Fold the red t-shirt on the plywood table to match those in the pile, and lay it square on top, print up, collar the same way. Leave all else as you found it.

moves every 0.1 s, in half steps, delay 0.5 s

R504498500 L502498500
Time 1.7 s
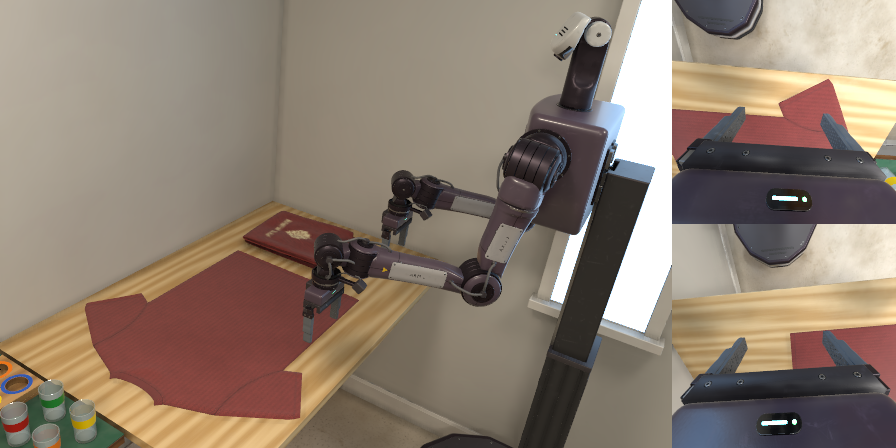C527 R562715642500600500448500415110e652677647 L511722550500600500448500415110e601679549

hold
Le494498488
R502500502
L504498500e490498482
Le484496480
Le482494480
Le480494484
Le478494486
Le478492486
Le474492486
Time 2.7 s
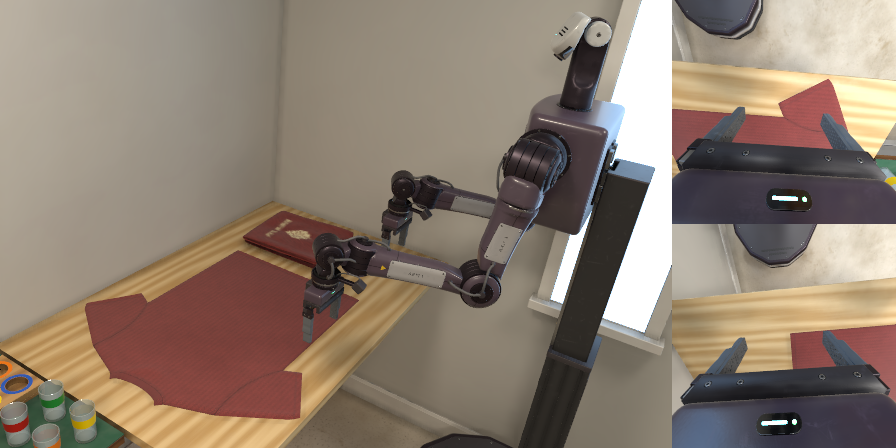C527 R563715642500600500448500415110e652677647 L511722550500600500448500415110e600679545

Le472490484
Le472490484
Le470488484
R502496504 L506498500e474488484
R498492520500500502500 L514498496
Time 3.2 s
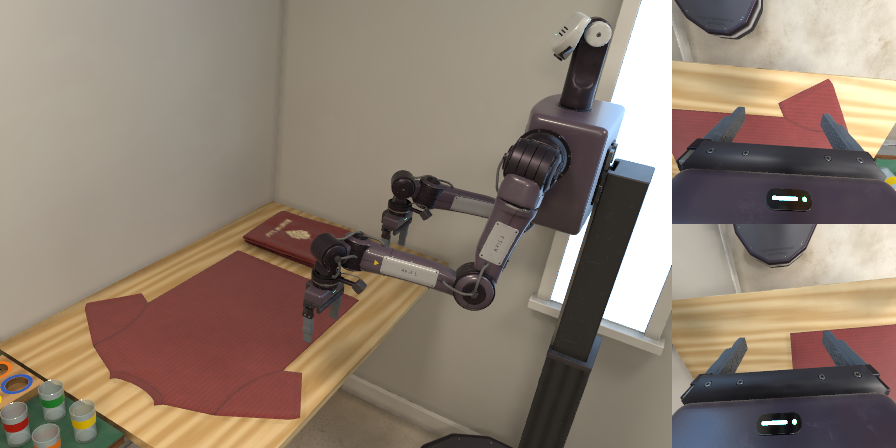C527 R562715642500600500448500415110e652677647 L511722550500600500448500415110e596677542

R492488536502500504500 L520500490502500502500
R490484548502500504500 L528500486502500504500e532510502
R488482554502500504500 L532502484e538512504
R484480560504500506500 L534502482502500502500e538510500
R480478566504500506500 L536502480502500504500e536508498
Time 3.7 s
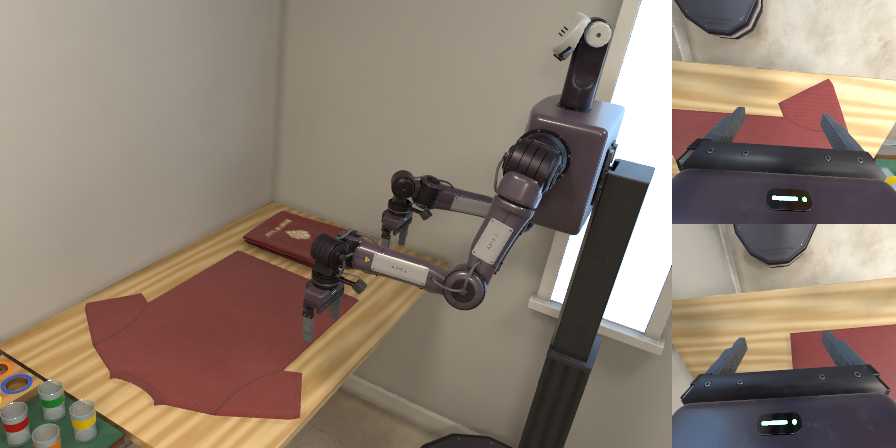C527 R562715642500600500448500415110e651677647 L511722550500600500448500415110e590675536

R480478572504500506500e476490510 L538504478502500504500e538508496
R480476576504500506500e474490510 L540504476502500504500e540508500
R478474580504500506500e470486516 L544504474502500504500e544508502
R476472584504500508500e468484522 L544504474502500504500e544506506
R478472584504500508500e470482526 L544504476502500504500e544504512
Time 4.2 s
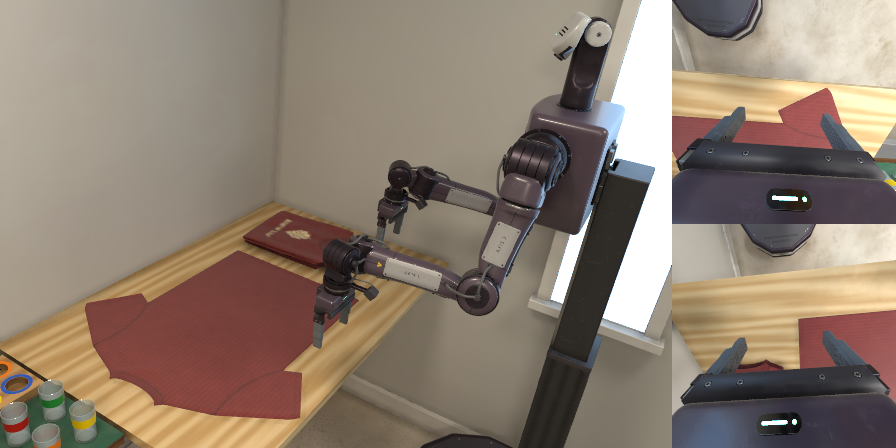C527 R558711655496600502448500415110e649676650 L518723546498600502448500415110e599677535

R478472584506500508500e470478532 L546504476502500506500e544504518
R478472584506500508500 L546504474502500506500
R478474584504500506500 L544506474504500504500
R478474580504500506500 L542506476502500504500
R478474576504500508500 L542504476502500504500
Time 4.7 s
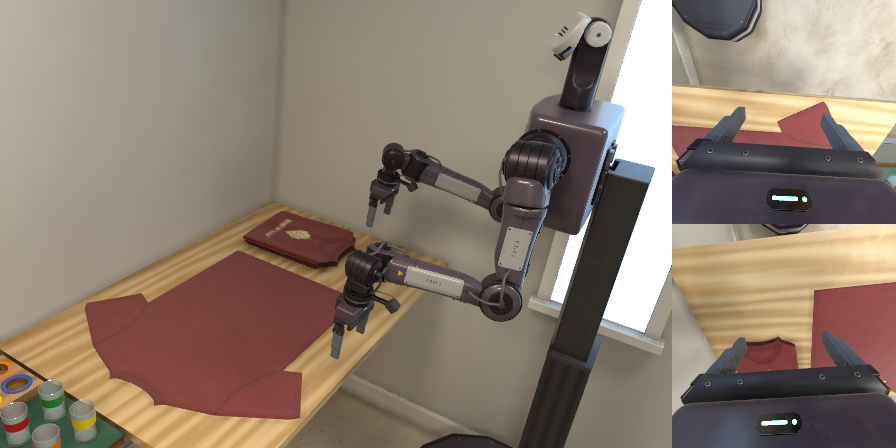C527 R551704676491599505448500415110e642673654 L529724539494600504448500415110e611679535

R480476574504500508500 L540504478
R482478568504500506500 L536504480502500502500
R484478560504502504500 L534504480502500504500
R486480554504500506500 L530502482e510498526
R490484548 L526502486500498502500e506500512
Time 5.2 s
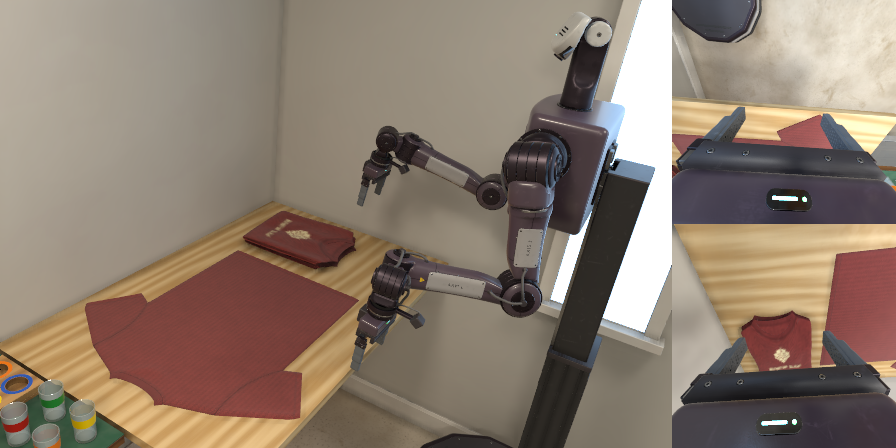C527 R543696701484598510448500414110e633665664 L541726532489599507448500415110e625679545

R492486538502500504500 L522502486500498502500e502500508
R496490520
hold
L502500498
hold
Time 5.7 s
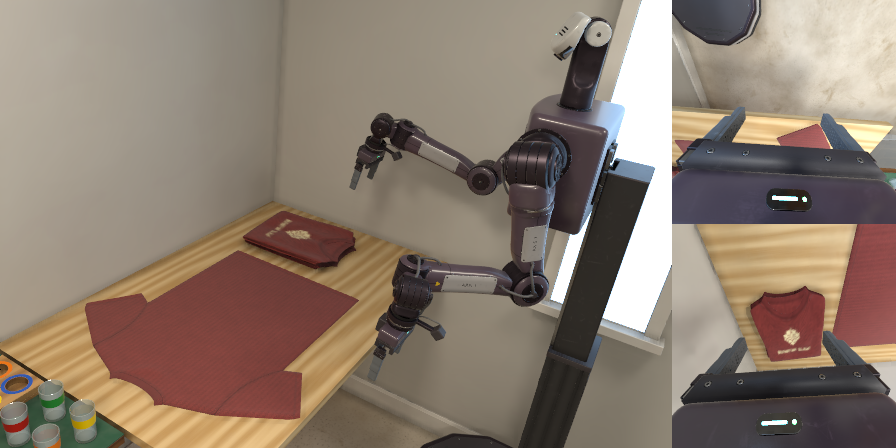C527 R538692717479597512448500415110e629659671 L550727527486599509448500415110e629679553

hold
hold
R504498500 L504498500
R506498500
L504498500
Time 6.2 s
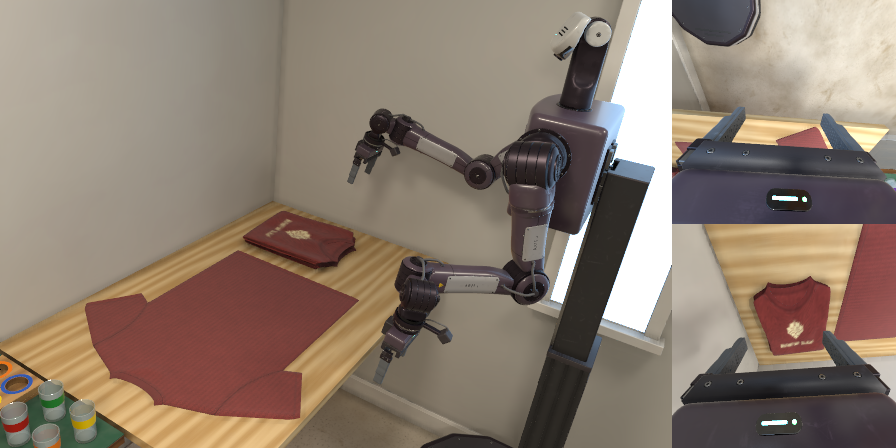C527 R537690722478597513448500415110e627657674 L552727525485599509448500414110e630679554

hold
hold
hold
B502502500
B507507500
B514514500
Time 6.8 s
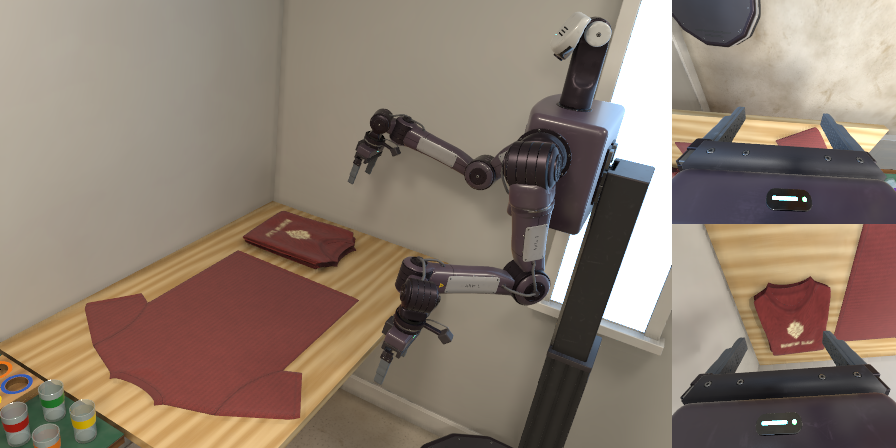C527 R537690722478597513448500415110e627657674 L552727525485599509448500414110e630679554

B521521500
B527528500
B533533500
B537538500
B541542500
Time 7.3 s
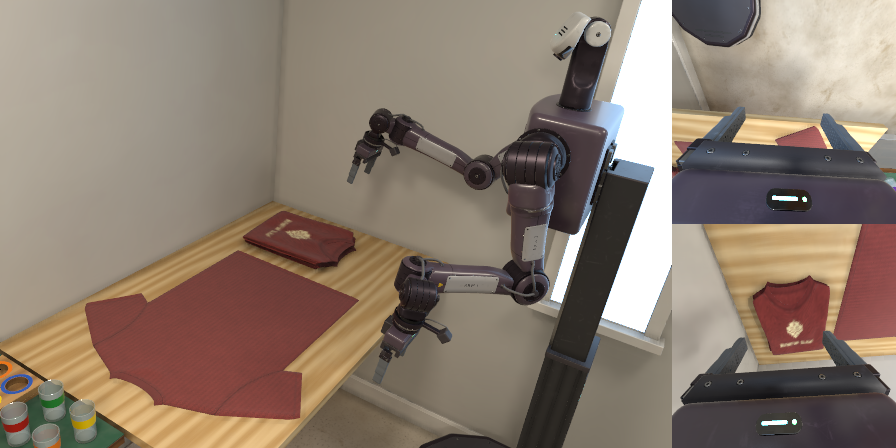C527 R535690722477597513448499415110e623657673 L550727525485598508448499414110e626679553

B544545500
B546547500
B547548501
B548548501
B547547500
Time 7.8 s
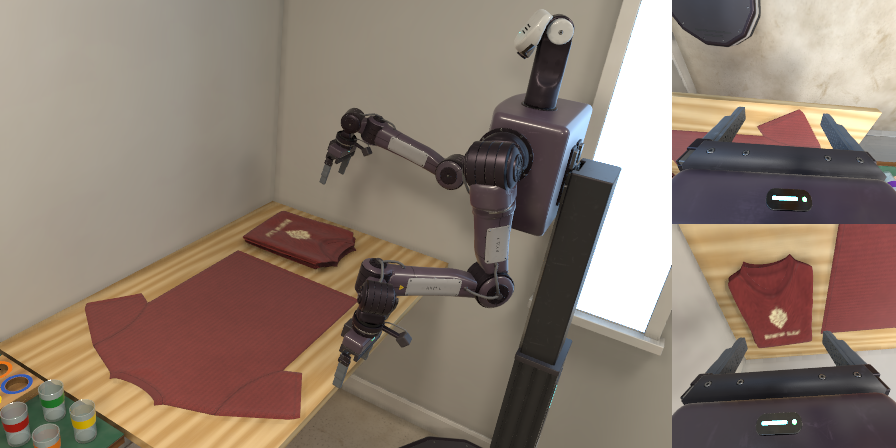C527 R508690715478597513448500415110e598657666 L523727518485599509448500414110e600679546

B544545500
B541542500
B537538500
B533533500
B527528500
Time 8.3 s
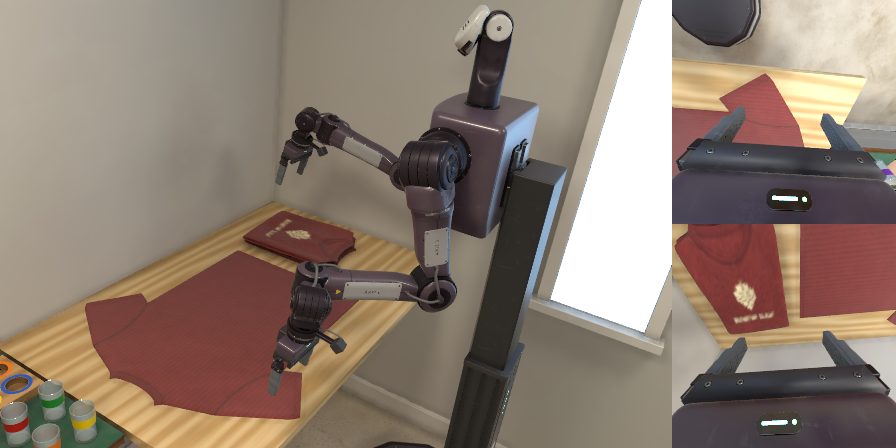C527 R471690706478597513448500415110e562657657 L487727509485599509448500414110e565679537

B521521500
B514515500
B508508500
hold
hold
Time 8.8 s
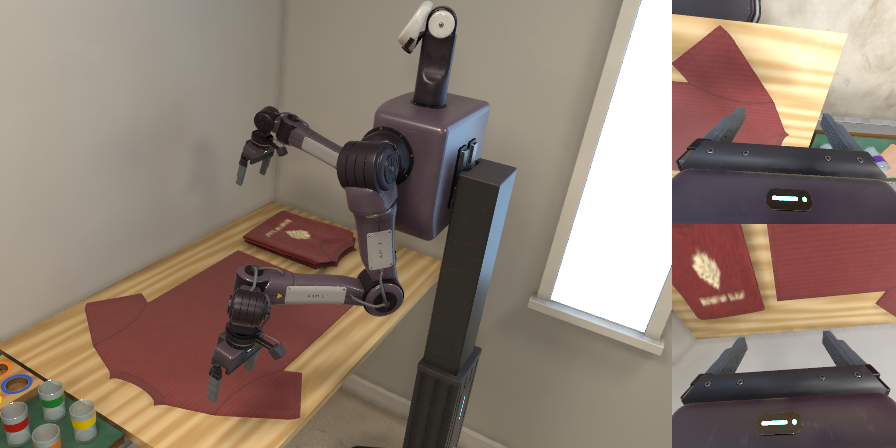C527 R446690699478597513448500414110e539657651 L462727502485599509448500414110e542679532

hold
hold
hold
hold
L502500498
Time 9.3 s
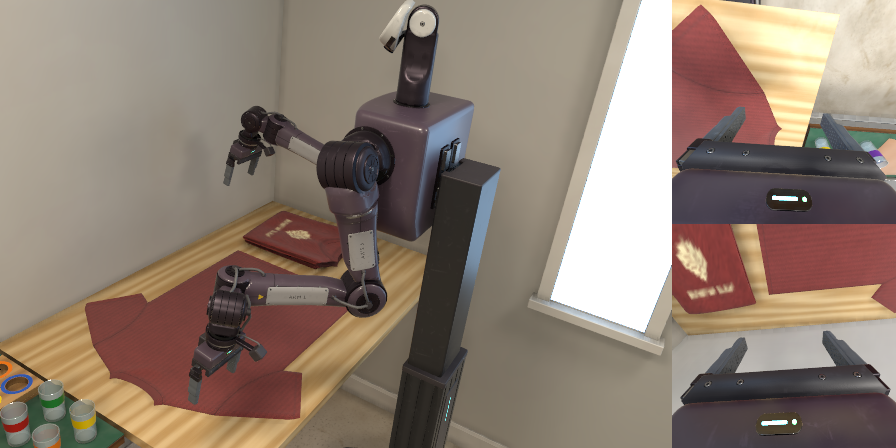C527 R439690697478597513448500415110e529657649 L454727500485599509448500414110e533679529

L506498492496504498500
R506498500 L506500486490508496500e510498484
L506500482486510496500e514498484
L504502478482514494500e516496476
L500502476478518494500e520494466
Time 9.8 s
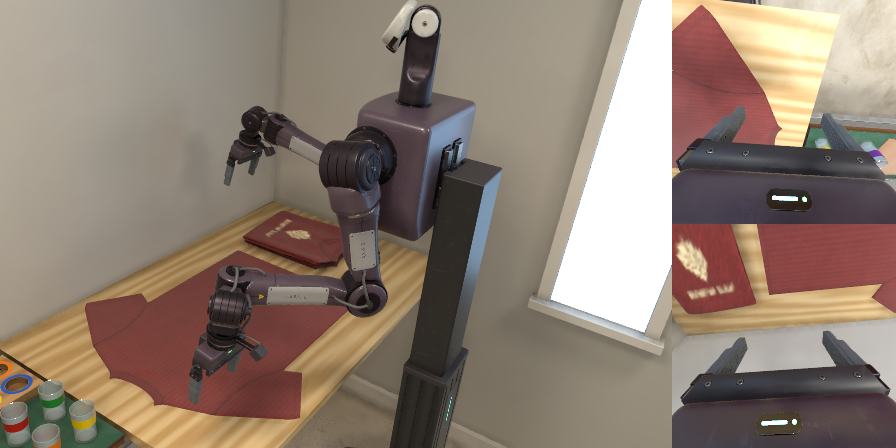C527 R439690698478597513448500415110e529657649 L454727500485599509448500414110e532679529

L498502476476522494500e526492460
L496504482476524496500e530490456
L494506492476528498500e530486454
L494510506478532500500e532480450
L498516520480534500500e534476448
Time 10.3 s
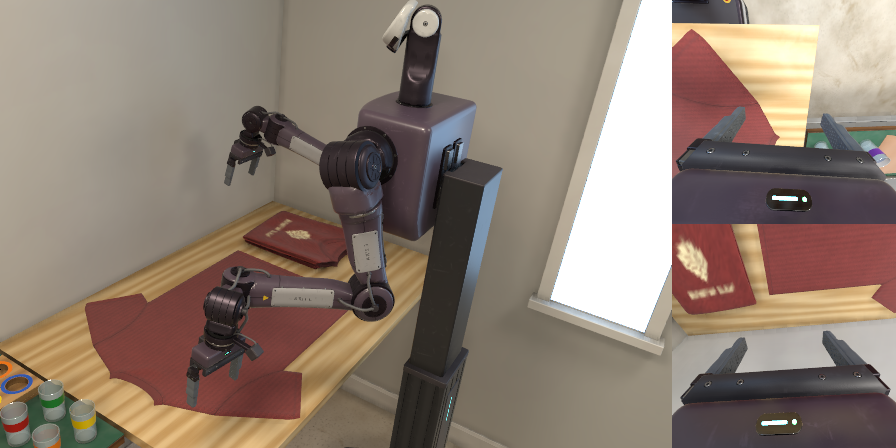C527 R439690698478597513448500415110e529657649 L455728495491599495438491422110e537678523

L508524538486536500500e534472448
L520530554492538500500e534470452
L536536566500538500500e534468454
L552540574506538496500e532466458
L570542580510534492500e528466462
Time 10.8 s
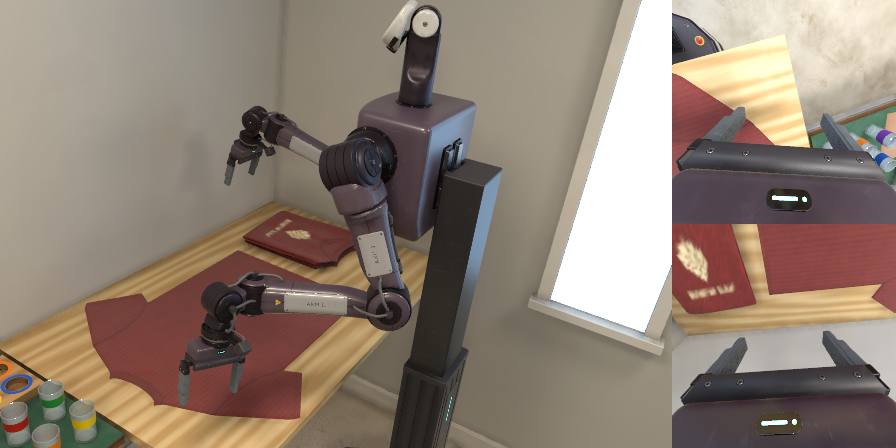C527 R439690698478597513448500415110e529657649 L453731495490597476419478445110e546673509

L586540580514530490500e524466466
L596534575516526488500e524468470
L598528567518524486500e520470476
L594520557516518484500e516476484
L586514544514514484500e514480490
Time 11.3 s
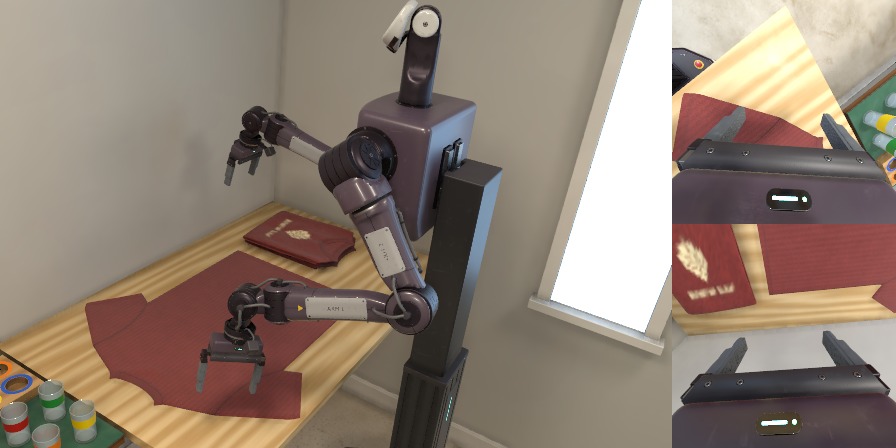C527 R439690698478597513448500415110e529657649 L462740511485597479406480474110e554665498

L570508532512510488500e512486494
L550504520508506492500e510490498
L526502508504504496500e506498504
Le502502506
L502500500
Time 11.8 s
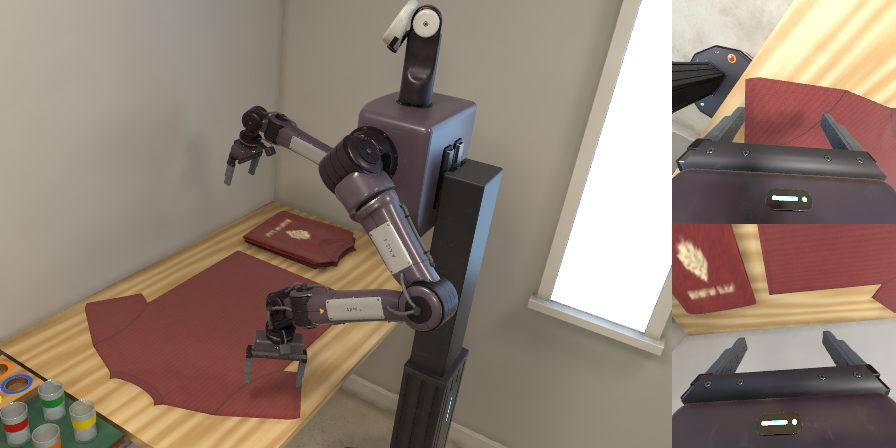C527 R439690698478597513448500415110e529657649 L487748529495600495400494493110e559656488

hold
hold
R514514496498500498492
R524532492496498494482 L502502500500500500496
R530542490496498492500 L502504500
R532544490496498492470 L502504500500500500494
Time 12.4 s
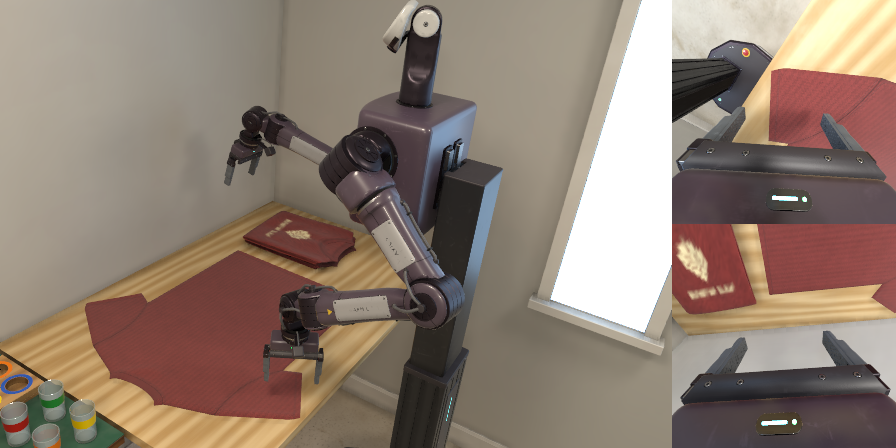C527 R439690698478597513448500415110e529657649 L496749533500600500400500498110e561653486

R536546490496498492500 L502504500
R538550488494496490482 L502504498500500500497
R538552488494494490500 L502504498
R540552486494494490488 L502504500500500500497
R544554486494494490500 L502504500
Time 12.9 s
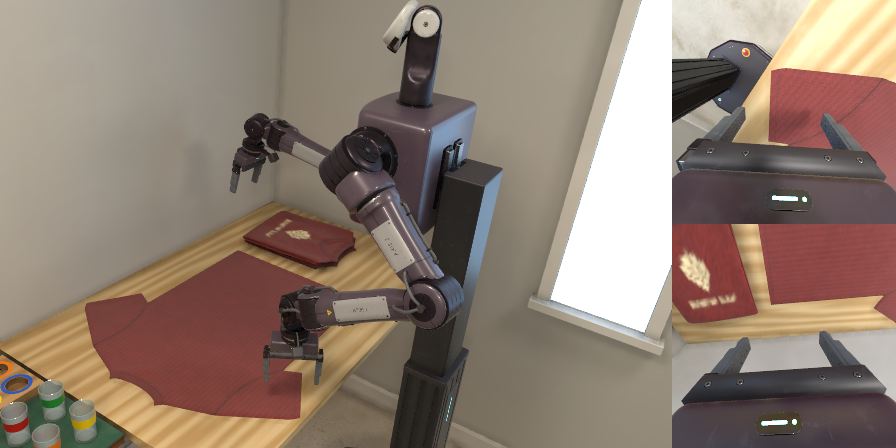C527 R445698696483598510449500414086e532660648 L496750533500600500400500497104e560653486

R544554486494494490490 L502506498500500500496
R546554484496492490500 L502506498
R548552480496490490495 L502506500500500500497
R548546480496490492500 L502506500
R548540480498490496500 L502506500500500500496
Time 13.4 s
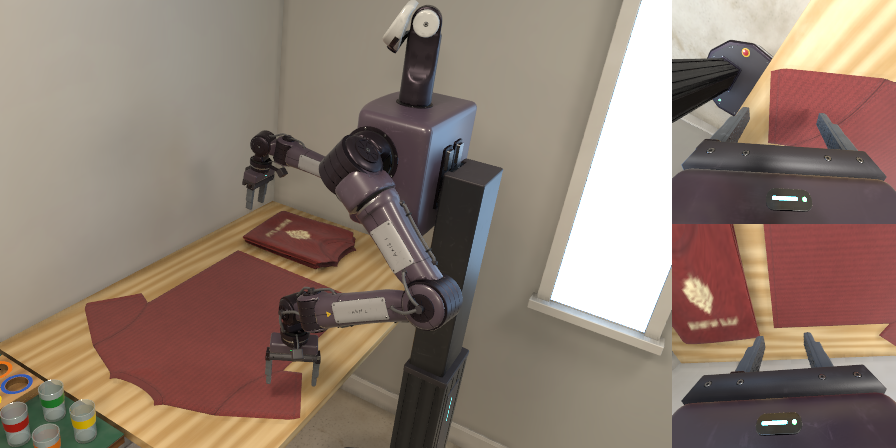C527 R454712693491599505453500412056e536664646 L496751533500600500400500498098e560653486

R548536476500488498500 L502506500
R550532474500486498500 L502506498500500500496
R552526472500484500500 L502508498
R556522470500480500500 L500508500500498500496
R558520466500476500500 L500506500
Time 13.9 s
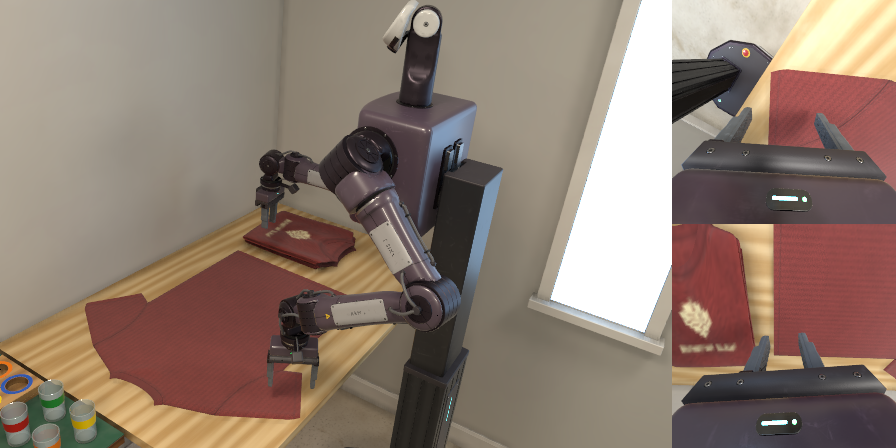C527 R466726689499600500460500408041e543669643 L496753533500600500400500498087e559654486

R558518466500474500500 L502506498500500500496
R560516466498472500500 L504508498
R562514464498468500500 L502508498500500500496
R564514462500466498500 L502508500
R564514464500466498500 L502508500500500502496
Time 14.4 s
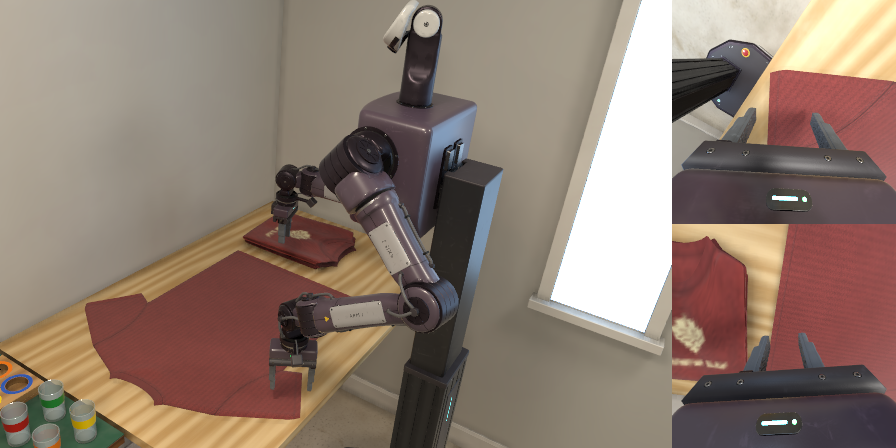C527 R480734681500600501476500403041e555676636 L496755533500600500400500497079e558655486

R564512464500464500500 L502506500
R562510464500462500500 L500506498500500500496
R560510466500464500500 L500508500
R556512466500464500500 L502508500500500500496
R554512468500464500500 L502506500
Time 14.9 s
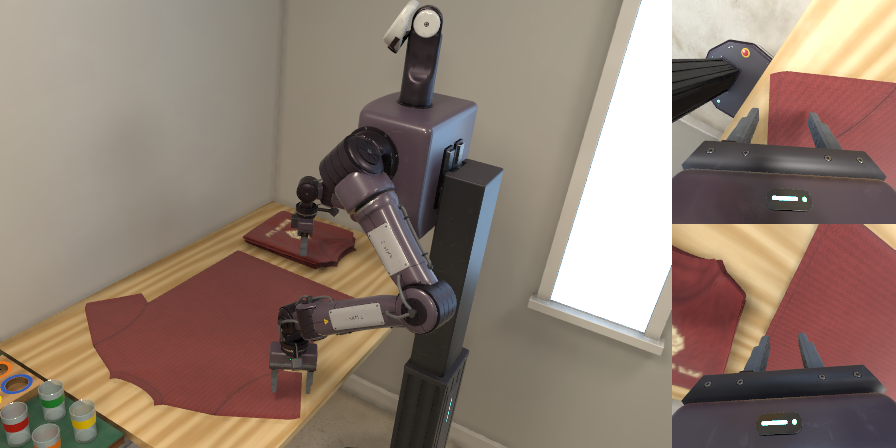C527 R497738671500600500505500400041e569680625 L496757533501600500400501497067e557656486

R552512470498466500500 L502506498500500500497
R548514472498468498500 L502508498
R544516474500468500500 L502508498500500500496
R540516476500470500500 L502506500
R538518478500472500500 L502504502500500500497
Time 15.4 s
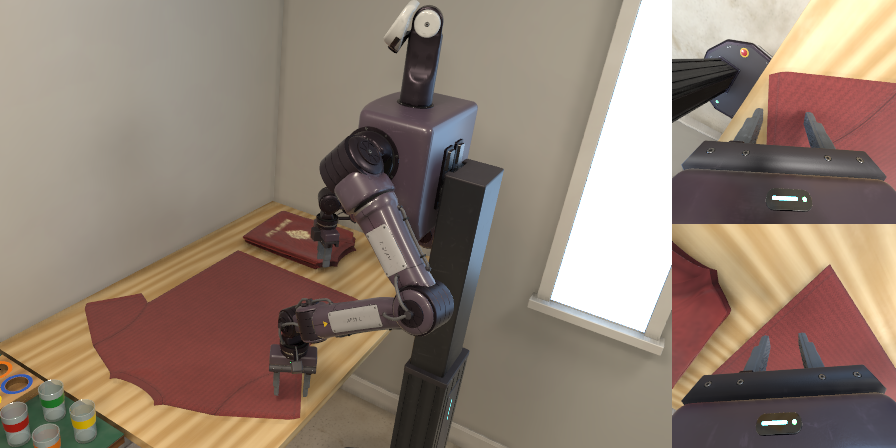C527 R515742661499600501543501410041e586679615 L496760533500600500400500497059e555657485

R532518480500474500500e544486530 L502506500
R528520484500478500500 L500506498500500500497
R524522486500480500500 L500506500
R522522488498482500500 L502504500
R516524490498486500500 L502504498
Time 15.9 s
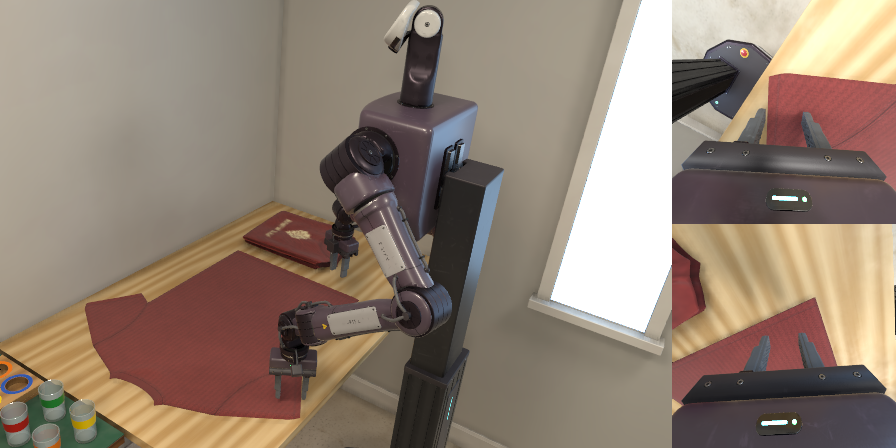C527 R525746655500600500565500424041e596677615 L496762532500600500400500497049e555657486

R512528492500486500500 L502504498500500500496
R510536492500488500500 L500504500
R508542494500490500500 L500504500
R508544496500492500500 L500504498
R506540498500494502500 L502504498
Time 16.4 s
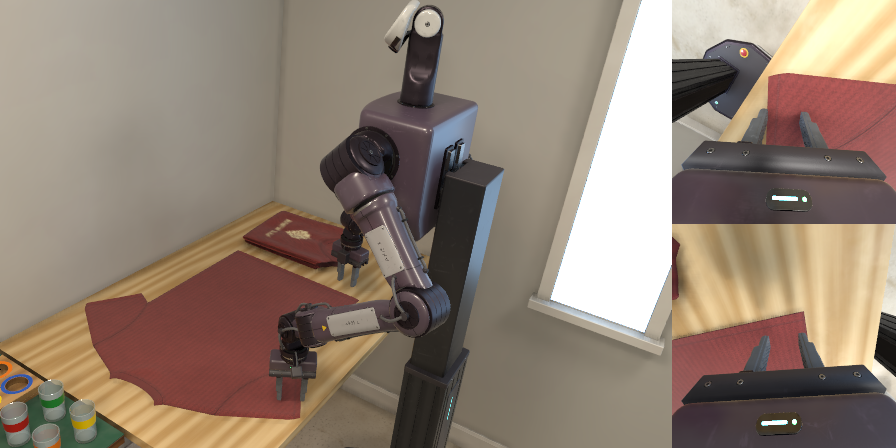C527 R532752651500600500579500439041e607673624 L496763532500600500400500497046e554658486

R504524498500496502500
L500500500500500500497
L500498500500500500497
L500498498500500500497
L502500498500500500497
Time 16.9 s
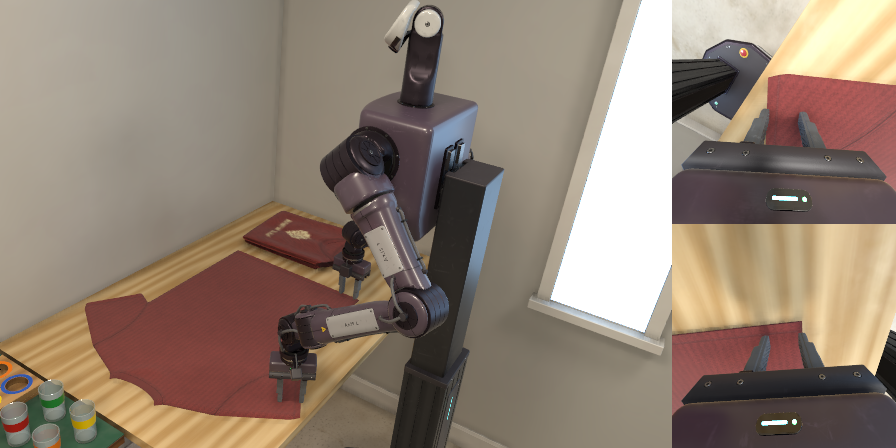C527 R534763650500600500585499447041e611671634 L496764532501600500400501497042e553658486

hold
hold
hold
hold
hold
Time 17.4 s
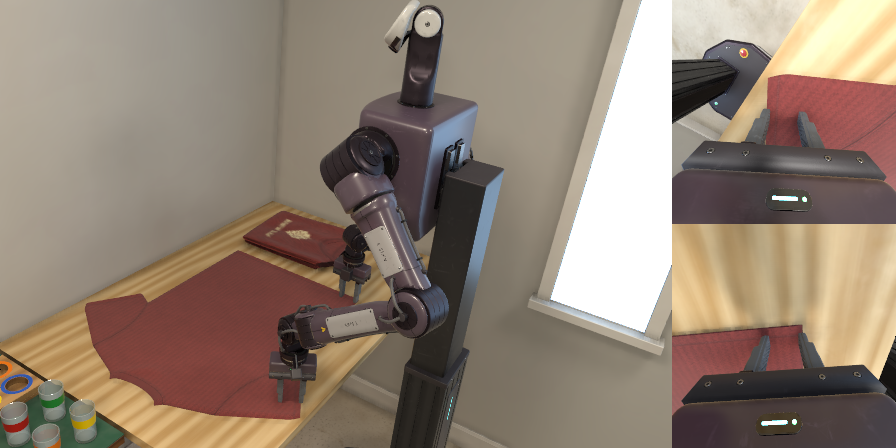C527 R534764650500600500585500448041e611670636 L496765532501600500400501497039e553658486

R500500498
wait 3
R500500500 L500500500
R500502500 L500502500
L500504500
R500502500 L500504500
R500502500 L500504498
R502502500
R502502498 L502502500
R502502498 L502502500
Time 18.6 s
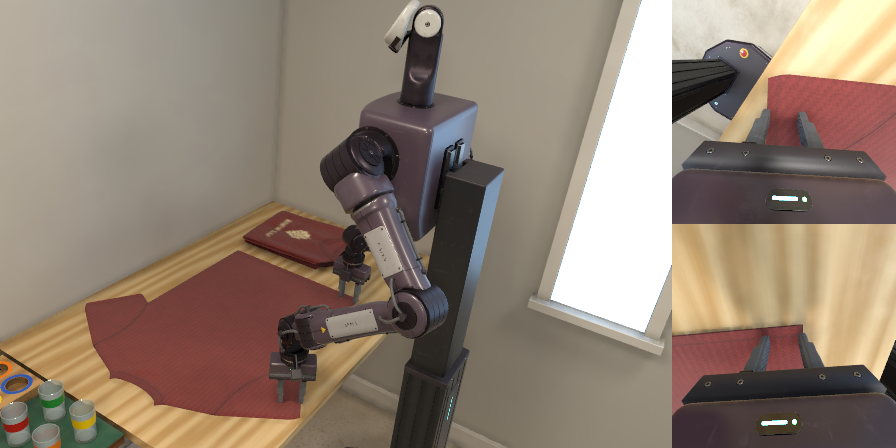C527 R534765650500600500585500448041e610670636 L496765532501600499400501497039e553659486

R500502500
R500502500 L500502498
R502502498 L500504498
R502504498
hold
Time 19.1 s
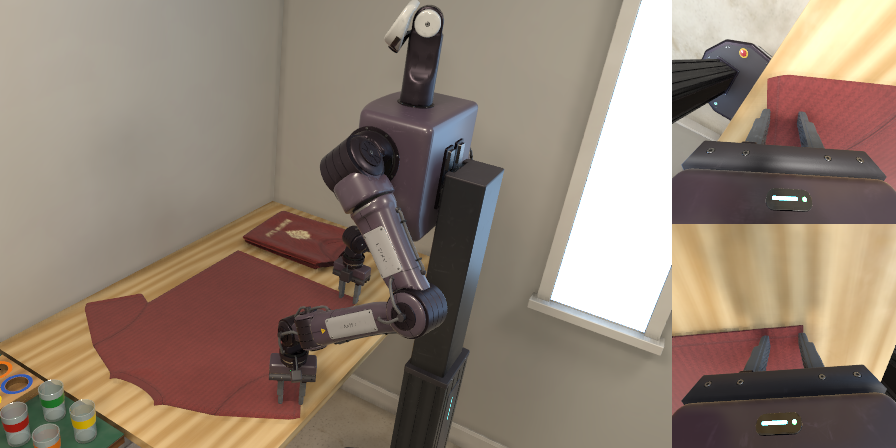C527 R534766650500600500585500448041e610670637 L496766532501600499400501497039e553659486

hold
R500504500500500498494 L500502498500500500496
L498502498
R498504502500500500490 L496504500500500500490
R496504502 L494502500500500500490
R498504502500500498490 L494502500500500500490
R498504500500500498496 L494504498500500500497
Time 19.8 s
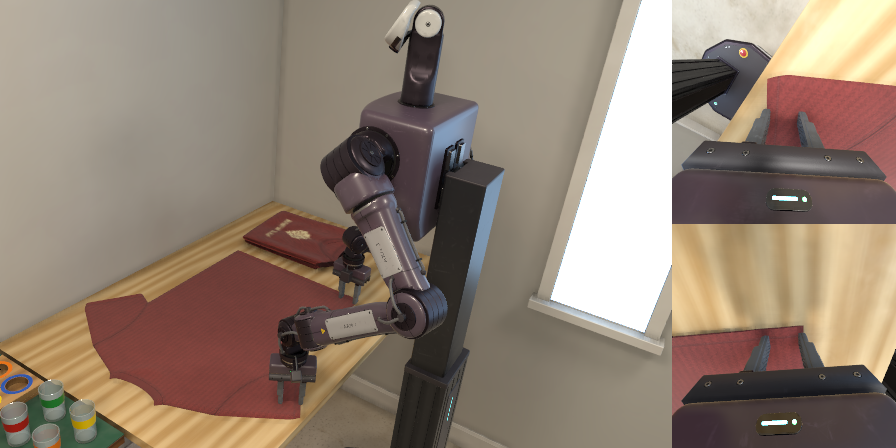C527 R534766650499600500585501448041e610670637 L496766532501600500400501497039e553659486

R498504500498500500497 L494504498500500500492
R496504502498500500500 L494504498
R496504502500500500493 L494502500500498500490
R496504502 L494502500
R494504502500500500490 L496504500500500500494
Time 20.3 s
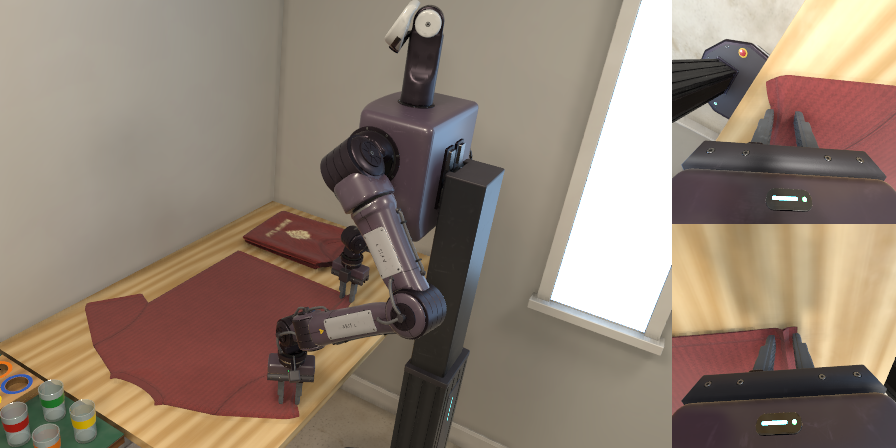C527 R533766650500600500585500448024e609671637 L495766532501600500400501497029e552659487

R496504502500500498496 L494504500
R496504502500500500492 L494504500500500502493
R494504504500500500493 L490504500500500502493
R494504504 L492504498500500500500
hold
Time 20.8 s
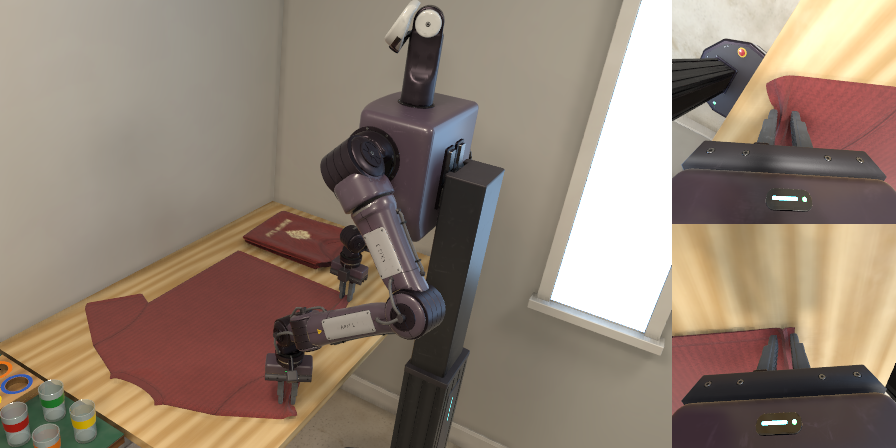C527 R532766651499600500585501448017e608671637 L494766532501600500400501497014e552660488

hold
L498502498
R500504500500500500490
hold
hold
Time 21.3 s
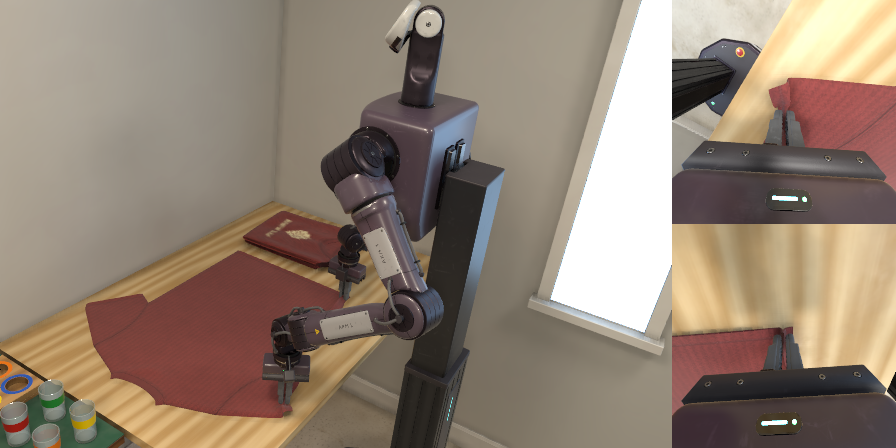C527 R531766652500600500586500448006e607672638 L492766532500600500400500497005e551661488

hold
Le506502508
Le520504524
Le528504538
Le530504542
R500502500 L498500500e524502538
R498500502498502500500 L494490502500504500500e514502520
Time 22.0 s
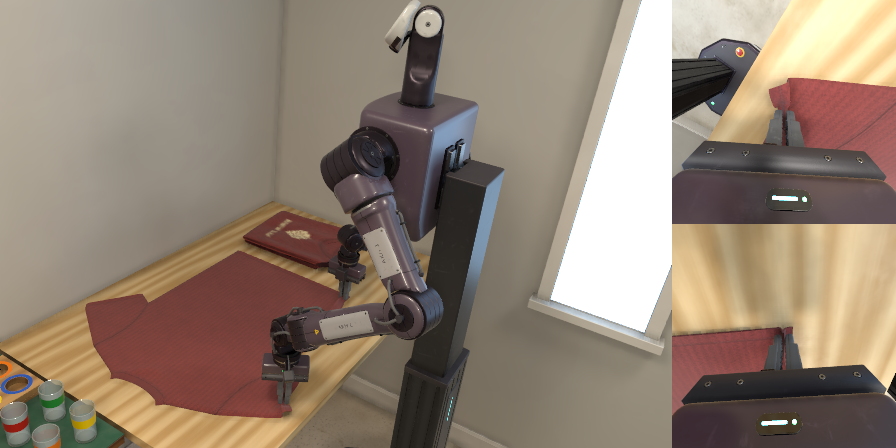C527 R530766652500600500586500448004e607672638 L492766532500600500400500497005e552661488

R496496504 L488478506500508502500e502500504
R494490504 L484470506500508502500
R494486502500500498500 L484466508500508500500
R496486502 L486462508500510500500
R496484504 L484460510500512500500
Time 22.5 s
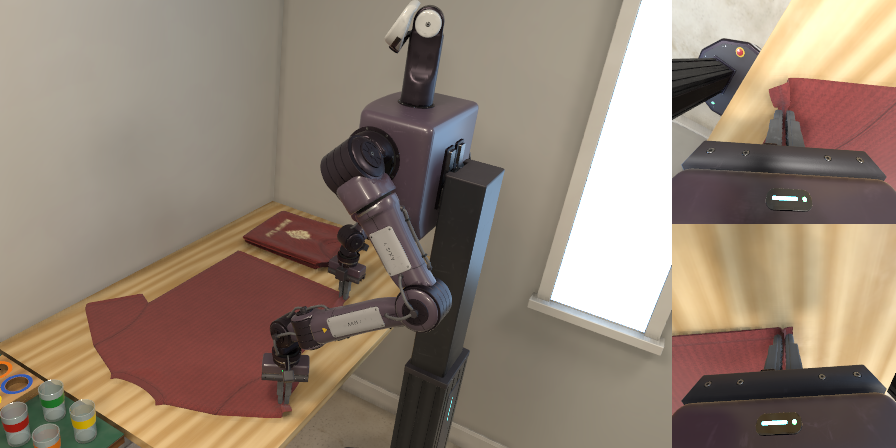C527 R530766652500600500586500448004e607672638 L492766532501600500400501497005e558662497

R494484504 L484460510500512500500
R494484504 L482460512500512500500
R492482504 L480460512500512500500
R492482504 L476458514500512500500
R492484506 L474458514500514500500
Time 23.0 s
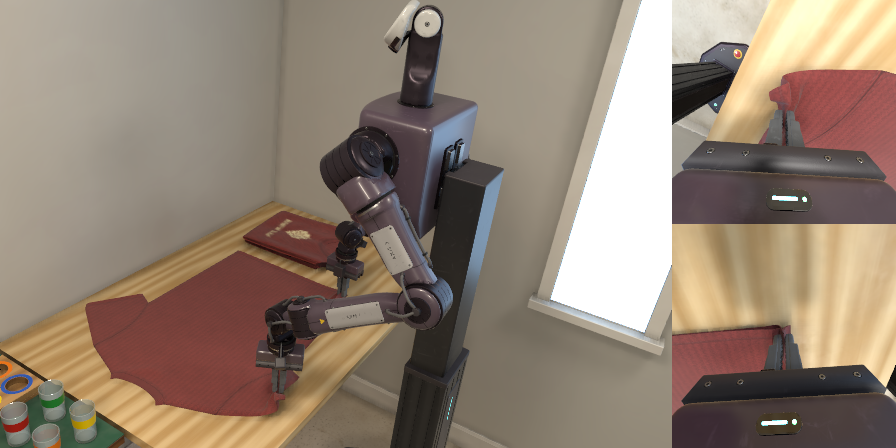C527 R529763653500600499585499448004e605673636 L488758534500600500400500505005e559662498

R490484506 L472460516500514500500
R490482506 L470460518500514500500
R488482506 L468460520500514500500
R486484508 L466460522500516500500
R486486508 L462462522500516500500
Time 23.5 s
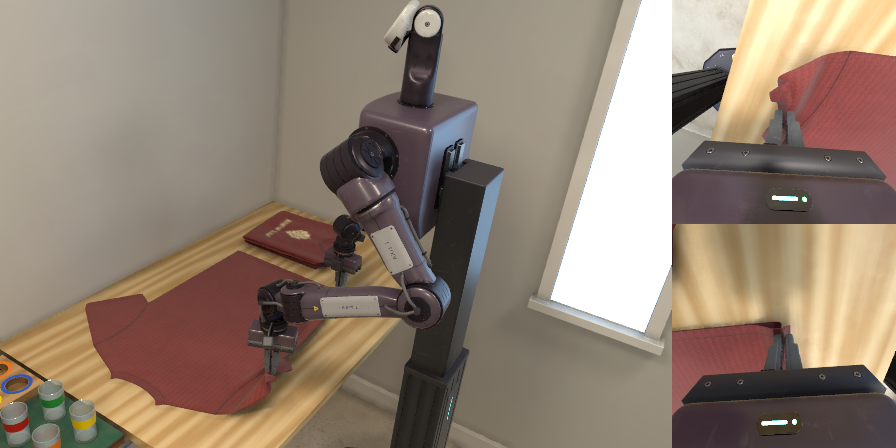C527 R527759654500600499585499448004e603674634 L482746538500600500401500517005e559663501

R486486508498500498500 L458464526500516500500e466524538
R484484510498500496500 L456466526498516498500e458524528
R484484510496500492500 L454466528498518498500e450526528
R482486510496500490500 L450468530498518498500e444526532
R478486510496500492500e432512470 L446468532498518496500e436524538
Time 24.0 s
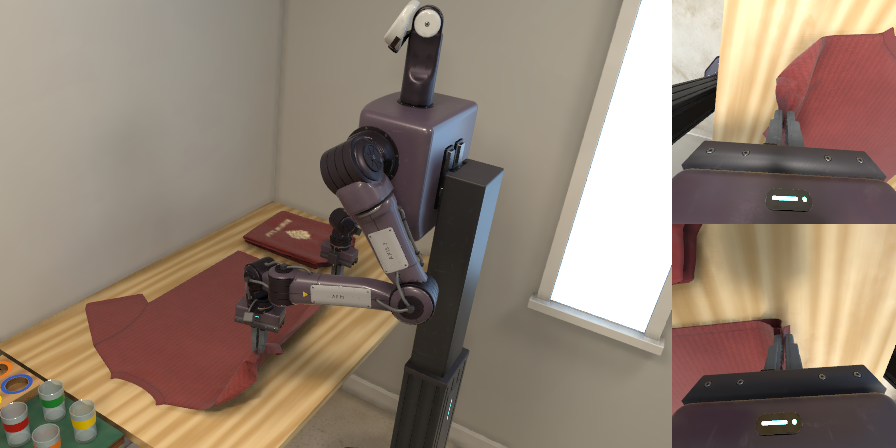C527 R523754657500600499585499448004e599676631 L473735543500600500405500531005e555669512

R478488512496500492500e436506474 L444472534500518496500
R480496512494500490500e444502492 L444494536500516498500
R482504512494500490500e452498514 L444518536498516498500
R482510512496500492500e460498524 L446528532498518498500
R482510512496500492500e464498526 L450528530500518498500
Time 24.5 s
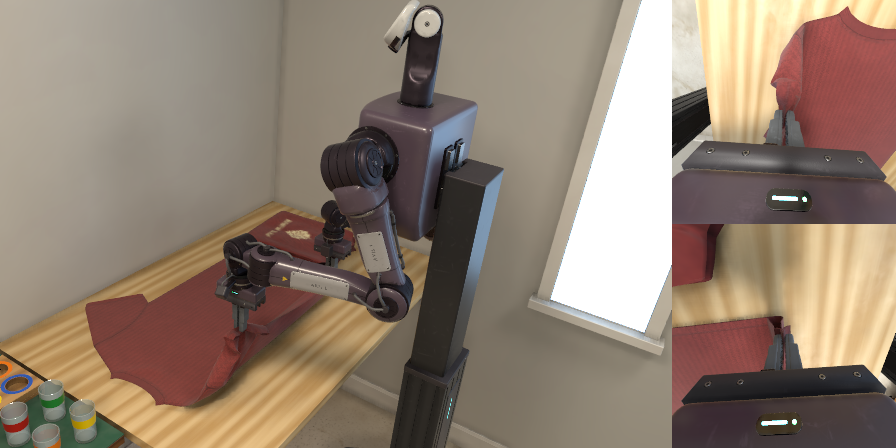C527 R519751659505600496585494448004e586679626 L460726551501600499411502546005e543676522

R482508512496500492500 L454528528500516498500
R484508510496500492500 L456528526500516498500
R486510508496500492500 L460532526500516498500
R488508508496500492500 L466528522500514498500
R494504504 L480516512
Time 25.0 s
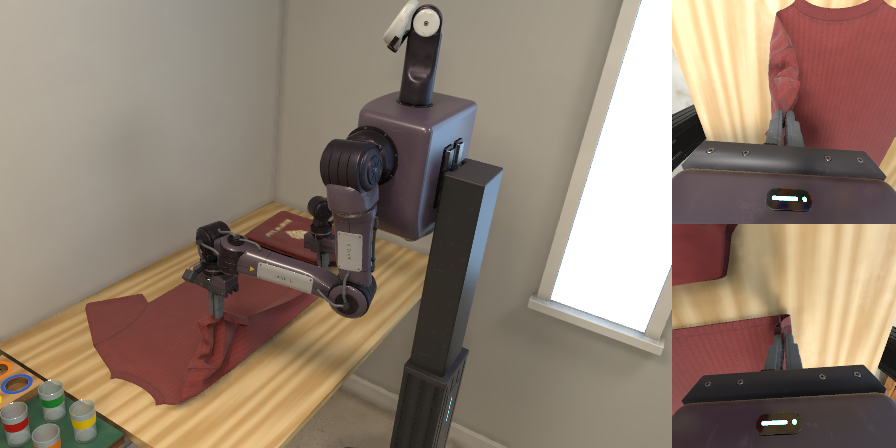C527 R512751663514599491584483448004e570680626 L443727562505600497421506561005e521680530

L496504502502504500500
hold
hold
hold
R500500500498500500500
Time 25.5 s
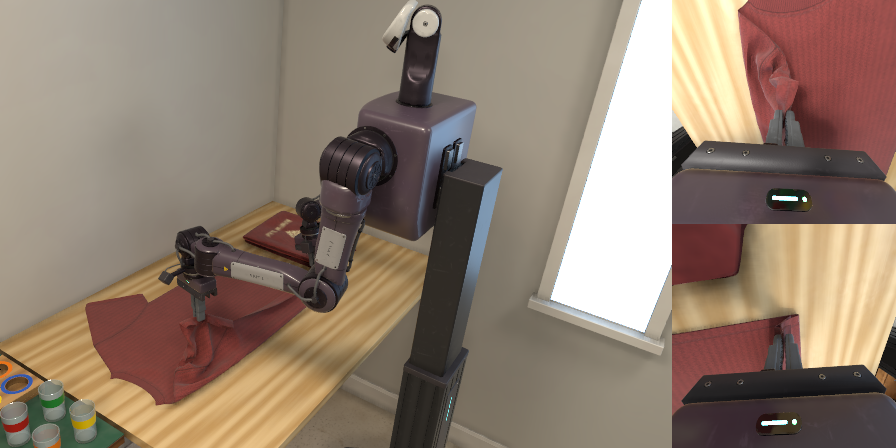C527 R508754666521597487582475449004e564679632 L432735568507600495430508571005e509680532

hold
R502498500 L500498500
L500498500
hold
hold
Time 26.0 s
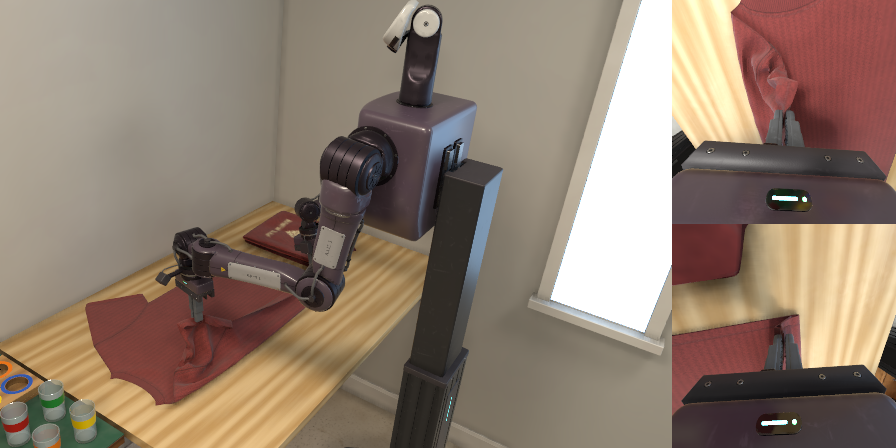C527 R508754666522597487582475449004e564678632 L432736569507600496432508572004e508679532

hold
hold
hold
hold
L500500500
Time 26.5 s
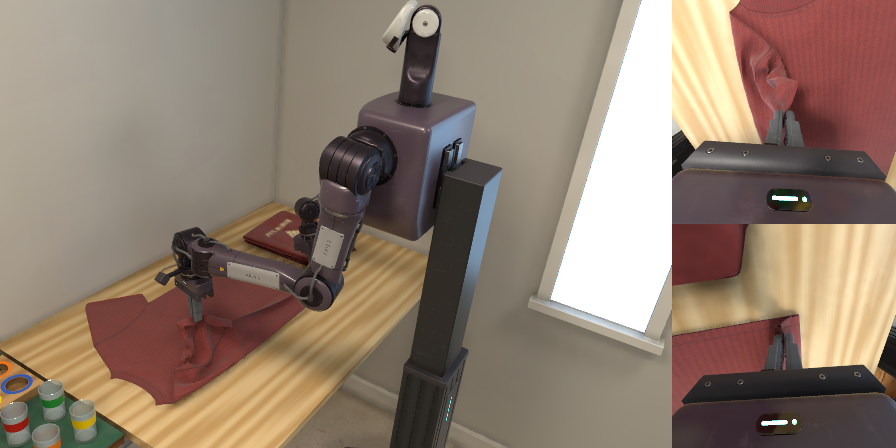C527 R507754666522597486582474449004e563678632 L431736569507600496432508572004e508679532

R496504502498500496500 L488514508500506500500
R490510506496500494500 L474530516500512498500
R488512508496500492500 L468536518498514496500
R488512506496500492500 L470536516500514498500
R492512504496500494500 L474536514500514498500
R496512504496500494500 L478536512500514498500
R496512504496500494500 L480536510500514498500
R494512504496500496500 L482536510502512498500
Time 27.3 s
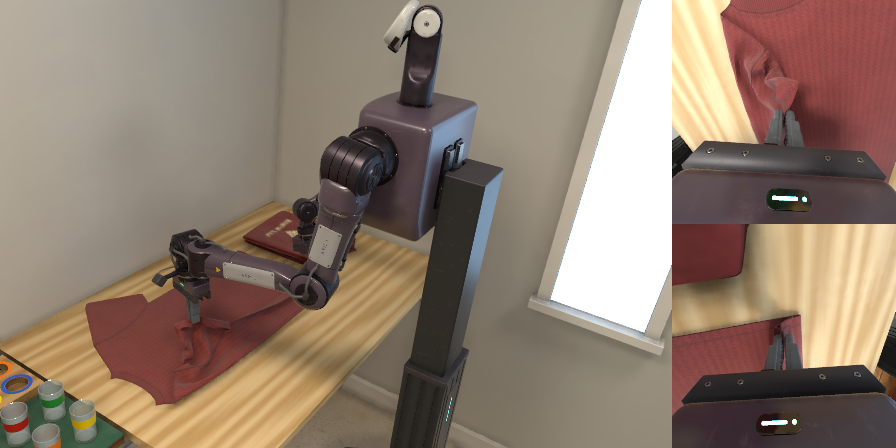C527 R506755667524596485582472450004e561677635 L429739571508600496435508575004e503679533

R494512504498500496500 L482536510502510498500
R494510502498500494500 L484534510500510500500
R496510502496500494500 L486532508500510500500
R498510502 L488530506502510498500
R498508502498500496500 L488530506502508498500
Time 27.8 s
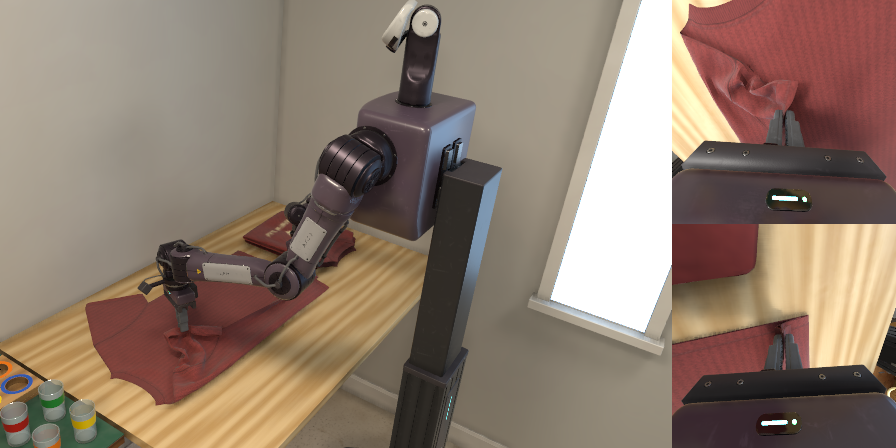C527 R503759668531593481579464451004e554673643 L420751575510599493447511584004e488673535

R498508502 L490526506500508500500
L494512502
R502500498500500500500
L504498498
hold
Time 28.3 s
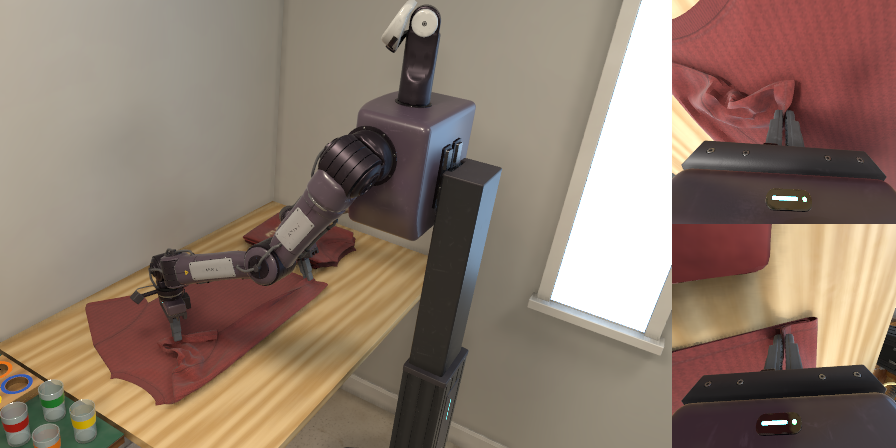C527 R502763670535591478578459452004e549670647 L416760577512599493454512588004e479668538

hold
hold
hold
L506496496
R504498498
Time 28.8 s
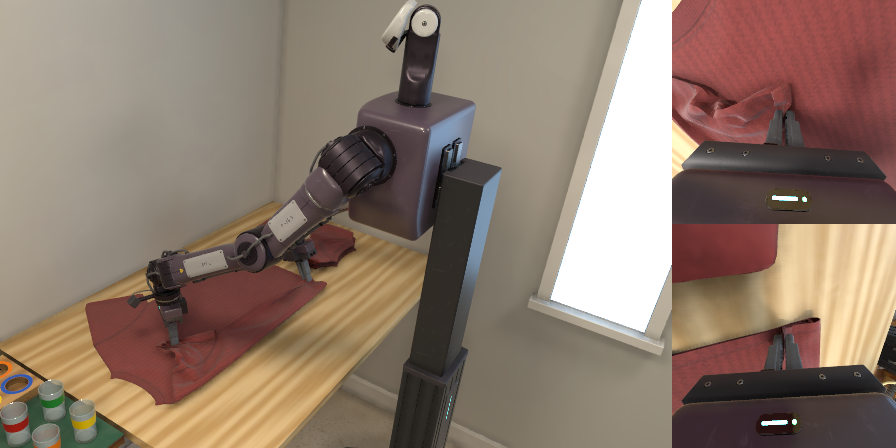C527 R501764670536591478577458452004e546668649 L414764578512599492458512590005e474664542

L506496496
hold
hold
hold
R502498498500500500526 L502498498500500500526
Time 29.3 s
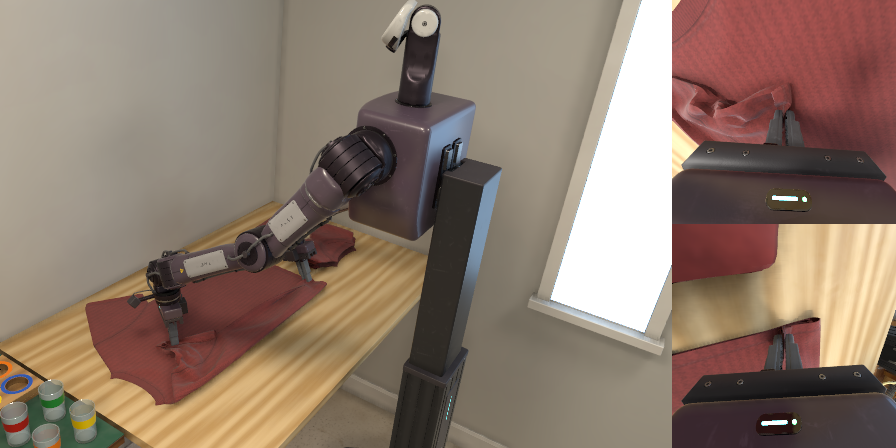C527 R501764670536590478577457452005e546668649 L414764578512599492458512590005e474664541

hold
hold
hold
hold
L504496500
hold
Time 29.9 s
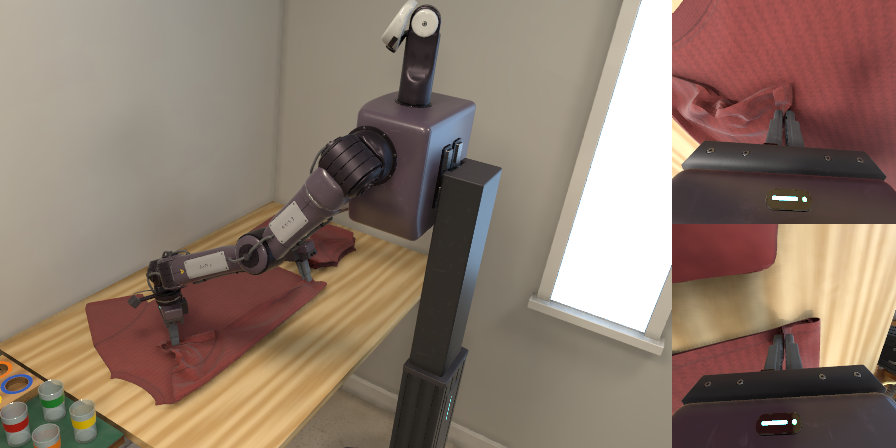C527 R501764670536591478577457452004e546668649 L414764578512599492457512590004e474665541

R504504498
R502504500500500502500 L500498502502500502500
R498504502504500508500 L498498506504500506500
R494504504510500514500 L498498508506500510500
R492504504512500518500 L498496512508500512500
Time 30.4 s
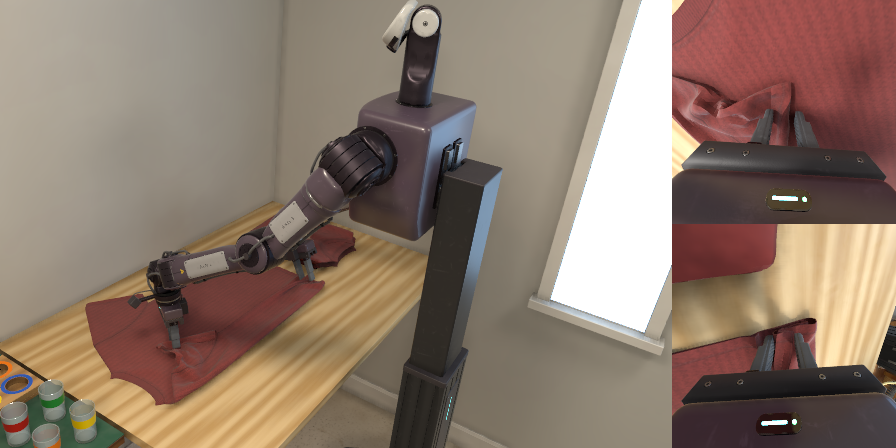C527 R501763670536591478577458452030e546668649 L415764578512599492457512590030e474665541

R490502506512500520500 L496494514508500512500
R486500508512500520500 L496496518508500512500
R484500512512500520500 L494498518508500512500
R484498512512500520500 L492498520508500512500
R484496510510500520500 L492496518508500512500
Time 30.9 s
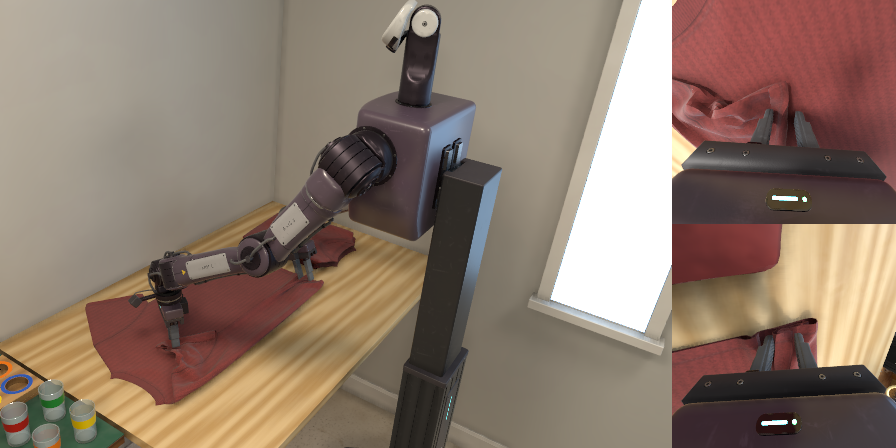C527 R500764671531593481579464451030e550670648 L414764579508600495457508590030e476666539

R484494508510500518500 L494492518506500512500
R488484506508500514500 L496484512506500510500
R492470506508500512500 L498472508506500508500
R494456502506500508500 L498456504
R498444498502500504500 L500444502
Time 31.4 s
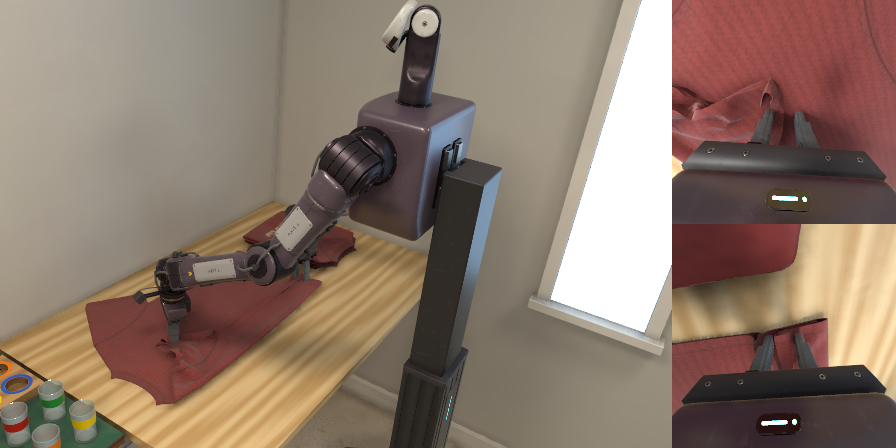C527 R495764674513599492584485448030e560674646 L412764584496600502457496590030e480669537

R500440498 L500442500e516508500
R502446500 L502448498500500500500e516508502
R502462500 L502460498e506502502
R502482500
L502496500
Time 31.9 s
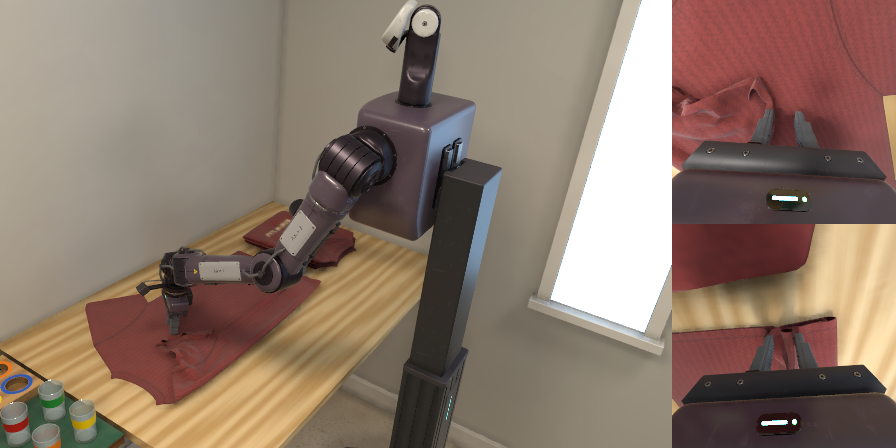C527 R492758676501600500585499447030e568676645 L410758588488599507458489590030e484672533

hold
hold
R502498498
hold
R504498498
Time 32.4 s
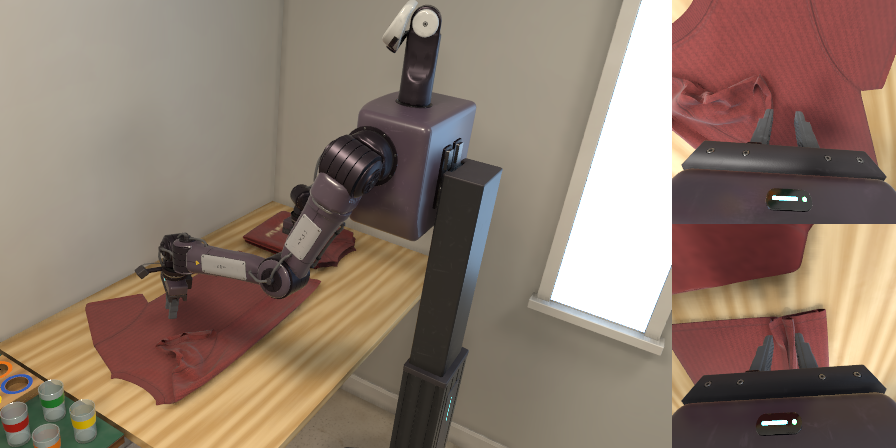C527 R492746676500600500585500447030e566677640 L410746588488599507457488590030e488674533

hold
R502498498
hold
hold
hold
B506500500
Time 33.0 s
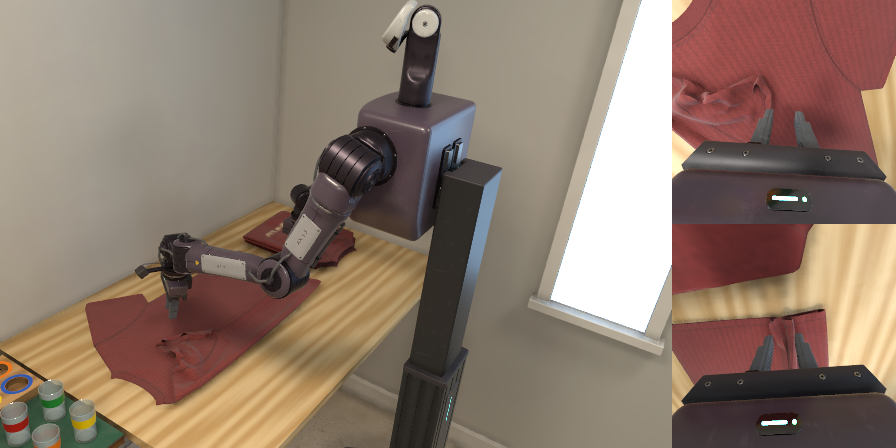C527 R492746676500600499585500447030e566677640 L410746588488599507458488590030e488674533

B516502500
B527503500
B535504500
B540505500
B540505500
B536504499
L510494494 B529503500
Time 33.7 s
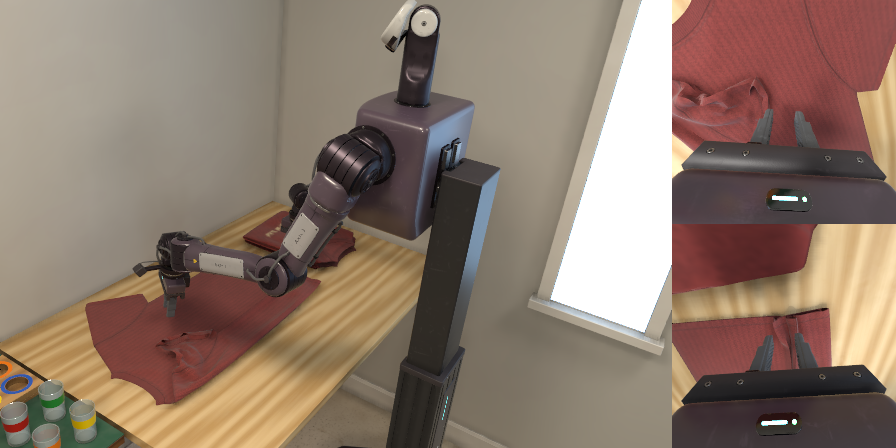C527 R489746677500600500585500447030e563677641 L407746589488599507458488590030e485674534

B520502500
hold
hold
hold
hold
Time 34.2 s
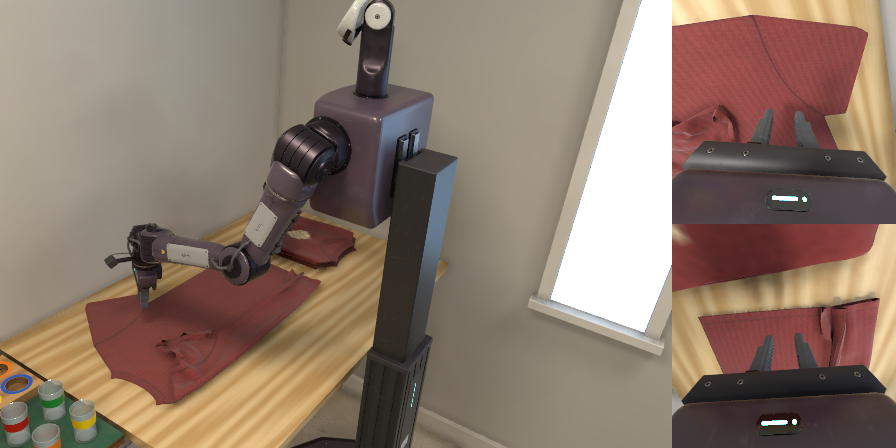C527 R468747687501600499585499447030e545677649 L386747599489599507458489590030e466674543

hold
hold
hold
hold
hold
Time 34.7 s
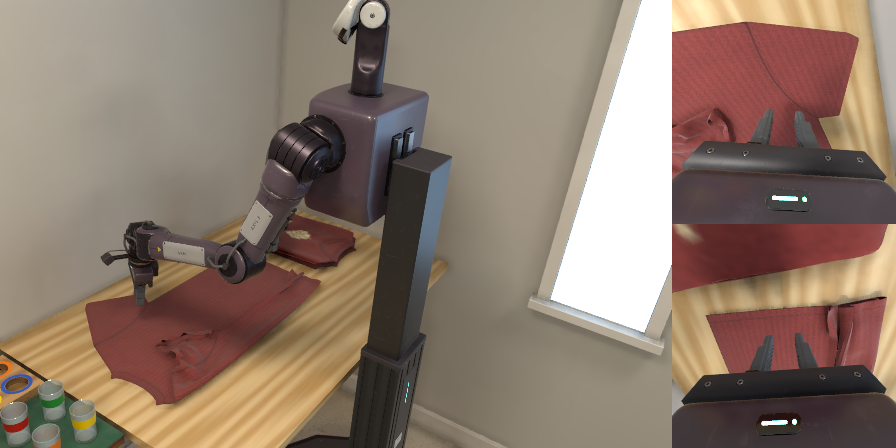C527 R467746687500600500585500447030e541678651 L385746600488599507458488590030e463674544

hold
R502496500
Re490510496 L500498500e496508504
Re486522490 Le500520506
Re482530484 Le502530506
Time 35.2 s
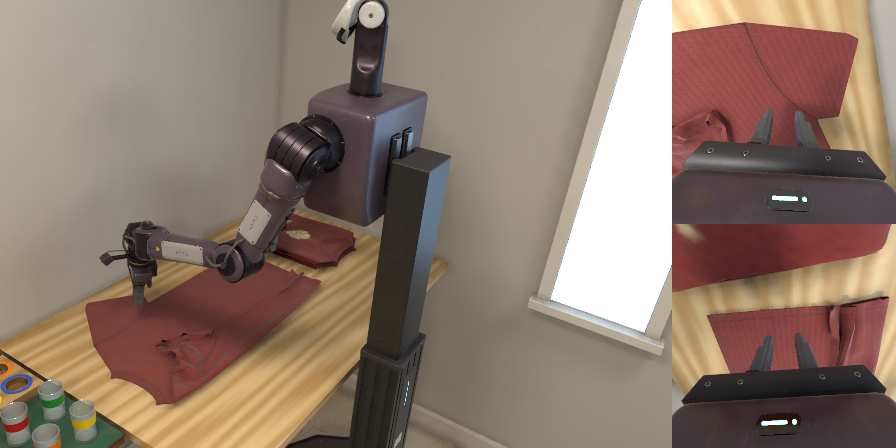C527 R466746688500600499585499447030e540677651 L384746600488599507458488590030e462674545

Re478534478 L502496498e502532506
Re474536474 Le502536508
Re472538472 Le502538510
Re470536472 Le502538510
Re470534474 Le500536512
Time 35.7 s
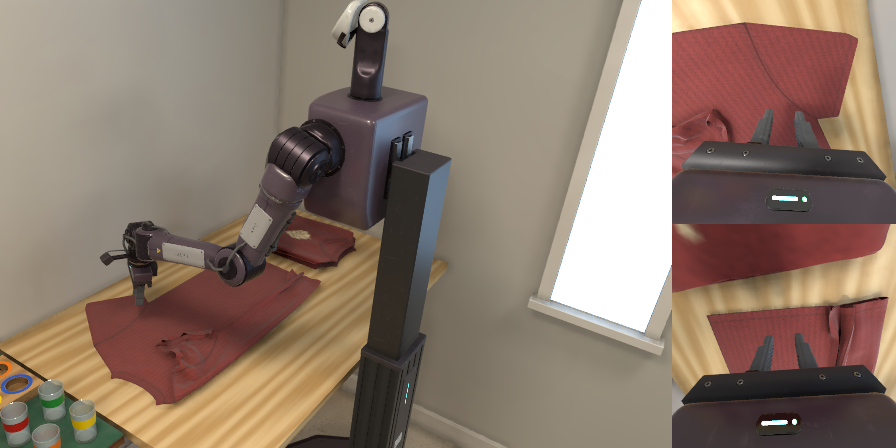C527 R466746688500600499585500447030e540680650 L384746600488599507458488590030e462676545

Re472528478 Le500532512
R502500498e478524484 L502500500e498526510
Re484518490 Le498520508
hold
hold
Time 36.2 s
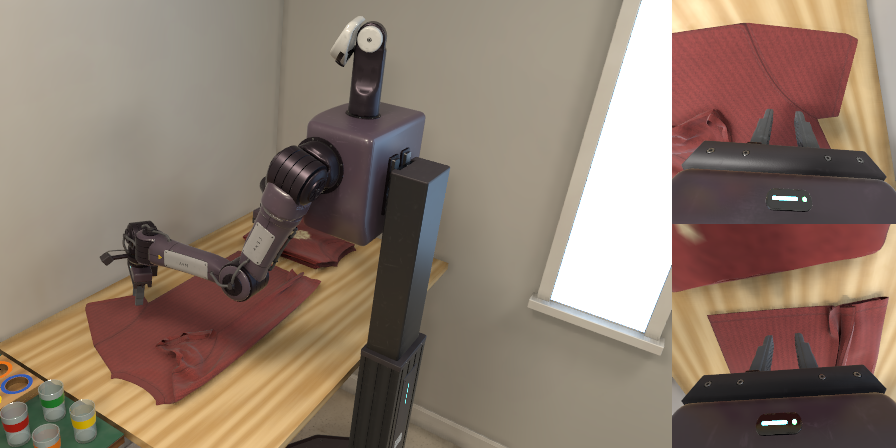C527 R466746688500600499585500447030e534690642 L384746600488599507458488590030e465687546

hold
L502500498
hold
hold
R498500502 L498496500500494498500
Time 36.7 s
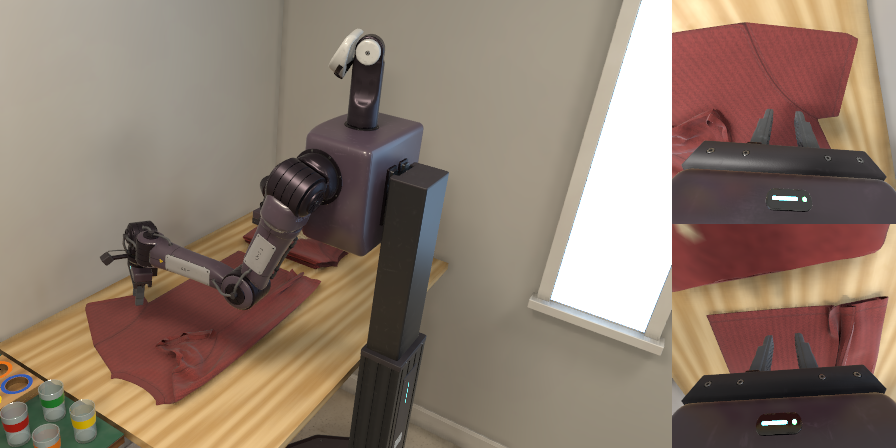C527 R466746688500600499585500447030e529696636 L384746600488599507458488590030e466693548

R494500504 L492494502500488494500
R492500506 L488492504500486492500
R492500506 L488490506502486492500
R492500506 L490490506502484492500
R492500506 L488490504502482492500
R490500508 L486490504502480490500
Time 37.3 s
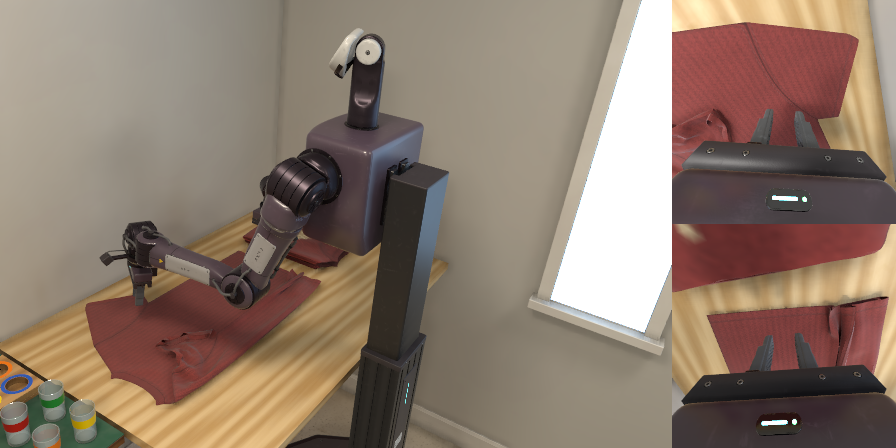C527 R466746688500600499585500447030e529696637 L384746600489599507456489589030e465693549

R488500510 L484492504502478490500
R488500510 L484492506502478490500
R488500510 L484492506504478490500
R486500510 L482492508506476490500
R486500510 L482492506506474490497
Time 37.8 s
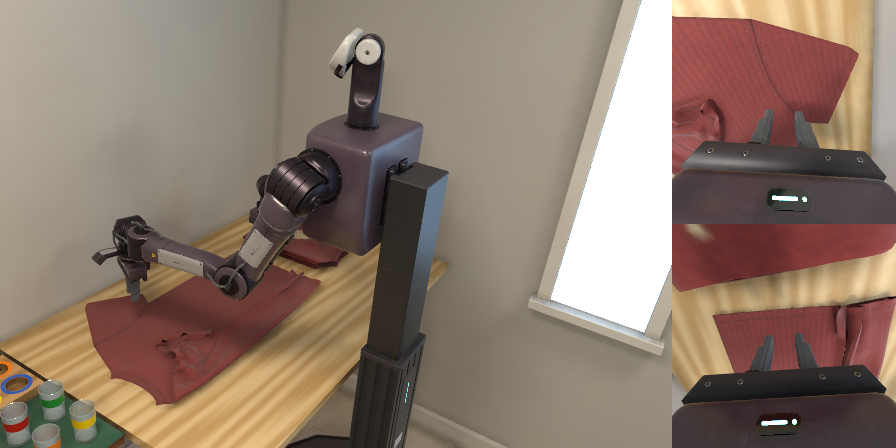C527 R463747690500600499585499447030e528695640 L380744602496600507442492581030e461690554

R484498510 L482492506506474490500
R484500510 L480494506506474492500
R484500512 L478496508506472492500
R486500512 L478496506506472494500
R484500512 L480496506508472496500
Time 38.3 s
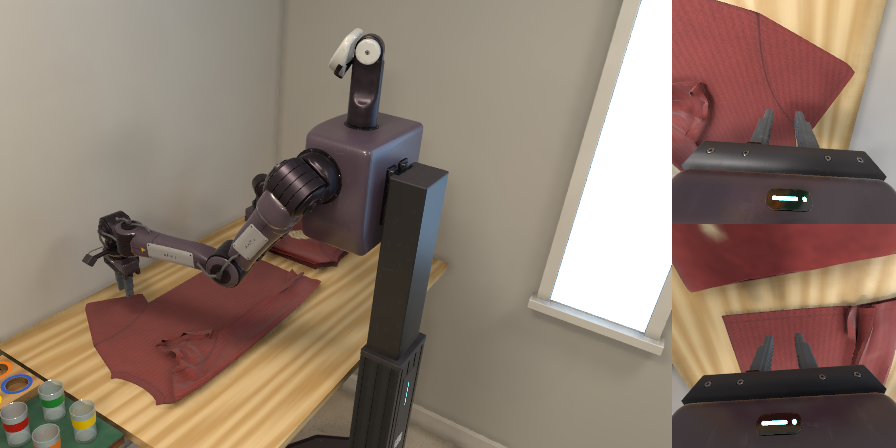C527 R459747693500600499585499447030e526694645 L375743603504599511426496567030e454685559

R484500512 L480496506508470496500
R484500512 L478496506510470496500
R484500510 L478498504508470498500
R484500512 L478500506508470498500
R484500512 L480500504508470498500
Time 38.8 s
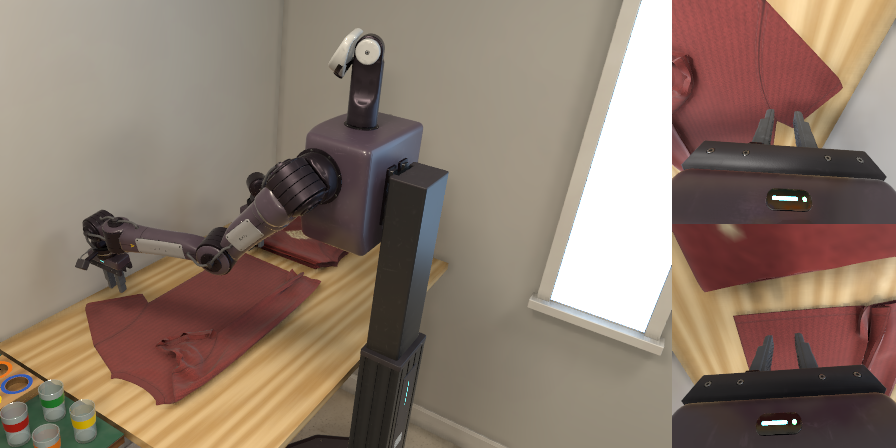C527 R454748697500600499585499447030e523691653 L368742606509598519410500543027e447679563

R484500512 L480502504508470500500
R486500512 L480504504508472502500
R486498510 L482506502506472502500
R486500508 L482508502506472500500
R486500510 L484510502506474500500
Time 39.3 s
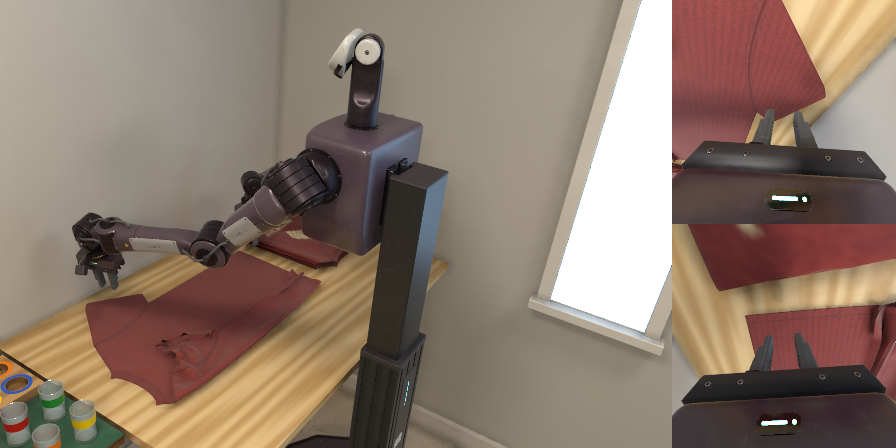C527 R449749700500600499585499447030e521689658 L362742607506596528402500518027e444676564

R488500510502498500497 L482508500506474502500
R488498510 L484508500506476502500
R490498508500500502500 L486508500504476502500
R490498508 L488510498504478502500
R492500506 L490510500504480502500
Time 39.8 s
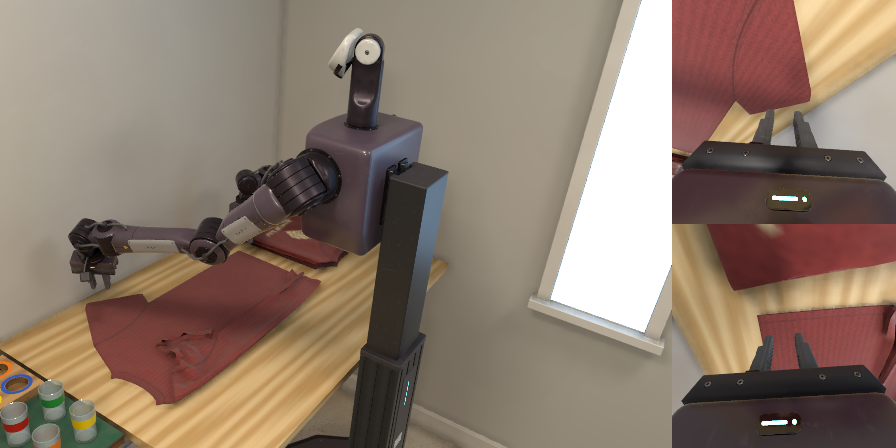C527 R444749703500600499585499447030e518685663 L356744609497594535400500491027e443674565

R490498506 L490508498502482502500
R492498506 L490506498502482502500
R494498506 L492506498502484502500
R494498504 L494506498502486502500
L500502498502492500500
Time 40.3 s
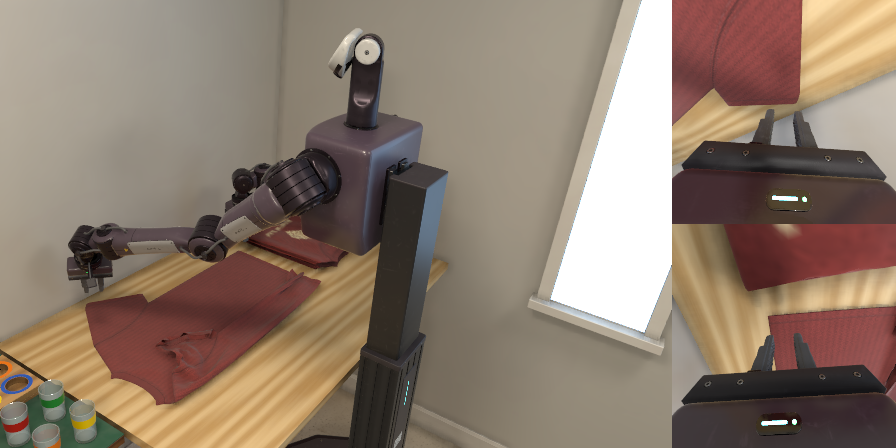C527 R440750706500600500585500448027e515681667 L350748609487592538406500466027e442673565

hold
hold
hold
L504496498
hold
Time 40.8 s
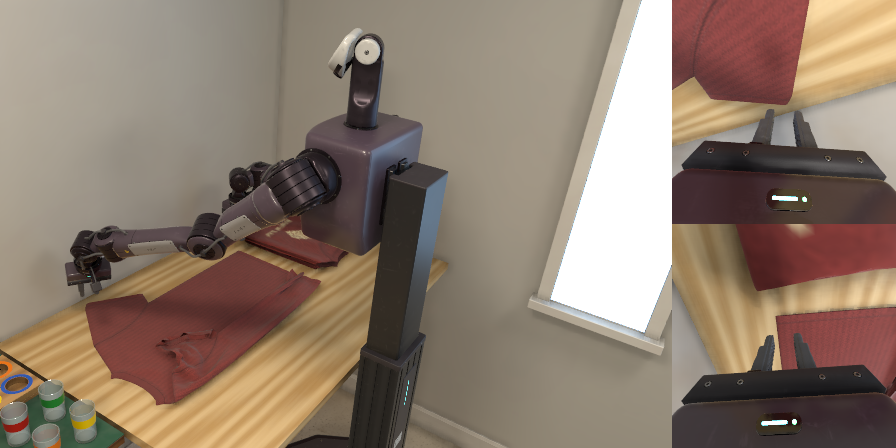C527 R438750708500600500585500448027e513679669 L347750609480591537412500453027e442672566

R502498498
hold
R502498498e494498504 L504498498e494498504
R504500498 L506500498
R504502498 L506500500
R502502498 L504502498
R502502498e492498504 L504502498e492500496
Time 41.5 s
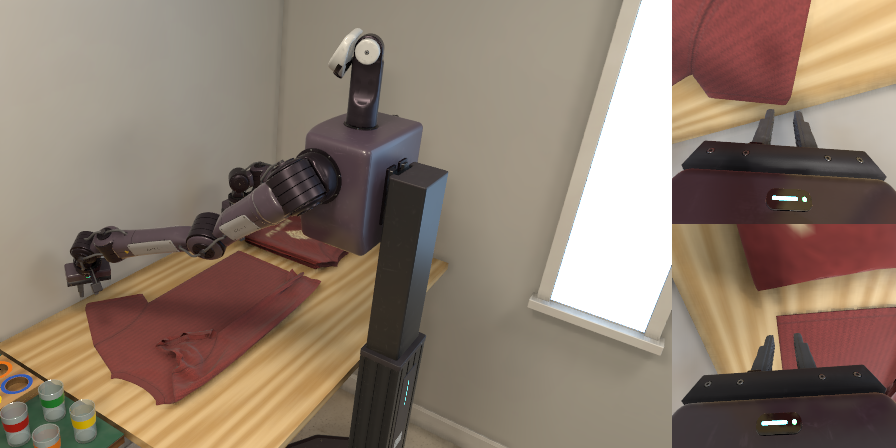C527 R437750708500600500585500448027e513678669 L347750609480591537412500452027e441672566

R502502498e494502504 L504502496e494506498
R504504496e494502502 L506504498e494502500
R504504498e494500502 L504504500e490496498
R502506498e494500504 L504506500e490496496
R502506498e494500504 L504506498e492500498
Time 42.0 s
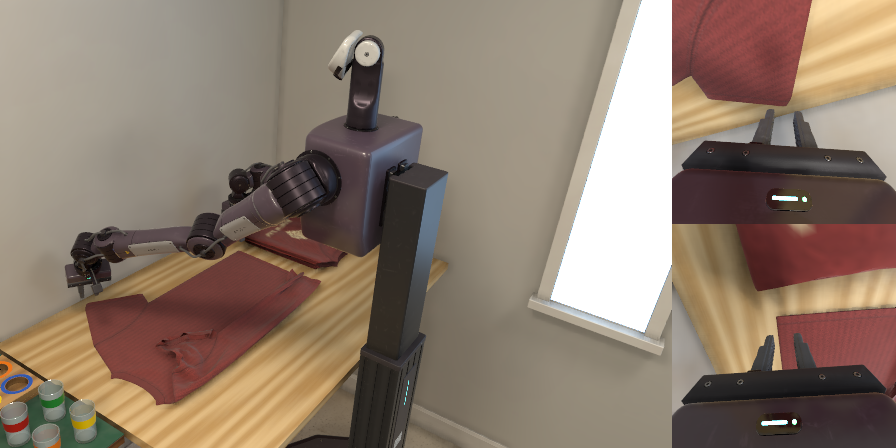C527 R437751708500600500585500448027e513679669 L347751609480591537412500452027e441673566

R502506498e494502504 L504504496e492502498
R504508498e494502502 L504506498e492502498
R504508496e494502502 L504506498e490500498
R504508498e494502504 L504506498e492500498
R502506498e494502504 L504506498e492502498
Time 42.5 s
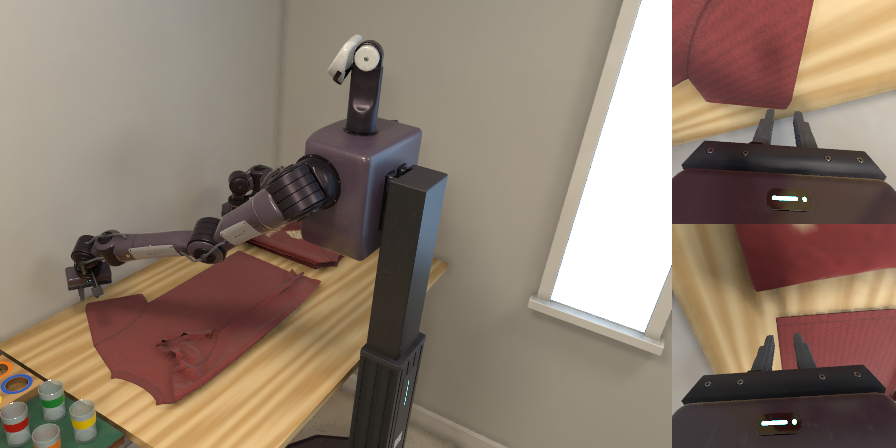C527 R437753708500600500585500448027e513682669 L347753609480591537412500452027e442675566

R502508498e494502502 L504508498e492502498
R502508498e494502502 L504508498e492500498
R504508498e494502504 L504506498e492500498
R504506498e494502504 L504506498e492500496
R502506498e494502502 L506506498e492502498
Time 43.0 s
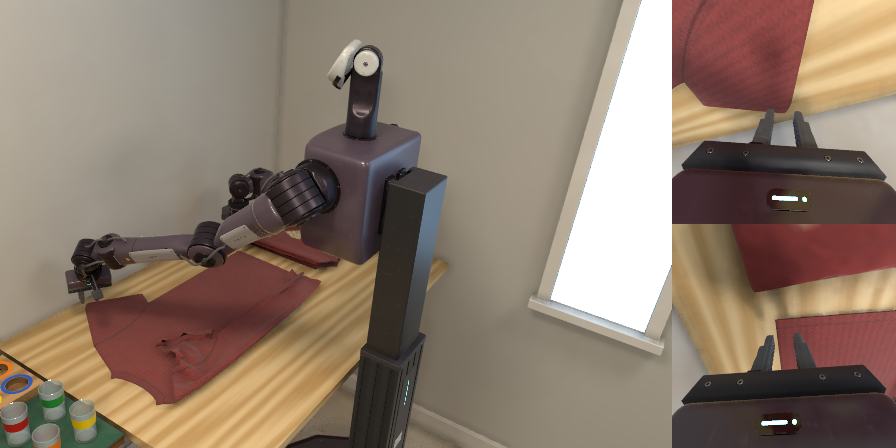C527 R438756708500600500585500448027e513684669 L347756609480591537412500452027e442678566

R502506496e494502502 L504506498e492500498
R502508496e494502504 L504506500e490500498
R502506498e494500504 L504506498e490500498
R504504500e494500504 L504504498e492498498
R504504498e494500504 L504504498e492496496
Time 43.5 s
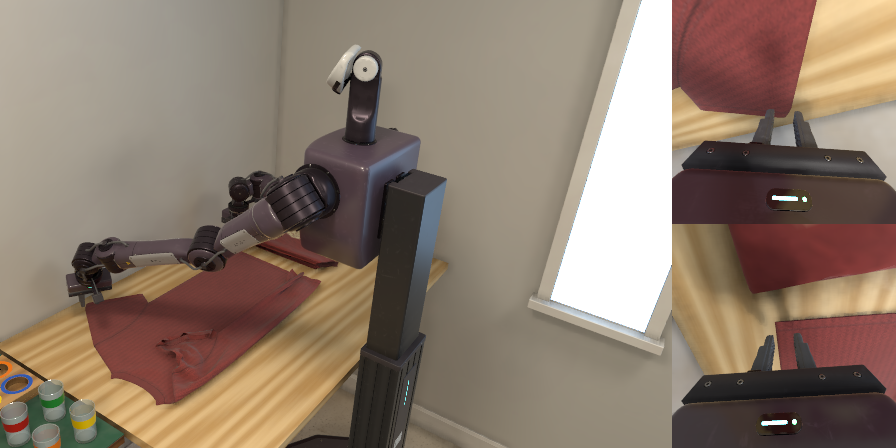C527 R438759709500600500585500448027e513687669 L347759609480591537412500452027e442681566

R504504498e494500502 L504504498e492496496
R502504498e494498502 L504502498e492498498
R502502498 L504502498
R502502498
L504500498
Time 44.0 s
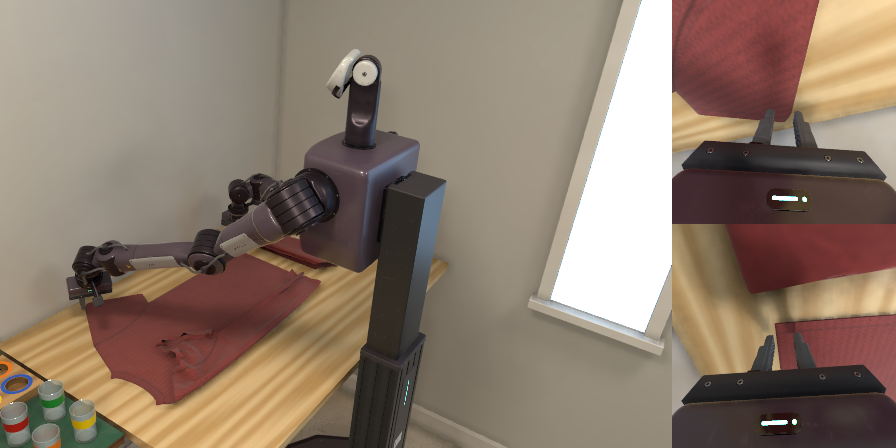C527 R438761708500600500585500448027e513690669 L347761609480591537412500452027e442683566

R504500498
hold
hold
hold
R504502496 L506500500
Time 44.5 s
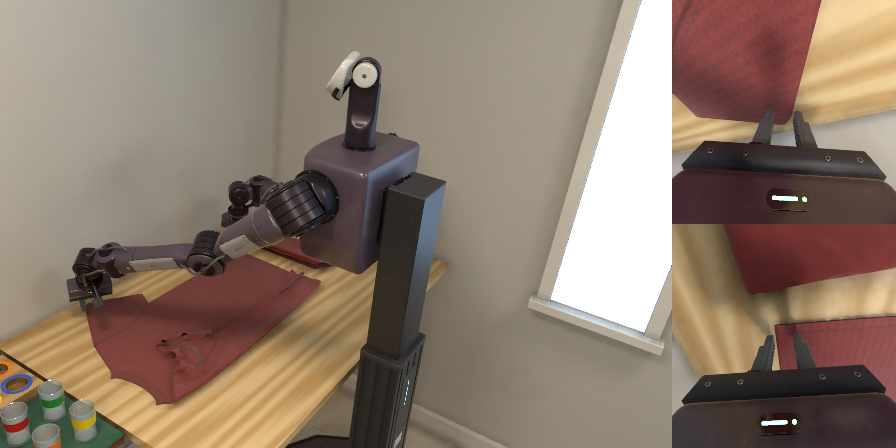C527 R437762708500600500585500448027e513691669 L347762609480591537412500452027e442684566

R506506496 L506502504500500502500
R506508496 L506502506
R506508498 L508502506
R506504498 L506500504
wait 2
R502498496
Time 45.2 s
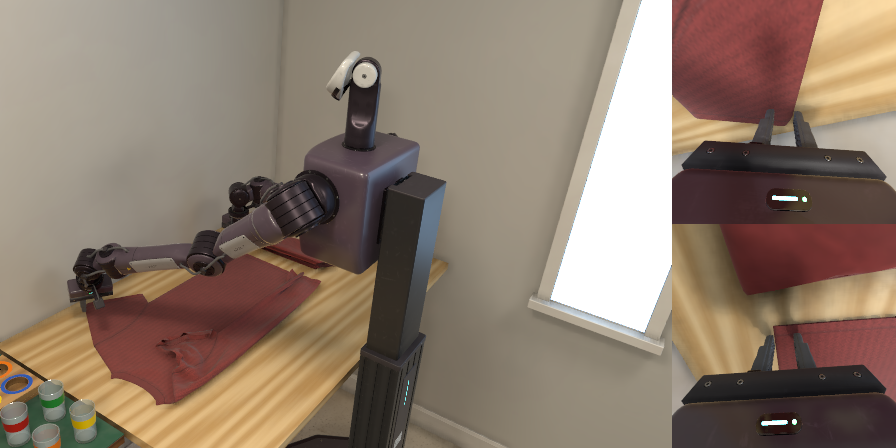C527 R438764708500600500585500448027e513691669 L347763610480591537412500452027e441684566

hold
hold
L506496496
hold
L506496498
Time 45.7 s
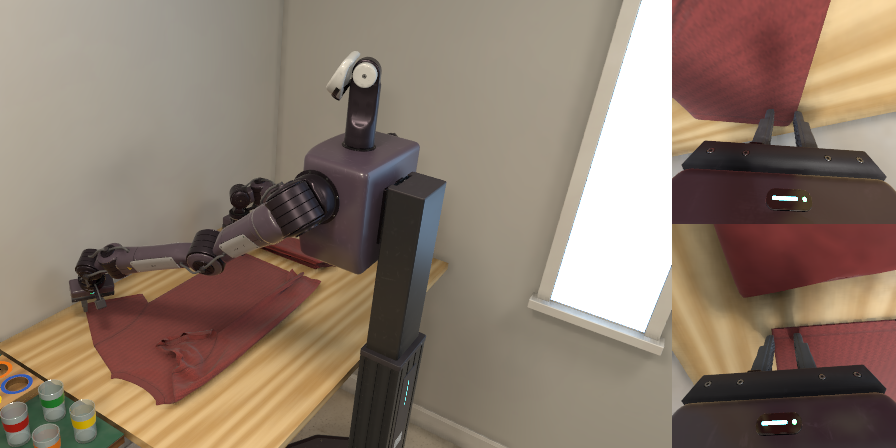C527 R438765708500600500585500448027e514691669 L347764611480591537412500452027e441684566

hold
hold
hold
R504500498 L504498498
R504502498
R504504498 L504498498
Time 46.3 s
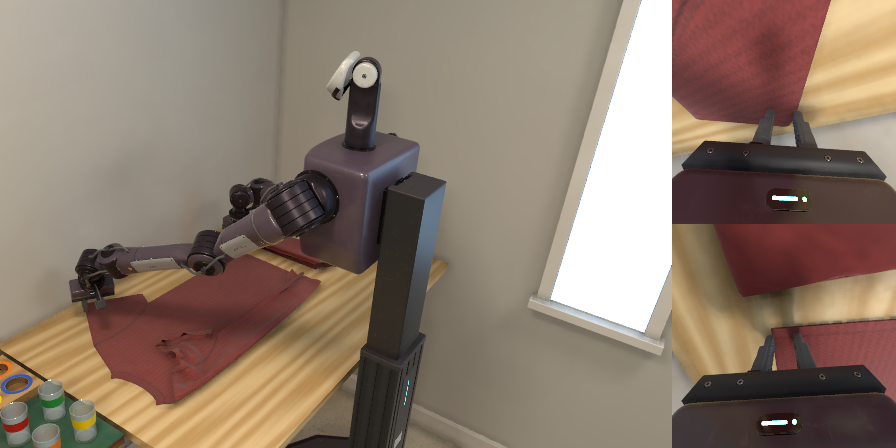C527 R438765708500600500585500448027e514691669 L347764611480591537412500452027e442684566

R502504498 L504500500
R502504498
L504498498500498500500
L502498500
R502504498500500500500
L502498500
R504504498500500500496 L504500500500500500496
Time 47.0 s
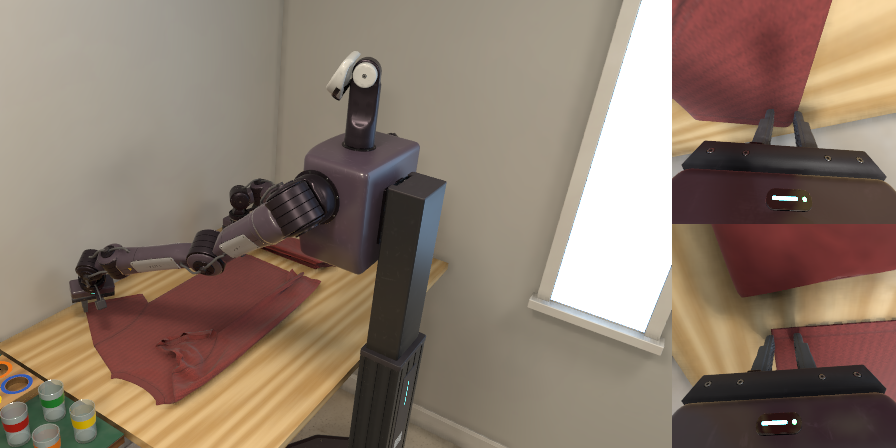C527 R438766708500600500585500448028e514691669 L347764611480591537412500452027e441684566

R504504496 L506500500
R506504496500500500490 L508500502500500500490
R508504494500500500490 L510502502500500500490
R508504494 L510502500500500500497
R506504494500500502497 L510502500
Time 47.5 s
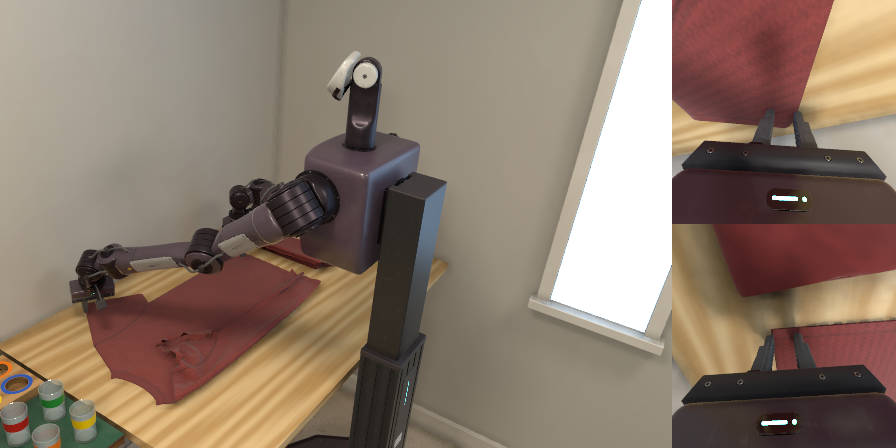C527 R438766708500600500585500448028e513691669 L347765611479591537412500452027e440683566

R508504494500500502494 L510502502500500500497
hold
R508504496500500500494 L510502502500500500494
R510504494500500498494 L512504502500500500494
R510504494 L512504502
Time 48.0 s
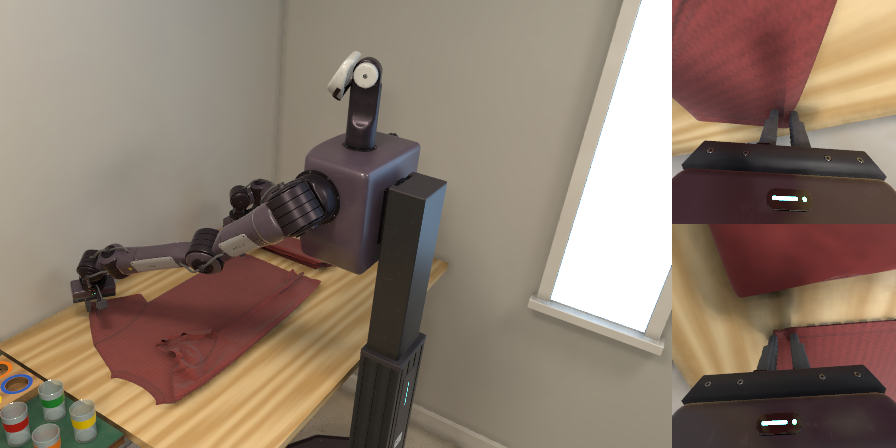C527 R439766708501600500585500448018e514691669 L348765612479591537412500452015e440683566

R508504494 L512504502
hold
R506506496
L508504500
hold
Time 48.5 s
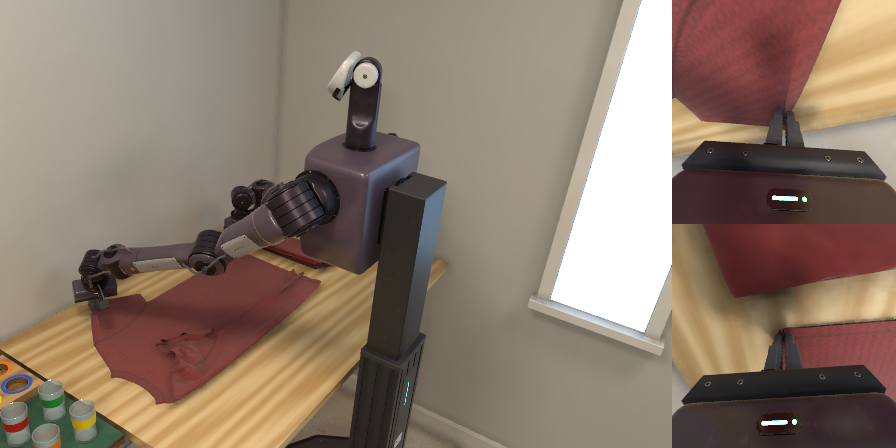C527 R440766707500600501585500448004e515693668 L349765612479590537413499451004e443685567

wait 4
Le492502494
Le490506486
Le486504476
Le482498472
L506504498e478492472
Le474488474
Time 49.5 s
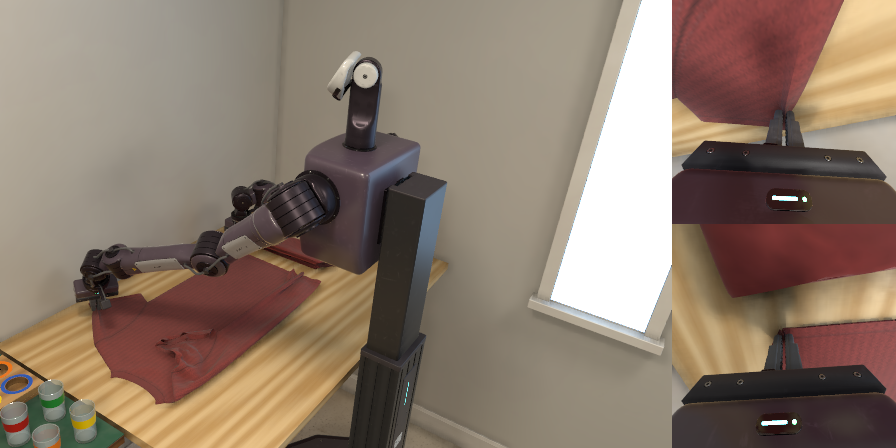C527 R440766707500600501585500448004e515693668 L349765613479590537413499451004e443685567

Le472484478
Le470478482
L506504500e468472486
Le468466490
L508504498e468462496
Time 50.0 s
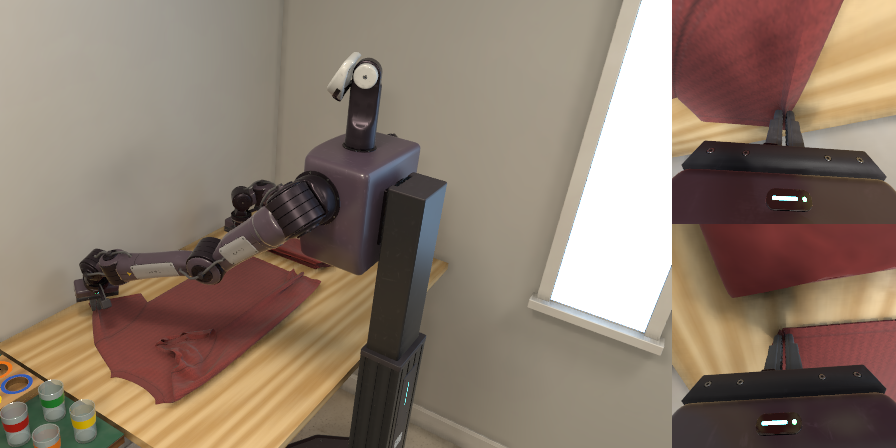C527 R441766707500600501585500448004e515694668 L349765613479591537413499451004e440687560

R506502496498500500500 L512498494500504498500e478476492
R510498492498500502500 L522486486498510498500e498506478
R514494490500500504500 L528472482498514500500e510524468
R514488490 L530462482498514502500
R514484492502500504500 L528460482496514504500
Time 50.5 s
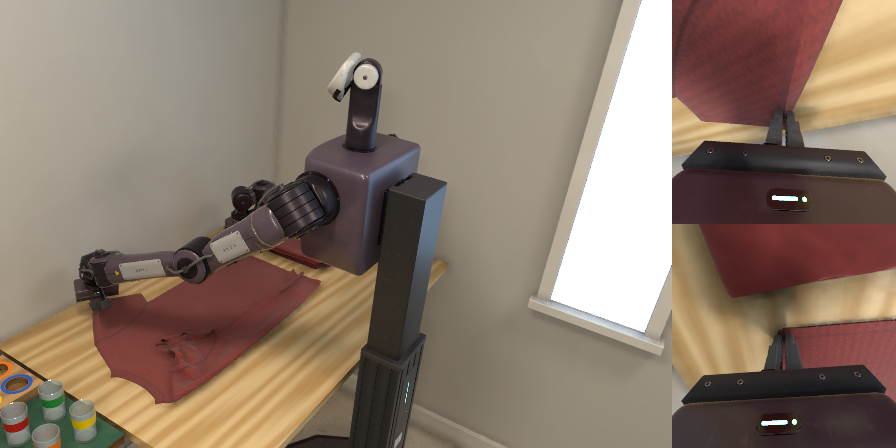C527 R441766707500600501585500448004e515694668 L349765613479590537413499451004e435683556

R512484494502500504500 L526464484496516506500
R512486494502500504500 L526464484494518506500
R510484494502500504500 L526464486494518504500
R512484492502500504500 L526464486494518506500
R512484492504500504500 L526464484494520508500
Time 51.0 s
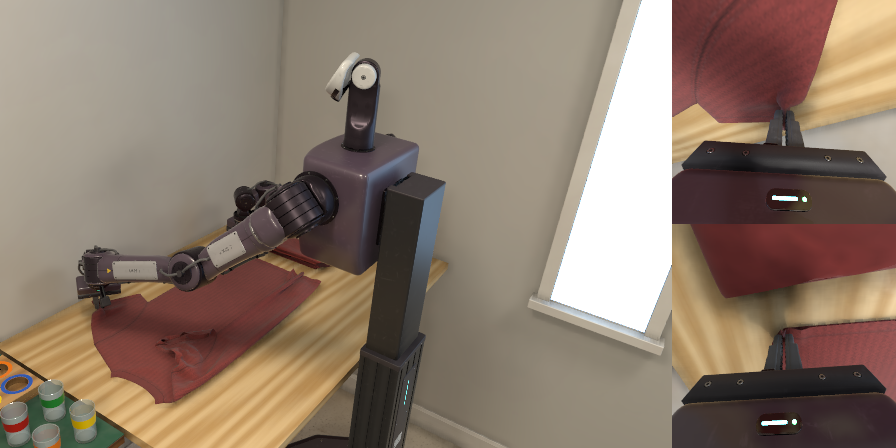C527 R442765705498600500585501448004e518697666 L353761610482591537409498459004e436686549

R512484492504500506500 L528462484492522508500
R512484492502500506500 L528462482492522508500
R512484494502500504500 L528462484490520510500
R514484494504500504500 L528464482490520512500
R514484492504500506500 L530462482488522514500e500500480
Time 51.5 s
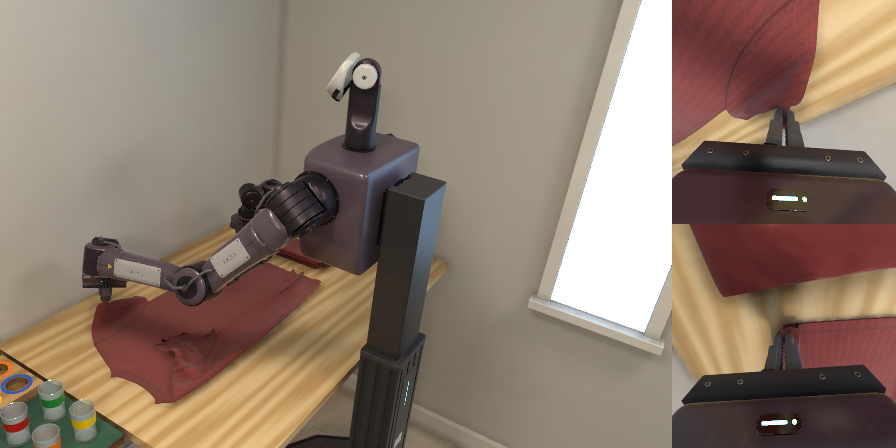C527 R445760704494600503585507448004e523701661 L360750606482592535403490477004e440692541

R514484490504500506500 L534462482488522514500e500498478
R514484492504500506500 L534460480488522516500e496494472
R516484492504500506500 L532458480488522518500e476472440
R516484490504500506500 L536460478486522518500e462450420
R516482490504500506500 L540462474484520520500e464442422
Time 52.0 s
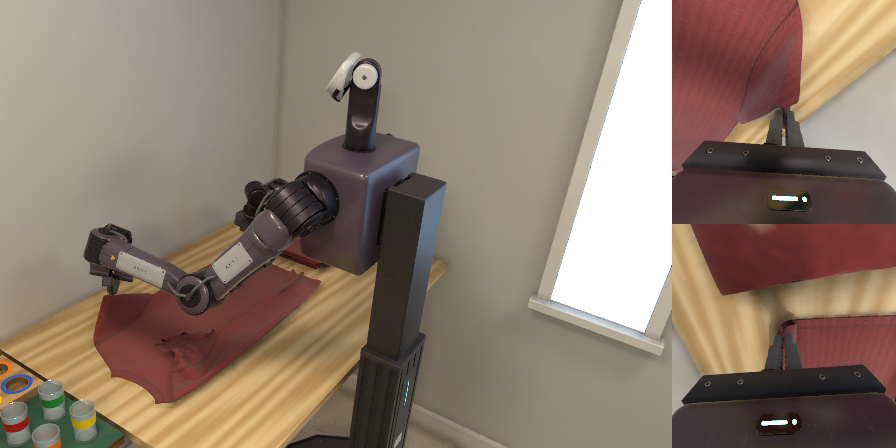C527 R448757702490599506585512448004e526704657 L367741602480593531402480495004e442693537

R518482490504500506500 L542460474486522518500e468436430
R520482490504500508500 L546458474488524512500e468426436
R522484488504500508500 L550460470490526508500e474424442
R522486486504500506500 L554464468490526506500e484432446
R524490486504500506500 L556478466488526506500e494442452
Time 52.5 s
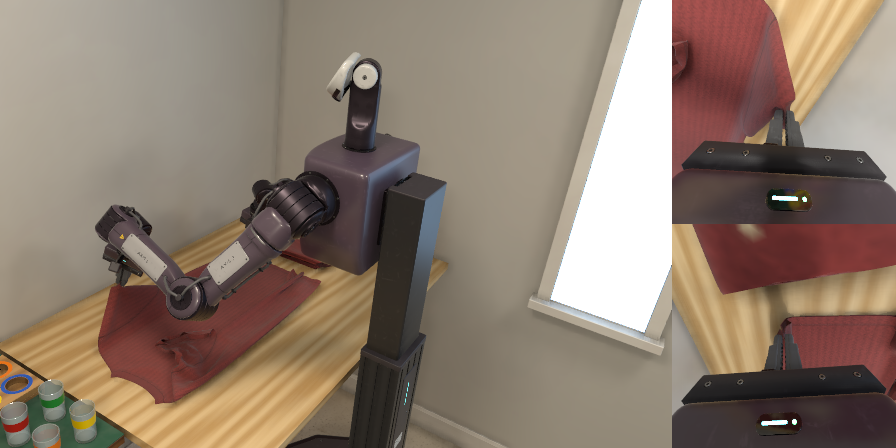C527 R451753700484598510584519449004e530707652 L375730597470592525408465519004e439688523

R524500488504500506500 L556500464488526506500e504450452
R524508490504500506500 L554520466490528504500e512456450
R522512490504500508500 L552530470490528504500e516468458
R520514490504500508500 L548534472490526506500e518480466
R520514490504500506500 L544534474490526506500
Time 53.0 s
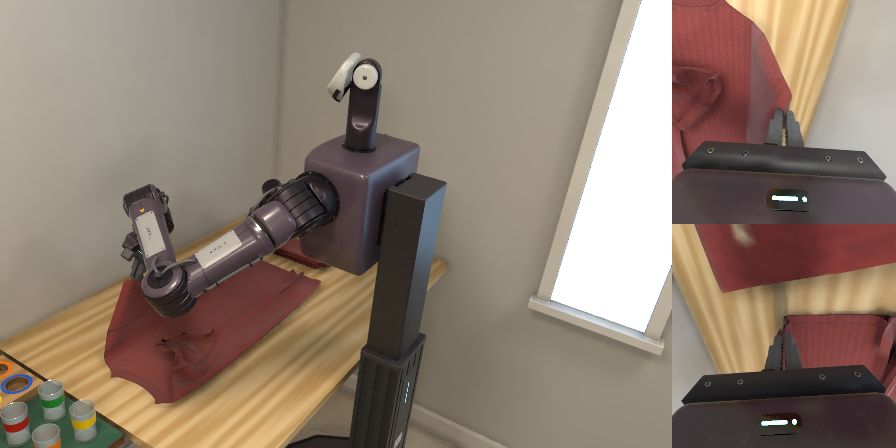C527 R456748697477596514582526450004e535710645 L388720589464591522420458543004e433670504

R518512490502500506500 L540534476490526506500
R516512490502500508500 L538534478490524506500
R514512492504500508500 L536532478490524506500
R514512492504500506500 L534530480490524506500
R514512492504500506500 L532530482492524506500
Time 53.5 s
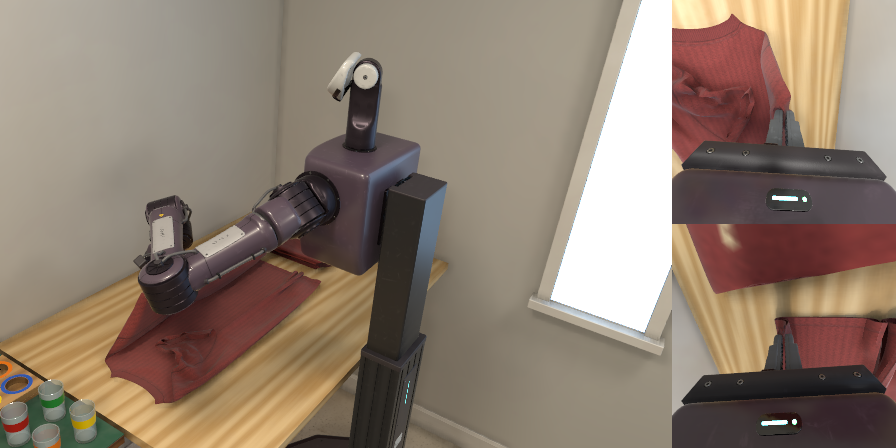C527 R462750694471594518580534451004e550711647 L402725580464591521436459566004e436659492

R514512492 L530532480492524506500
R514512492 L530532482492522506500
R512512492 L530530484492522506500
R512512494 L528530484492520506500
R512510494 L526530482492520506500
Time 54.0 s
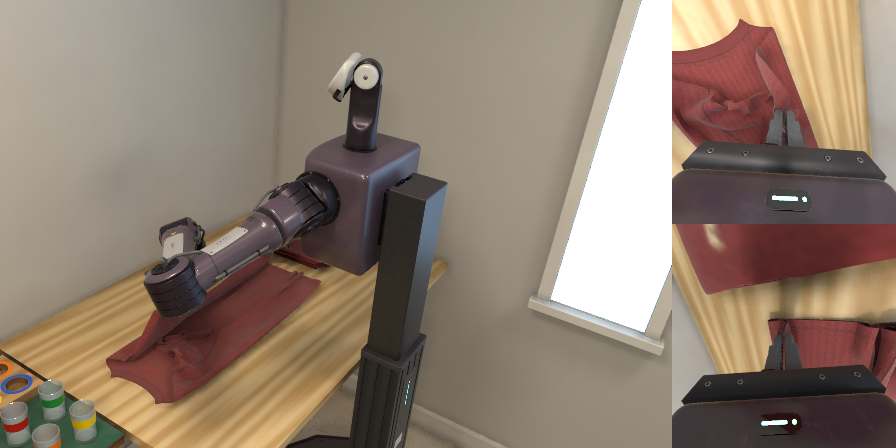C527 R466754691465592521578540452004e568707654 L413736574464591521458464583004e442656484

R512510494 L526532484492520504500
R512512494 L526532484494518504500
R512512494 L524530486494516504500
R512512494 L524530484494516504500
R510512494 L526530486494516504500
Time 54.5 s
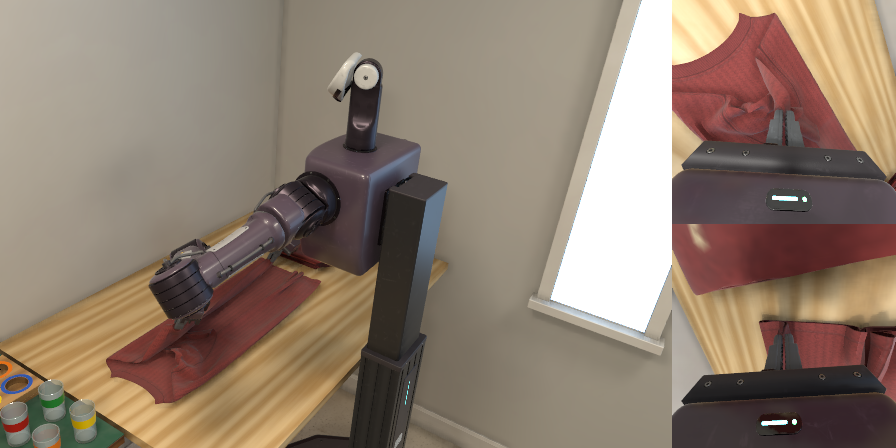C527 R469758689464591522577542452004e573705655 L420745569464591521478470593004e445654481

R510512496 L524528486494514504500
R510512496 L524528488496514504500
R510510494 L522528488496512504500
R510508494 L518522488496510504500
L510510494
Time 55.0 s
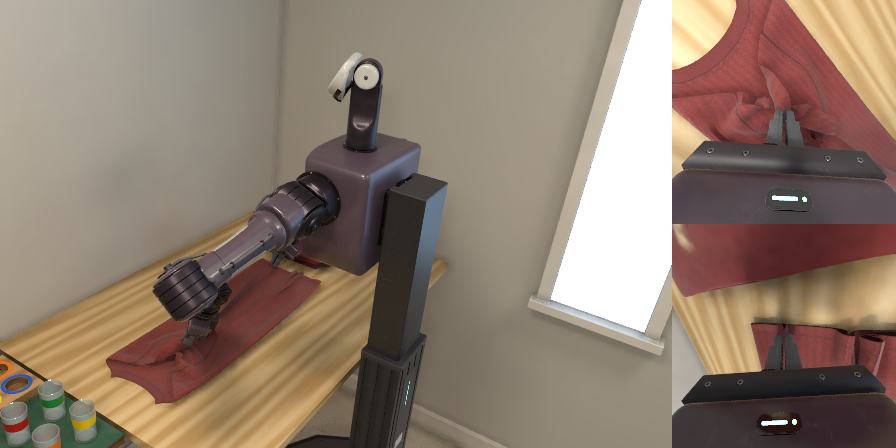C527 R472761688464591521577542452004e576704656 L426753565464591521494475597004e447654479

hold
hold
hold
hold
L500500502
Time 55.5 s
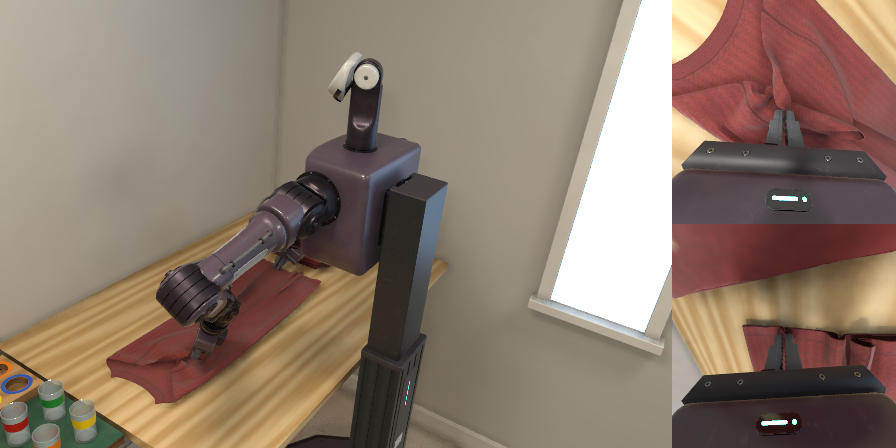C527 R474764686464591522577542452004e579702657 L431760562463591522506479598004e448655479

hold
L500500502
hold
hold
hold
R502498500500500500522 L502496500500500500522
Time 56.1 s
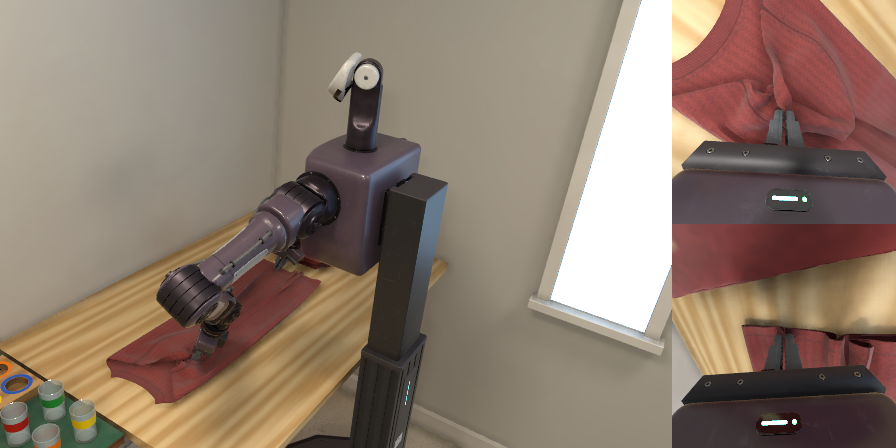C527 R474764686464591522577542452004e579702657 L432761562463590522507479598004e448656479

R502496500 L502494500
R502494500 L502492500
R502494500 L502492500
R502494500 L502494500
R502492500 L502492498
R506482496 L508482496
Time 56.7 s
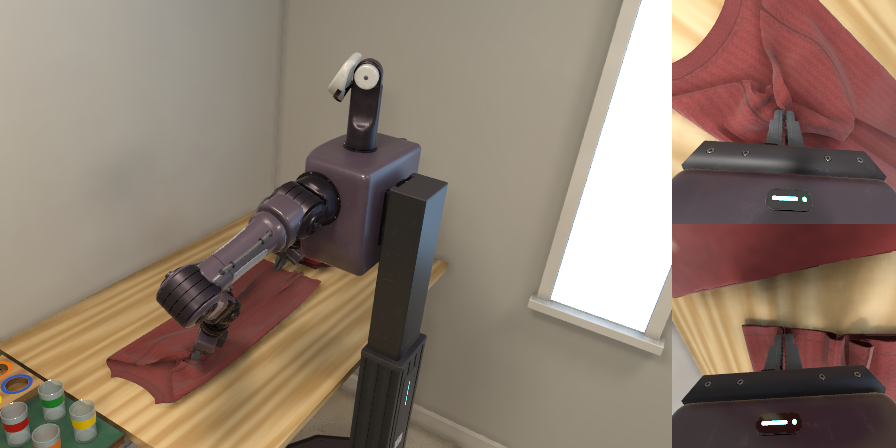C527 R474764686464591522577542452004e579702657 L431761562463590522507479598004e448656479

R512470492 L514472492
R518460490 L520460490
R522454488 L522452488
R520450488 L520450488
R520452488 L520452488
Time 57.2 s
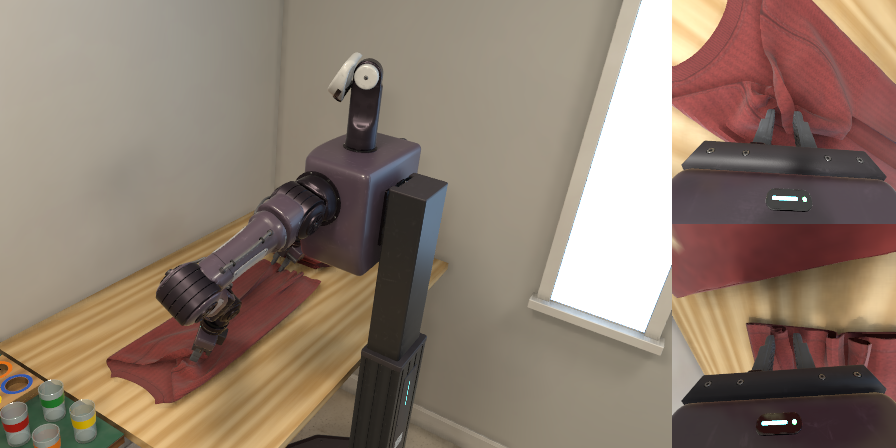C527 R474762686464591522577542452026e579702657 L431758562463590522507479598026e448655479

R518458490 L518458490
R514466494 L514468490
R508482496 L510482494
R504494498
hold
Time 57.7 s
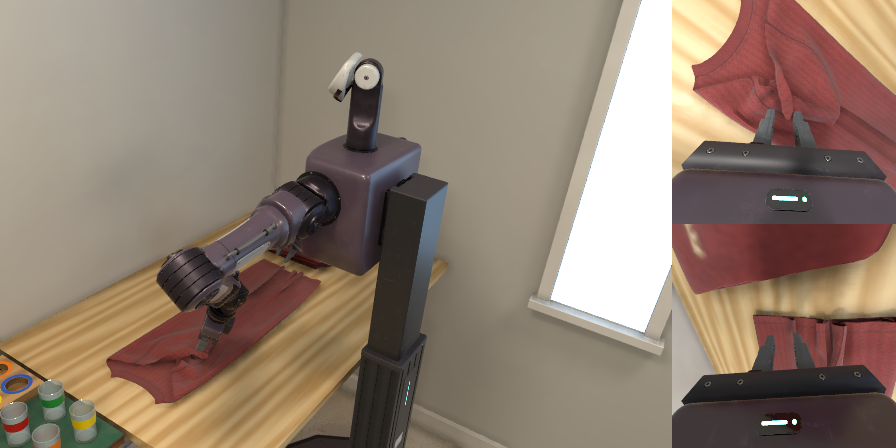C527 R479750683464591522577542452026e580704650 L436747559463590522507479598026e449645475

hold
L502498500
hold
R502500500
R502502502
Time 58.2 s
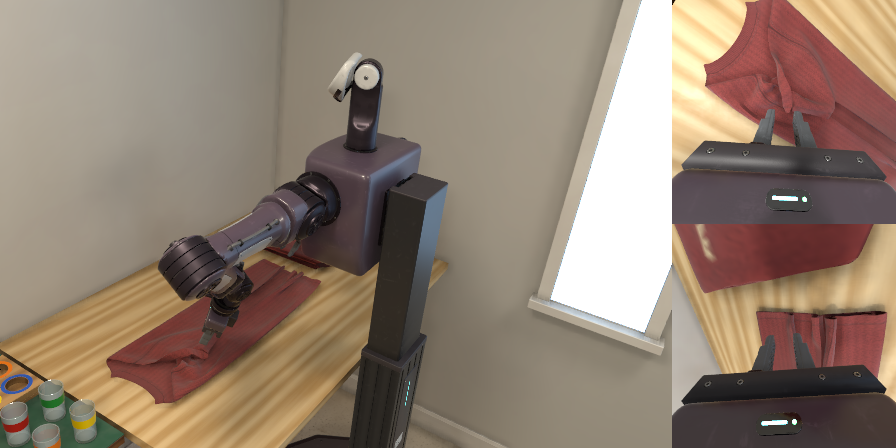C527 R481744682464591522577542452026e576707641 L439741558463590522507479598026e451638474

hold
R502500500
hold
hold
R502494500e502494502 L502494500
R502482500e502482502 L502482500e498486500
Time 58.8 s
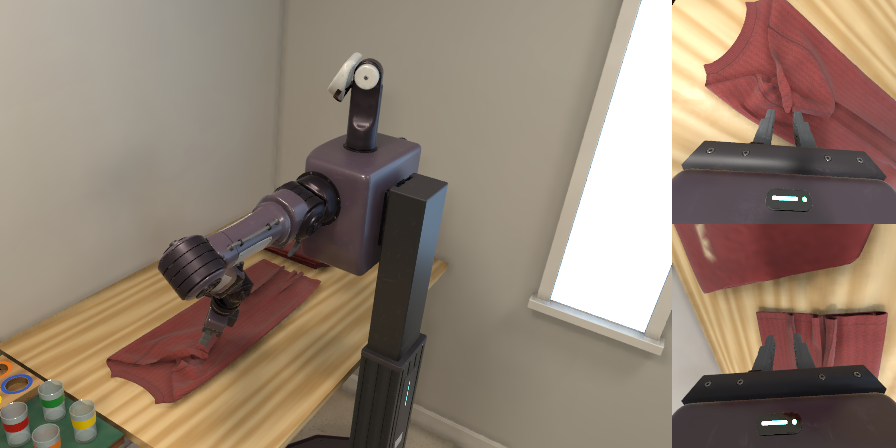C527 R481745682464591522577542452026e576707641 L439741558463590522507479598026e451638474

R502472500e500472502 L502472500e498476500
R502472500e500472502 L502472500e498474500
R502482500e500482502 L504484500
Re500494502 L504494500
hold
hold
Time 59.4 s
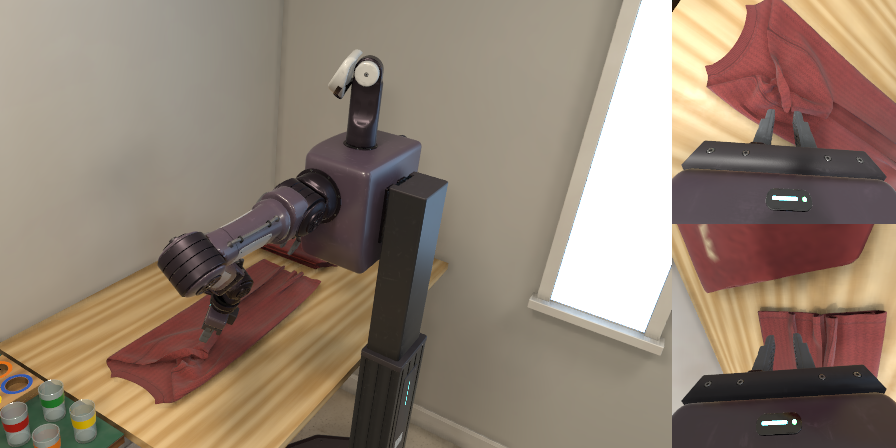C527 R481742682464591522577542452026e576705641 L438738558463590522507479598026e451636474

hold
B499499502
B497493510
B492484524
B487474539
L510496504 B483465551
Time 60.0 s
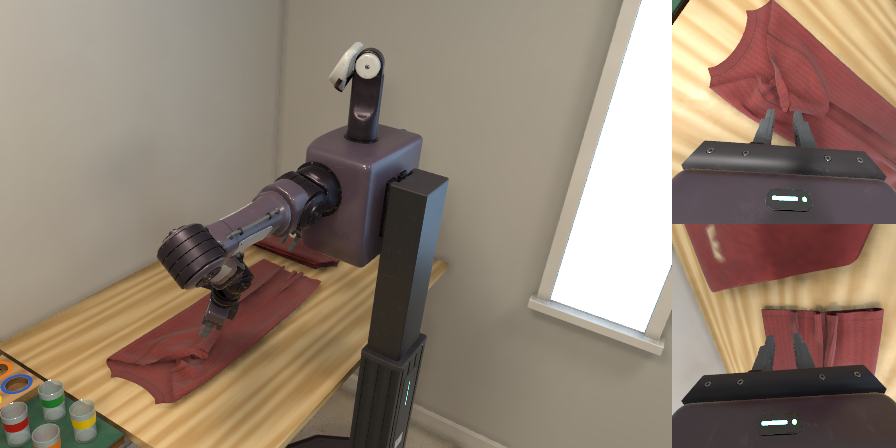C527 R481739682464591522577542452026e576701641 L439735558463590522507479598026e451632474

B480458561
B478453567
B478451571
B479452570
B480455566
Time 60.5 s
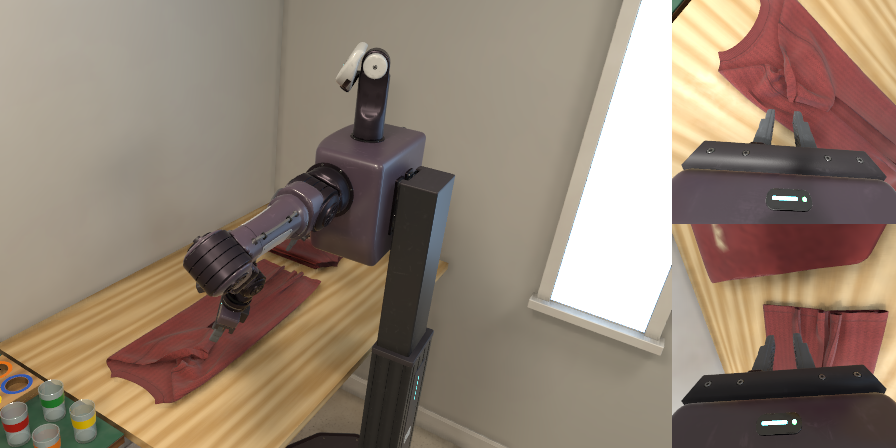C527 R479739681463591518581542459026e578701648 L448736554462591518498479598026e464632472

B482460559
B485468549
B488476536
B492486522
hold
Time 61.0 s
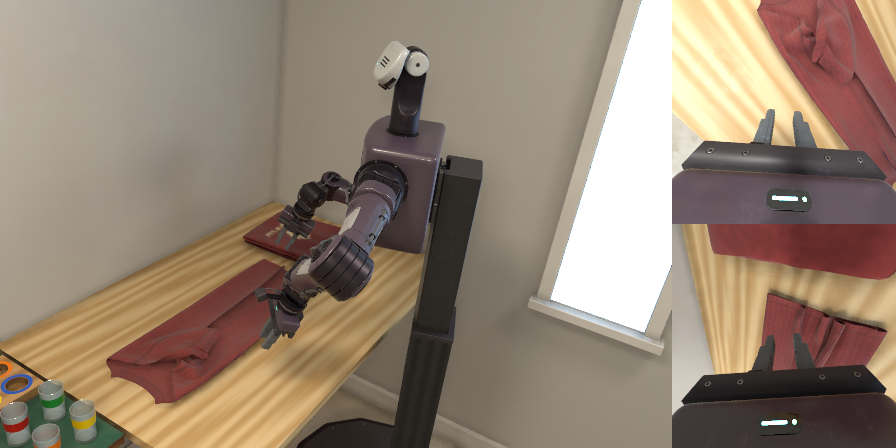C527 R477739681459591508589542482026e580701673 L479735550458590508473479594026e514632475

hold
hold
hold
hold
hold
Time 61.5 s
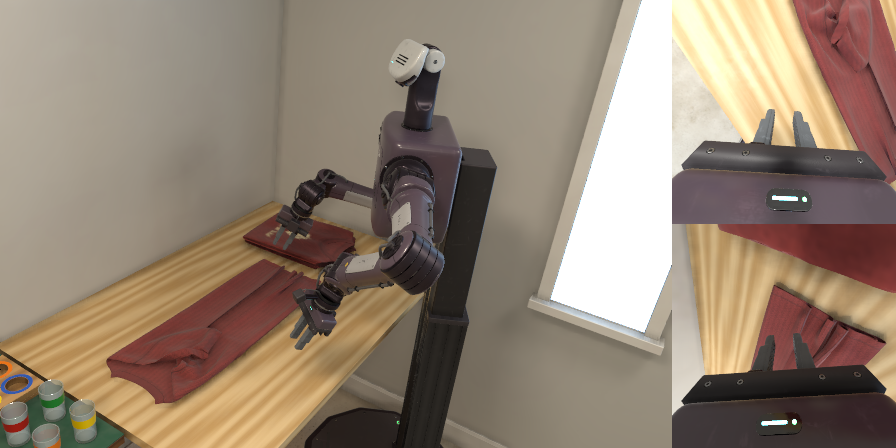C527 R475739681458591502591542494026e578701689 L497735551457590501460480589026e546632483

hold
hold
hold
R496500506498504498500 L498500516502496496500
R492500512496510496500 L494500532506490492500
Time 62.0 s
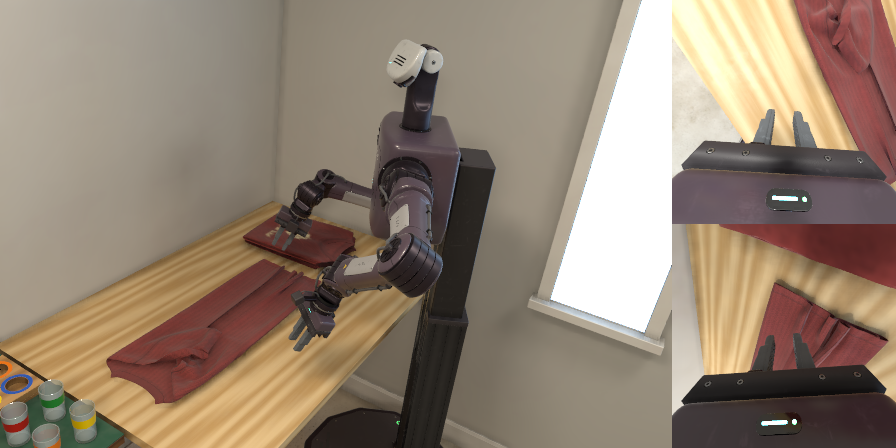C527 R475739680458591502591542494026e578701689 L496735550457590502460479589026e546632482

R488500514496514494500 L490500540506486492500
R486502514496514492500e446520416 L490502544506484490500
R486502514494514492500e445514404 L490502548506484488500
R486502514494516492503e448506414 L490502552508482488500
R486502516494518492500e452500434 L490502558508480486500
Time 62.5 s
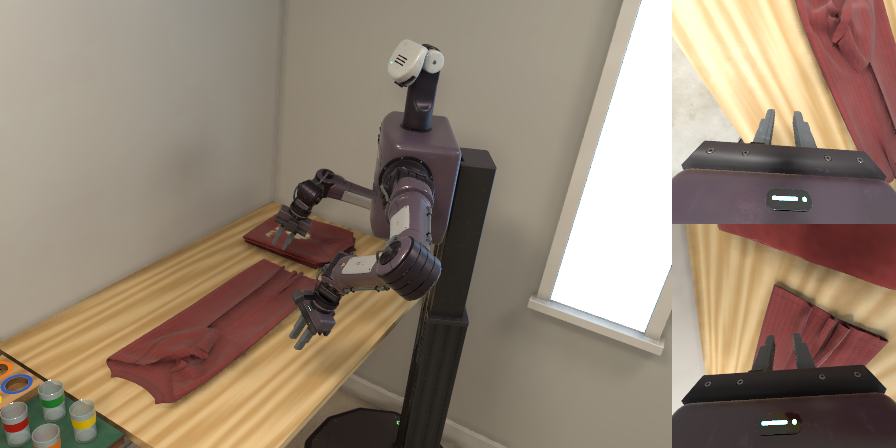C527 R474739681460592502591540490026e575703684 L495736554460592503456479587026e544638483

R486504518494520490500e458498456 L494502562508480484503e426580566
R484504520494520490500e464496476 L494502568508478484500e414550566
R484506518492520490500e468498490 L494504574510476484500e404516563
R486506518492522490500e472498500 L496504576510476484500e406496561
R488506516492524490500e474498506 L500504576510476482504e418494562
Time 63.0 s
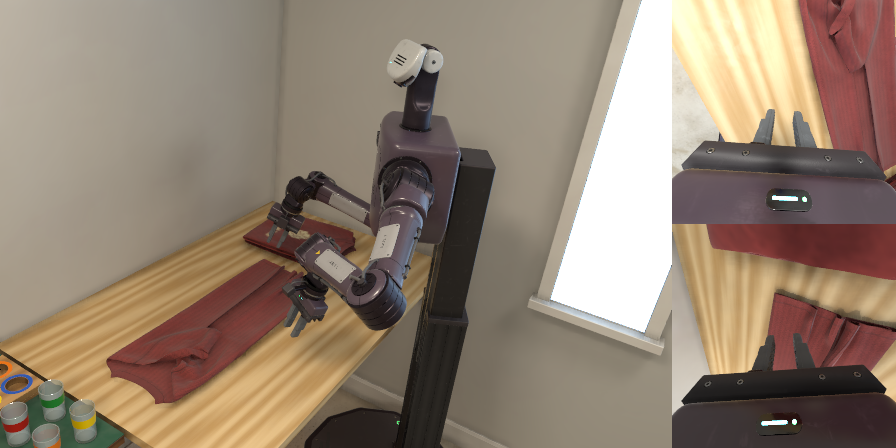C527 R470740684466594503591533477026e564706665 L492736566468595504442478579026e534656489

R488506516492524488500e472498510 L504506580512474482500e432496562
R490508514492524488503e468498510 L506506582512474482500e440492562
R492510512492524490500 L508506584512474482500e446490560
R494510512492524490500 L510506586514474480500e454488560
R496510508492524488500 L512506586514474480500e458484556
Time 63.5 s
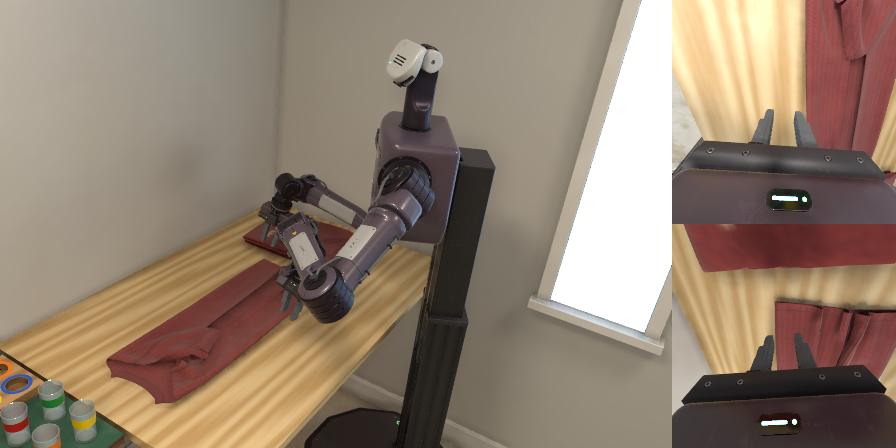C527 R465742689478597501587520455029e552705657 L490738587483598508422482560030e507667509

R498510504492524488500 L514506584512474482503e464488556
R500510504494526492500 L516508584512474482500e478506554
R502510504494526496500 L518508582512474484500
R502512502496526500500 L520512580510474490500
R500514500498526504500 L520514578508474498500
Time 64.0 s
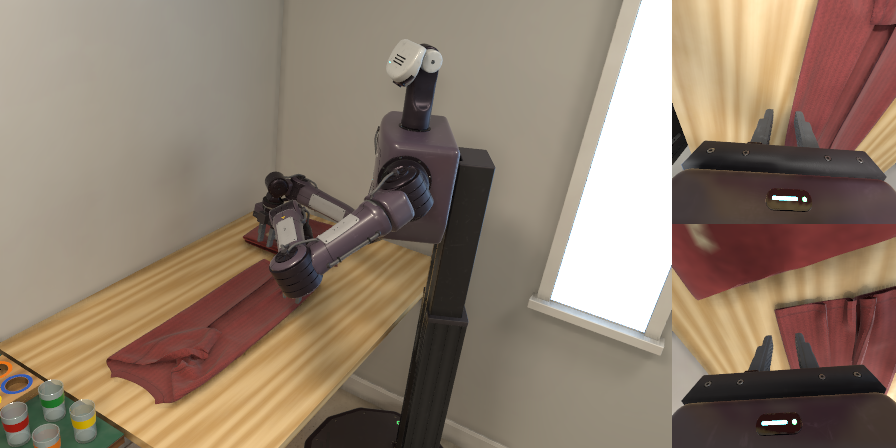C527 R462745692488599497577508436032e546704658 L491740608497599516409490539030e495665523

R502516502498526504500 L520520576506476500500
R502516502498524504500 L522524576506478500500
R500518500498522504500 L522528572506478502500
R500518500498522504500 L524528570504480502500
R502516500500522504500 L524528566504480500500
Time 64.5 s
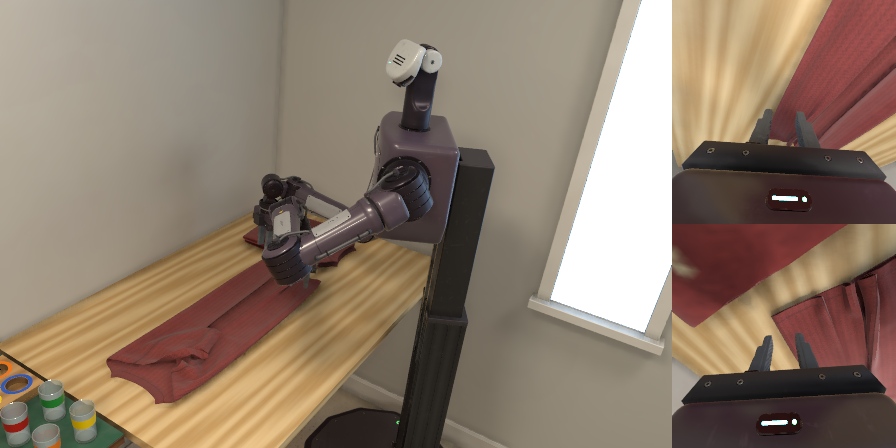C527 R461749693491599494557500418032e545705661 L495743633503596527401500512033e490670542

R502516500500520504500 L524528562506482500500
R502516500498516504500 L522528554504484502500e516516546
R500514500498516502500 L522524550504484502500e516512544
R500512498500516502500 L520520546504486500500
R502510498500512502500 L518518538504488500500
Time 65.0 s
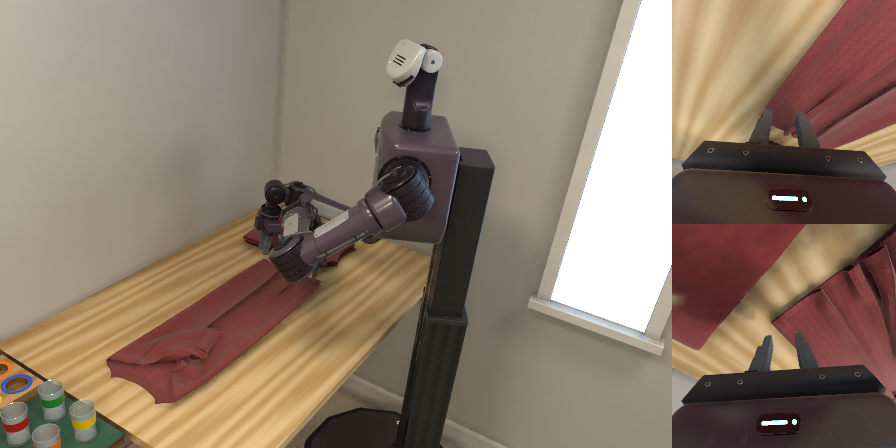C527 R461754694486599495538500407032e550706664 L501751654498595531400500492033e493678558

R502504500500506502500 L512510520
R502500498
hold
R502498498500500500500
hold
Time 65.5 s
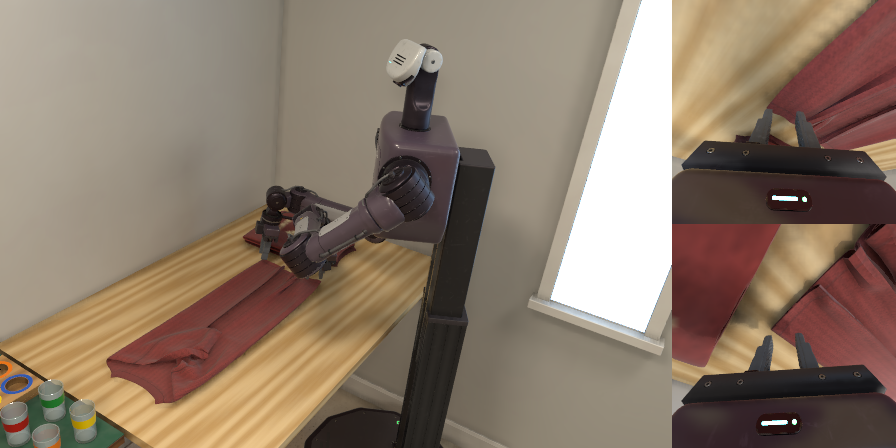C527 R461758694484599496524500403032e553706666 L506758667493594533402500479033e497681568

R502498498
R502496496
L502500496
R500498496
hold
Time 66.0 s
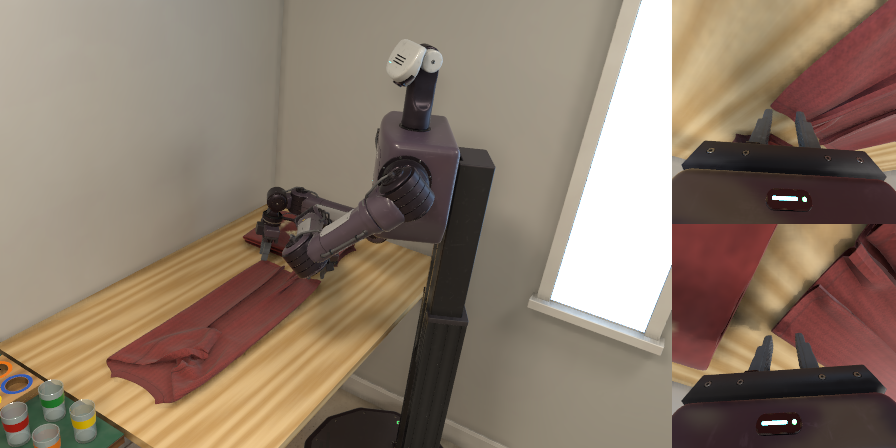C527 R461759695483598496523500403032e554706666 L507758668492594533403500478033e499682570

hold
hold
R502502496 L502502500
R502508494 L498508502
R504514494 L496514504
R502516494 L496514504
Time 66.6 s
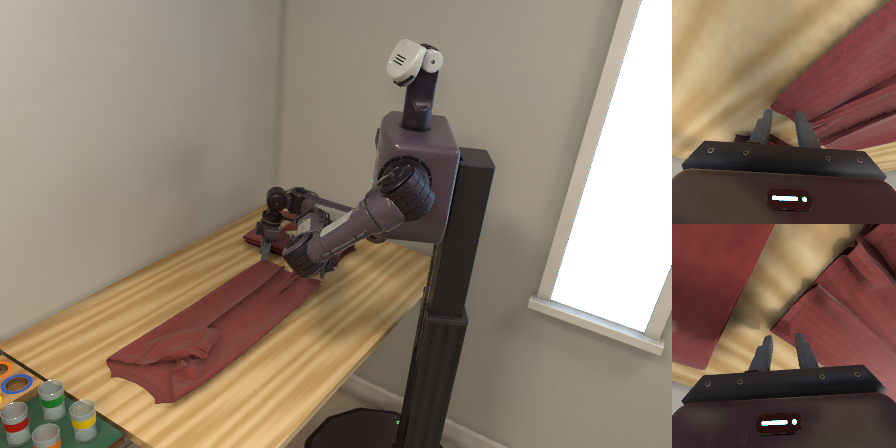C527 R461758694483598496523500403032e554706666 L507759668492594533403500478033e499682570

R502516494 L496512504
R502512494 L496510502
L500506500
L502502498500500500497
L502498498500500500509
hold
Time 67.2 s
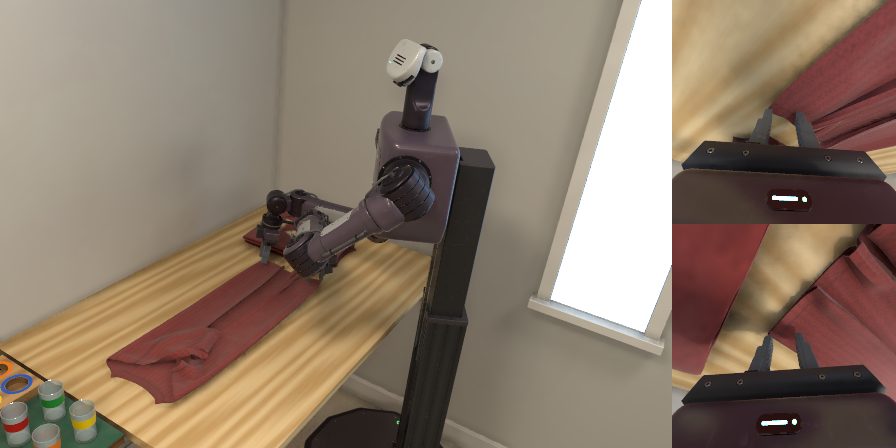C527 R461762693483599496523500403032e555706668 L506761669492594533403500478033e499683571

hold
hold
hold
hold
R500500498
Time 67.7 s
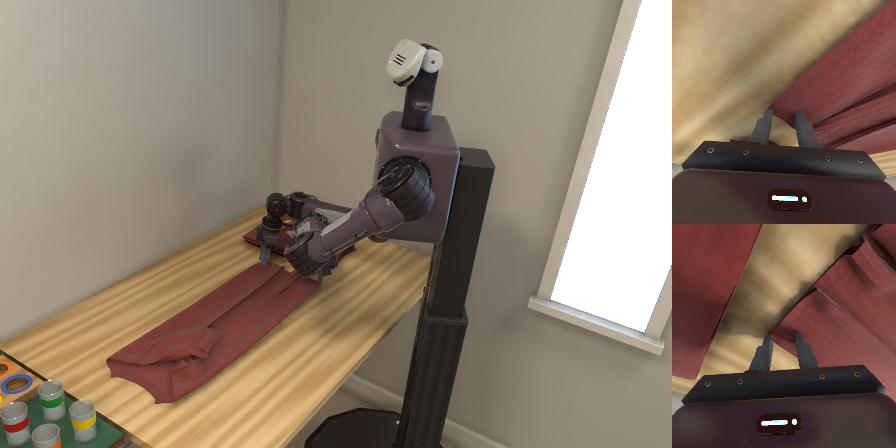C527 R461763693483598496523500403032e555706669 L505763670493594533403500478030e500683572

R500502498 L502500500
R500504498 L502502500
R500504498
R500504498 L502500498
L500500498
R502502498 L500502498
hold
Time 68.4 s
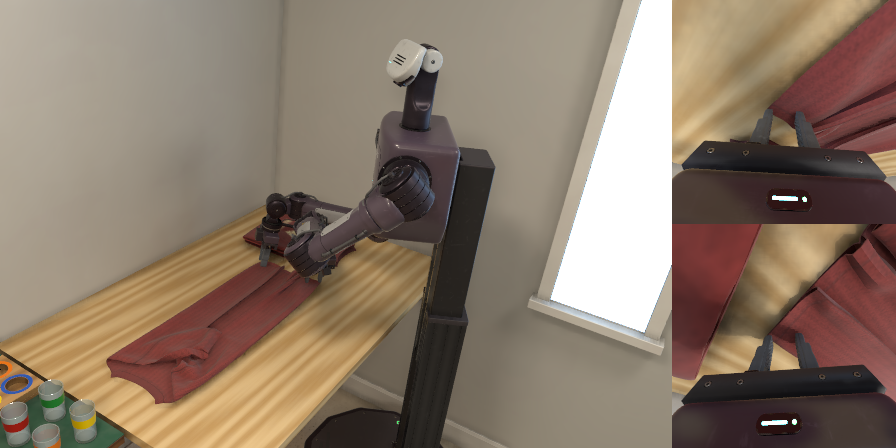C527 R461764693483599496523500403032e555706669 L505763670493594533403500478032e500683572

R502502498 L502502500
R502504498
hold
L500500500
R502504496500500500495 L498502500500500500495
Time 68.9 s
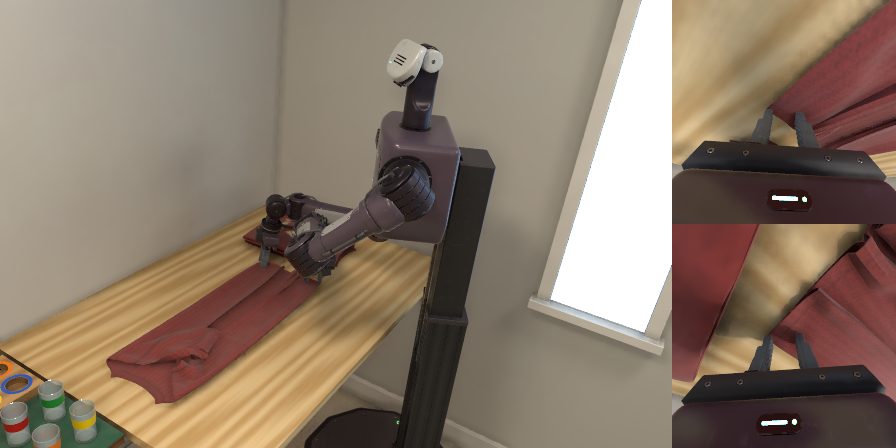C527 R461765693483598496523500403032e555706670 L505764670493594533403500478032e500683572

L498502498
R502504494500500500490 L498500498500500500490
R504504492500500500490 L498500498
R504504494498500500491 L498502498500500500497
R504504494 L496502498
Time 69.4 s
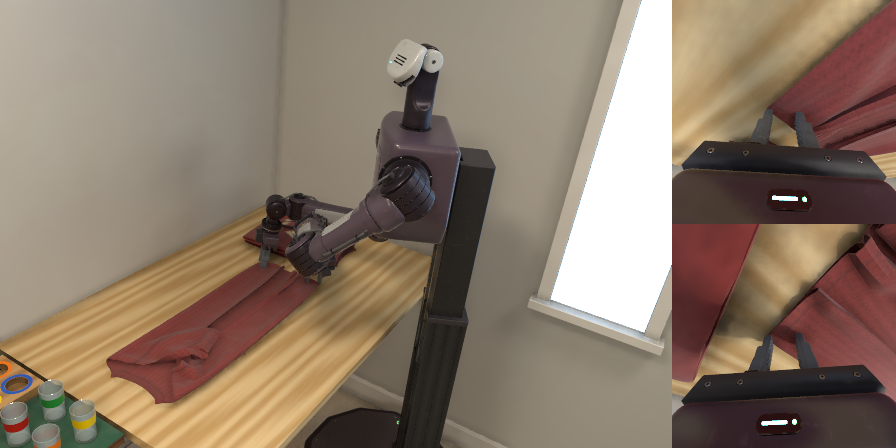C527 R461765693483598496523500403032e555706670 L505765670493594533403500478032e500683573

R504504492500500500492 L496500498500500500496
R504504492 L496502498
R506504492500500498490 L496502496500500500492
R506504488 L492502496500500500492
R506506488 L492502496500500500495
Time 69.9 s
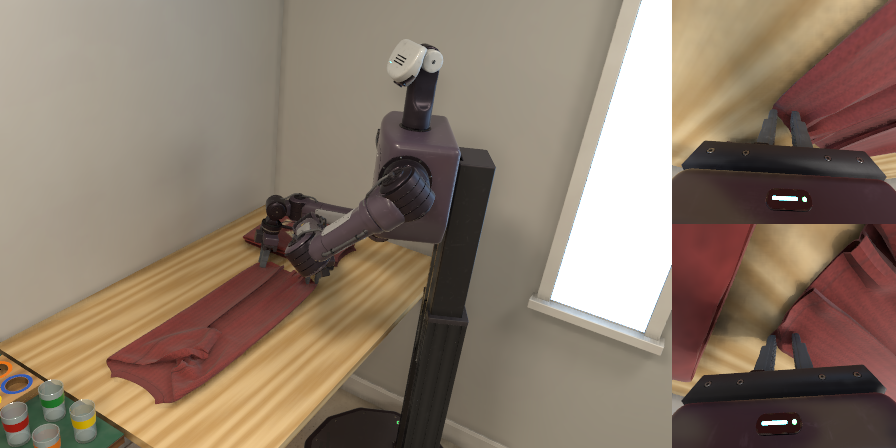C527 R461765692483598496523500403022e556706670 L504765670493594533403500478019e500683573

R506504492498500500494
R504504496498500500494 L498504498
R504506498
hold
hold
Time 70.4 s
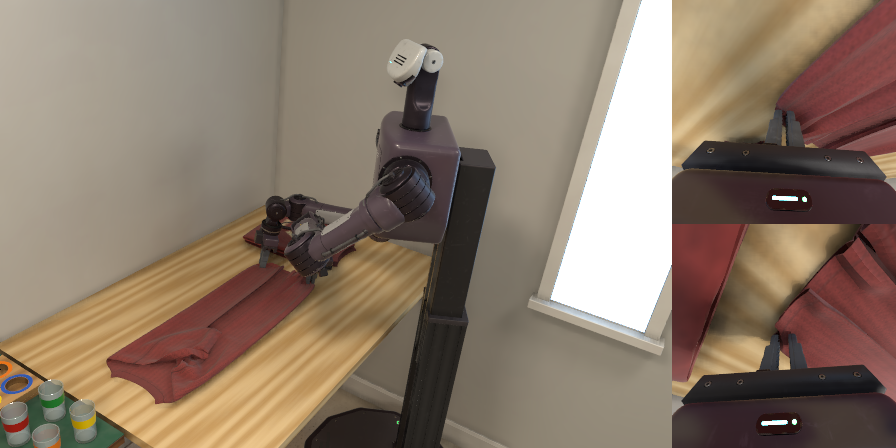C527 R461765690483598497523501403013e556706670 L502765670493594533402500478002e500683573

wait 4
R504496496500504500500 L502494494500496500500
R504484494500508500500 L502482488500492500500
R502474494500510502500 L504472486502490500500
R500464494500510504500 L506468486502488502500
R502462494500512502500 L506466486500488502500
R502460494500514502500 L504462486500486500500
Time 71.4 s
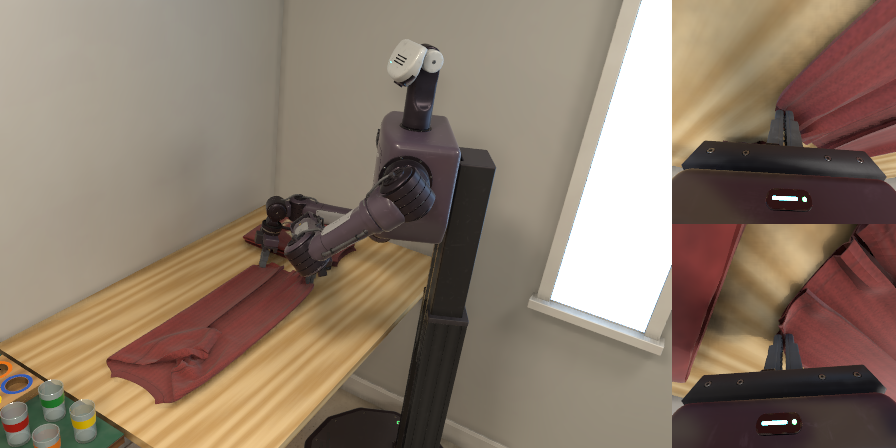C527 R461765690483598496523500403004e556706669 L502765670493594533402500478002e500682573

R500460492500514502500 L504460484500486500500
R498458492500514504500 L504458484500484500500
R500456492500516504500 L504458484500484500500
R500454492500516504500 L504458484500484500500e502502502
R500454490502518504500 L504456484498482500500e502500508
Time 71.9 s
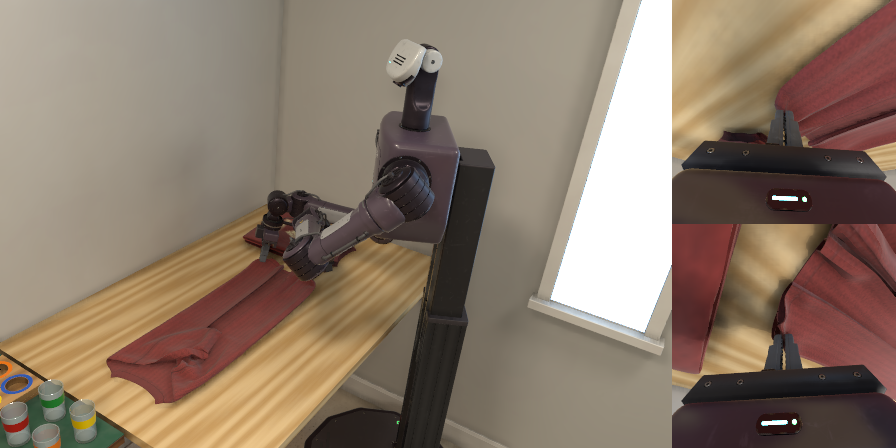C527 R461758689481598497513500401004e558706666 L503758667489594533405500469002e499683568

R500456492502516502500 L502458486498482500500
R500472496500510502500 L502474492
L502492496500496500500
L500498498
hold
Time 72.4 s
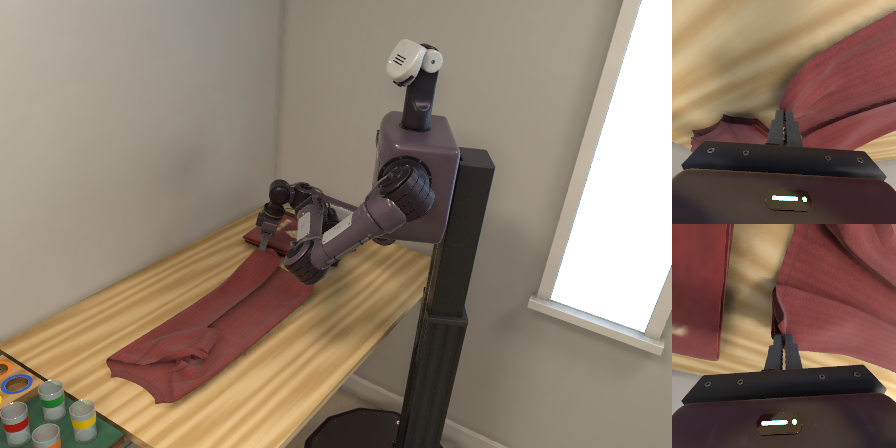C527 R461746687477597500499500400004e559706664 L503746663485594531411500455002e500685566

hold
R502498498
hold
hold
hold
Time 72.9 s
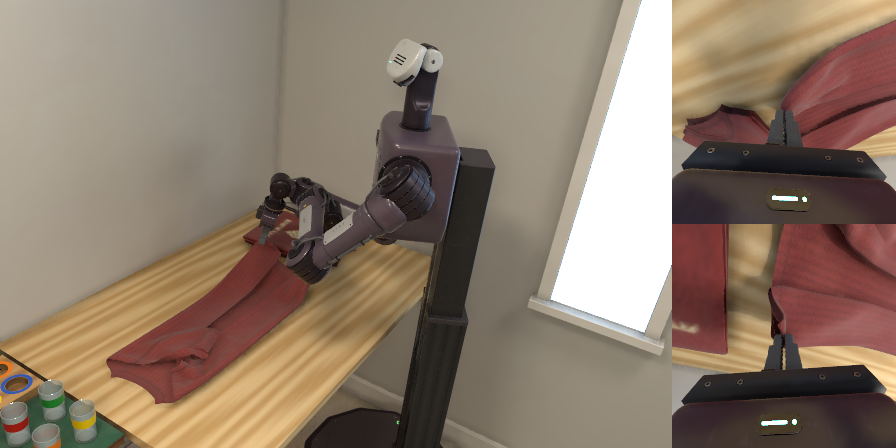C527 R460741686476597502491500400004e559706665 L503741661482594529415500448002e501685568

hold
L502498498e522522498
Le550544498
Le564550498
Le566544500
Le566540500
Le564534500
Le560528498
Le554522496
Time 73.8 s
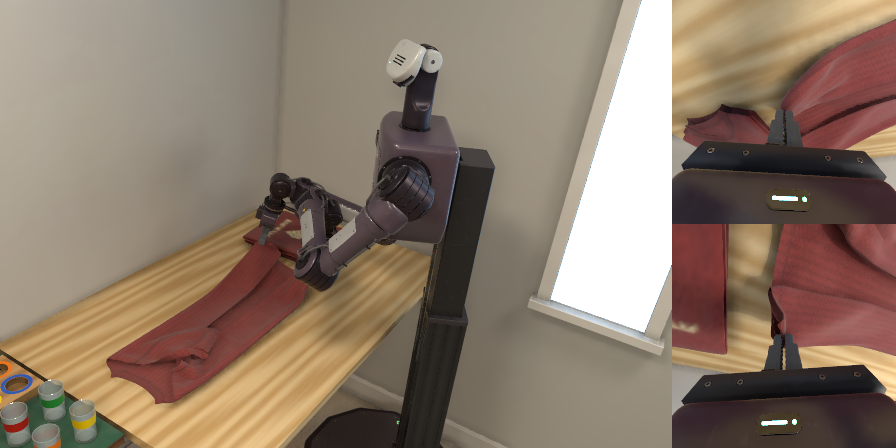C527 R460741686476597502491500400004e559706665 L503741661483594529415500448002e507690568

Le546518492
Le538514490
Le532510488
Le526508486
Le524508486
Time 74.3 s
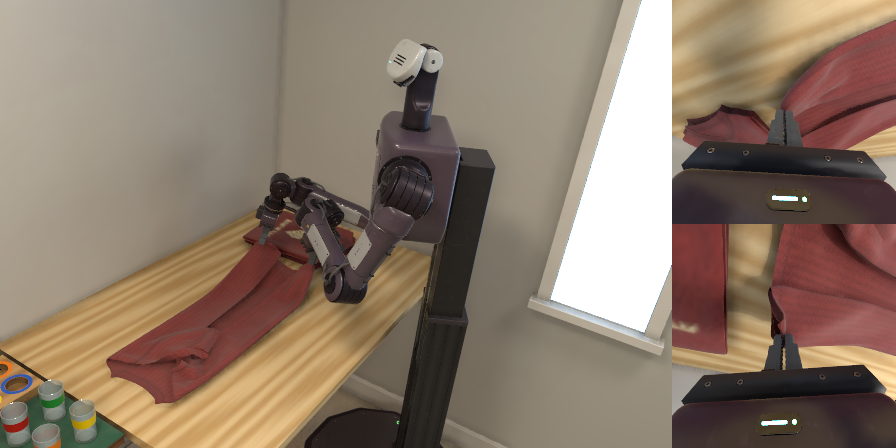C527 R460741686476597502491500400004e559706665 L503741661483594529415500448002e525700568

Le520508488
Le518506488
Le516504488
Le514502490
R502496498 L502498498
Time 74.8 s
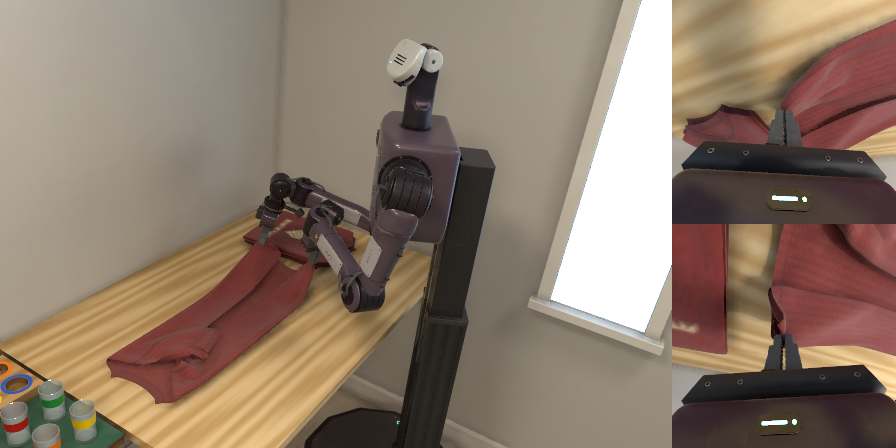C527 R460741686476597502491500400004e559706665 L503741661482594529415500448002e536704566

R500482496502506502500 L502484492500494502500
R498464492502514504500 L500464486500486502500
R500456490502518504500 L502454484500482500500
R500454490500520504500 L502454486500480500500
R500454490500520504500 L502456486500480500500e496500498
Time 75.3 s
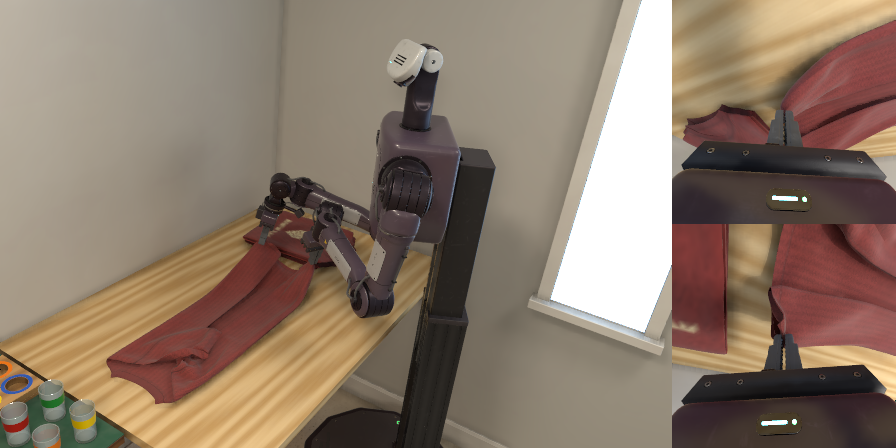C527 R460741686476597502491500400004e559706665 L504741661482594529415500448002e542705563

R498456490502518504500 L500456486500482500500
R498458490502518504500 L500458486500482500500
R498460490502516504500 L500460488500482500500
R498462490500516502500 L500464488500482500500
R498464490500516502500 L500464488500484500500
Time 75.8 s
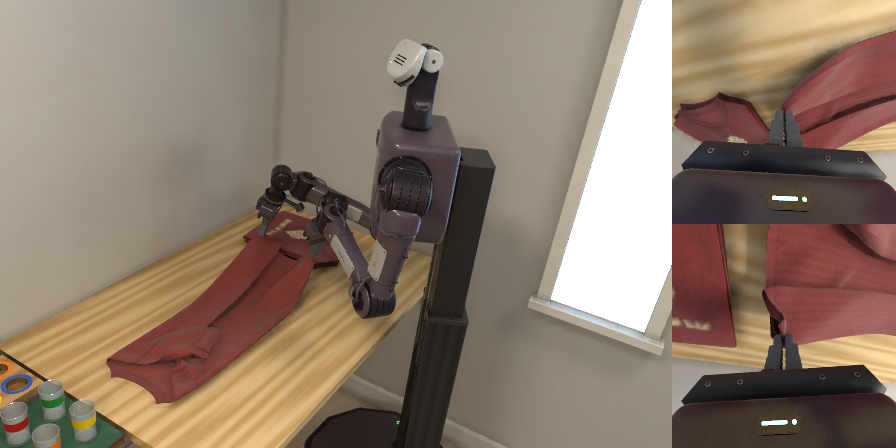C527 R460731684474596507477500403004e559706668 L503731658478594526423500436002e543705563

R498468490502514504495 L500466490500486500500
R498470490502514504500 L500470492500486500500
R500472492500512502500 L500474492500486502500
R500476492500512502500 L500474492500488502500
R500480492500510502500 L500478492500490500500
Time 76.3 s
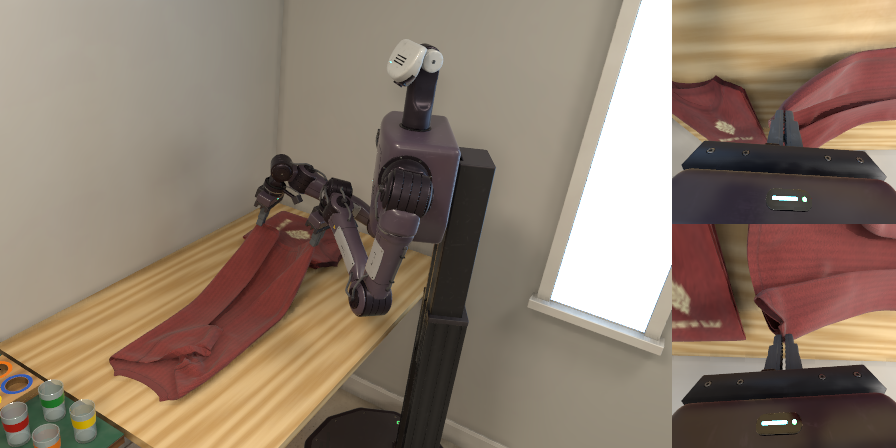C527 R459719682472595513460501409004e555706675 L503719655474594522436500423002e540705564

R500482494502508502500 L500480494500492500500
R502488496502506502500 L500488496500494500500
R502494496
hold
hold
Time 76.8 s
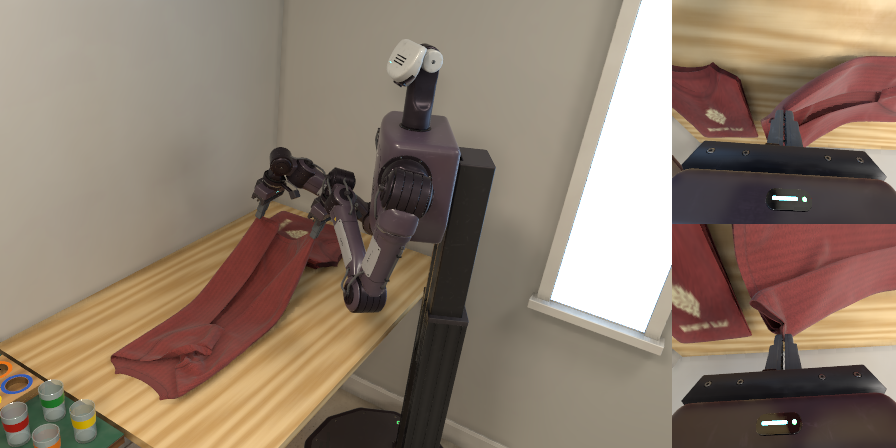C527 R458713680472594517450500413003e552705678 L502713653471594519445500417002e538704566

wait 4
B501502500
B505508500
L502498496 B510517500
B514527500
B519535500
B523542500
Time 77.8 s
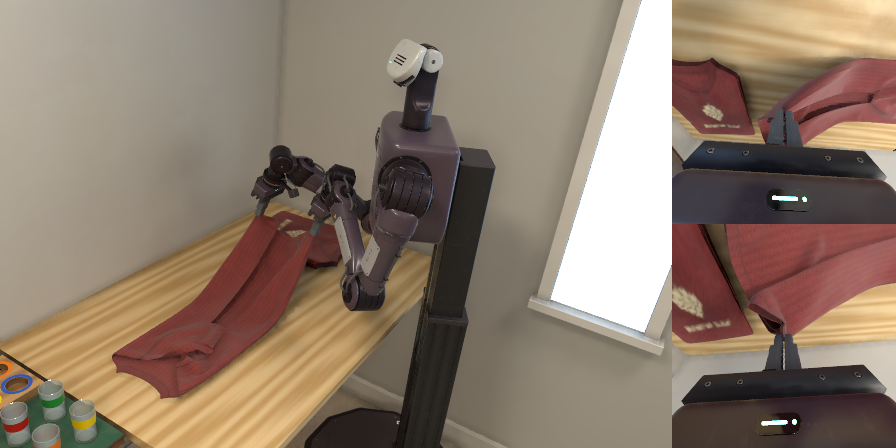C527 R458711680471594518447500415003e551705680 L502711653471594518447500415002e537704567

B526548500
B529553500
B531556500
B532558500
B532558500
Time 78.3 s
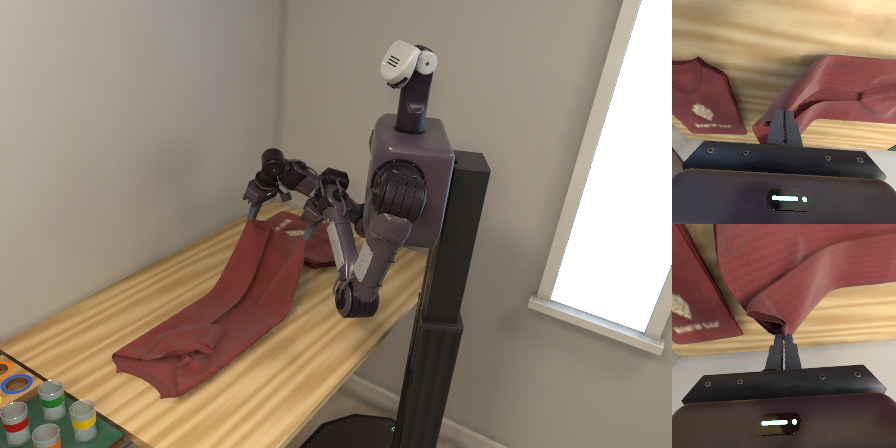C527 R451711669471594518447500415003e544705670 L496711643471594518447500415002e530704556

B531558500
B530555501
B529552501
B526547500
B522541500
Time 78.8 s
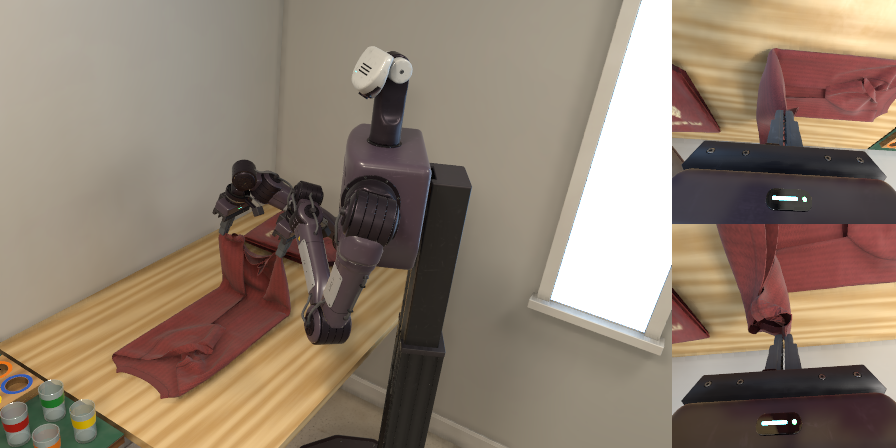C527 R431711638471594518447500415003e522705635 L476711611471594518447500415002e509704522

B518533500
B514525500
B509516500
B504507500
hold
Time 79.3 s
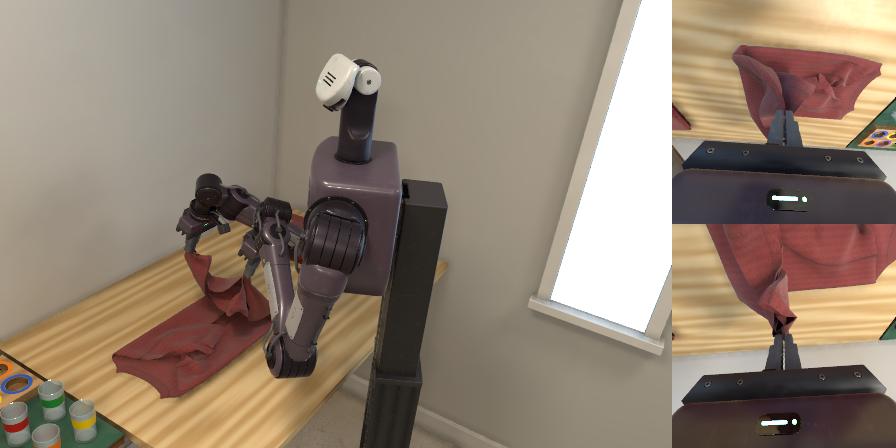C527 R415711612471594518447500415003e509705613 L460711585471594518447500415002e495704500

hold
hold
hold
hold
hold
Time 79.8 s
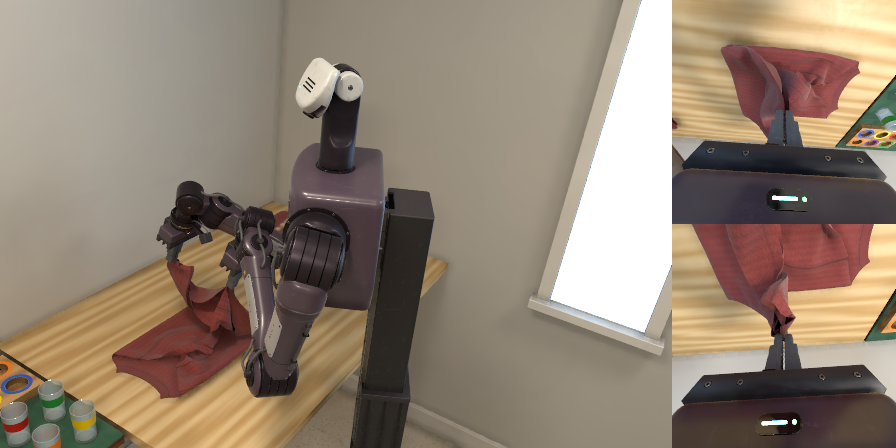C527 R408711600471594518447501415003e502705601 L452711573471594518447500415002e487704488

hold
hold
hold
hold
hold
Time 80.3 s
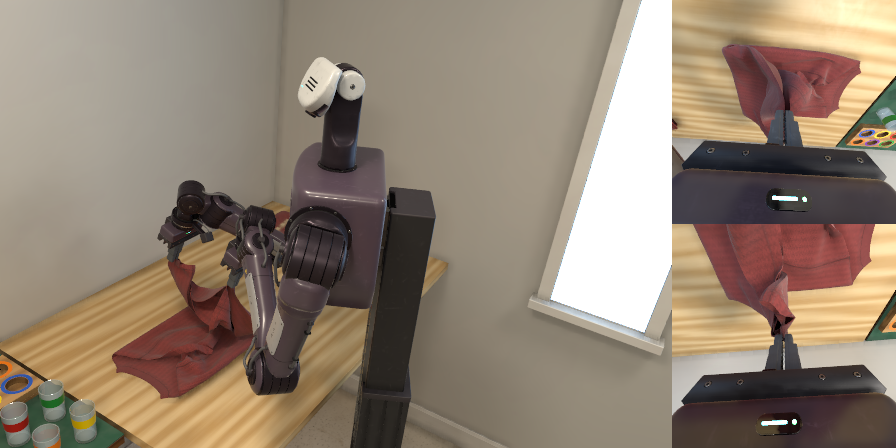C527 R408711601471594518447500415003e501705601 L453711574471594518448500415002e487704488

hold
hold
R502498498
R500498498 L502500496
R496500496500502500500 L502500492500496500500
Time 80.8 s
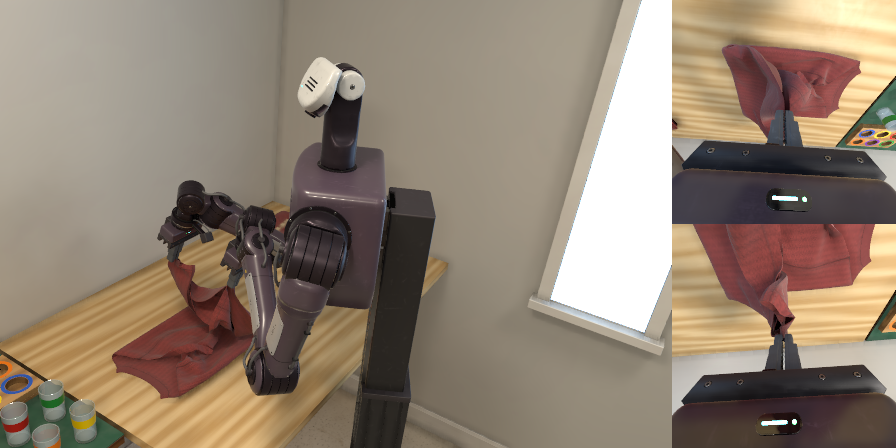C527 R408711601471594518447500415003e501705601 L453711574471594518447500415002e487704488

R492502494500506498500 L502502488500494500500
R488502494498508498500 L502504484500492500500
R486502494498508498500 L504504482500490500500
R486504494498508498500 L504504482500490500500
R484504494498508500500 L504506480500488500500
R482504494498510500500 L504506478500488500500
R482504492498510498500 L504506478500488500500
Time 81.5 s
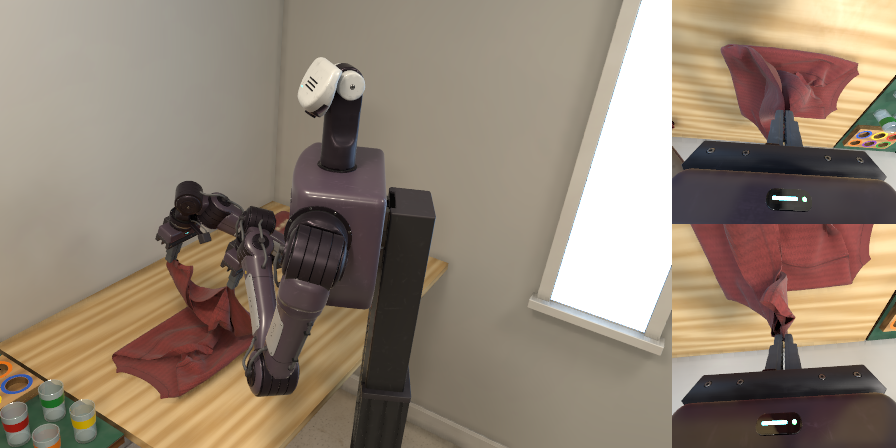C527 R407712600473594519445501417003e499705602 L453711573470594517450500413002e487704486

R482504492498510498500 L504506478500488500500
R484504492498510498500 L502504480500488500500
R484502494500508498500 L502504482500490500500
R486502494500506498500 L504504484500490500500
R490502496498506500500 L504504486500492500500
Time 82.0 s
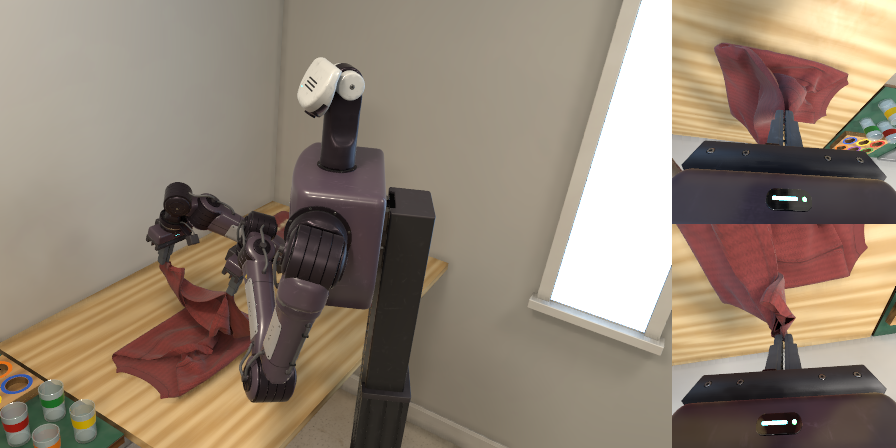C527 R402713599475595519439500421003e494704602 L453713568469594514459500409002e486704483

R492502496498506500500 L504502488500494500500
hold
L502500496
hold
hold
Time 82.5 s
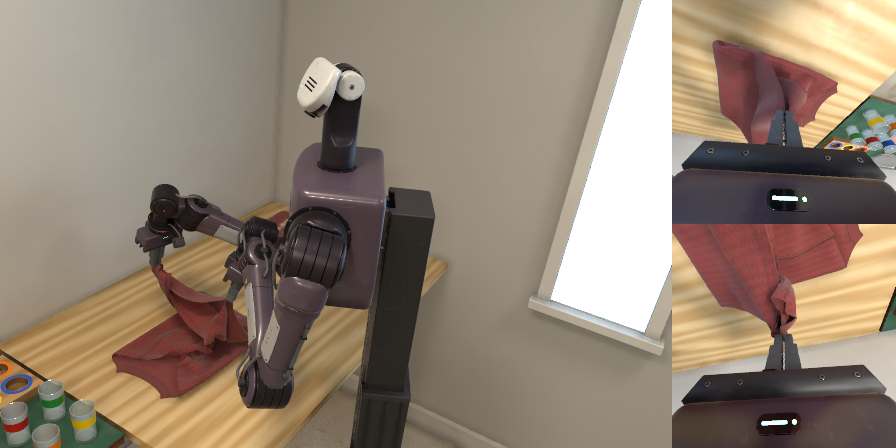C527 R397715598479596520433500426003e488702602 L454715563468594511468500405002e485704478

hold
hold
hold
hold
hold
R498506492500502500500 L500506492500496500500
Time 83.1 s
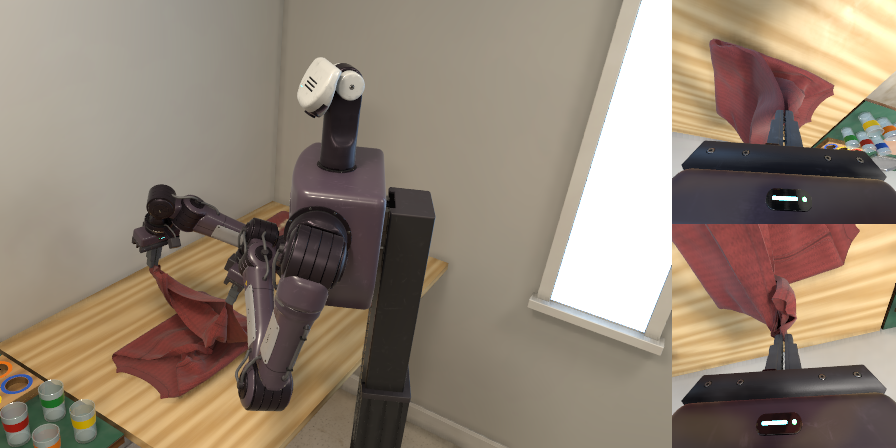C527 R396715598480596519431500428003e487702602 L454715562468594510471500404002e485704477

R494512488498504498500 L498512486500494500500
R492516486498506498500 L494516482500494500500
R490518482498506498500 L492518480500494500500
R490520482498506498500 L494522478500492500500
R488520482496506498500 L494524476500490498500
R488524478496506498500 L492526476500490498500
R488526476496508498500 L490526474500490498500
R486528476496508498500 L490528474500490500500
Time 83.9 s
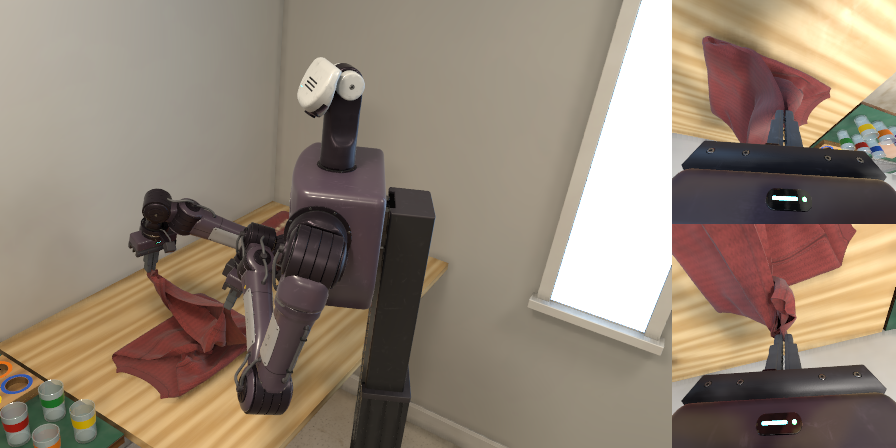C527 R394718595482597519428500430003e486702602 L452718559467594508475500403002e485704475

R486528478496508498500 L488530472500490500500
R488530476496508498500 L486532472500488498500
R486532474496508498500 L488534472500488498500
R486532474496508496500 L488534472500490498500
R486532474496508496500 L486534472500490498500
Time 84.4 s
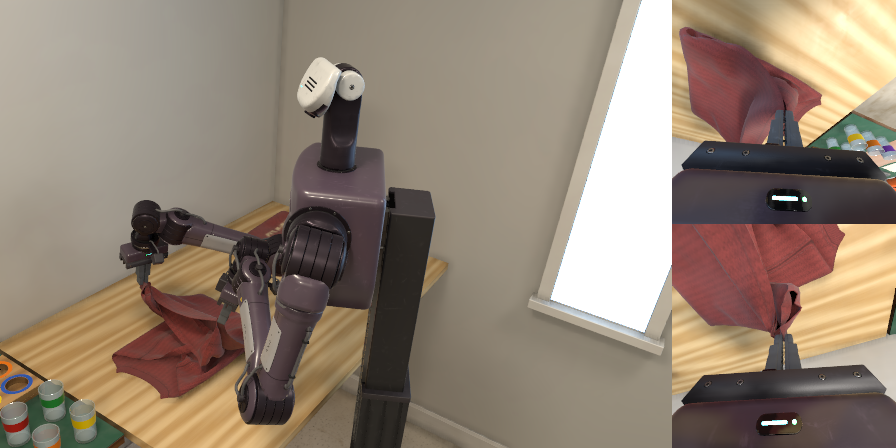C527 R390725590486598516424500435003e483701600 L450725553468595505483500401002e486704468

R486532472496508498500 L486534472500490498500
R488534472496508498500 L484534472500492500500
R488534474494508498500 L484534472500492498500
R486532474494506498500 L486534474500492498500
R488532476496506498500 L486532476500492498500
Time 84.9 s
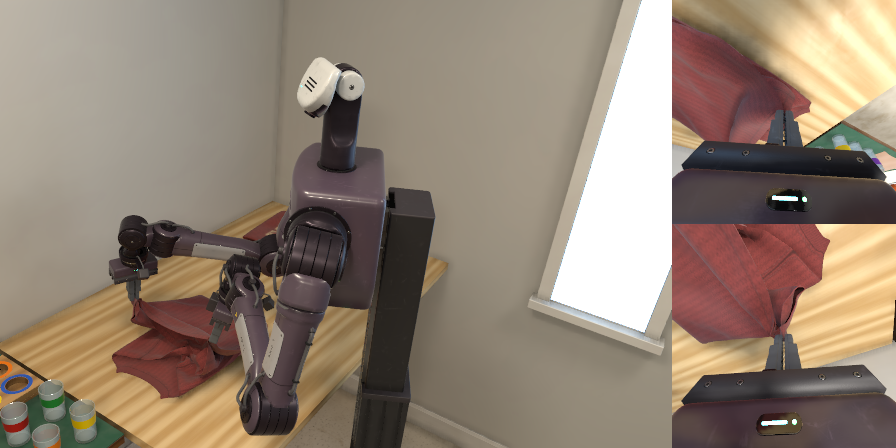C527 R386735583490599514419500441002e478699596 L446735545470595502493500400002e488703461

R490530476496506498500 L486532478500492498500
R490530478496506500500 L486532480500494500500
R492528480496504500500 L488528482500494500500
R494526482496504498500 L488526486500494498500
R498526484496504498500 L488526490500494498500
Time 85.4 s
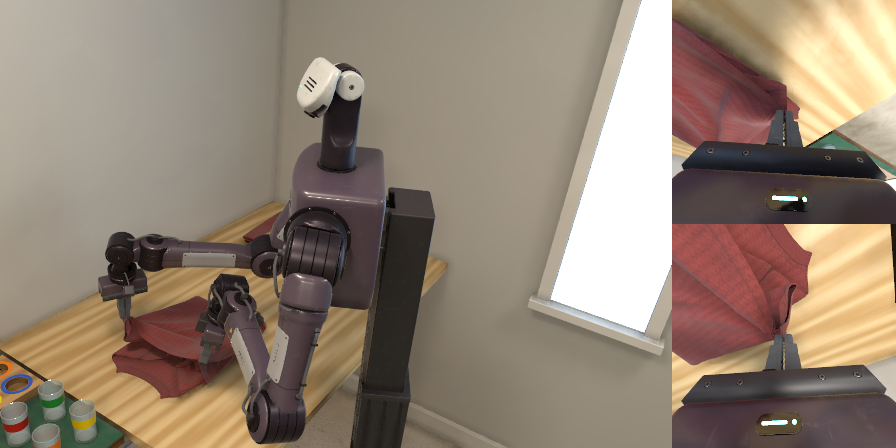C527 R382744576494599510415500447002e474697591 L441744538471596499501500400002e492702456

R500524484 L488526492
R500522486498502500500 L488522492500496500500
R502520486498504500500 L490520494
R504516488 L490516496500496498500
R502508492498502500500 L494508496
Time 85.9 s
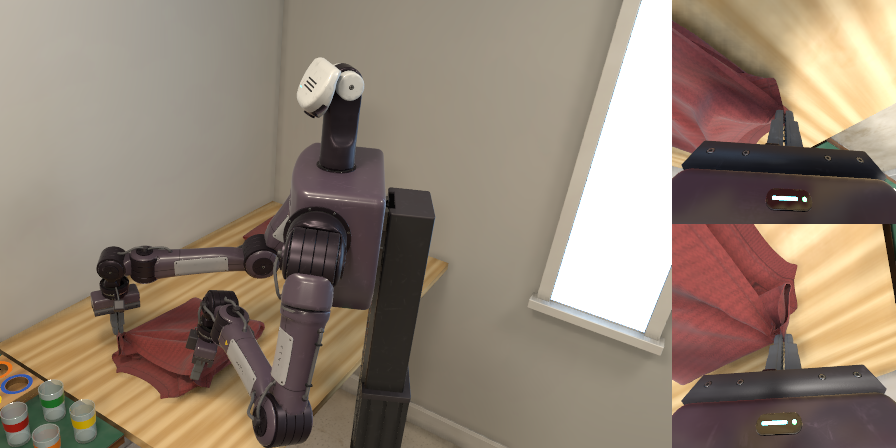C527 R379754570497600506413500451002e470695586 L437754533473596498508500400002e495702455

R502502498498500500500
hold
hold
hold
L502500500
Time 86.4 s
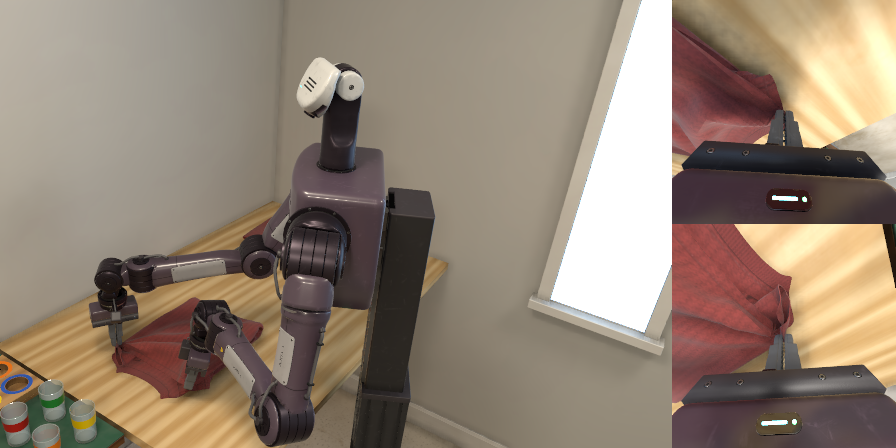C527 R379759567497600505412500453002e469694584 L433759531475597497511500401002e496703457

R502498502 L502500502
R502498504 L502500502
hold
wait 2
R502498500500500500526 L502498500500500500526
hold
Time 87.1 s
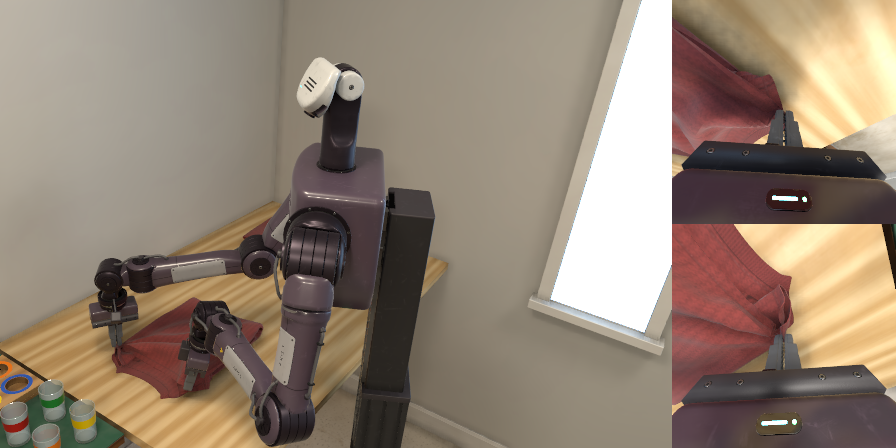C527 R379759567497600505412500453002e469694584 L433759531475597497511500401002e496703457

R502496500 L502496500
R502494500
L502496500
R502494500 L502494500
R502484500 L506484500
R504474500 L508476502
R504466500 L510468502
R504460498 L512462500
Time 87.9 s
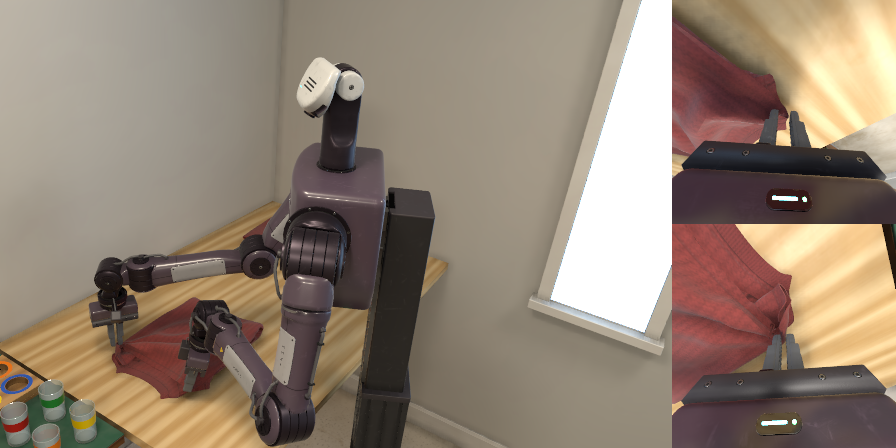C527 R379758567498600505412500453021e469694584 L433759531475597497511500401028e496703457

R502456498 L512460500
R502458498 L512462500
R502464498 L510466502
R504472498 L508472502
R504482500 L506484502
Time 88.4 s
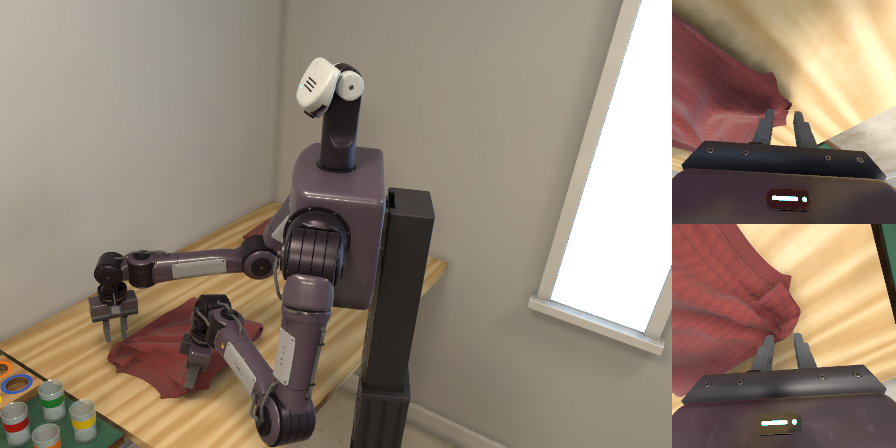C527 R379754567497600505412500453028e469694584 L435754532475597497511500401028e496703456

L504494500
hold
hold
B500499500
B496493498
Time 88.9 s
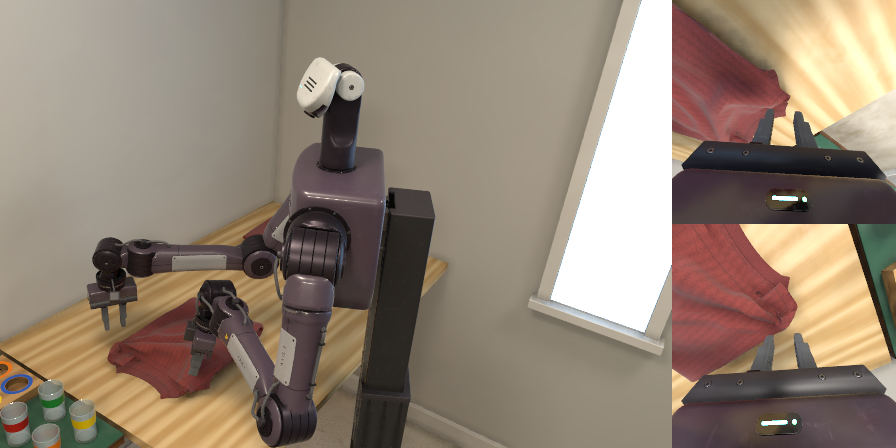C527 R379744566497600505412500453028e469694585 L437744532475597497511500401028e497703456

B490482493
L506498506500500502500 B483470488
B478459484
R506498510 B473452482
B471448480
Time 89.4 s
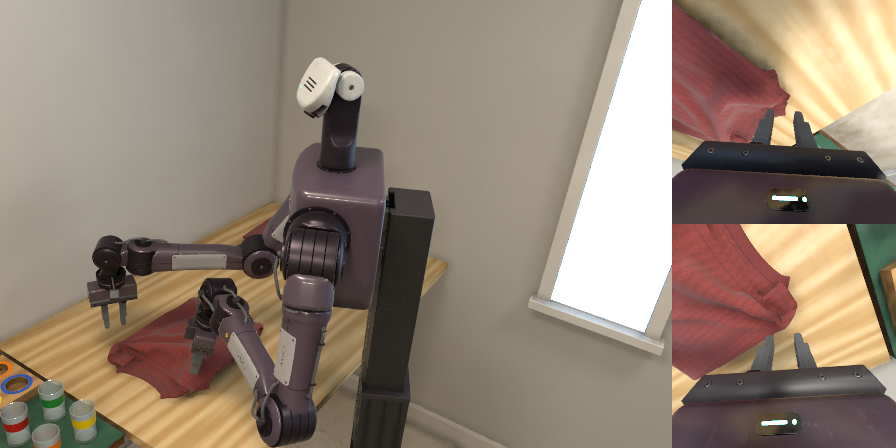C527 R380743567498600505412500453028e470694586 L438744533475597497511500401028e497703457

L500500498 B471448480
B473452481
B476458484
B482467487
B488478491
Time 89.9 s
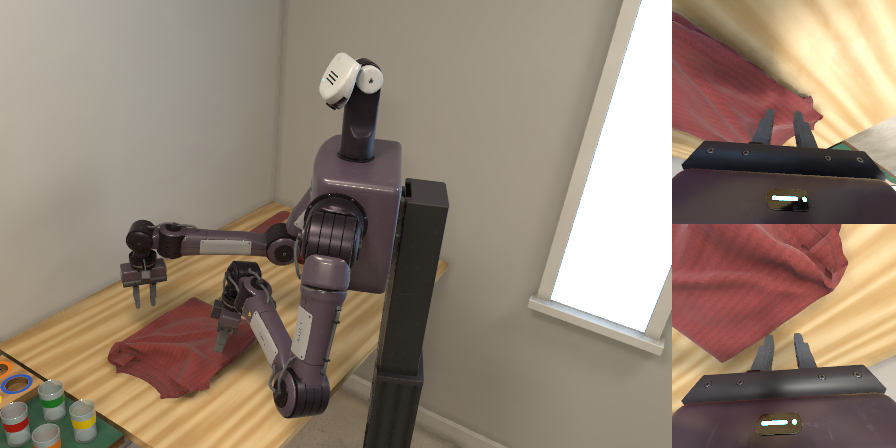C527 R394743594498600505409500458028e483695604 L450743557474597498505500400028e503702474

B495491496
hold
hold
hold
hold
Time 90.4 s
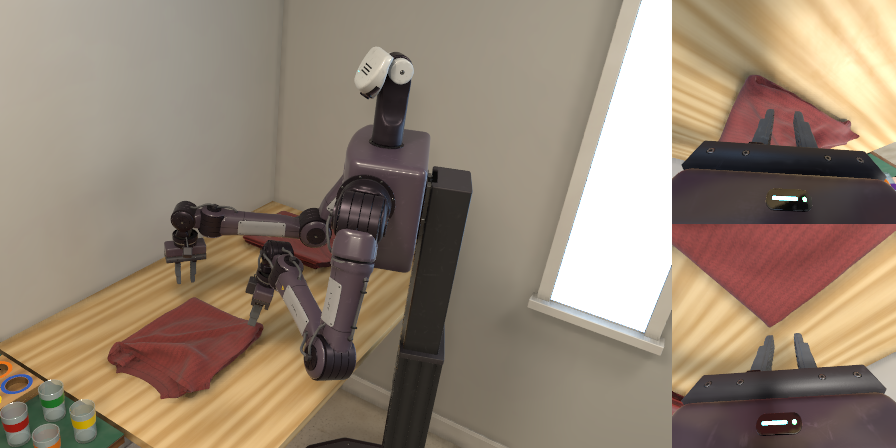C527 R413743625498600504407500463028e502694630 L467743584474596500499499400028e515702499

hold
hold
hold
hold
R506498498498494500500 L500500506498504498503
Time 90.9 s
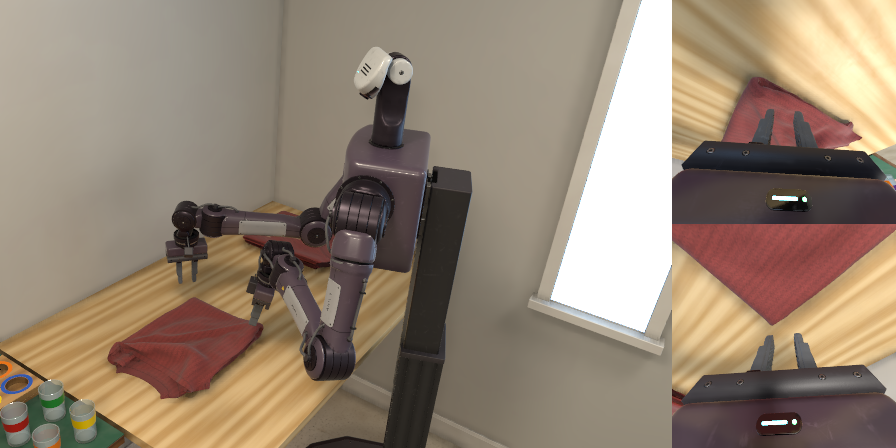C527 R413743624498600505407500463028e504694632 L466744583474597500499500400028e516702501

R512500498498488502504 L498500516496510496504
R514500498498484502500 L496500522494514494500
R514500498496480502507 L496500524494516494507
R514502496494478504500 L496502526494518494500
R514506496494476504503 L496506524492520492503
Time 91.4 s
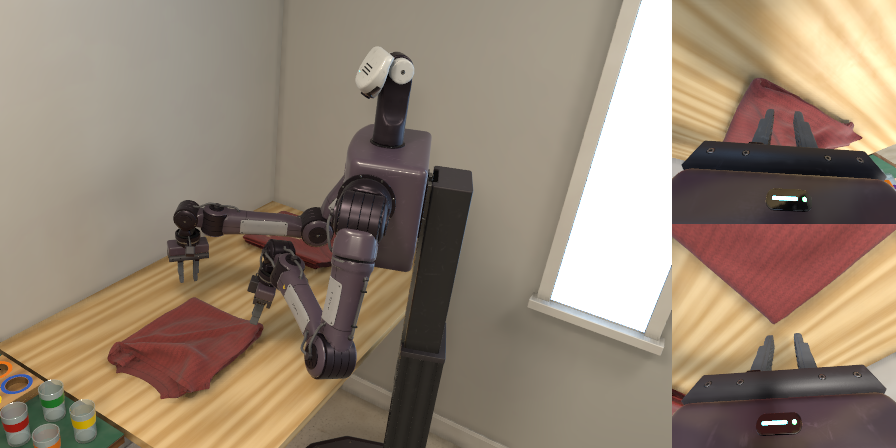C527 R413743625498600505407500463028e505694633 L467744584474597500498500400028e516702501

R516508494496474502500 L496508524492520492500
R514508494496474502503 L494508524492522492504
R514512496494474504500 L494510520490524492500
R514514496494472504503 L496514516490522490503
R514516494494472504500 L498516514492522490500
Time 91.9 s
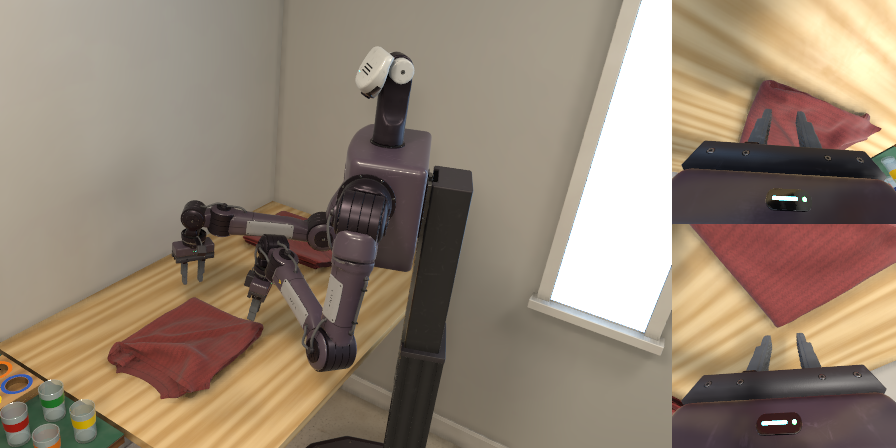C527 R417744624495600500415496447039e509697632 L465744590480598498484495402038e517705511

R510516494494476502500 L498514512492520492500
R506510496498484502500 L500508506496512496500
L500502500
R504500500500500500503 L502500498500502500503
R506506498498492500500 L502506500496508498500
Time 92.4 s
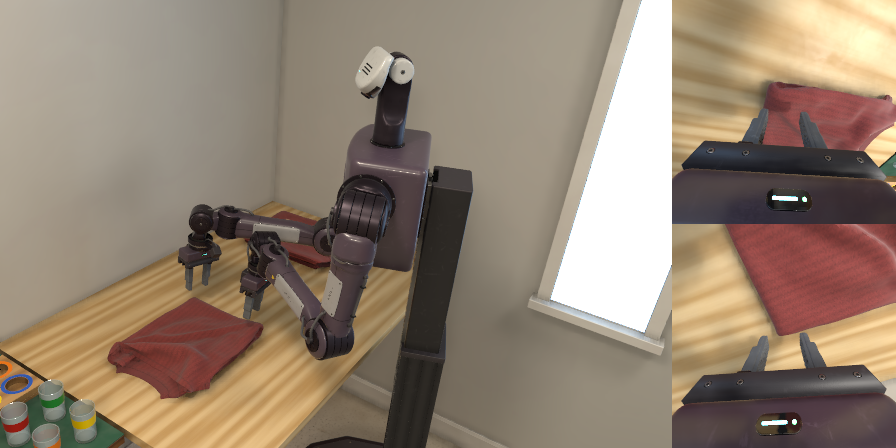C527 R420748623493599493434490426045e515700628 L463748596489599492460488409045e516706524

R508514494496482502500 L500516502494514494500
R508528494496484502500 L498528502496512494500
R506538496e496500510 L498538502
R504544498500498500500 L500542500
R504544498 L500542500
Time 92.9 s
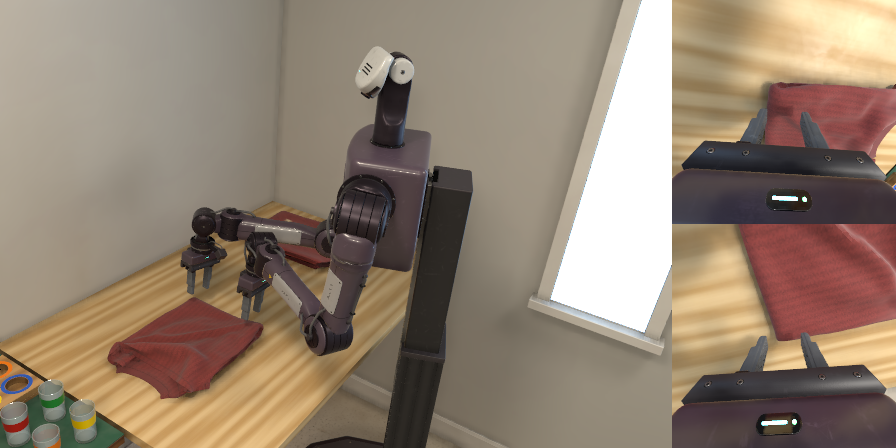C527 R421749623493599491440488421048e516700628 L463750597490599490454487412048e515706526

R506530498 L500528500
L502510498
hold
hold
hold
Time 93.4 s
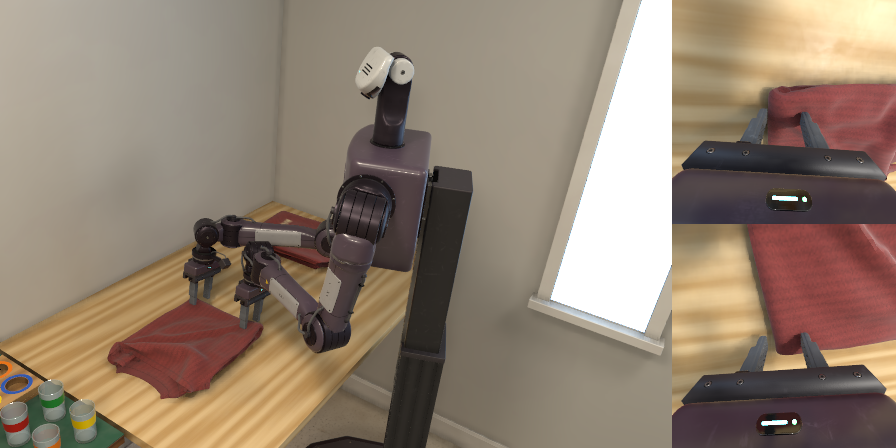C527 R422761622493599488448486416048e516700629 L462761598493599488448486416048e514705527

hold
R500500498 L500500500
R498502496 L500502498
R498504494 L502504498
R500506496 L502506498
R502506498 L502506498
R502506498 L500504498
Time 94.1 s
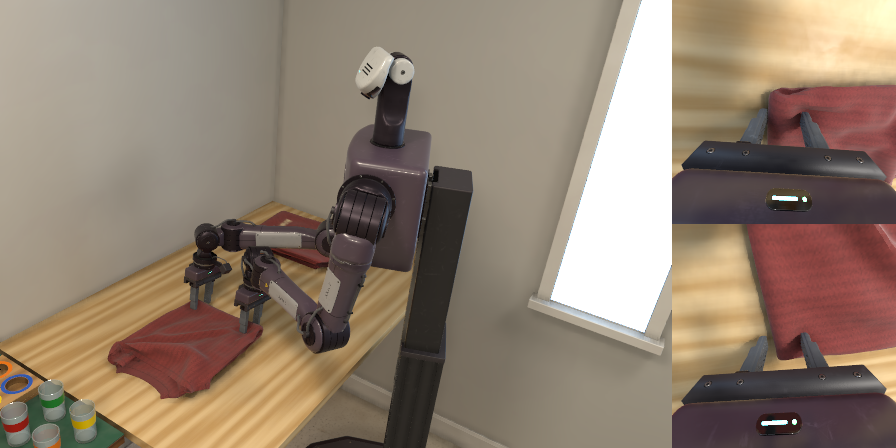C527 R423762622493599488448486416048e516700629 L462762598493599488448486416048e514705527

R502506498
R500504498 L502502500
R500504498 L502504500
hold
R502502500 L502502498
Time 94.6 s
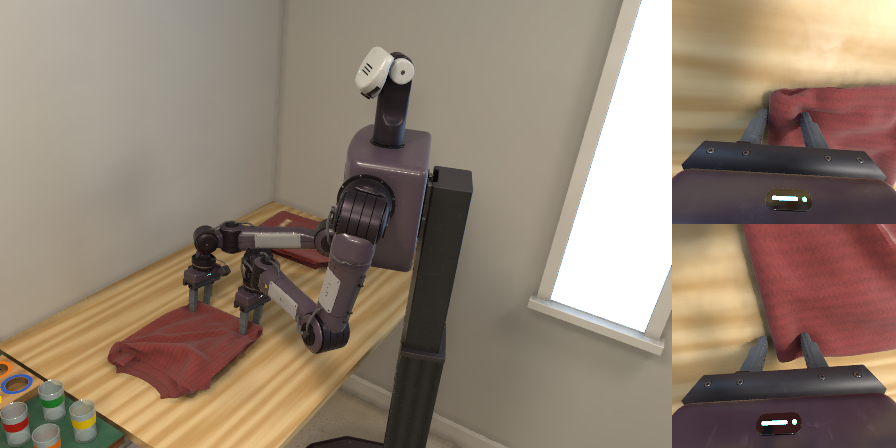C527 R422764621493599488448486416048e516700630 L462763598493599489448487416048e513705527

R502504500 L502502498
L502504498
hold
R502504498 L500502498
L500504498
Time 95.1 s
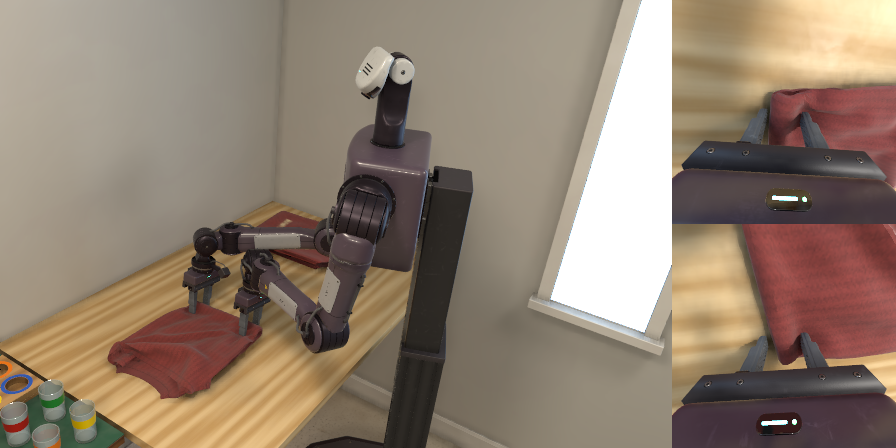C527 R422765620493599488448486416048e515700630 L462764598493599488448486416048e513705527

hold
hold
R502506498500500500497 L502504498500500500496
hold
R502504498500500500493 L500504498500500500492
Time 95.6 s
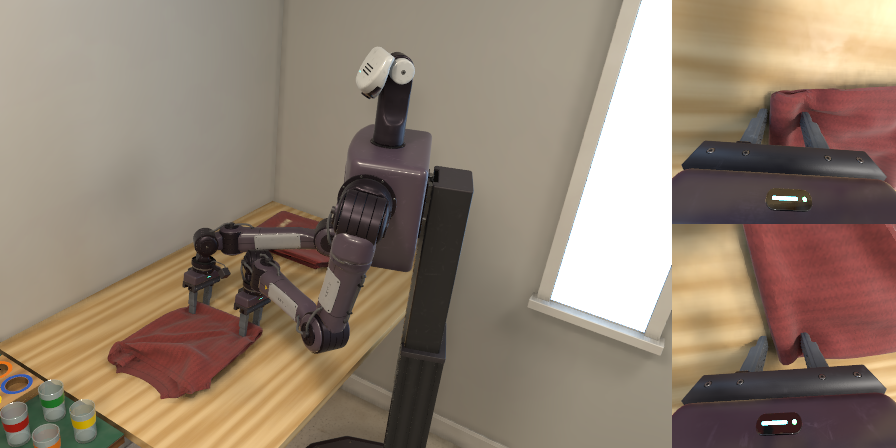C527 R422765621493599488448486416048e515700630 L462765597493599488448486416048e513705527

hold
hold
L502504500
R502506500502500498495 L502506500500500500495
hold
R504506500
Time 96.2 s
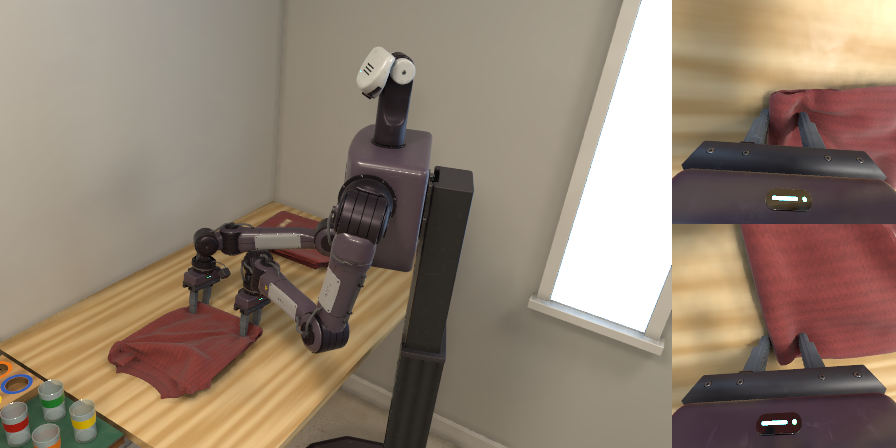C527 R422765620492599488448485416041e515700630 L462765597492599488448486416040e513705527

R504506500500500500500 L502506500
R504506500500500500495 L502506500502500498496
hold
L502506500
hold
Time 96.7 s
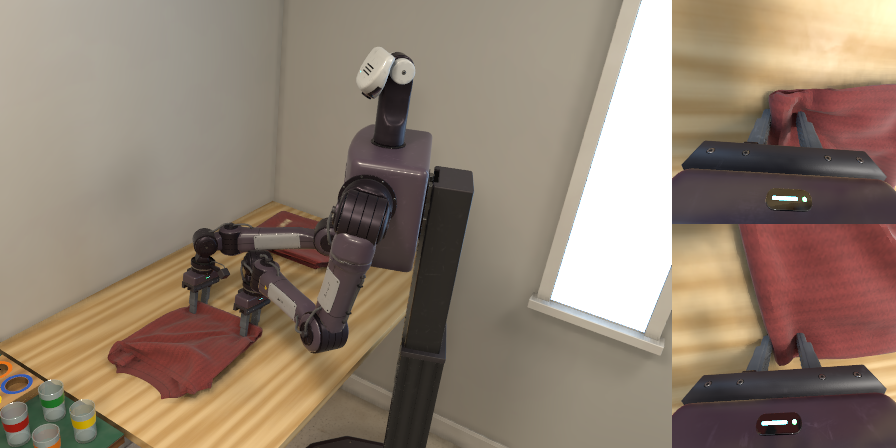C527 R421765620492599488448486416036e515700630 L462765597492599487448485416036e512705527

R504506502502500498496 L504504500502500500495
L502506500
hold
R504508502 L504506500
R504508502500500498495 L504506500500500498495
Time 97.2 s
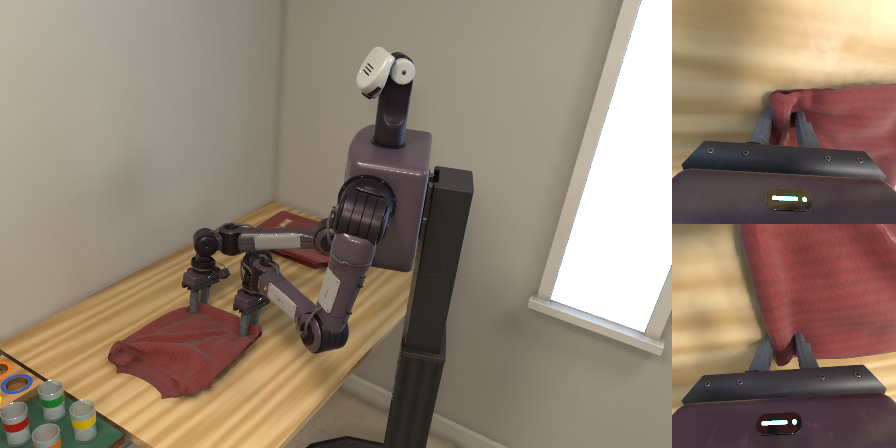C527 R421765620492599488448485416031e515700630 L461765597492599488448486416032e512705527

hold
R506506502502500498495 L502504500502500500494
R506506500 L502504500502500500500
R504508500500502498495 L502508498500500498495
L502506498
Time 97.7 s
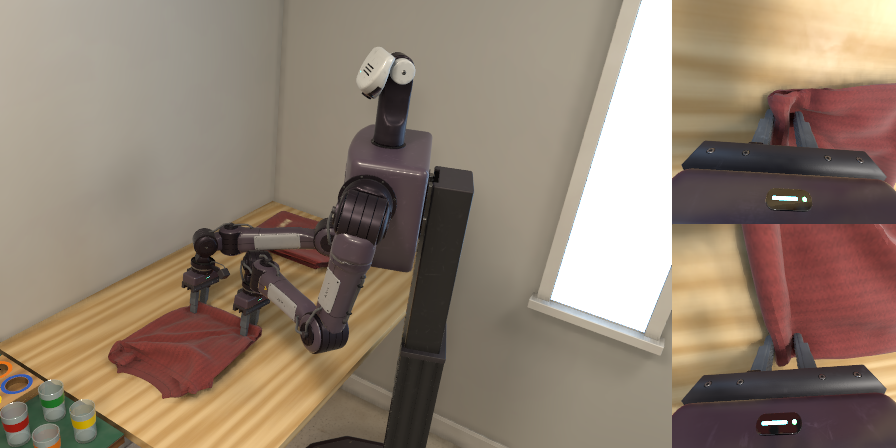C527 R421765620492599488448486416028e515700630 L461765597492599488448486416028e513705527

R504506500500500500491 L502506496500500500491
R504506498502500500491 L502506496500500500491
R504508496502500498494 L502508494500500500494
R504508498500500498494 L502506494500500500494
R506508500500500498495 L504506494500500498495
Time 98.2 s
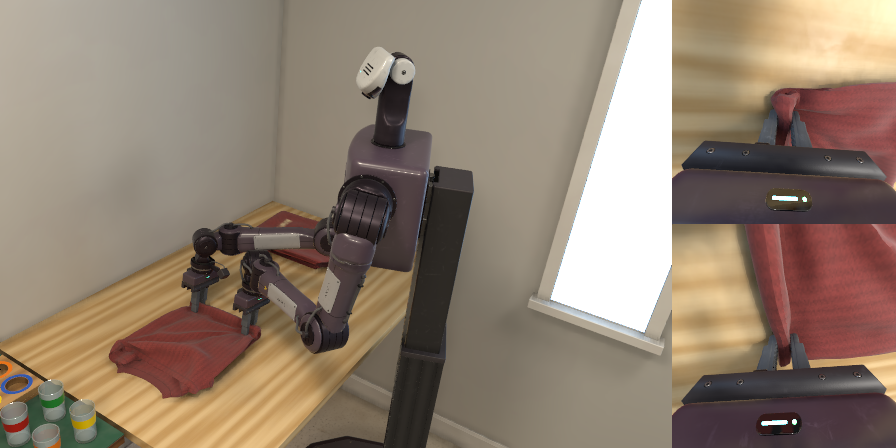C527 R421765620492599488448485416017e514700630 L461765597493599488448486416018e513705527

R506508500500500498495
R506508500500500498495
R506506500
hold
L504506496
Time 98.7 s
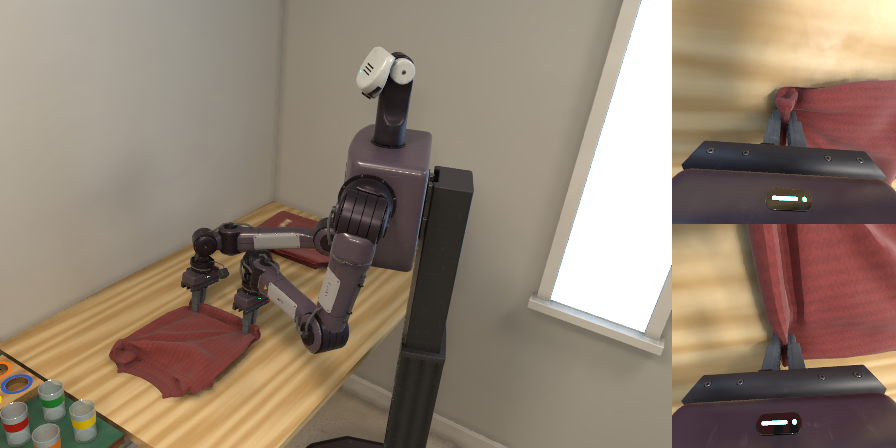C527 R421765620492599488448485416009e514700630 L461764597492599488448486416009e513705527

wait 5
R506494500504498500500 L502494494500498502500
R504480500504496500500 L498480492502496504500
R500468500504498502500 L498470494506496504500
R496460498504500504500 L496464496506498504500
R496458496506500506500 L496460496506500504500
R496458496506500506500 L496458496506500506500
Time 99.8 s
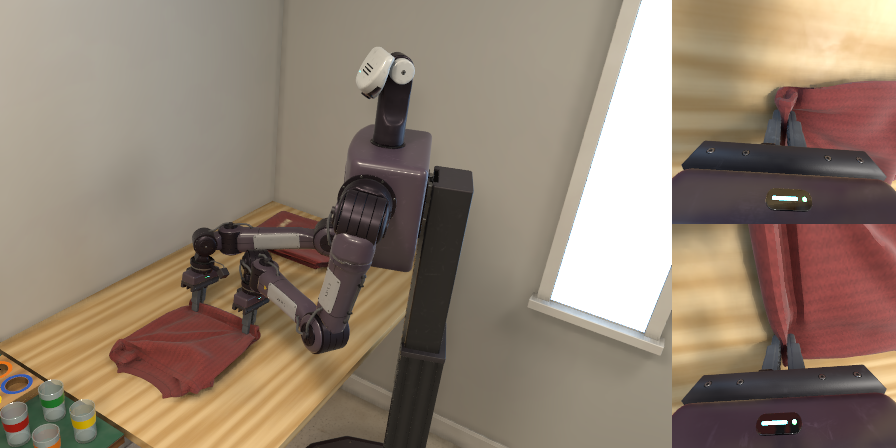C527 R421765620492599488448485416009e515700630 L461764597492599489448486416008e513705527

R496456498504500506500 L496456496506502506500
R494454498504502506500 L494454496506502506500
R494454498506502506500 L494454496508500508500
R494452498506502506500 L494452496508500508500
R494450498506502506500 L494450496508502508500
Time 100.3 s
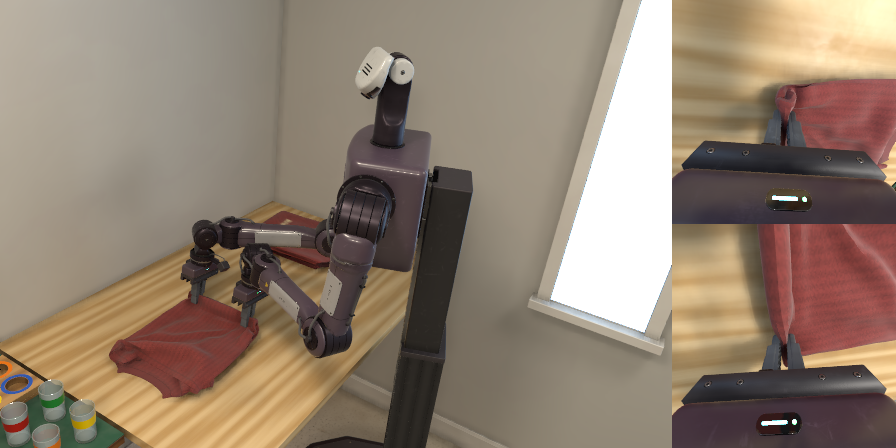C527 R420756619489599492450487414008e516700630 L460756596489599493450488414008e515706524

R494448498506502506500 L492450498506502508500
R494450498504502506500 L492450498506502508500
R492450500504502508500 L492450498508502510500
R492450500506502508500 L494452498508502510500
R494452500506502508500 L492452498506502510500
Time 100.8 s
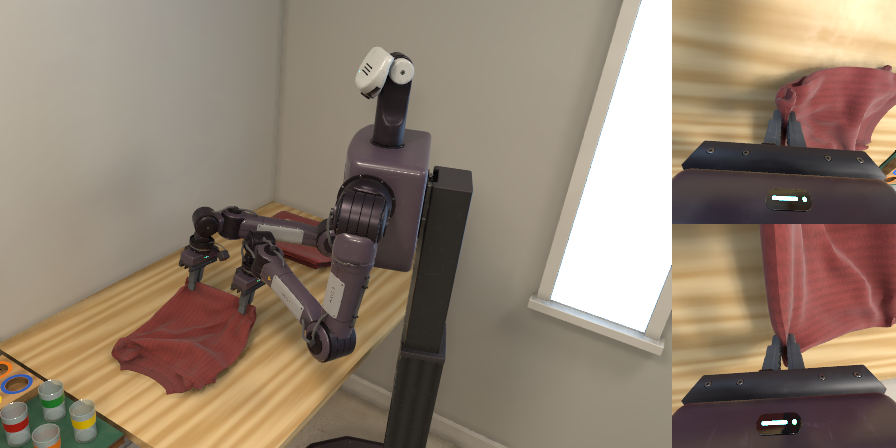C527 R418743619483599497449489414008e516700631 L458742595482598501450491414008e517706520

R494456502504502508500 L492456498506502510500
R494458504504502508500 L492458500506502510500
R492460504504502508500 L492458500506502512500
R492460504504504508500 L490458500506504512500
R494458506504506508500 L490458500504504512500
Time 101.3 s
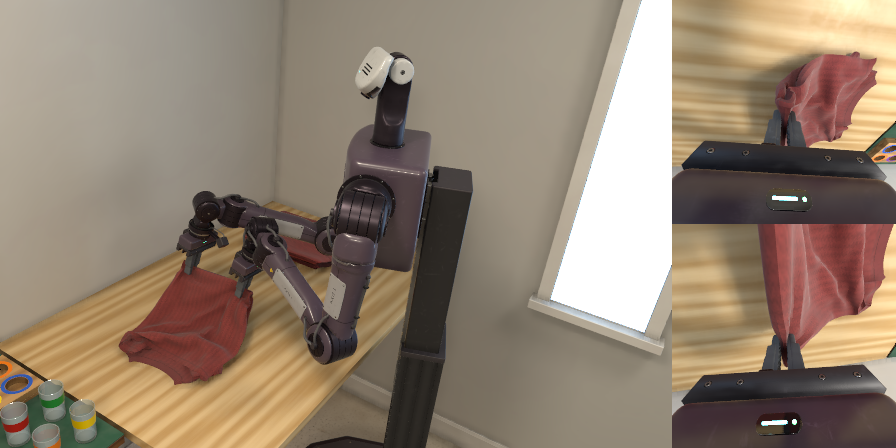C527 R416730618477597502449490415008e515700632 L455730594475596507449493414008e517706519

R494458508502506508500 L490458498504504512500
R494460510502506510500 L490460498502506514500
R496460510500508510500 L488460498502508514500
R496460510500510510500 L488458496502510514500
R496460512500512510500 L486458496500510516500
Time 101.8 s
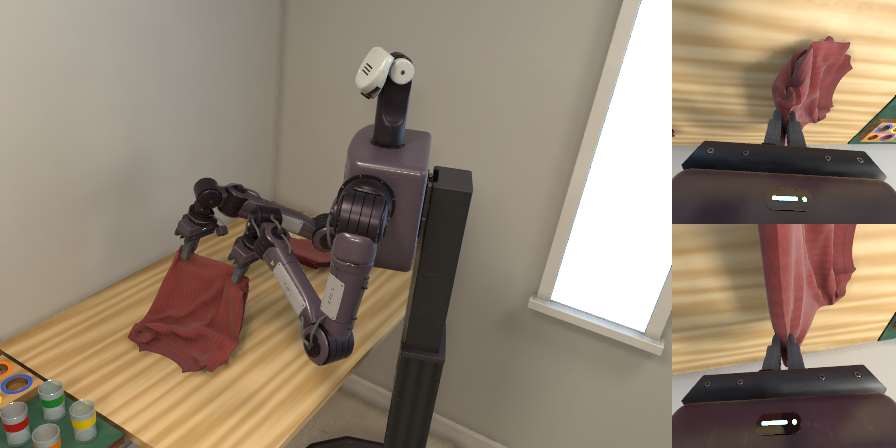C527 R414719619471595506447489416008e512699634 L452719594465593513447492415008e515706518

R496460512498512510500 L484460496498510516500
R496462514498512510500 L484460496496510516500
R496462514498514510500 L484462494496512516500
R498464514496516510500 L484462494496512518500
R500466516494516512500 L482464496494512518500
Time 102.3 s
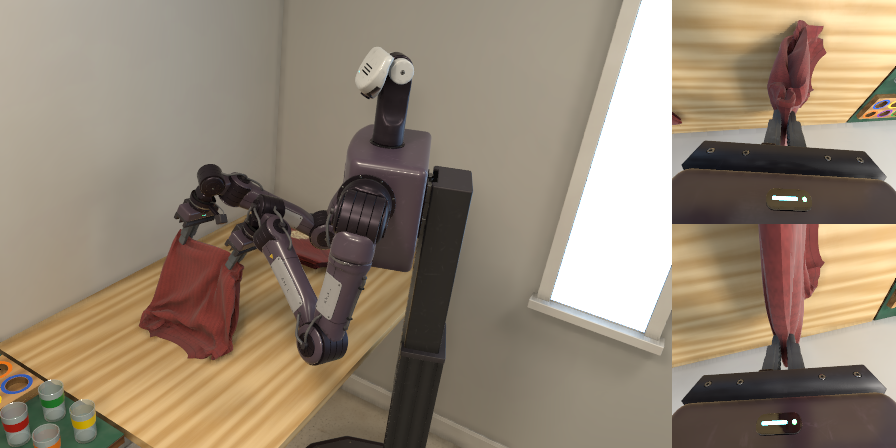C527 R412708621463593509443485419008e510698636 L448708593455588518443487419008e512705516

R500466516494516512500 L482466496492514518500
R500468516494516510500 L480466494490514518500
R500470516492516510500 L478468494490512518500
R502472516492516512500 L478470496490512518500e484494504
R502474516492518512500 L480472496488514518500e484494504
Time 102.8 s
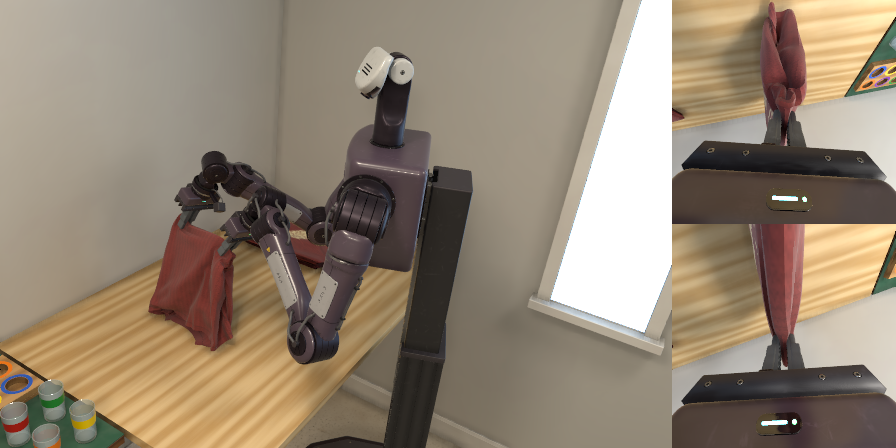C527 R411698625457589512435478428008e508696639 L443698592444581520438476426008e506703514

R504476516490518510500 L478474496486514518500e476488494
R504478516488516510500 L476476496486512518500e470486488
R504480516488518510500 L476478496486512516500e468484486
R504480514490518510500 L478480498486512516500e466482484
R506482514490516510500 L478482498484510516500
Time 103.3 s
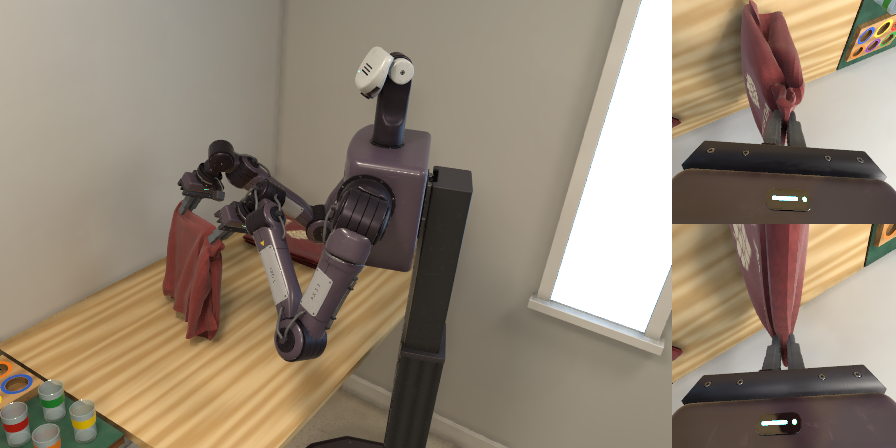C527 R410689629450586512428466439008e508696642 L437689591434573521434459437008e500701513

R506484512488516510500 L476482498484510516500
R506486512488516510500 L478484500484510516500
R506486512488514508500 L478486500484510516500
R508488510488514508500 L478488500484510514500
R508490508488514508500 L478490500484508512500
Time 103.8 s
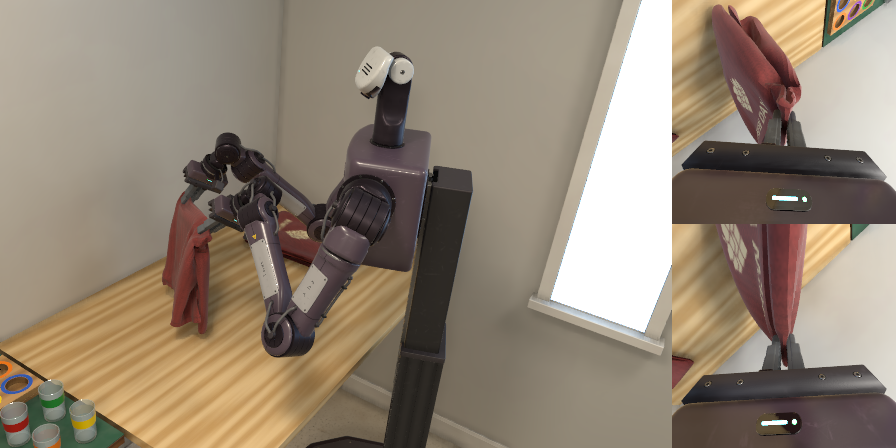C527 R411683633444582512423454456008e509696644 L430683591426564520435441451008e492697510

R506490508490514508500 L480492502484508514500
R506492508490512506500e504502492 L482492502486508514500
R506494506488510506500e506504488 L482492502486506512500
R508494504488510506500 L484494502486506510500
R508494504490510506500 L486494504488506510500
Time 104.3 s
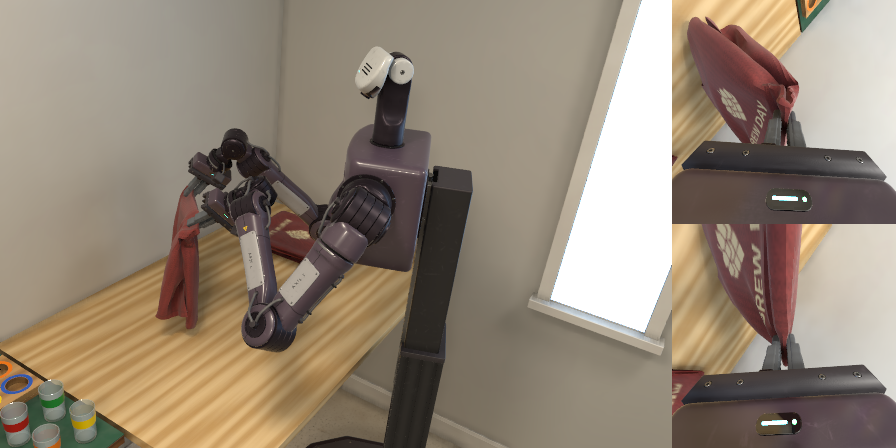C527 R412680636439579511422444473008e511697645 L423679591419556518441426467008e483690506

R506494506492510506500 L488494502488504508500
L492496500492502504500
hold
hold
hold
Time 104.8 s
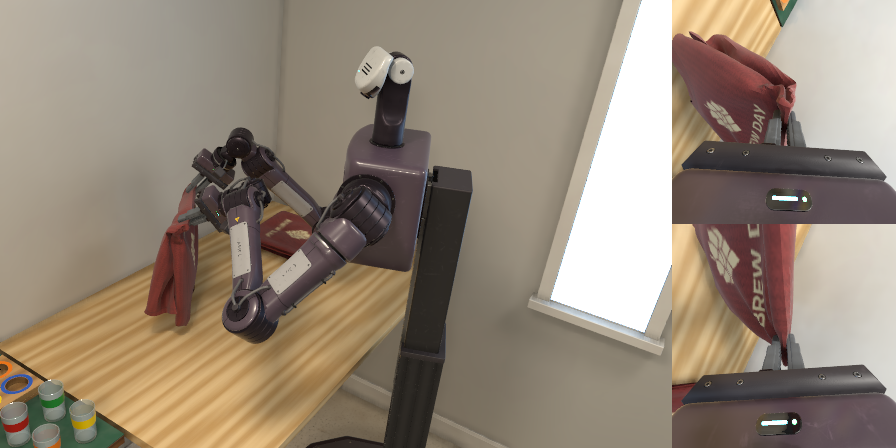C527 R413678638436576509423437488008e514698644 L417678592414549516448416482007e473681502

hold
hold
L504496500
hold
hold
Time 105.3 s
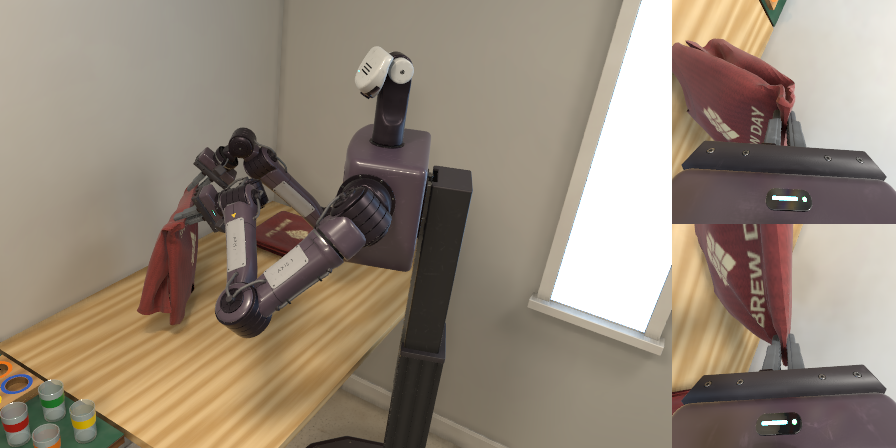C527 R413678639434575509425435493008e514699644 L415677592413547515451414487007e471678502

hold
hold
hold
hold
B499500499
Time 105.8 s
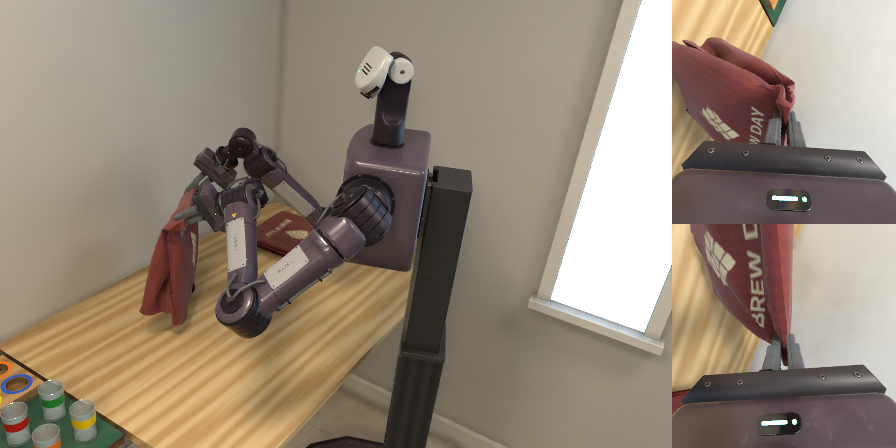C527 R413678639434575509425435493008e514699644 L415677592413547515451414487007e471678502

B492500496
B481500492
B468500486
B457500481
B448501477
B442501474
B438501472
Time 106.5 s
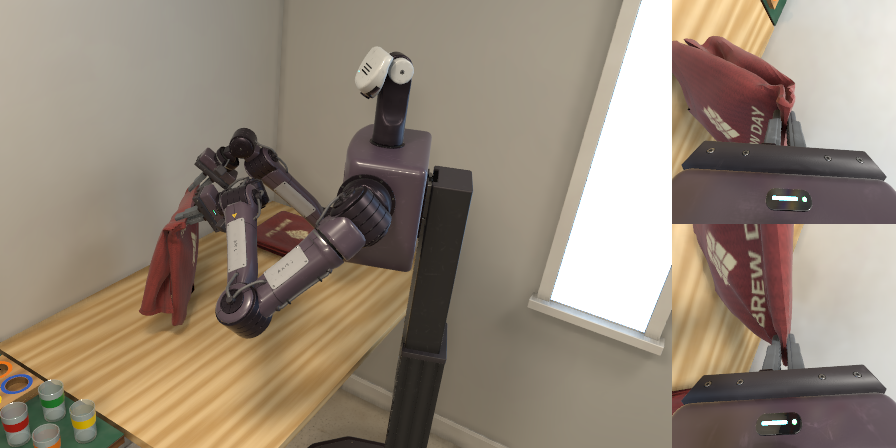C527 R416678640435575510424435494008e519699644 L417678593414548516450414488007e474678502

B438501472
B440501473
B444501475
B451501478
B461500482
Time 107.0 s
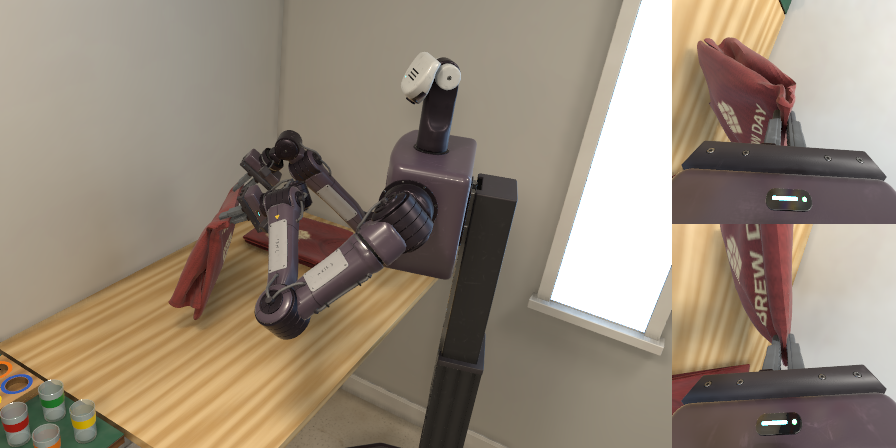C527 R449677645435575515424435500008e545699642 L446677598415547523450414492007e490678503

B472500487
B485500493
B495498495
B497488487
R502500502498502500500 B493475473
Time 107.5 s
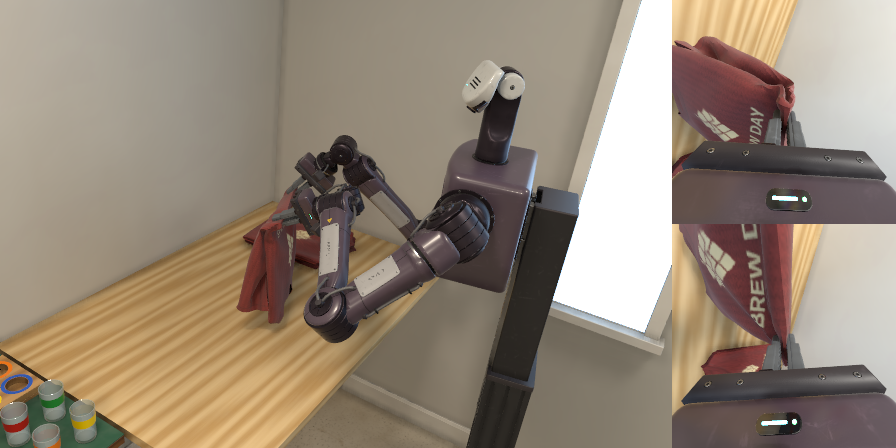C527 R486677648437575521425434507008e582699635 L478677602417547531450414497007e514678503

B488462460
B484453450
B481447444
B481447443
B483451447
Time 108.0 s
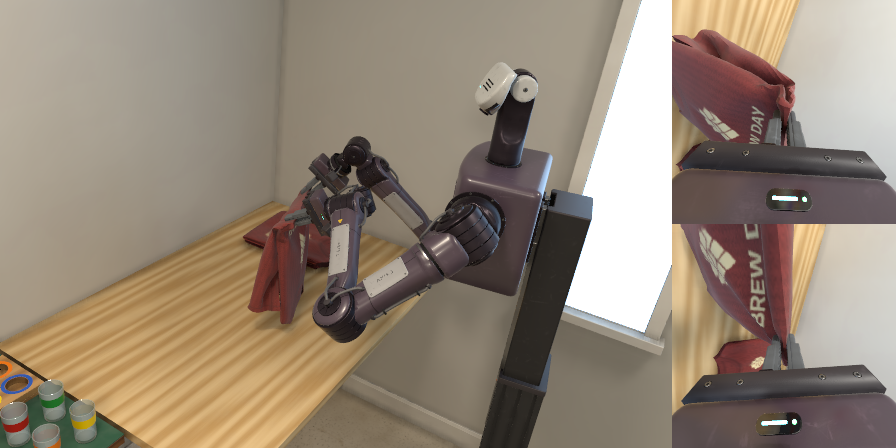C527 R494678653439575525424435510008e594699635 L485678607419548535449414498007e520677506

B486459455
B489469465
B494482479
hold
hold
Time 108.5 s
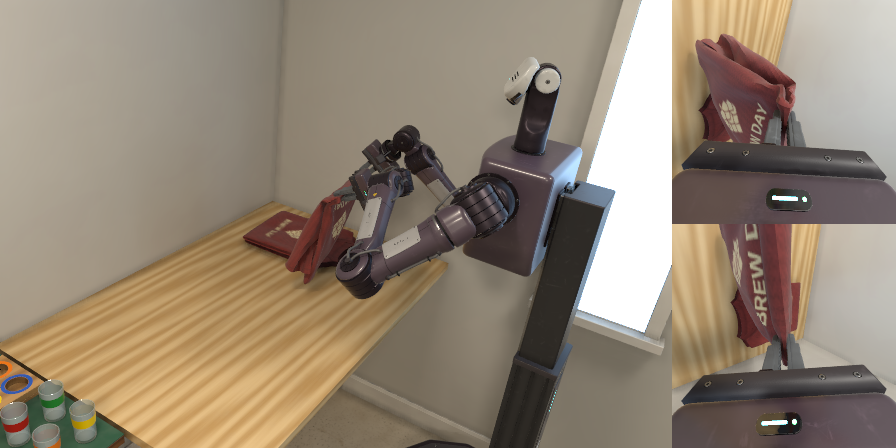C527 R543678701445575536430435528008e635699661 L524677658428547551451414510007e534678551

hold
hold
hold
R510498502
R506498500500500500500
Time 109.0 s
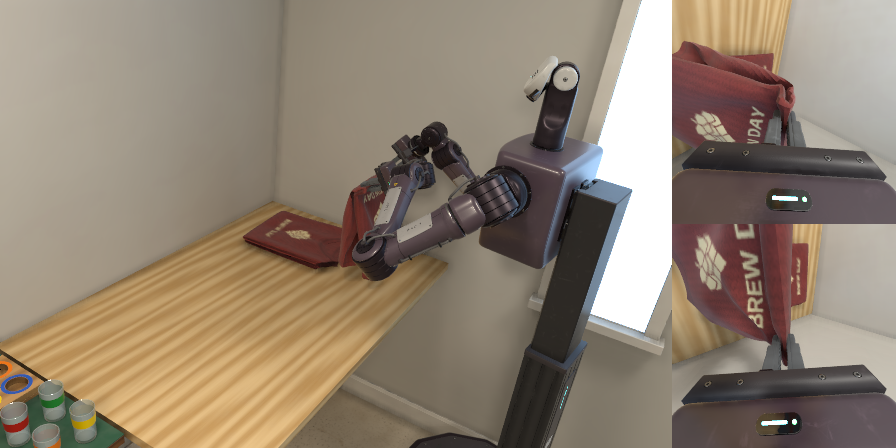C527 R558678712447575540432435532008e648699667 L536677671432547556451414513007e539678564

hold
hold
hold
hold
hold
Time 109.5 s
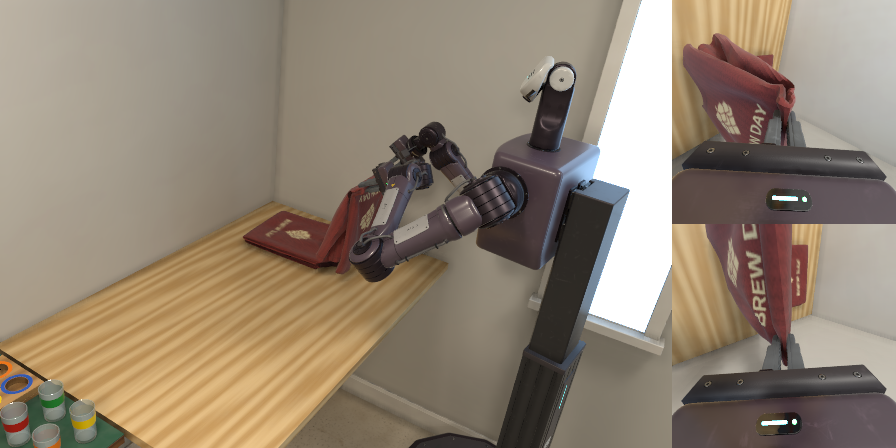C527 R558678712448575540431435532008e648699667 L536677671432547556451414513007e539678564

hold
hold
hold
hold
hold
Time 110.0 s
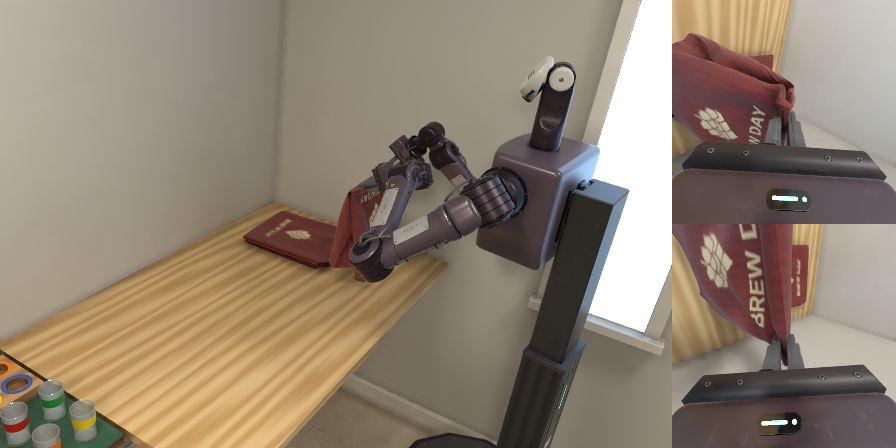C527 R557678711448575540431435532008e648699667 L535677670432547556451414513007e539678564

hold
hold
hold
hold
hold
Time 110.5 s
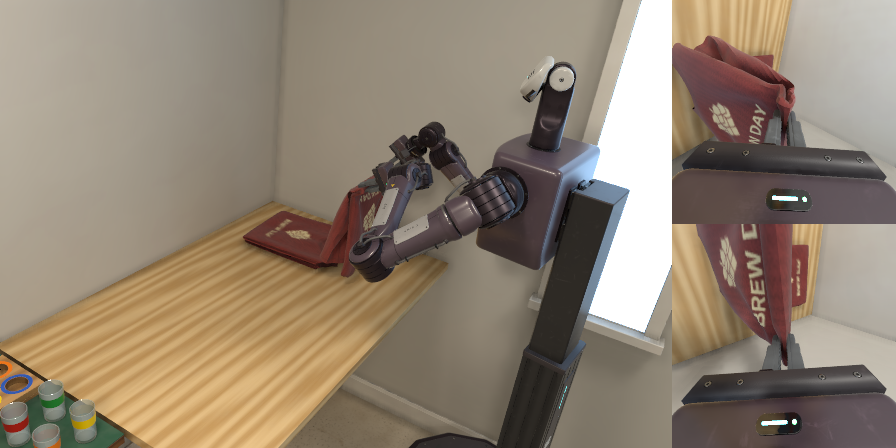C527 R557678711448575540431435532008e648699667 L535677670432547556451414513007e539678564

hold
hold
hold
hold
hold
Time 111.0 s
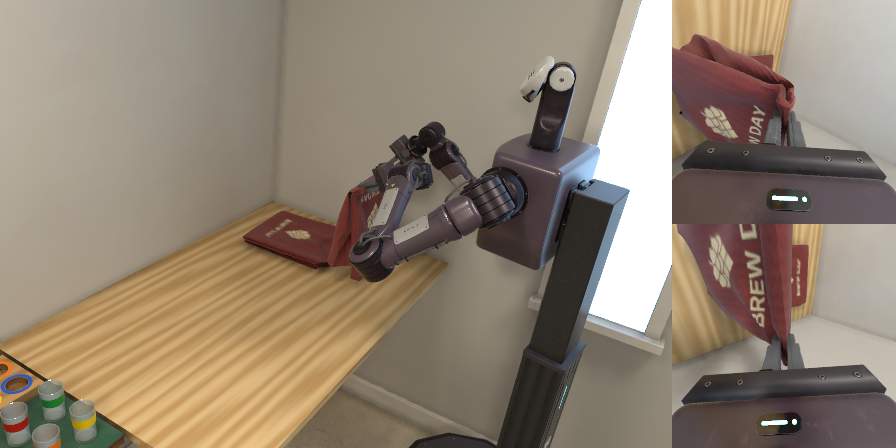C527 R557678711448575540431435532008e648699667 L535677670432547556451414513007e539678564

hold
hold
hold
hold
hold
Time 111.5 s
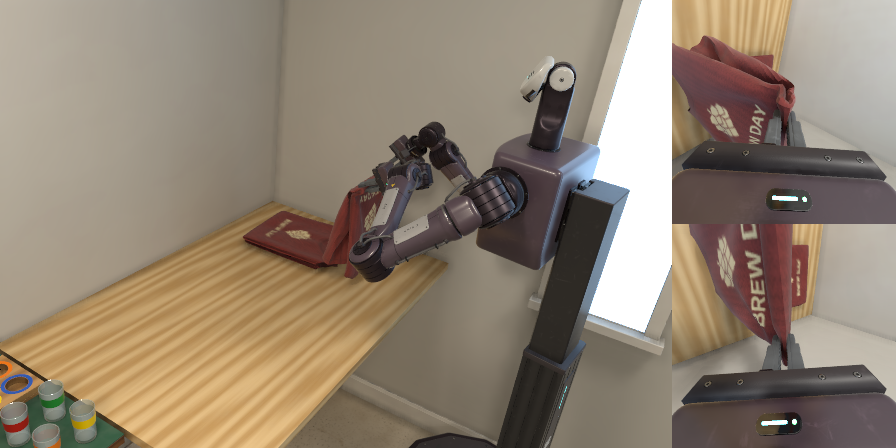C527 R557678711448575540431435532008e648699667 L535677670432547556451414513007e539678564

hold
hold
hold
hold
hold
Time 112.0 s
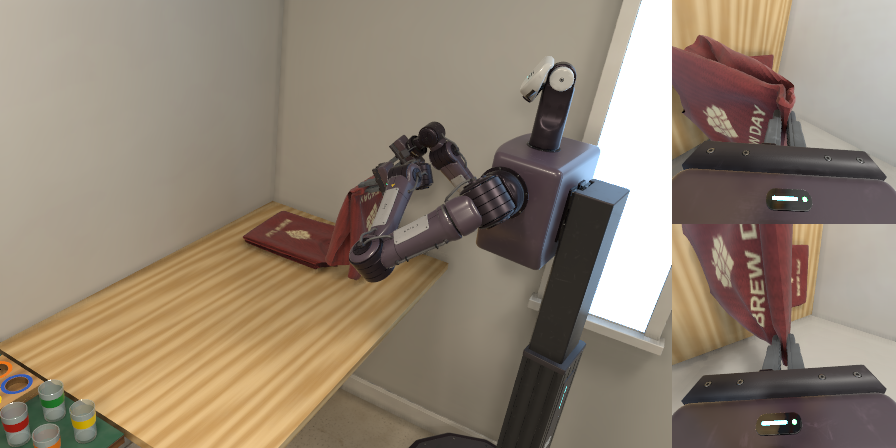C527 R557678711448575540431435532008e648699667 L535677670432547556451414513007e539678564

hold
hold
hold
hold
hold
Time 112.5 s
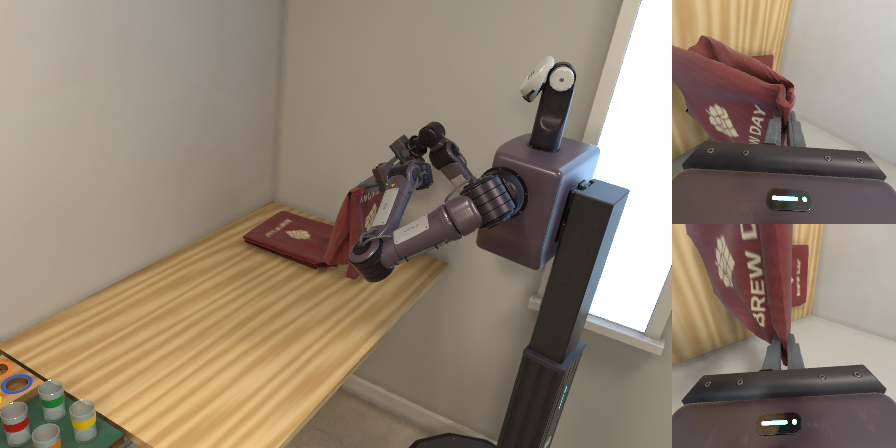C527 R557678711448575540431435532008e648699667 L535677670432547556451414513007e539678564

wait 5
R508498506 L508498506498500500500
R512498514500500502500 L514500516
R514498520 L516500522498502500500
R516498524500500502500 L516500522496502498500
R516500524 L516500522
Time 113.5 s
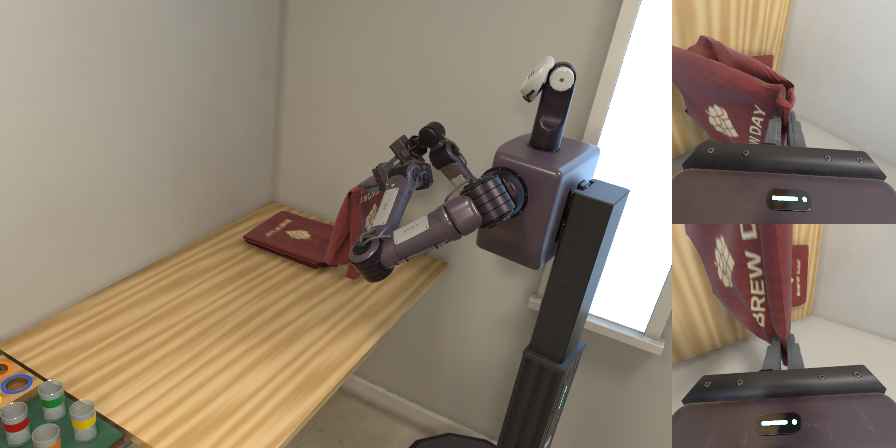C527 R557678711448575540431435532008e648699667 L535677670432547556451414513007e539678564

R516500524 L516500522498500496500
R514500524500500502500 L516500522498500496500
R512502522 L514502522496500496500
R510502520 L512502520496500496500
R508504518500500500500 L508504516496500494500
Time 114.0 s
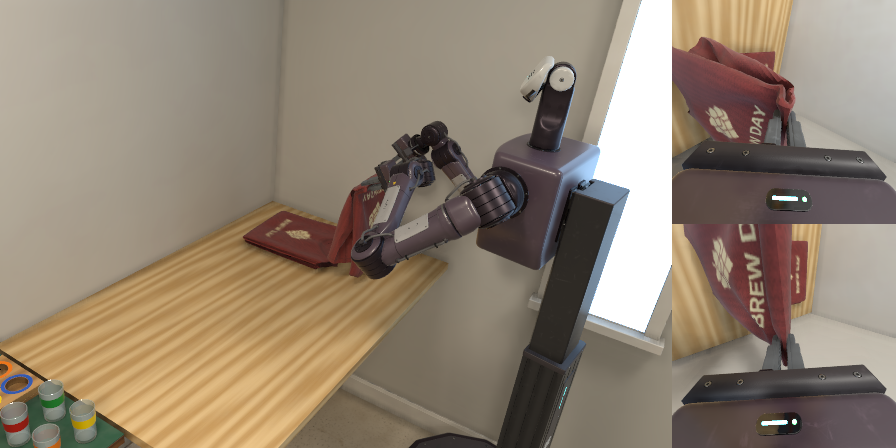C527 R560678717447575540432434532008e647700663 L538678676433550555450415516007e542679571

R504504514 L502504512496500494500
R500506510498500500500 L498506510496500492500
R492510510498500498500 L492512510494502492500
R486514512498500498500 L486516512494502490500
R482520516498500496500 L482520516494500490500
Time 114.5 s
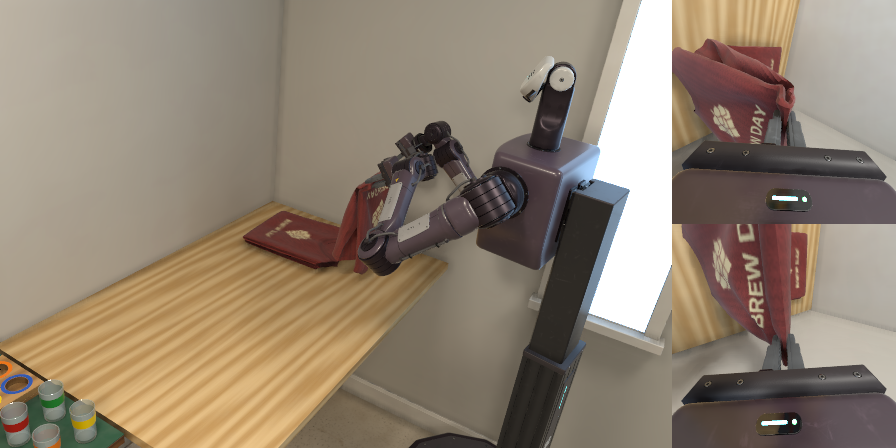C527 R563678723446574540432434532008e645700661 L542678682435553554447417518007e546681578

R478524516496500496500 L478524516494500490500
R476526516496500496500 L476524516494502488500
R476526514496502496500 L478526514494502488500
R480524512498502494500 L480524512494502490500
R482522512498500496500 L480524510494500492500
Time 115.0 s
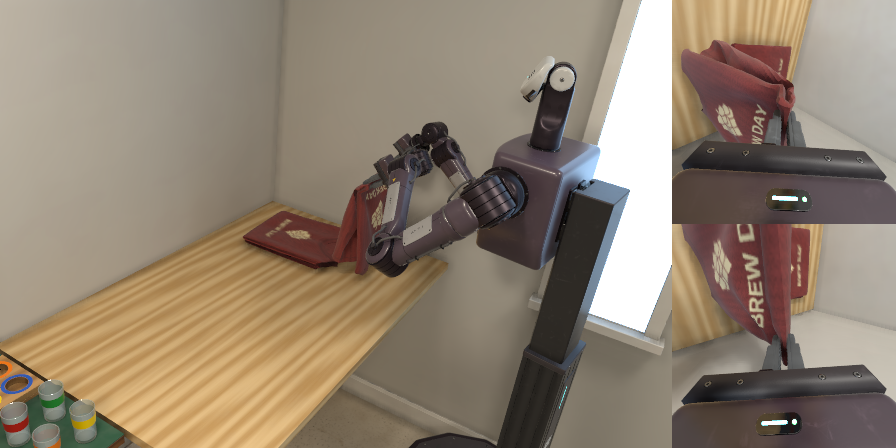C527 R561681727447576538431435532008e643699660 L540681686439561551441423522007e552685582

R482522510498500498500 L482522510494500492500
R482522508498500498500 L482522508494500492500
R484522508498500496500 L484520508494502492500
R484520508 L486520508496502494500
R486520506498500498500 L484520506496500494500
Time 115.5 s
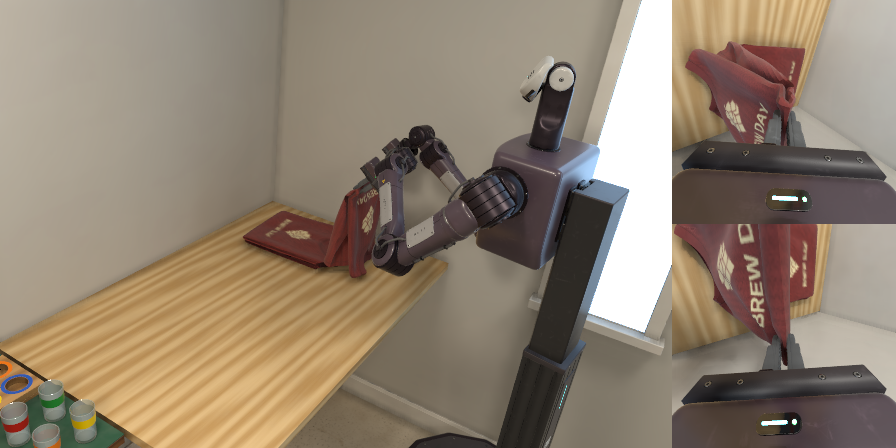C527 R555689732451579536428440535008e639696664 L533689691447570548433431527007e556686585

R486520506498500498500 L484520504496500494500
R488518506498500498500 L488518504496500494500
R488516504498500498500 L488516504496500494500
R490516504 L488516504496500496500
R490514502500502498500 L490516502498500496500
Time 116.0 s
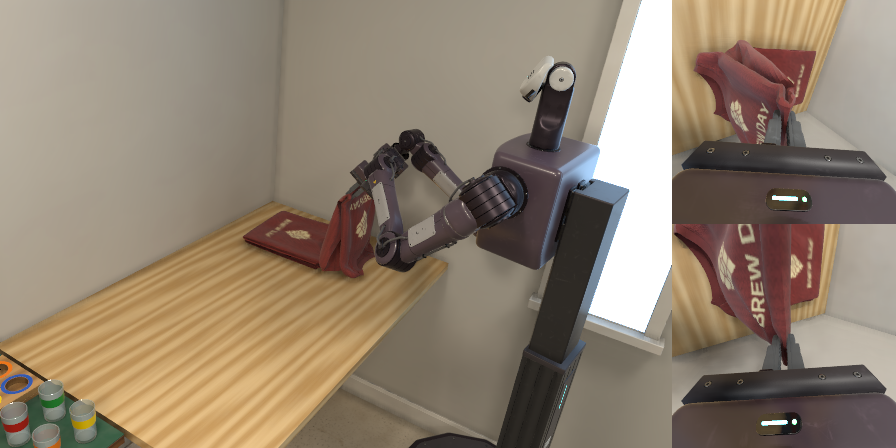C527 R550696735453582534426443536008e637695665 L528696694452576544428437531007e557685589

R492512502 L492512500498500496500
R494510502498500498500 L492510500
R496506498 L496504500498500498500
hold
L502498496
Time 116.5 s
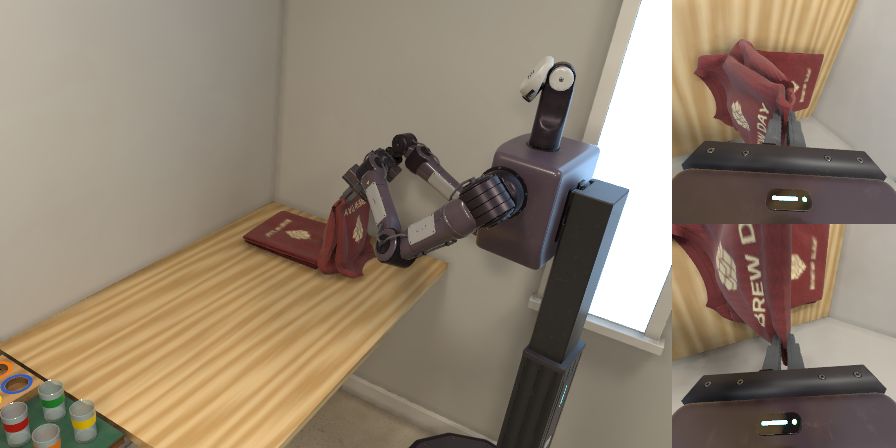C527 R546701737455583532425445536008e635693666 L524701696456580541425443533007e557684591

hold
hold
hold
hold
hold
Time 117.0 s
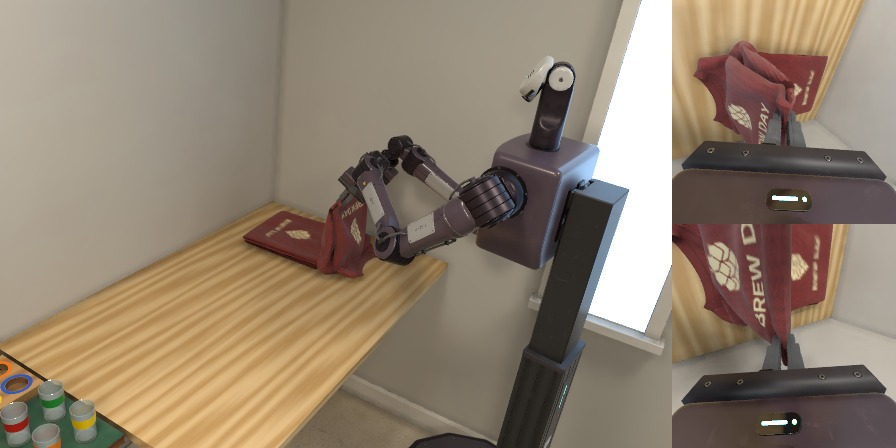C527 R544704737456584532424446537008e634692667 L522704697458582539424445534007e557683592

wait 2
B503501500
B511502500
B521504500
B530506500
B536508500
B540509500
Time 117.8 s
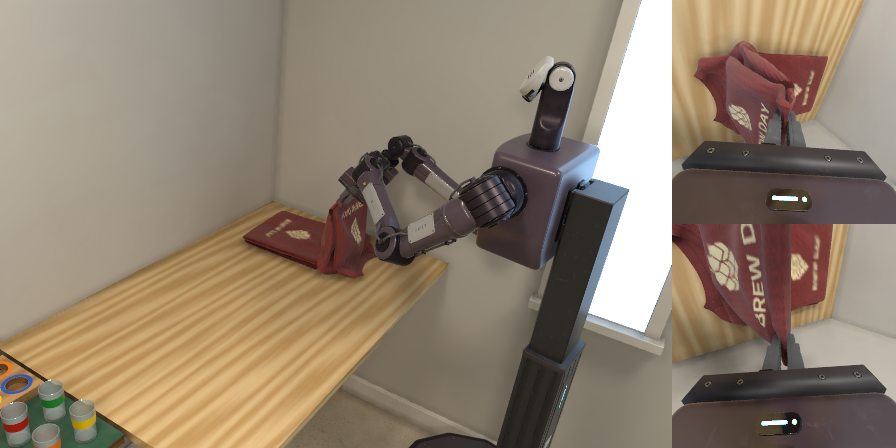C527 R544704737456584532424446537008e634692667 L522704696458582539424445534007e557683592

R502496496 B540509500
B537508500
B531507499
B523505499
B514503500
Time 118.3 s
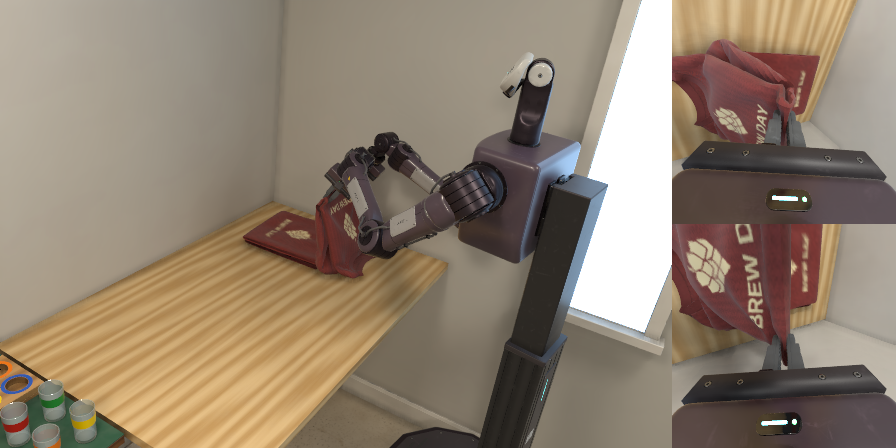C527 R530704745456584531424446537008e622692673 L509704704458582539424445534007e546682598

hold
hold
hold
hold
hold
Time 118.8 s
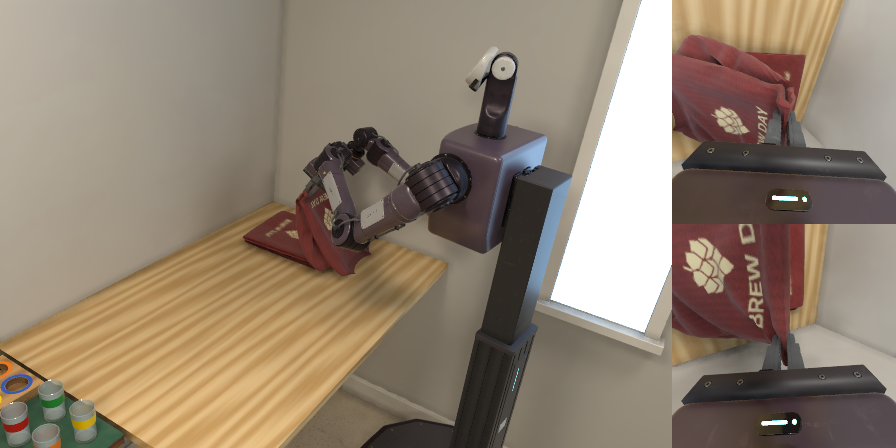C527 R514704753456584532424446537008e605692682 L493704712459582539424445534007e528683607

hold
hold
hold
L504496496
hold
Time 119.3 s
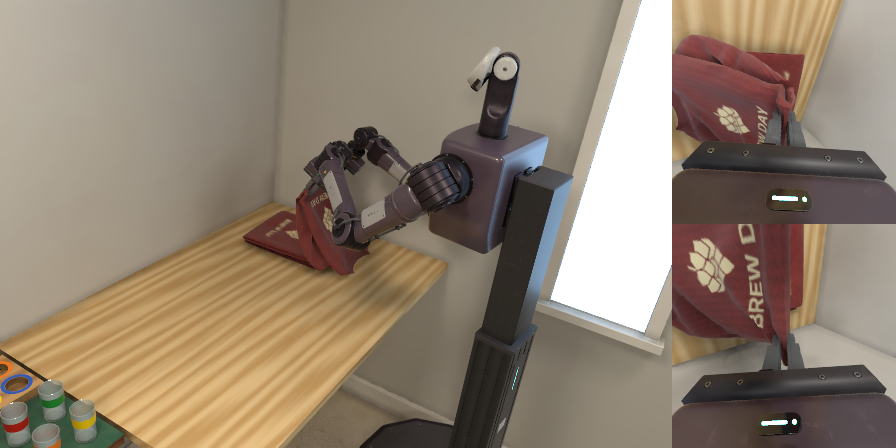C527 R515704753456584532424446537008e605692682 L494704712458582539424445534007e528683607

hold
hold
hold
hold
hold
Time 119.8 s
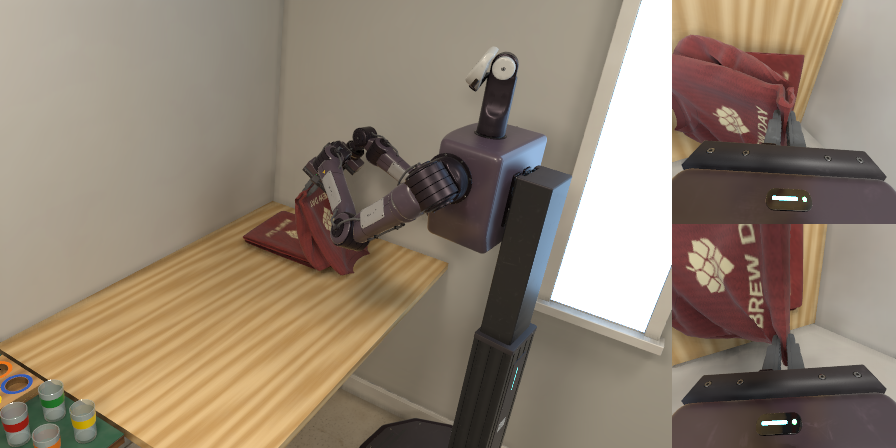C527 R515704753456584532424446537008e605692682 L493704712458582539424445534007e528683607

R506498494 L506498494 B502500500
R510498492 L510498492 B504501500
R512498492 L512498490 B507501500
R514500490 L512500488 B509501500
R518500488 L516500488 B510502500
R522498486 L522500486 B511502500
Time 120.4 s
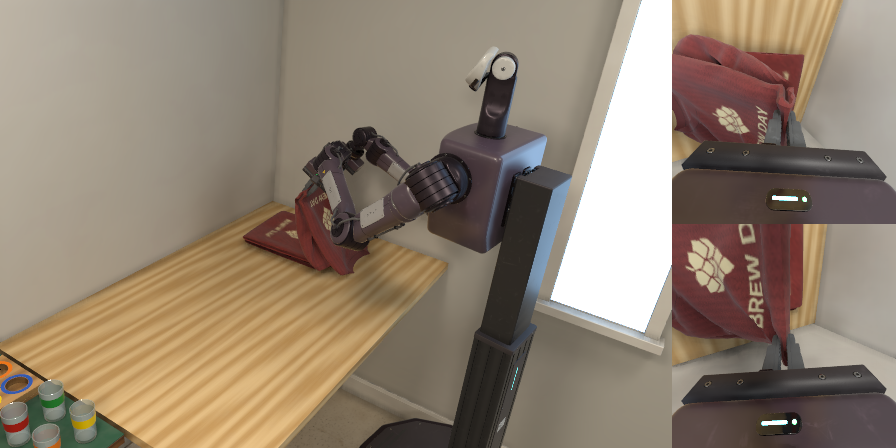C527 R515704753456584532424446537008e605692682 L493704712458582539424445534007e528683608

R524498482 L526496482 B513502500
R526496482 L526496482 B514502500
R526500484 L526498484 B515503500
R526500484 L526500482 B515503500
R526498482 L526500482 B515502500
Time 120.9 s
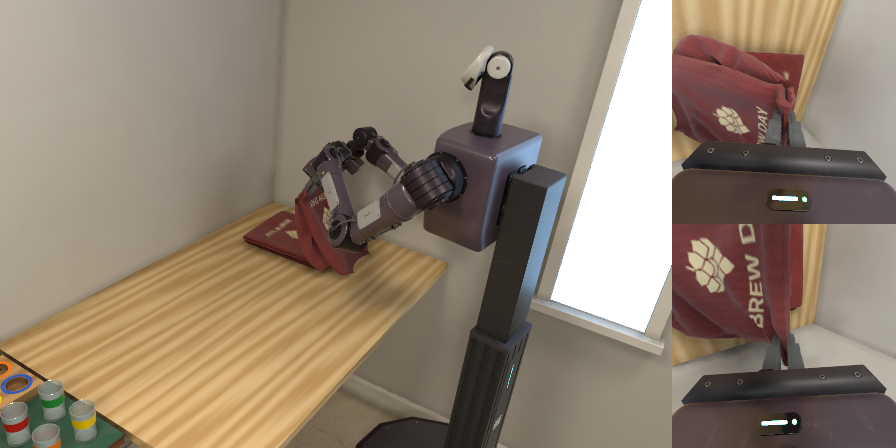C527 R515704753456584532424446537008e604694682 L493704712458582539424445534007e526685608

R528496482 L526500482 B515502501
R528498484 L528496482 B515503501
R526500484 L526498484 B514503500
R520498484 L520498484 B513502500
R518498486 L520500486 B511501500
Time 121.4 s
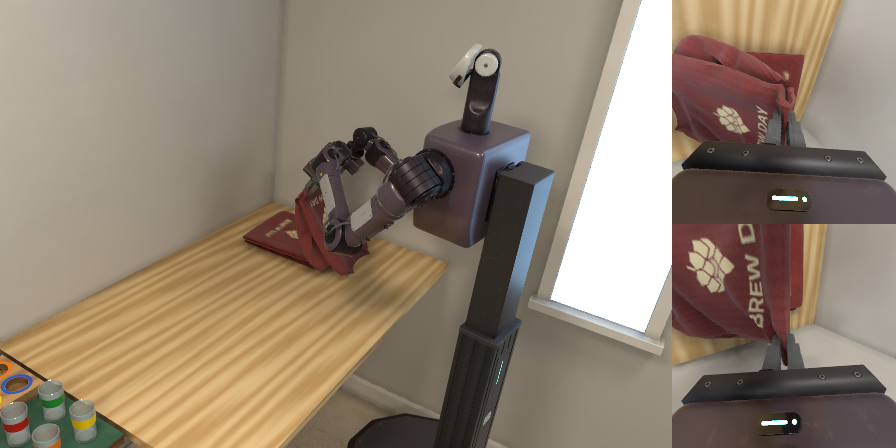C527 R515704753456584532424446537008e602698683 L493704712458582539424445534007e523689609

R518498488 L518498488 B509501500
R516498490 L514498490 B508501500
R512496492 L512498492 B506501500
R506498494 L506498494 B503501500
hold
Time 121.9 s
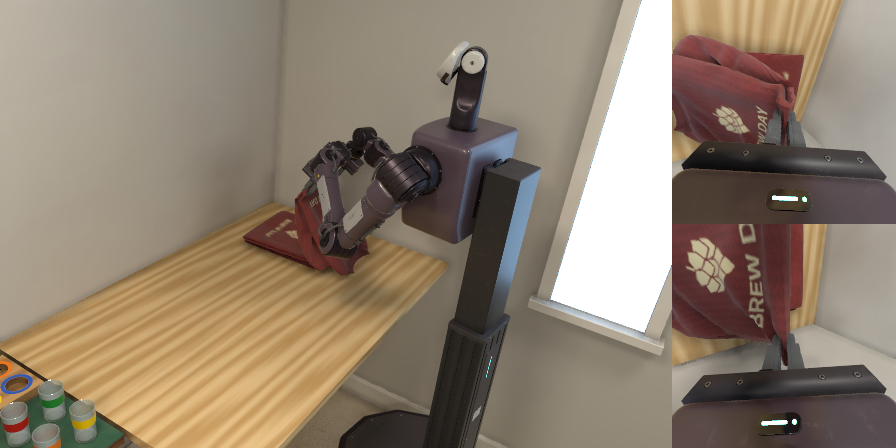C527 R514704753456584532424446537008e600701683 L493704712458582539424445534007e520693611

hold
L502498496
hold
hold
hold
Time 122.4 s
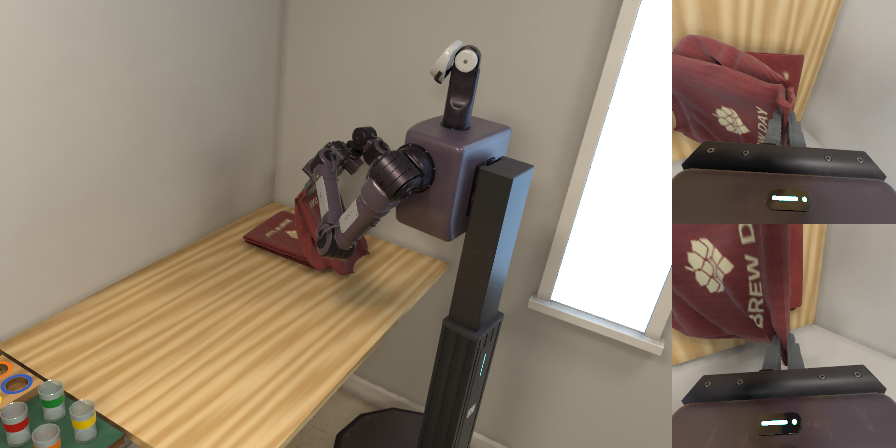C527 R514704753456584531424446537008e599702683 L493704712458582539424445534007e519694612

hold
hold
R496504500 L496504500
R490512504498500498500 L490512504498500498500
R484518506498500496500 L484518508498502496500
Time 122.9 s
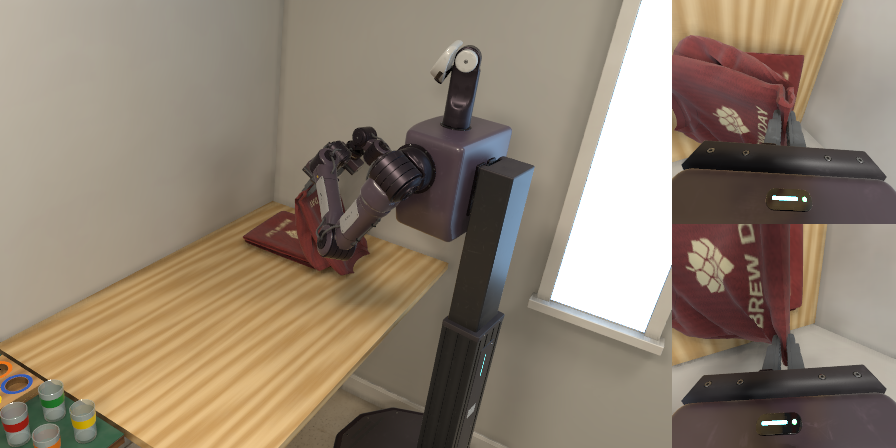C527 R515704753456584532424446537008e599702683 L493704712458582539424445534007e519694611

R482520508498500496500 L482520508
R482522510498500496500 L482522508500500496500
R480522510 L480522508498500496500
R478524510498502496500 L478524510498500496500
R478528510496502496500 L476528512498502494500
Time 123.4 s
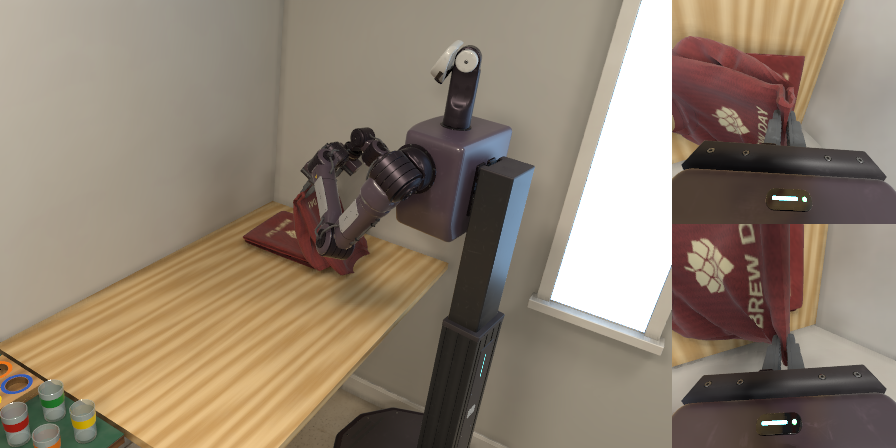C527 R513706754457585531424447537008e598701684 L492706713459583539423446535007e518693612

R476530512496500496500 L474530512498502494500
R474528512498500496500 L474528512498500496500
R476526512498500496500 L476528510498500496500
R478528512498500496500 L478528510498502494500
R478526512498500496500 L478526510
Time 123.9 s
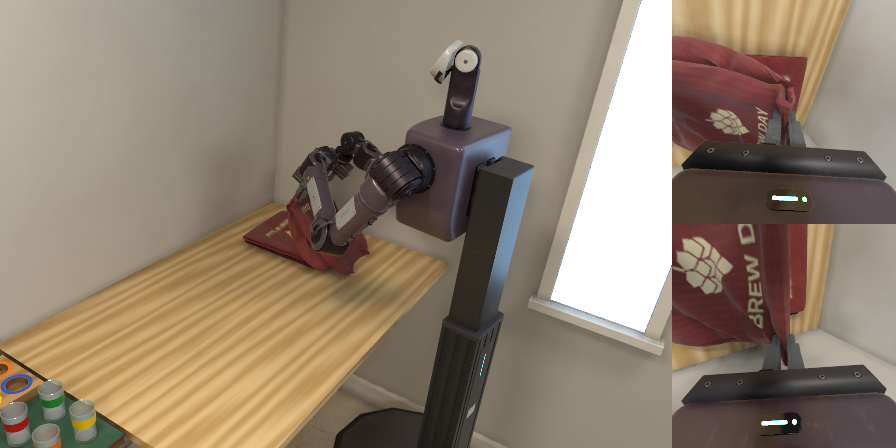C527 R507713757460587529422451539008e594699687 L486713716463585537422449536007e515691613

R480524510498502496500 L478524512500500496500
R482522508498502496500 L480522510498500496500
R484518508498500496500 L484518508498500496500
R486516508498500498500 L486516504
R488512504498500498500 L488512504500502498500
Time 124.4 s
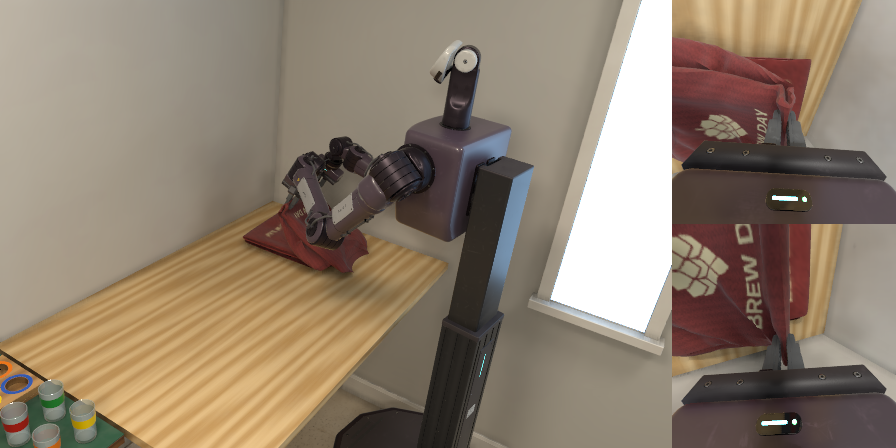C527 R499722761464590526420456540008e588695692 L478722720467587536419454538007e511687616

R494506500 L494506500
L500500498
hold
hold
hold
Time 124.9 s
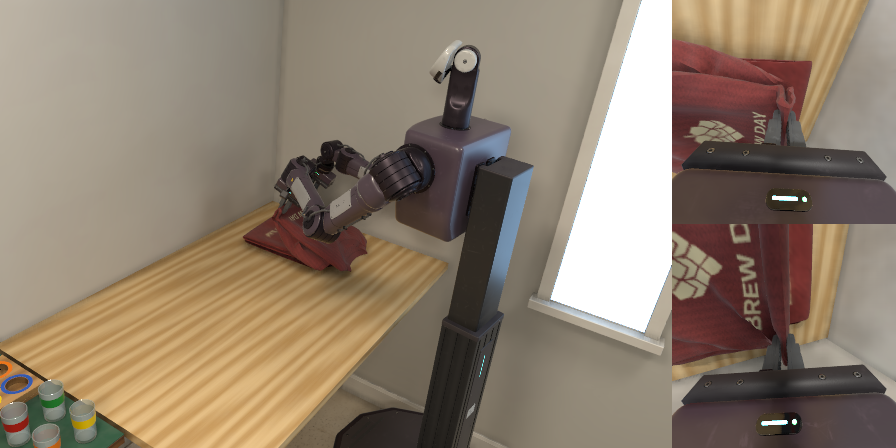C527 R495728764467591524419460542008e584692694 L473728723470589535418457539007e509684618

hold
L500500498
hold
L500498498
hold
hold
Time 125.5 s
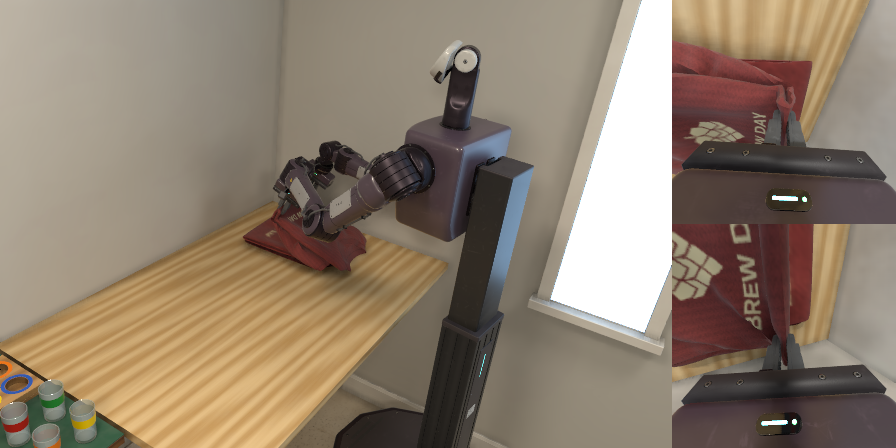C527 R494728764467591524418460541008e583691695 L473728723470589535418458539007e508684618

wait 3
R504498498 L504498496 B501500500
R506498496 L506498494 B503500500
R510498494 L508498492 B505501500
R512498492 L512500490 B506501500
R514498490 L514500488 B508502500
R518498488 L518498486 B510502500
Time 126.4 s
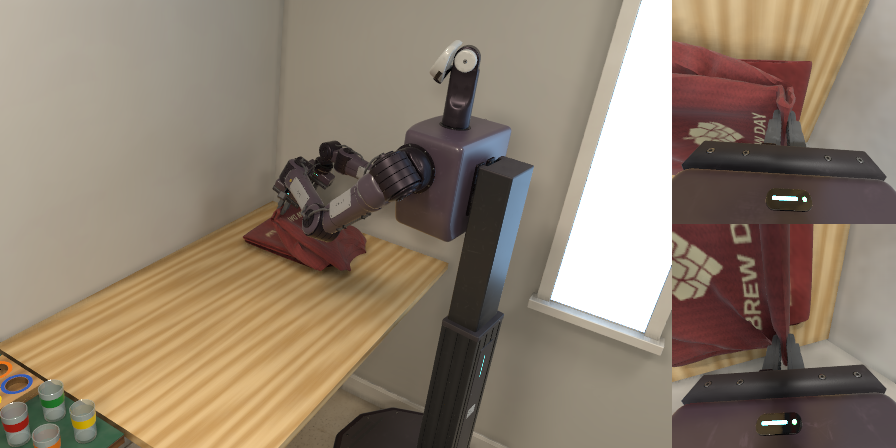C527 R494728764467591524418460541008e583691695 L472729723470589535418458539007e508684619

R522500486 L520496486 B511502500
R522498486 L522500484 B512502500
R526498484 L524498484 B513502500
R526498482 L526498484 B515502500
R528498482 L528498484 B515502500
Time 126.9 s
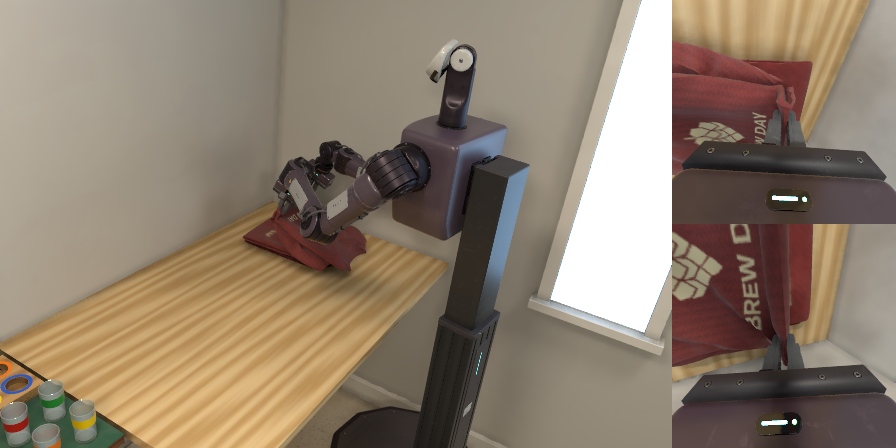C527 R494728764467591524418460541008e582694695 L473728723470589535418457539007e506686618

R526498484 L528500482 B515503500
R528500482 L528498482 B516503500
R528498480 L528498480 B516503500
R528498482 L526500482 B515502500
R528498484 L526500482 B515502500
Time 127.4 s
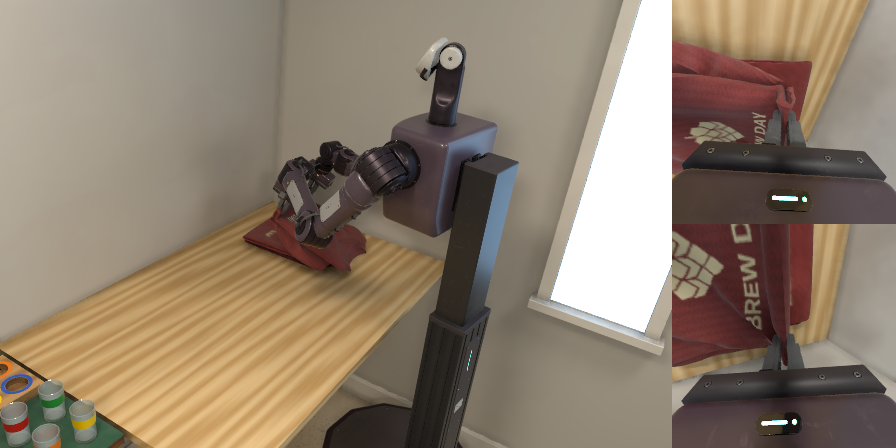C527 R494728764467591524418460541008e582697695 L473728723470589535418457539007e503689618

R526498484 L528498484 B515503500
R524500484 L524498484 B514503500
R522498484 L520498484 B512502500
R520496488 L520498486 B511501500
R518498490 L520498488 B510502500
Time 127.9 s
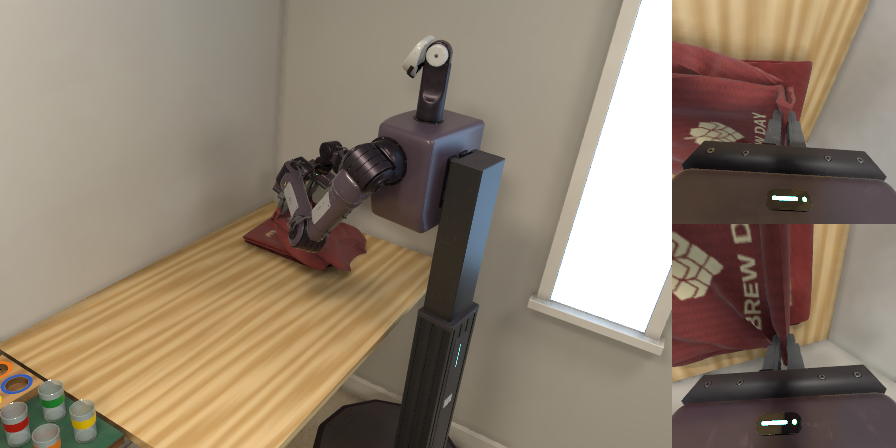C527 R494728764467591525418460541008e580701695 L473728723470589535418457539007e499694619

R516498490 L516498490 B508502500
R512500490 L510498492 B506501500
R508498492 L508498492 B505500500
R506498496
hold
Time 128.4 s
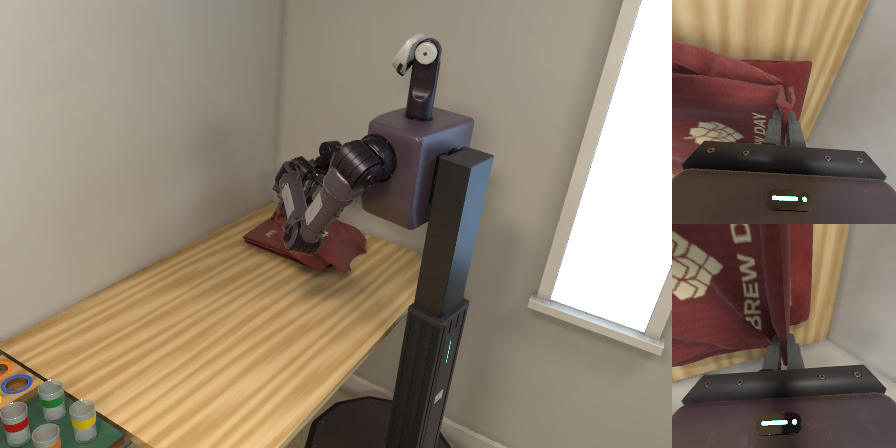C527 R494728764467591524418460541008e579703695 L473728723470589535418457539007e495696619

L502498498
hold
hold
hold
R496504500 L496504500
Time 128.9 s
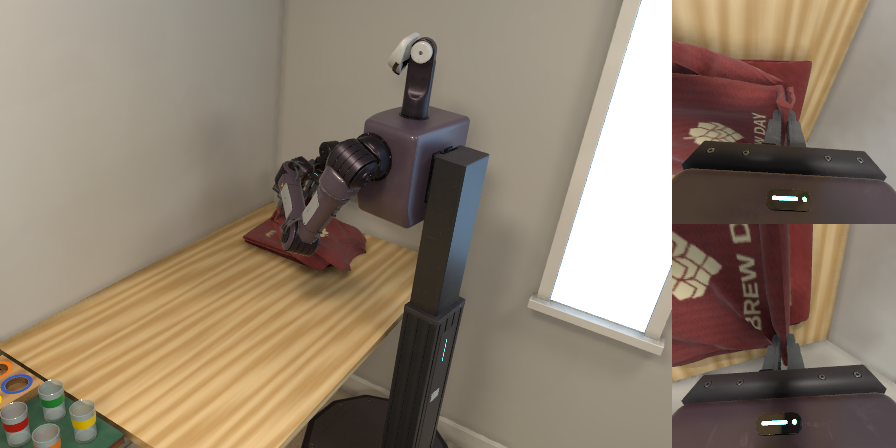C527 R494728764468591524418460541008e579704695 L472729723471589535418458539007e494697619

R494510502498500498500 L494510502498500498500
R490512502 L490512502498500496500
R488512504498500498500 L490512504498500496500
R488516504498502496500 L488516504
R486518506 L486518506498500498500
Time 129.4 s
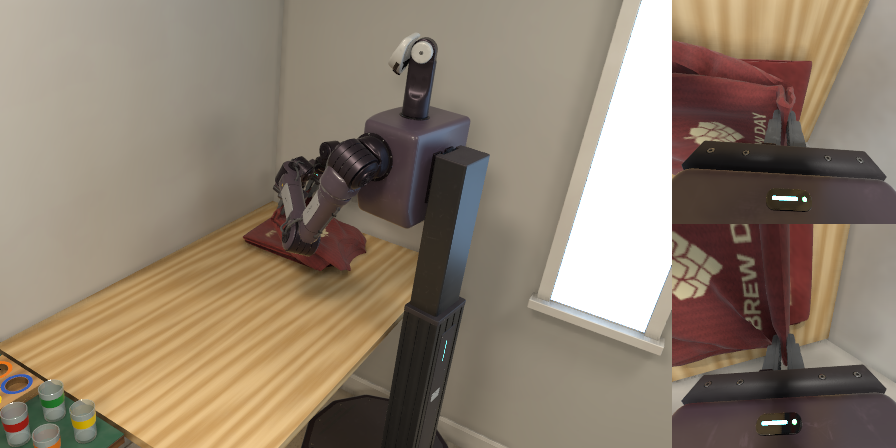C527 R494729764467591524418460541008e579704695 L472729723471589535418458539007e494697619

R484518508498500496500 L484520506496500496500
R484518508 L482518506496500494500
R482518508498500496500 L482520508498500494500
R482520508496500496500 L482520508496500496500
R480520510496500496500 L480520508496500496500
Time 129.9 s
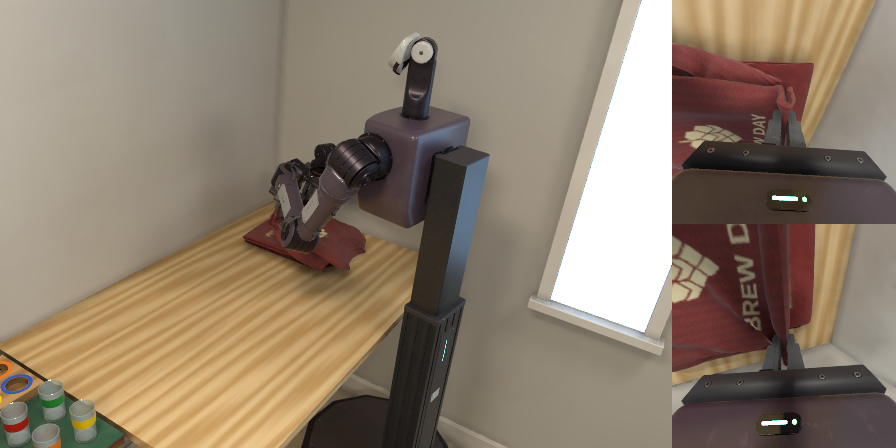C527 R491733766470593523417463543008e576703697 L469733725473590533417460540007e493696621

R480520508496500494500 L480520508496500494500
R480520508498500494500 L480520508496500494500
R480520510498500494500 L480518510496500494500
R478518510496500496500 L480518510494500494500
R478516510496500496500 L478518508494500494500
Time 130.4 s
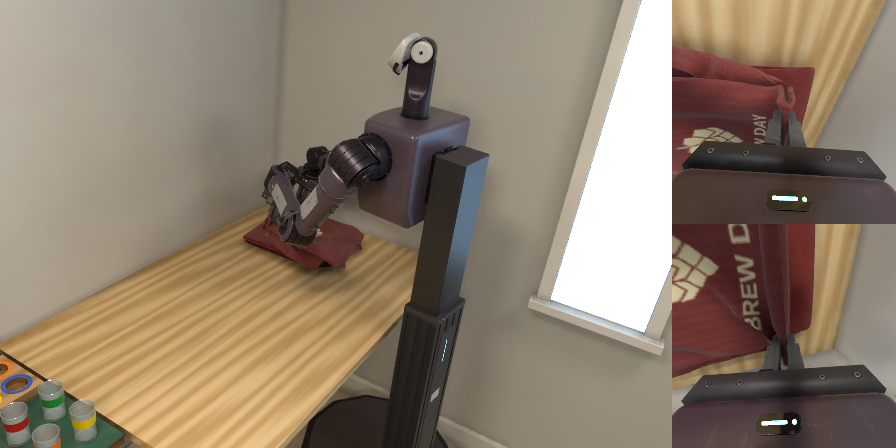C527 R486739769474594520416468544008e571700701 L464739728477593529416466541007e492693625

R480516510496500494500 L480516508496500496500
R480514510496500494500 L480514508496500496500
R480512508496500496500 L480514508496500496500
R482512508498498496500 L482512508496500496500
R484510508498498496500 L484510506494500496500
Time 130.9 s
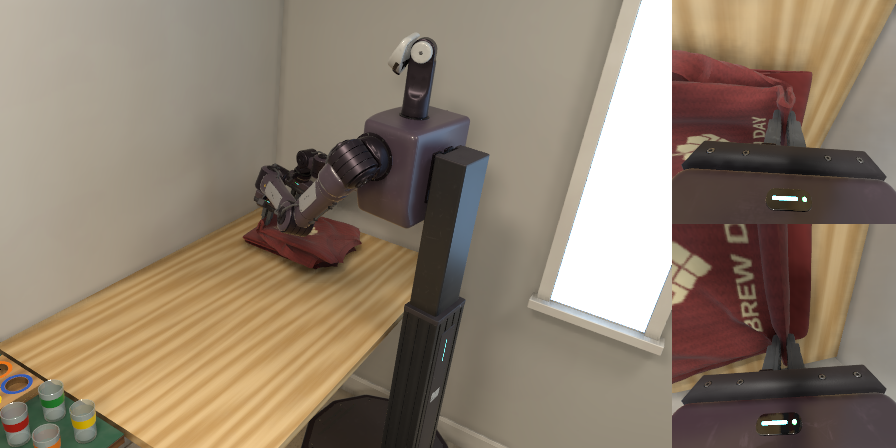C527 R479745772479596516414474544008e563695706 L458745731483595525414473543007e490689632

R486508506496500496500 L486508506496500496500
R488506506 L488506506496500496500
R490504504498500498500 L490506504
R494502500500500498500 L494502500
hold
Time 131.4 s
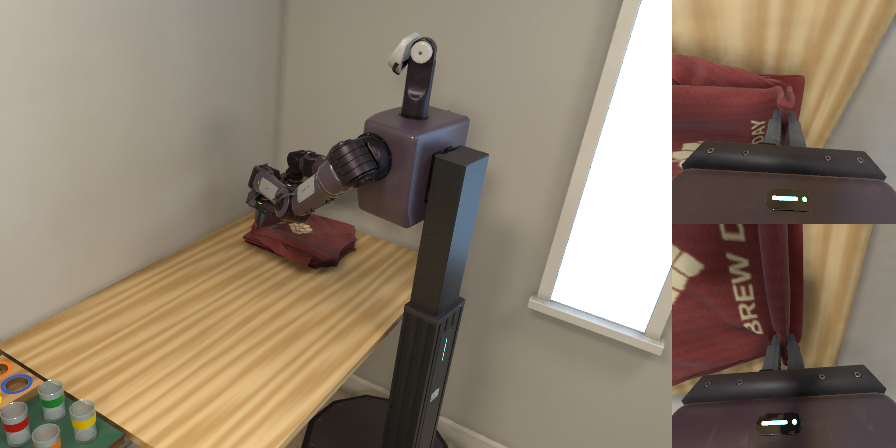C527 R474750775484598513413480544008e555688711 L452750734487597520413479544007e487682639

L502498494500500500500
L502498494
hold
hold
R502498498 Le508502504
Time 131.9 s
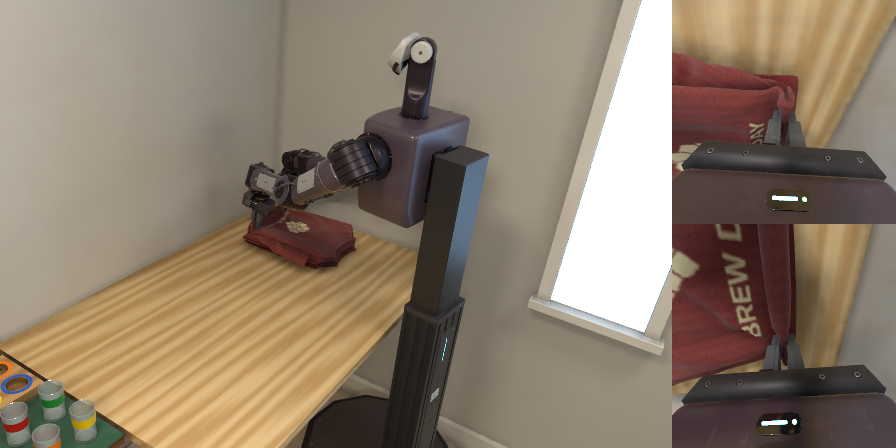C527 R471752777486598511412483545008e549682715 L450752736489598518412482544007e486675646

Le518514500
Le522518500
L502498496e524514502
Le524510506
Le522506508
R502498498500500500526 L500498498500500502527e520502510
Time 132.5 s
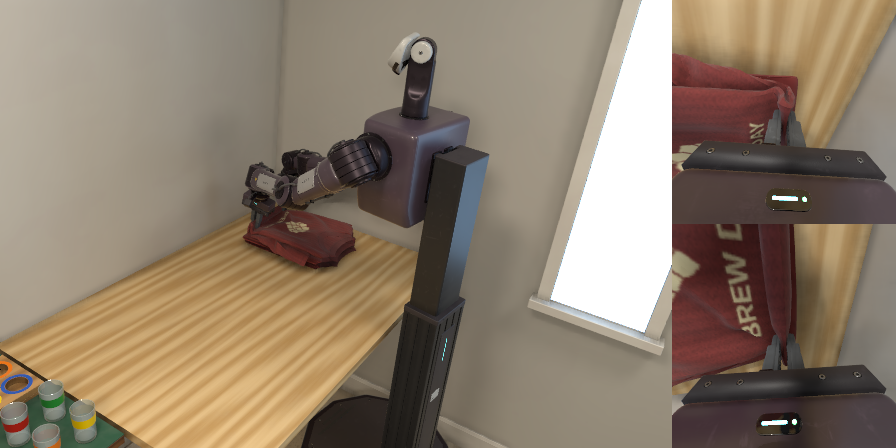C527 R471752776486598511412483545008e550682715 L449752735489598518412482544007e487676646

R500498498 L498498498e512498510
R496498500502500502500 L496496500502500502500e502496508
R492496502504500504500 L492496502506500502500e496494504
R490492504506500506500 L490494504508500504500
R492492504506500508500 L492492502506500504500
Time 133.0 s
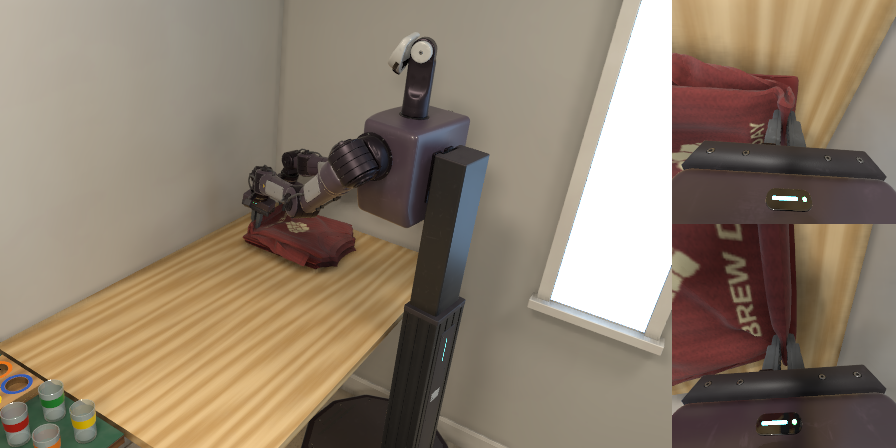C527 R471751776486598511412483545008e549681715 L450752735489598518412482544007e494681645

R496492500504500506500 L496492500504500504500
R500492500 L498492498504500504500
R502492498 L500492498
R502484498 L500484498
R502470496502500502500 L502472498502500500500
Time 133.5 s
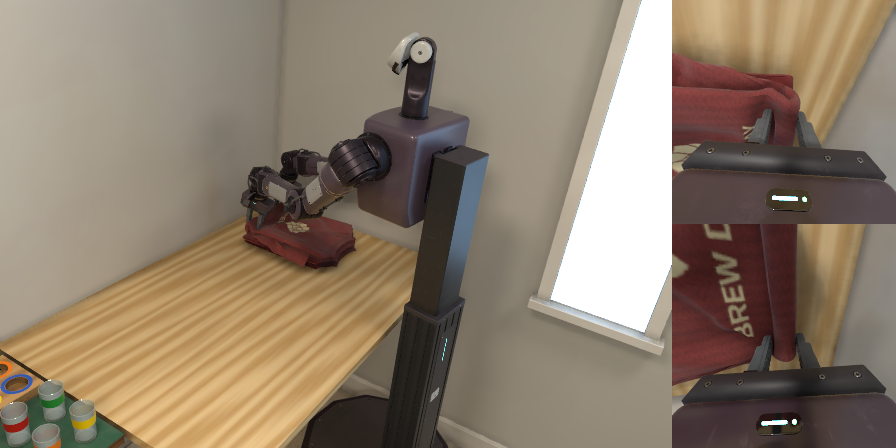C527 R468751778483598514413479544034e550682715 L447751737487597522413479544034e496683644

R502460496 L502464494
R504454496502500502500 L502458494504500502500
R504450496502500504500 L502452496
R504450496504500504500 L504452496502500502500
R508448492 L506450494504500502500
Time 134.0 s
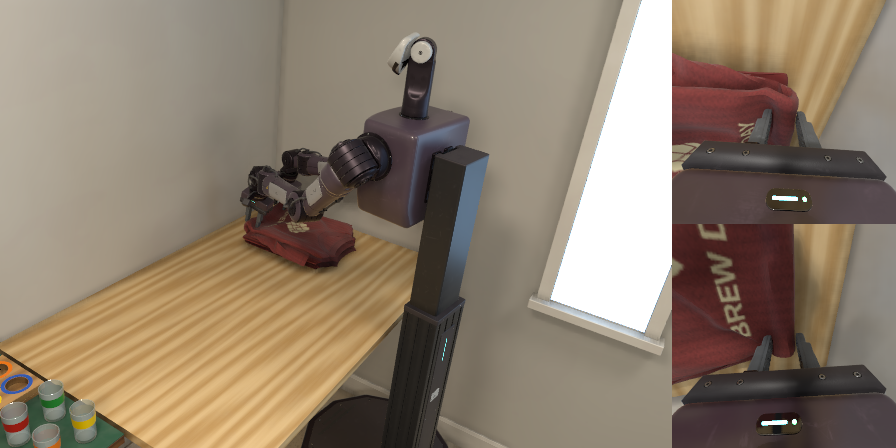C527 R468748778481597515413476544034e550683714 L447748737485596524413476543034e496684643

R516444486504500504500 L512448488504500502500
R526442478504500506500 L520446478504500502500
R536444468504500504500 L530446472506500504500
R540446464504502504500 L538448468506500504500
R542452464502502504500 L540450466504500504500
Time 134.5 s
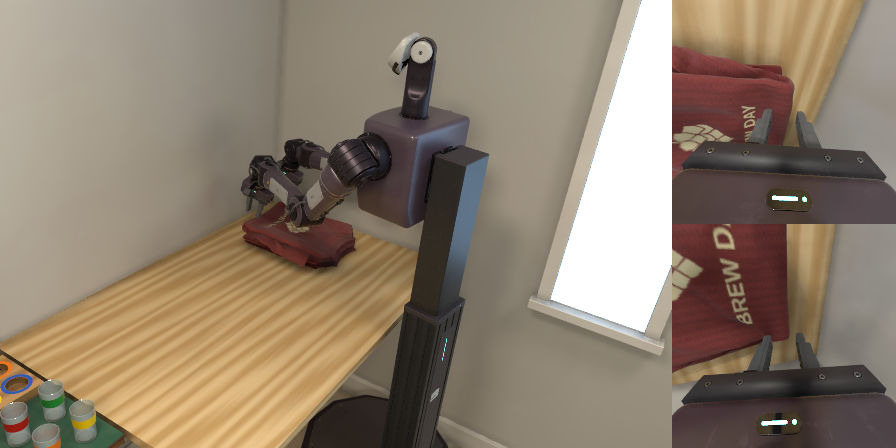C527 R468737778478596517414473544034e553686713 L447737737484595526413474542034e497686641

R542460462 L538456464504502502500
R542466462500500502500 L536462464504502502500
R542470462500502502500 L536464462
R544470460500502502500 L538466462502502502500
R546472458 L538468462502502502500
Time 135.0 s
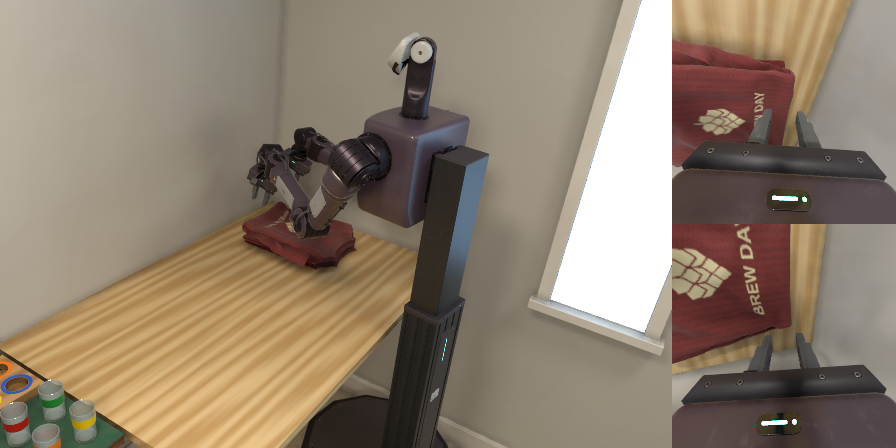C527 R476722772474594521416467543034e561693709 L454723732481593531414469541034e502693634

R548476458500502500500 L538472460502502502500
R546480460500502502500e534514482 L538474460502502502500
R544484462e532514478 L536478462502502502500
R540488462 L532482464
R538492464500502500500 L530486466502500500500
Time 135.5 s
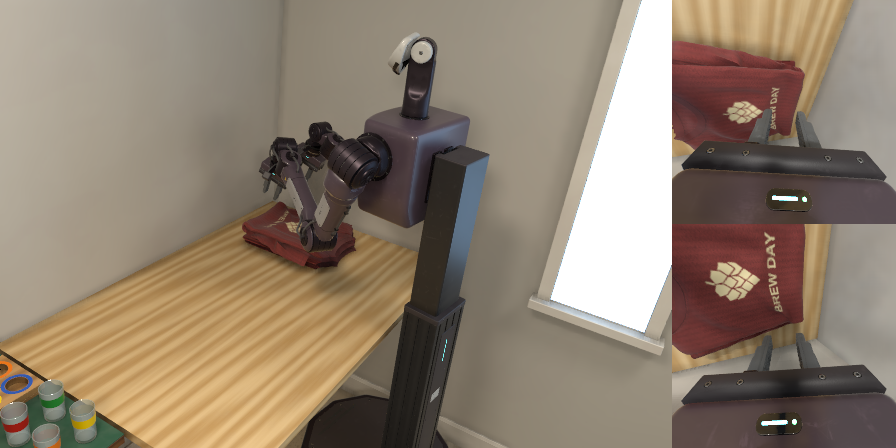C527 R489712761471593522417464544034e574700704 L465712721479592535416465541034e508699625

R536494468 L528488470502500500500
R532496472 L526490472502502500500
R520498480500500502500 L518492480
R510498490 L508498490
hold
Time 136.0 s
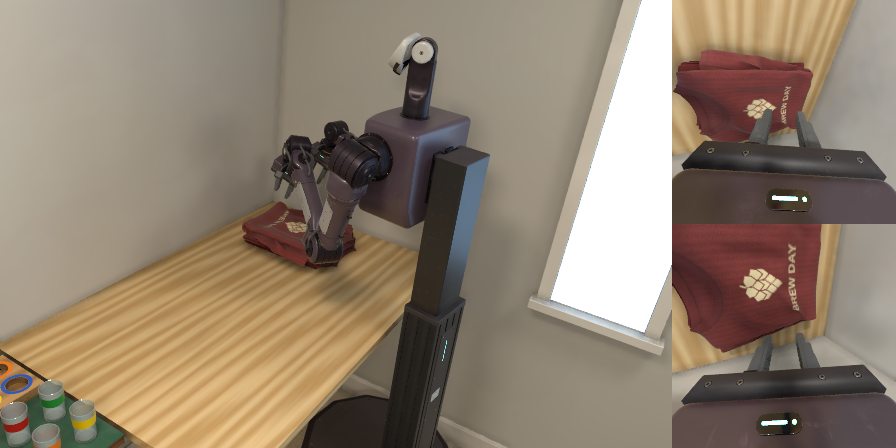C527 R499707751470593522418463544034e582703700 L474706712478590537417463542034e511702618

hold
hold
L502498498500500502500
hold
R500498494
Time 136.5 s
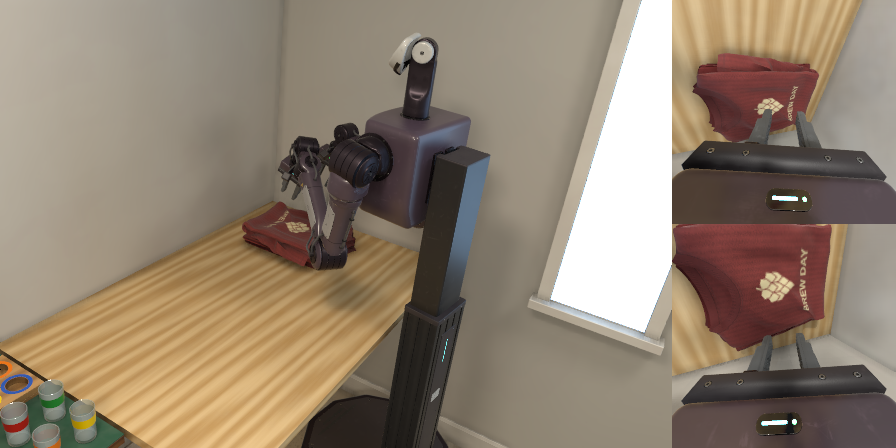C527 R506706745469592523419462545034e590705697 L479704706478590538417462542034e514704613

L500498498
hold
hold
L500500496
L496502492
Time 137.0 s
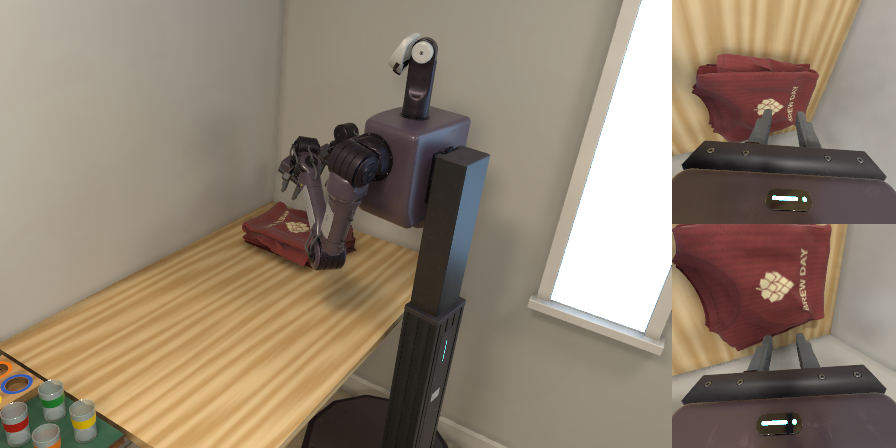C527 R506706746470593522419462545034e589705697 L479704706478590538418462542034e513704613

L490506486498500500500
L486508482496500500500
L482512480496498502500
L480514478496498502500
L478514476496500502500
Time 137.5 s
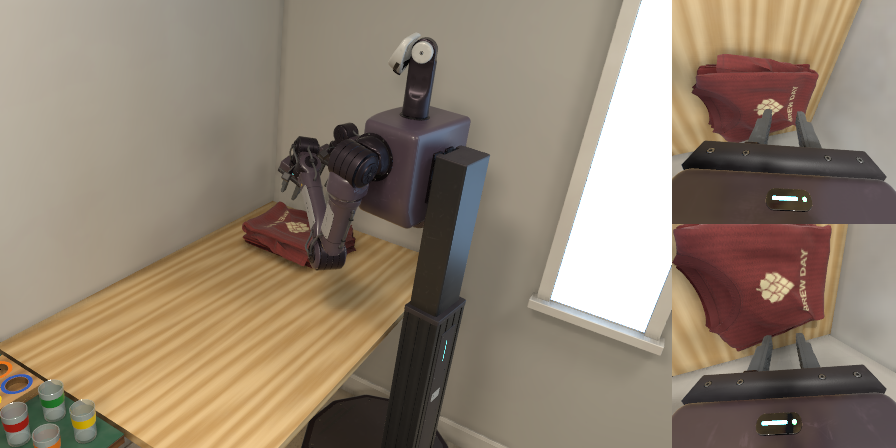C527 R506706745470593522419462545034e590705697 L479704706478590538418462542034e513704612

L478514476494500502500
L476514474494498502500
L478516474494498502500
L478514476
L480512478496500500500
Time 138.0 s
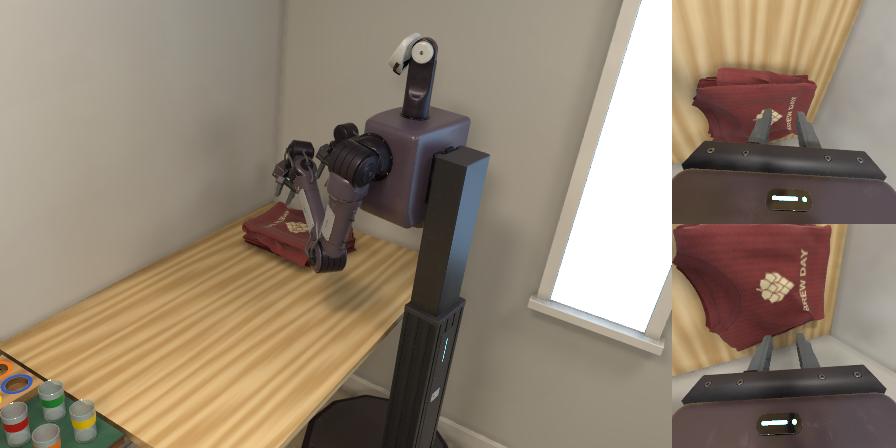C527 R506706745470593522419462545034e590705697 L474707702477591535418463543034e513704610

L482512480496500502500
L486510482496500502500
L488508484
L494504490498498500500
hold
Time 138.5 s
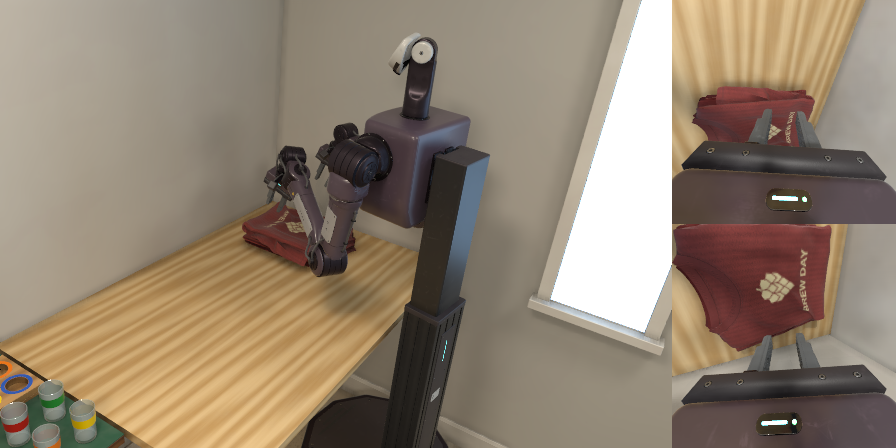C527 R506706745470593522419462545034e590705697 L467712695475592530418464544034e514705607

hold
hold
hold
L498500500502498500500
L494502502506494502500
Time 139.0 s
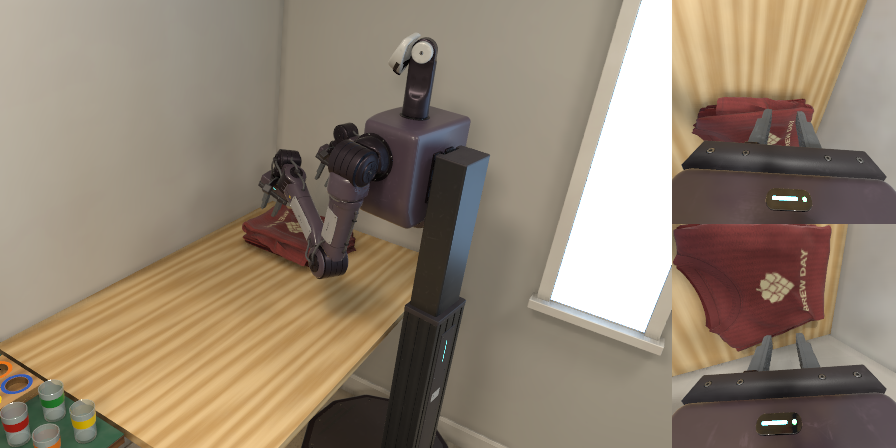C527 R506706745470593522419462545034e590705697 L464714692474593527418464544034e514705605

L492504504508490502500
L490506508512488502500
L486508510514484502500
L484510512518480500500e496500488
L484512516522478498500e498500488
L486512518526476496500e496500482
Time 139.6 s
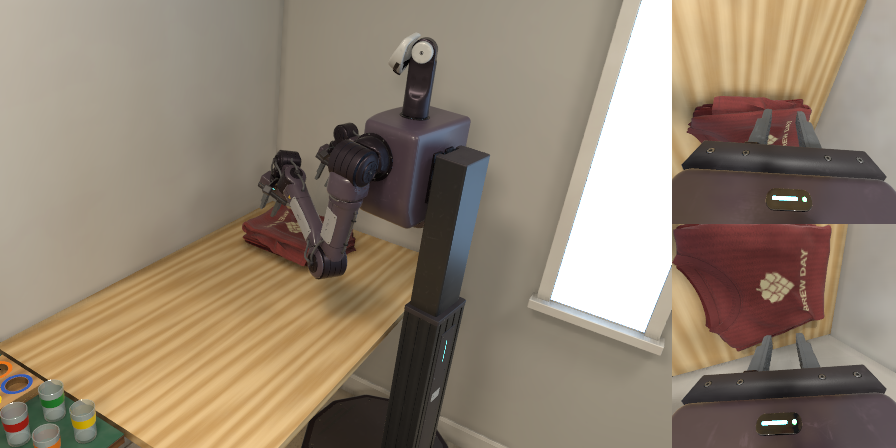C527 R506706745470593522419462545034e590705697 L463714692473592529417463541034e513705604

L486512518530474494500e492500478
L490516520534474490500e492498476
L496518520536476486500e492498474
L502518518536478480500e492498472
L508518518538478474500e492496472
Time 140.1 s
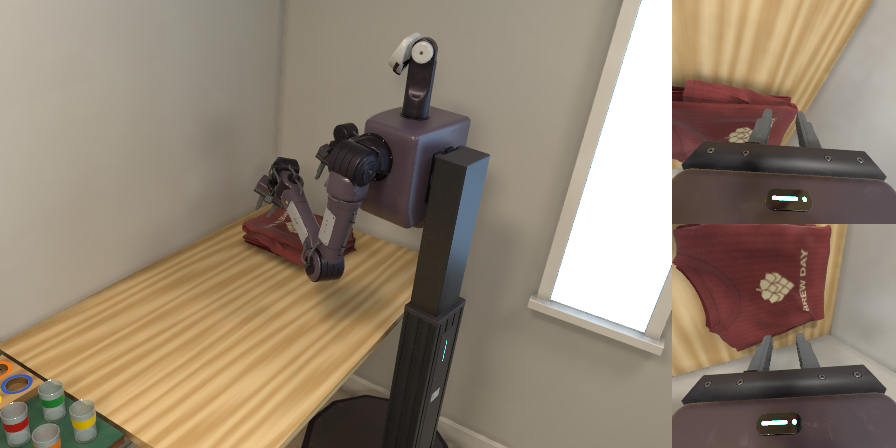C527 R506706745470593522419462545034e590705697 L459718696467586538411458518034e511705600

L514518516538478468500e492496470
L522520512536480464500e490496470
L528520508534484458500e490494470
L534520502532486452500e490492470
L540518496530486448500e488492470
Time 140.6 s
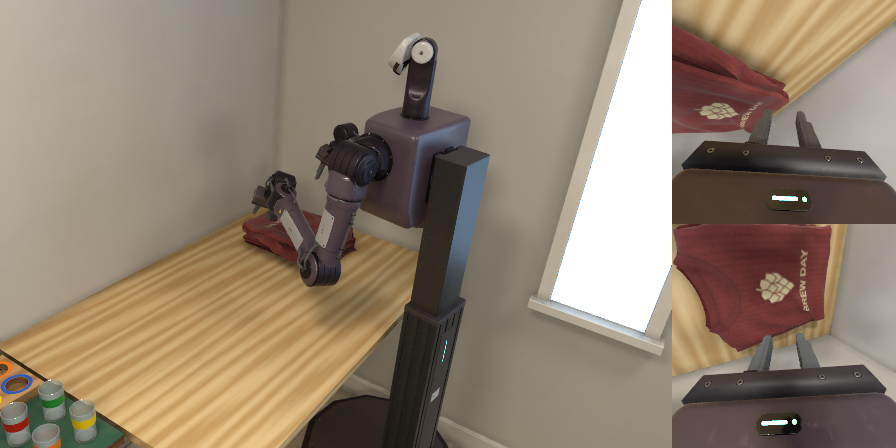C527 R506706745470593522419462545034e589705697 L457722702467576556406470485034e509705592

L544518492524488444500e488492470
L546516486520490440500e488490474
L546512482516492440500e488488474
L546510478512492440500e488490476
L544510474508494442500e488490478
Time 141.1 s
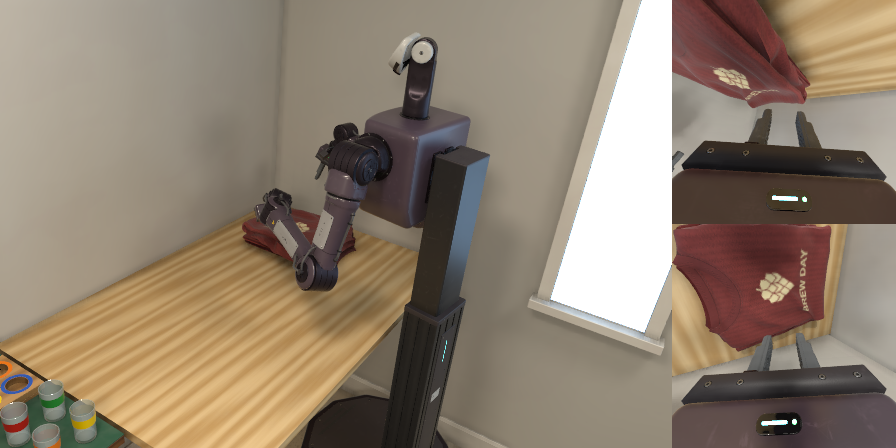C527 R506706745470593522419462545034e589705697 L464728705483564575408516465034e507703583

L542508474504496446500e488490480
L538502474502496448500e488490484
L534500474498496452500e490492486
L530500476498498460500e492494488
L526500478498500466500e492494490
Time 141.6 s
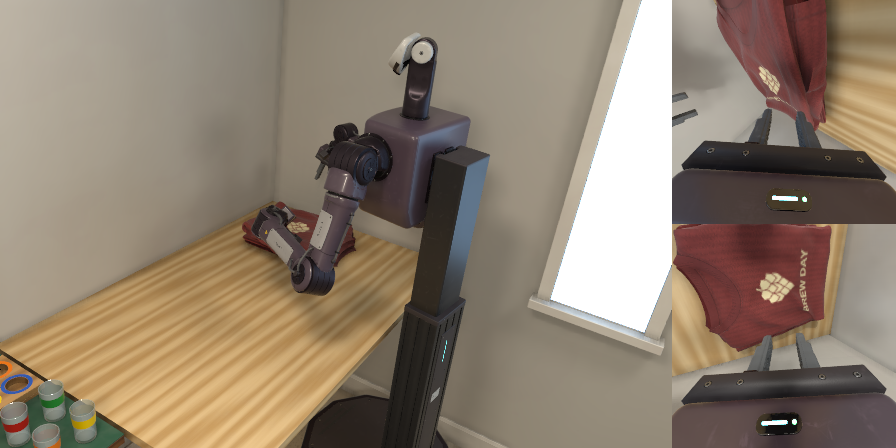C527 R506706745470593522419463545034e589705697 L476732700508554584435567464034e504700575

L520498482498500472500e492494494
L514498486498500480500e494496496
L510498490498500488500
L506498496498500494500
hold
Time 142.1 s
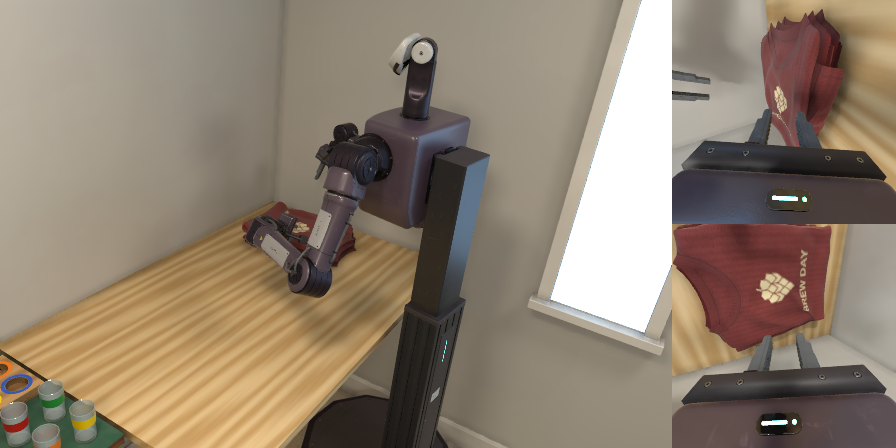C527 R506706745470593522419463545034e589705697 L486733694528545585472588462034e502698570

hold
hold
hold
hold
hold
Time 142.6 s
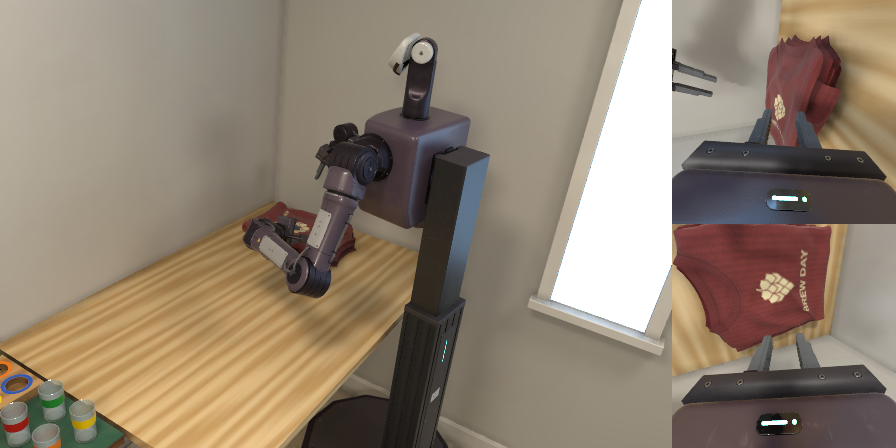C527 R506706745470593522419463545034e589705697 L488733691534542584485591461034e501697568

L502500500
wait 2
L502498500500500500504
L504504504
L506510506500500500510
L508514510
L510516512500500502512
L510518512
L510520512500500500508
L510520514
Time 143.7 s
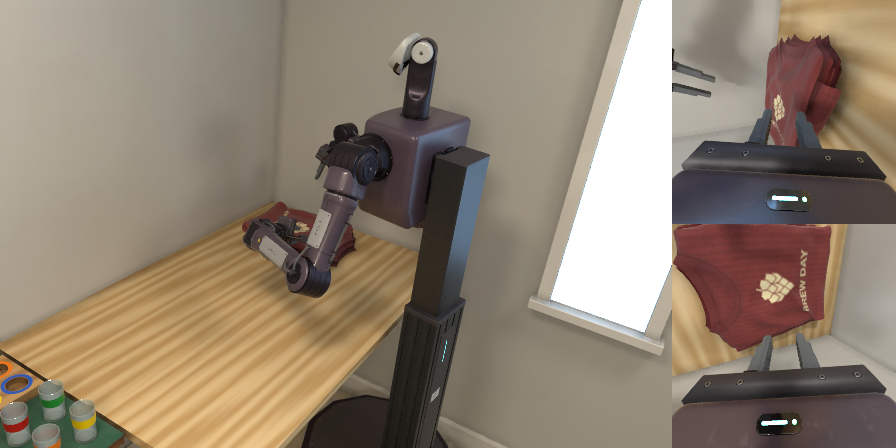C527 R506706745470593523419462545034e589705697 L488734692534542584485591460040e502697569

L510520514502500500506
L508518514
L508516512500498500504
L508514508
L508512506
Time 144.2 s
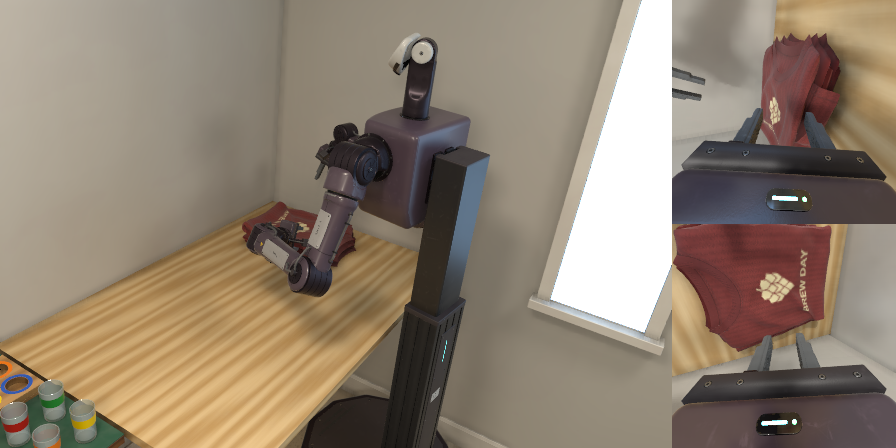C527 R506706745470593523419462545034e589705697 L490739695534543584484590460060e502699572

hold
L502502500
hold
hold
L502498500
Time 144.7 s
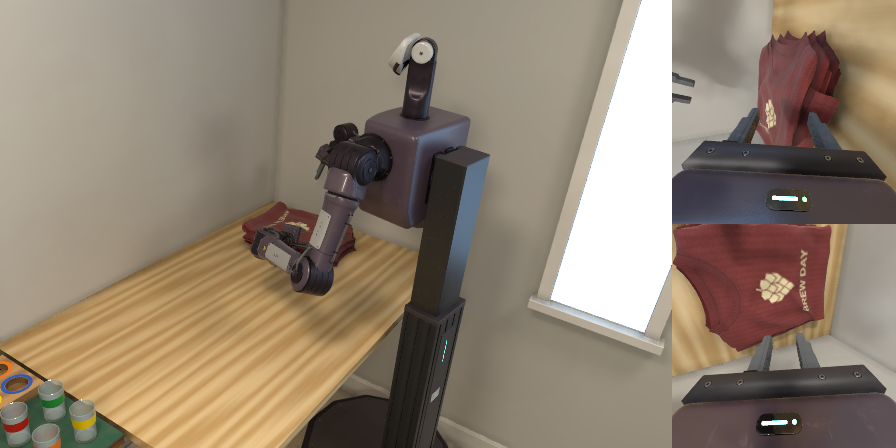C527 R506706745470593522419462545034e589705697 L492744699533542585485591461070e504700575

L504500502
L504504506
L504506508
L506504508
L506504508
L506504508
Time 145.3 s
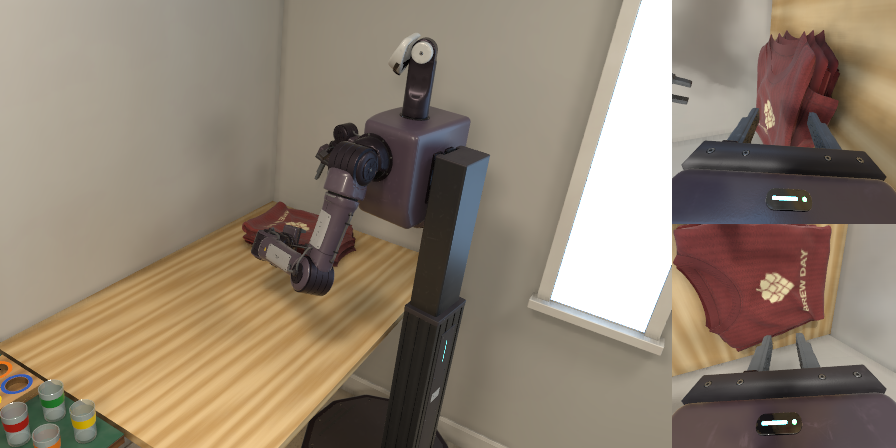C527 R506706745470593522419462545034e589705697 L492745699533542585485591461070e504700576

L506504508
L506504508
L506504508
L508502508
L508502510
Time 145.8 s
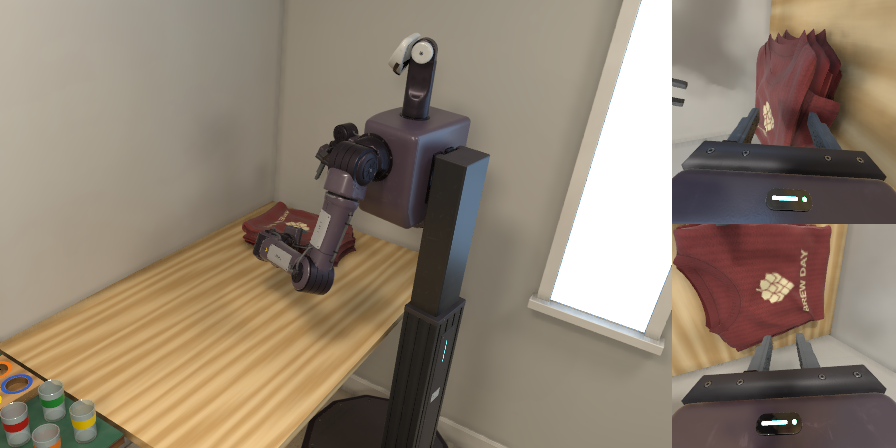C527 R506706745470593522419462545034e589705697 L493746702533542585485591461070e504701578

L508504512
L508504512
L500498496
hold
hold
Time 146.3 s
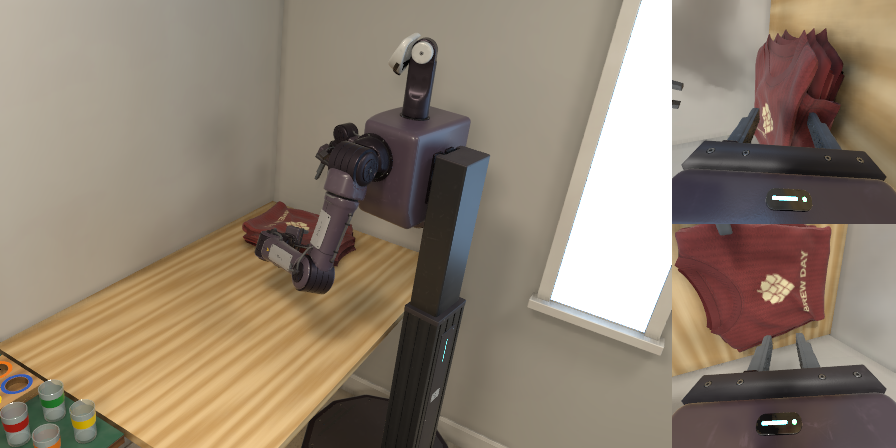C527 R506706745470593523419462545034e589705697 L495747704533542585485591461069e504702580

hold
hold
hold
L500500500
hold
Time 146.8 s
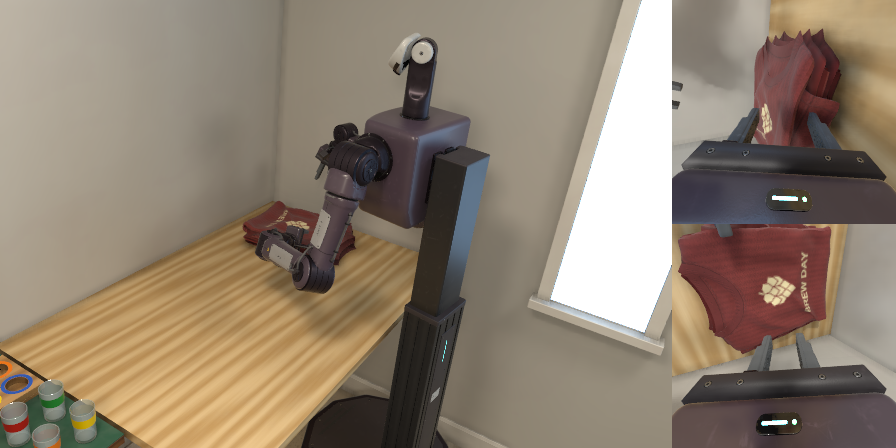C527 R506706745470593522419462545034e589705697 L495748704533542584485591461070e504702580

L502500498
L502500498
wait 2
L502500500
hold
L502502500
L502502502
L504500504
L506500504
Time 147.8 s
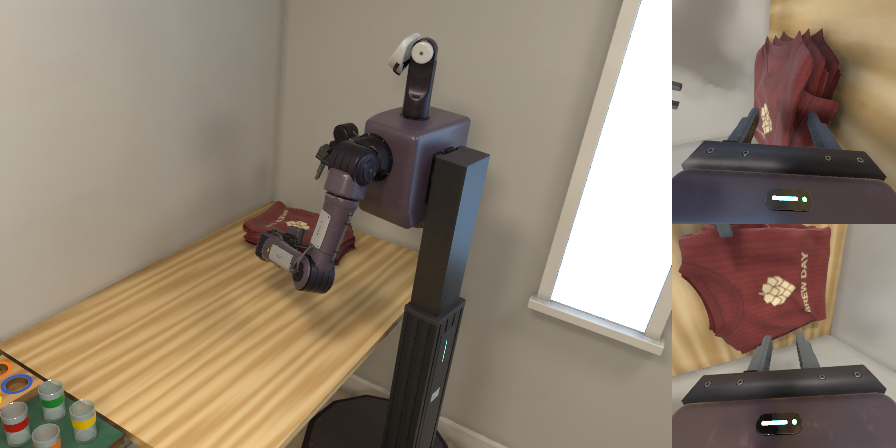C527 R506706745470593522419462545034e589705697 L495748704533542585485591461070e504702580

L506500506
L508500508
L508500510
L508502510
L508500512
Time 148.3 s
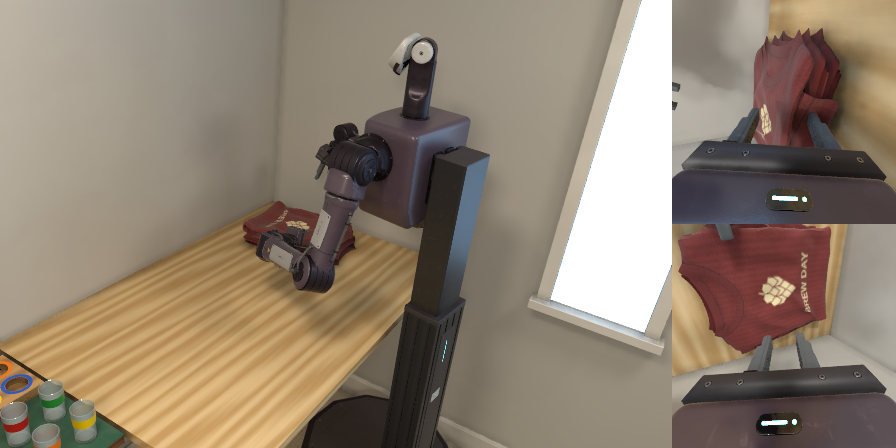C527 R506706745470593523419462545034e589705697 L495749705533542584485591461070e505702581

L508500512
L508500512
L510500512
L510500512
L510502512
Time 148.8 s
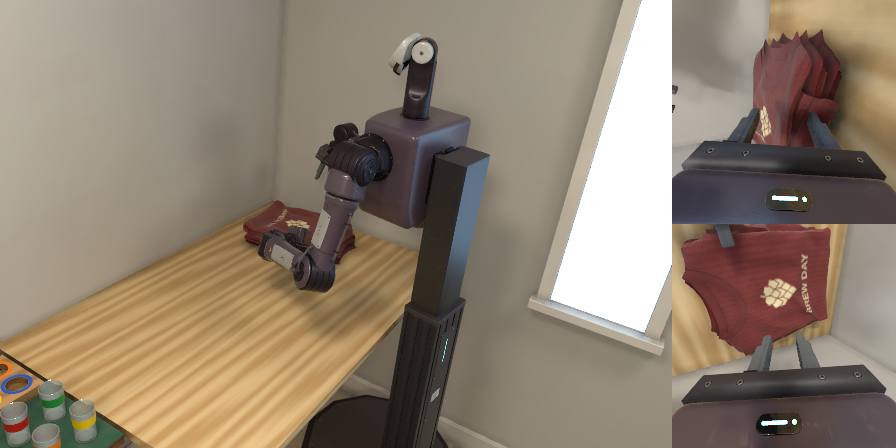C527 R506706745470593523419462545034e589705697 L497749707533542584485591461069e505702582

L510500512
L510500512
L508500512
L508500512
L510500512
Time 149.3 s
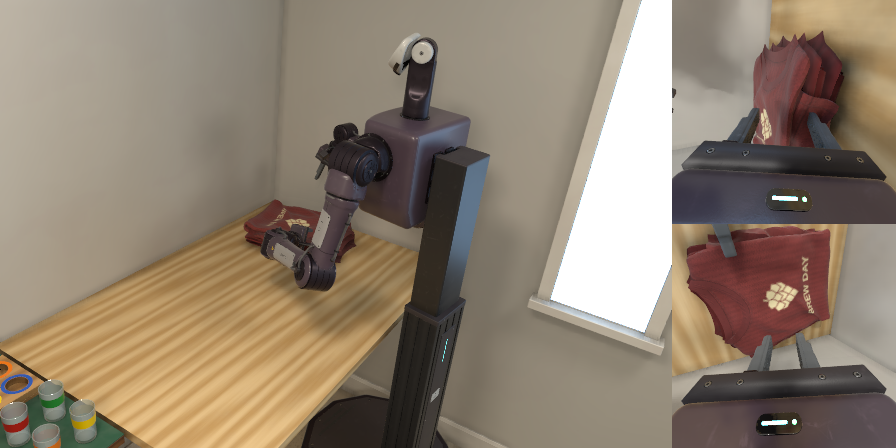C527 R506706745470593523419462545034e589705697 L498749710533542584485591461069e505703585

L510500512
L508500512
L508500510
L508500508
L506500508
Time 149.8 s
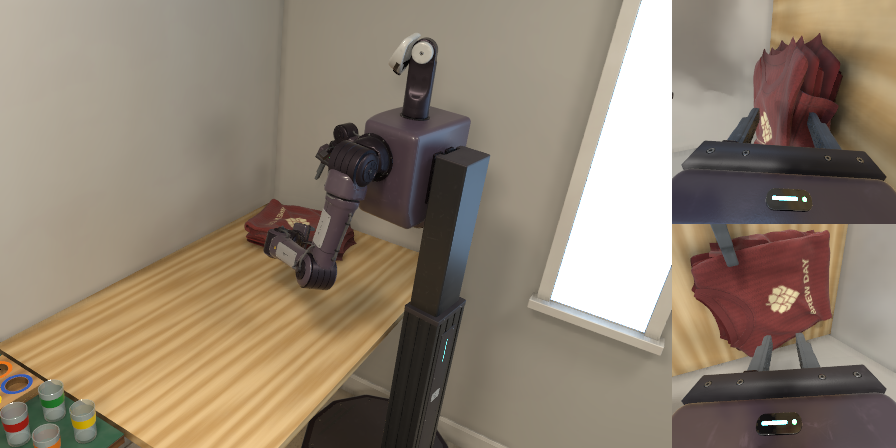C527 R506706745470593523419462545034e589705697 L500749713533542584485591461069e506704587

L506500508
L506500506
L506500504
hold
hold
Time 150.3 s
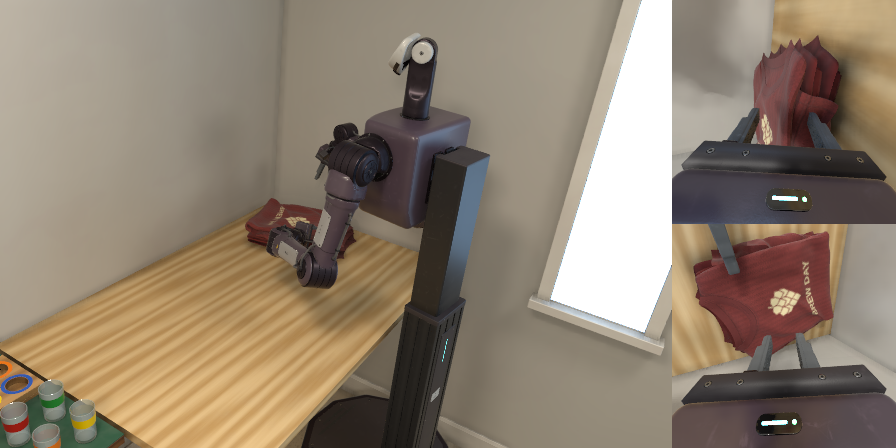C527 R506706745470593522419462545034e589705697 L502749716533542584485591461070e507704589

L502498502
hold
L502498500
L500494496
L498492494
L498490492
L498490490
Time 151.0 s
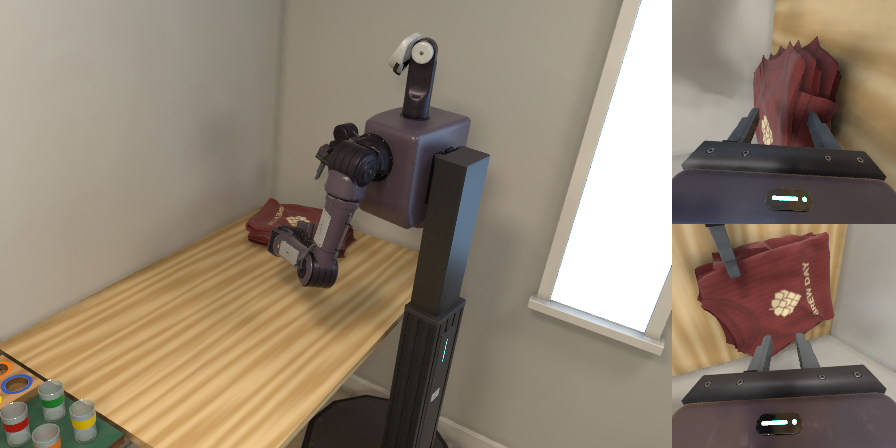C527 R506706745470593523419462545034e589705697 L503749717533542584485591460070e507704590

L498490490
L498490492
L502490494500498500500
L506490496500496500500
L508494496
L510496496500498500500
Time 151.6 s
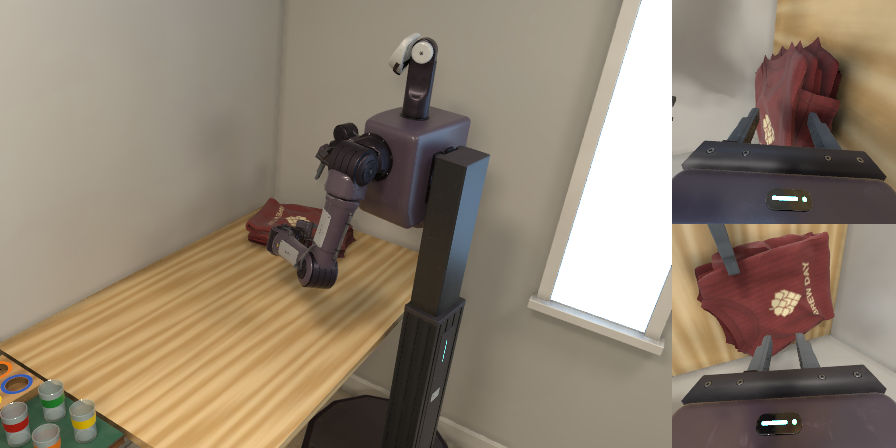C527 R506706745470593522419462545034e589705697 L502747716533542585485591461070e507704588

L512496498
L514496500500498500500
L512498500
L512498498500498500500
L512498498
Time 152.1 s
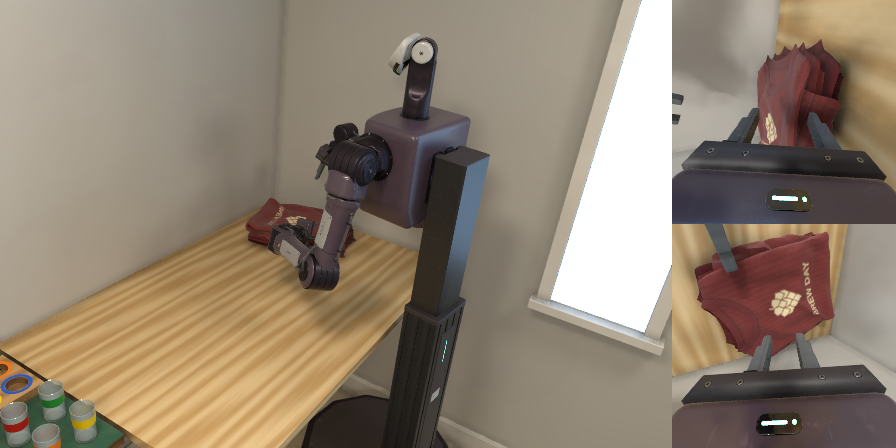C527 R506706745470593522419462545034e589705697 L503745714531542585485591460070e509704586

L512498500502498500500
L512498500
L512498500500498500500
L512498500
L512498500500498500500
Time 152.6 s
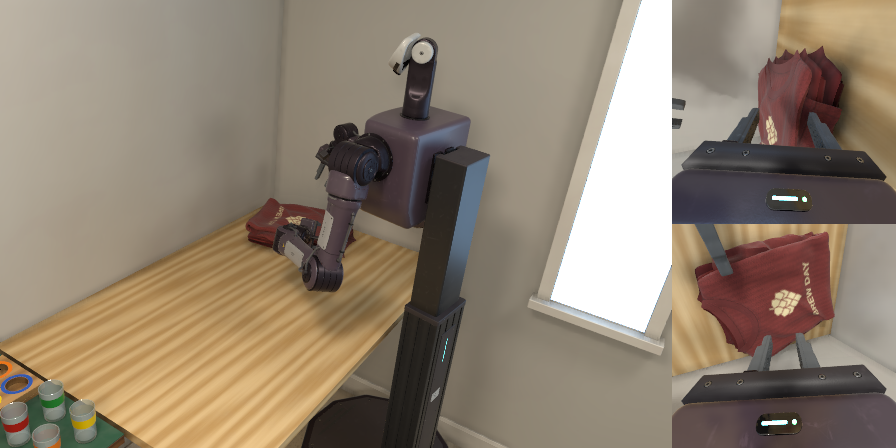C527 R506706745470593522419463545034e589705697 L505745714530542585486591460070e511704585

L512498500
L512500502500498500500
L512502502
L512502500500498500500
L512502500
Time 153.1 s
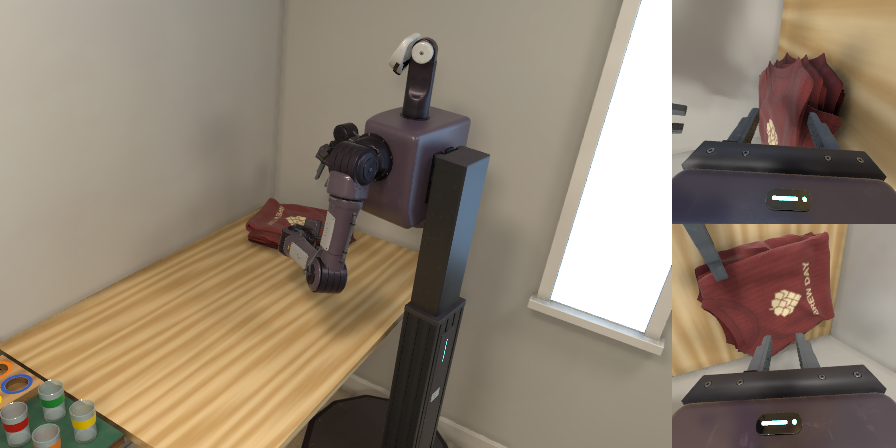C527 R506706745470593522419462545034e589705697 L509744715529542586487591460070e514705584

L510502502500498500500
L508504504
L510504504500498502500
L510502504
L510502504500498500500
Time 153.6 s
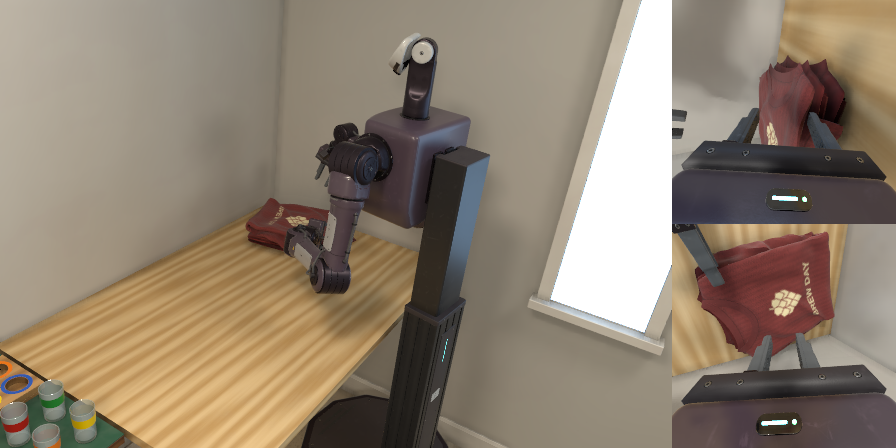C527 R506706745470593522419462545034e589705697 L511745715527542587488591460070e516705584

L510504506
L510504506500498500500
L508504506
L508504508500498500500
L510504510
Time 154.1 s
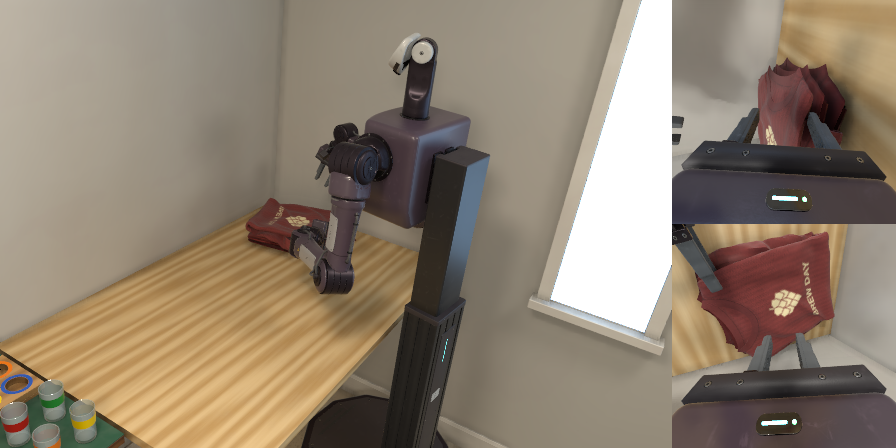C527 R506706745470593522419462545034e589705697 L514746717525542587488591460070e518705585

L510506510
L508506510
L500500498500500500500
L498502494
L500502496
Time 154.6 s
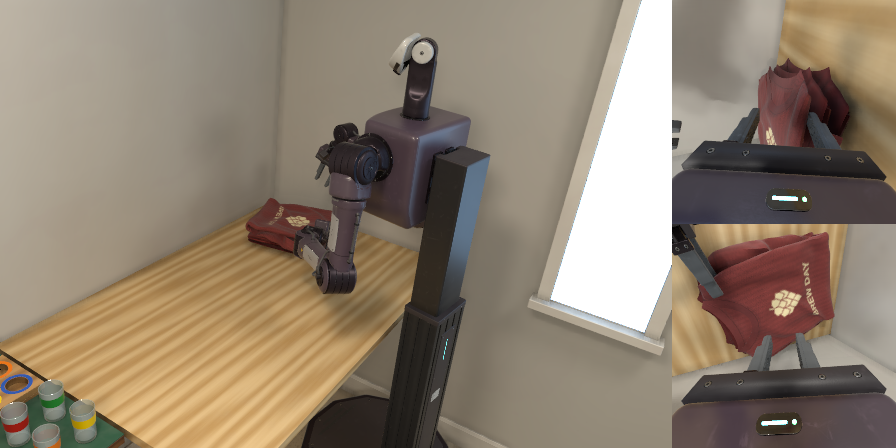C527 R506706745470593523419462545034e589705697 L515746719524542588488591460069e520705586

hold
hold
hold
L500504496
L500506496498500498500
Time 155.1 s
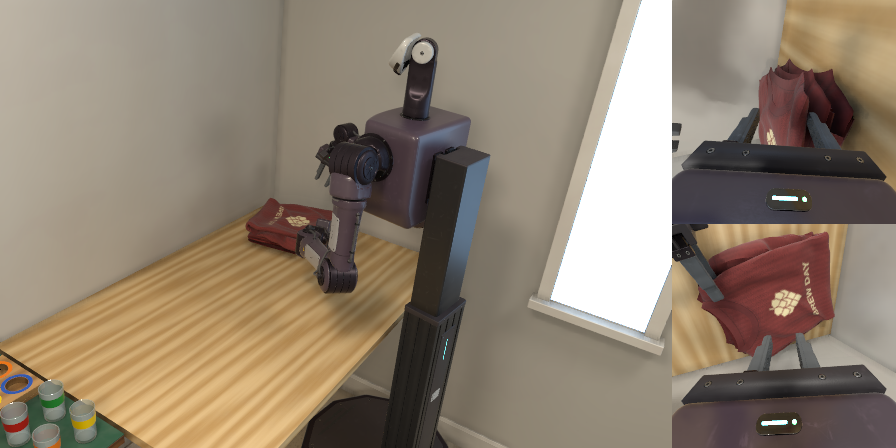C527 R506706745470593522419462545034e589705697 L516746720524542588488591460069e520705587

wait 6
L500504492
L498504490498502498500
L496504488
L496506486498504500500
L496506486
L494504486498504500500
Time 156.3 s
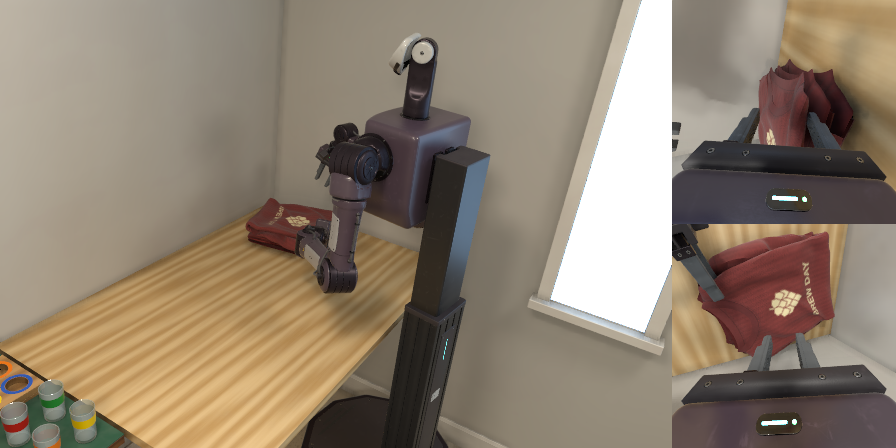C527 R506706745470593522419462545034e589705697 L516746720524542588489591460069e520705587

L494504484498504500500
L494506484498504500500
L494504484498504500500
L494504484498504500500
L494504486498504500500
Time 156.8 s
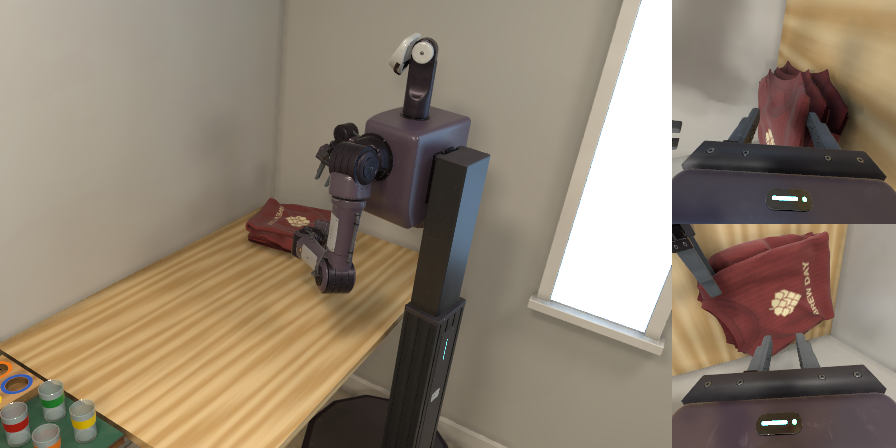C527 R506706745470593522419462545034e589705697 L515746718527542587488591460069e519705586

L496500488500504502500
L496500488500504502500
L496502488500504500500
L496502490
L498504490500502500500
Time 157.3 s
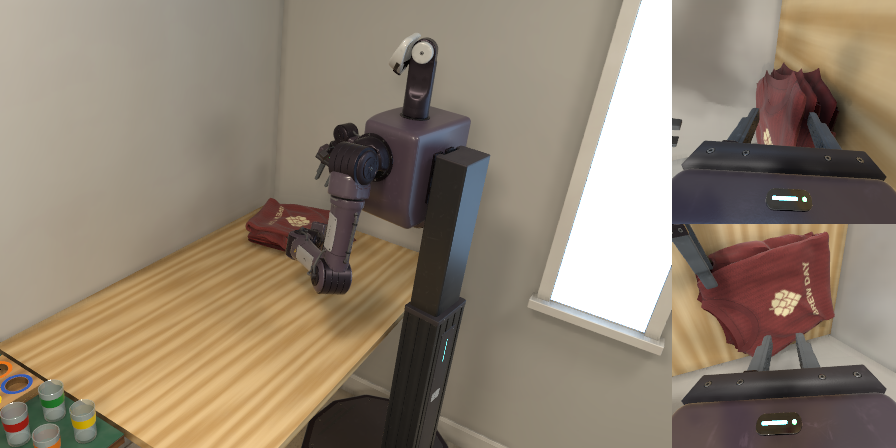C527 R506706745470593522419463545034e589705697 L514747714530542585487591460070e516705584

L498504492500504500500
L498504492
L498502494500502500500
L500500496
hold
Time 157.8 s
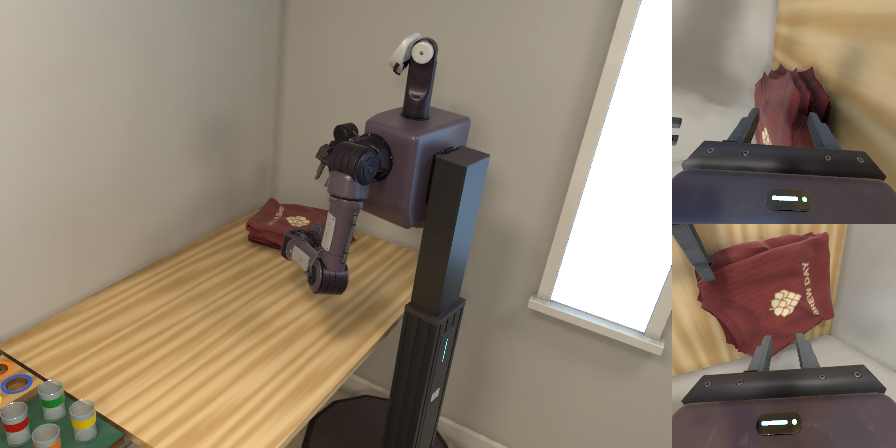C527 R506706745470593522419462545034e589705697 L513748711532542585485591460070e514704583

hold
R502502504 L496480486500502500500
R500506508502502500500 L488464476500506500500
R498508510 L486456470502506500500
R498508512504502498497 L484456470502506502500
R500510514 L488464472500508504500
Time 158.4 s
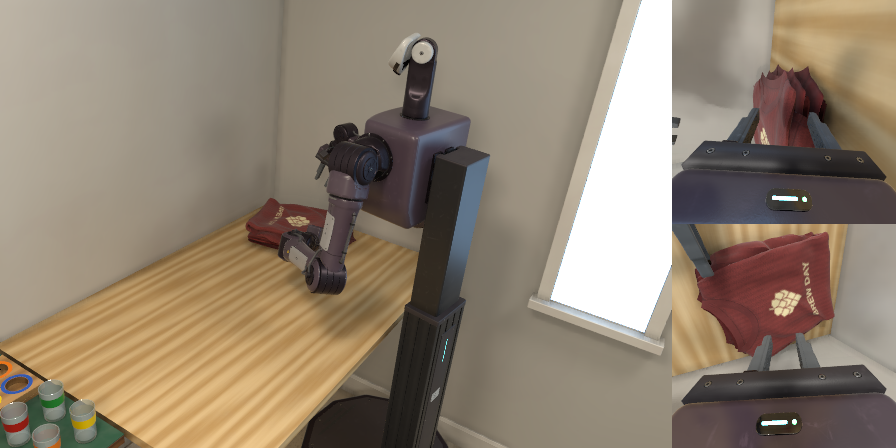C527 R506706745470593522419462545034e589705697 L512749710534543584485590460070e513704583

R500512516504500498496 L488472478498510508495
R500512516504502500500 L488480482498512512500
R500512518504502500500 L484482484498512516491
R500514518504502498500 L480484484496514520500
R498512518504502498497 L478484484494514522496
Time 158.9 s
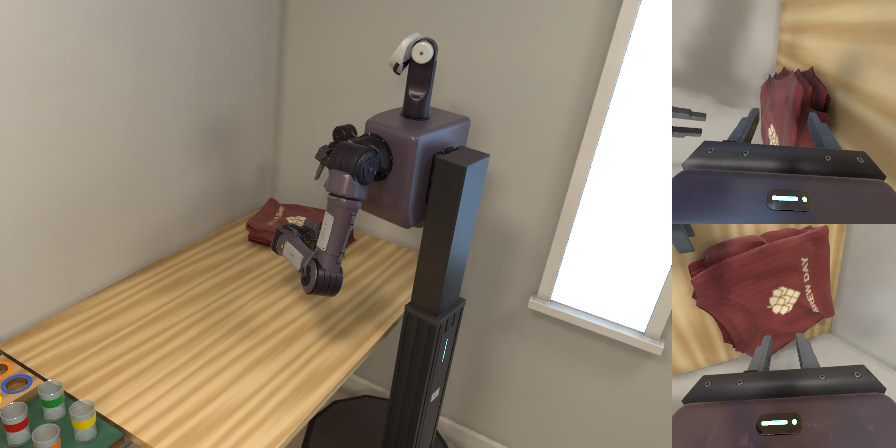C527 R505708748471592524419462545034e590705698 L509740704537542583483591461070e509702577

R498514520504502498500 L474484488496514524500
R500514522504502500500 L470486490496516524496
R500516522504502500500 L468486494494516524500
R498516522504504498496 L466488496494516524495
R498516524506504498500 L464488498496518526500
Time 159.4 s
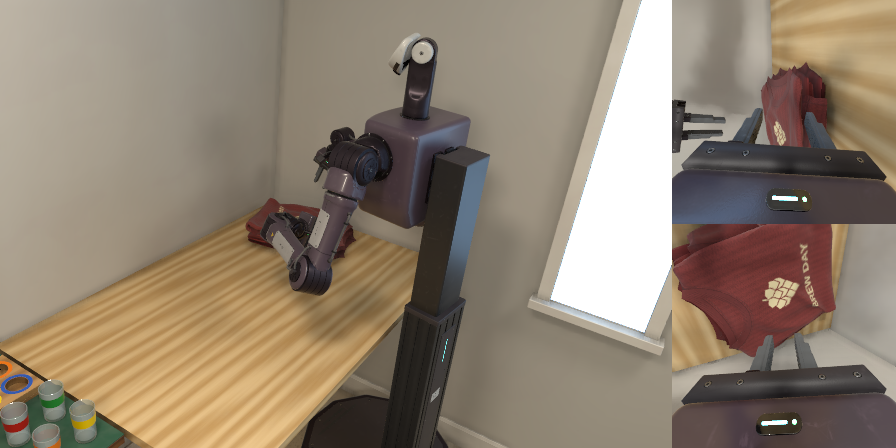C527 R505712753472592528419462545030e590704700 L504734699540550577467586462061e501700576

R498516524506502498500 L460490500494518526495
R498518524504502498500 L460490502494518528500
R498516526504504500496 L458492506494518528495
R500518526506504500500 L460494508494518528500
R498518526506502498500 L462496510494518528495e458472534
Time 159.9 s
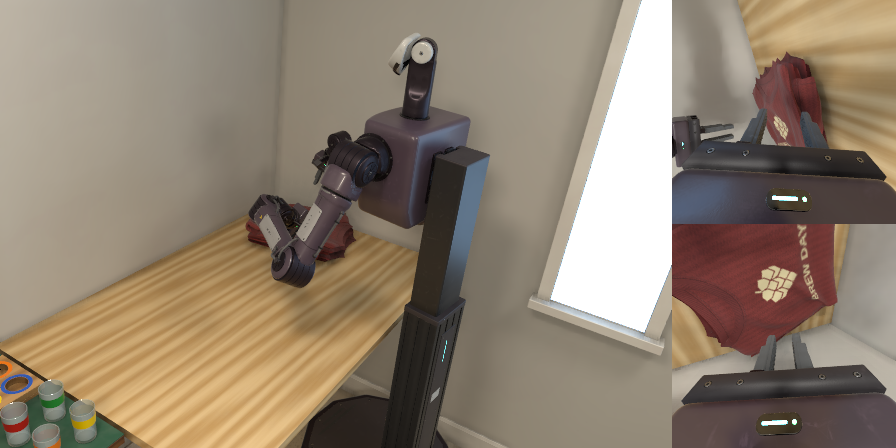C527 R504717759475591532420462546023e590704702 L496731697538562569443574464048e490696579

R498518526506502498500 L468498510494518528500e452464530
R498516526506504498496 L466500512494518530496e454462530
R500518524506504498500 L468500512494518530500e466472532
R498518526 L472500512494518528496
R498518526504502498500 L474502512494518528500
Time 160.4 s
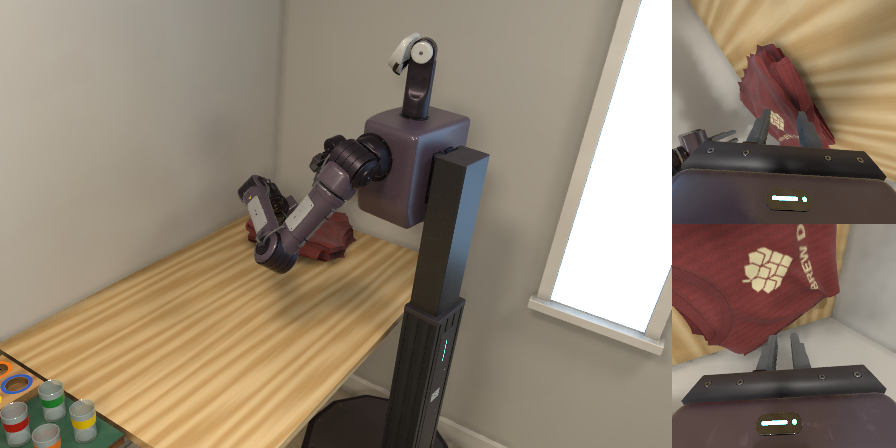C527 R503722766477590537421461546019e591703706 L484729698531575559421554473038e479691587

R498516524506502498497 L472504512494518530497
R498518526506504498500 L472506514494518528500
R498518526506504498500 L472504514494518528496
R498516524 L472506512494516528500
R500516522504502500497 L474506512496516528497
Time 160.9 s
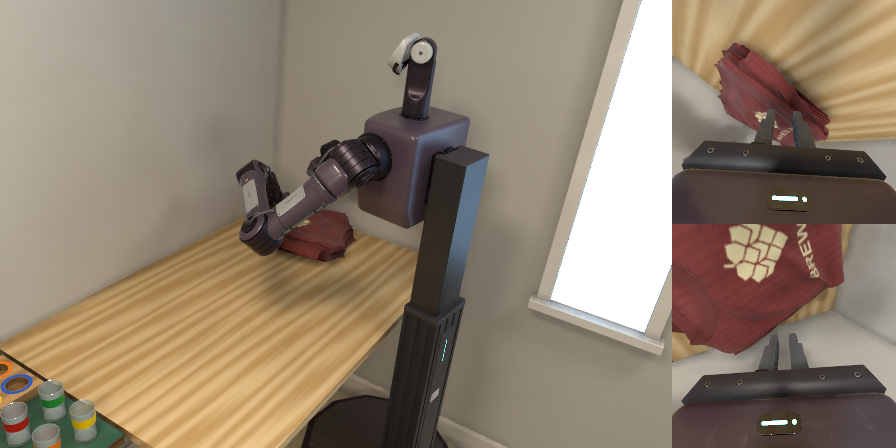C527 R502727774480589542421460547015e590702709 L475729702519585550406529486025e469683595

R498514522506502500500 L474508512496516526500
R498514522506502498500 L474508512496516526497
R500514522504504498500 L476508512494516524500
R498514520504504498500 L476508512494516524500
R498514520504502498500 L476510512496514524500
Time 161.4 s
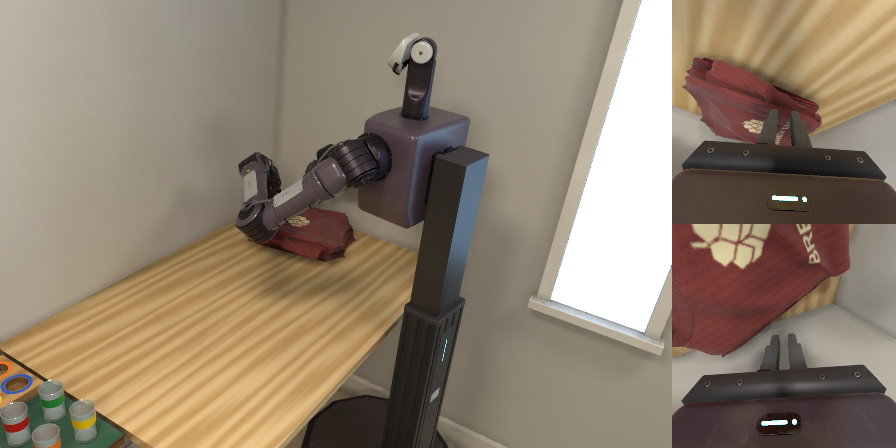C527 R501733781483587546421460547012e588700713 L466731706503591542400503502018e465679603

R500514518504502500503 L478510510496514522496
R500512516504502500503 L480510508496514520500
R498510516504502498493 L480508510498512520500
R498510516504502498500 L482510510498512520500
R498510514504502500500 L482510508496512518495
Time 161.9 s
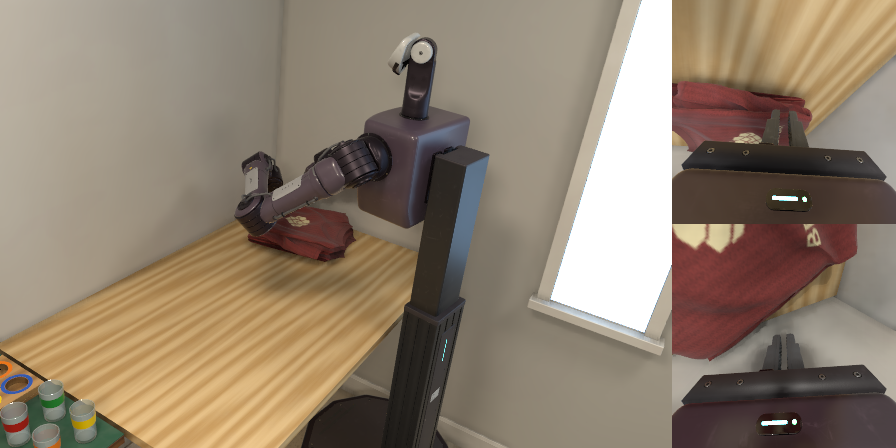C527 R500737788486585550422459547007e586698716 L459734710488592538404480518012e464676608

R500508514504500500500 L484510508496510516500
R500508512502500498500 L486510508498508516500
R500506512502502500500 L488508506498508514500
R500506508502502500500 L490506504498508512500
R500502504 L494504502
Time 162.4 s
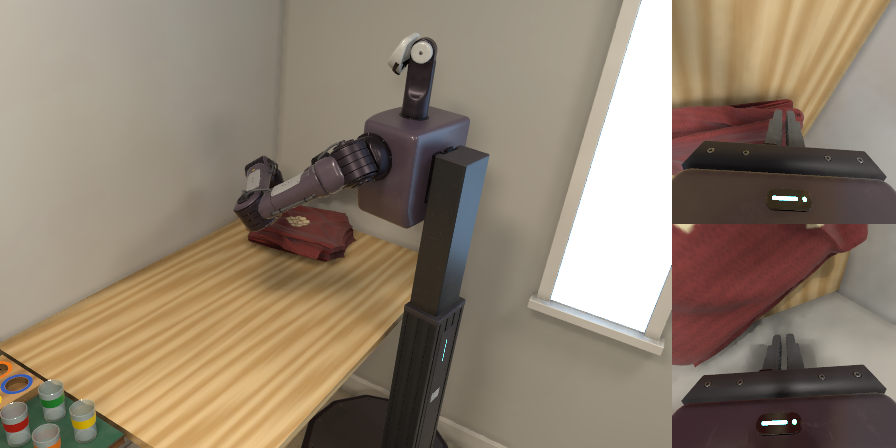C527 R499741793488584554422458547007e584697718 L453737713475589537413462531005e463674610

R500500500502500500500 L498500500500502502500
L502498498
hold
hold
hold
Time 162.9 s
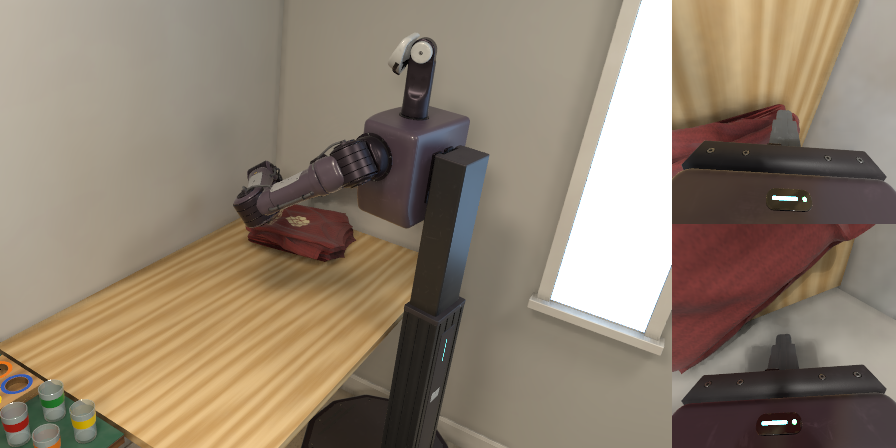C527 R499744797489582556423458547000e582696719 L449740715466586537422452539000e462672612

L500500500
R502502498 L500506500
R502506498 L502508502500498502500
R502508498 L502508502
R502508498 L500508502498498500500
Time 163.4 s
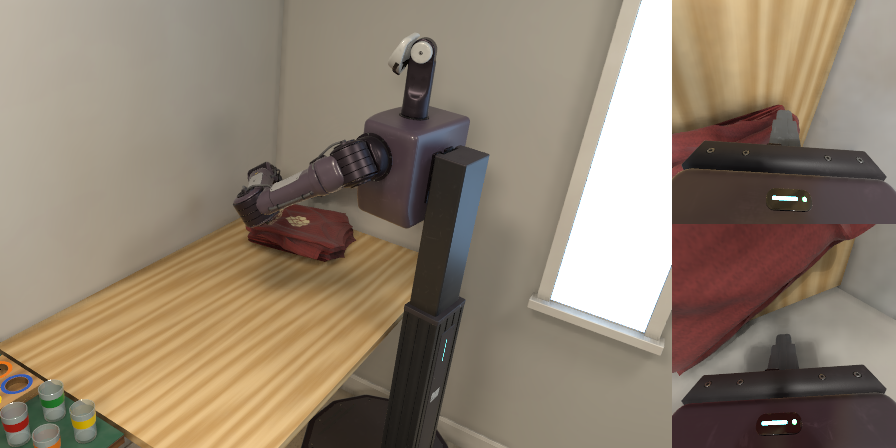C527 R498744797489582556423457547000e582696720 L448740716465586537422451540000e462672612

R502508498 L498510502498498500500
R502506498 L500508504
R502506498 L500508502500498502500
R502506498 L502508500
R502506500 L502508502
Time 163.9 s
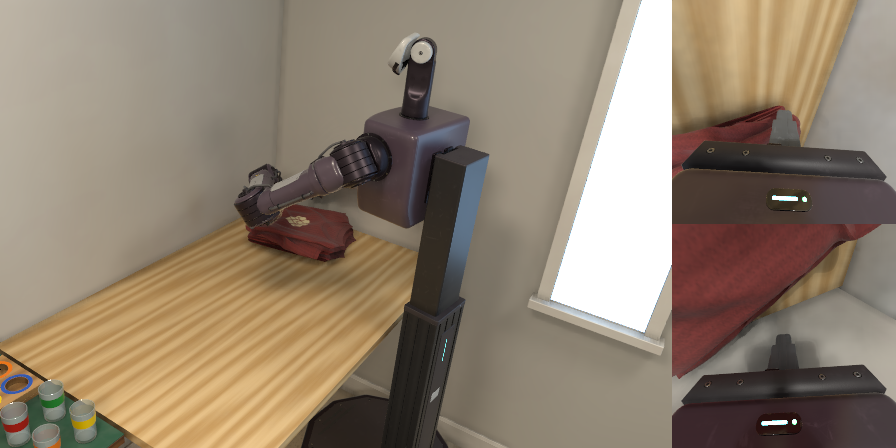C527 R498746797489582556423457547000e582696719 L448742716464586537422451539000e463673613

R502506500 L500508502498498500500
R500506498 L500508502
R500506498 L502508504
R502506498 L500510502
R502506498 L500508500500498502500
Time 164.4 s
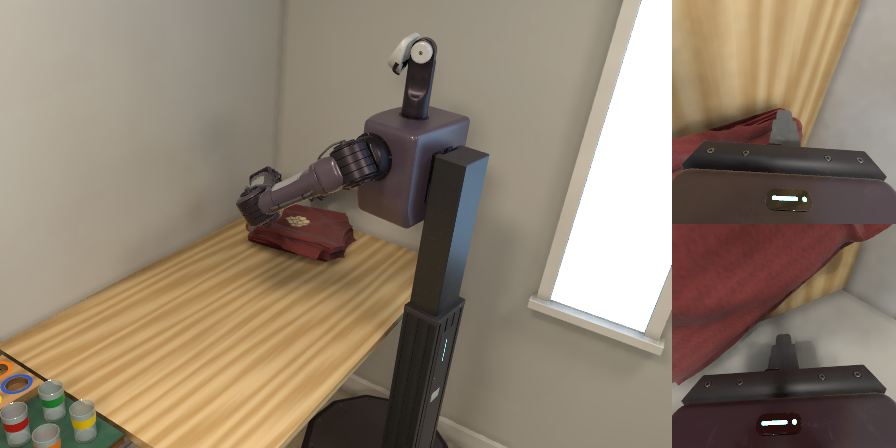C527 R499748797489582556423457547000e581696719 L448745718463586535422451539000e464673615

R502506498 L500508500
R502506498 L502510502498498500500
R502506498 L502510502
R500508498 L502508502
R500506498 L500508500500498502500
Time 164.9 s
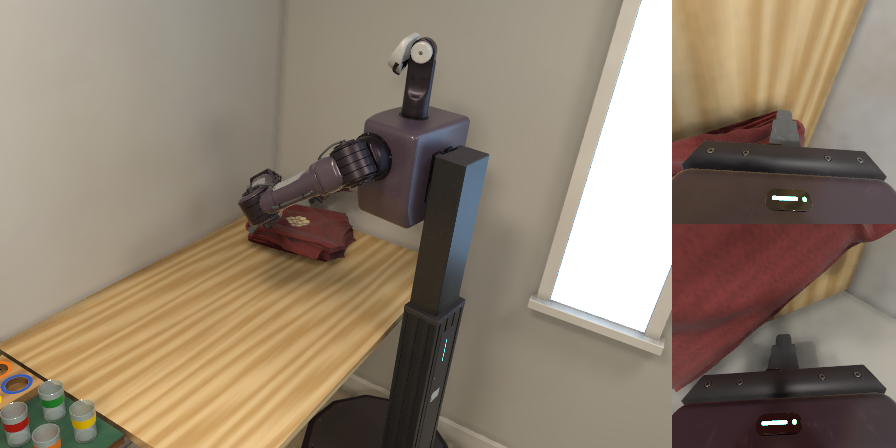C527 R499751798489582556423457547000e581696719 L448748719463586534422451538000e465674617

R502506496 L500508502
R502506496 L500508502500498500500
R502506498 L502508502498498500500
R500506498 L502508502
R502506498 L500508502
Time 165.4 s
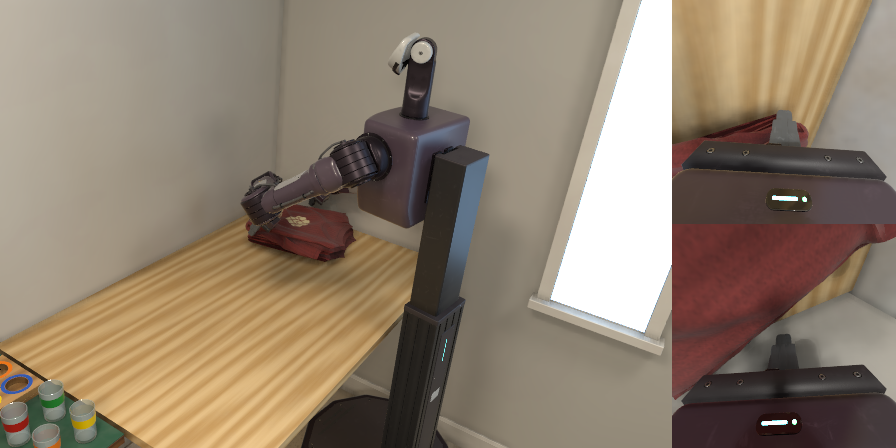C527 R499753798489582556423457547000e580696718 L448751720462587533421451538000e466675620

R502506498 L500508502500498502500
R502506498 L502508502
R502506498 L502510500498498500500
R502506498 L500508500
R500506498498500500500 L502508502500498500500
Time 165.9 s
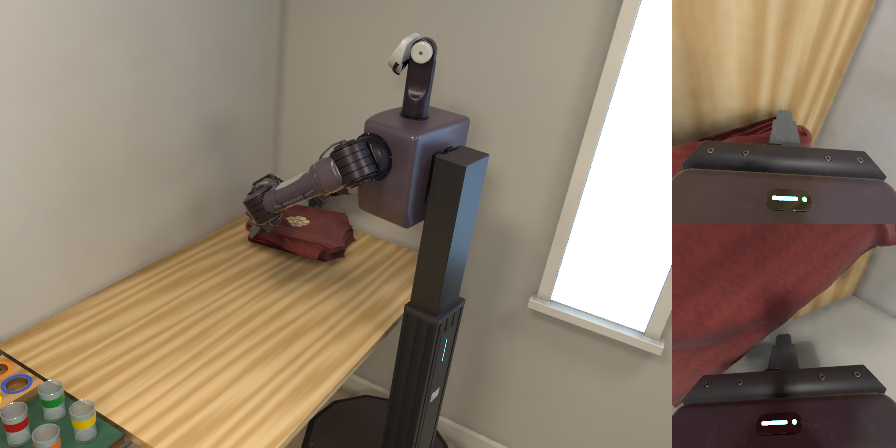C527 R499755797489582556423457547000e580696718 L448754721461587531421451537000e468675622

R500506498 L502508502
R502506496 L502508500500498502500
R502506496 L500508500
R502506496 L502508502498498500500
R500506498e496494506 L502508502498498500500
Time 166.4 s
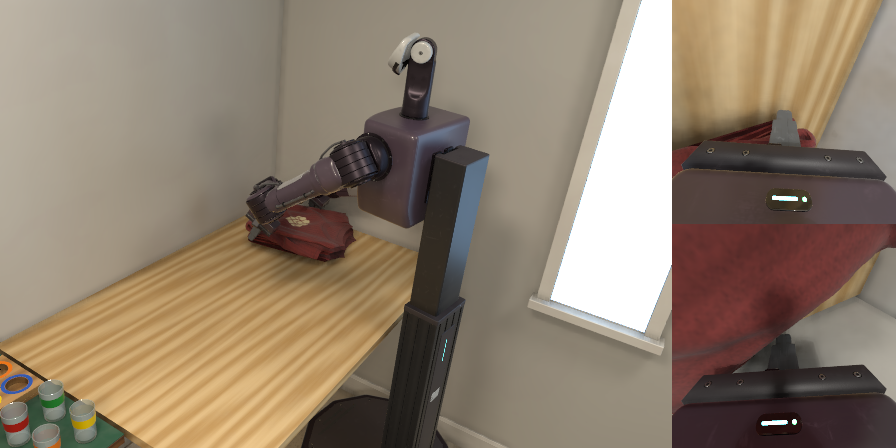C527 R499758797489582556423458547000e579696717 L448757722460587529421451536000e470676625

R500508498500498502500 L500508500500498500500
R502506498 L500510500500498500500
R502506498 L502510500500498502500
R502506496 L504508500500498502500
R502506496 L502508500
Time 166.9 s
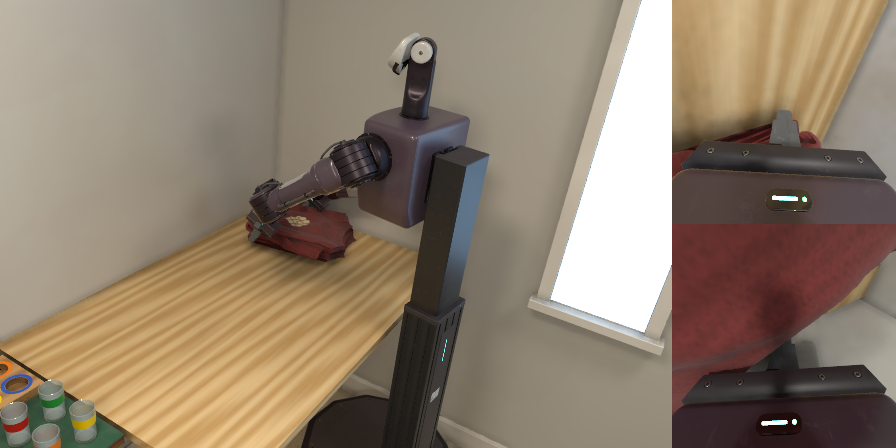C527 R499760797489582556423458548000e578696717 L448760723459587528420451535000e471676627

R500506496 L500508502500498500500
R500502496498500500500
R498500496496498502500
R498498494496496504500 L502498498500500500500
R500498492496498504500 L500498498
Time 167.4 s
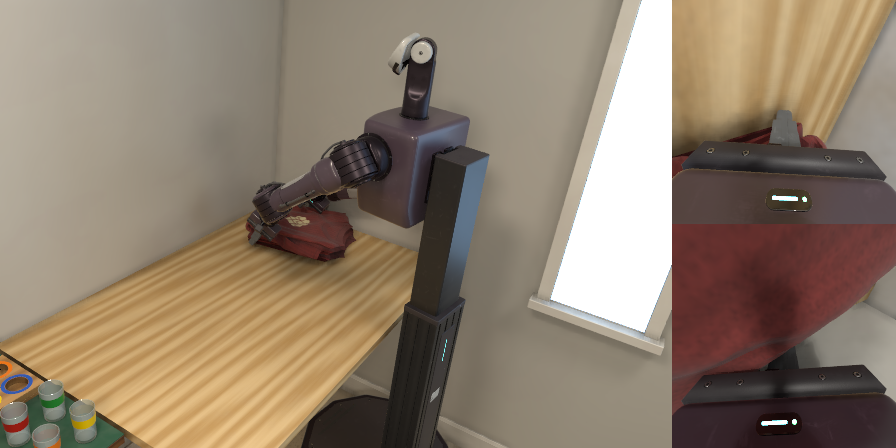C527 R499763797488582555423457547000e579696717 L448763724458587527420450534000e473677629

R500498490494498504500
R498498490494496504500
R498498490494496504500 L498498498
R500498490494496504500
R500498488492496504500 L498498496
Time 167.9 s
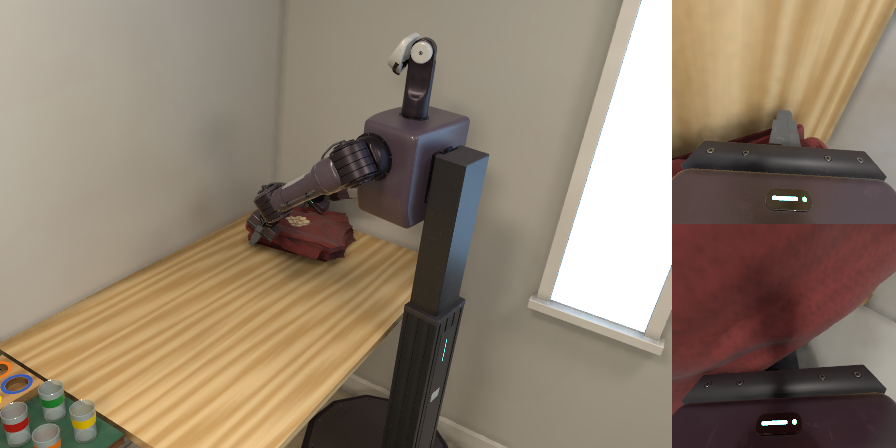C527 R498764796486584552423457547000e579697716 L448764724457587526420450533000e474677630

R498498486492496506500 L498498496
R498498486492496506500
R500500484492496504500 L498498496500502500500
R500500482492496504500
R502500482492496506500
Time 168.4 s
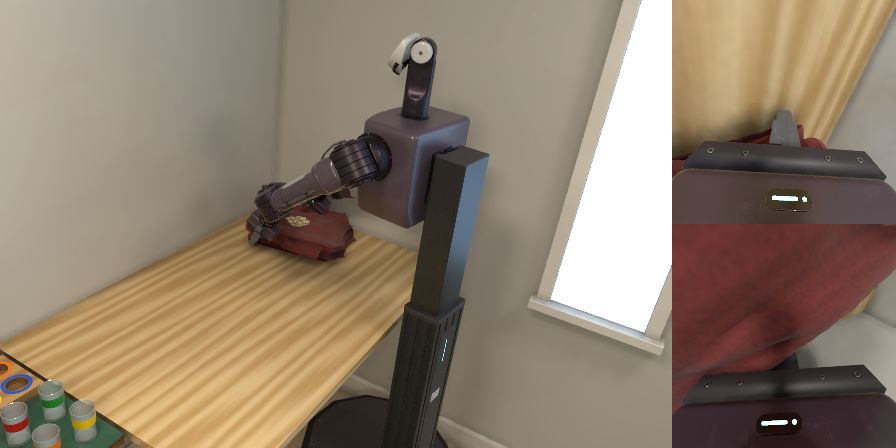C527 R498764794481586547423458547000e579698715 L447764724457587526420451533000e474677630

R502502482494496504500 L500498498
R502500482494496504500 L500498498
R502500482494496504500
R502500482494496504500
R502500482494496504500 L502496498
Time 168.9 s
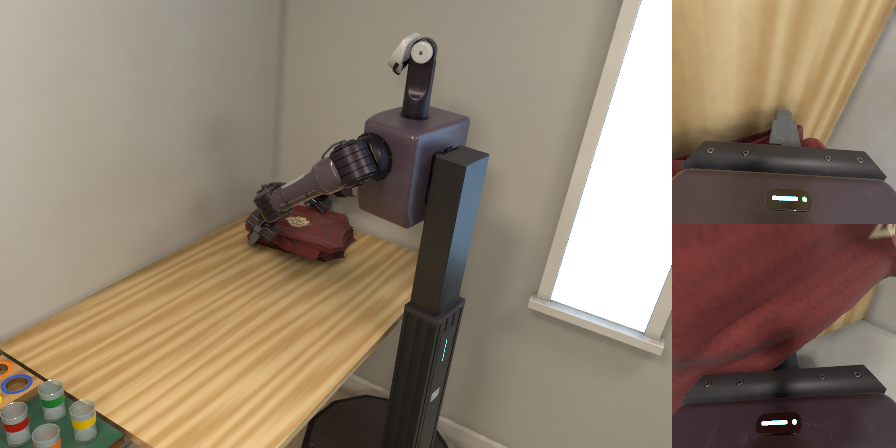C527 R498764791475589539423458548000e580699712 L447764724458587526420451534000e473677630

R502500484
R504500482496498502500 L500498500
R504500482494498502500 L500498500500502500500
R504500482496498502500
R502500482496498502500
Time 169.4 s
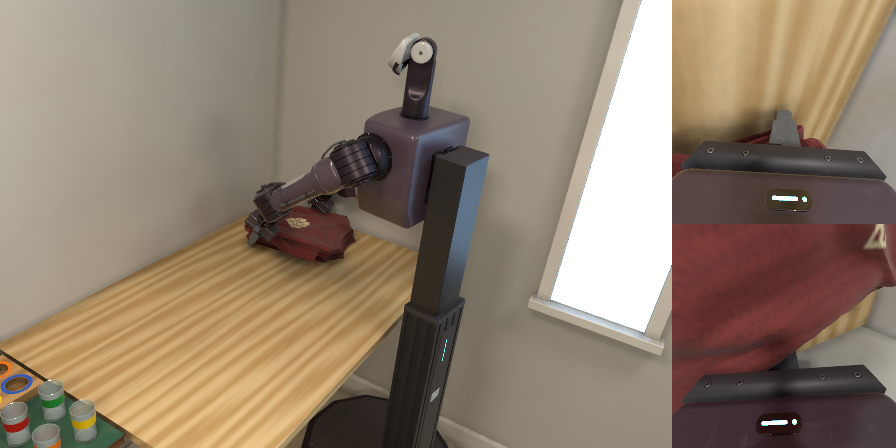C527 R498764788470590533423457547000e581701708 L446764724458587526420451534000e473677630

R502500482496496502500 L504498498500500500500
R502500482496496502500 L504498498
R504498482496498502500
R504498482
R500498486498498502500
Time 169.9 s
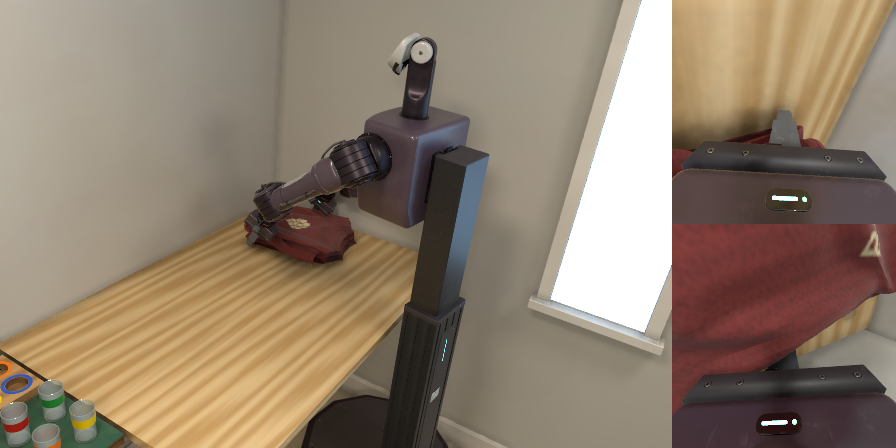C527 R500764785468590529423457548000e581702706 L446764724458587526420451535000e473677630

hold
L504498500
hold
hold
R498498492 L502498498
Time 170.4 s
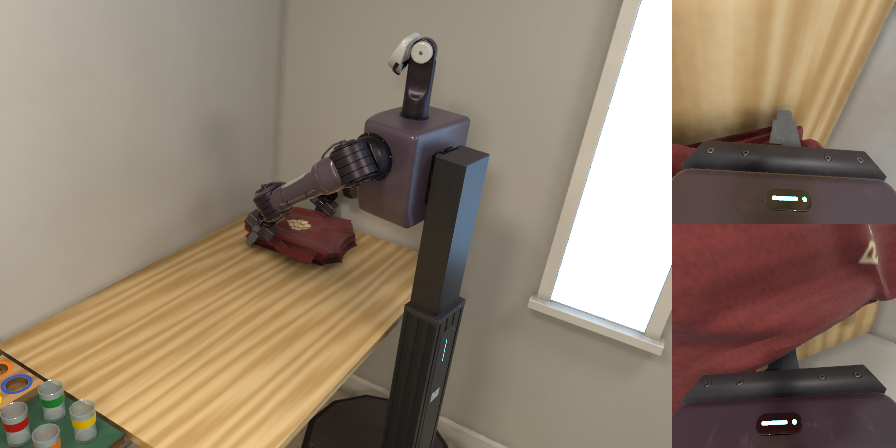C527 R501764782466591526423458547000e582703703 L445764724457587526420450534000e473677630

R498498488 L502498498500502500500
R500498486 L502498496
R500498486498500502500 L502498496500502500500
R502498484 L502498498500502500500
R502498484 L502498498500502500500
R502498484498498500500 L502498496500502500500
R502498484 L502498496500502500500
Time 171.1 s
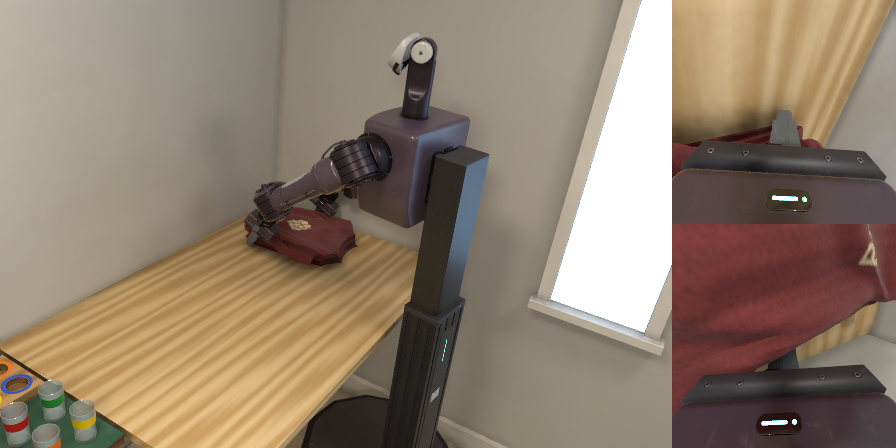C527 R502764781466590525423457547000e582703702 L445764724457587526421450535000e473677630

R504498484 L500498496498502500500
R504498484
R504500484498498502500 L500498496500502502500
R504500484
R504500484 L500498496500502500500
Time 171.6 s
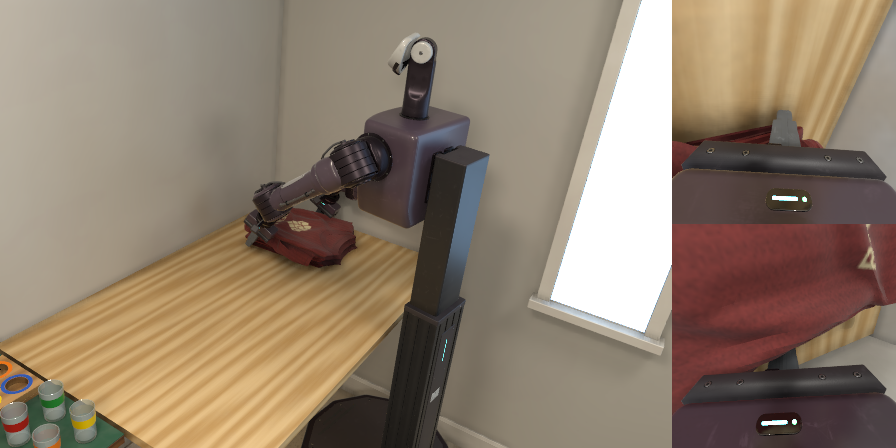C527 R503764779465591524423458547000e583704700 L445764723457587526421450536000e473677630

R502498486
R502498488 L500498496500502500500
R502498490
R500498490e500498506
Re500498508
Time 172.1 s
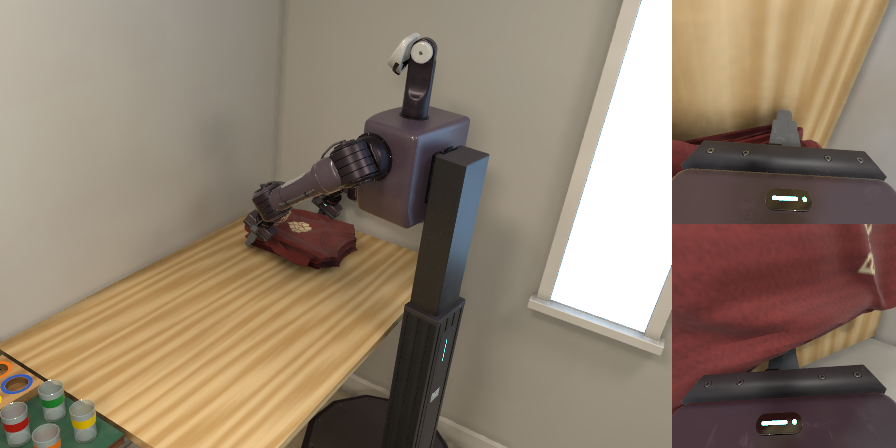C527 R504764776464590523423457547000e585705696 L444764723457587526422450538000e472676629

hold
hold
hold
L502486492
L500474486500502498500
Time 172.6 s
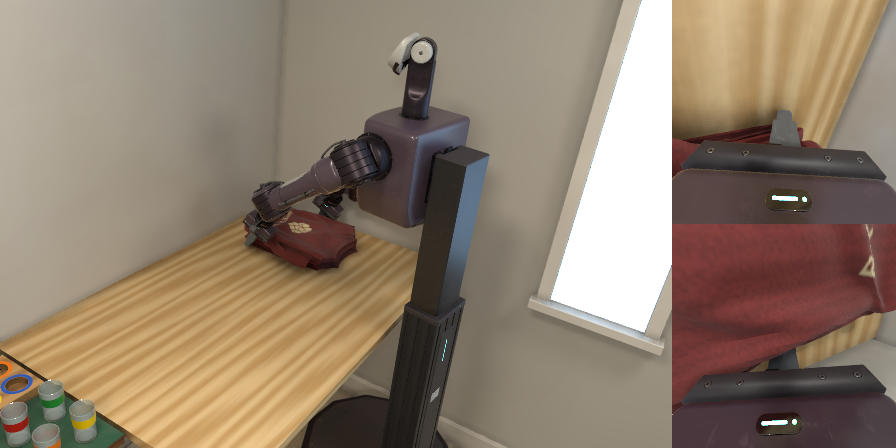C527 R505764774464591523423458547000e586705696 L444764722457587526423450539000e472676629

L498468482500502496500
L498466480e480488482
L502462480502502496500
L504458480502502496500
R500498498500500502500 L508456480502502496500
L512456484500502494500
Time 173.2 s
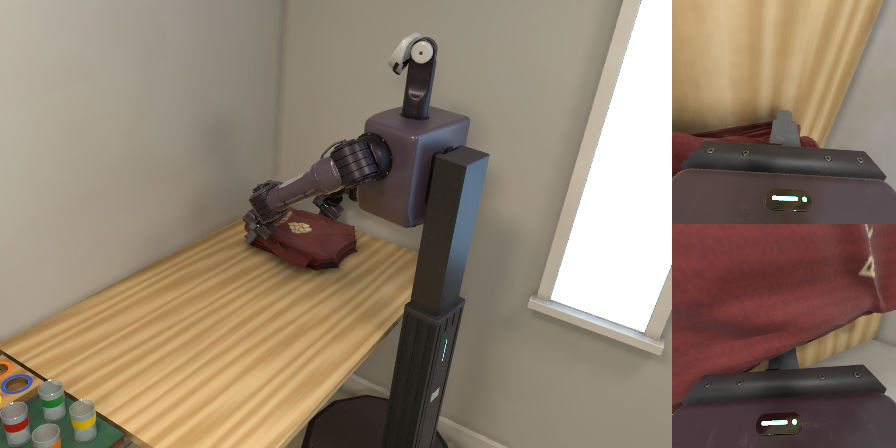C527 R505764774464591523423458547000e586705696 L444760721459587527423451540000e471676627

L518456486500502492500
L522454488500502492500
L526452486498502492500
L528452484498502490500
L530454482500502490500
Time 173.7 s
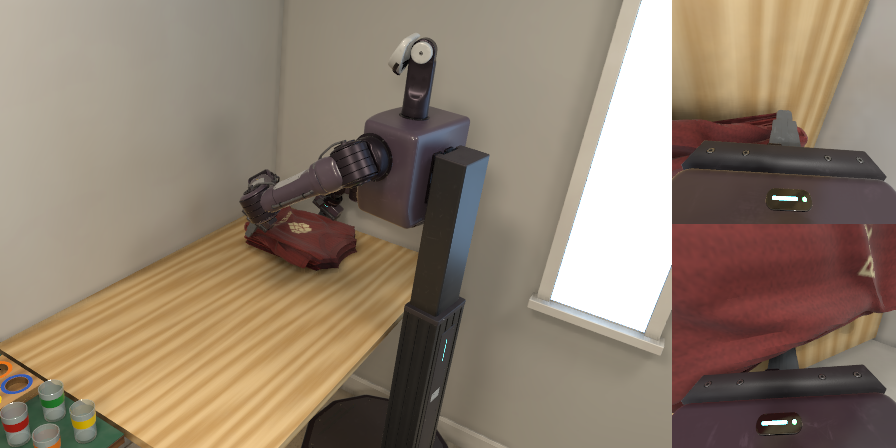C527 R505764774463590523423457547000e586705696 L446748716463588529421454541000e465673619

L532454482500502492500
L534454484498502492500
L536456486498502492500e492480512
L540458486498502492500e484470512
L540462486498502492500e482466512
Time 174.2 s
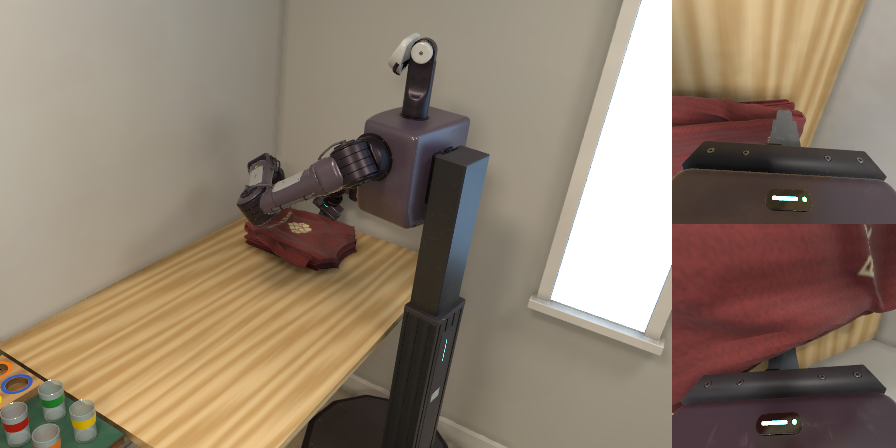C527 R505764774463590523423457547000e586705696 L452737713471591529419460543000e464673617

L540464488498502492500e478454512
L540466488500502492500e474444510
L538470488500502492500e478446508
L536474490498500494500e484456512
L532478492498500494500e490464512
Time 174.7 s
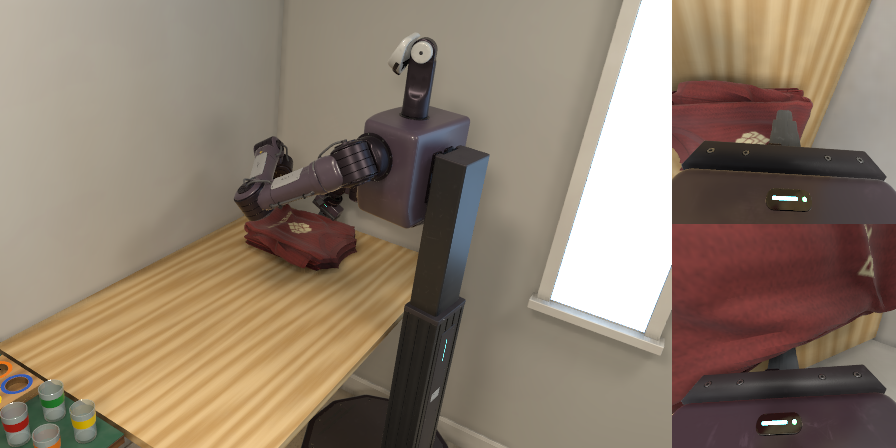C527 R505764774463590523423457547000e586705696 L462725709478593529417466544000e462670617

L528482494e492472508
L516488496500502498500e496484504
hold
hold
hold
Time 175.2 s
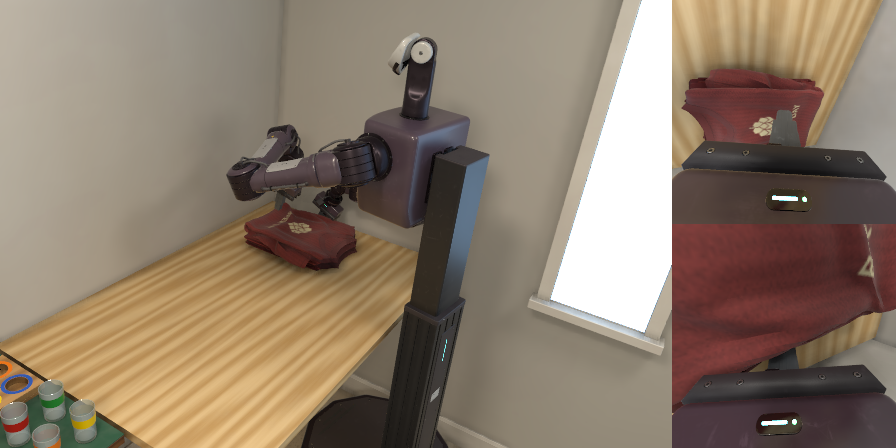C527 R505764774463590523423457547000e586705696 L472717707484594529416472546000e456657619

hold
R504498502500500498500 L502504490500500496510
R510496508500502494500 L502512484502500494500e492496478
R514496512502502494500 L500516478504502494500e488486472
R514496512502502494500 L502518478504502494517e488486470
R516494512502502492500 L502522476502502494500e488486470
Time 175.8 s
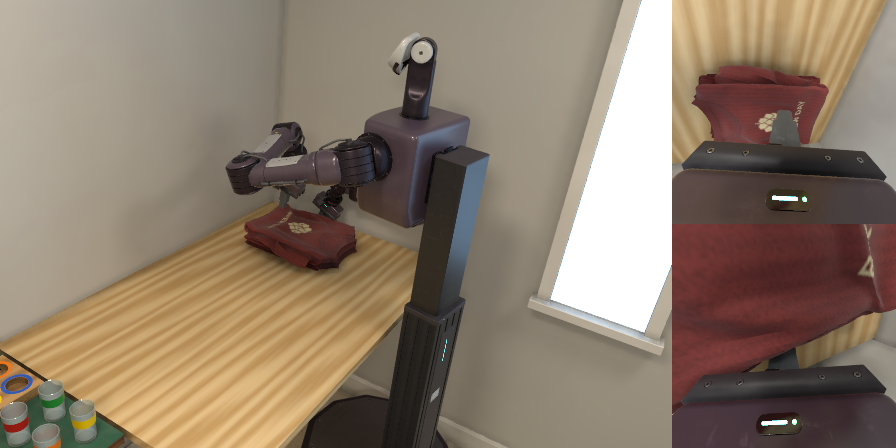C527 R505764774463590523423457547000e586705696 L475715706486595529416473546000e455653620

R516494514504502492500 L502524476502502492521e490488470
R518496512504504492500 L504526474504502490500e494502462
R518494510502504490510 L504528474504502490509e496512458
R516494506502502490506 L504532474504502490500
R514496502502502490509 L504534476504502490509
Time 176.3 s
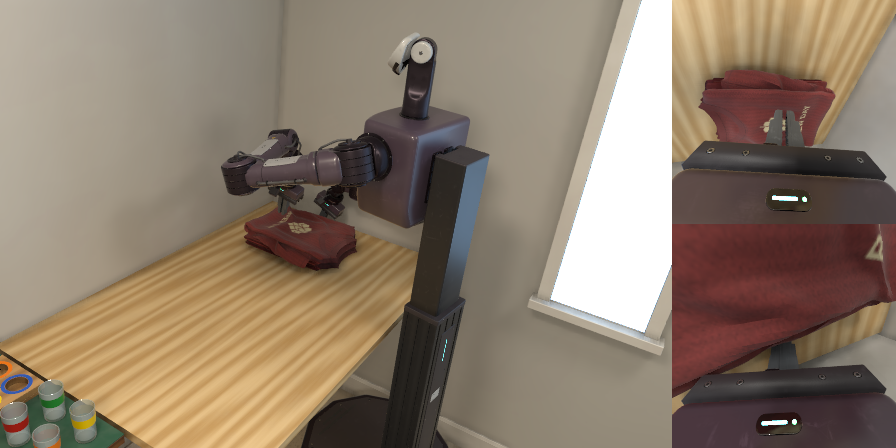C527 R508764777468592524422461548000e587704698 L475720702491595531415477547012e453652614

R518496498500502488500 L504534478504502490500
R518496498500500488504 L504534480506502490510
R520496496500500488500 L506536480506502490500
R522496494500500488504 L508538482504502488509
R522496492498500486500 L506538486504502488500
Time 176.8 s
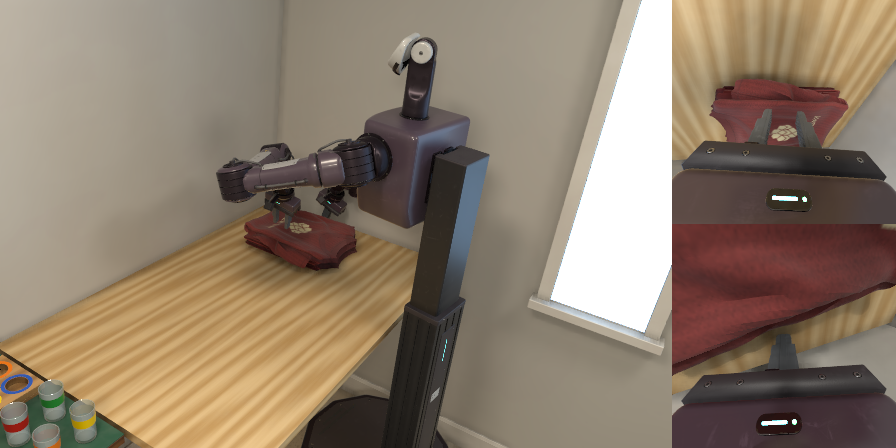C527 R512763780477594527420466549000e589704701 L475728696500594534414483548041e451652604

R522496492498502486504 L506538490504502490509
R522496492500502488500 L508538492504502490500
R524498490500500488510 L508538494504502490500
R524498488498500488500 L508536496504502490500
R524498486498500490513 L506536498504500492500
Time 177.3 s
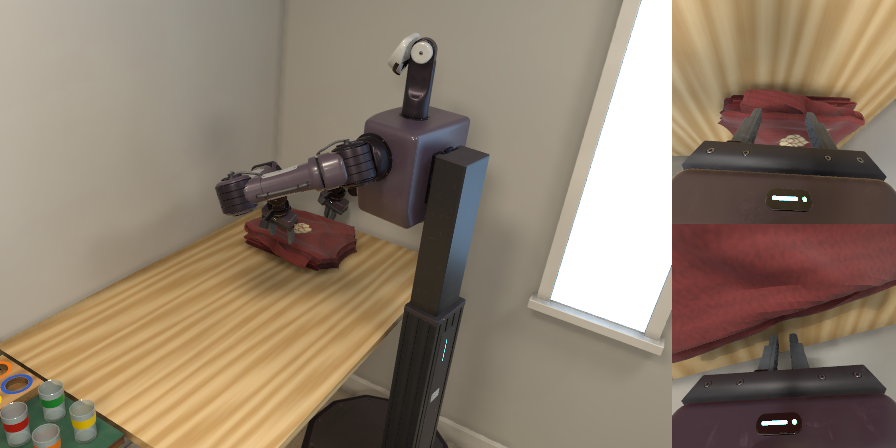C527 R517762779489596527416476549016e591703704 L477738691510592538413490549063e453657594

R524500484496498490500 L506536500502500494500
R526502484494498492512 L508534502502500496500
R526502484494500492500 L508532502502500496500e504510514
R526502482496500492510 L508530502502500494500
R524502484496498492500 L506526504
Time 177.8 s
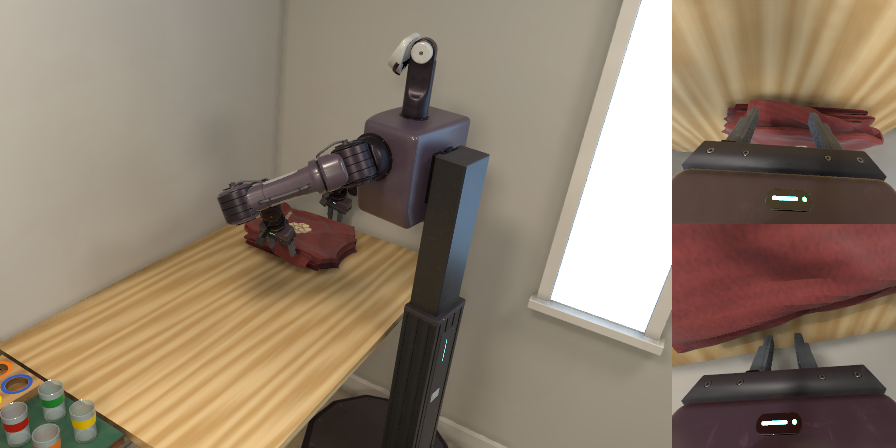C527 R523761777500597526415487550036e594703706 L478749690520589541413496550072e455662591

R524502484496498494507 L508526502500500496500
R522502486496500494500 L506522504500500496500
R518502488 L504518504
R510500492498500498500 L504510502502500498500
hold
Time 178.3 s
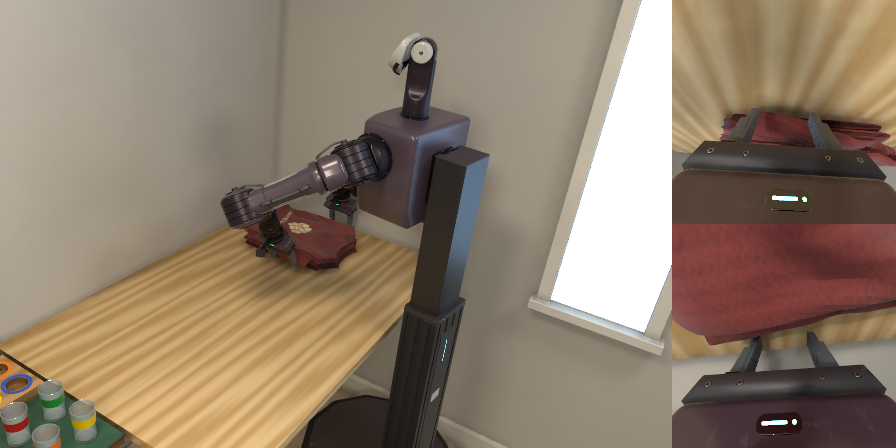C527 R530762772508597521413496549065e597703704 L480759691524588542413500550072e457666594

hold
hold
hold
hold
R502500500
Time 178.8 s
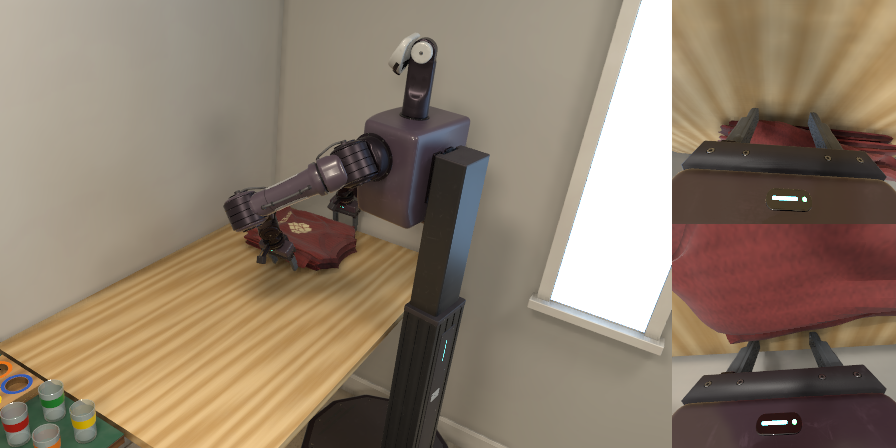C527 R534763770511598519413500549072e599704703 L481764691527587542414502550072e458668595

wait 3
L496498502
L492498504
L490498506502500500500
L490500504
L490498506502500498500
L488498506
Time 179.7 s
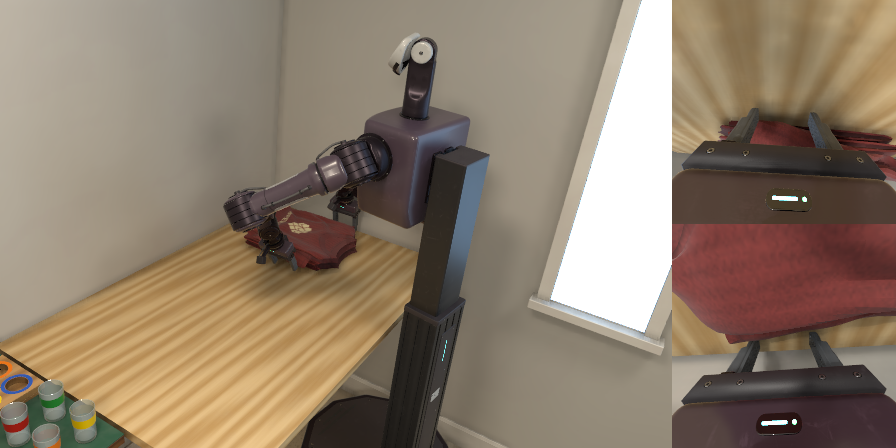C527 R534763770511598519413500549072e598704703 L481763691527587542413502550072e458668595

L488498506502500500500
L488498508504500500500
L486498510
L486500510502500498500
L484498510502500498500
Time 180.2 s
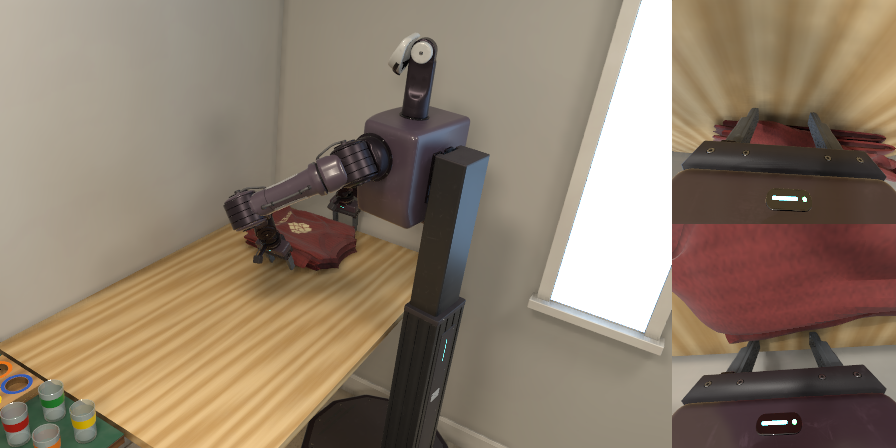C527 R534763770511598519413500549072e598704703 L478763693527586543414502550072e458668596

L482498508502500498500
L484498510504500498500
L484500512
L484500512502502500500
L480498512502500500500
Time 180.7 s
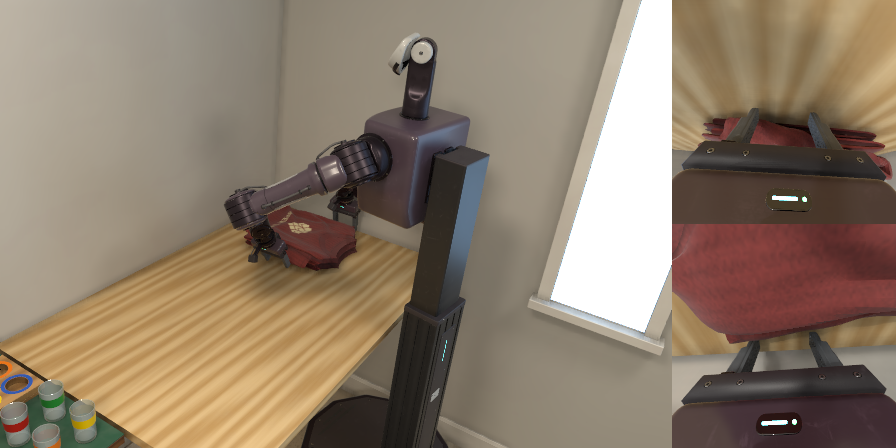C527 R534763770511598519413500549072e598704703 L474764696528585545414502550072e458669598

L480498512502500498500
L482498516504500498500
L482500518
L482500518502500500500
L486498518
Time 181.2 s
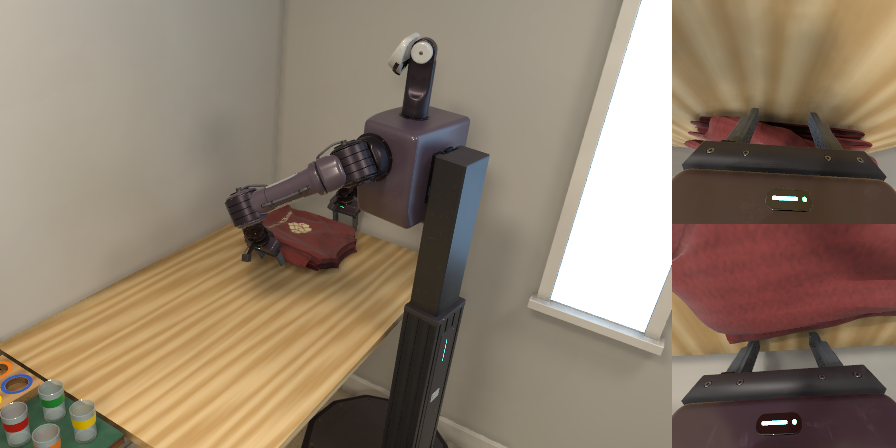C527 R534763770511598519413500549072e598704703 L468764699529583547414502551072e458669602

L488498518502500500500
L496500520502500498500
L500500522502500498500
L506498520
L508498512502500500500
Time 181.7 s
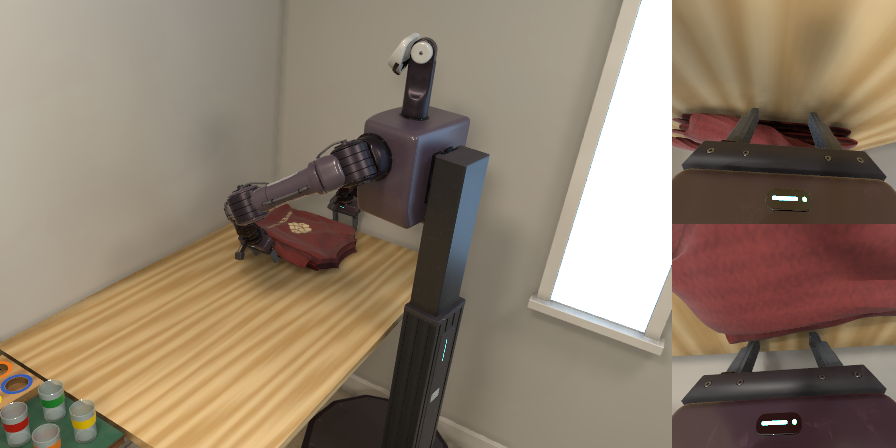C527 R534763770511598519413500549072e598704703 L463764704531582549414502551072e459669606

L512498498
L520498488
L524498484
L528498482
L528498482
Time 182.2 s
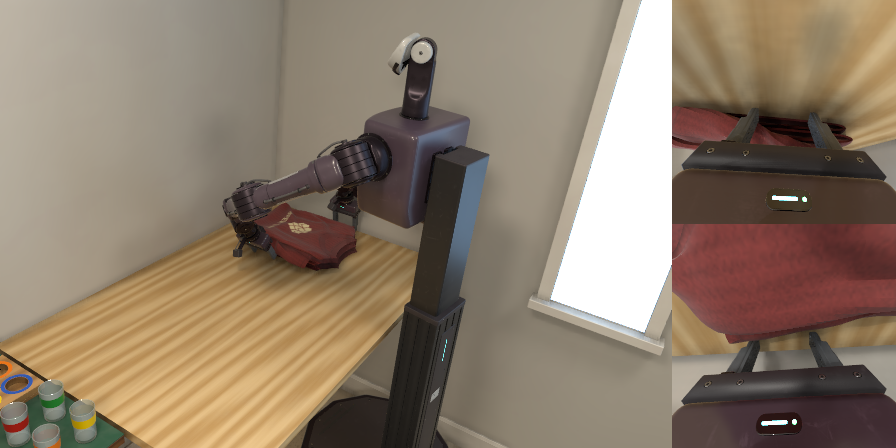C527 R534763770511598519413500549072e598704703 L462764710532581550414502551072e460669613

L528500482e498500484
L524498484e496496488
L522498486
L520498488
L520498488
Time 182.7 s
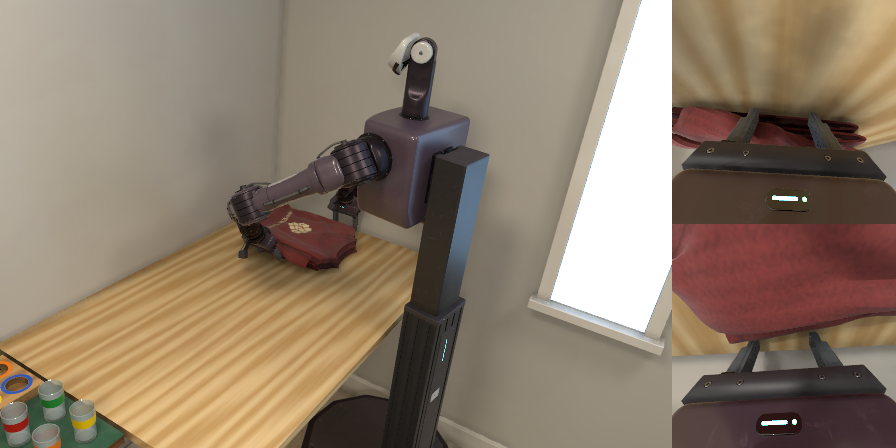C527 R534763770511598519413500549072e598704703 L467764708532580551414502551072e460670608

L520496488
L520498486
L518498486
L518498488
L518498490
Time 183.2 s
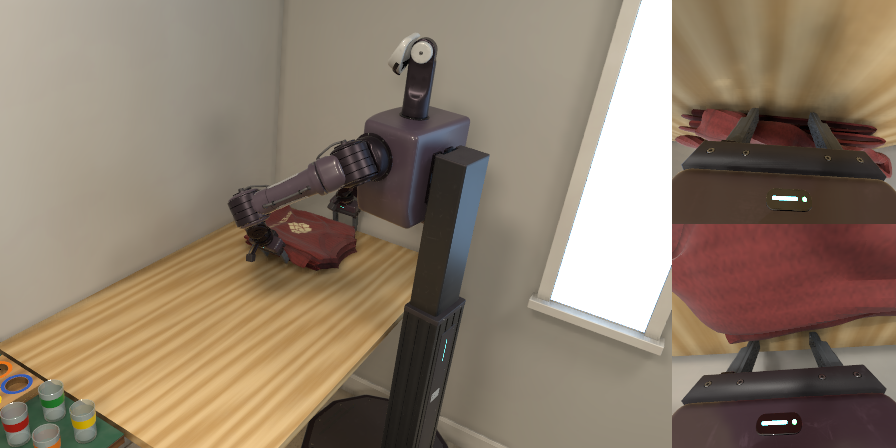C527 R534763770511598519413500549072e598704703 L473764704532580550414502551072e459670603

L516498490498500502500
L514498490
L516498490
L514498490
L512498492
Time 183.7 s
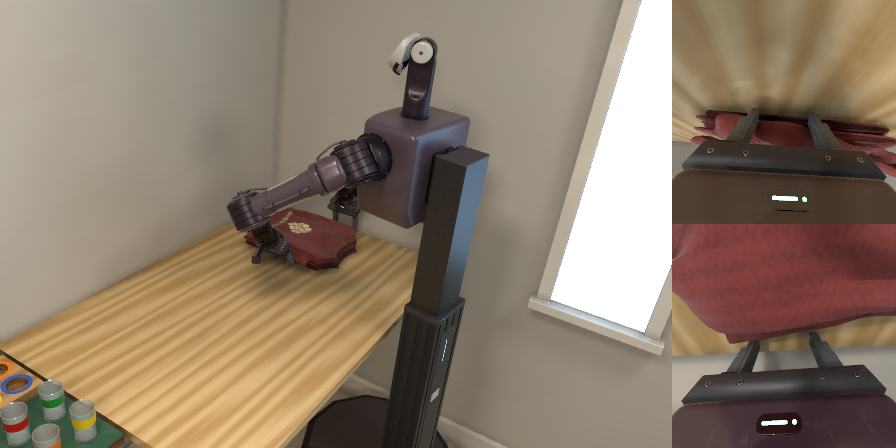C527 R534763770511598519413500549072e598704703 L478764701532580551414502551072e460671600

L512498494
L512498494
hold
hold
hold
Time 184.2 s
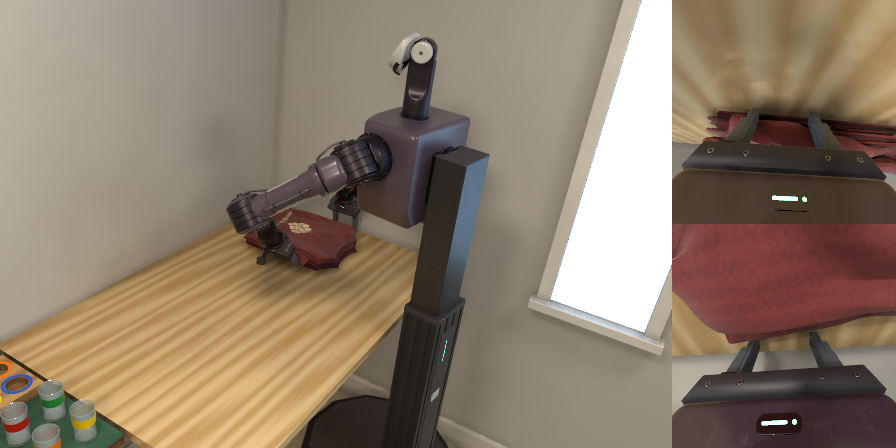C527 R534763770511598519413500549072e598704703 L482763698531581550414501551072e460671597

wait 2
R500498496 L502496500498500502500
R498498492498500500500 L504492500496500502500
R496500490496500502500 L504490500494500502500
R494500490496500504500 L502490500494500504500
R494498488496500504500 L502490500494500504500
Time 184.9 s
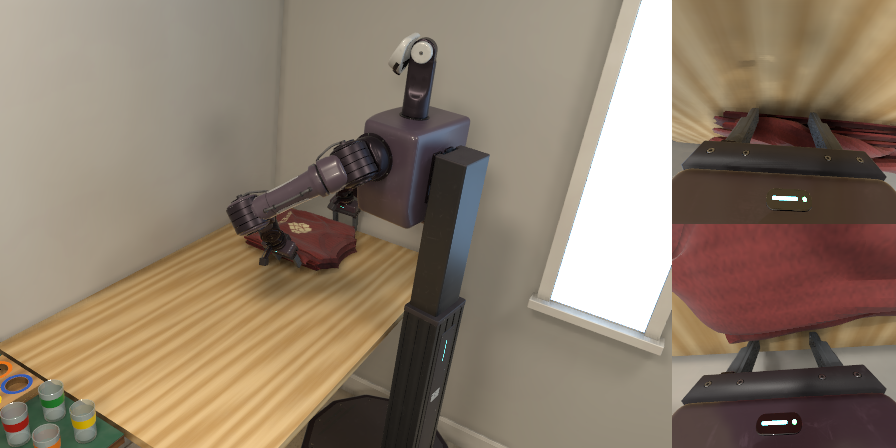C527 R534763770511598519413500549072e598704703 L484763698531581550414502551072e460671596

R496498488496498502500 L502492498494500504500
R496498488496498502500 L500492500494500506500
R494498488496500502500 L502492498492500504500
R494498488496500504500 L502492498492500504500
R494500488496500504500 L500494498494500506500
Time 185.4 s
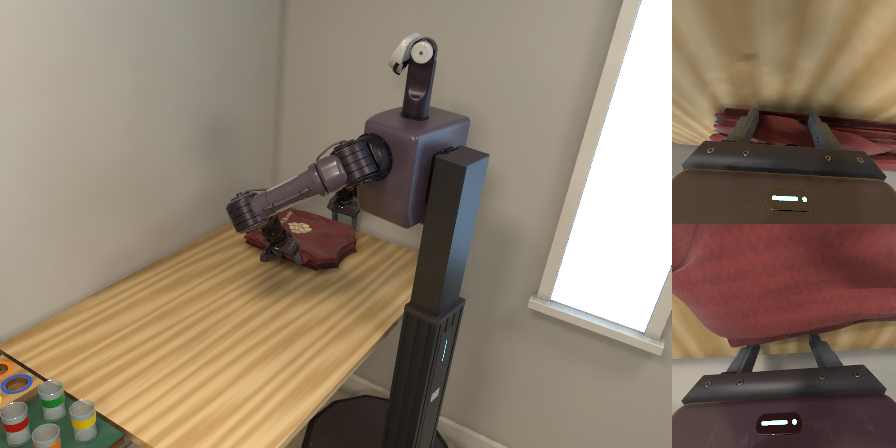C527 R532763768509598516413500549072e597704701 L484762698529584546414502551072e459670598

R494500488494500502500 L502494500494500506500
R496498488494500502500 L502494498492500506500
R494496488496500504500 L502494500490500506500
R494498488496500504500 L500494498490500506500
R496498488496500502500 L500494498490500506500
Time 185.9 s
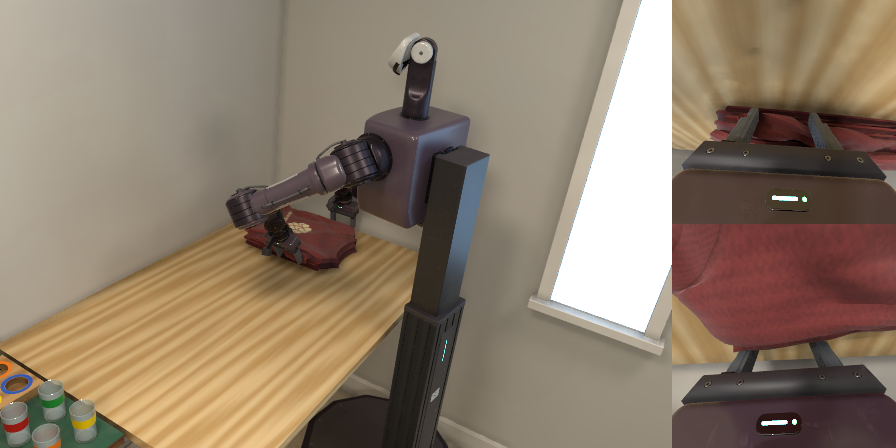C527 R531763766507599513413500549072e595705699 L484760698526588541414502551072e459669601

R496498490496500502500 L502496498488500506500
R496498492 L502496500488500506500
R498498494 L502496500490500506500
L502496498490500506500
L502496498490500508500
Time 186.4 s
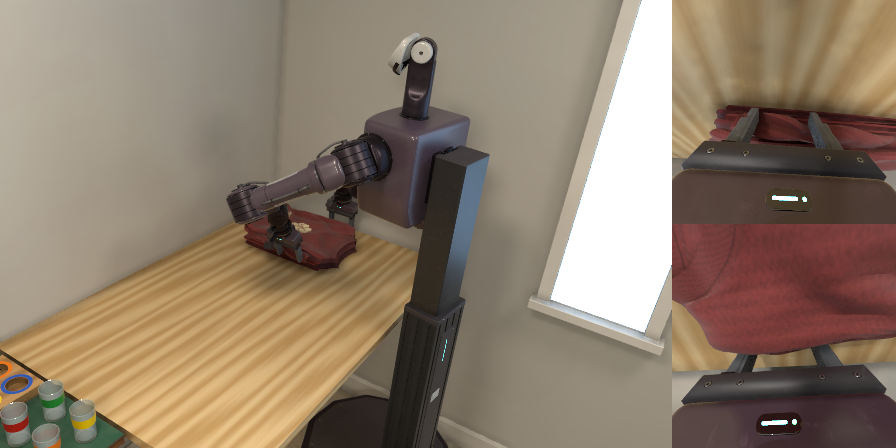C527 R529763763504600508413500549072e593705696 L484758698521592534414501551072e458668605

L502496500490500508500
L502496498490500506500
L502498498490500506500
L500498498490500506500
L502498500492500506500
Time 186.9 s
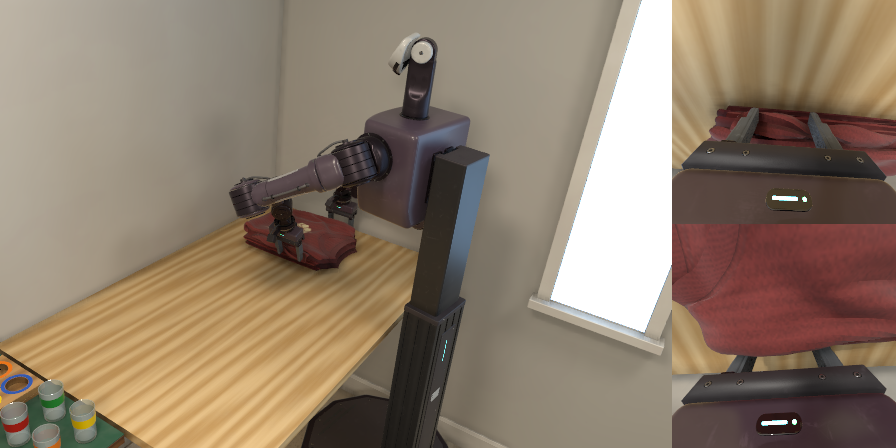C527 R528763761503600506412500548072e592705695 L484758698516596524414501550072e459667612

L502498500492500506500
L502498498492500506500
L502498498492500504500
L502498500492500504500
L502498500494500504500
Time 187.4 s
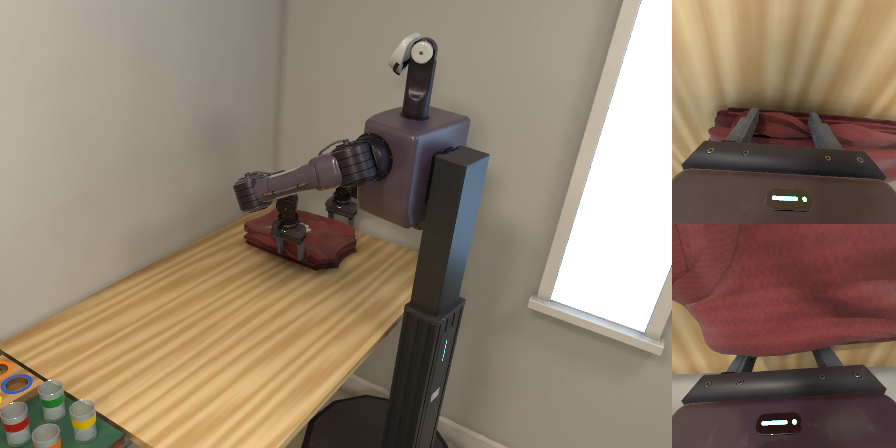C527 R528763761503600506412500548072e592705695 L484757698509598515414501550072e460666620

L502498498494500504500
L502498500496500504500
L502498500496500502500
hold
hold
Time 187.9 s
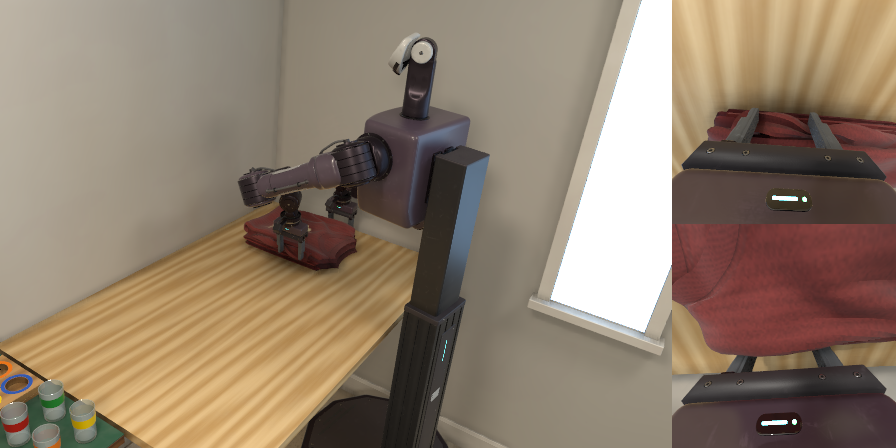C527 R528763761504600506412500548072e592705695 L484757698504600506414501550072e463665627

hold
hold
L502496498504500498500
L502494498506500498500
L500494498508500496500e490494486
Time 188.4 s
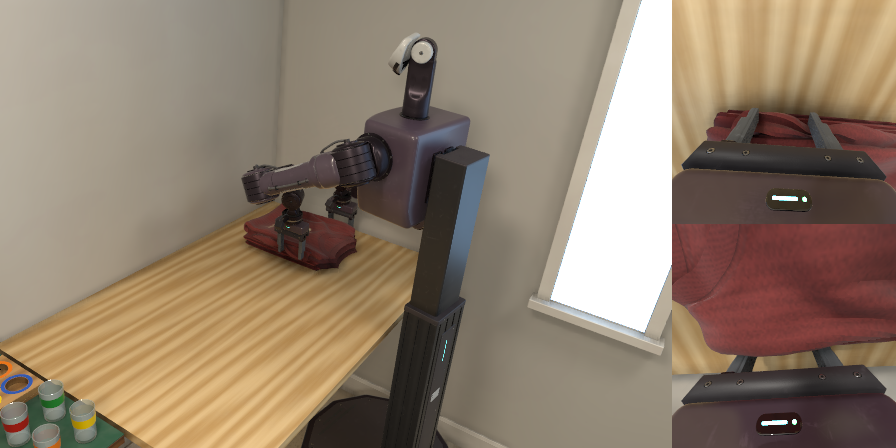C527 R528763761503600506412500548072e592705695 L485757699502600503414501550072e464664629

L500494498508500494500
L500494498508500494500
L502494500508500494500
L504496500510500494500
L504498502510500494500
L504498506510500496500
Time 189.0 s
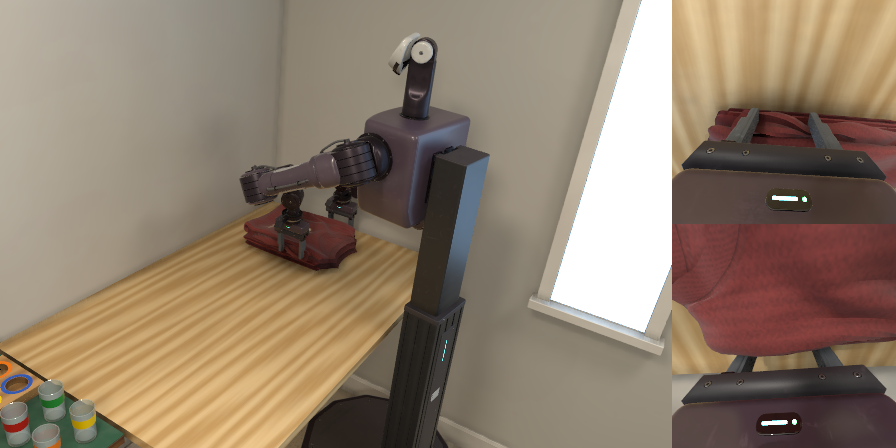C527 R528763761503600506413500548072e592705695 L485756699504600506414500550072e463664627

L506498508508500496500
L508498508508500494500
L508498508508500494500
L506498506506500496500
L504498504
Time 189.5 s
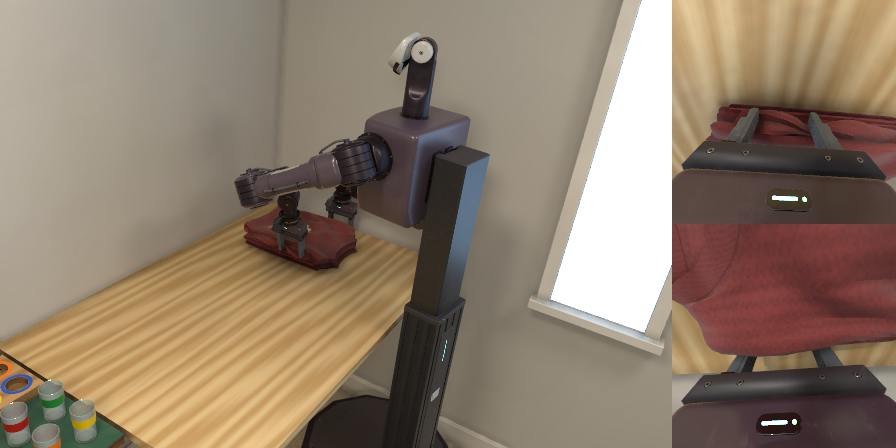C527 R528763761503600506413500548072e592705695 L485755699509599514414501551072e460664621

L502496500498500502500
L500496498494500504500
L500496496494500506500
L500494494492498506500
L498492494490498506500
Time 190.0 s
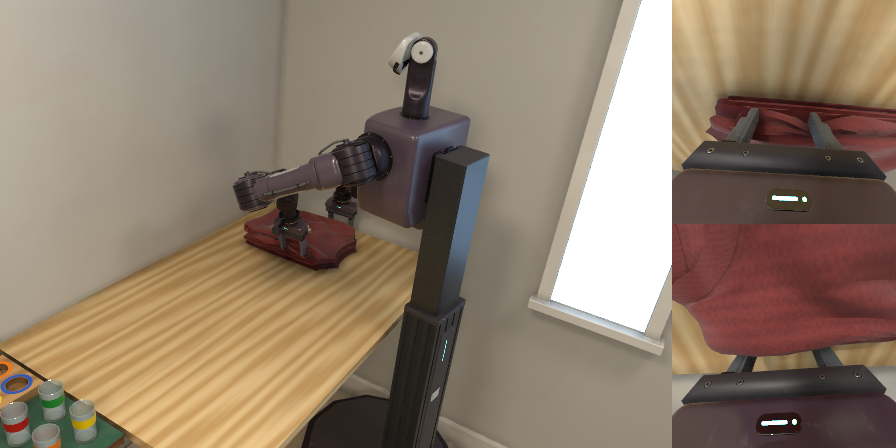C527 R528763761503600506413500548072e592705695 L487755702514597521414501551072e460665619

L498490494490500506500
L498490494488502508500
L496492492490500506500
L494494490
L492494490498500502500
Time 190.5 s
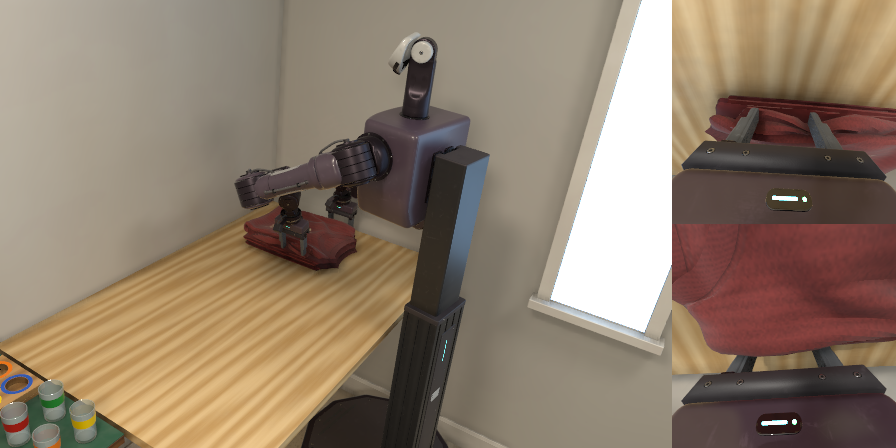C527 R528763761503600506413500548072e592705695 L486754702510598515413501550072e461664623

L490494490498500502500
L492496492498500502500
L492496492498500502500
L492496490
L490496490498500502500
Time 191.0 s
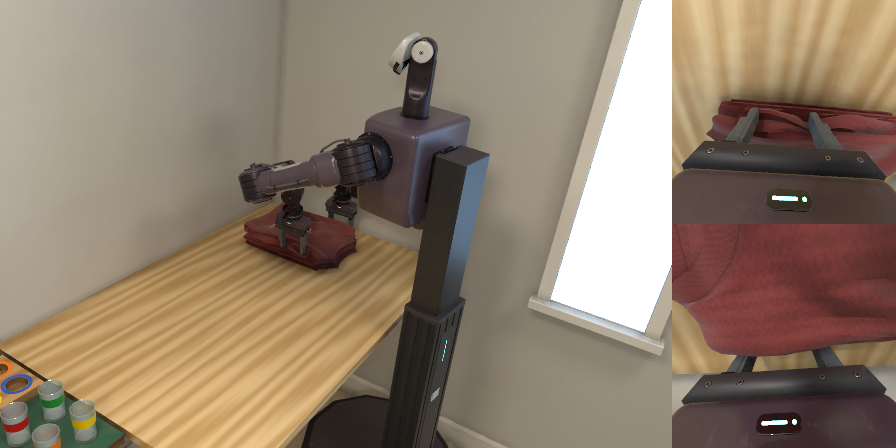C527 R528763761503600506413500548072e592705695 L485752700505600508413501550072e462663627

L490496490
L490498494
L490498496
L490498496
L490498494502500498500
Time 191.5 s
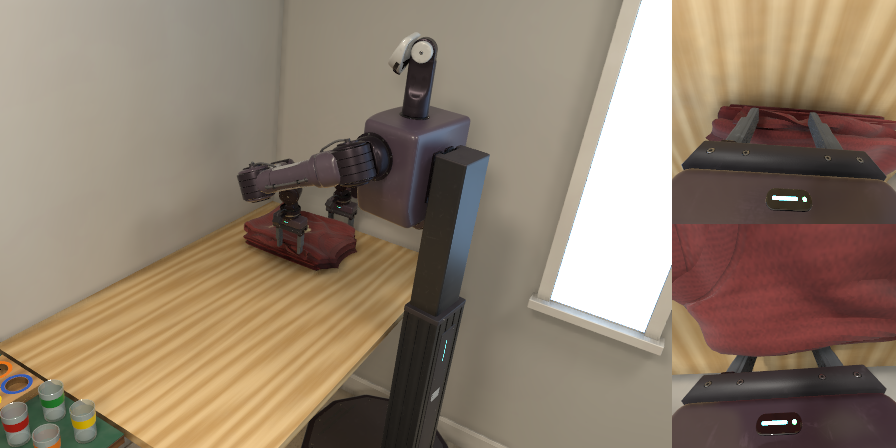C527 R528763761503600506413500548072e592705695 L483751699504600506413500550072e461662626

L492500494
L492500496
L490500498
L488500500502500500500
L488500500502500498500
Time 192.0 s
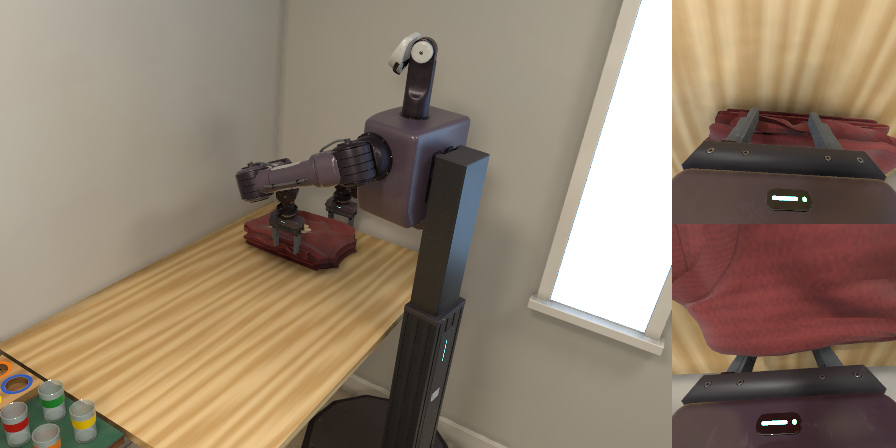C527 R528763761503600506413500548072e592705695 L480751697503600505413500550072e460661625

L490500498502500498500
L490500500
L492502500502500500500
L492502502
L490502500502500498500
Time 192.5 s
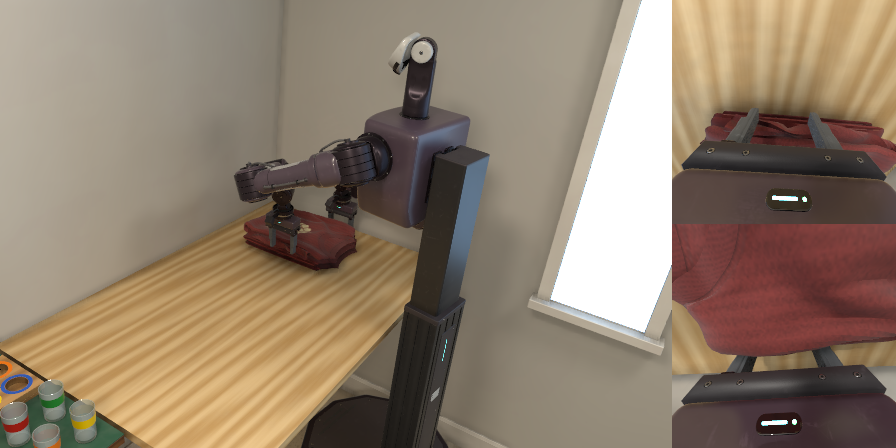C527 R528763761503600506413500548072e592705695 L477751697504600506414500550072e460661624

L494500500
hold
L500498498
hold
hold
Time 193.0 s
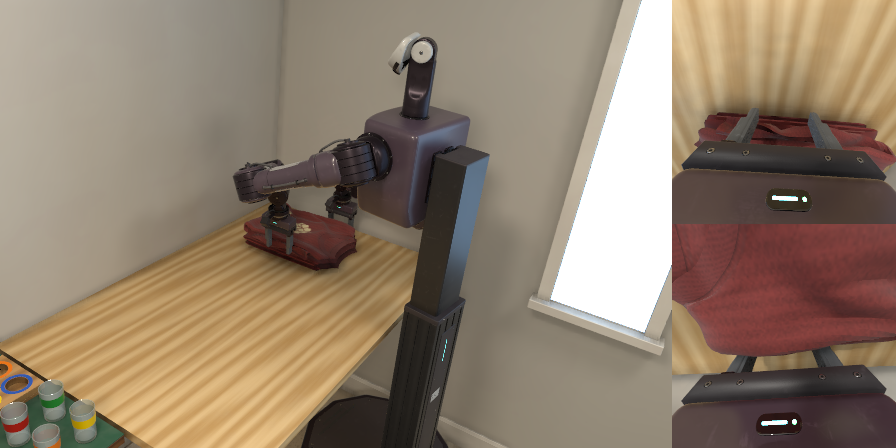C527 R528763761503600506413500548072e592705695 L474752698505600508413500550072e459661623

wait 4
R506496508502500498500 L502492496502500502503
R514494518506500496500 L502484496502500502505
R516492522508500496500 L502478498502500502500
R514488520508500496503 L504474498504500504508
R510484514508500498500 L504472496504500504500
R506478504506500500506 L502472496504500504503
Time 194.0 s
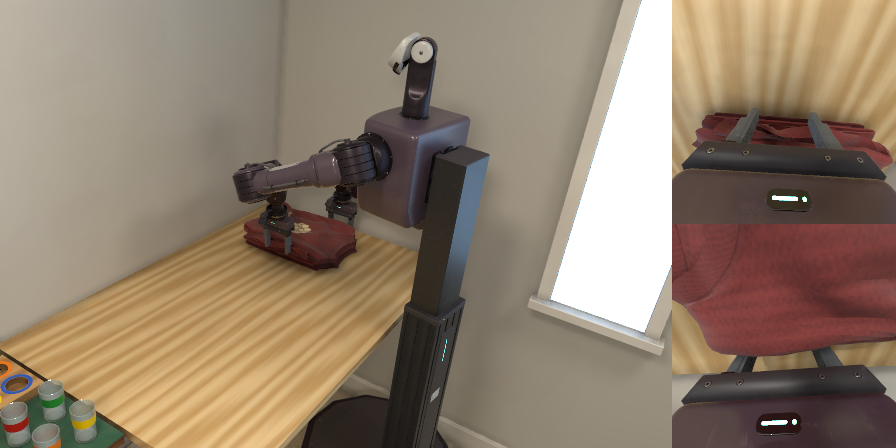C527 R528763761503600506413500548072e592705695 L473752698506599508414501550072e459661622

R502470500506500502500 L502470498504500504500
R498462500504502504505 L504468498504500504504
R496454500504502506500 L502466498504498504500e492482498
R496448500504500508504 L502466498504498506504e490472502
R496446500504500506500 L502464498504500506500e490472500
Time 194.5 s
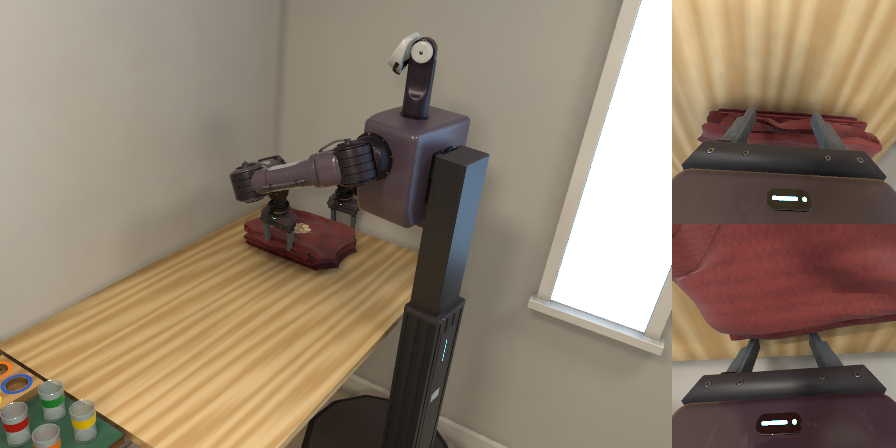C527 R531761767507599513412500548072e595705698 L474747698503599511414497550080e457659620

R496444498504500506505 L504462500504500504503e490472498
R494446498504500510500 L504462500506500504500e492472500
R490452498504500514504 L504464502506500504504e492470500
R486454496504500514500 L506464506506500504500e494466506
R484454494502498514504 L506464508506500506503e496460512
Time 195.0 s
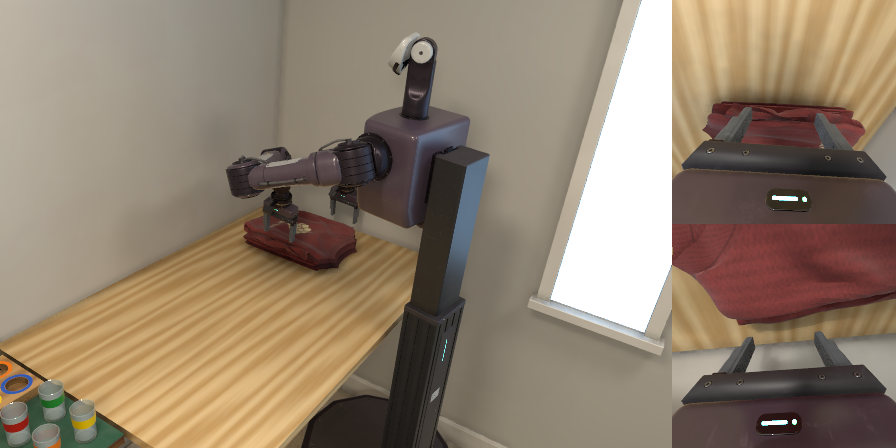C527 R531750767502599517413494549087e596705696 L474738698498599515413491549091e455655618

R482456492502498516500 L508464508504500506500
R480458490504498516503 L508466508504500504503
R478460488504498514500 L508466510506500504500e500474510
R476460486502500512503 L508468510506500504500e500464512
R476462486502500512500 L508470510504500504500e498472508
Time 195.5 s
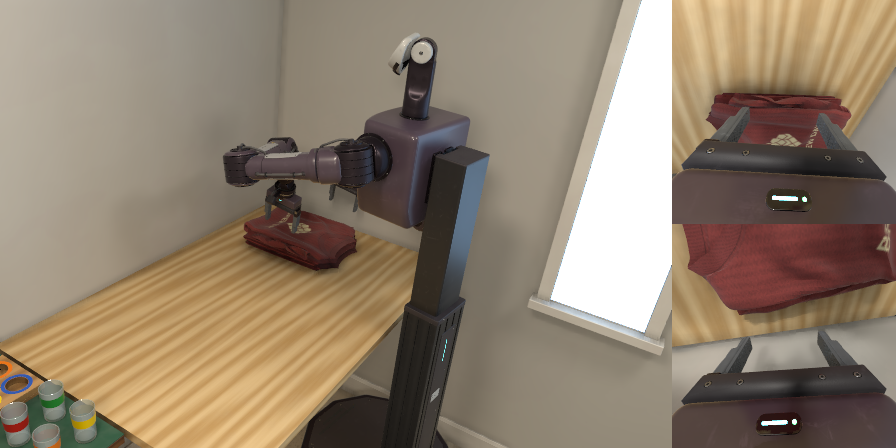C527 R528736767492598521414483549096e593706693 L475728699494598520414485548098e452646618

R476466488504498512503e474498488 L508472510504500504505e502484510
R478470488502498512500e476500488 L508474510504500504500e502484510
R480472488502500510500e482498492 L508478508504500502500e502480510
R482476490502500508500e486496496 L506480506504500502500
R484480492502498508500e488498498 L504482506
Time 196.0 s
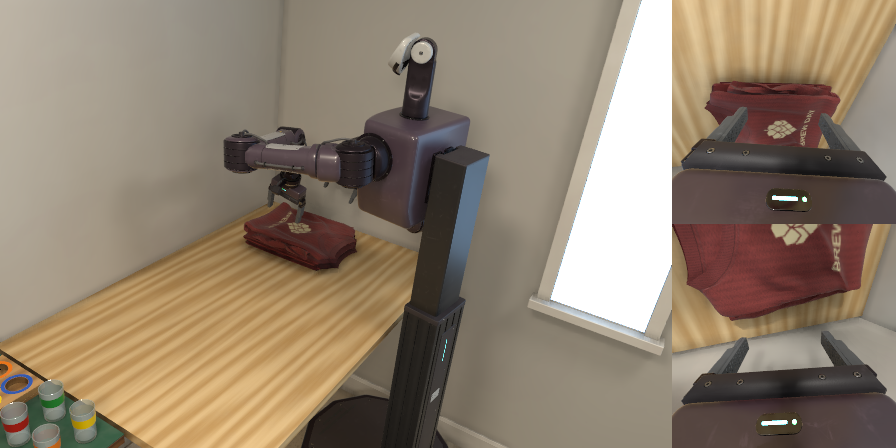C527 R522725764479595522417470547106e588706687 L476719702489596525415478548104e452638620

R492488494
R498494496500500502500 L502496500
hold
hold
R502500498 B499500500
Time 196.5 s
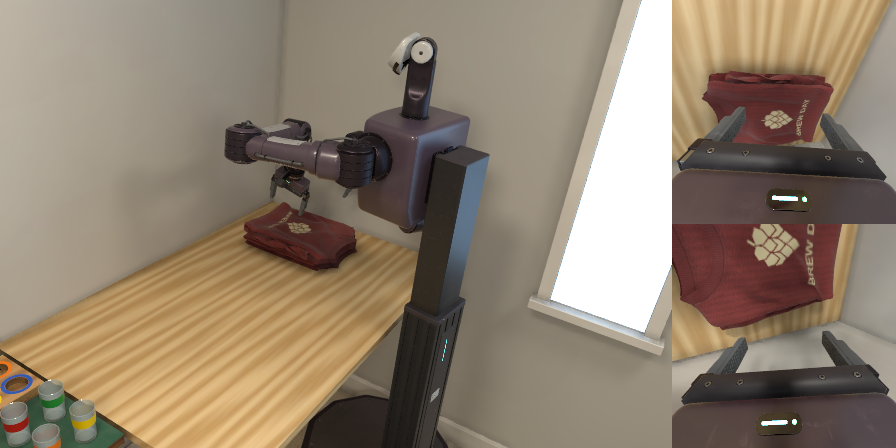C527 R516717762469592524420461545109e583705684 L478713705487595528415474547109e452633622

B493500500
B480500500
B466500500
B454500500
B446500500
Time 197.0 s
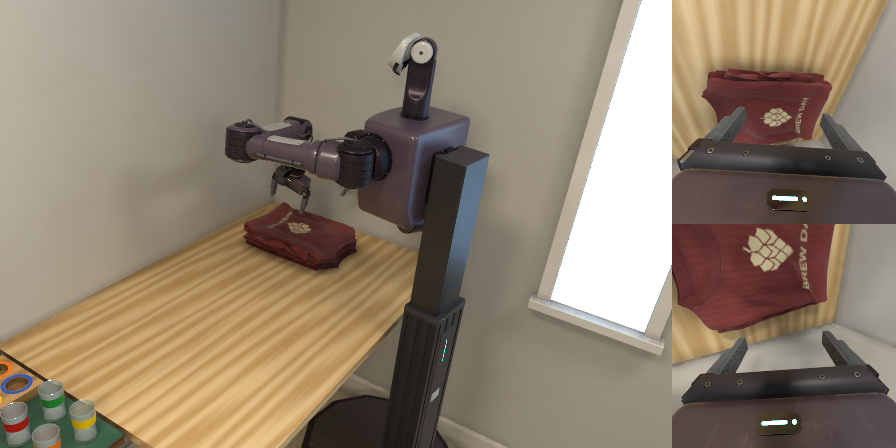C527 R515715761467591524421459545109e582705683 L478712705487595529415474547109e453632622

B441500500
B440500500
B443500500
B450500500
B459500500
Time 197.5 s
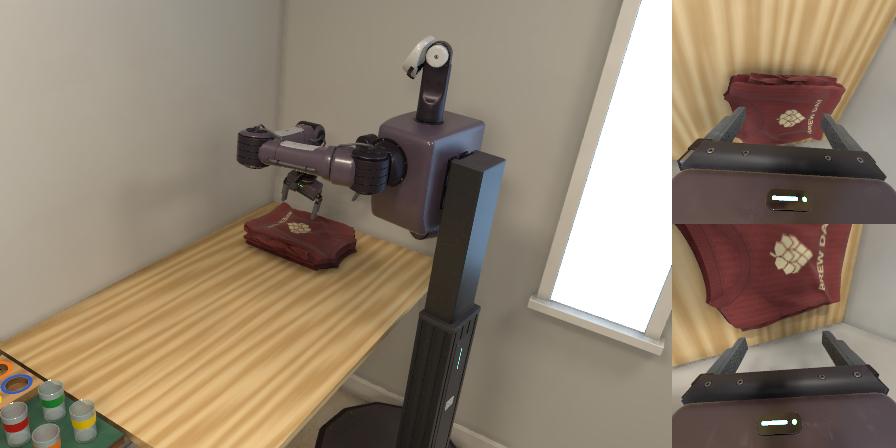C527 R527716751467591524420459545109e593705674 L491712695487595529415474547109e463632614

B471500500
B486500500
hold
hold
hold
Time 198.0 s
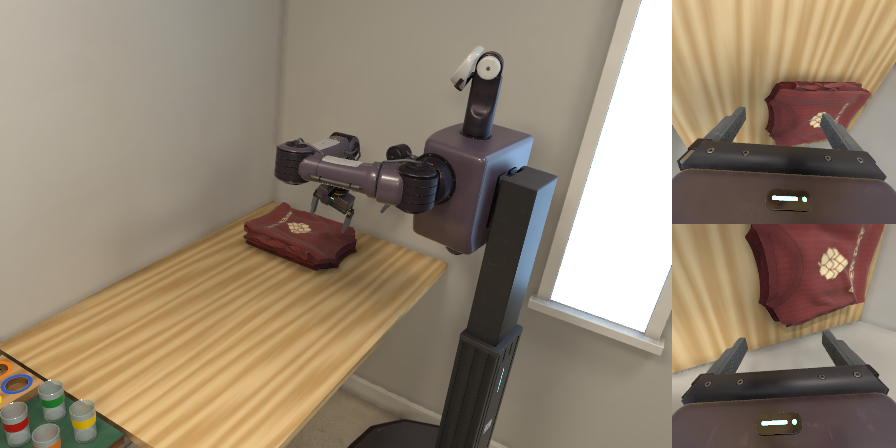C527 R551715731467591524421459545109e616705655 L515711675486595529415474547109e487632594

hold
hold
hold
hold
hold
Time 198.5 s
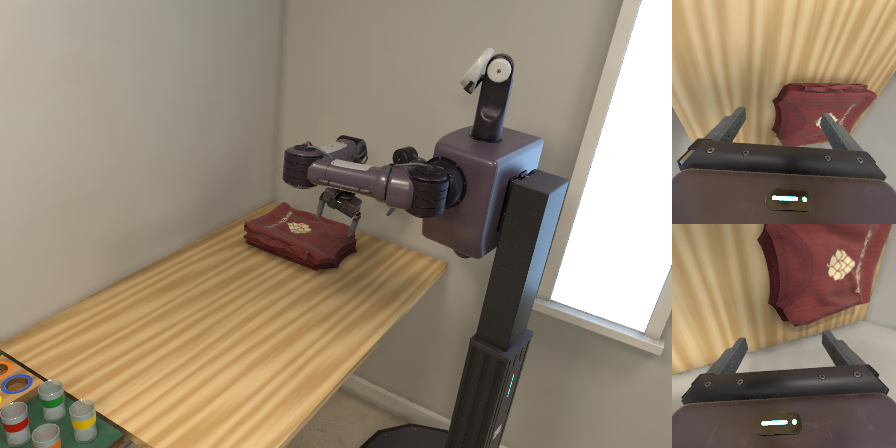C527 R554716728467591524420459545109e622705650 L518712672487595528415474547109e493632589

hold
hold
hold
hold
hold
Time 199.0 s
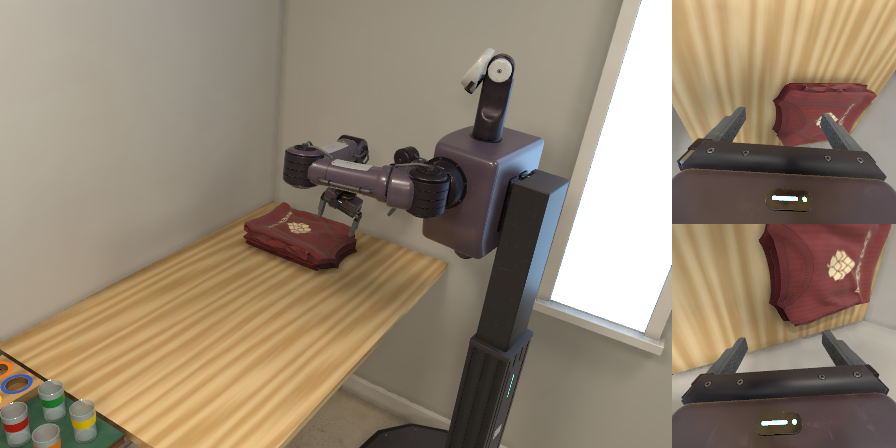C527 R555715727467591524421459545109e622705649 L519711672487595529415474547109e493632589

hold
hold
hold
hold
hold
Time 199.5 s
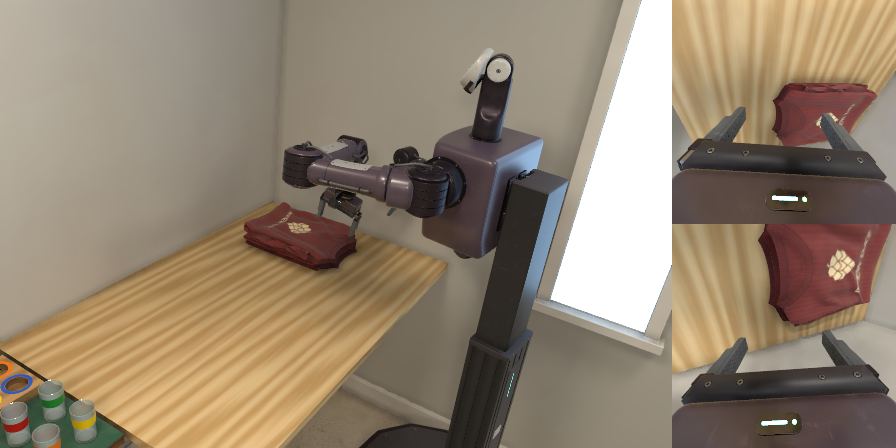C527 R555715728467591524421459545109e622705649 L519711672487595529415474547109e493632589

hold
hold
hold
hold
hold
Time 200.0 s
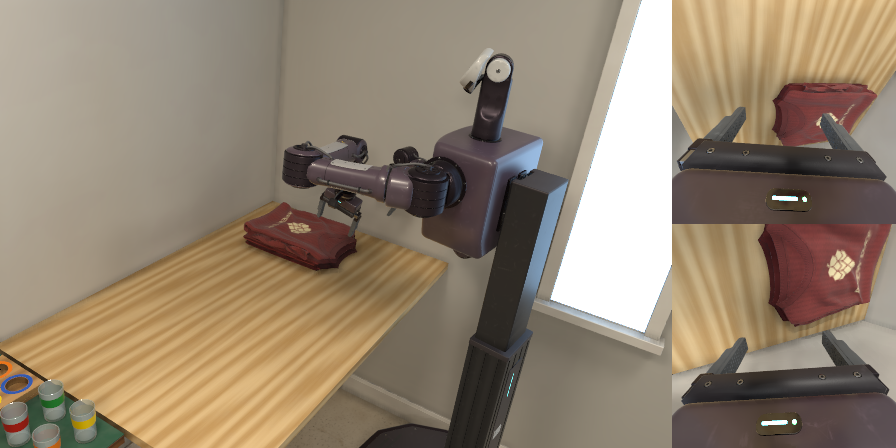C527 R555716728467591524421459545109e622705649 L518712672487595529415474547109e493632589

hold
hold
hold
hold
hold
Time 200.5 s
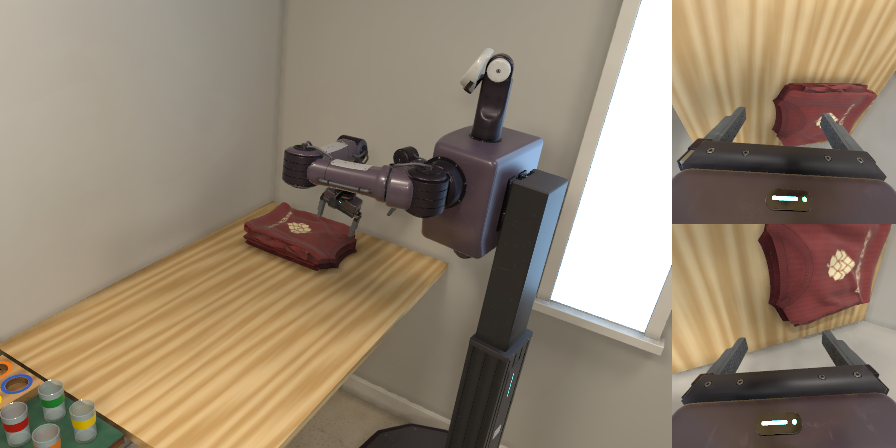C527 R555715728467591524421459545109e622705649 L518712672487595529415474547109e493632589

done
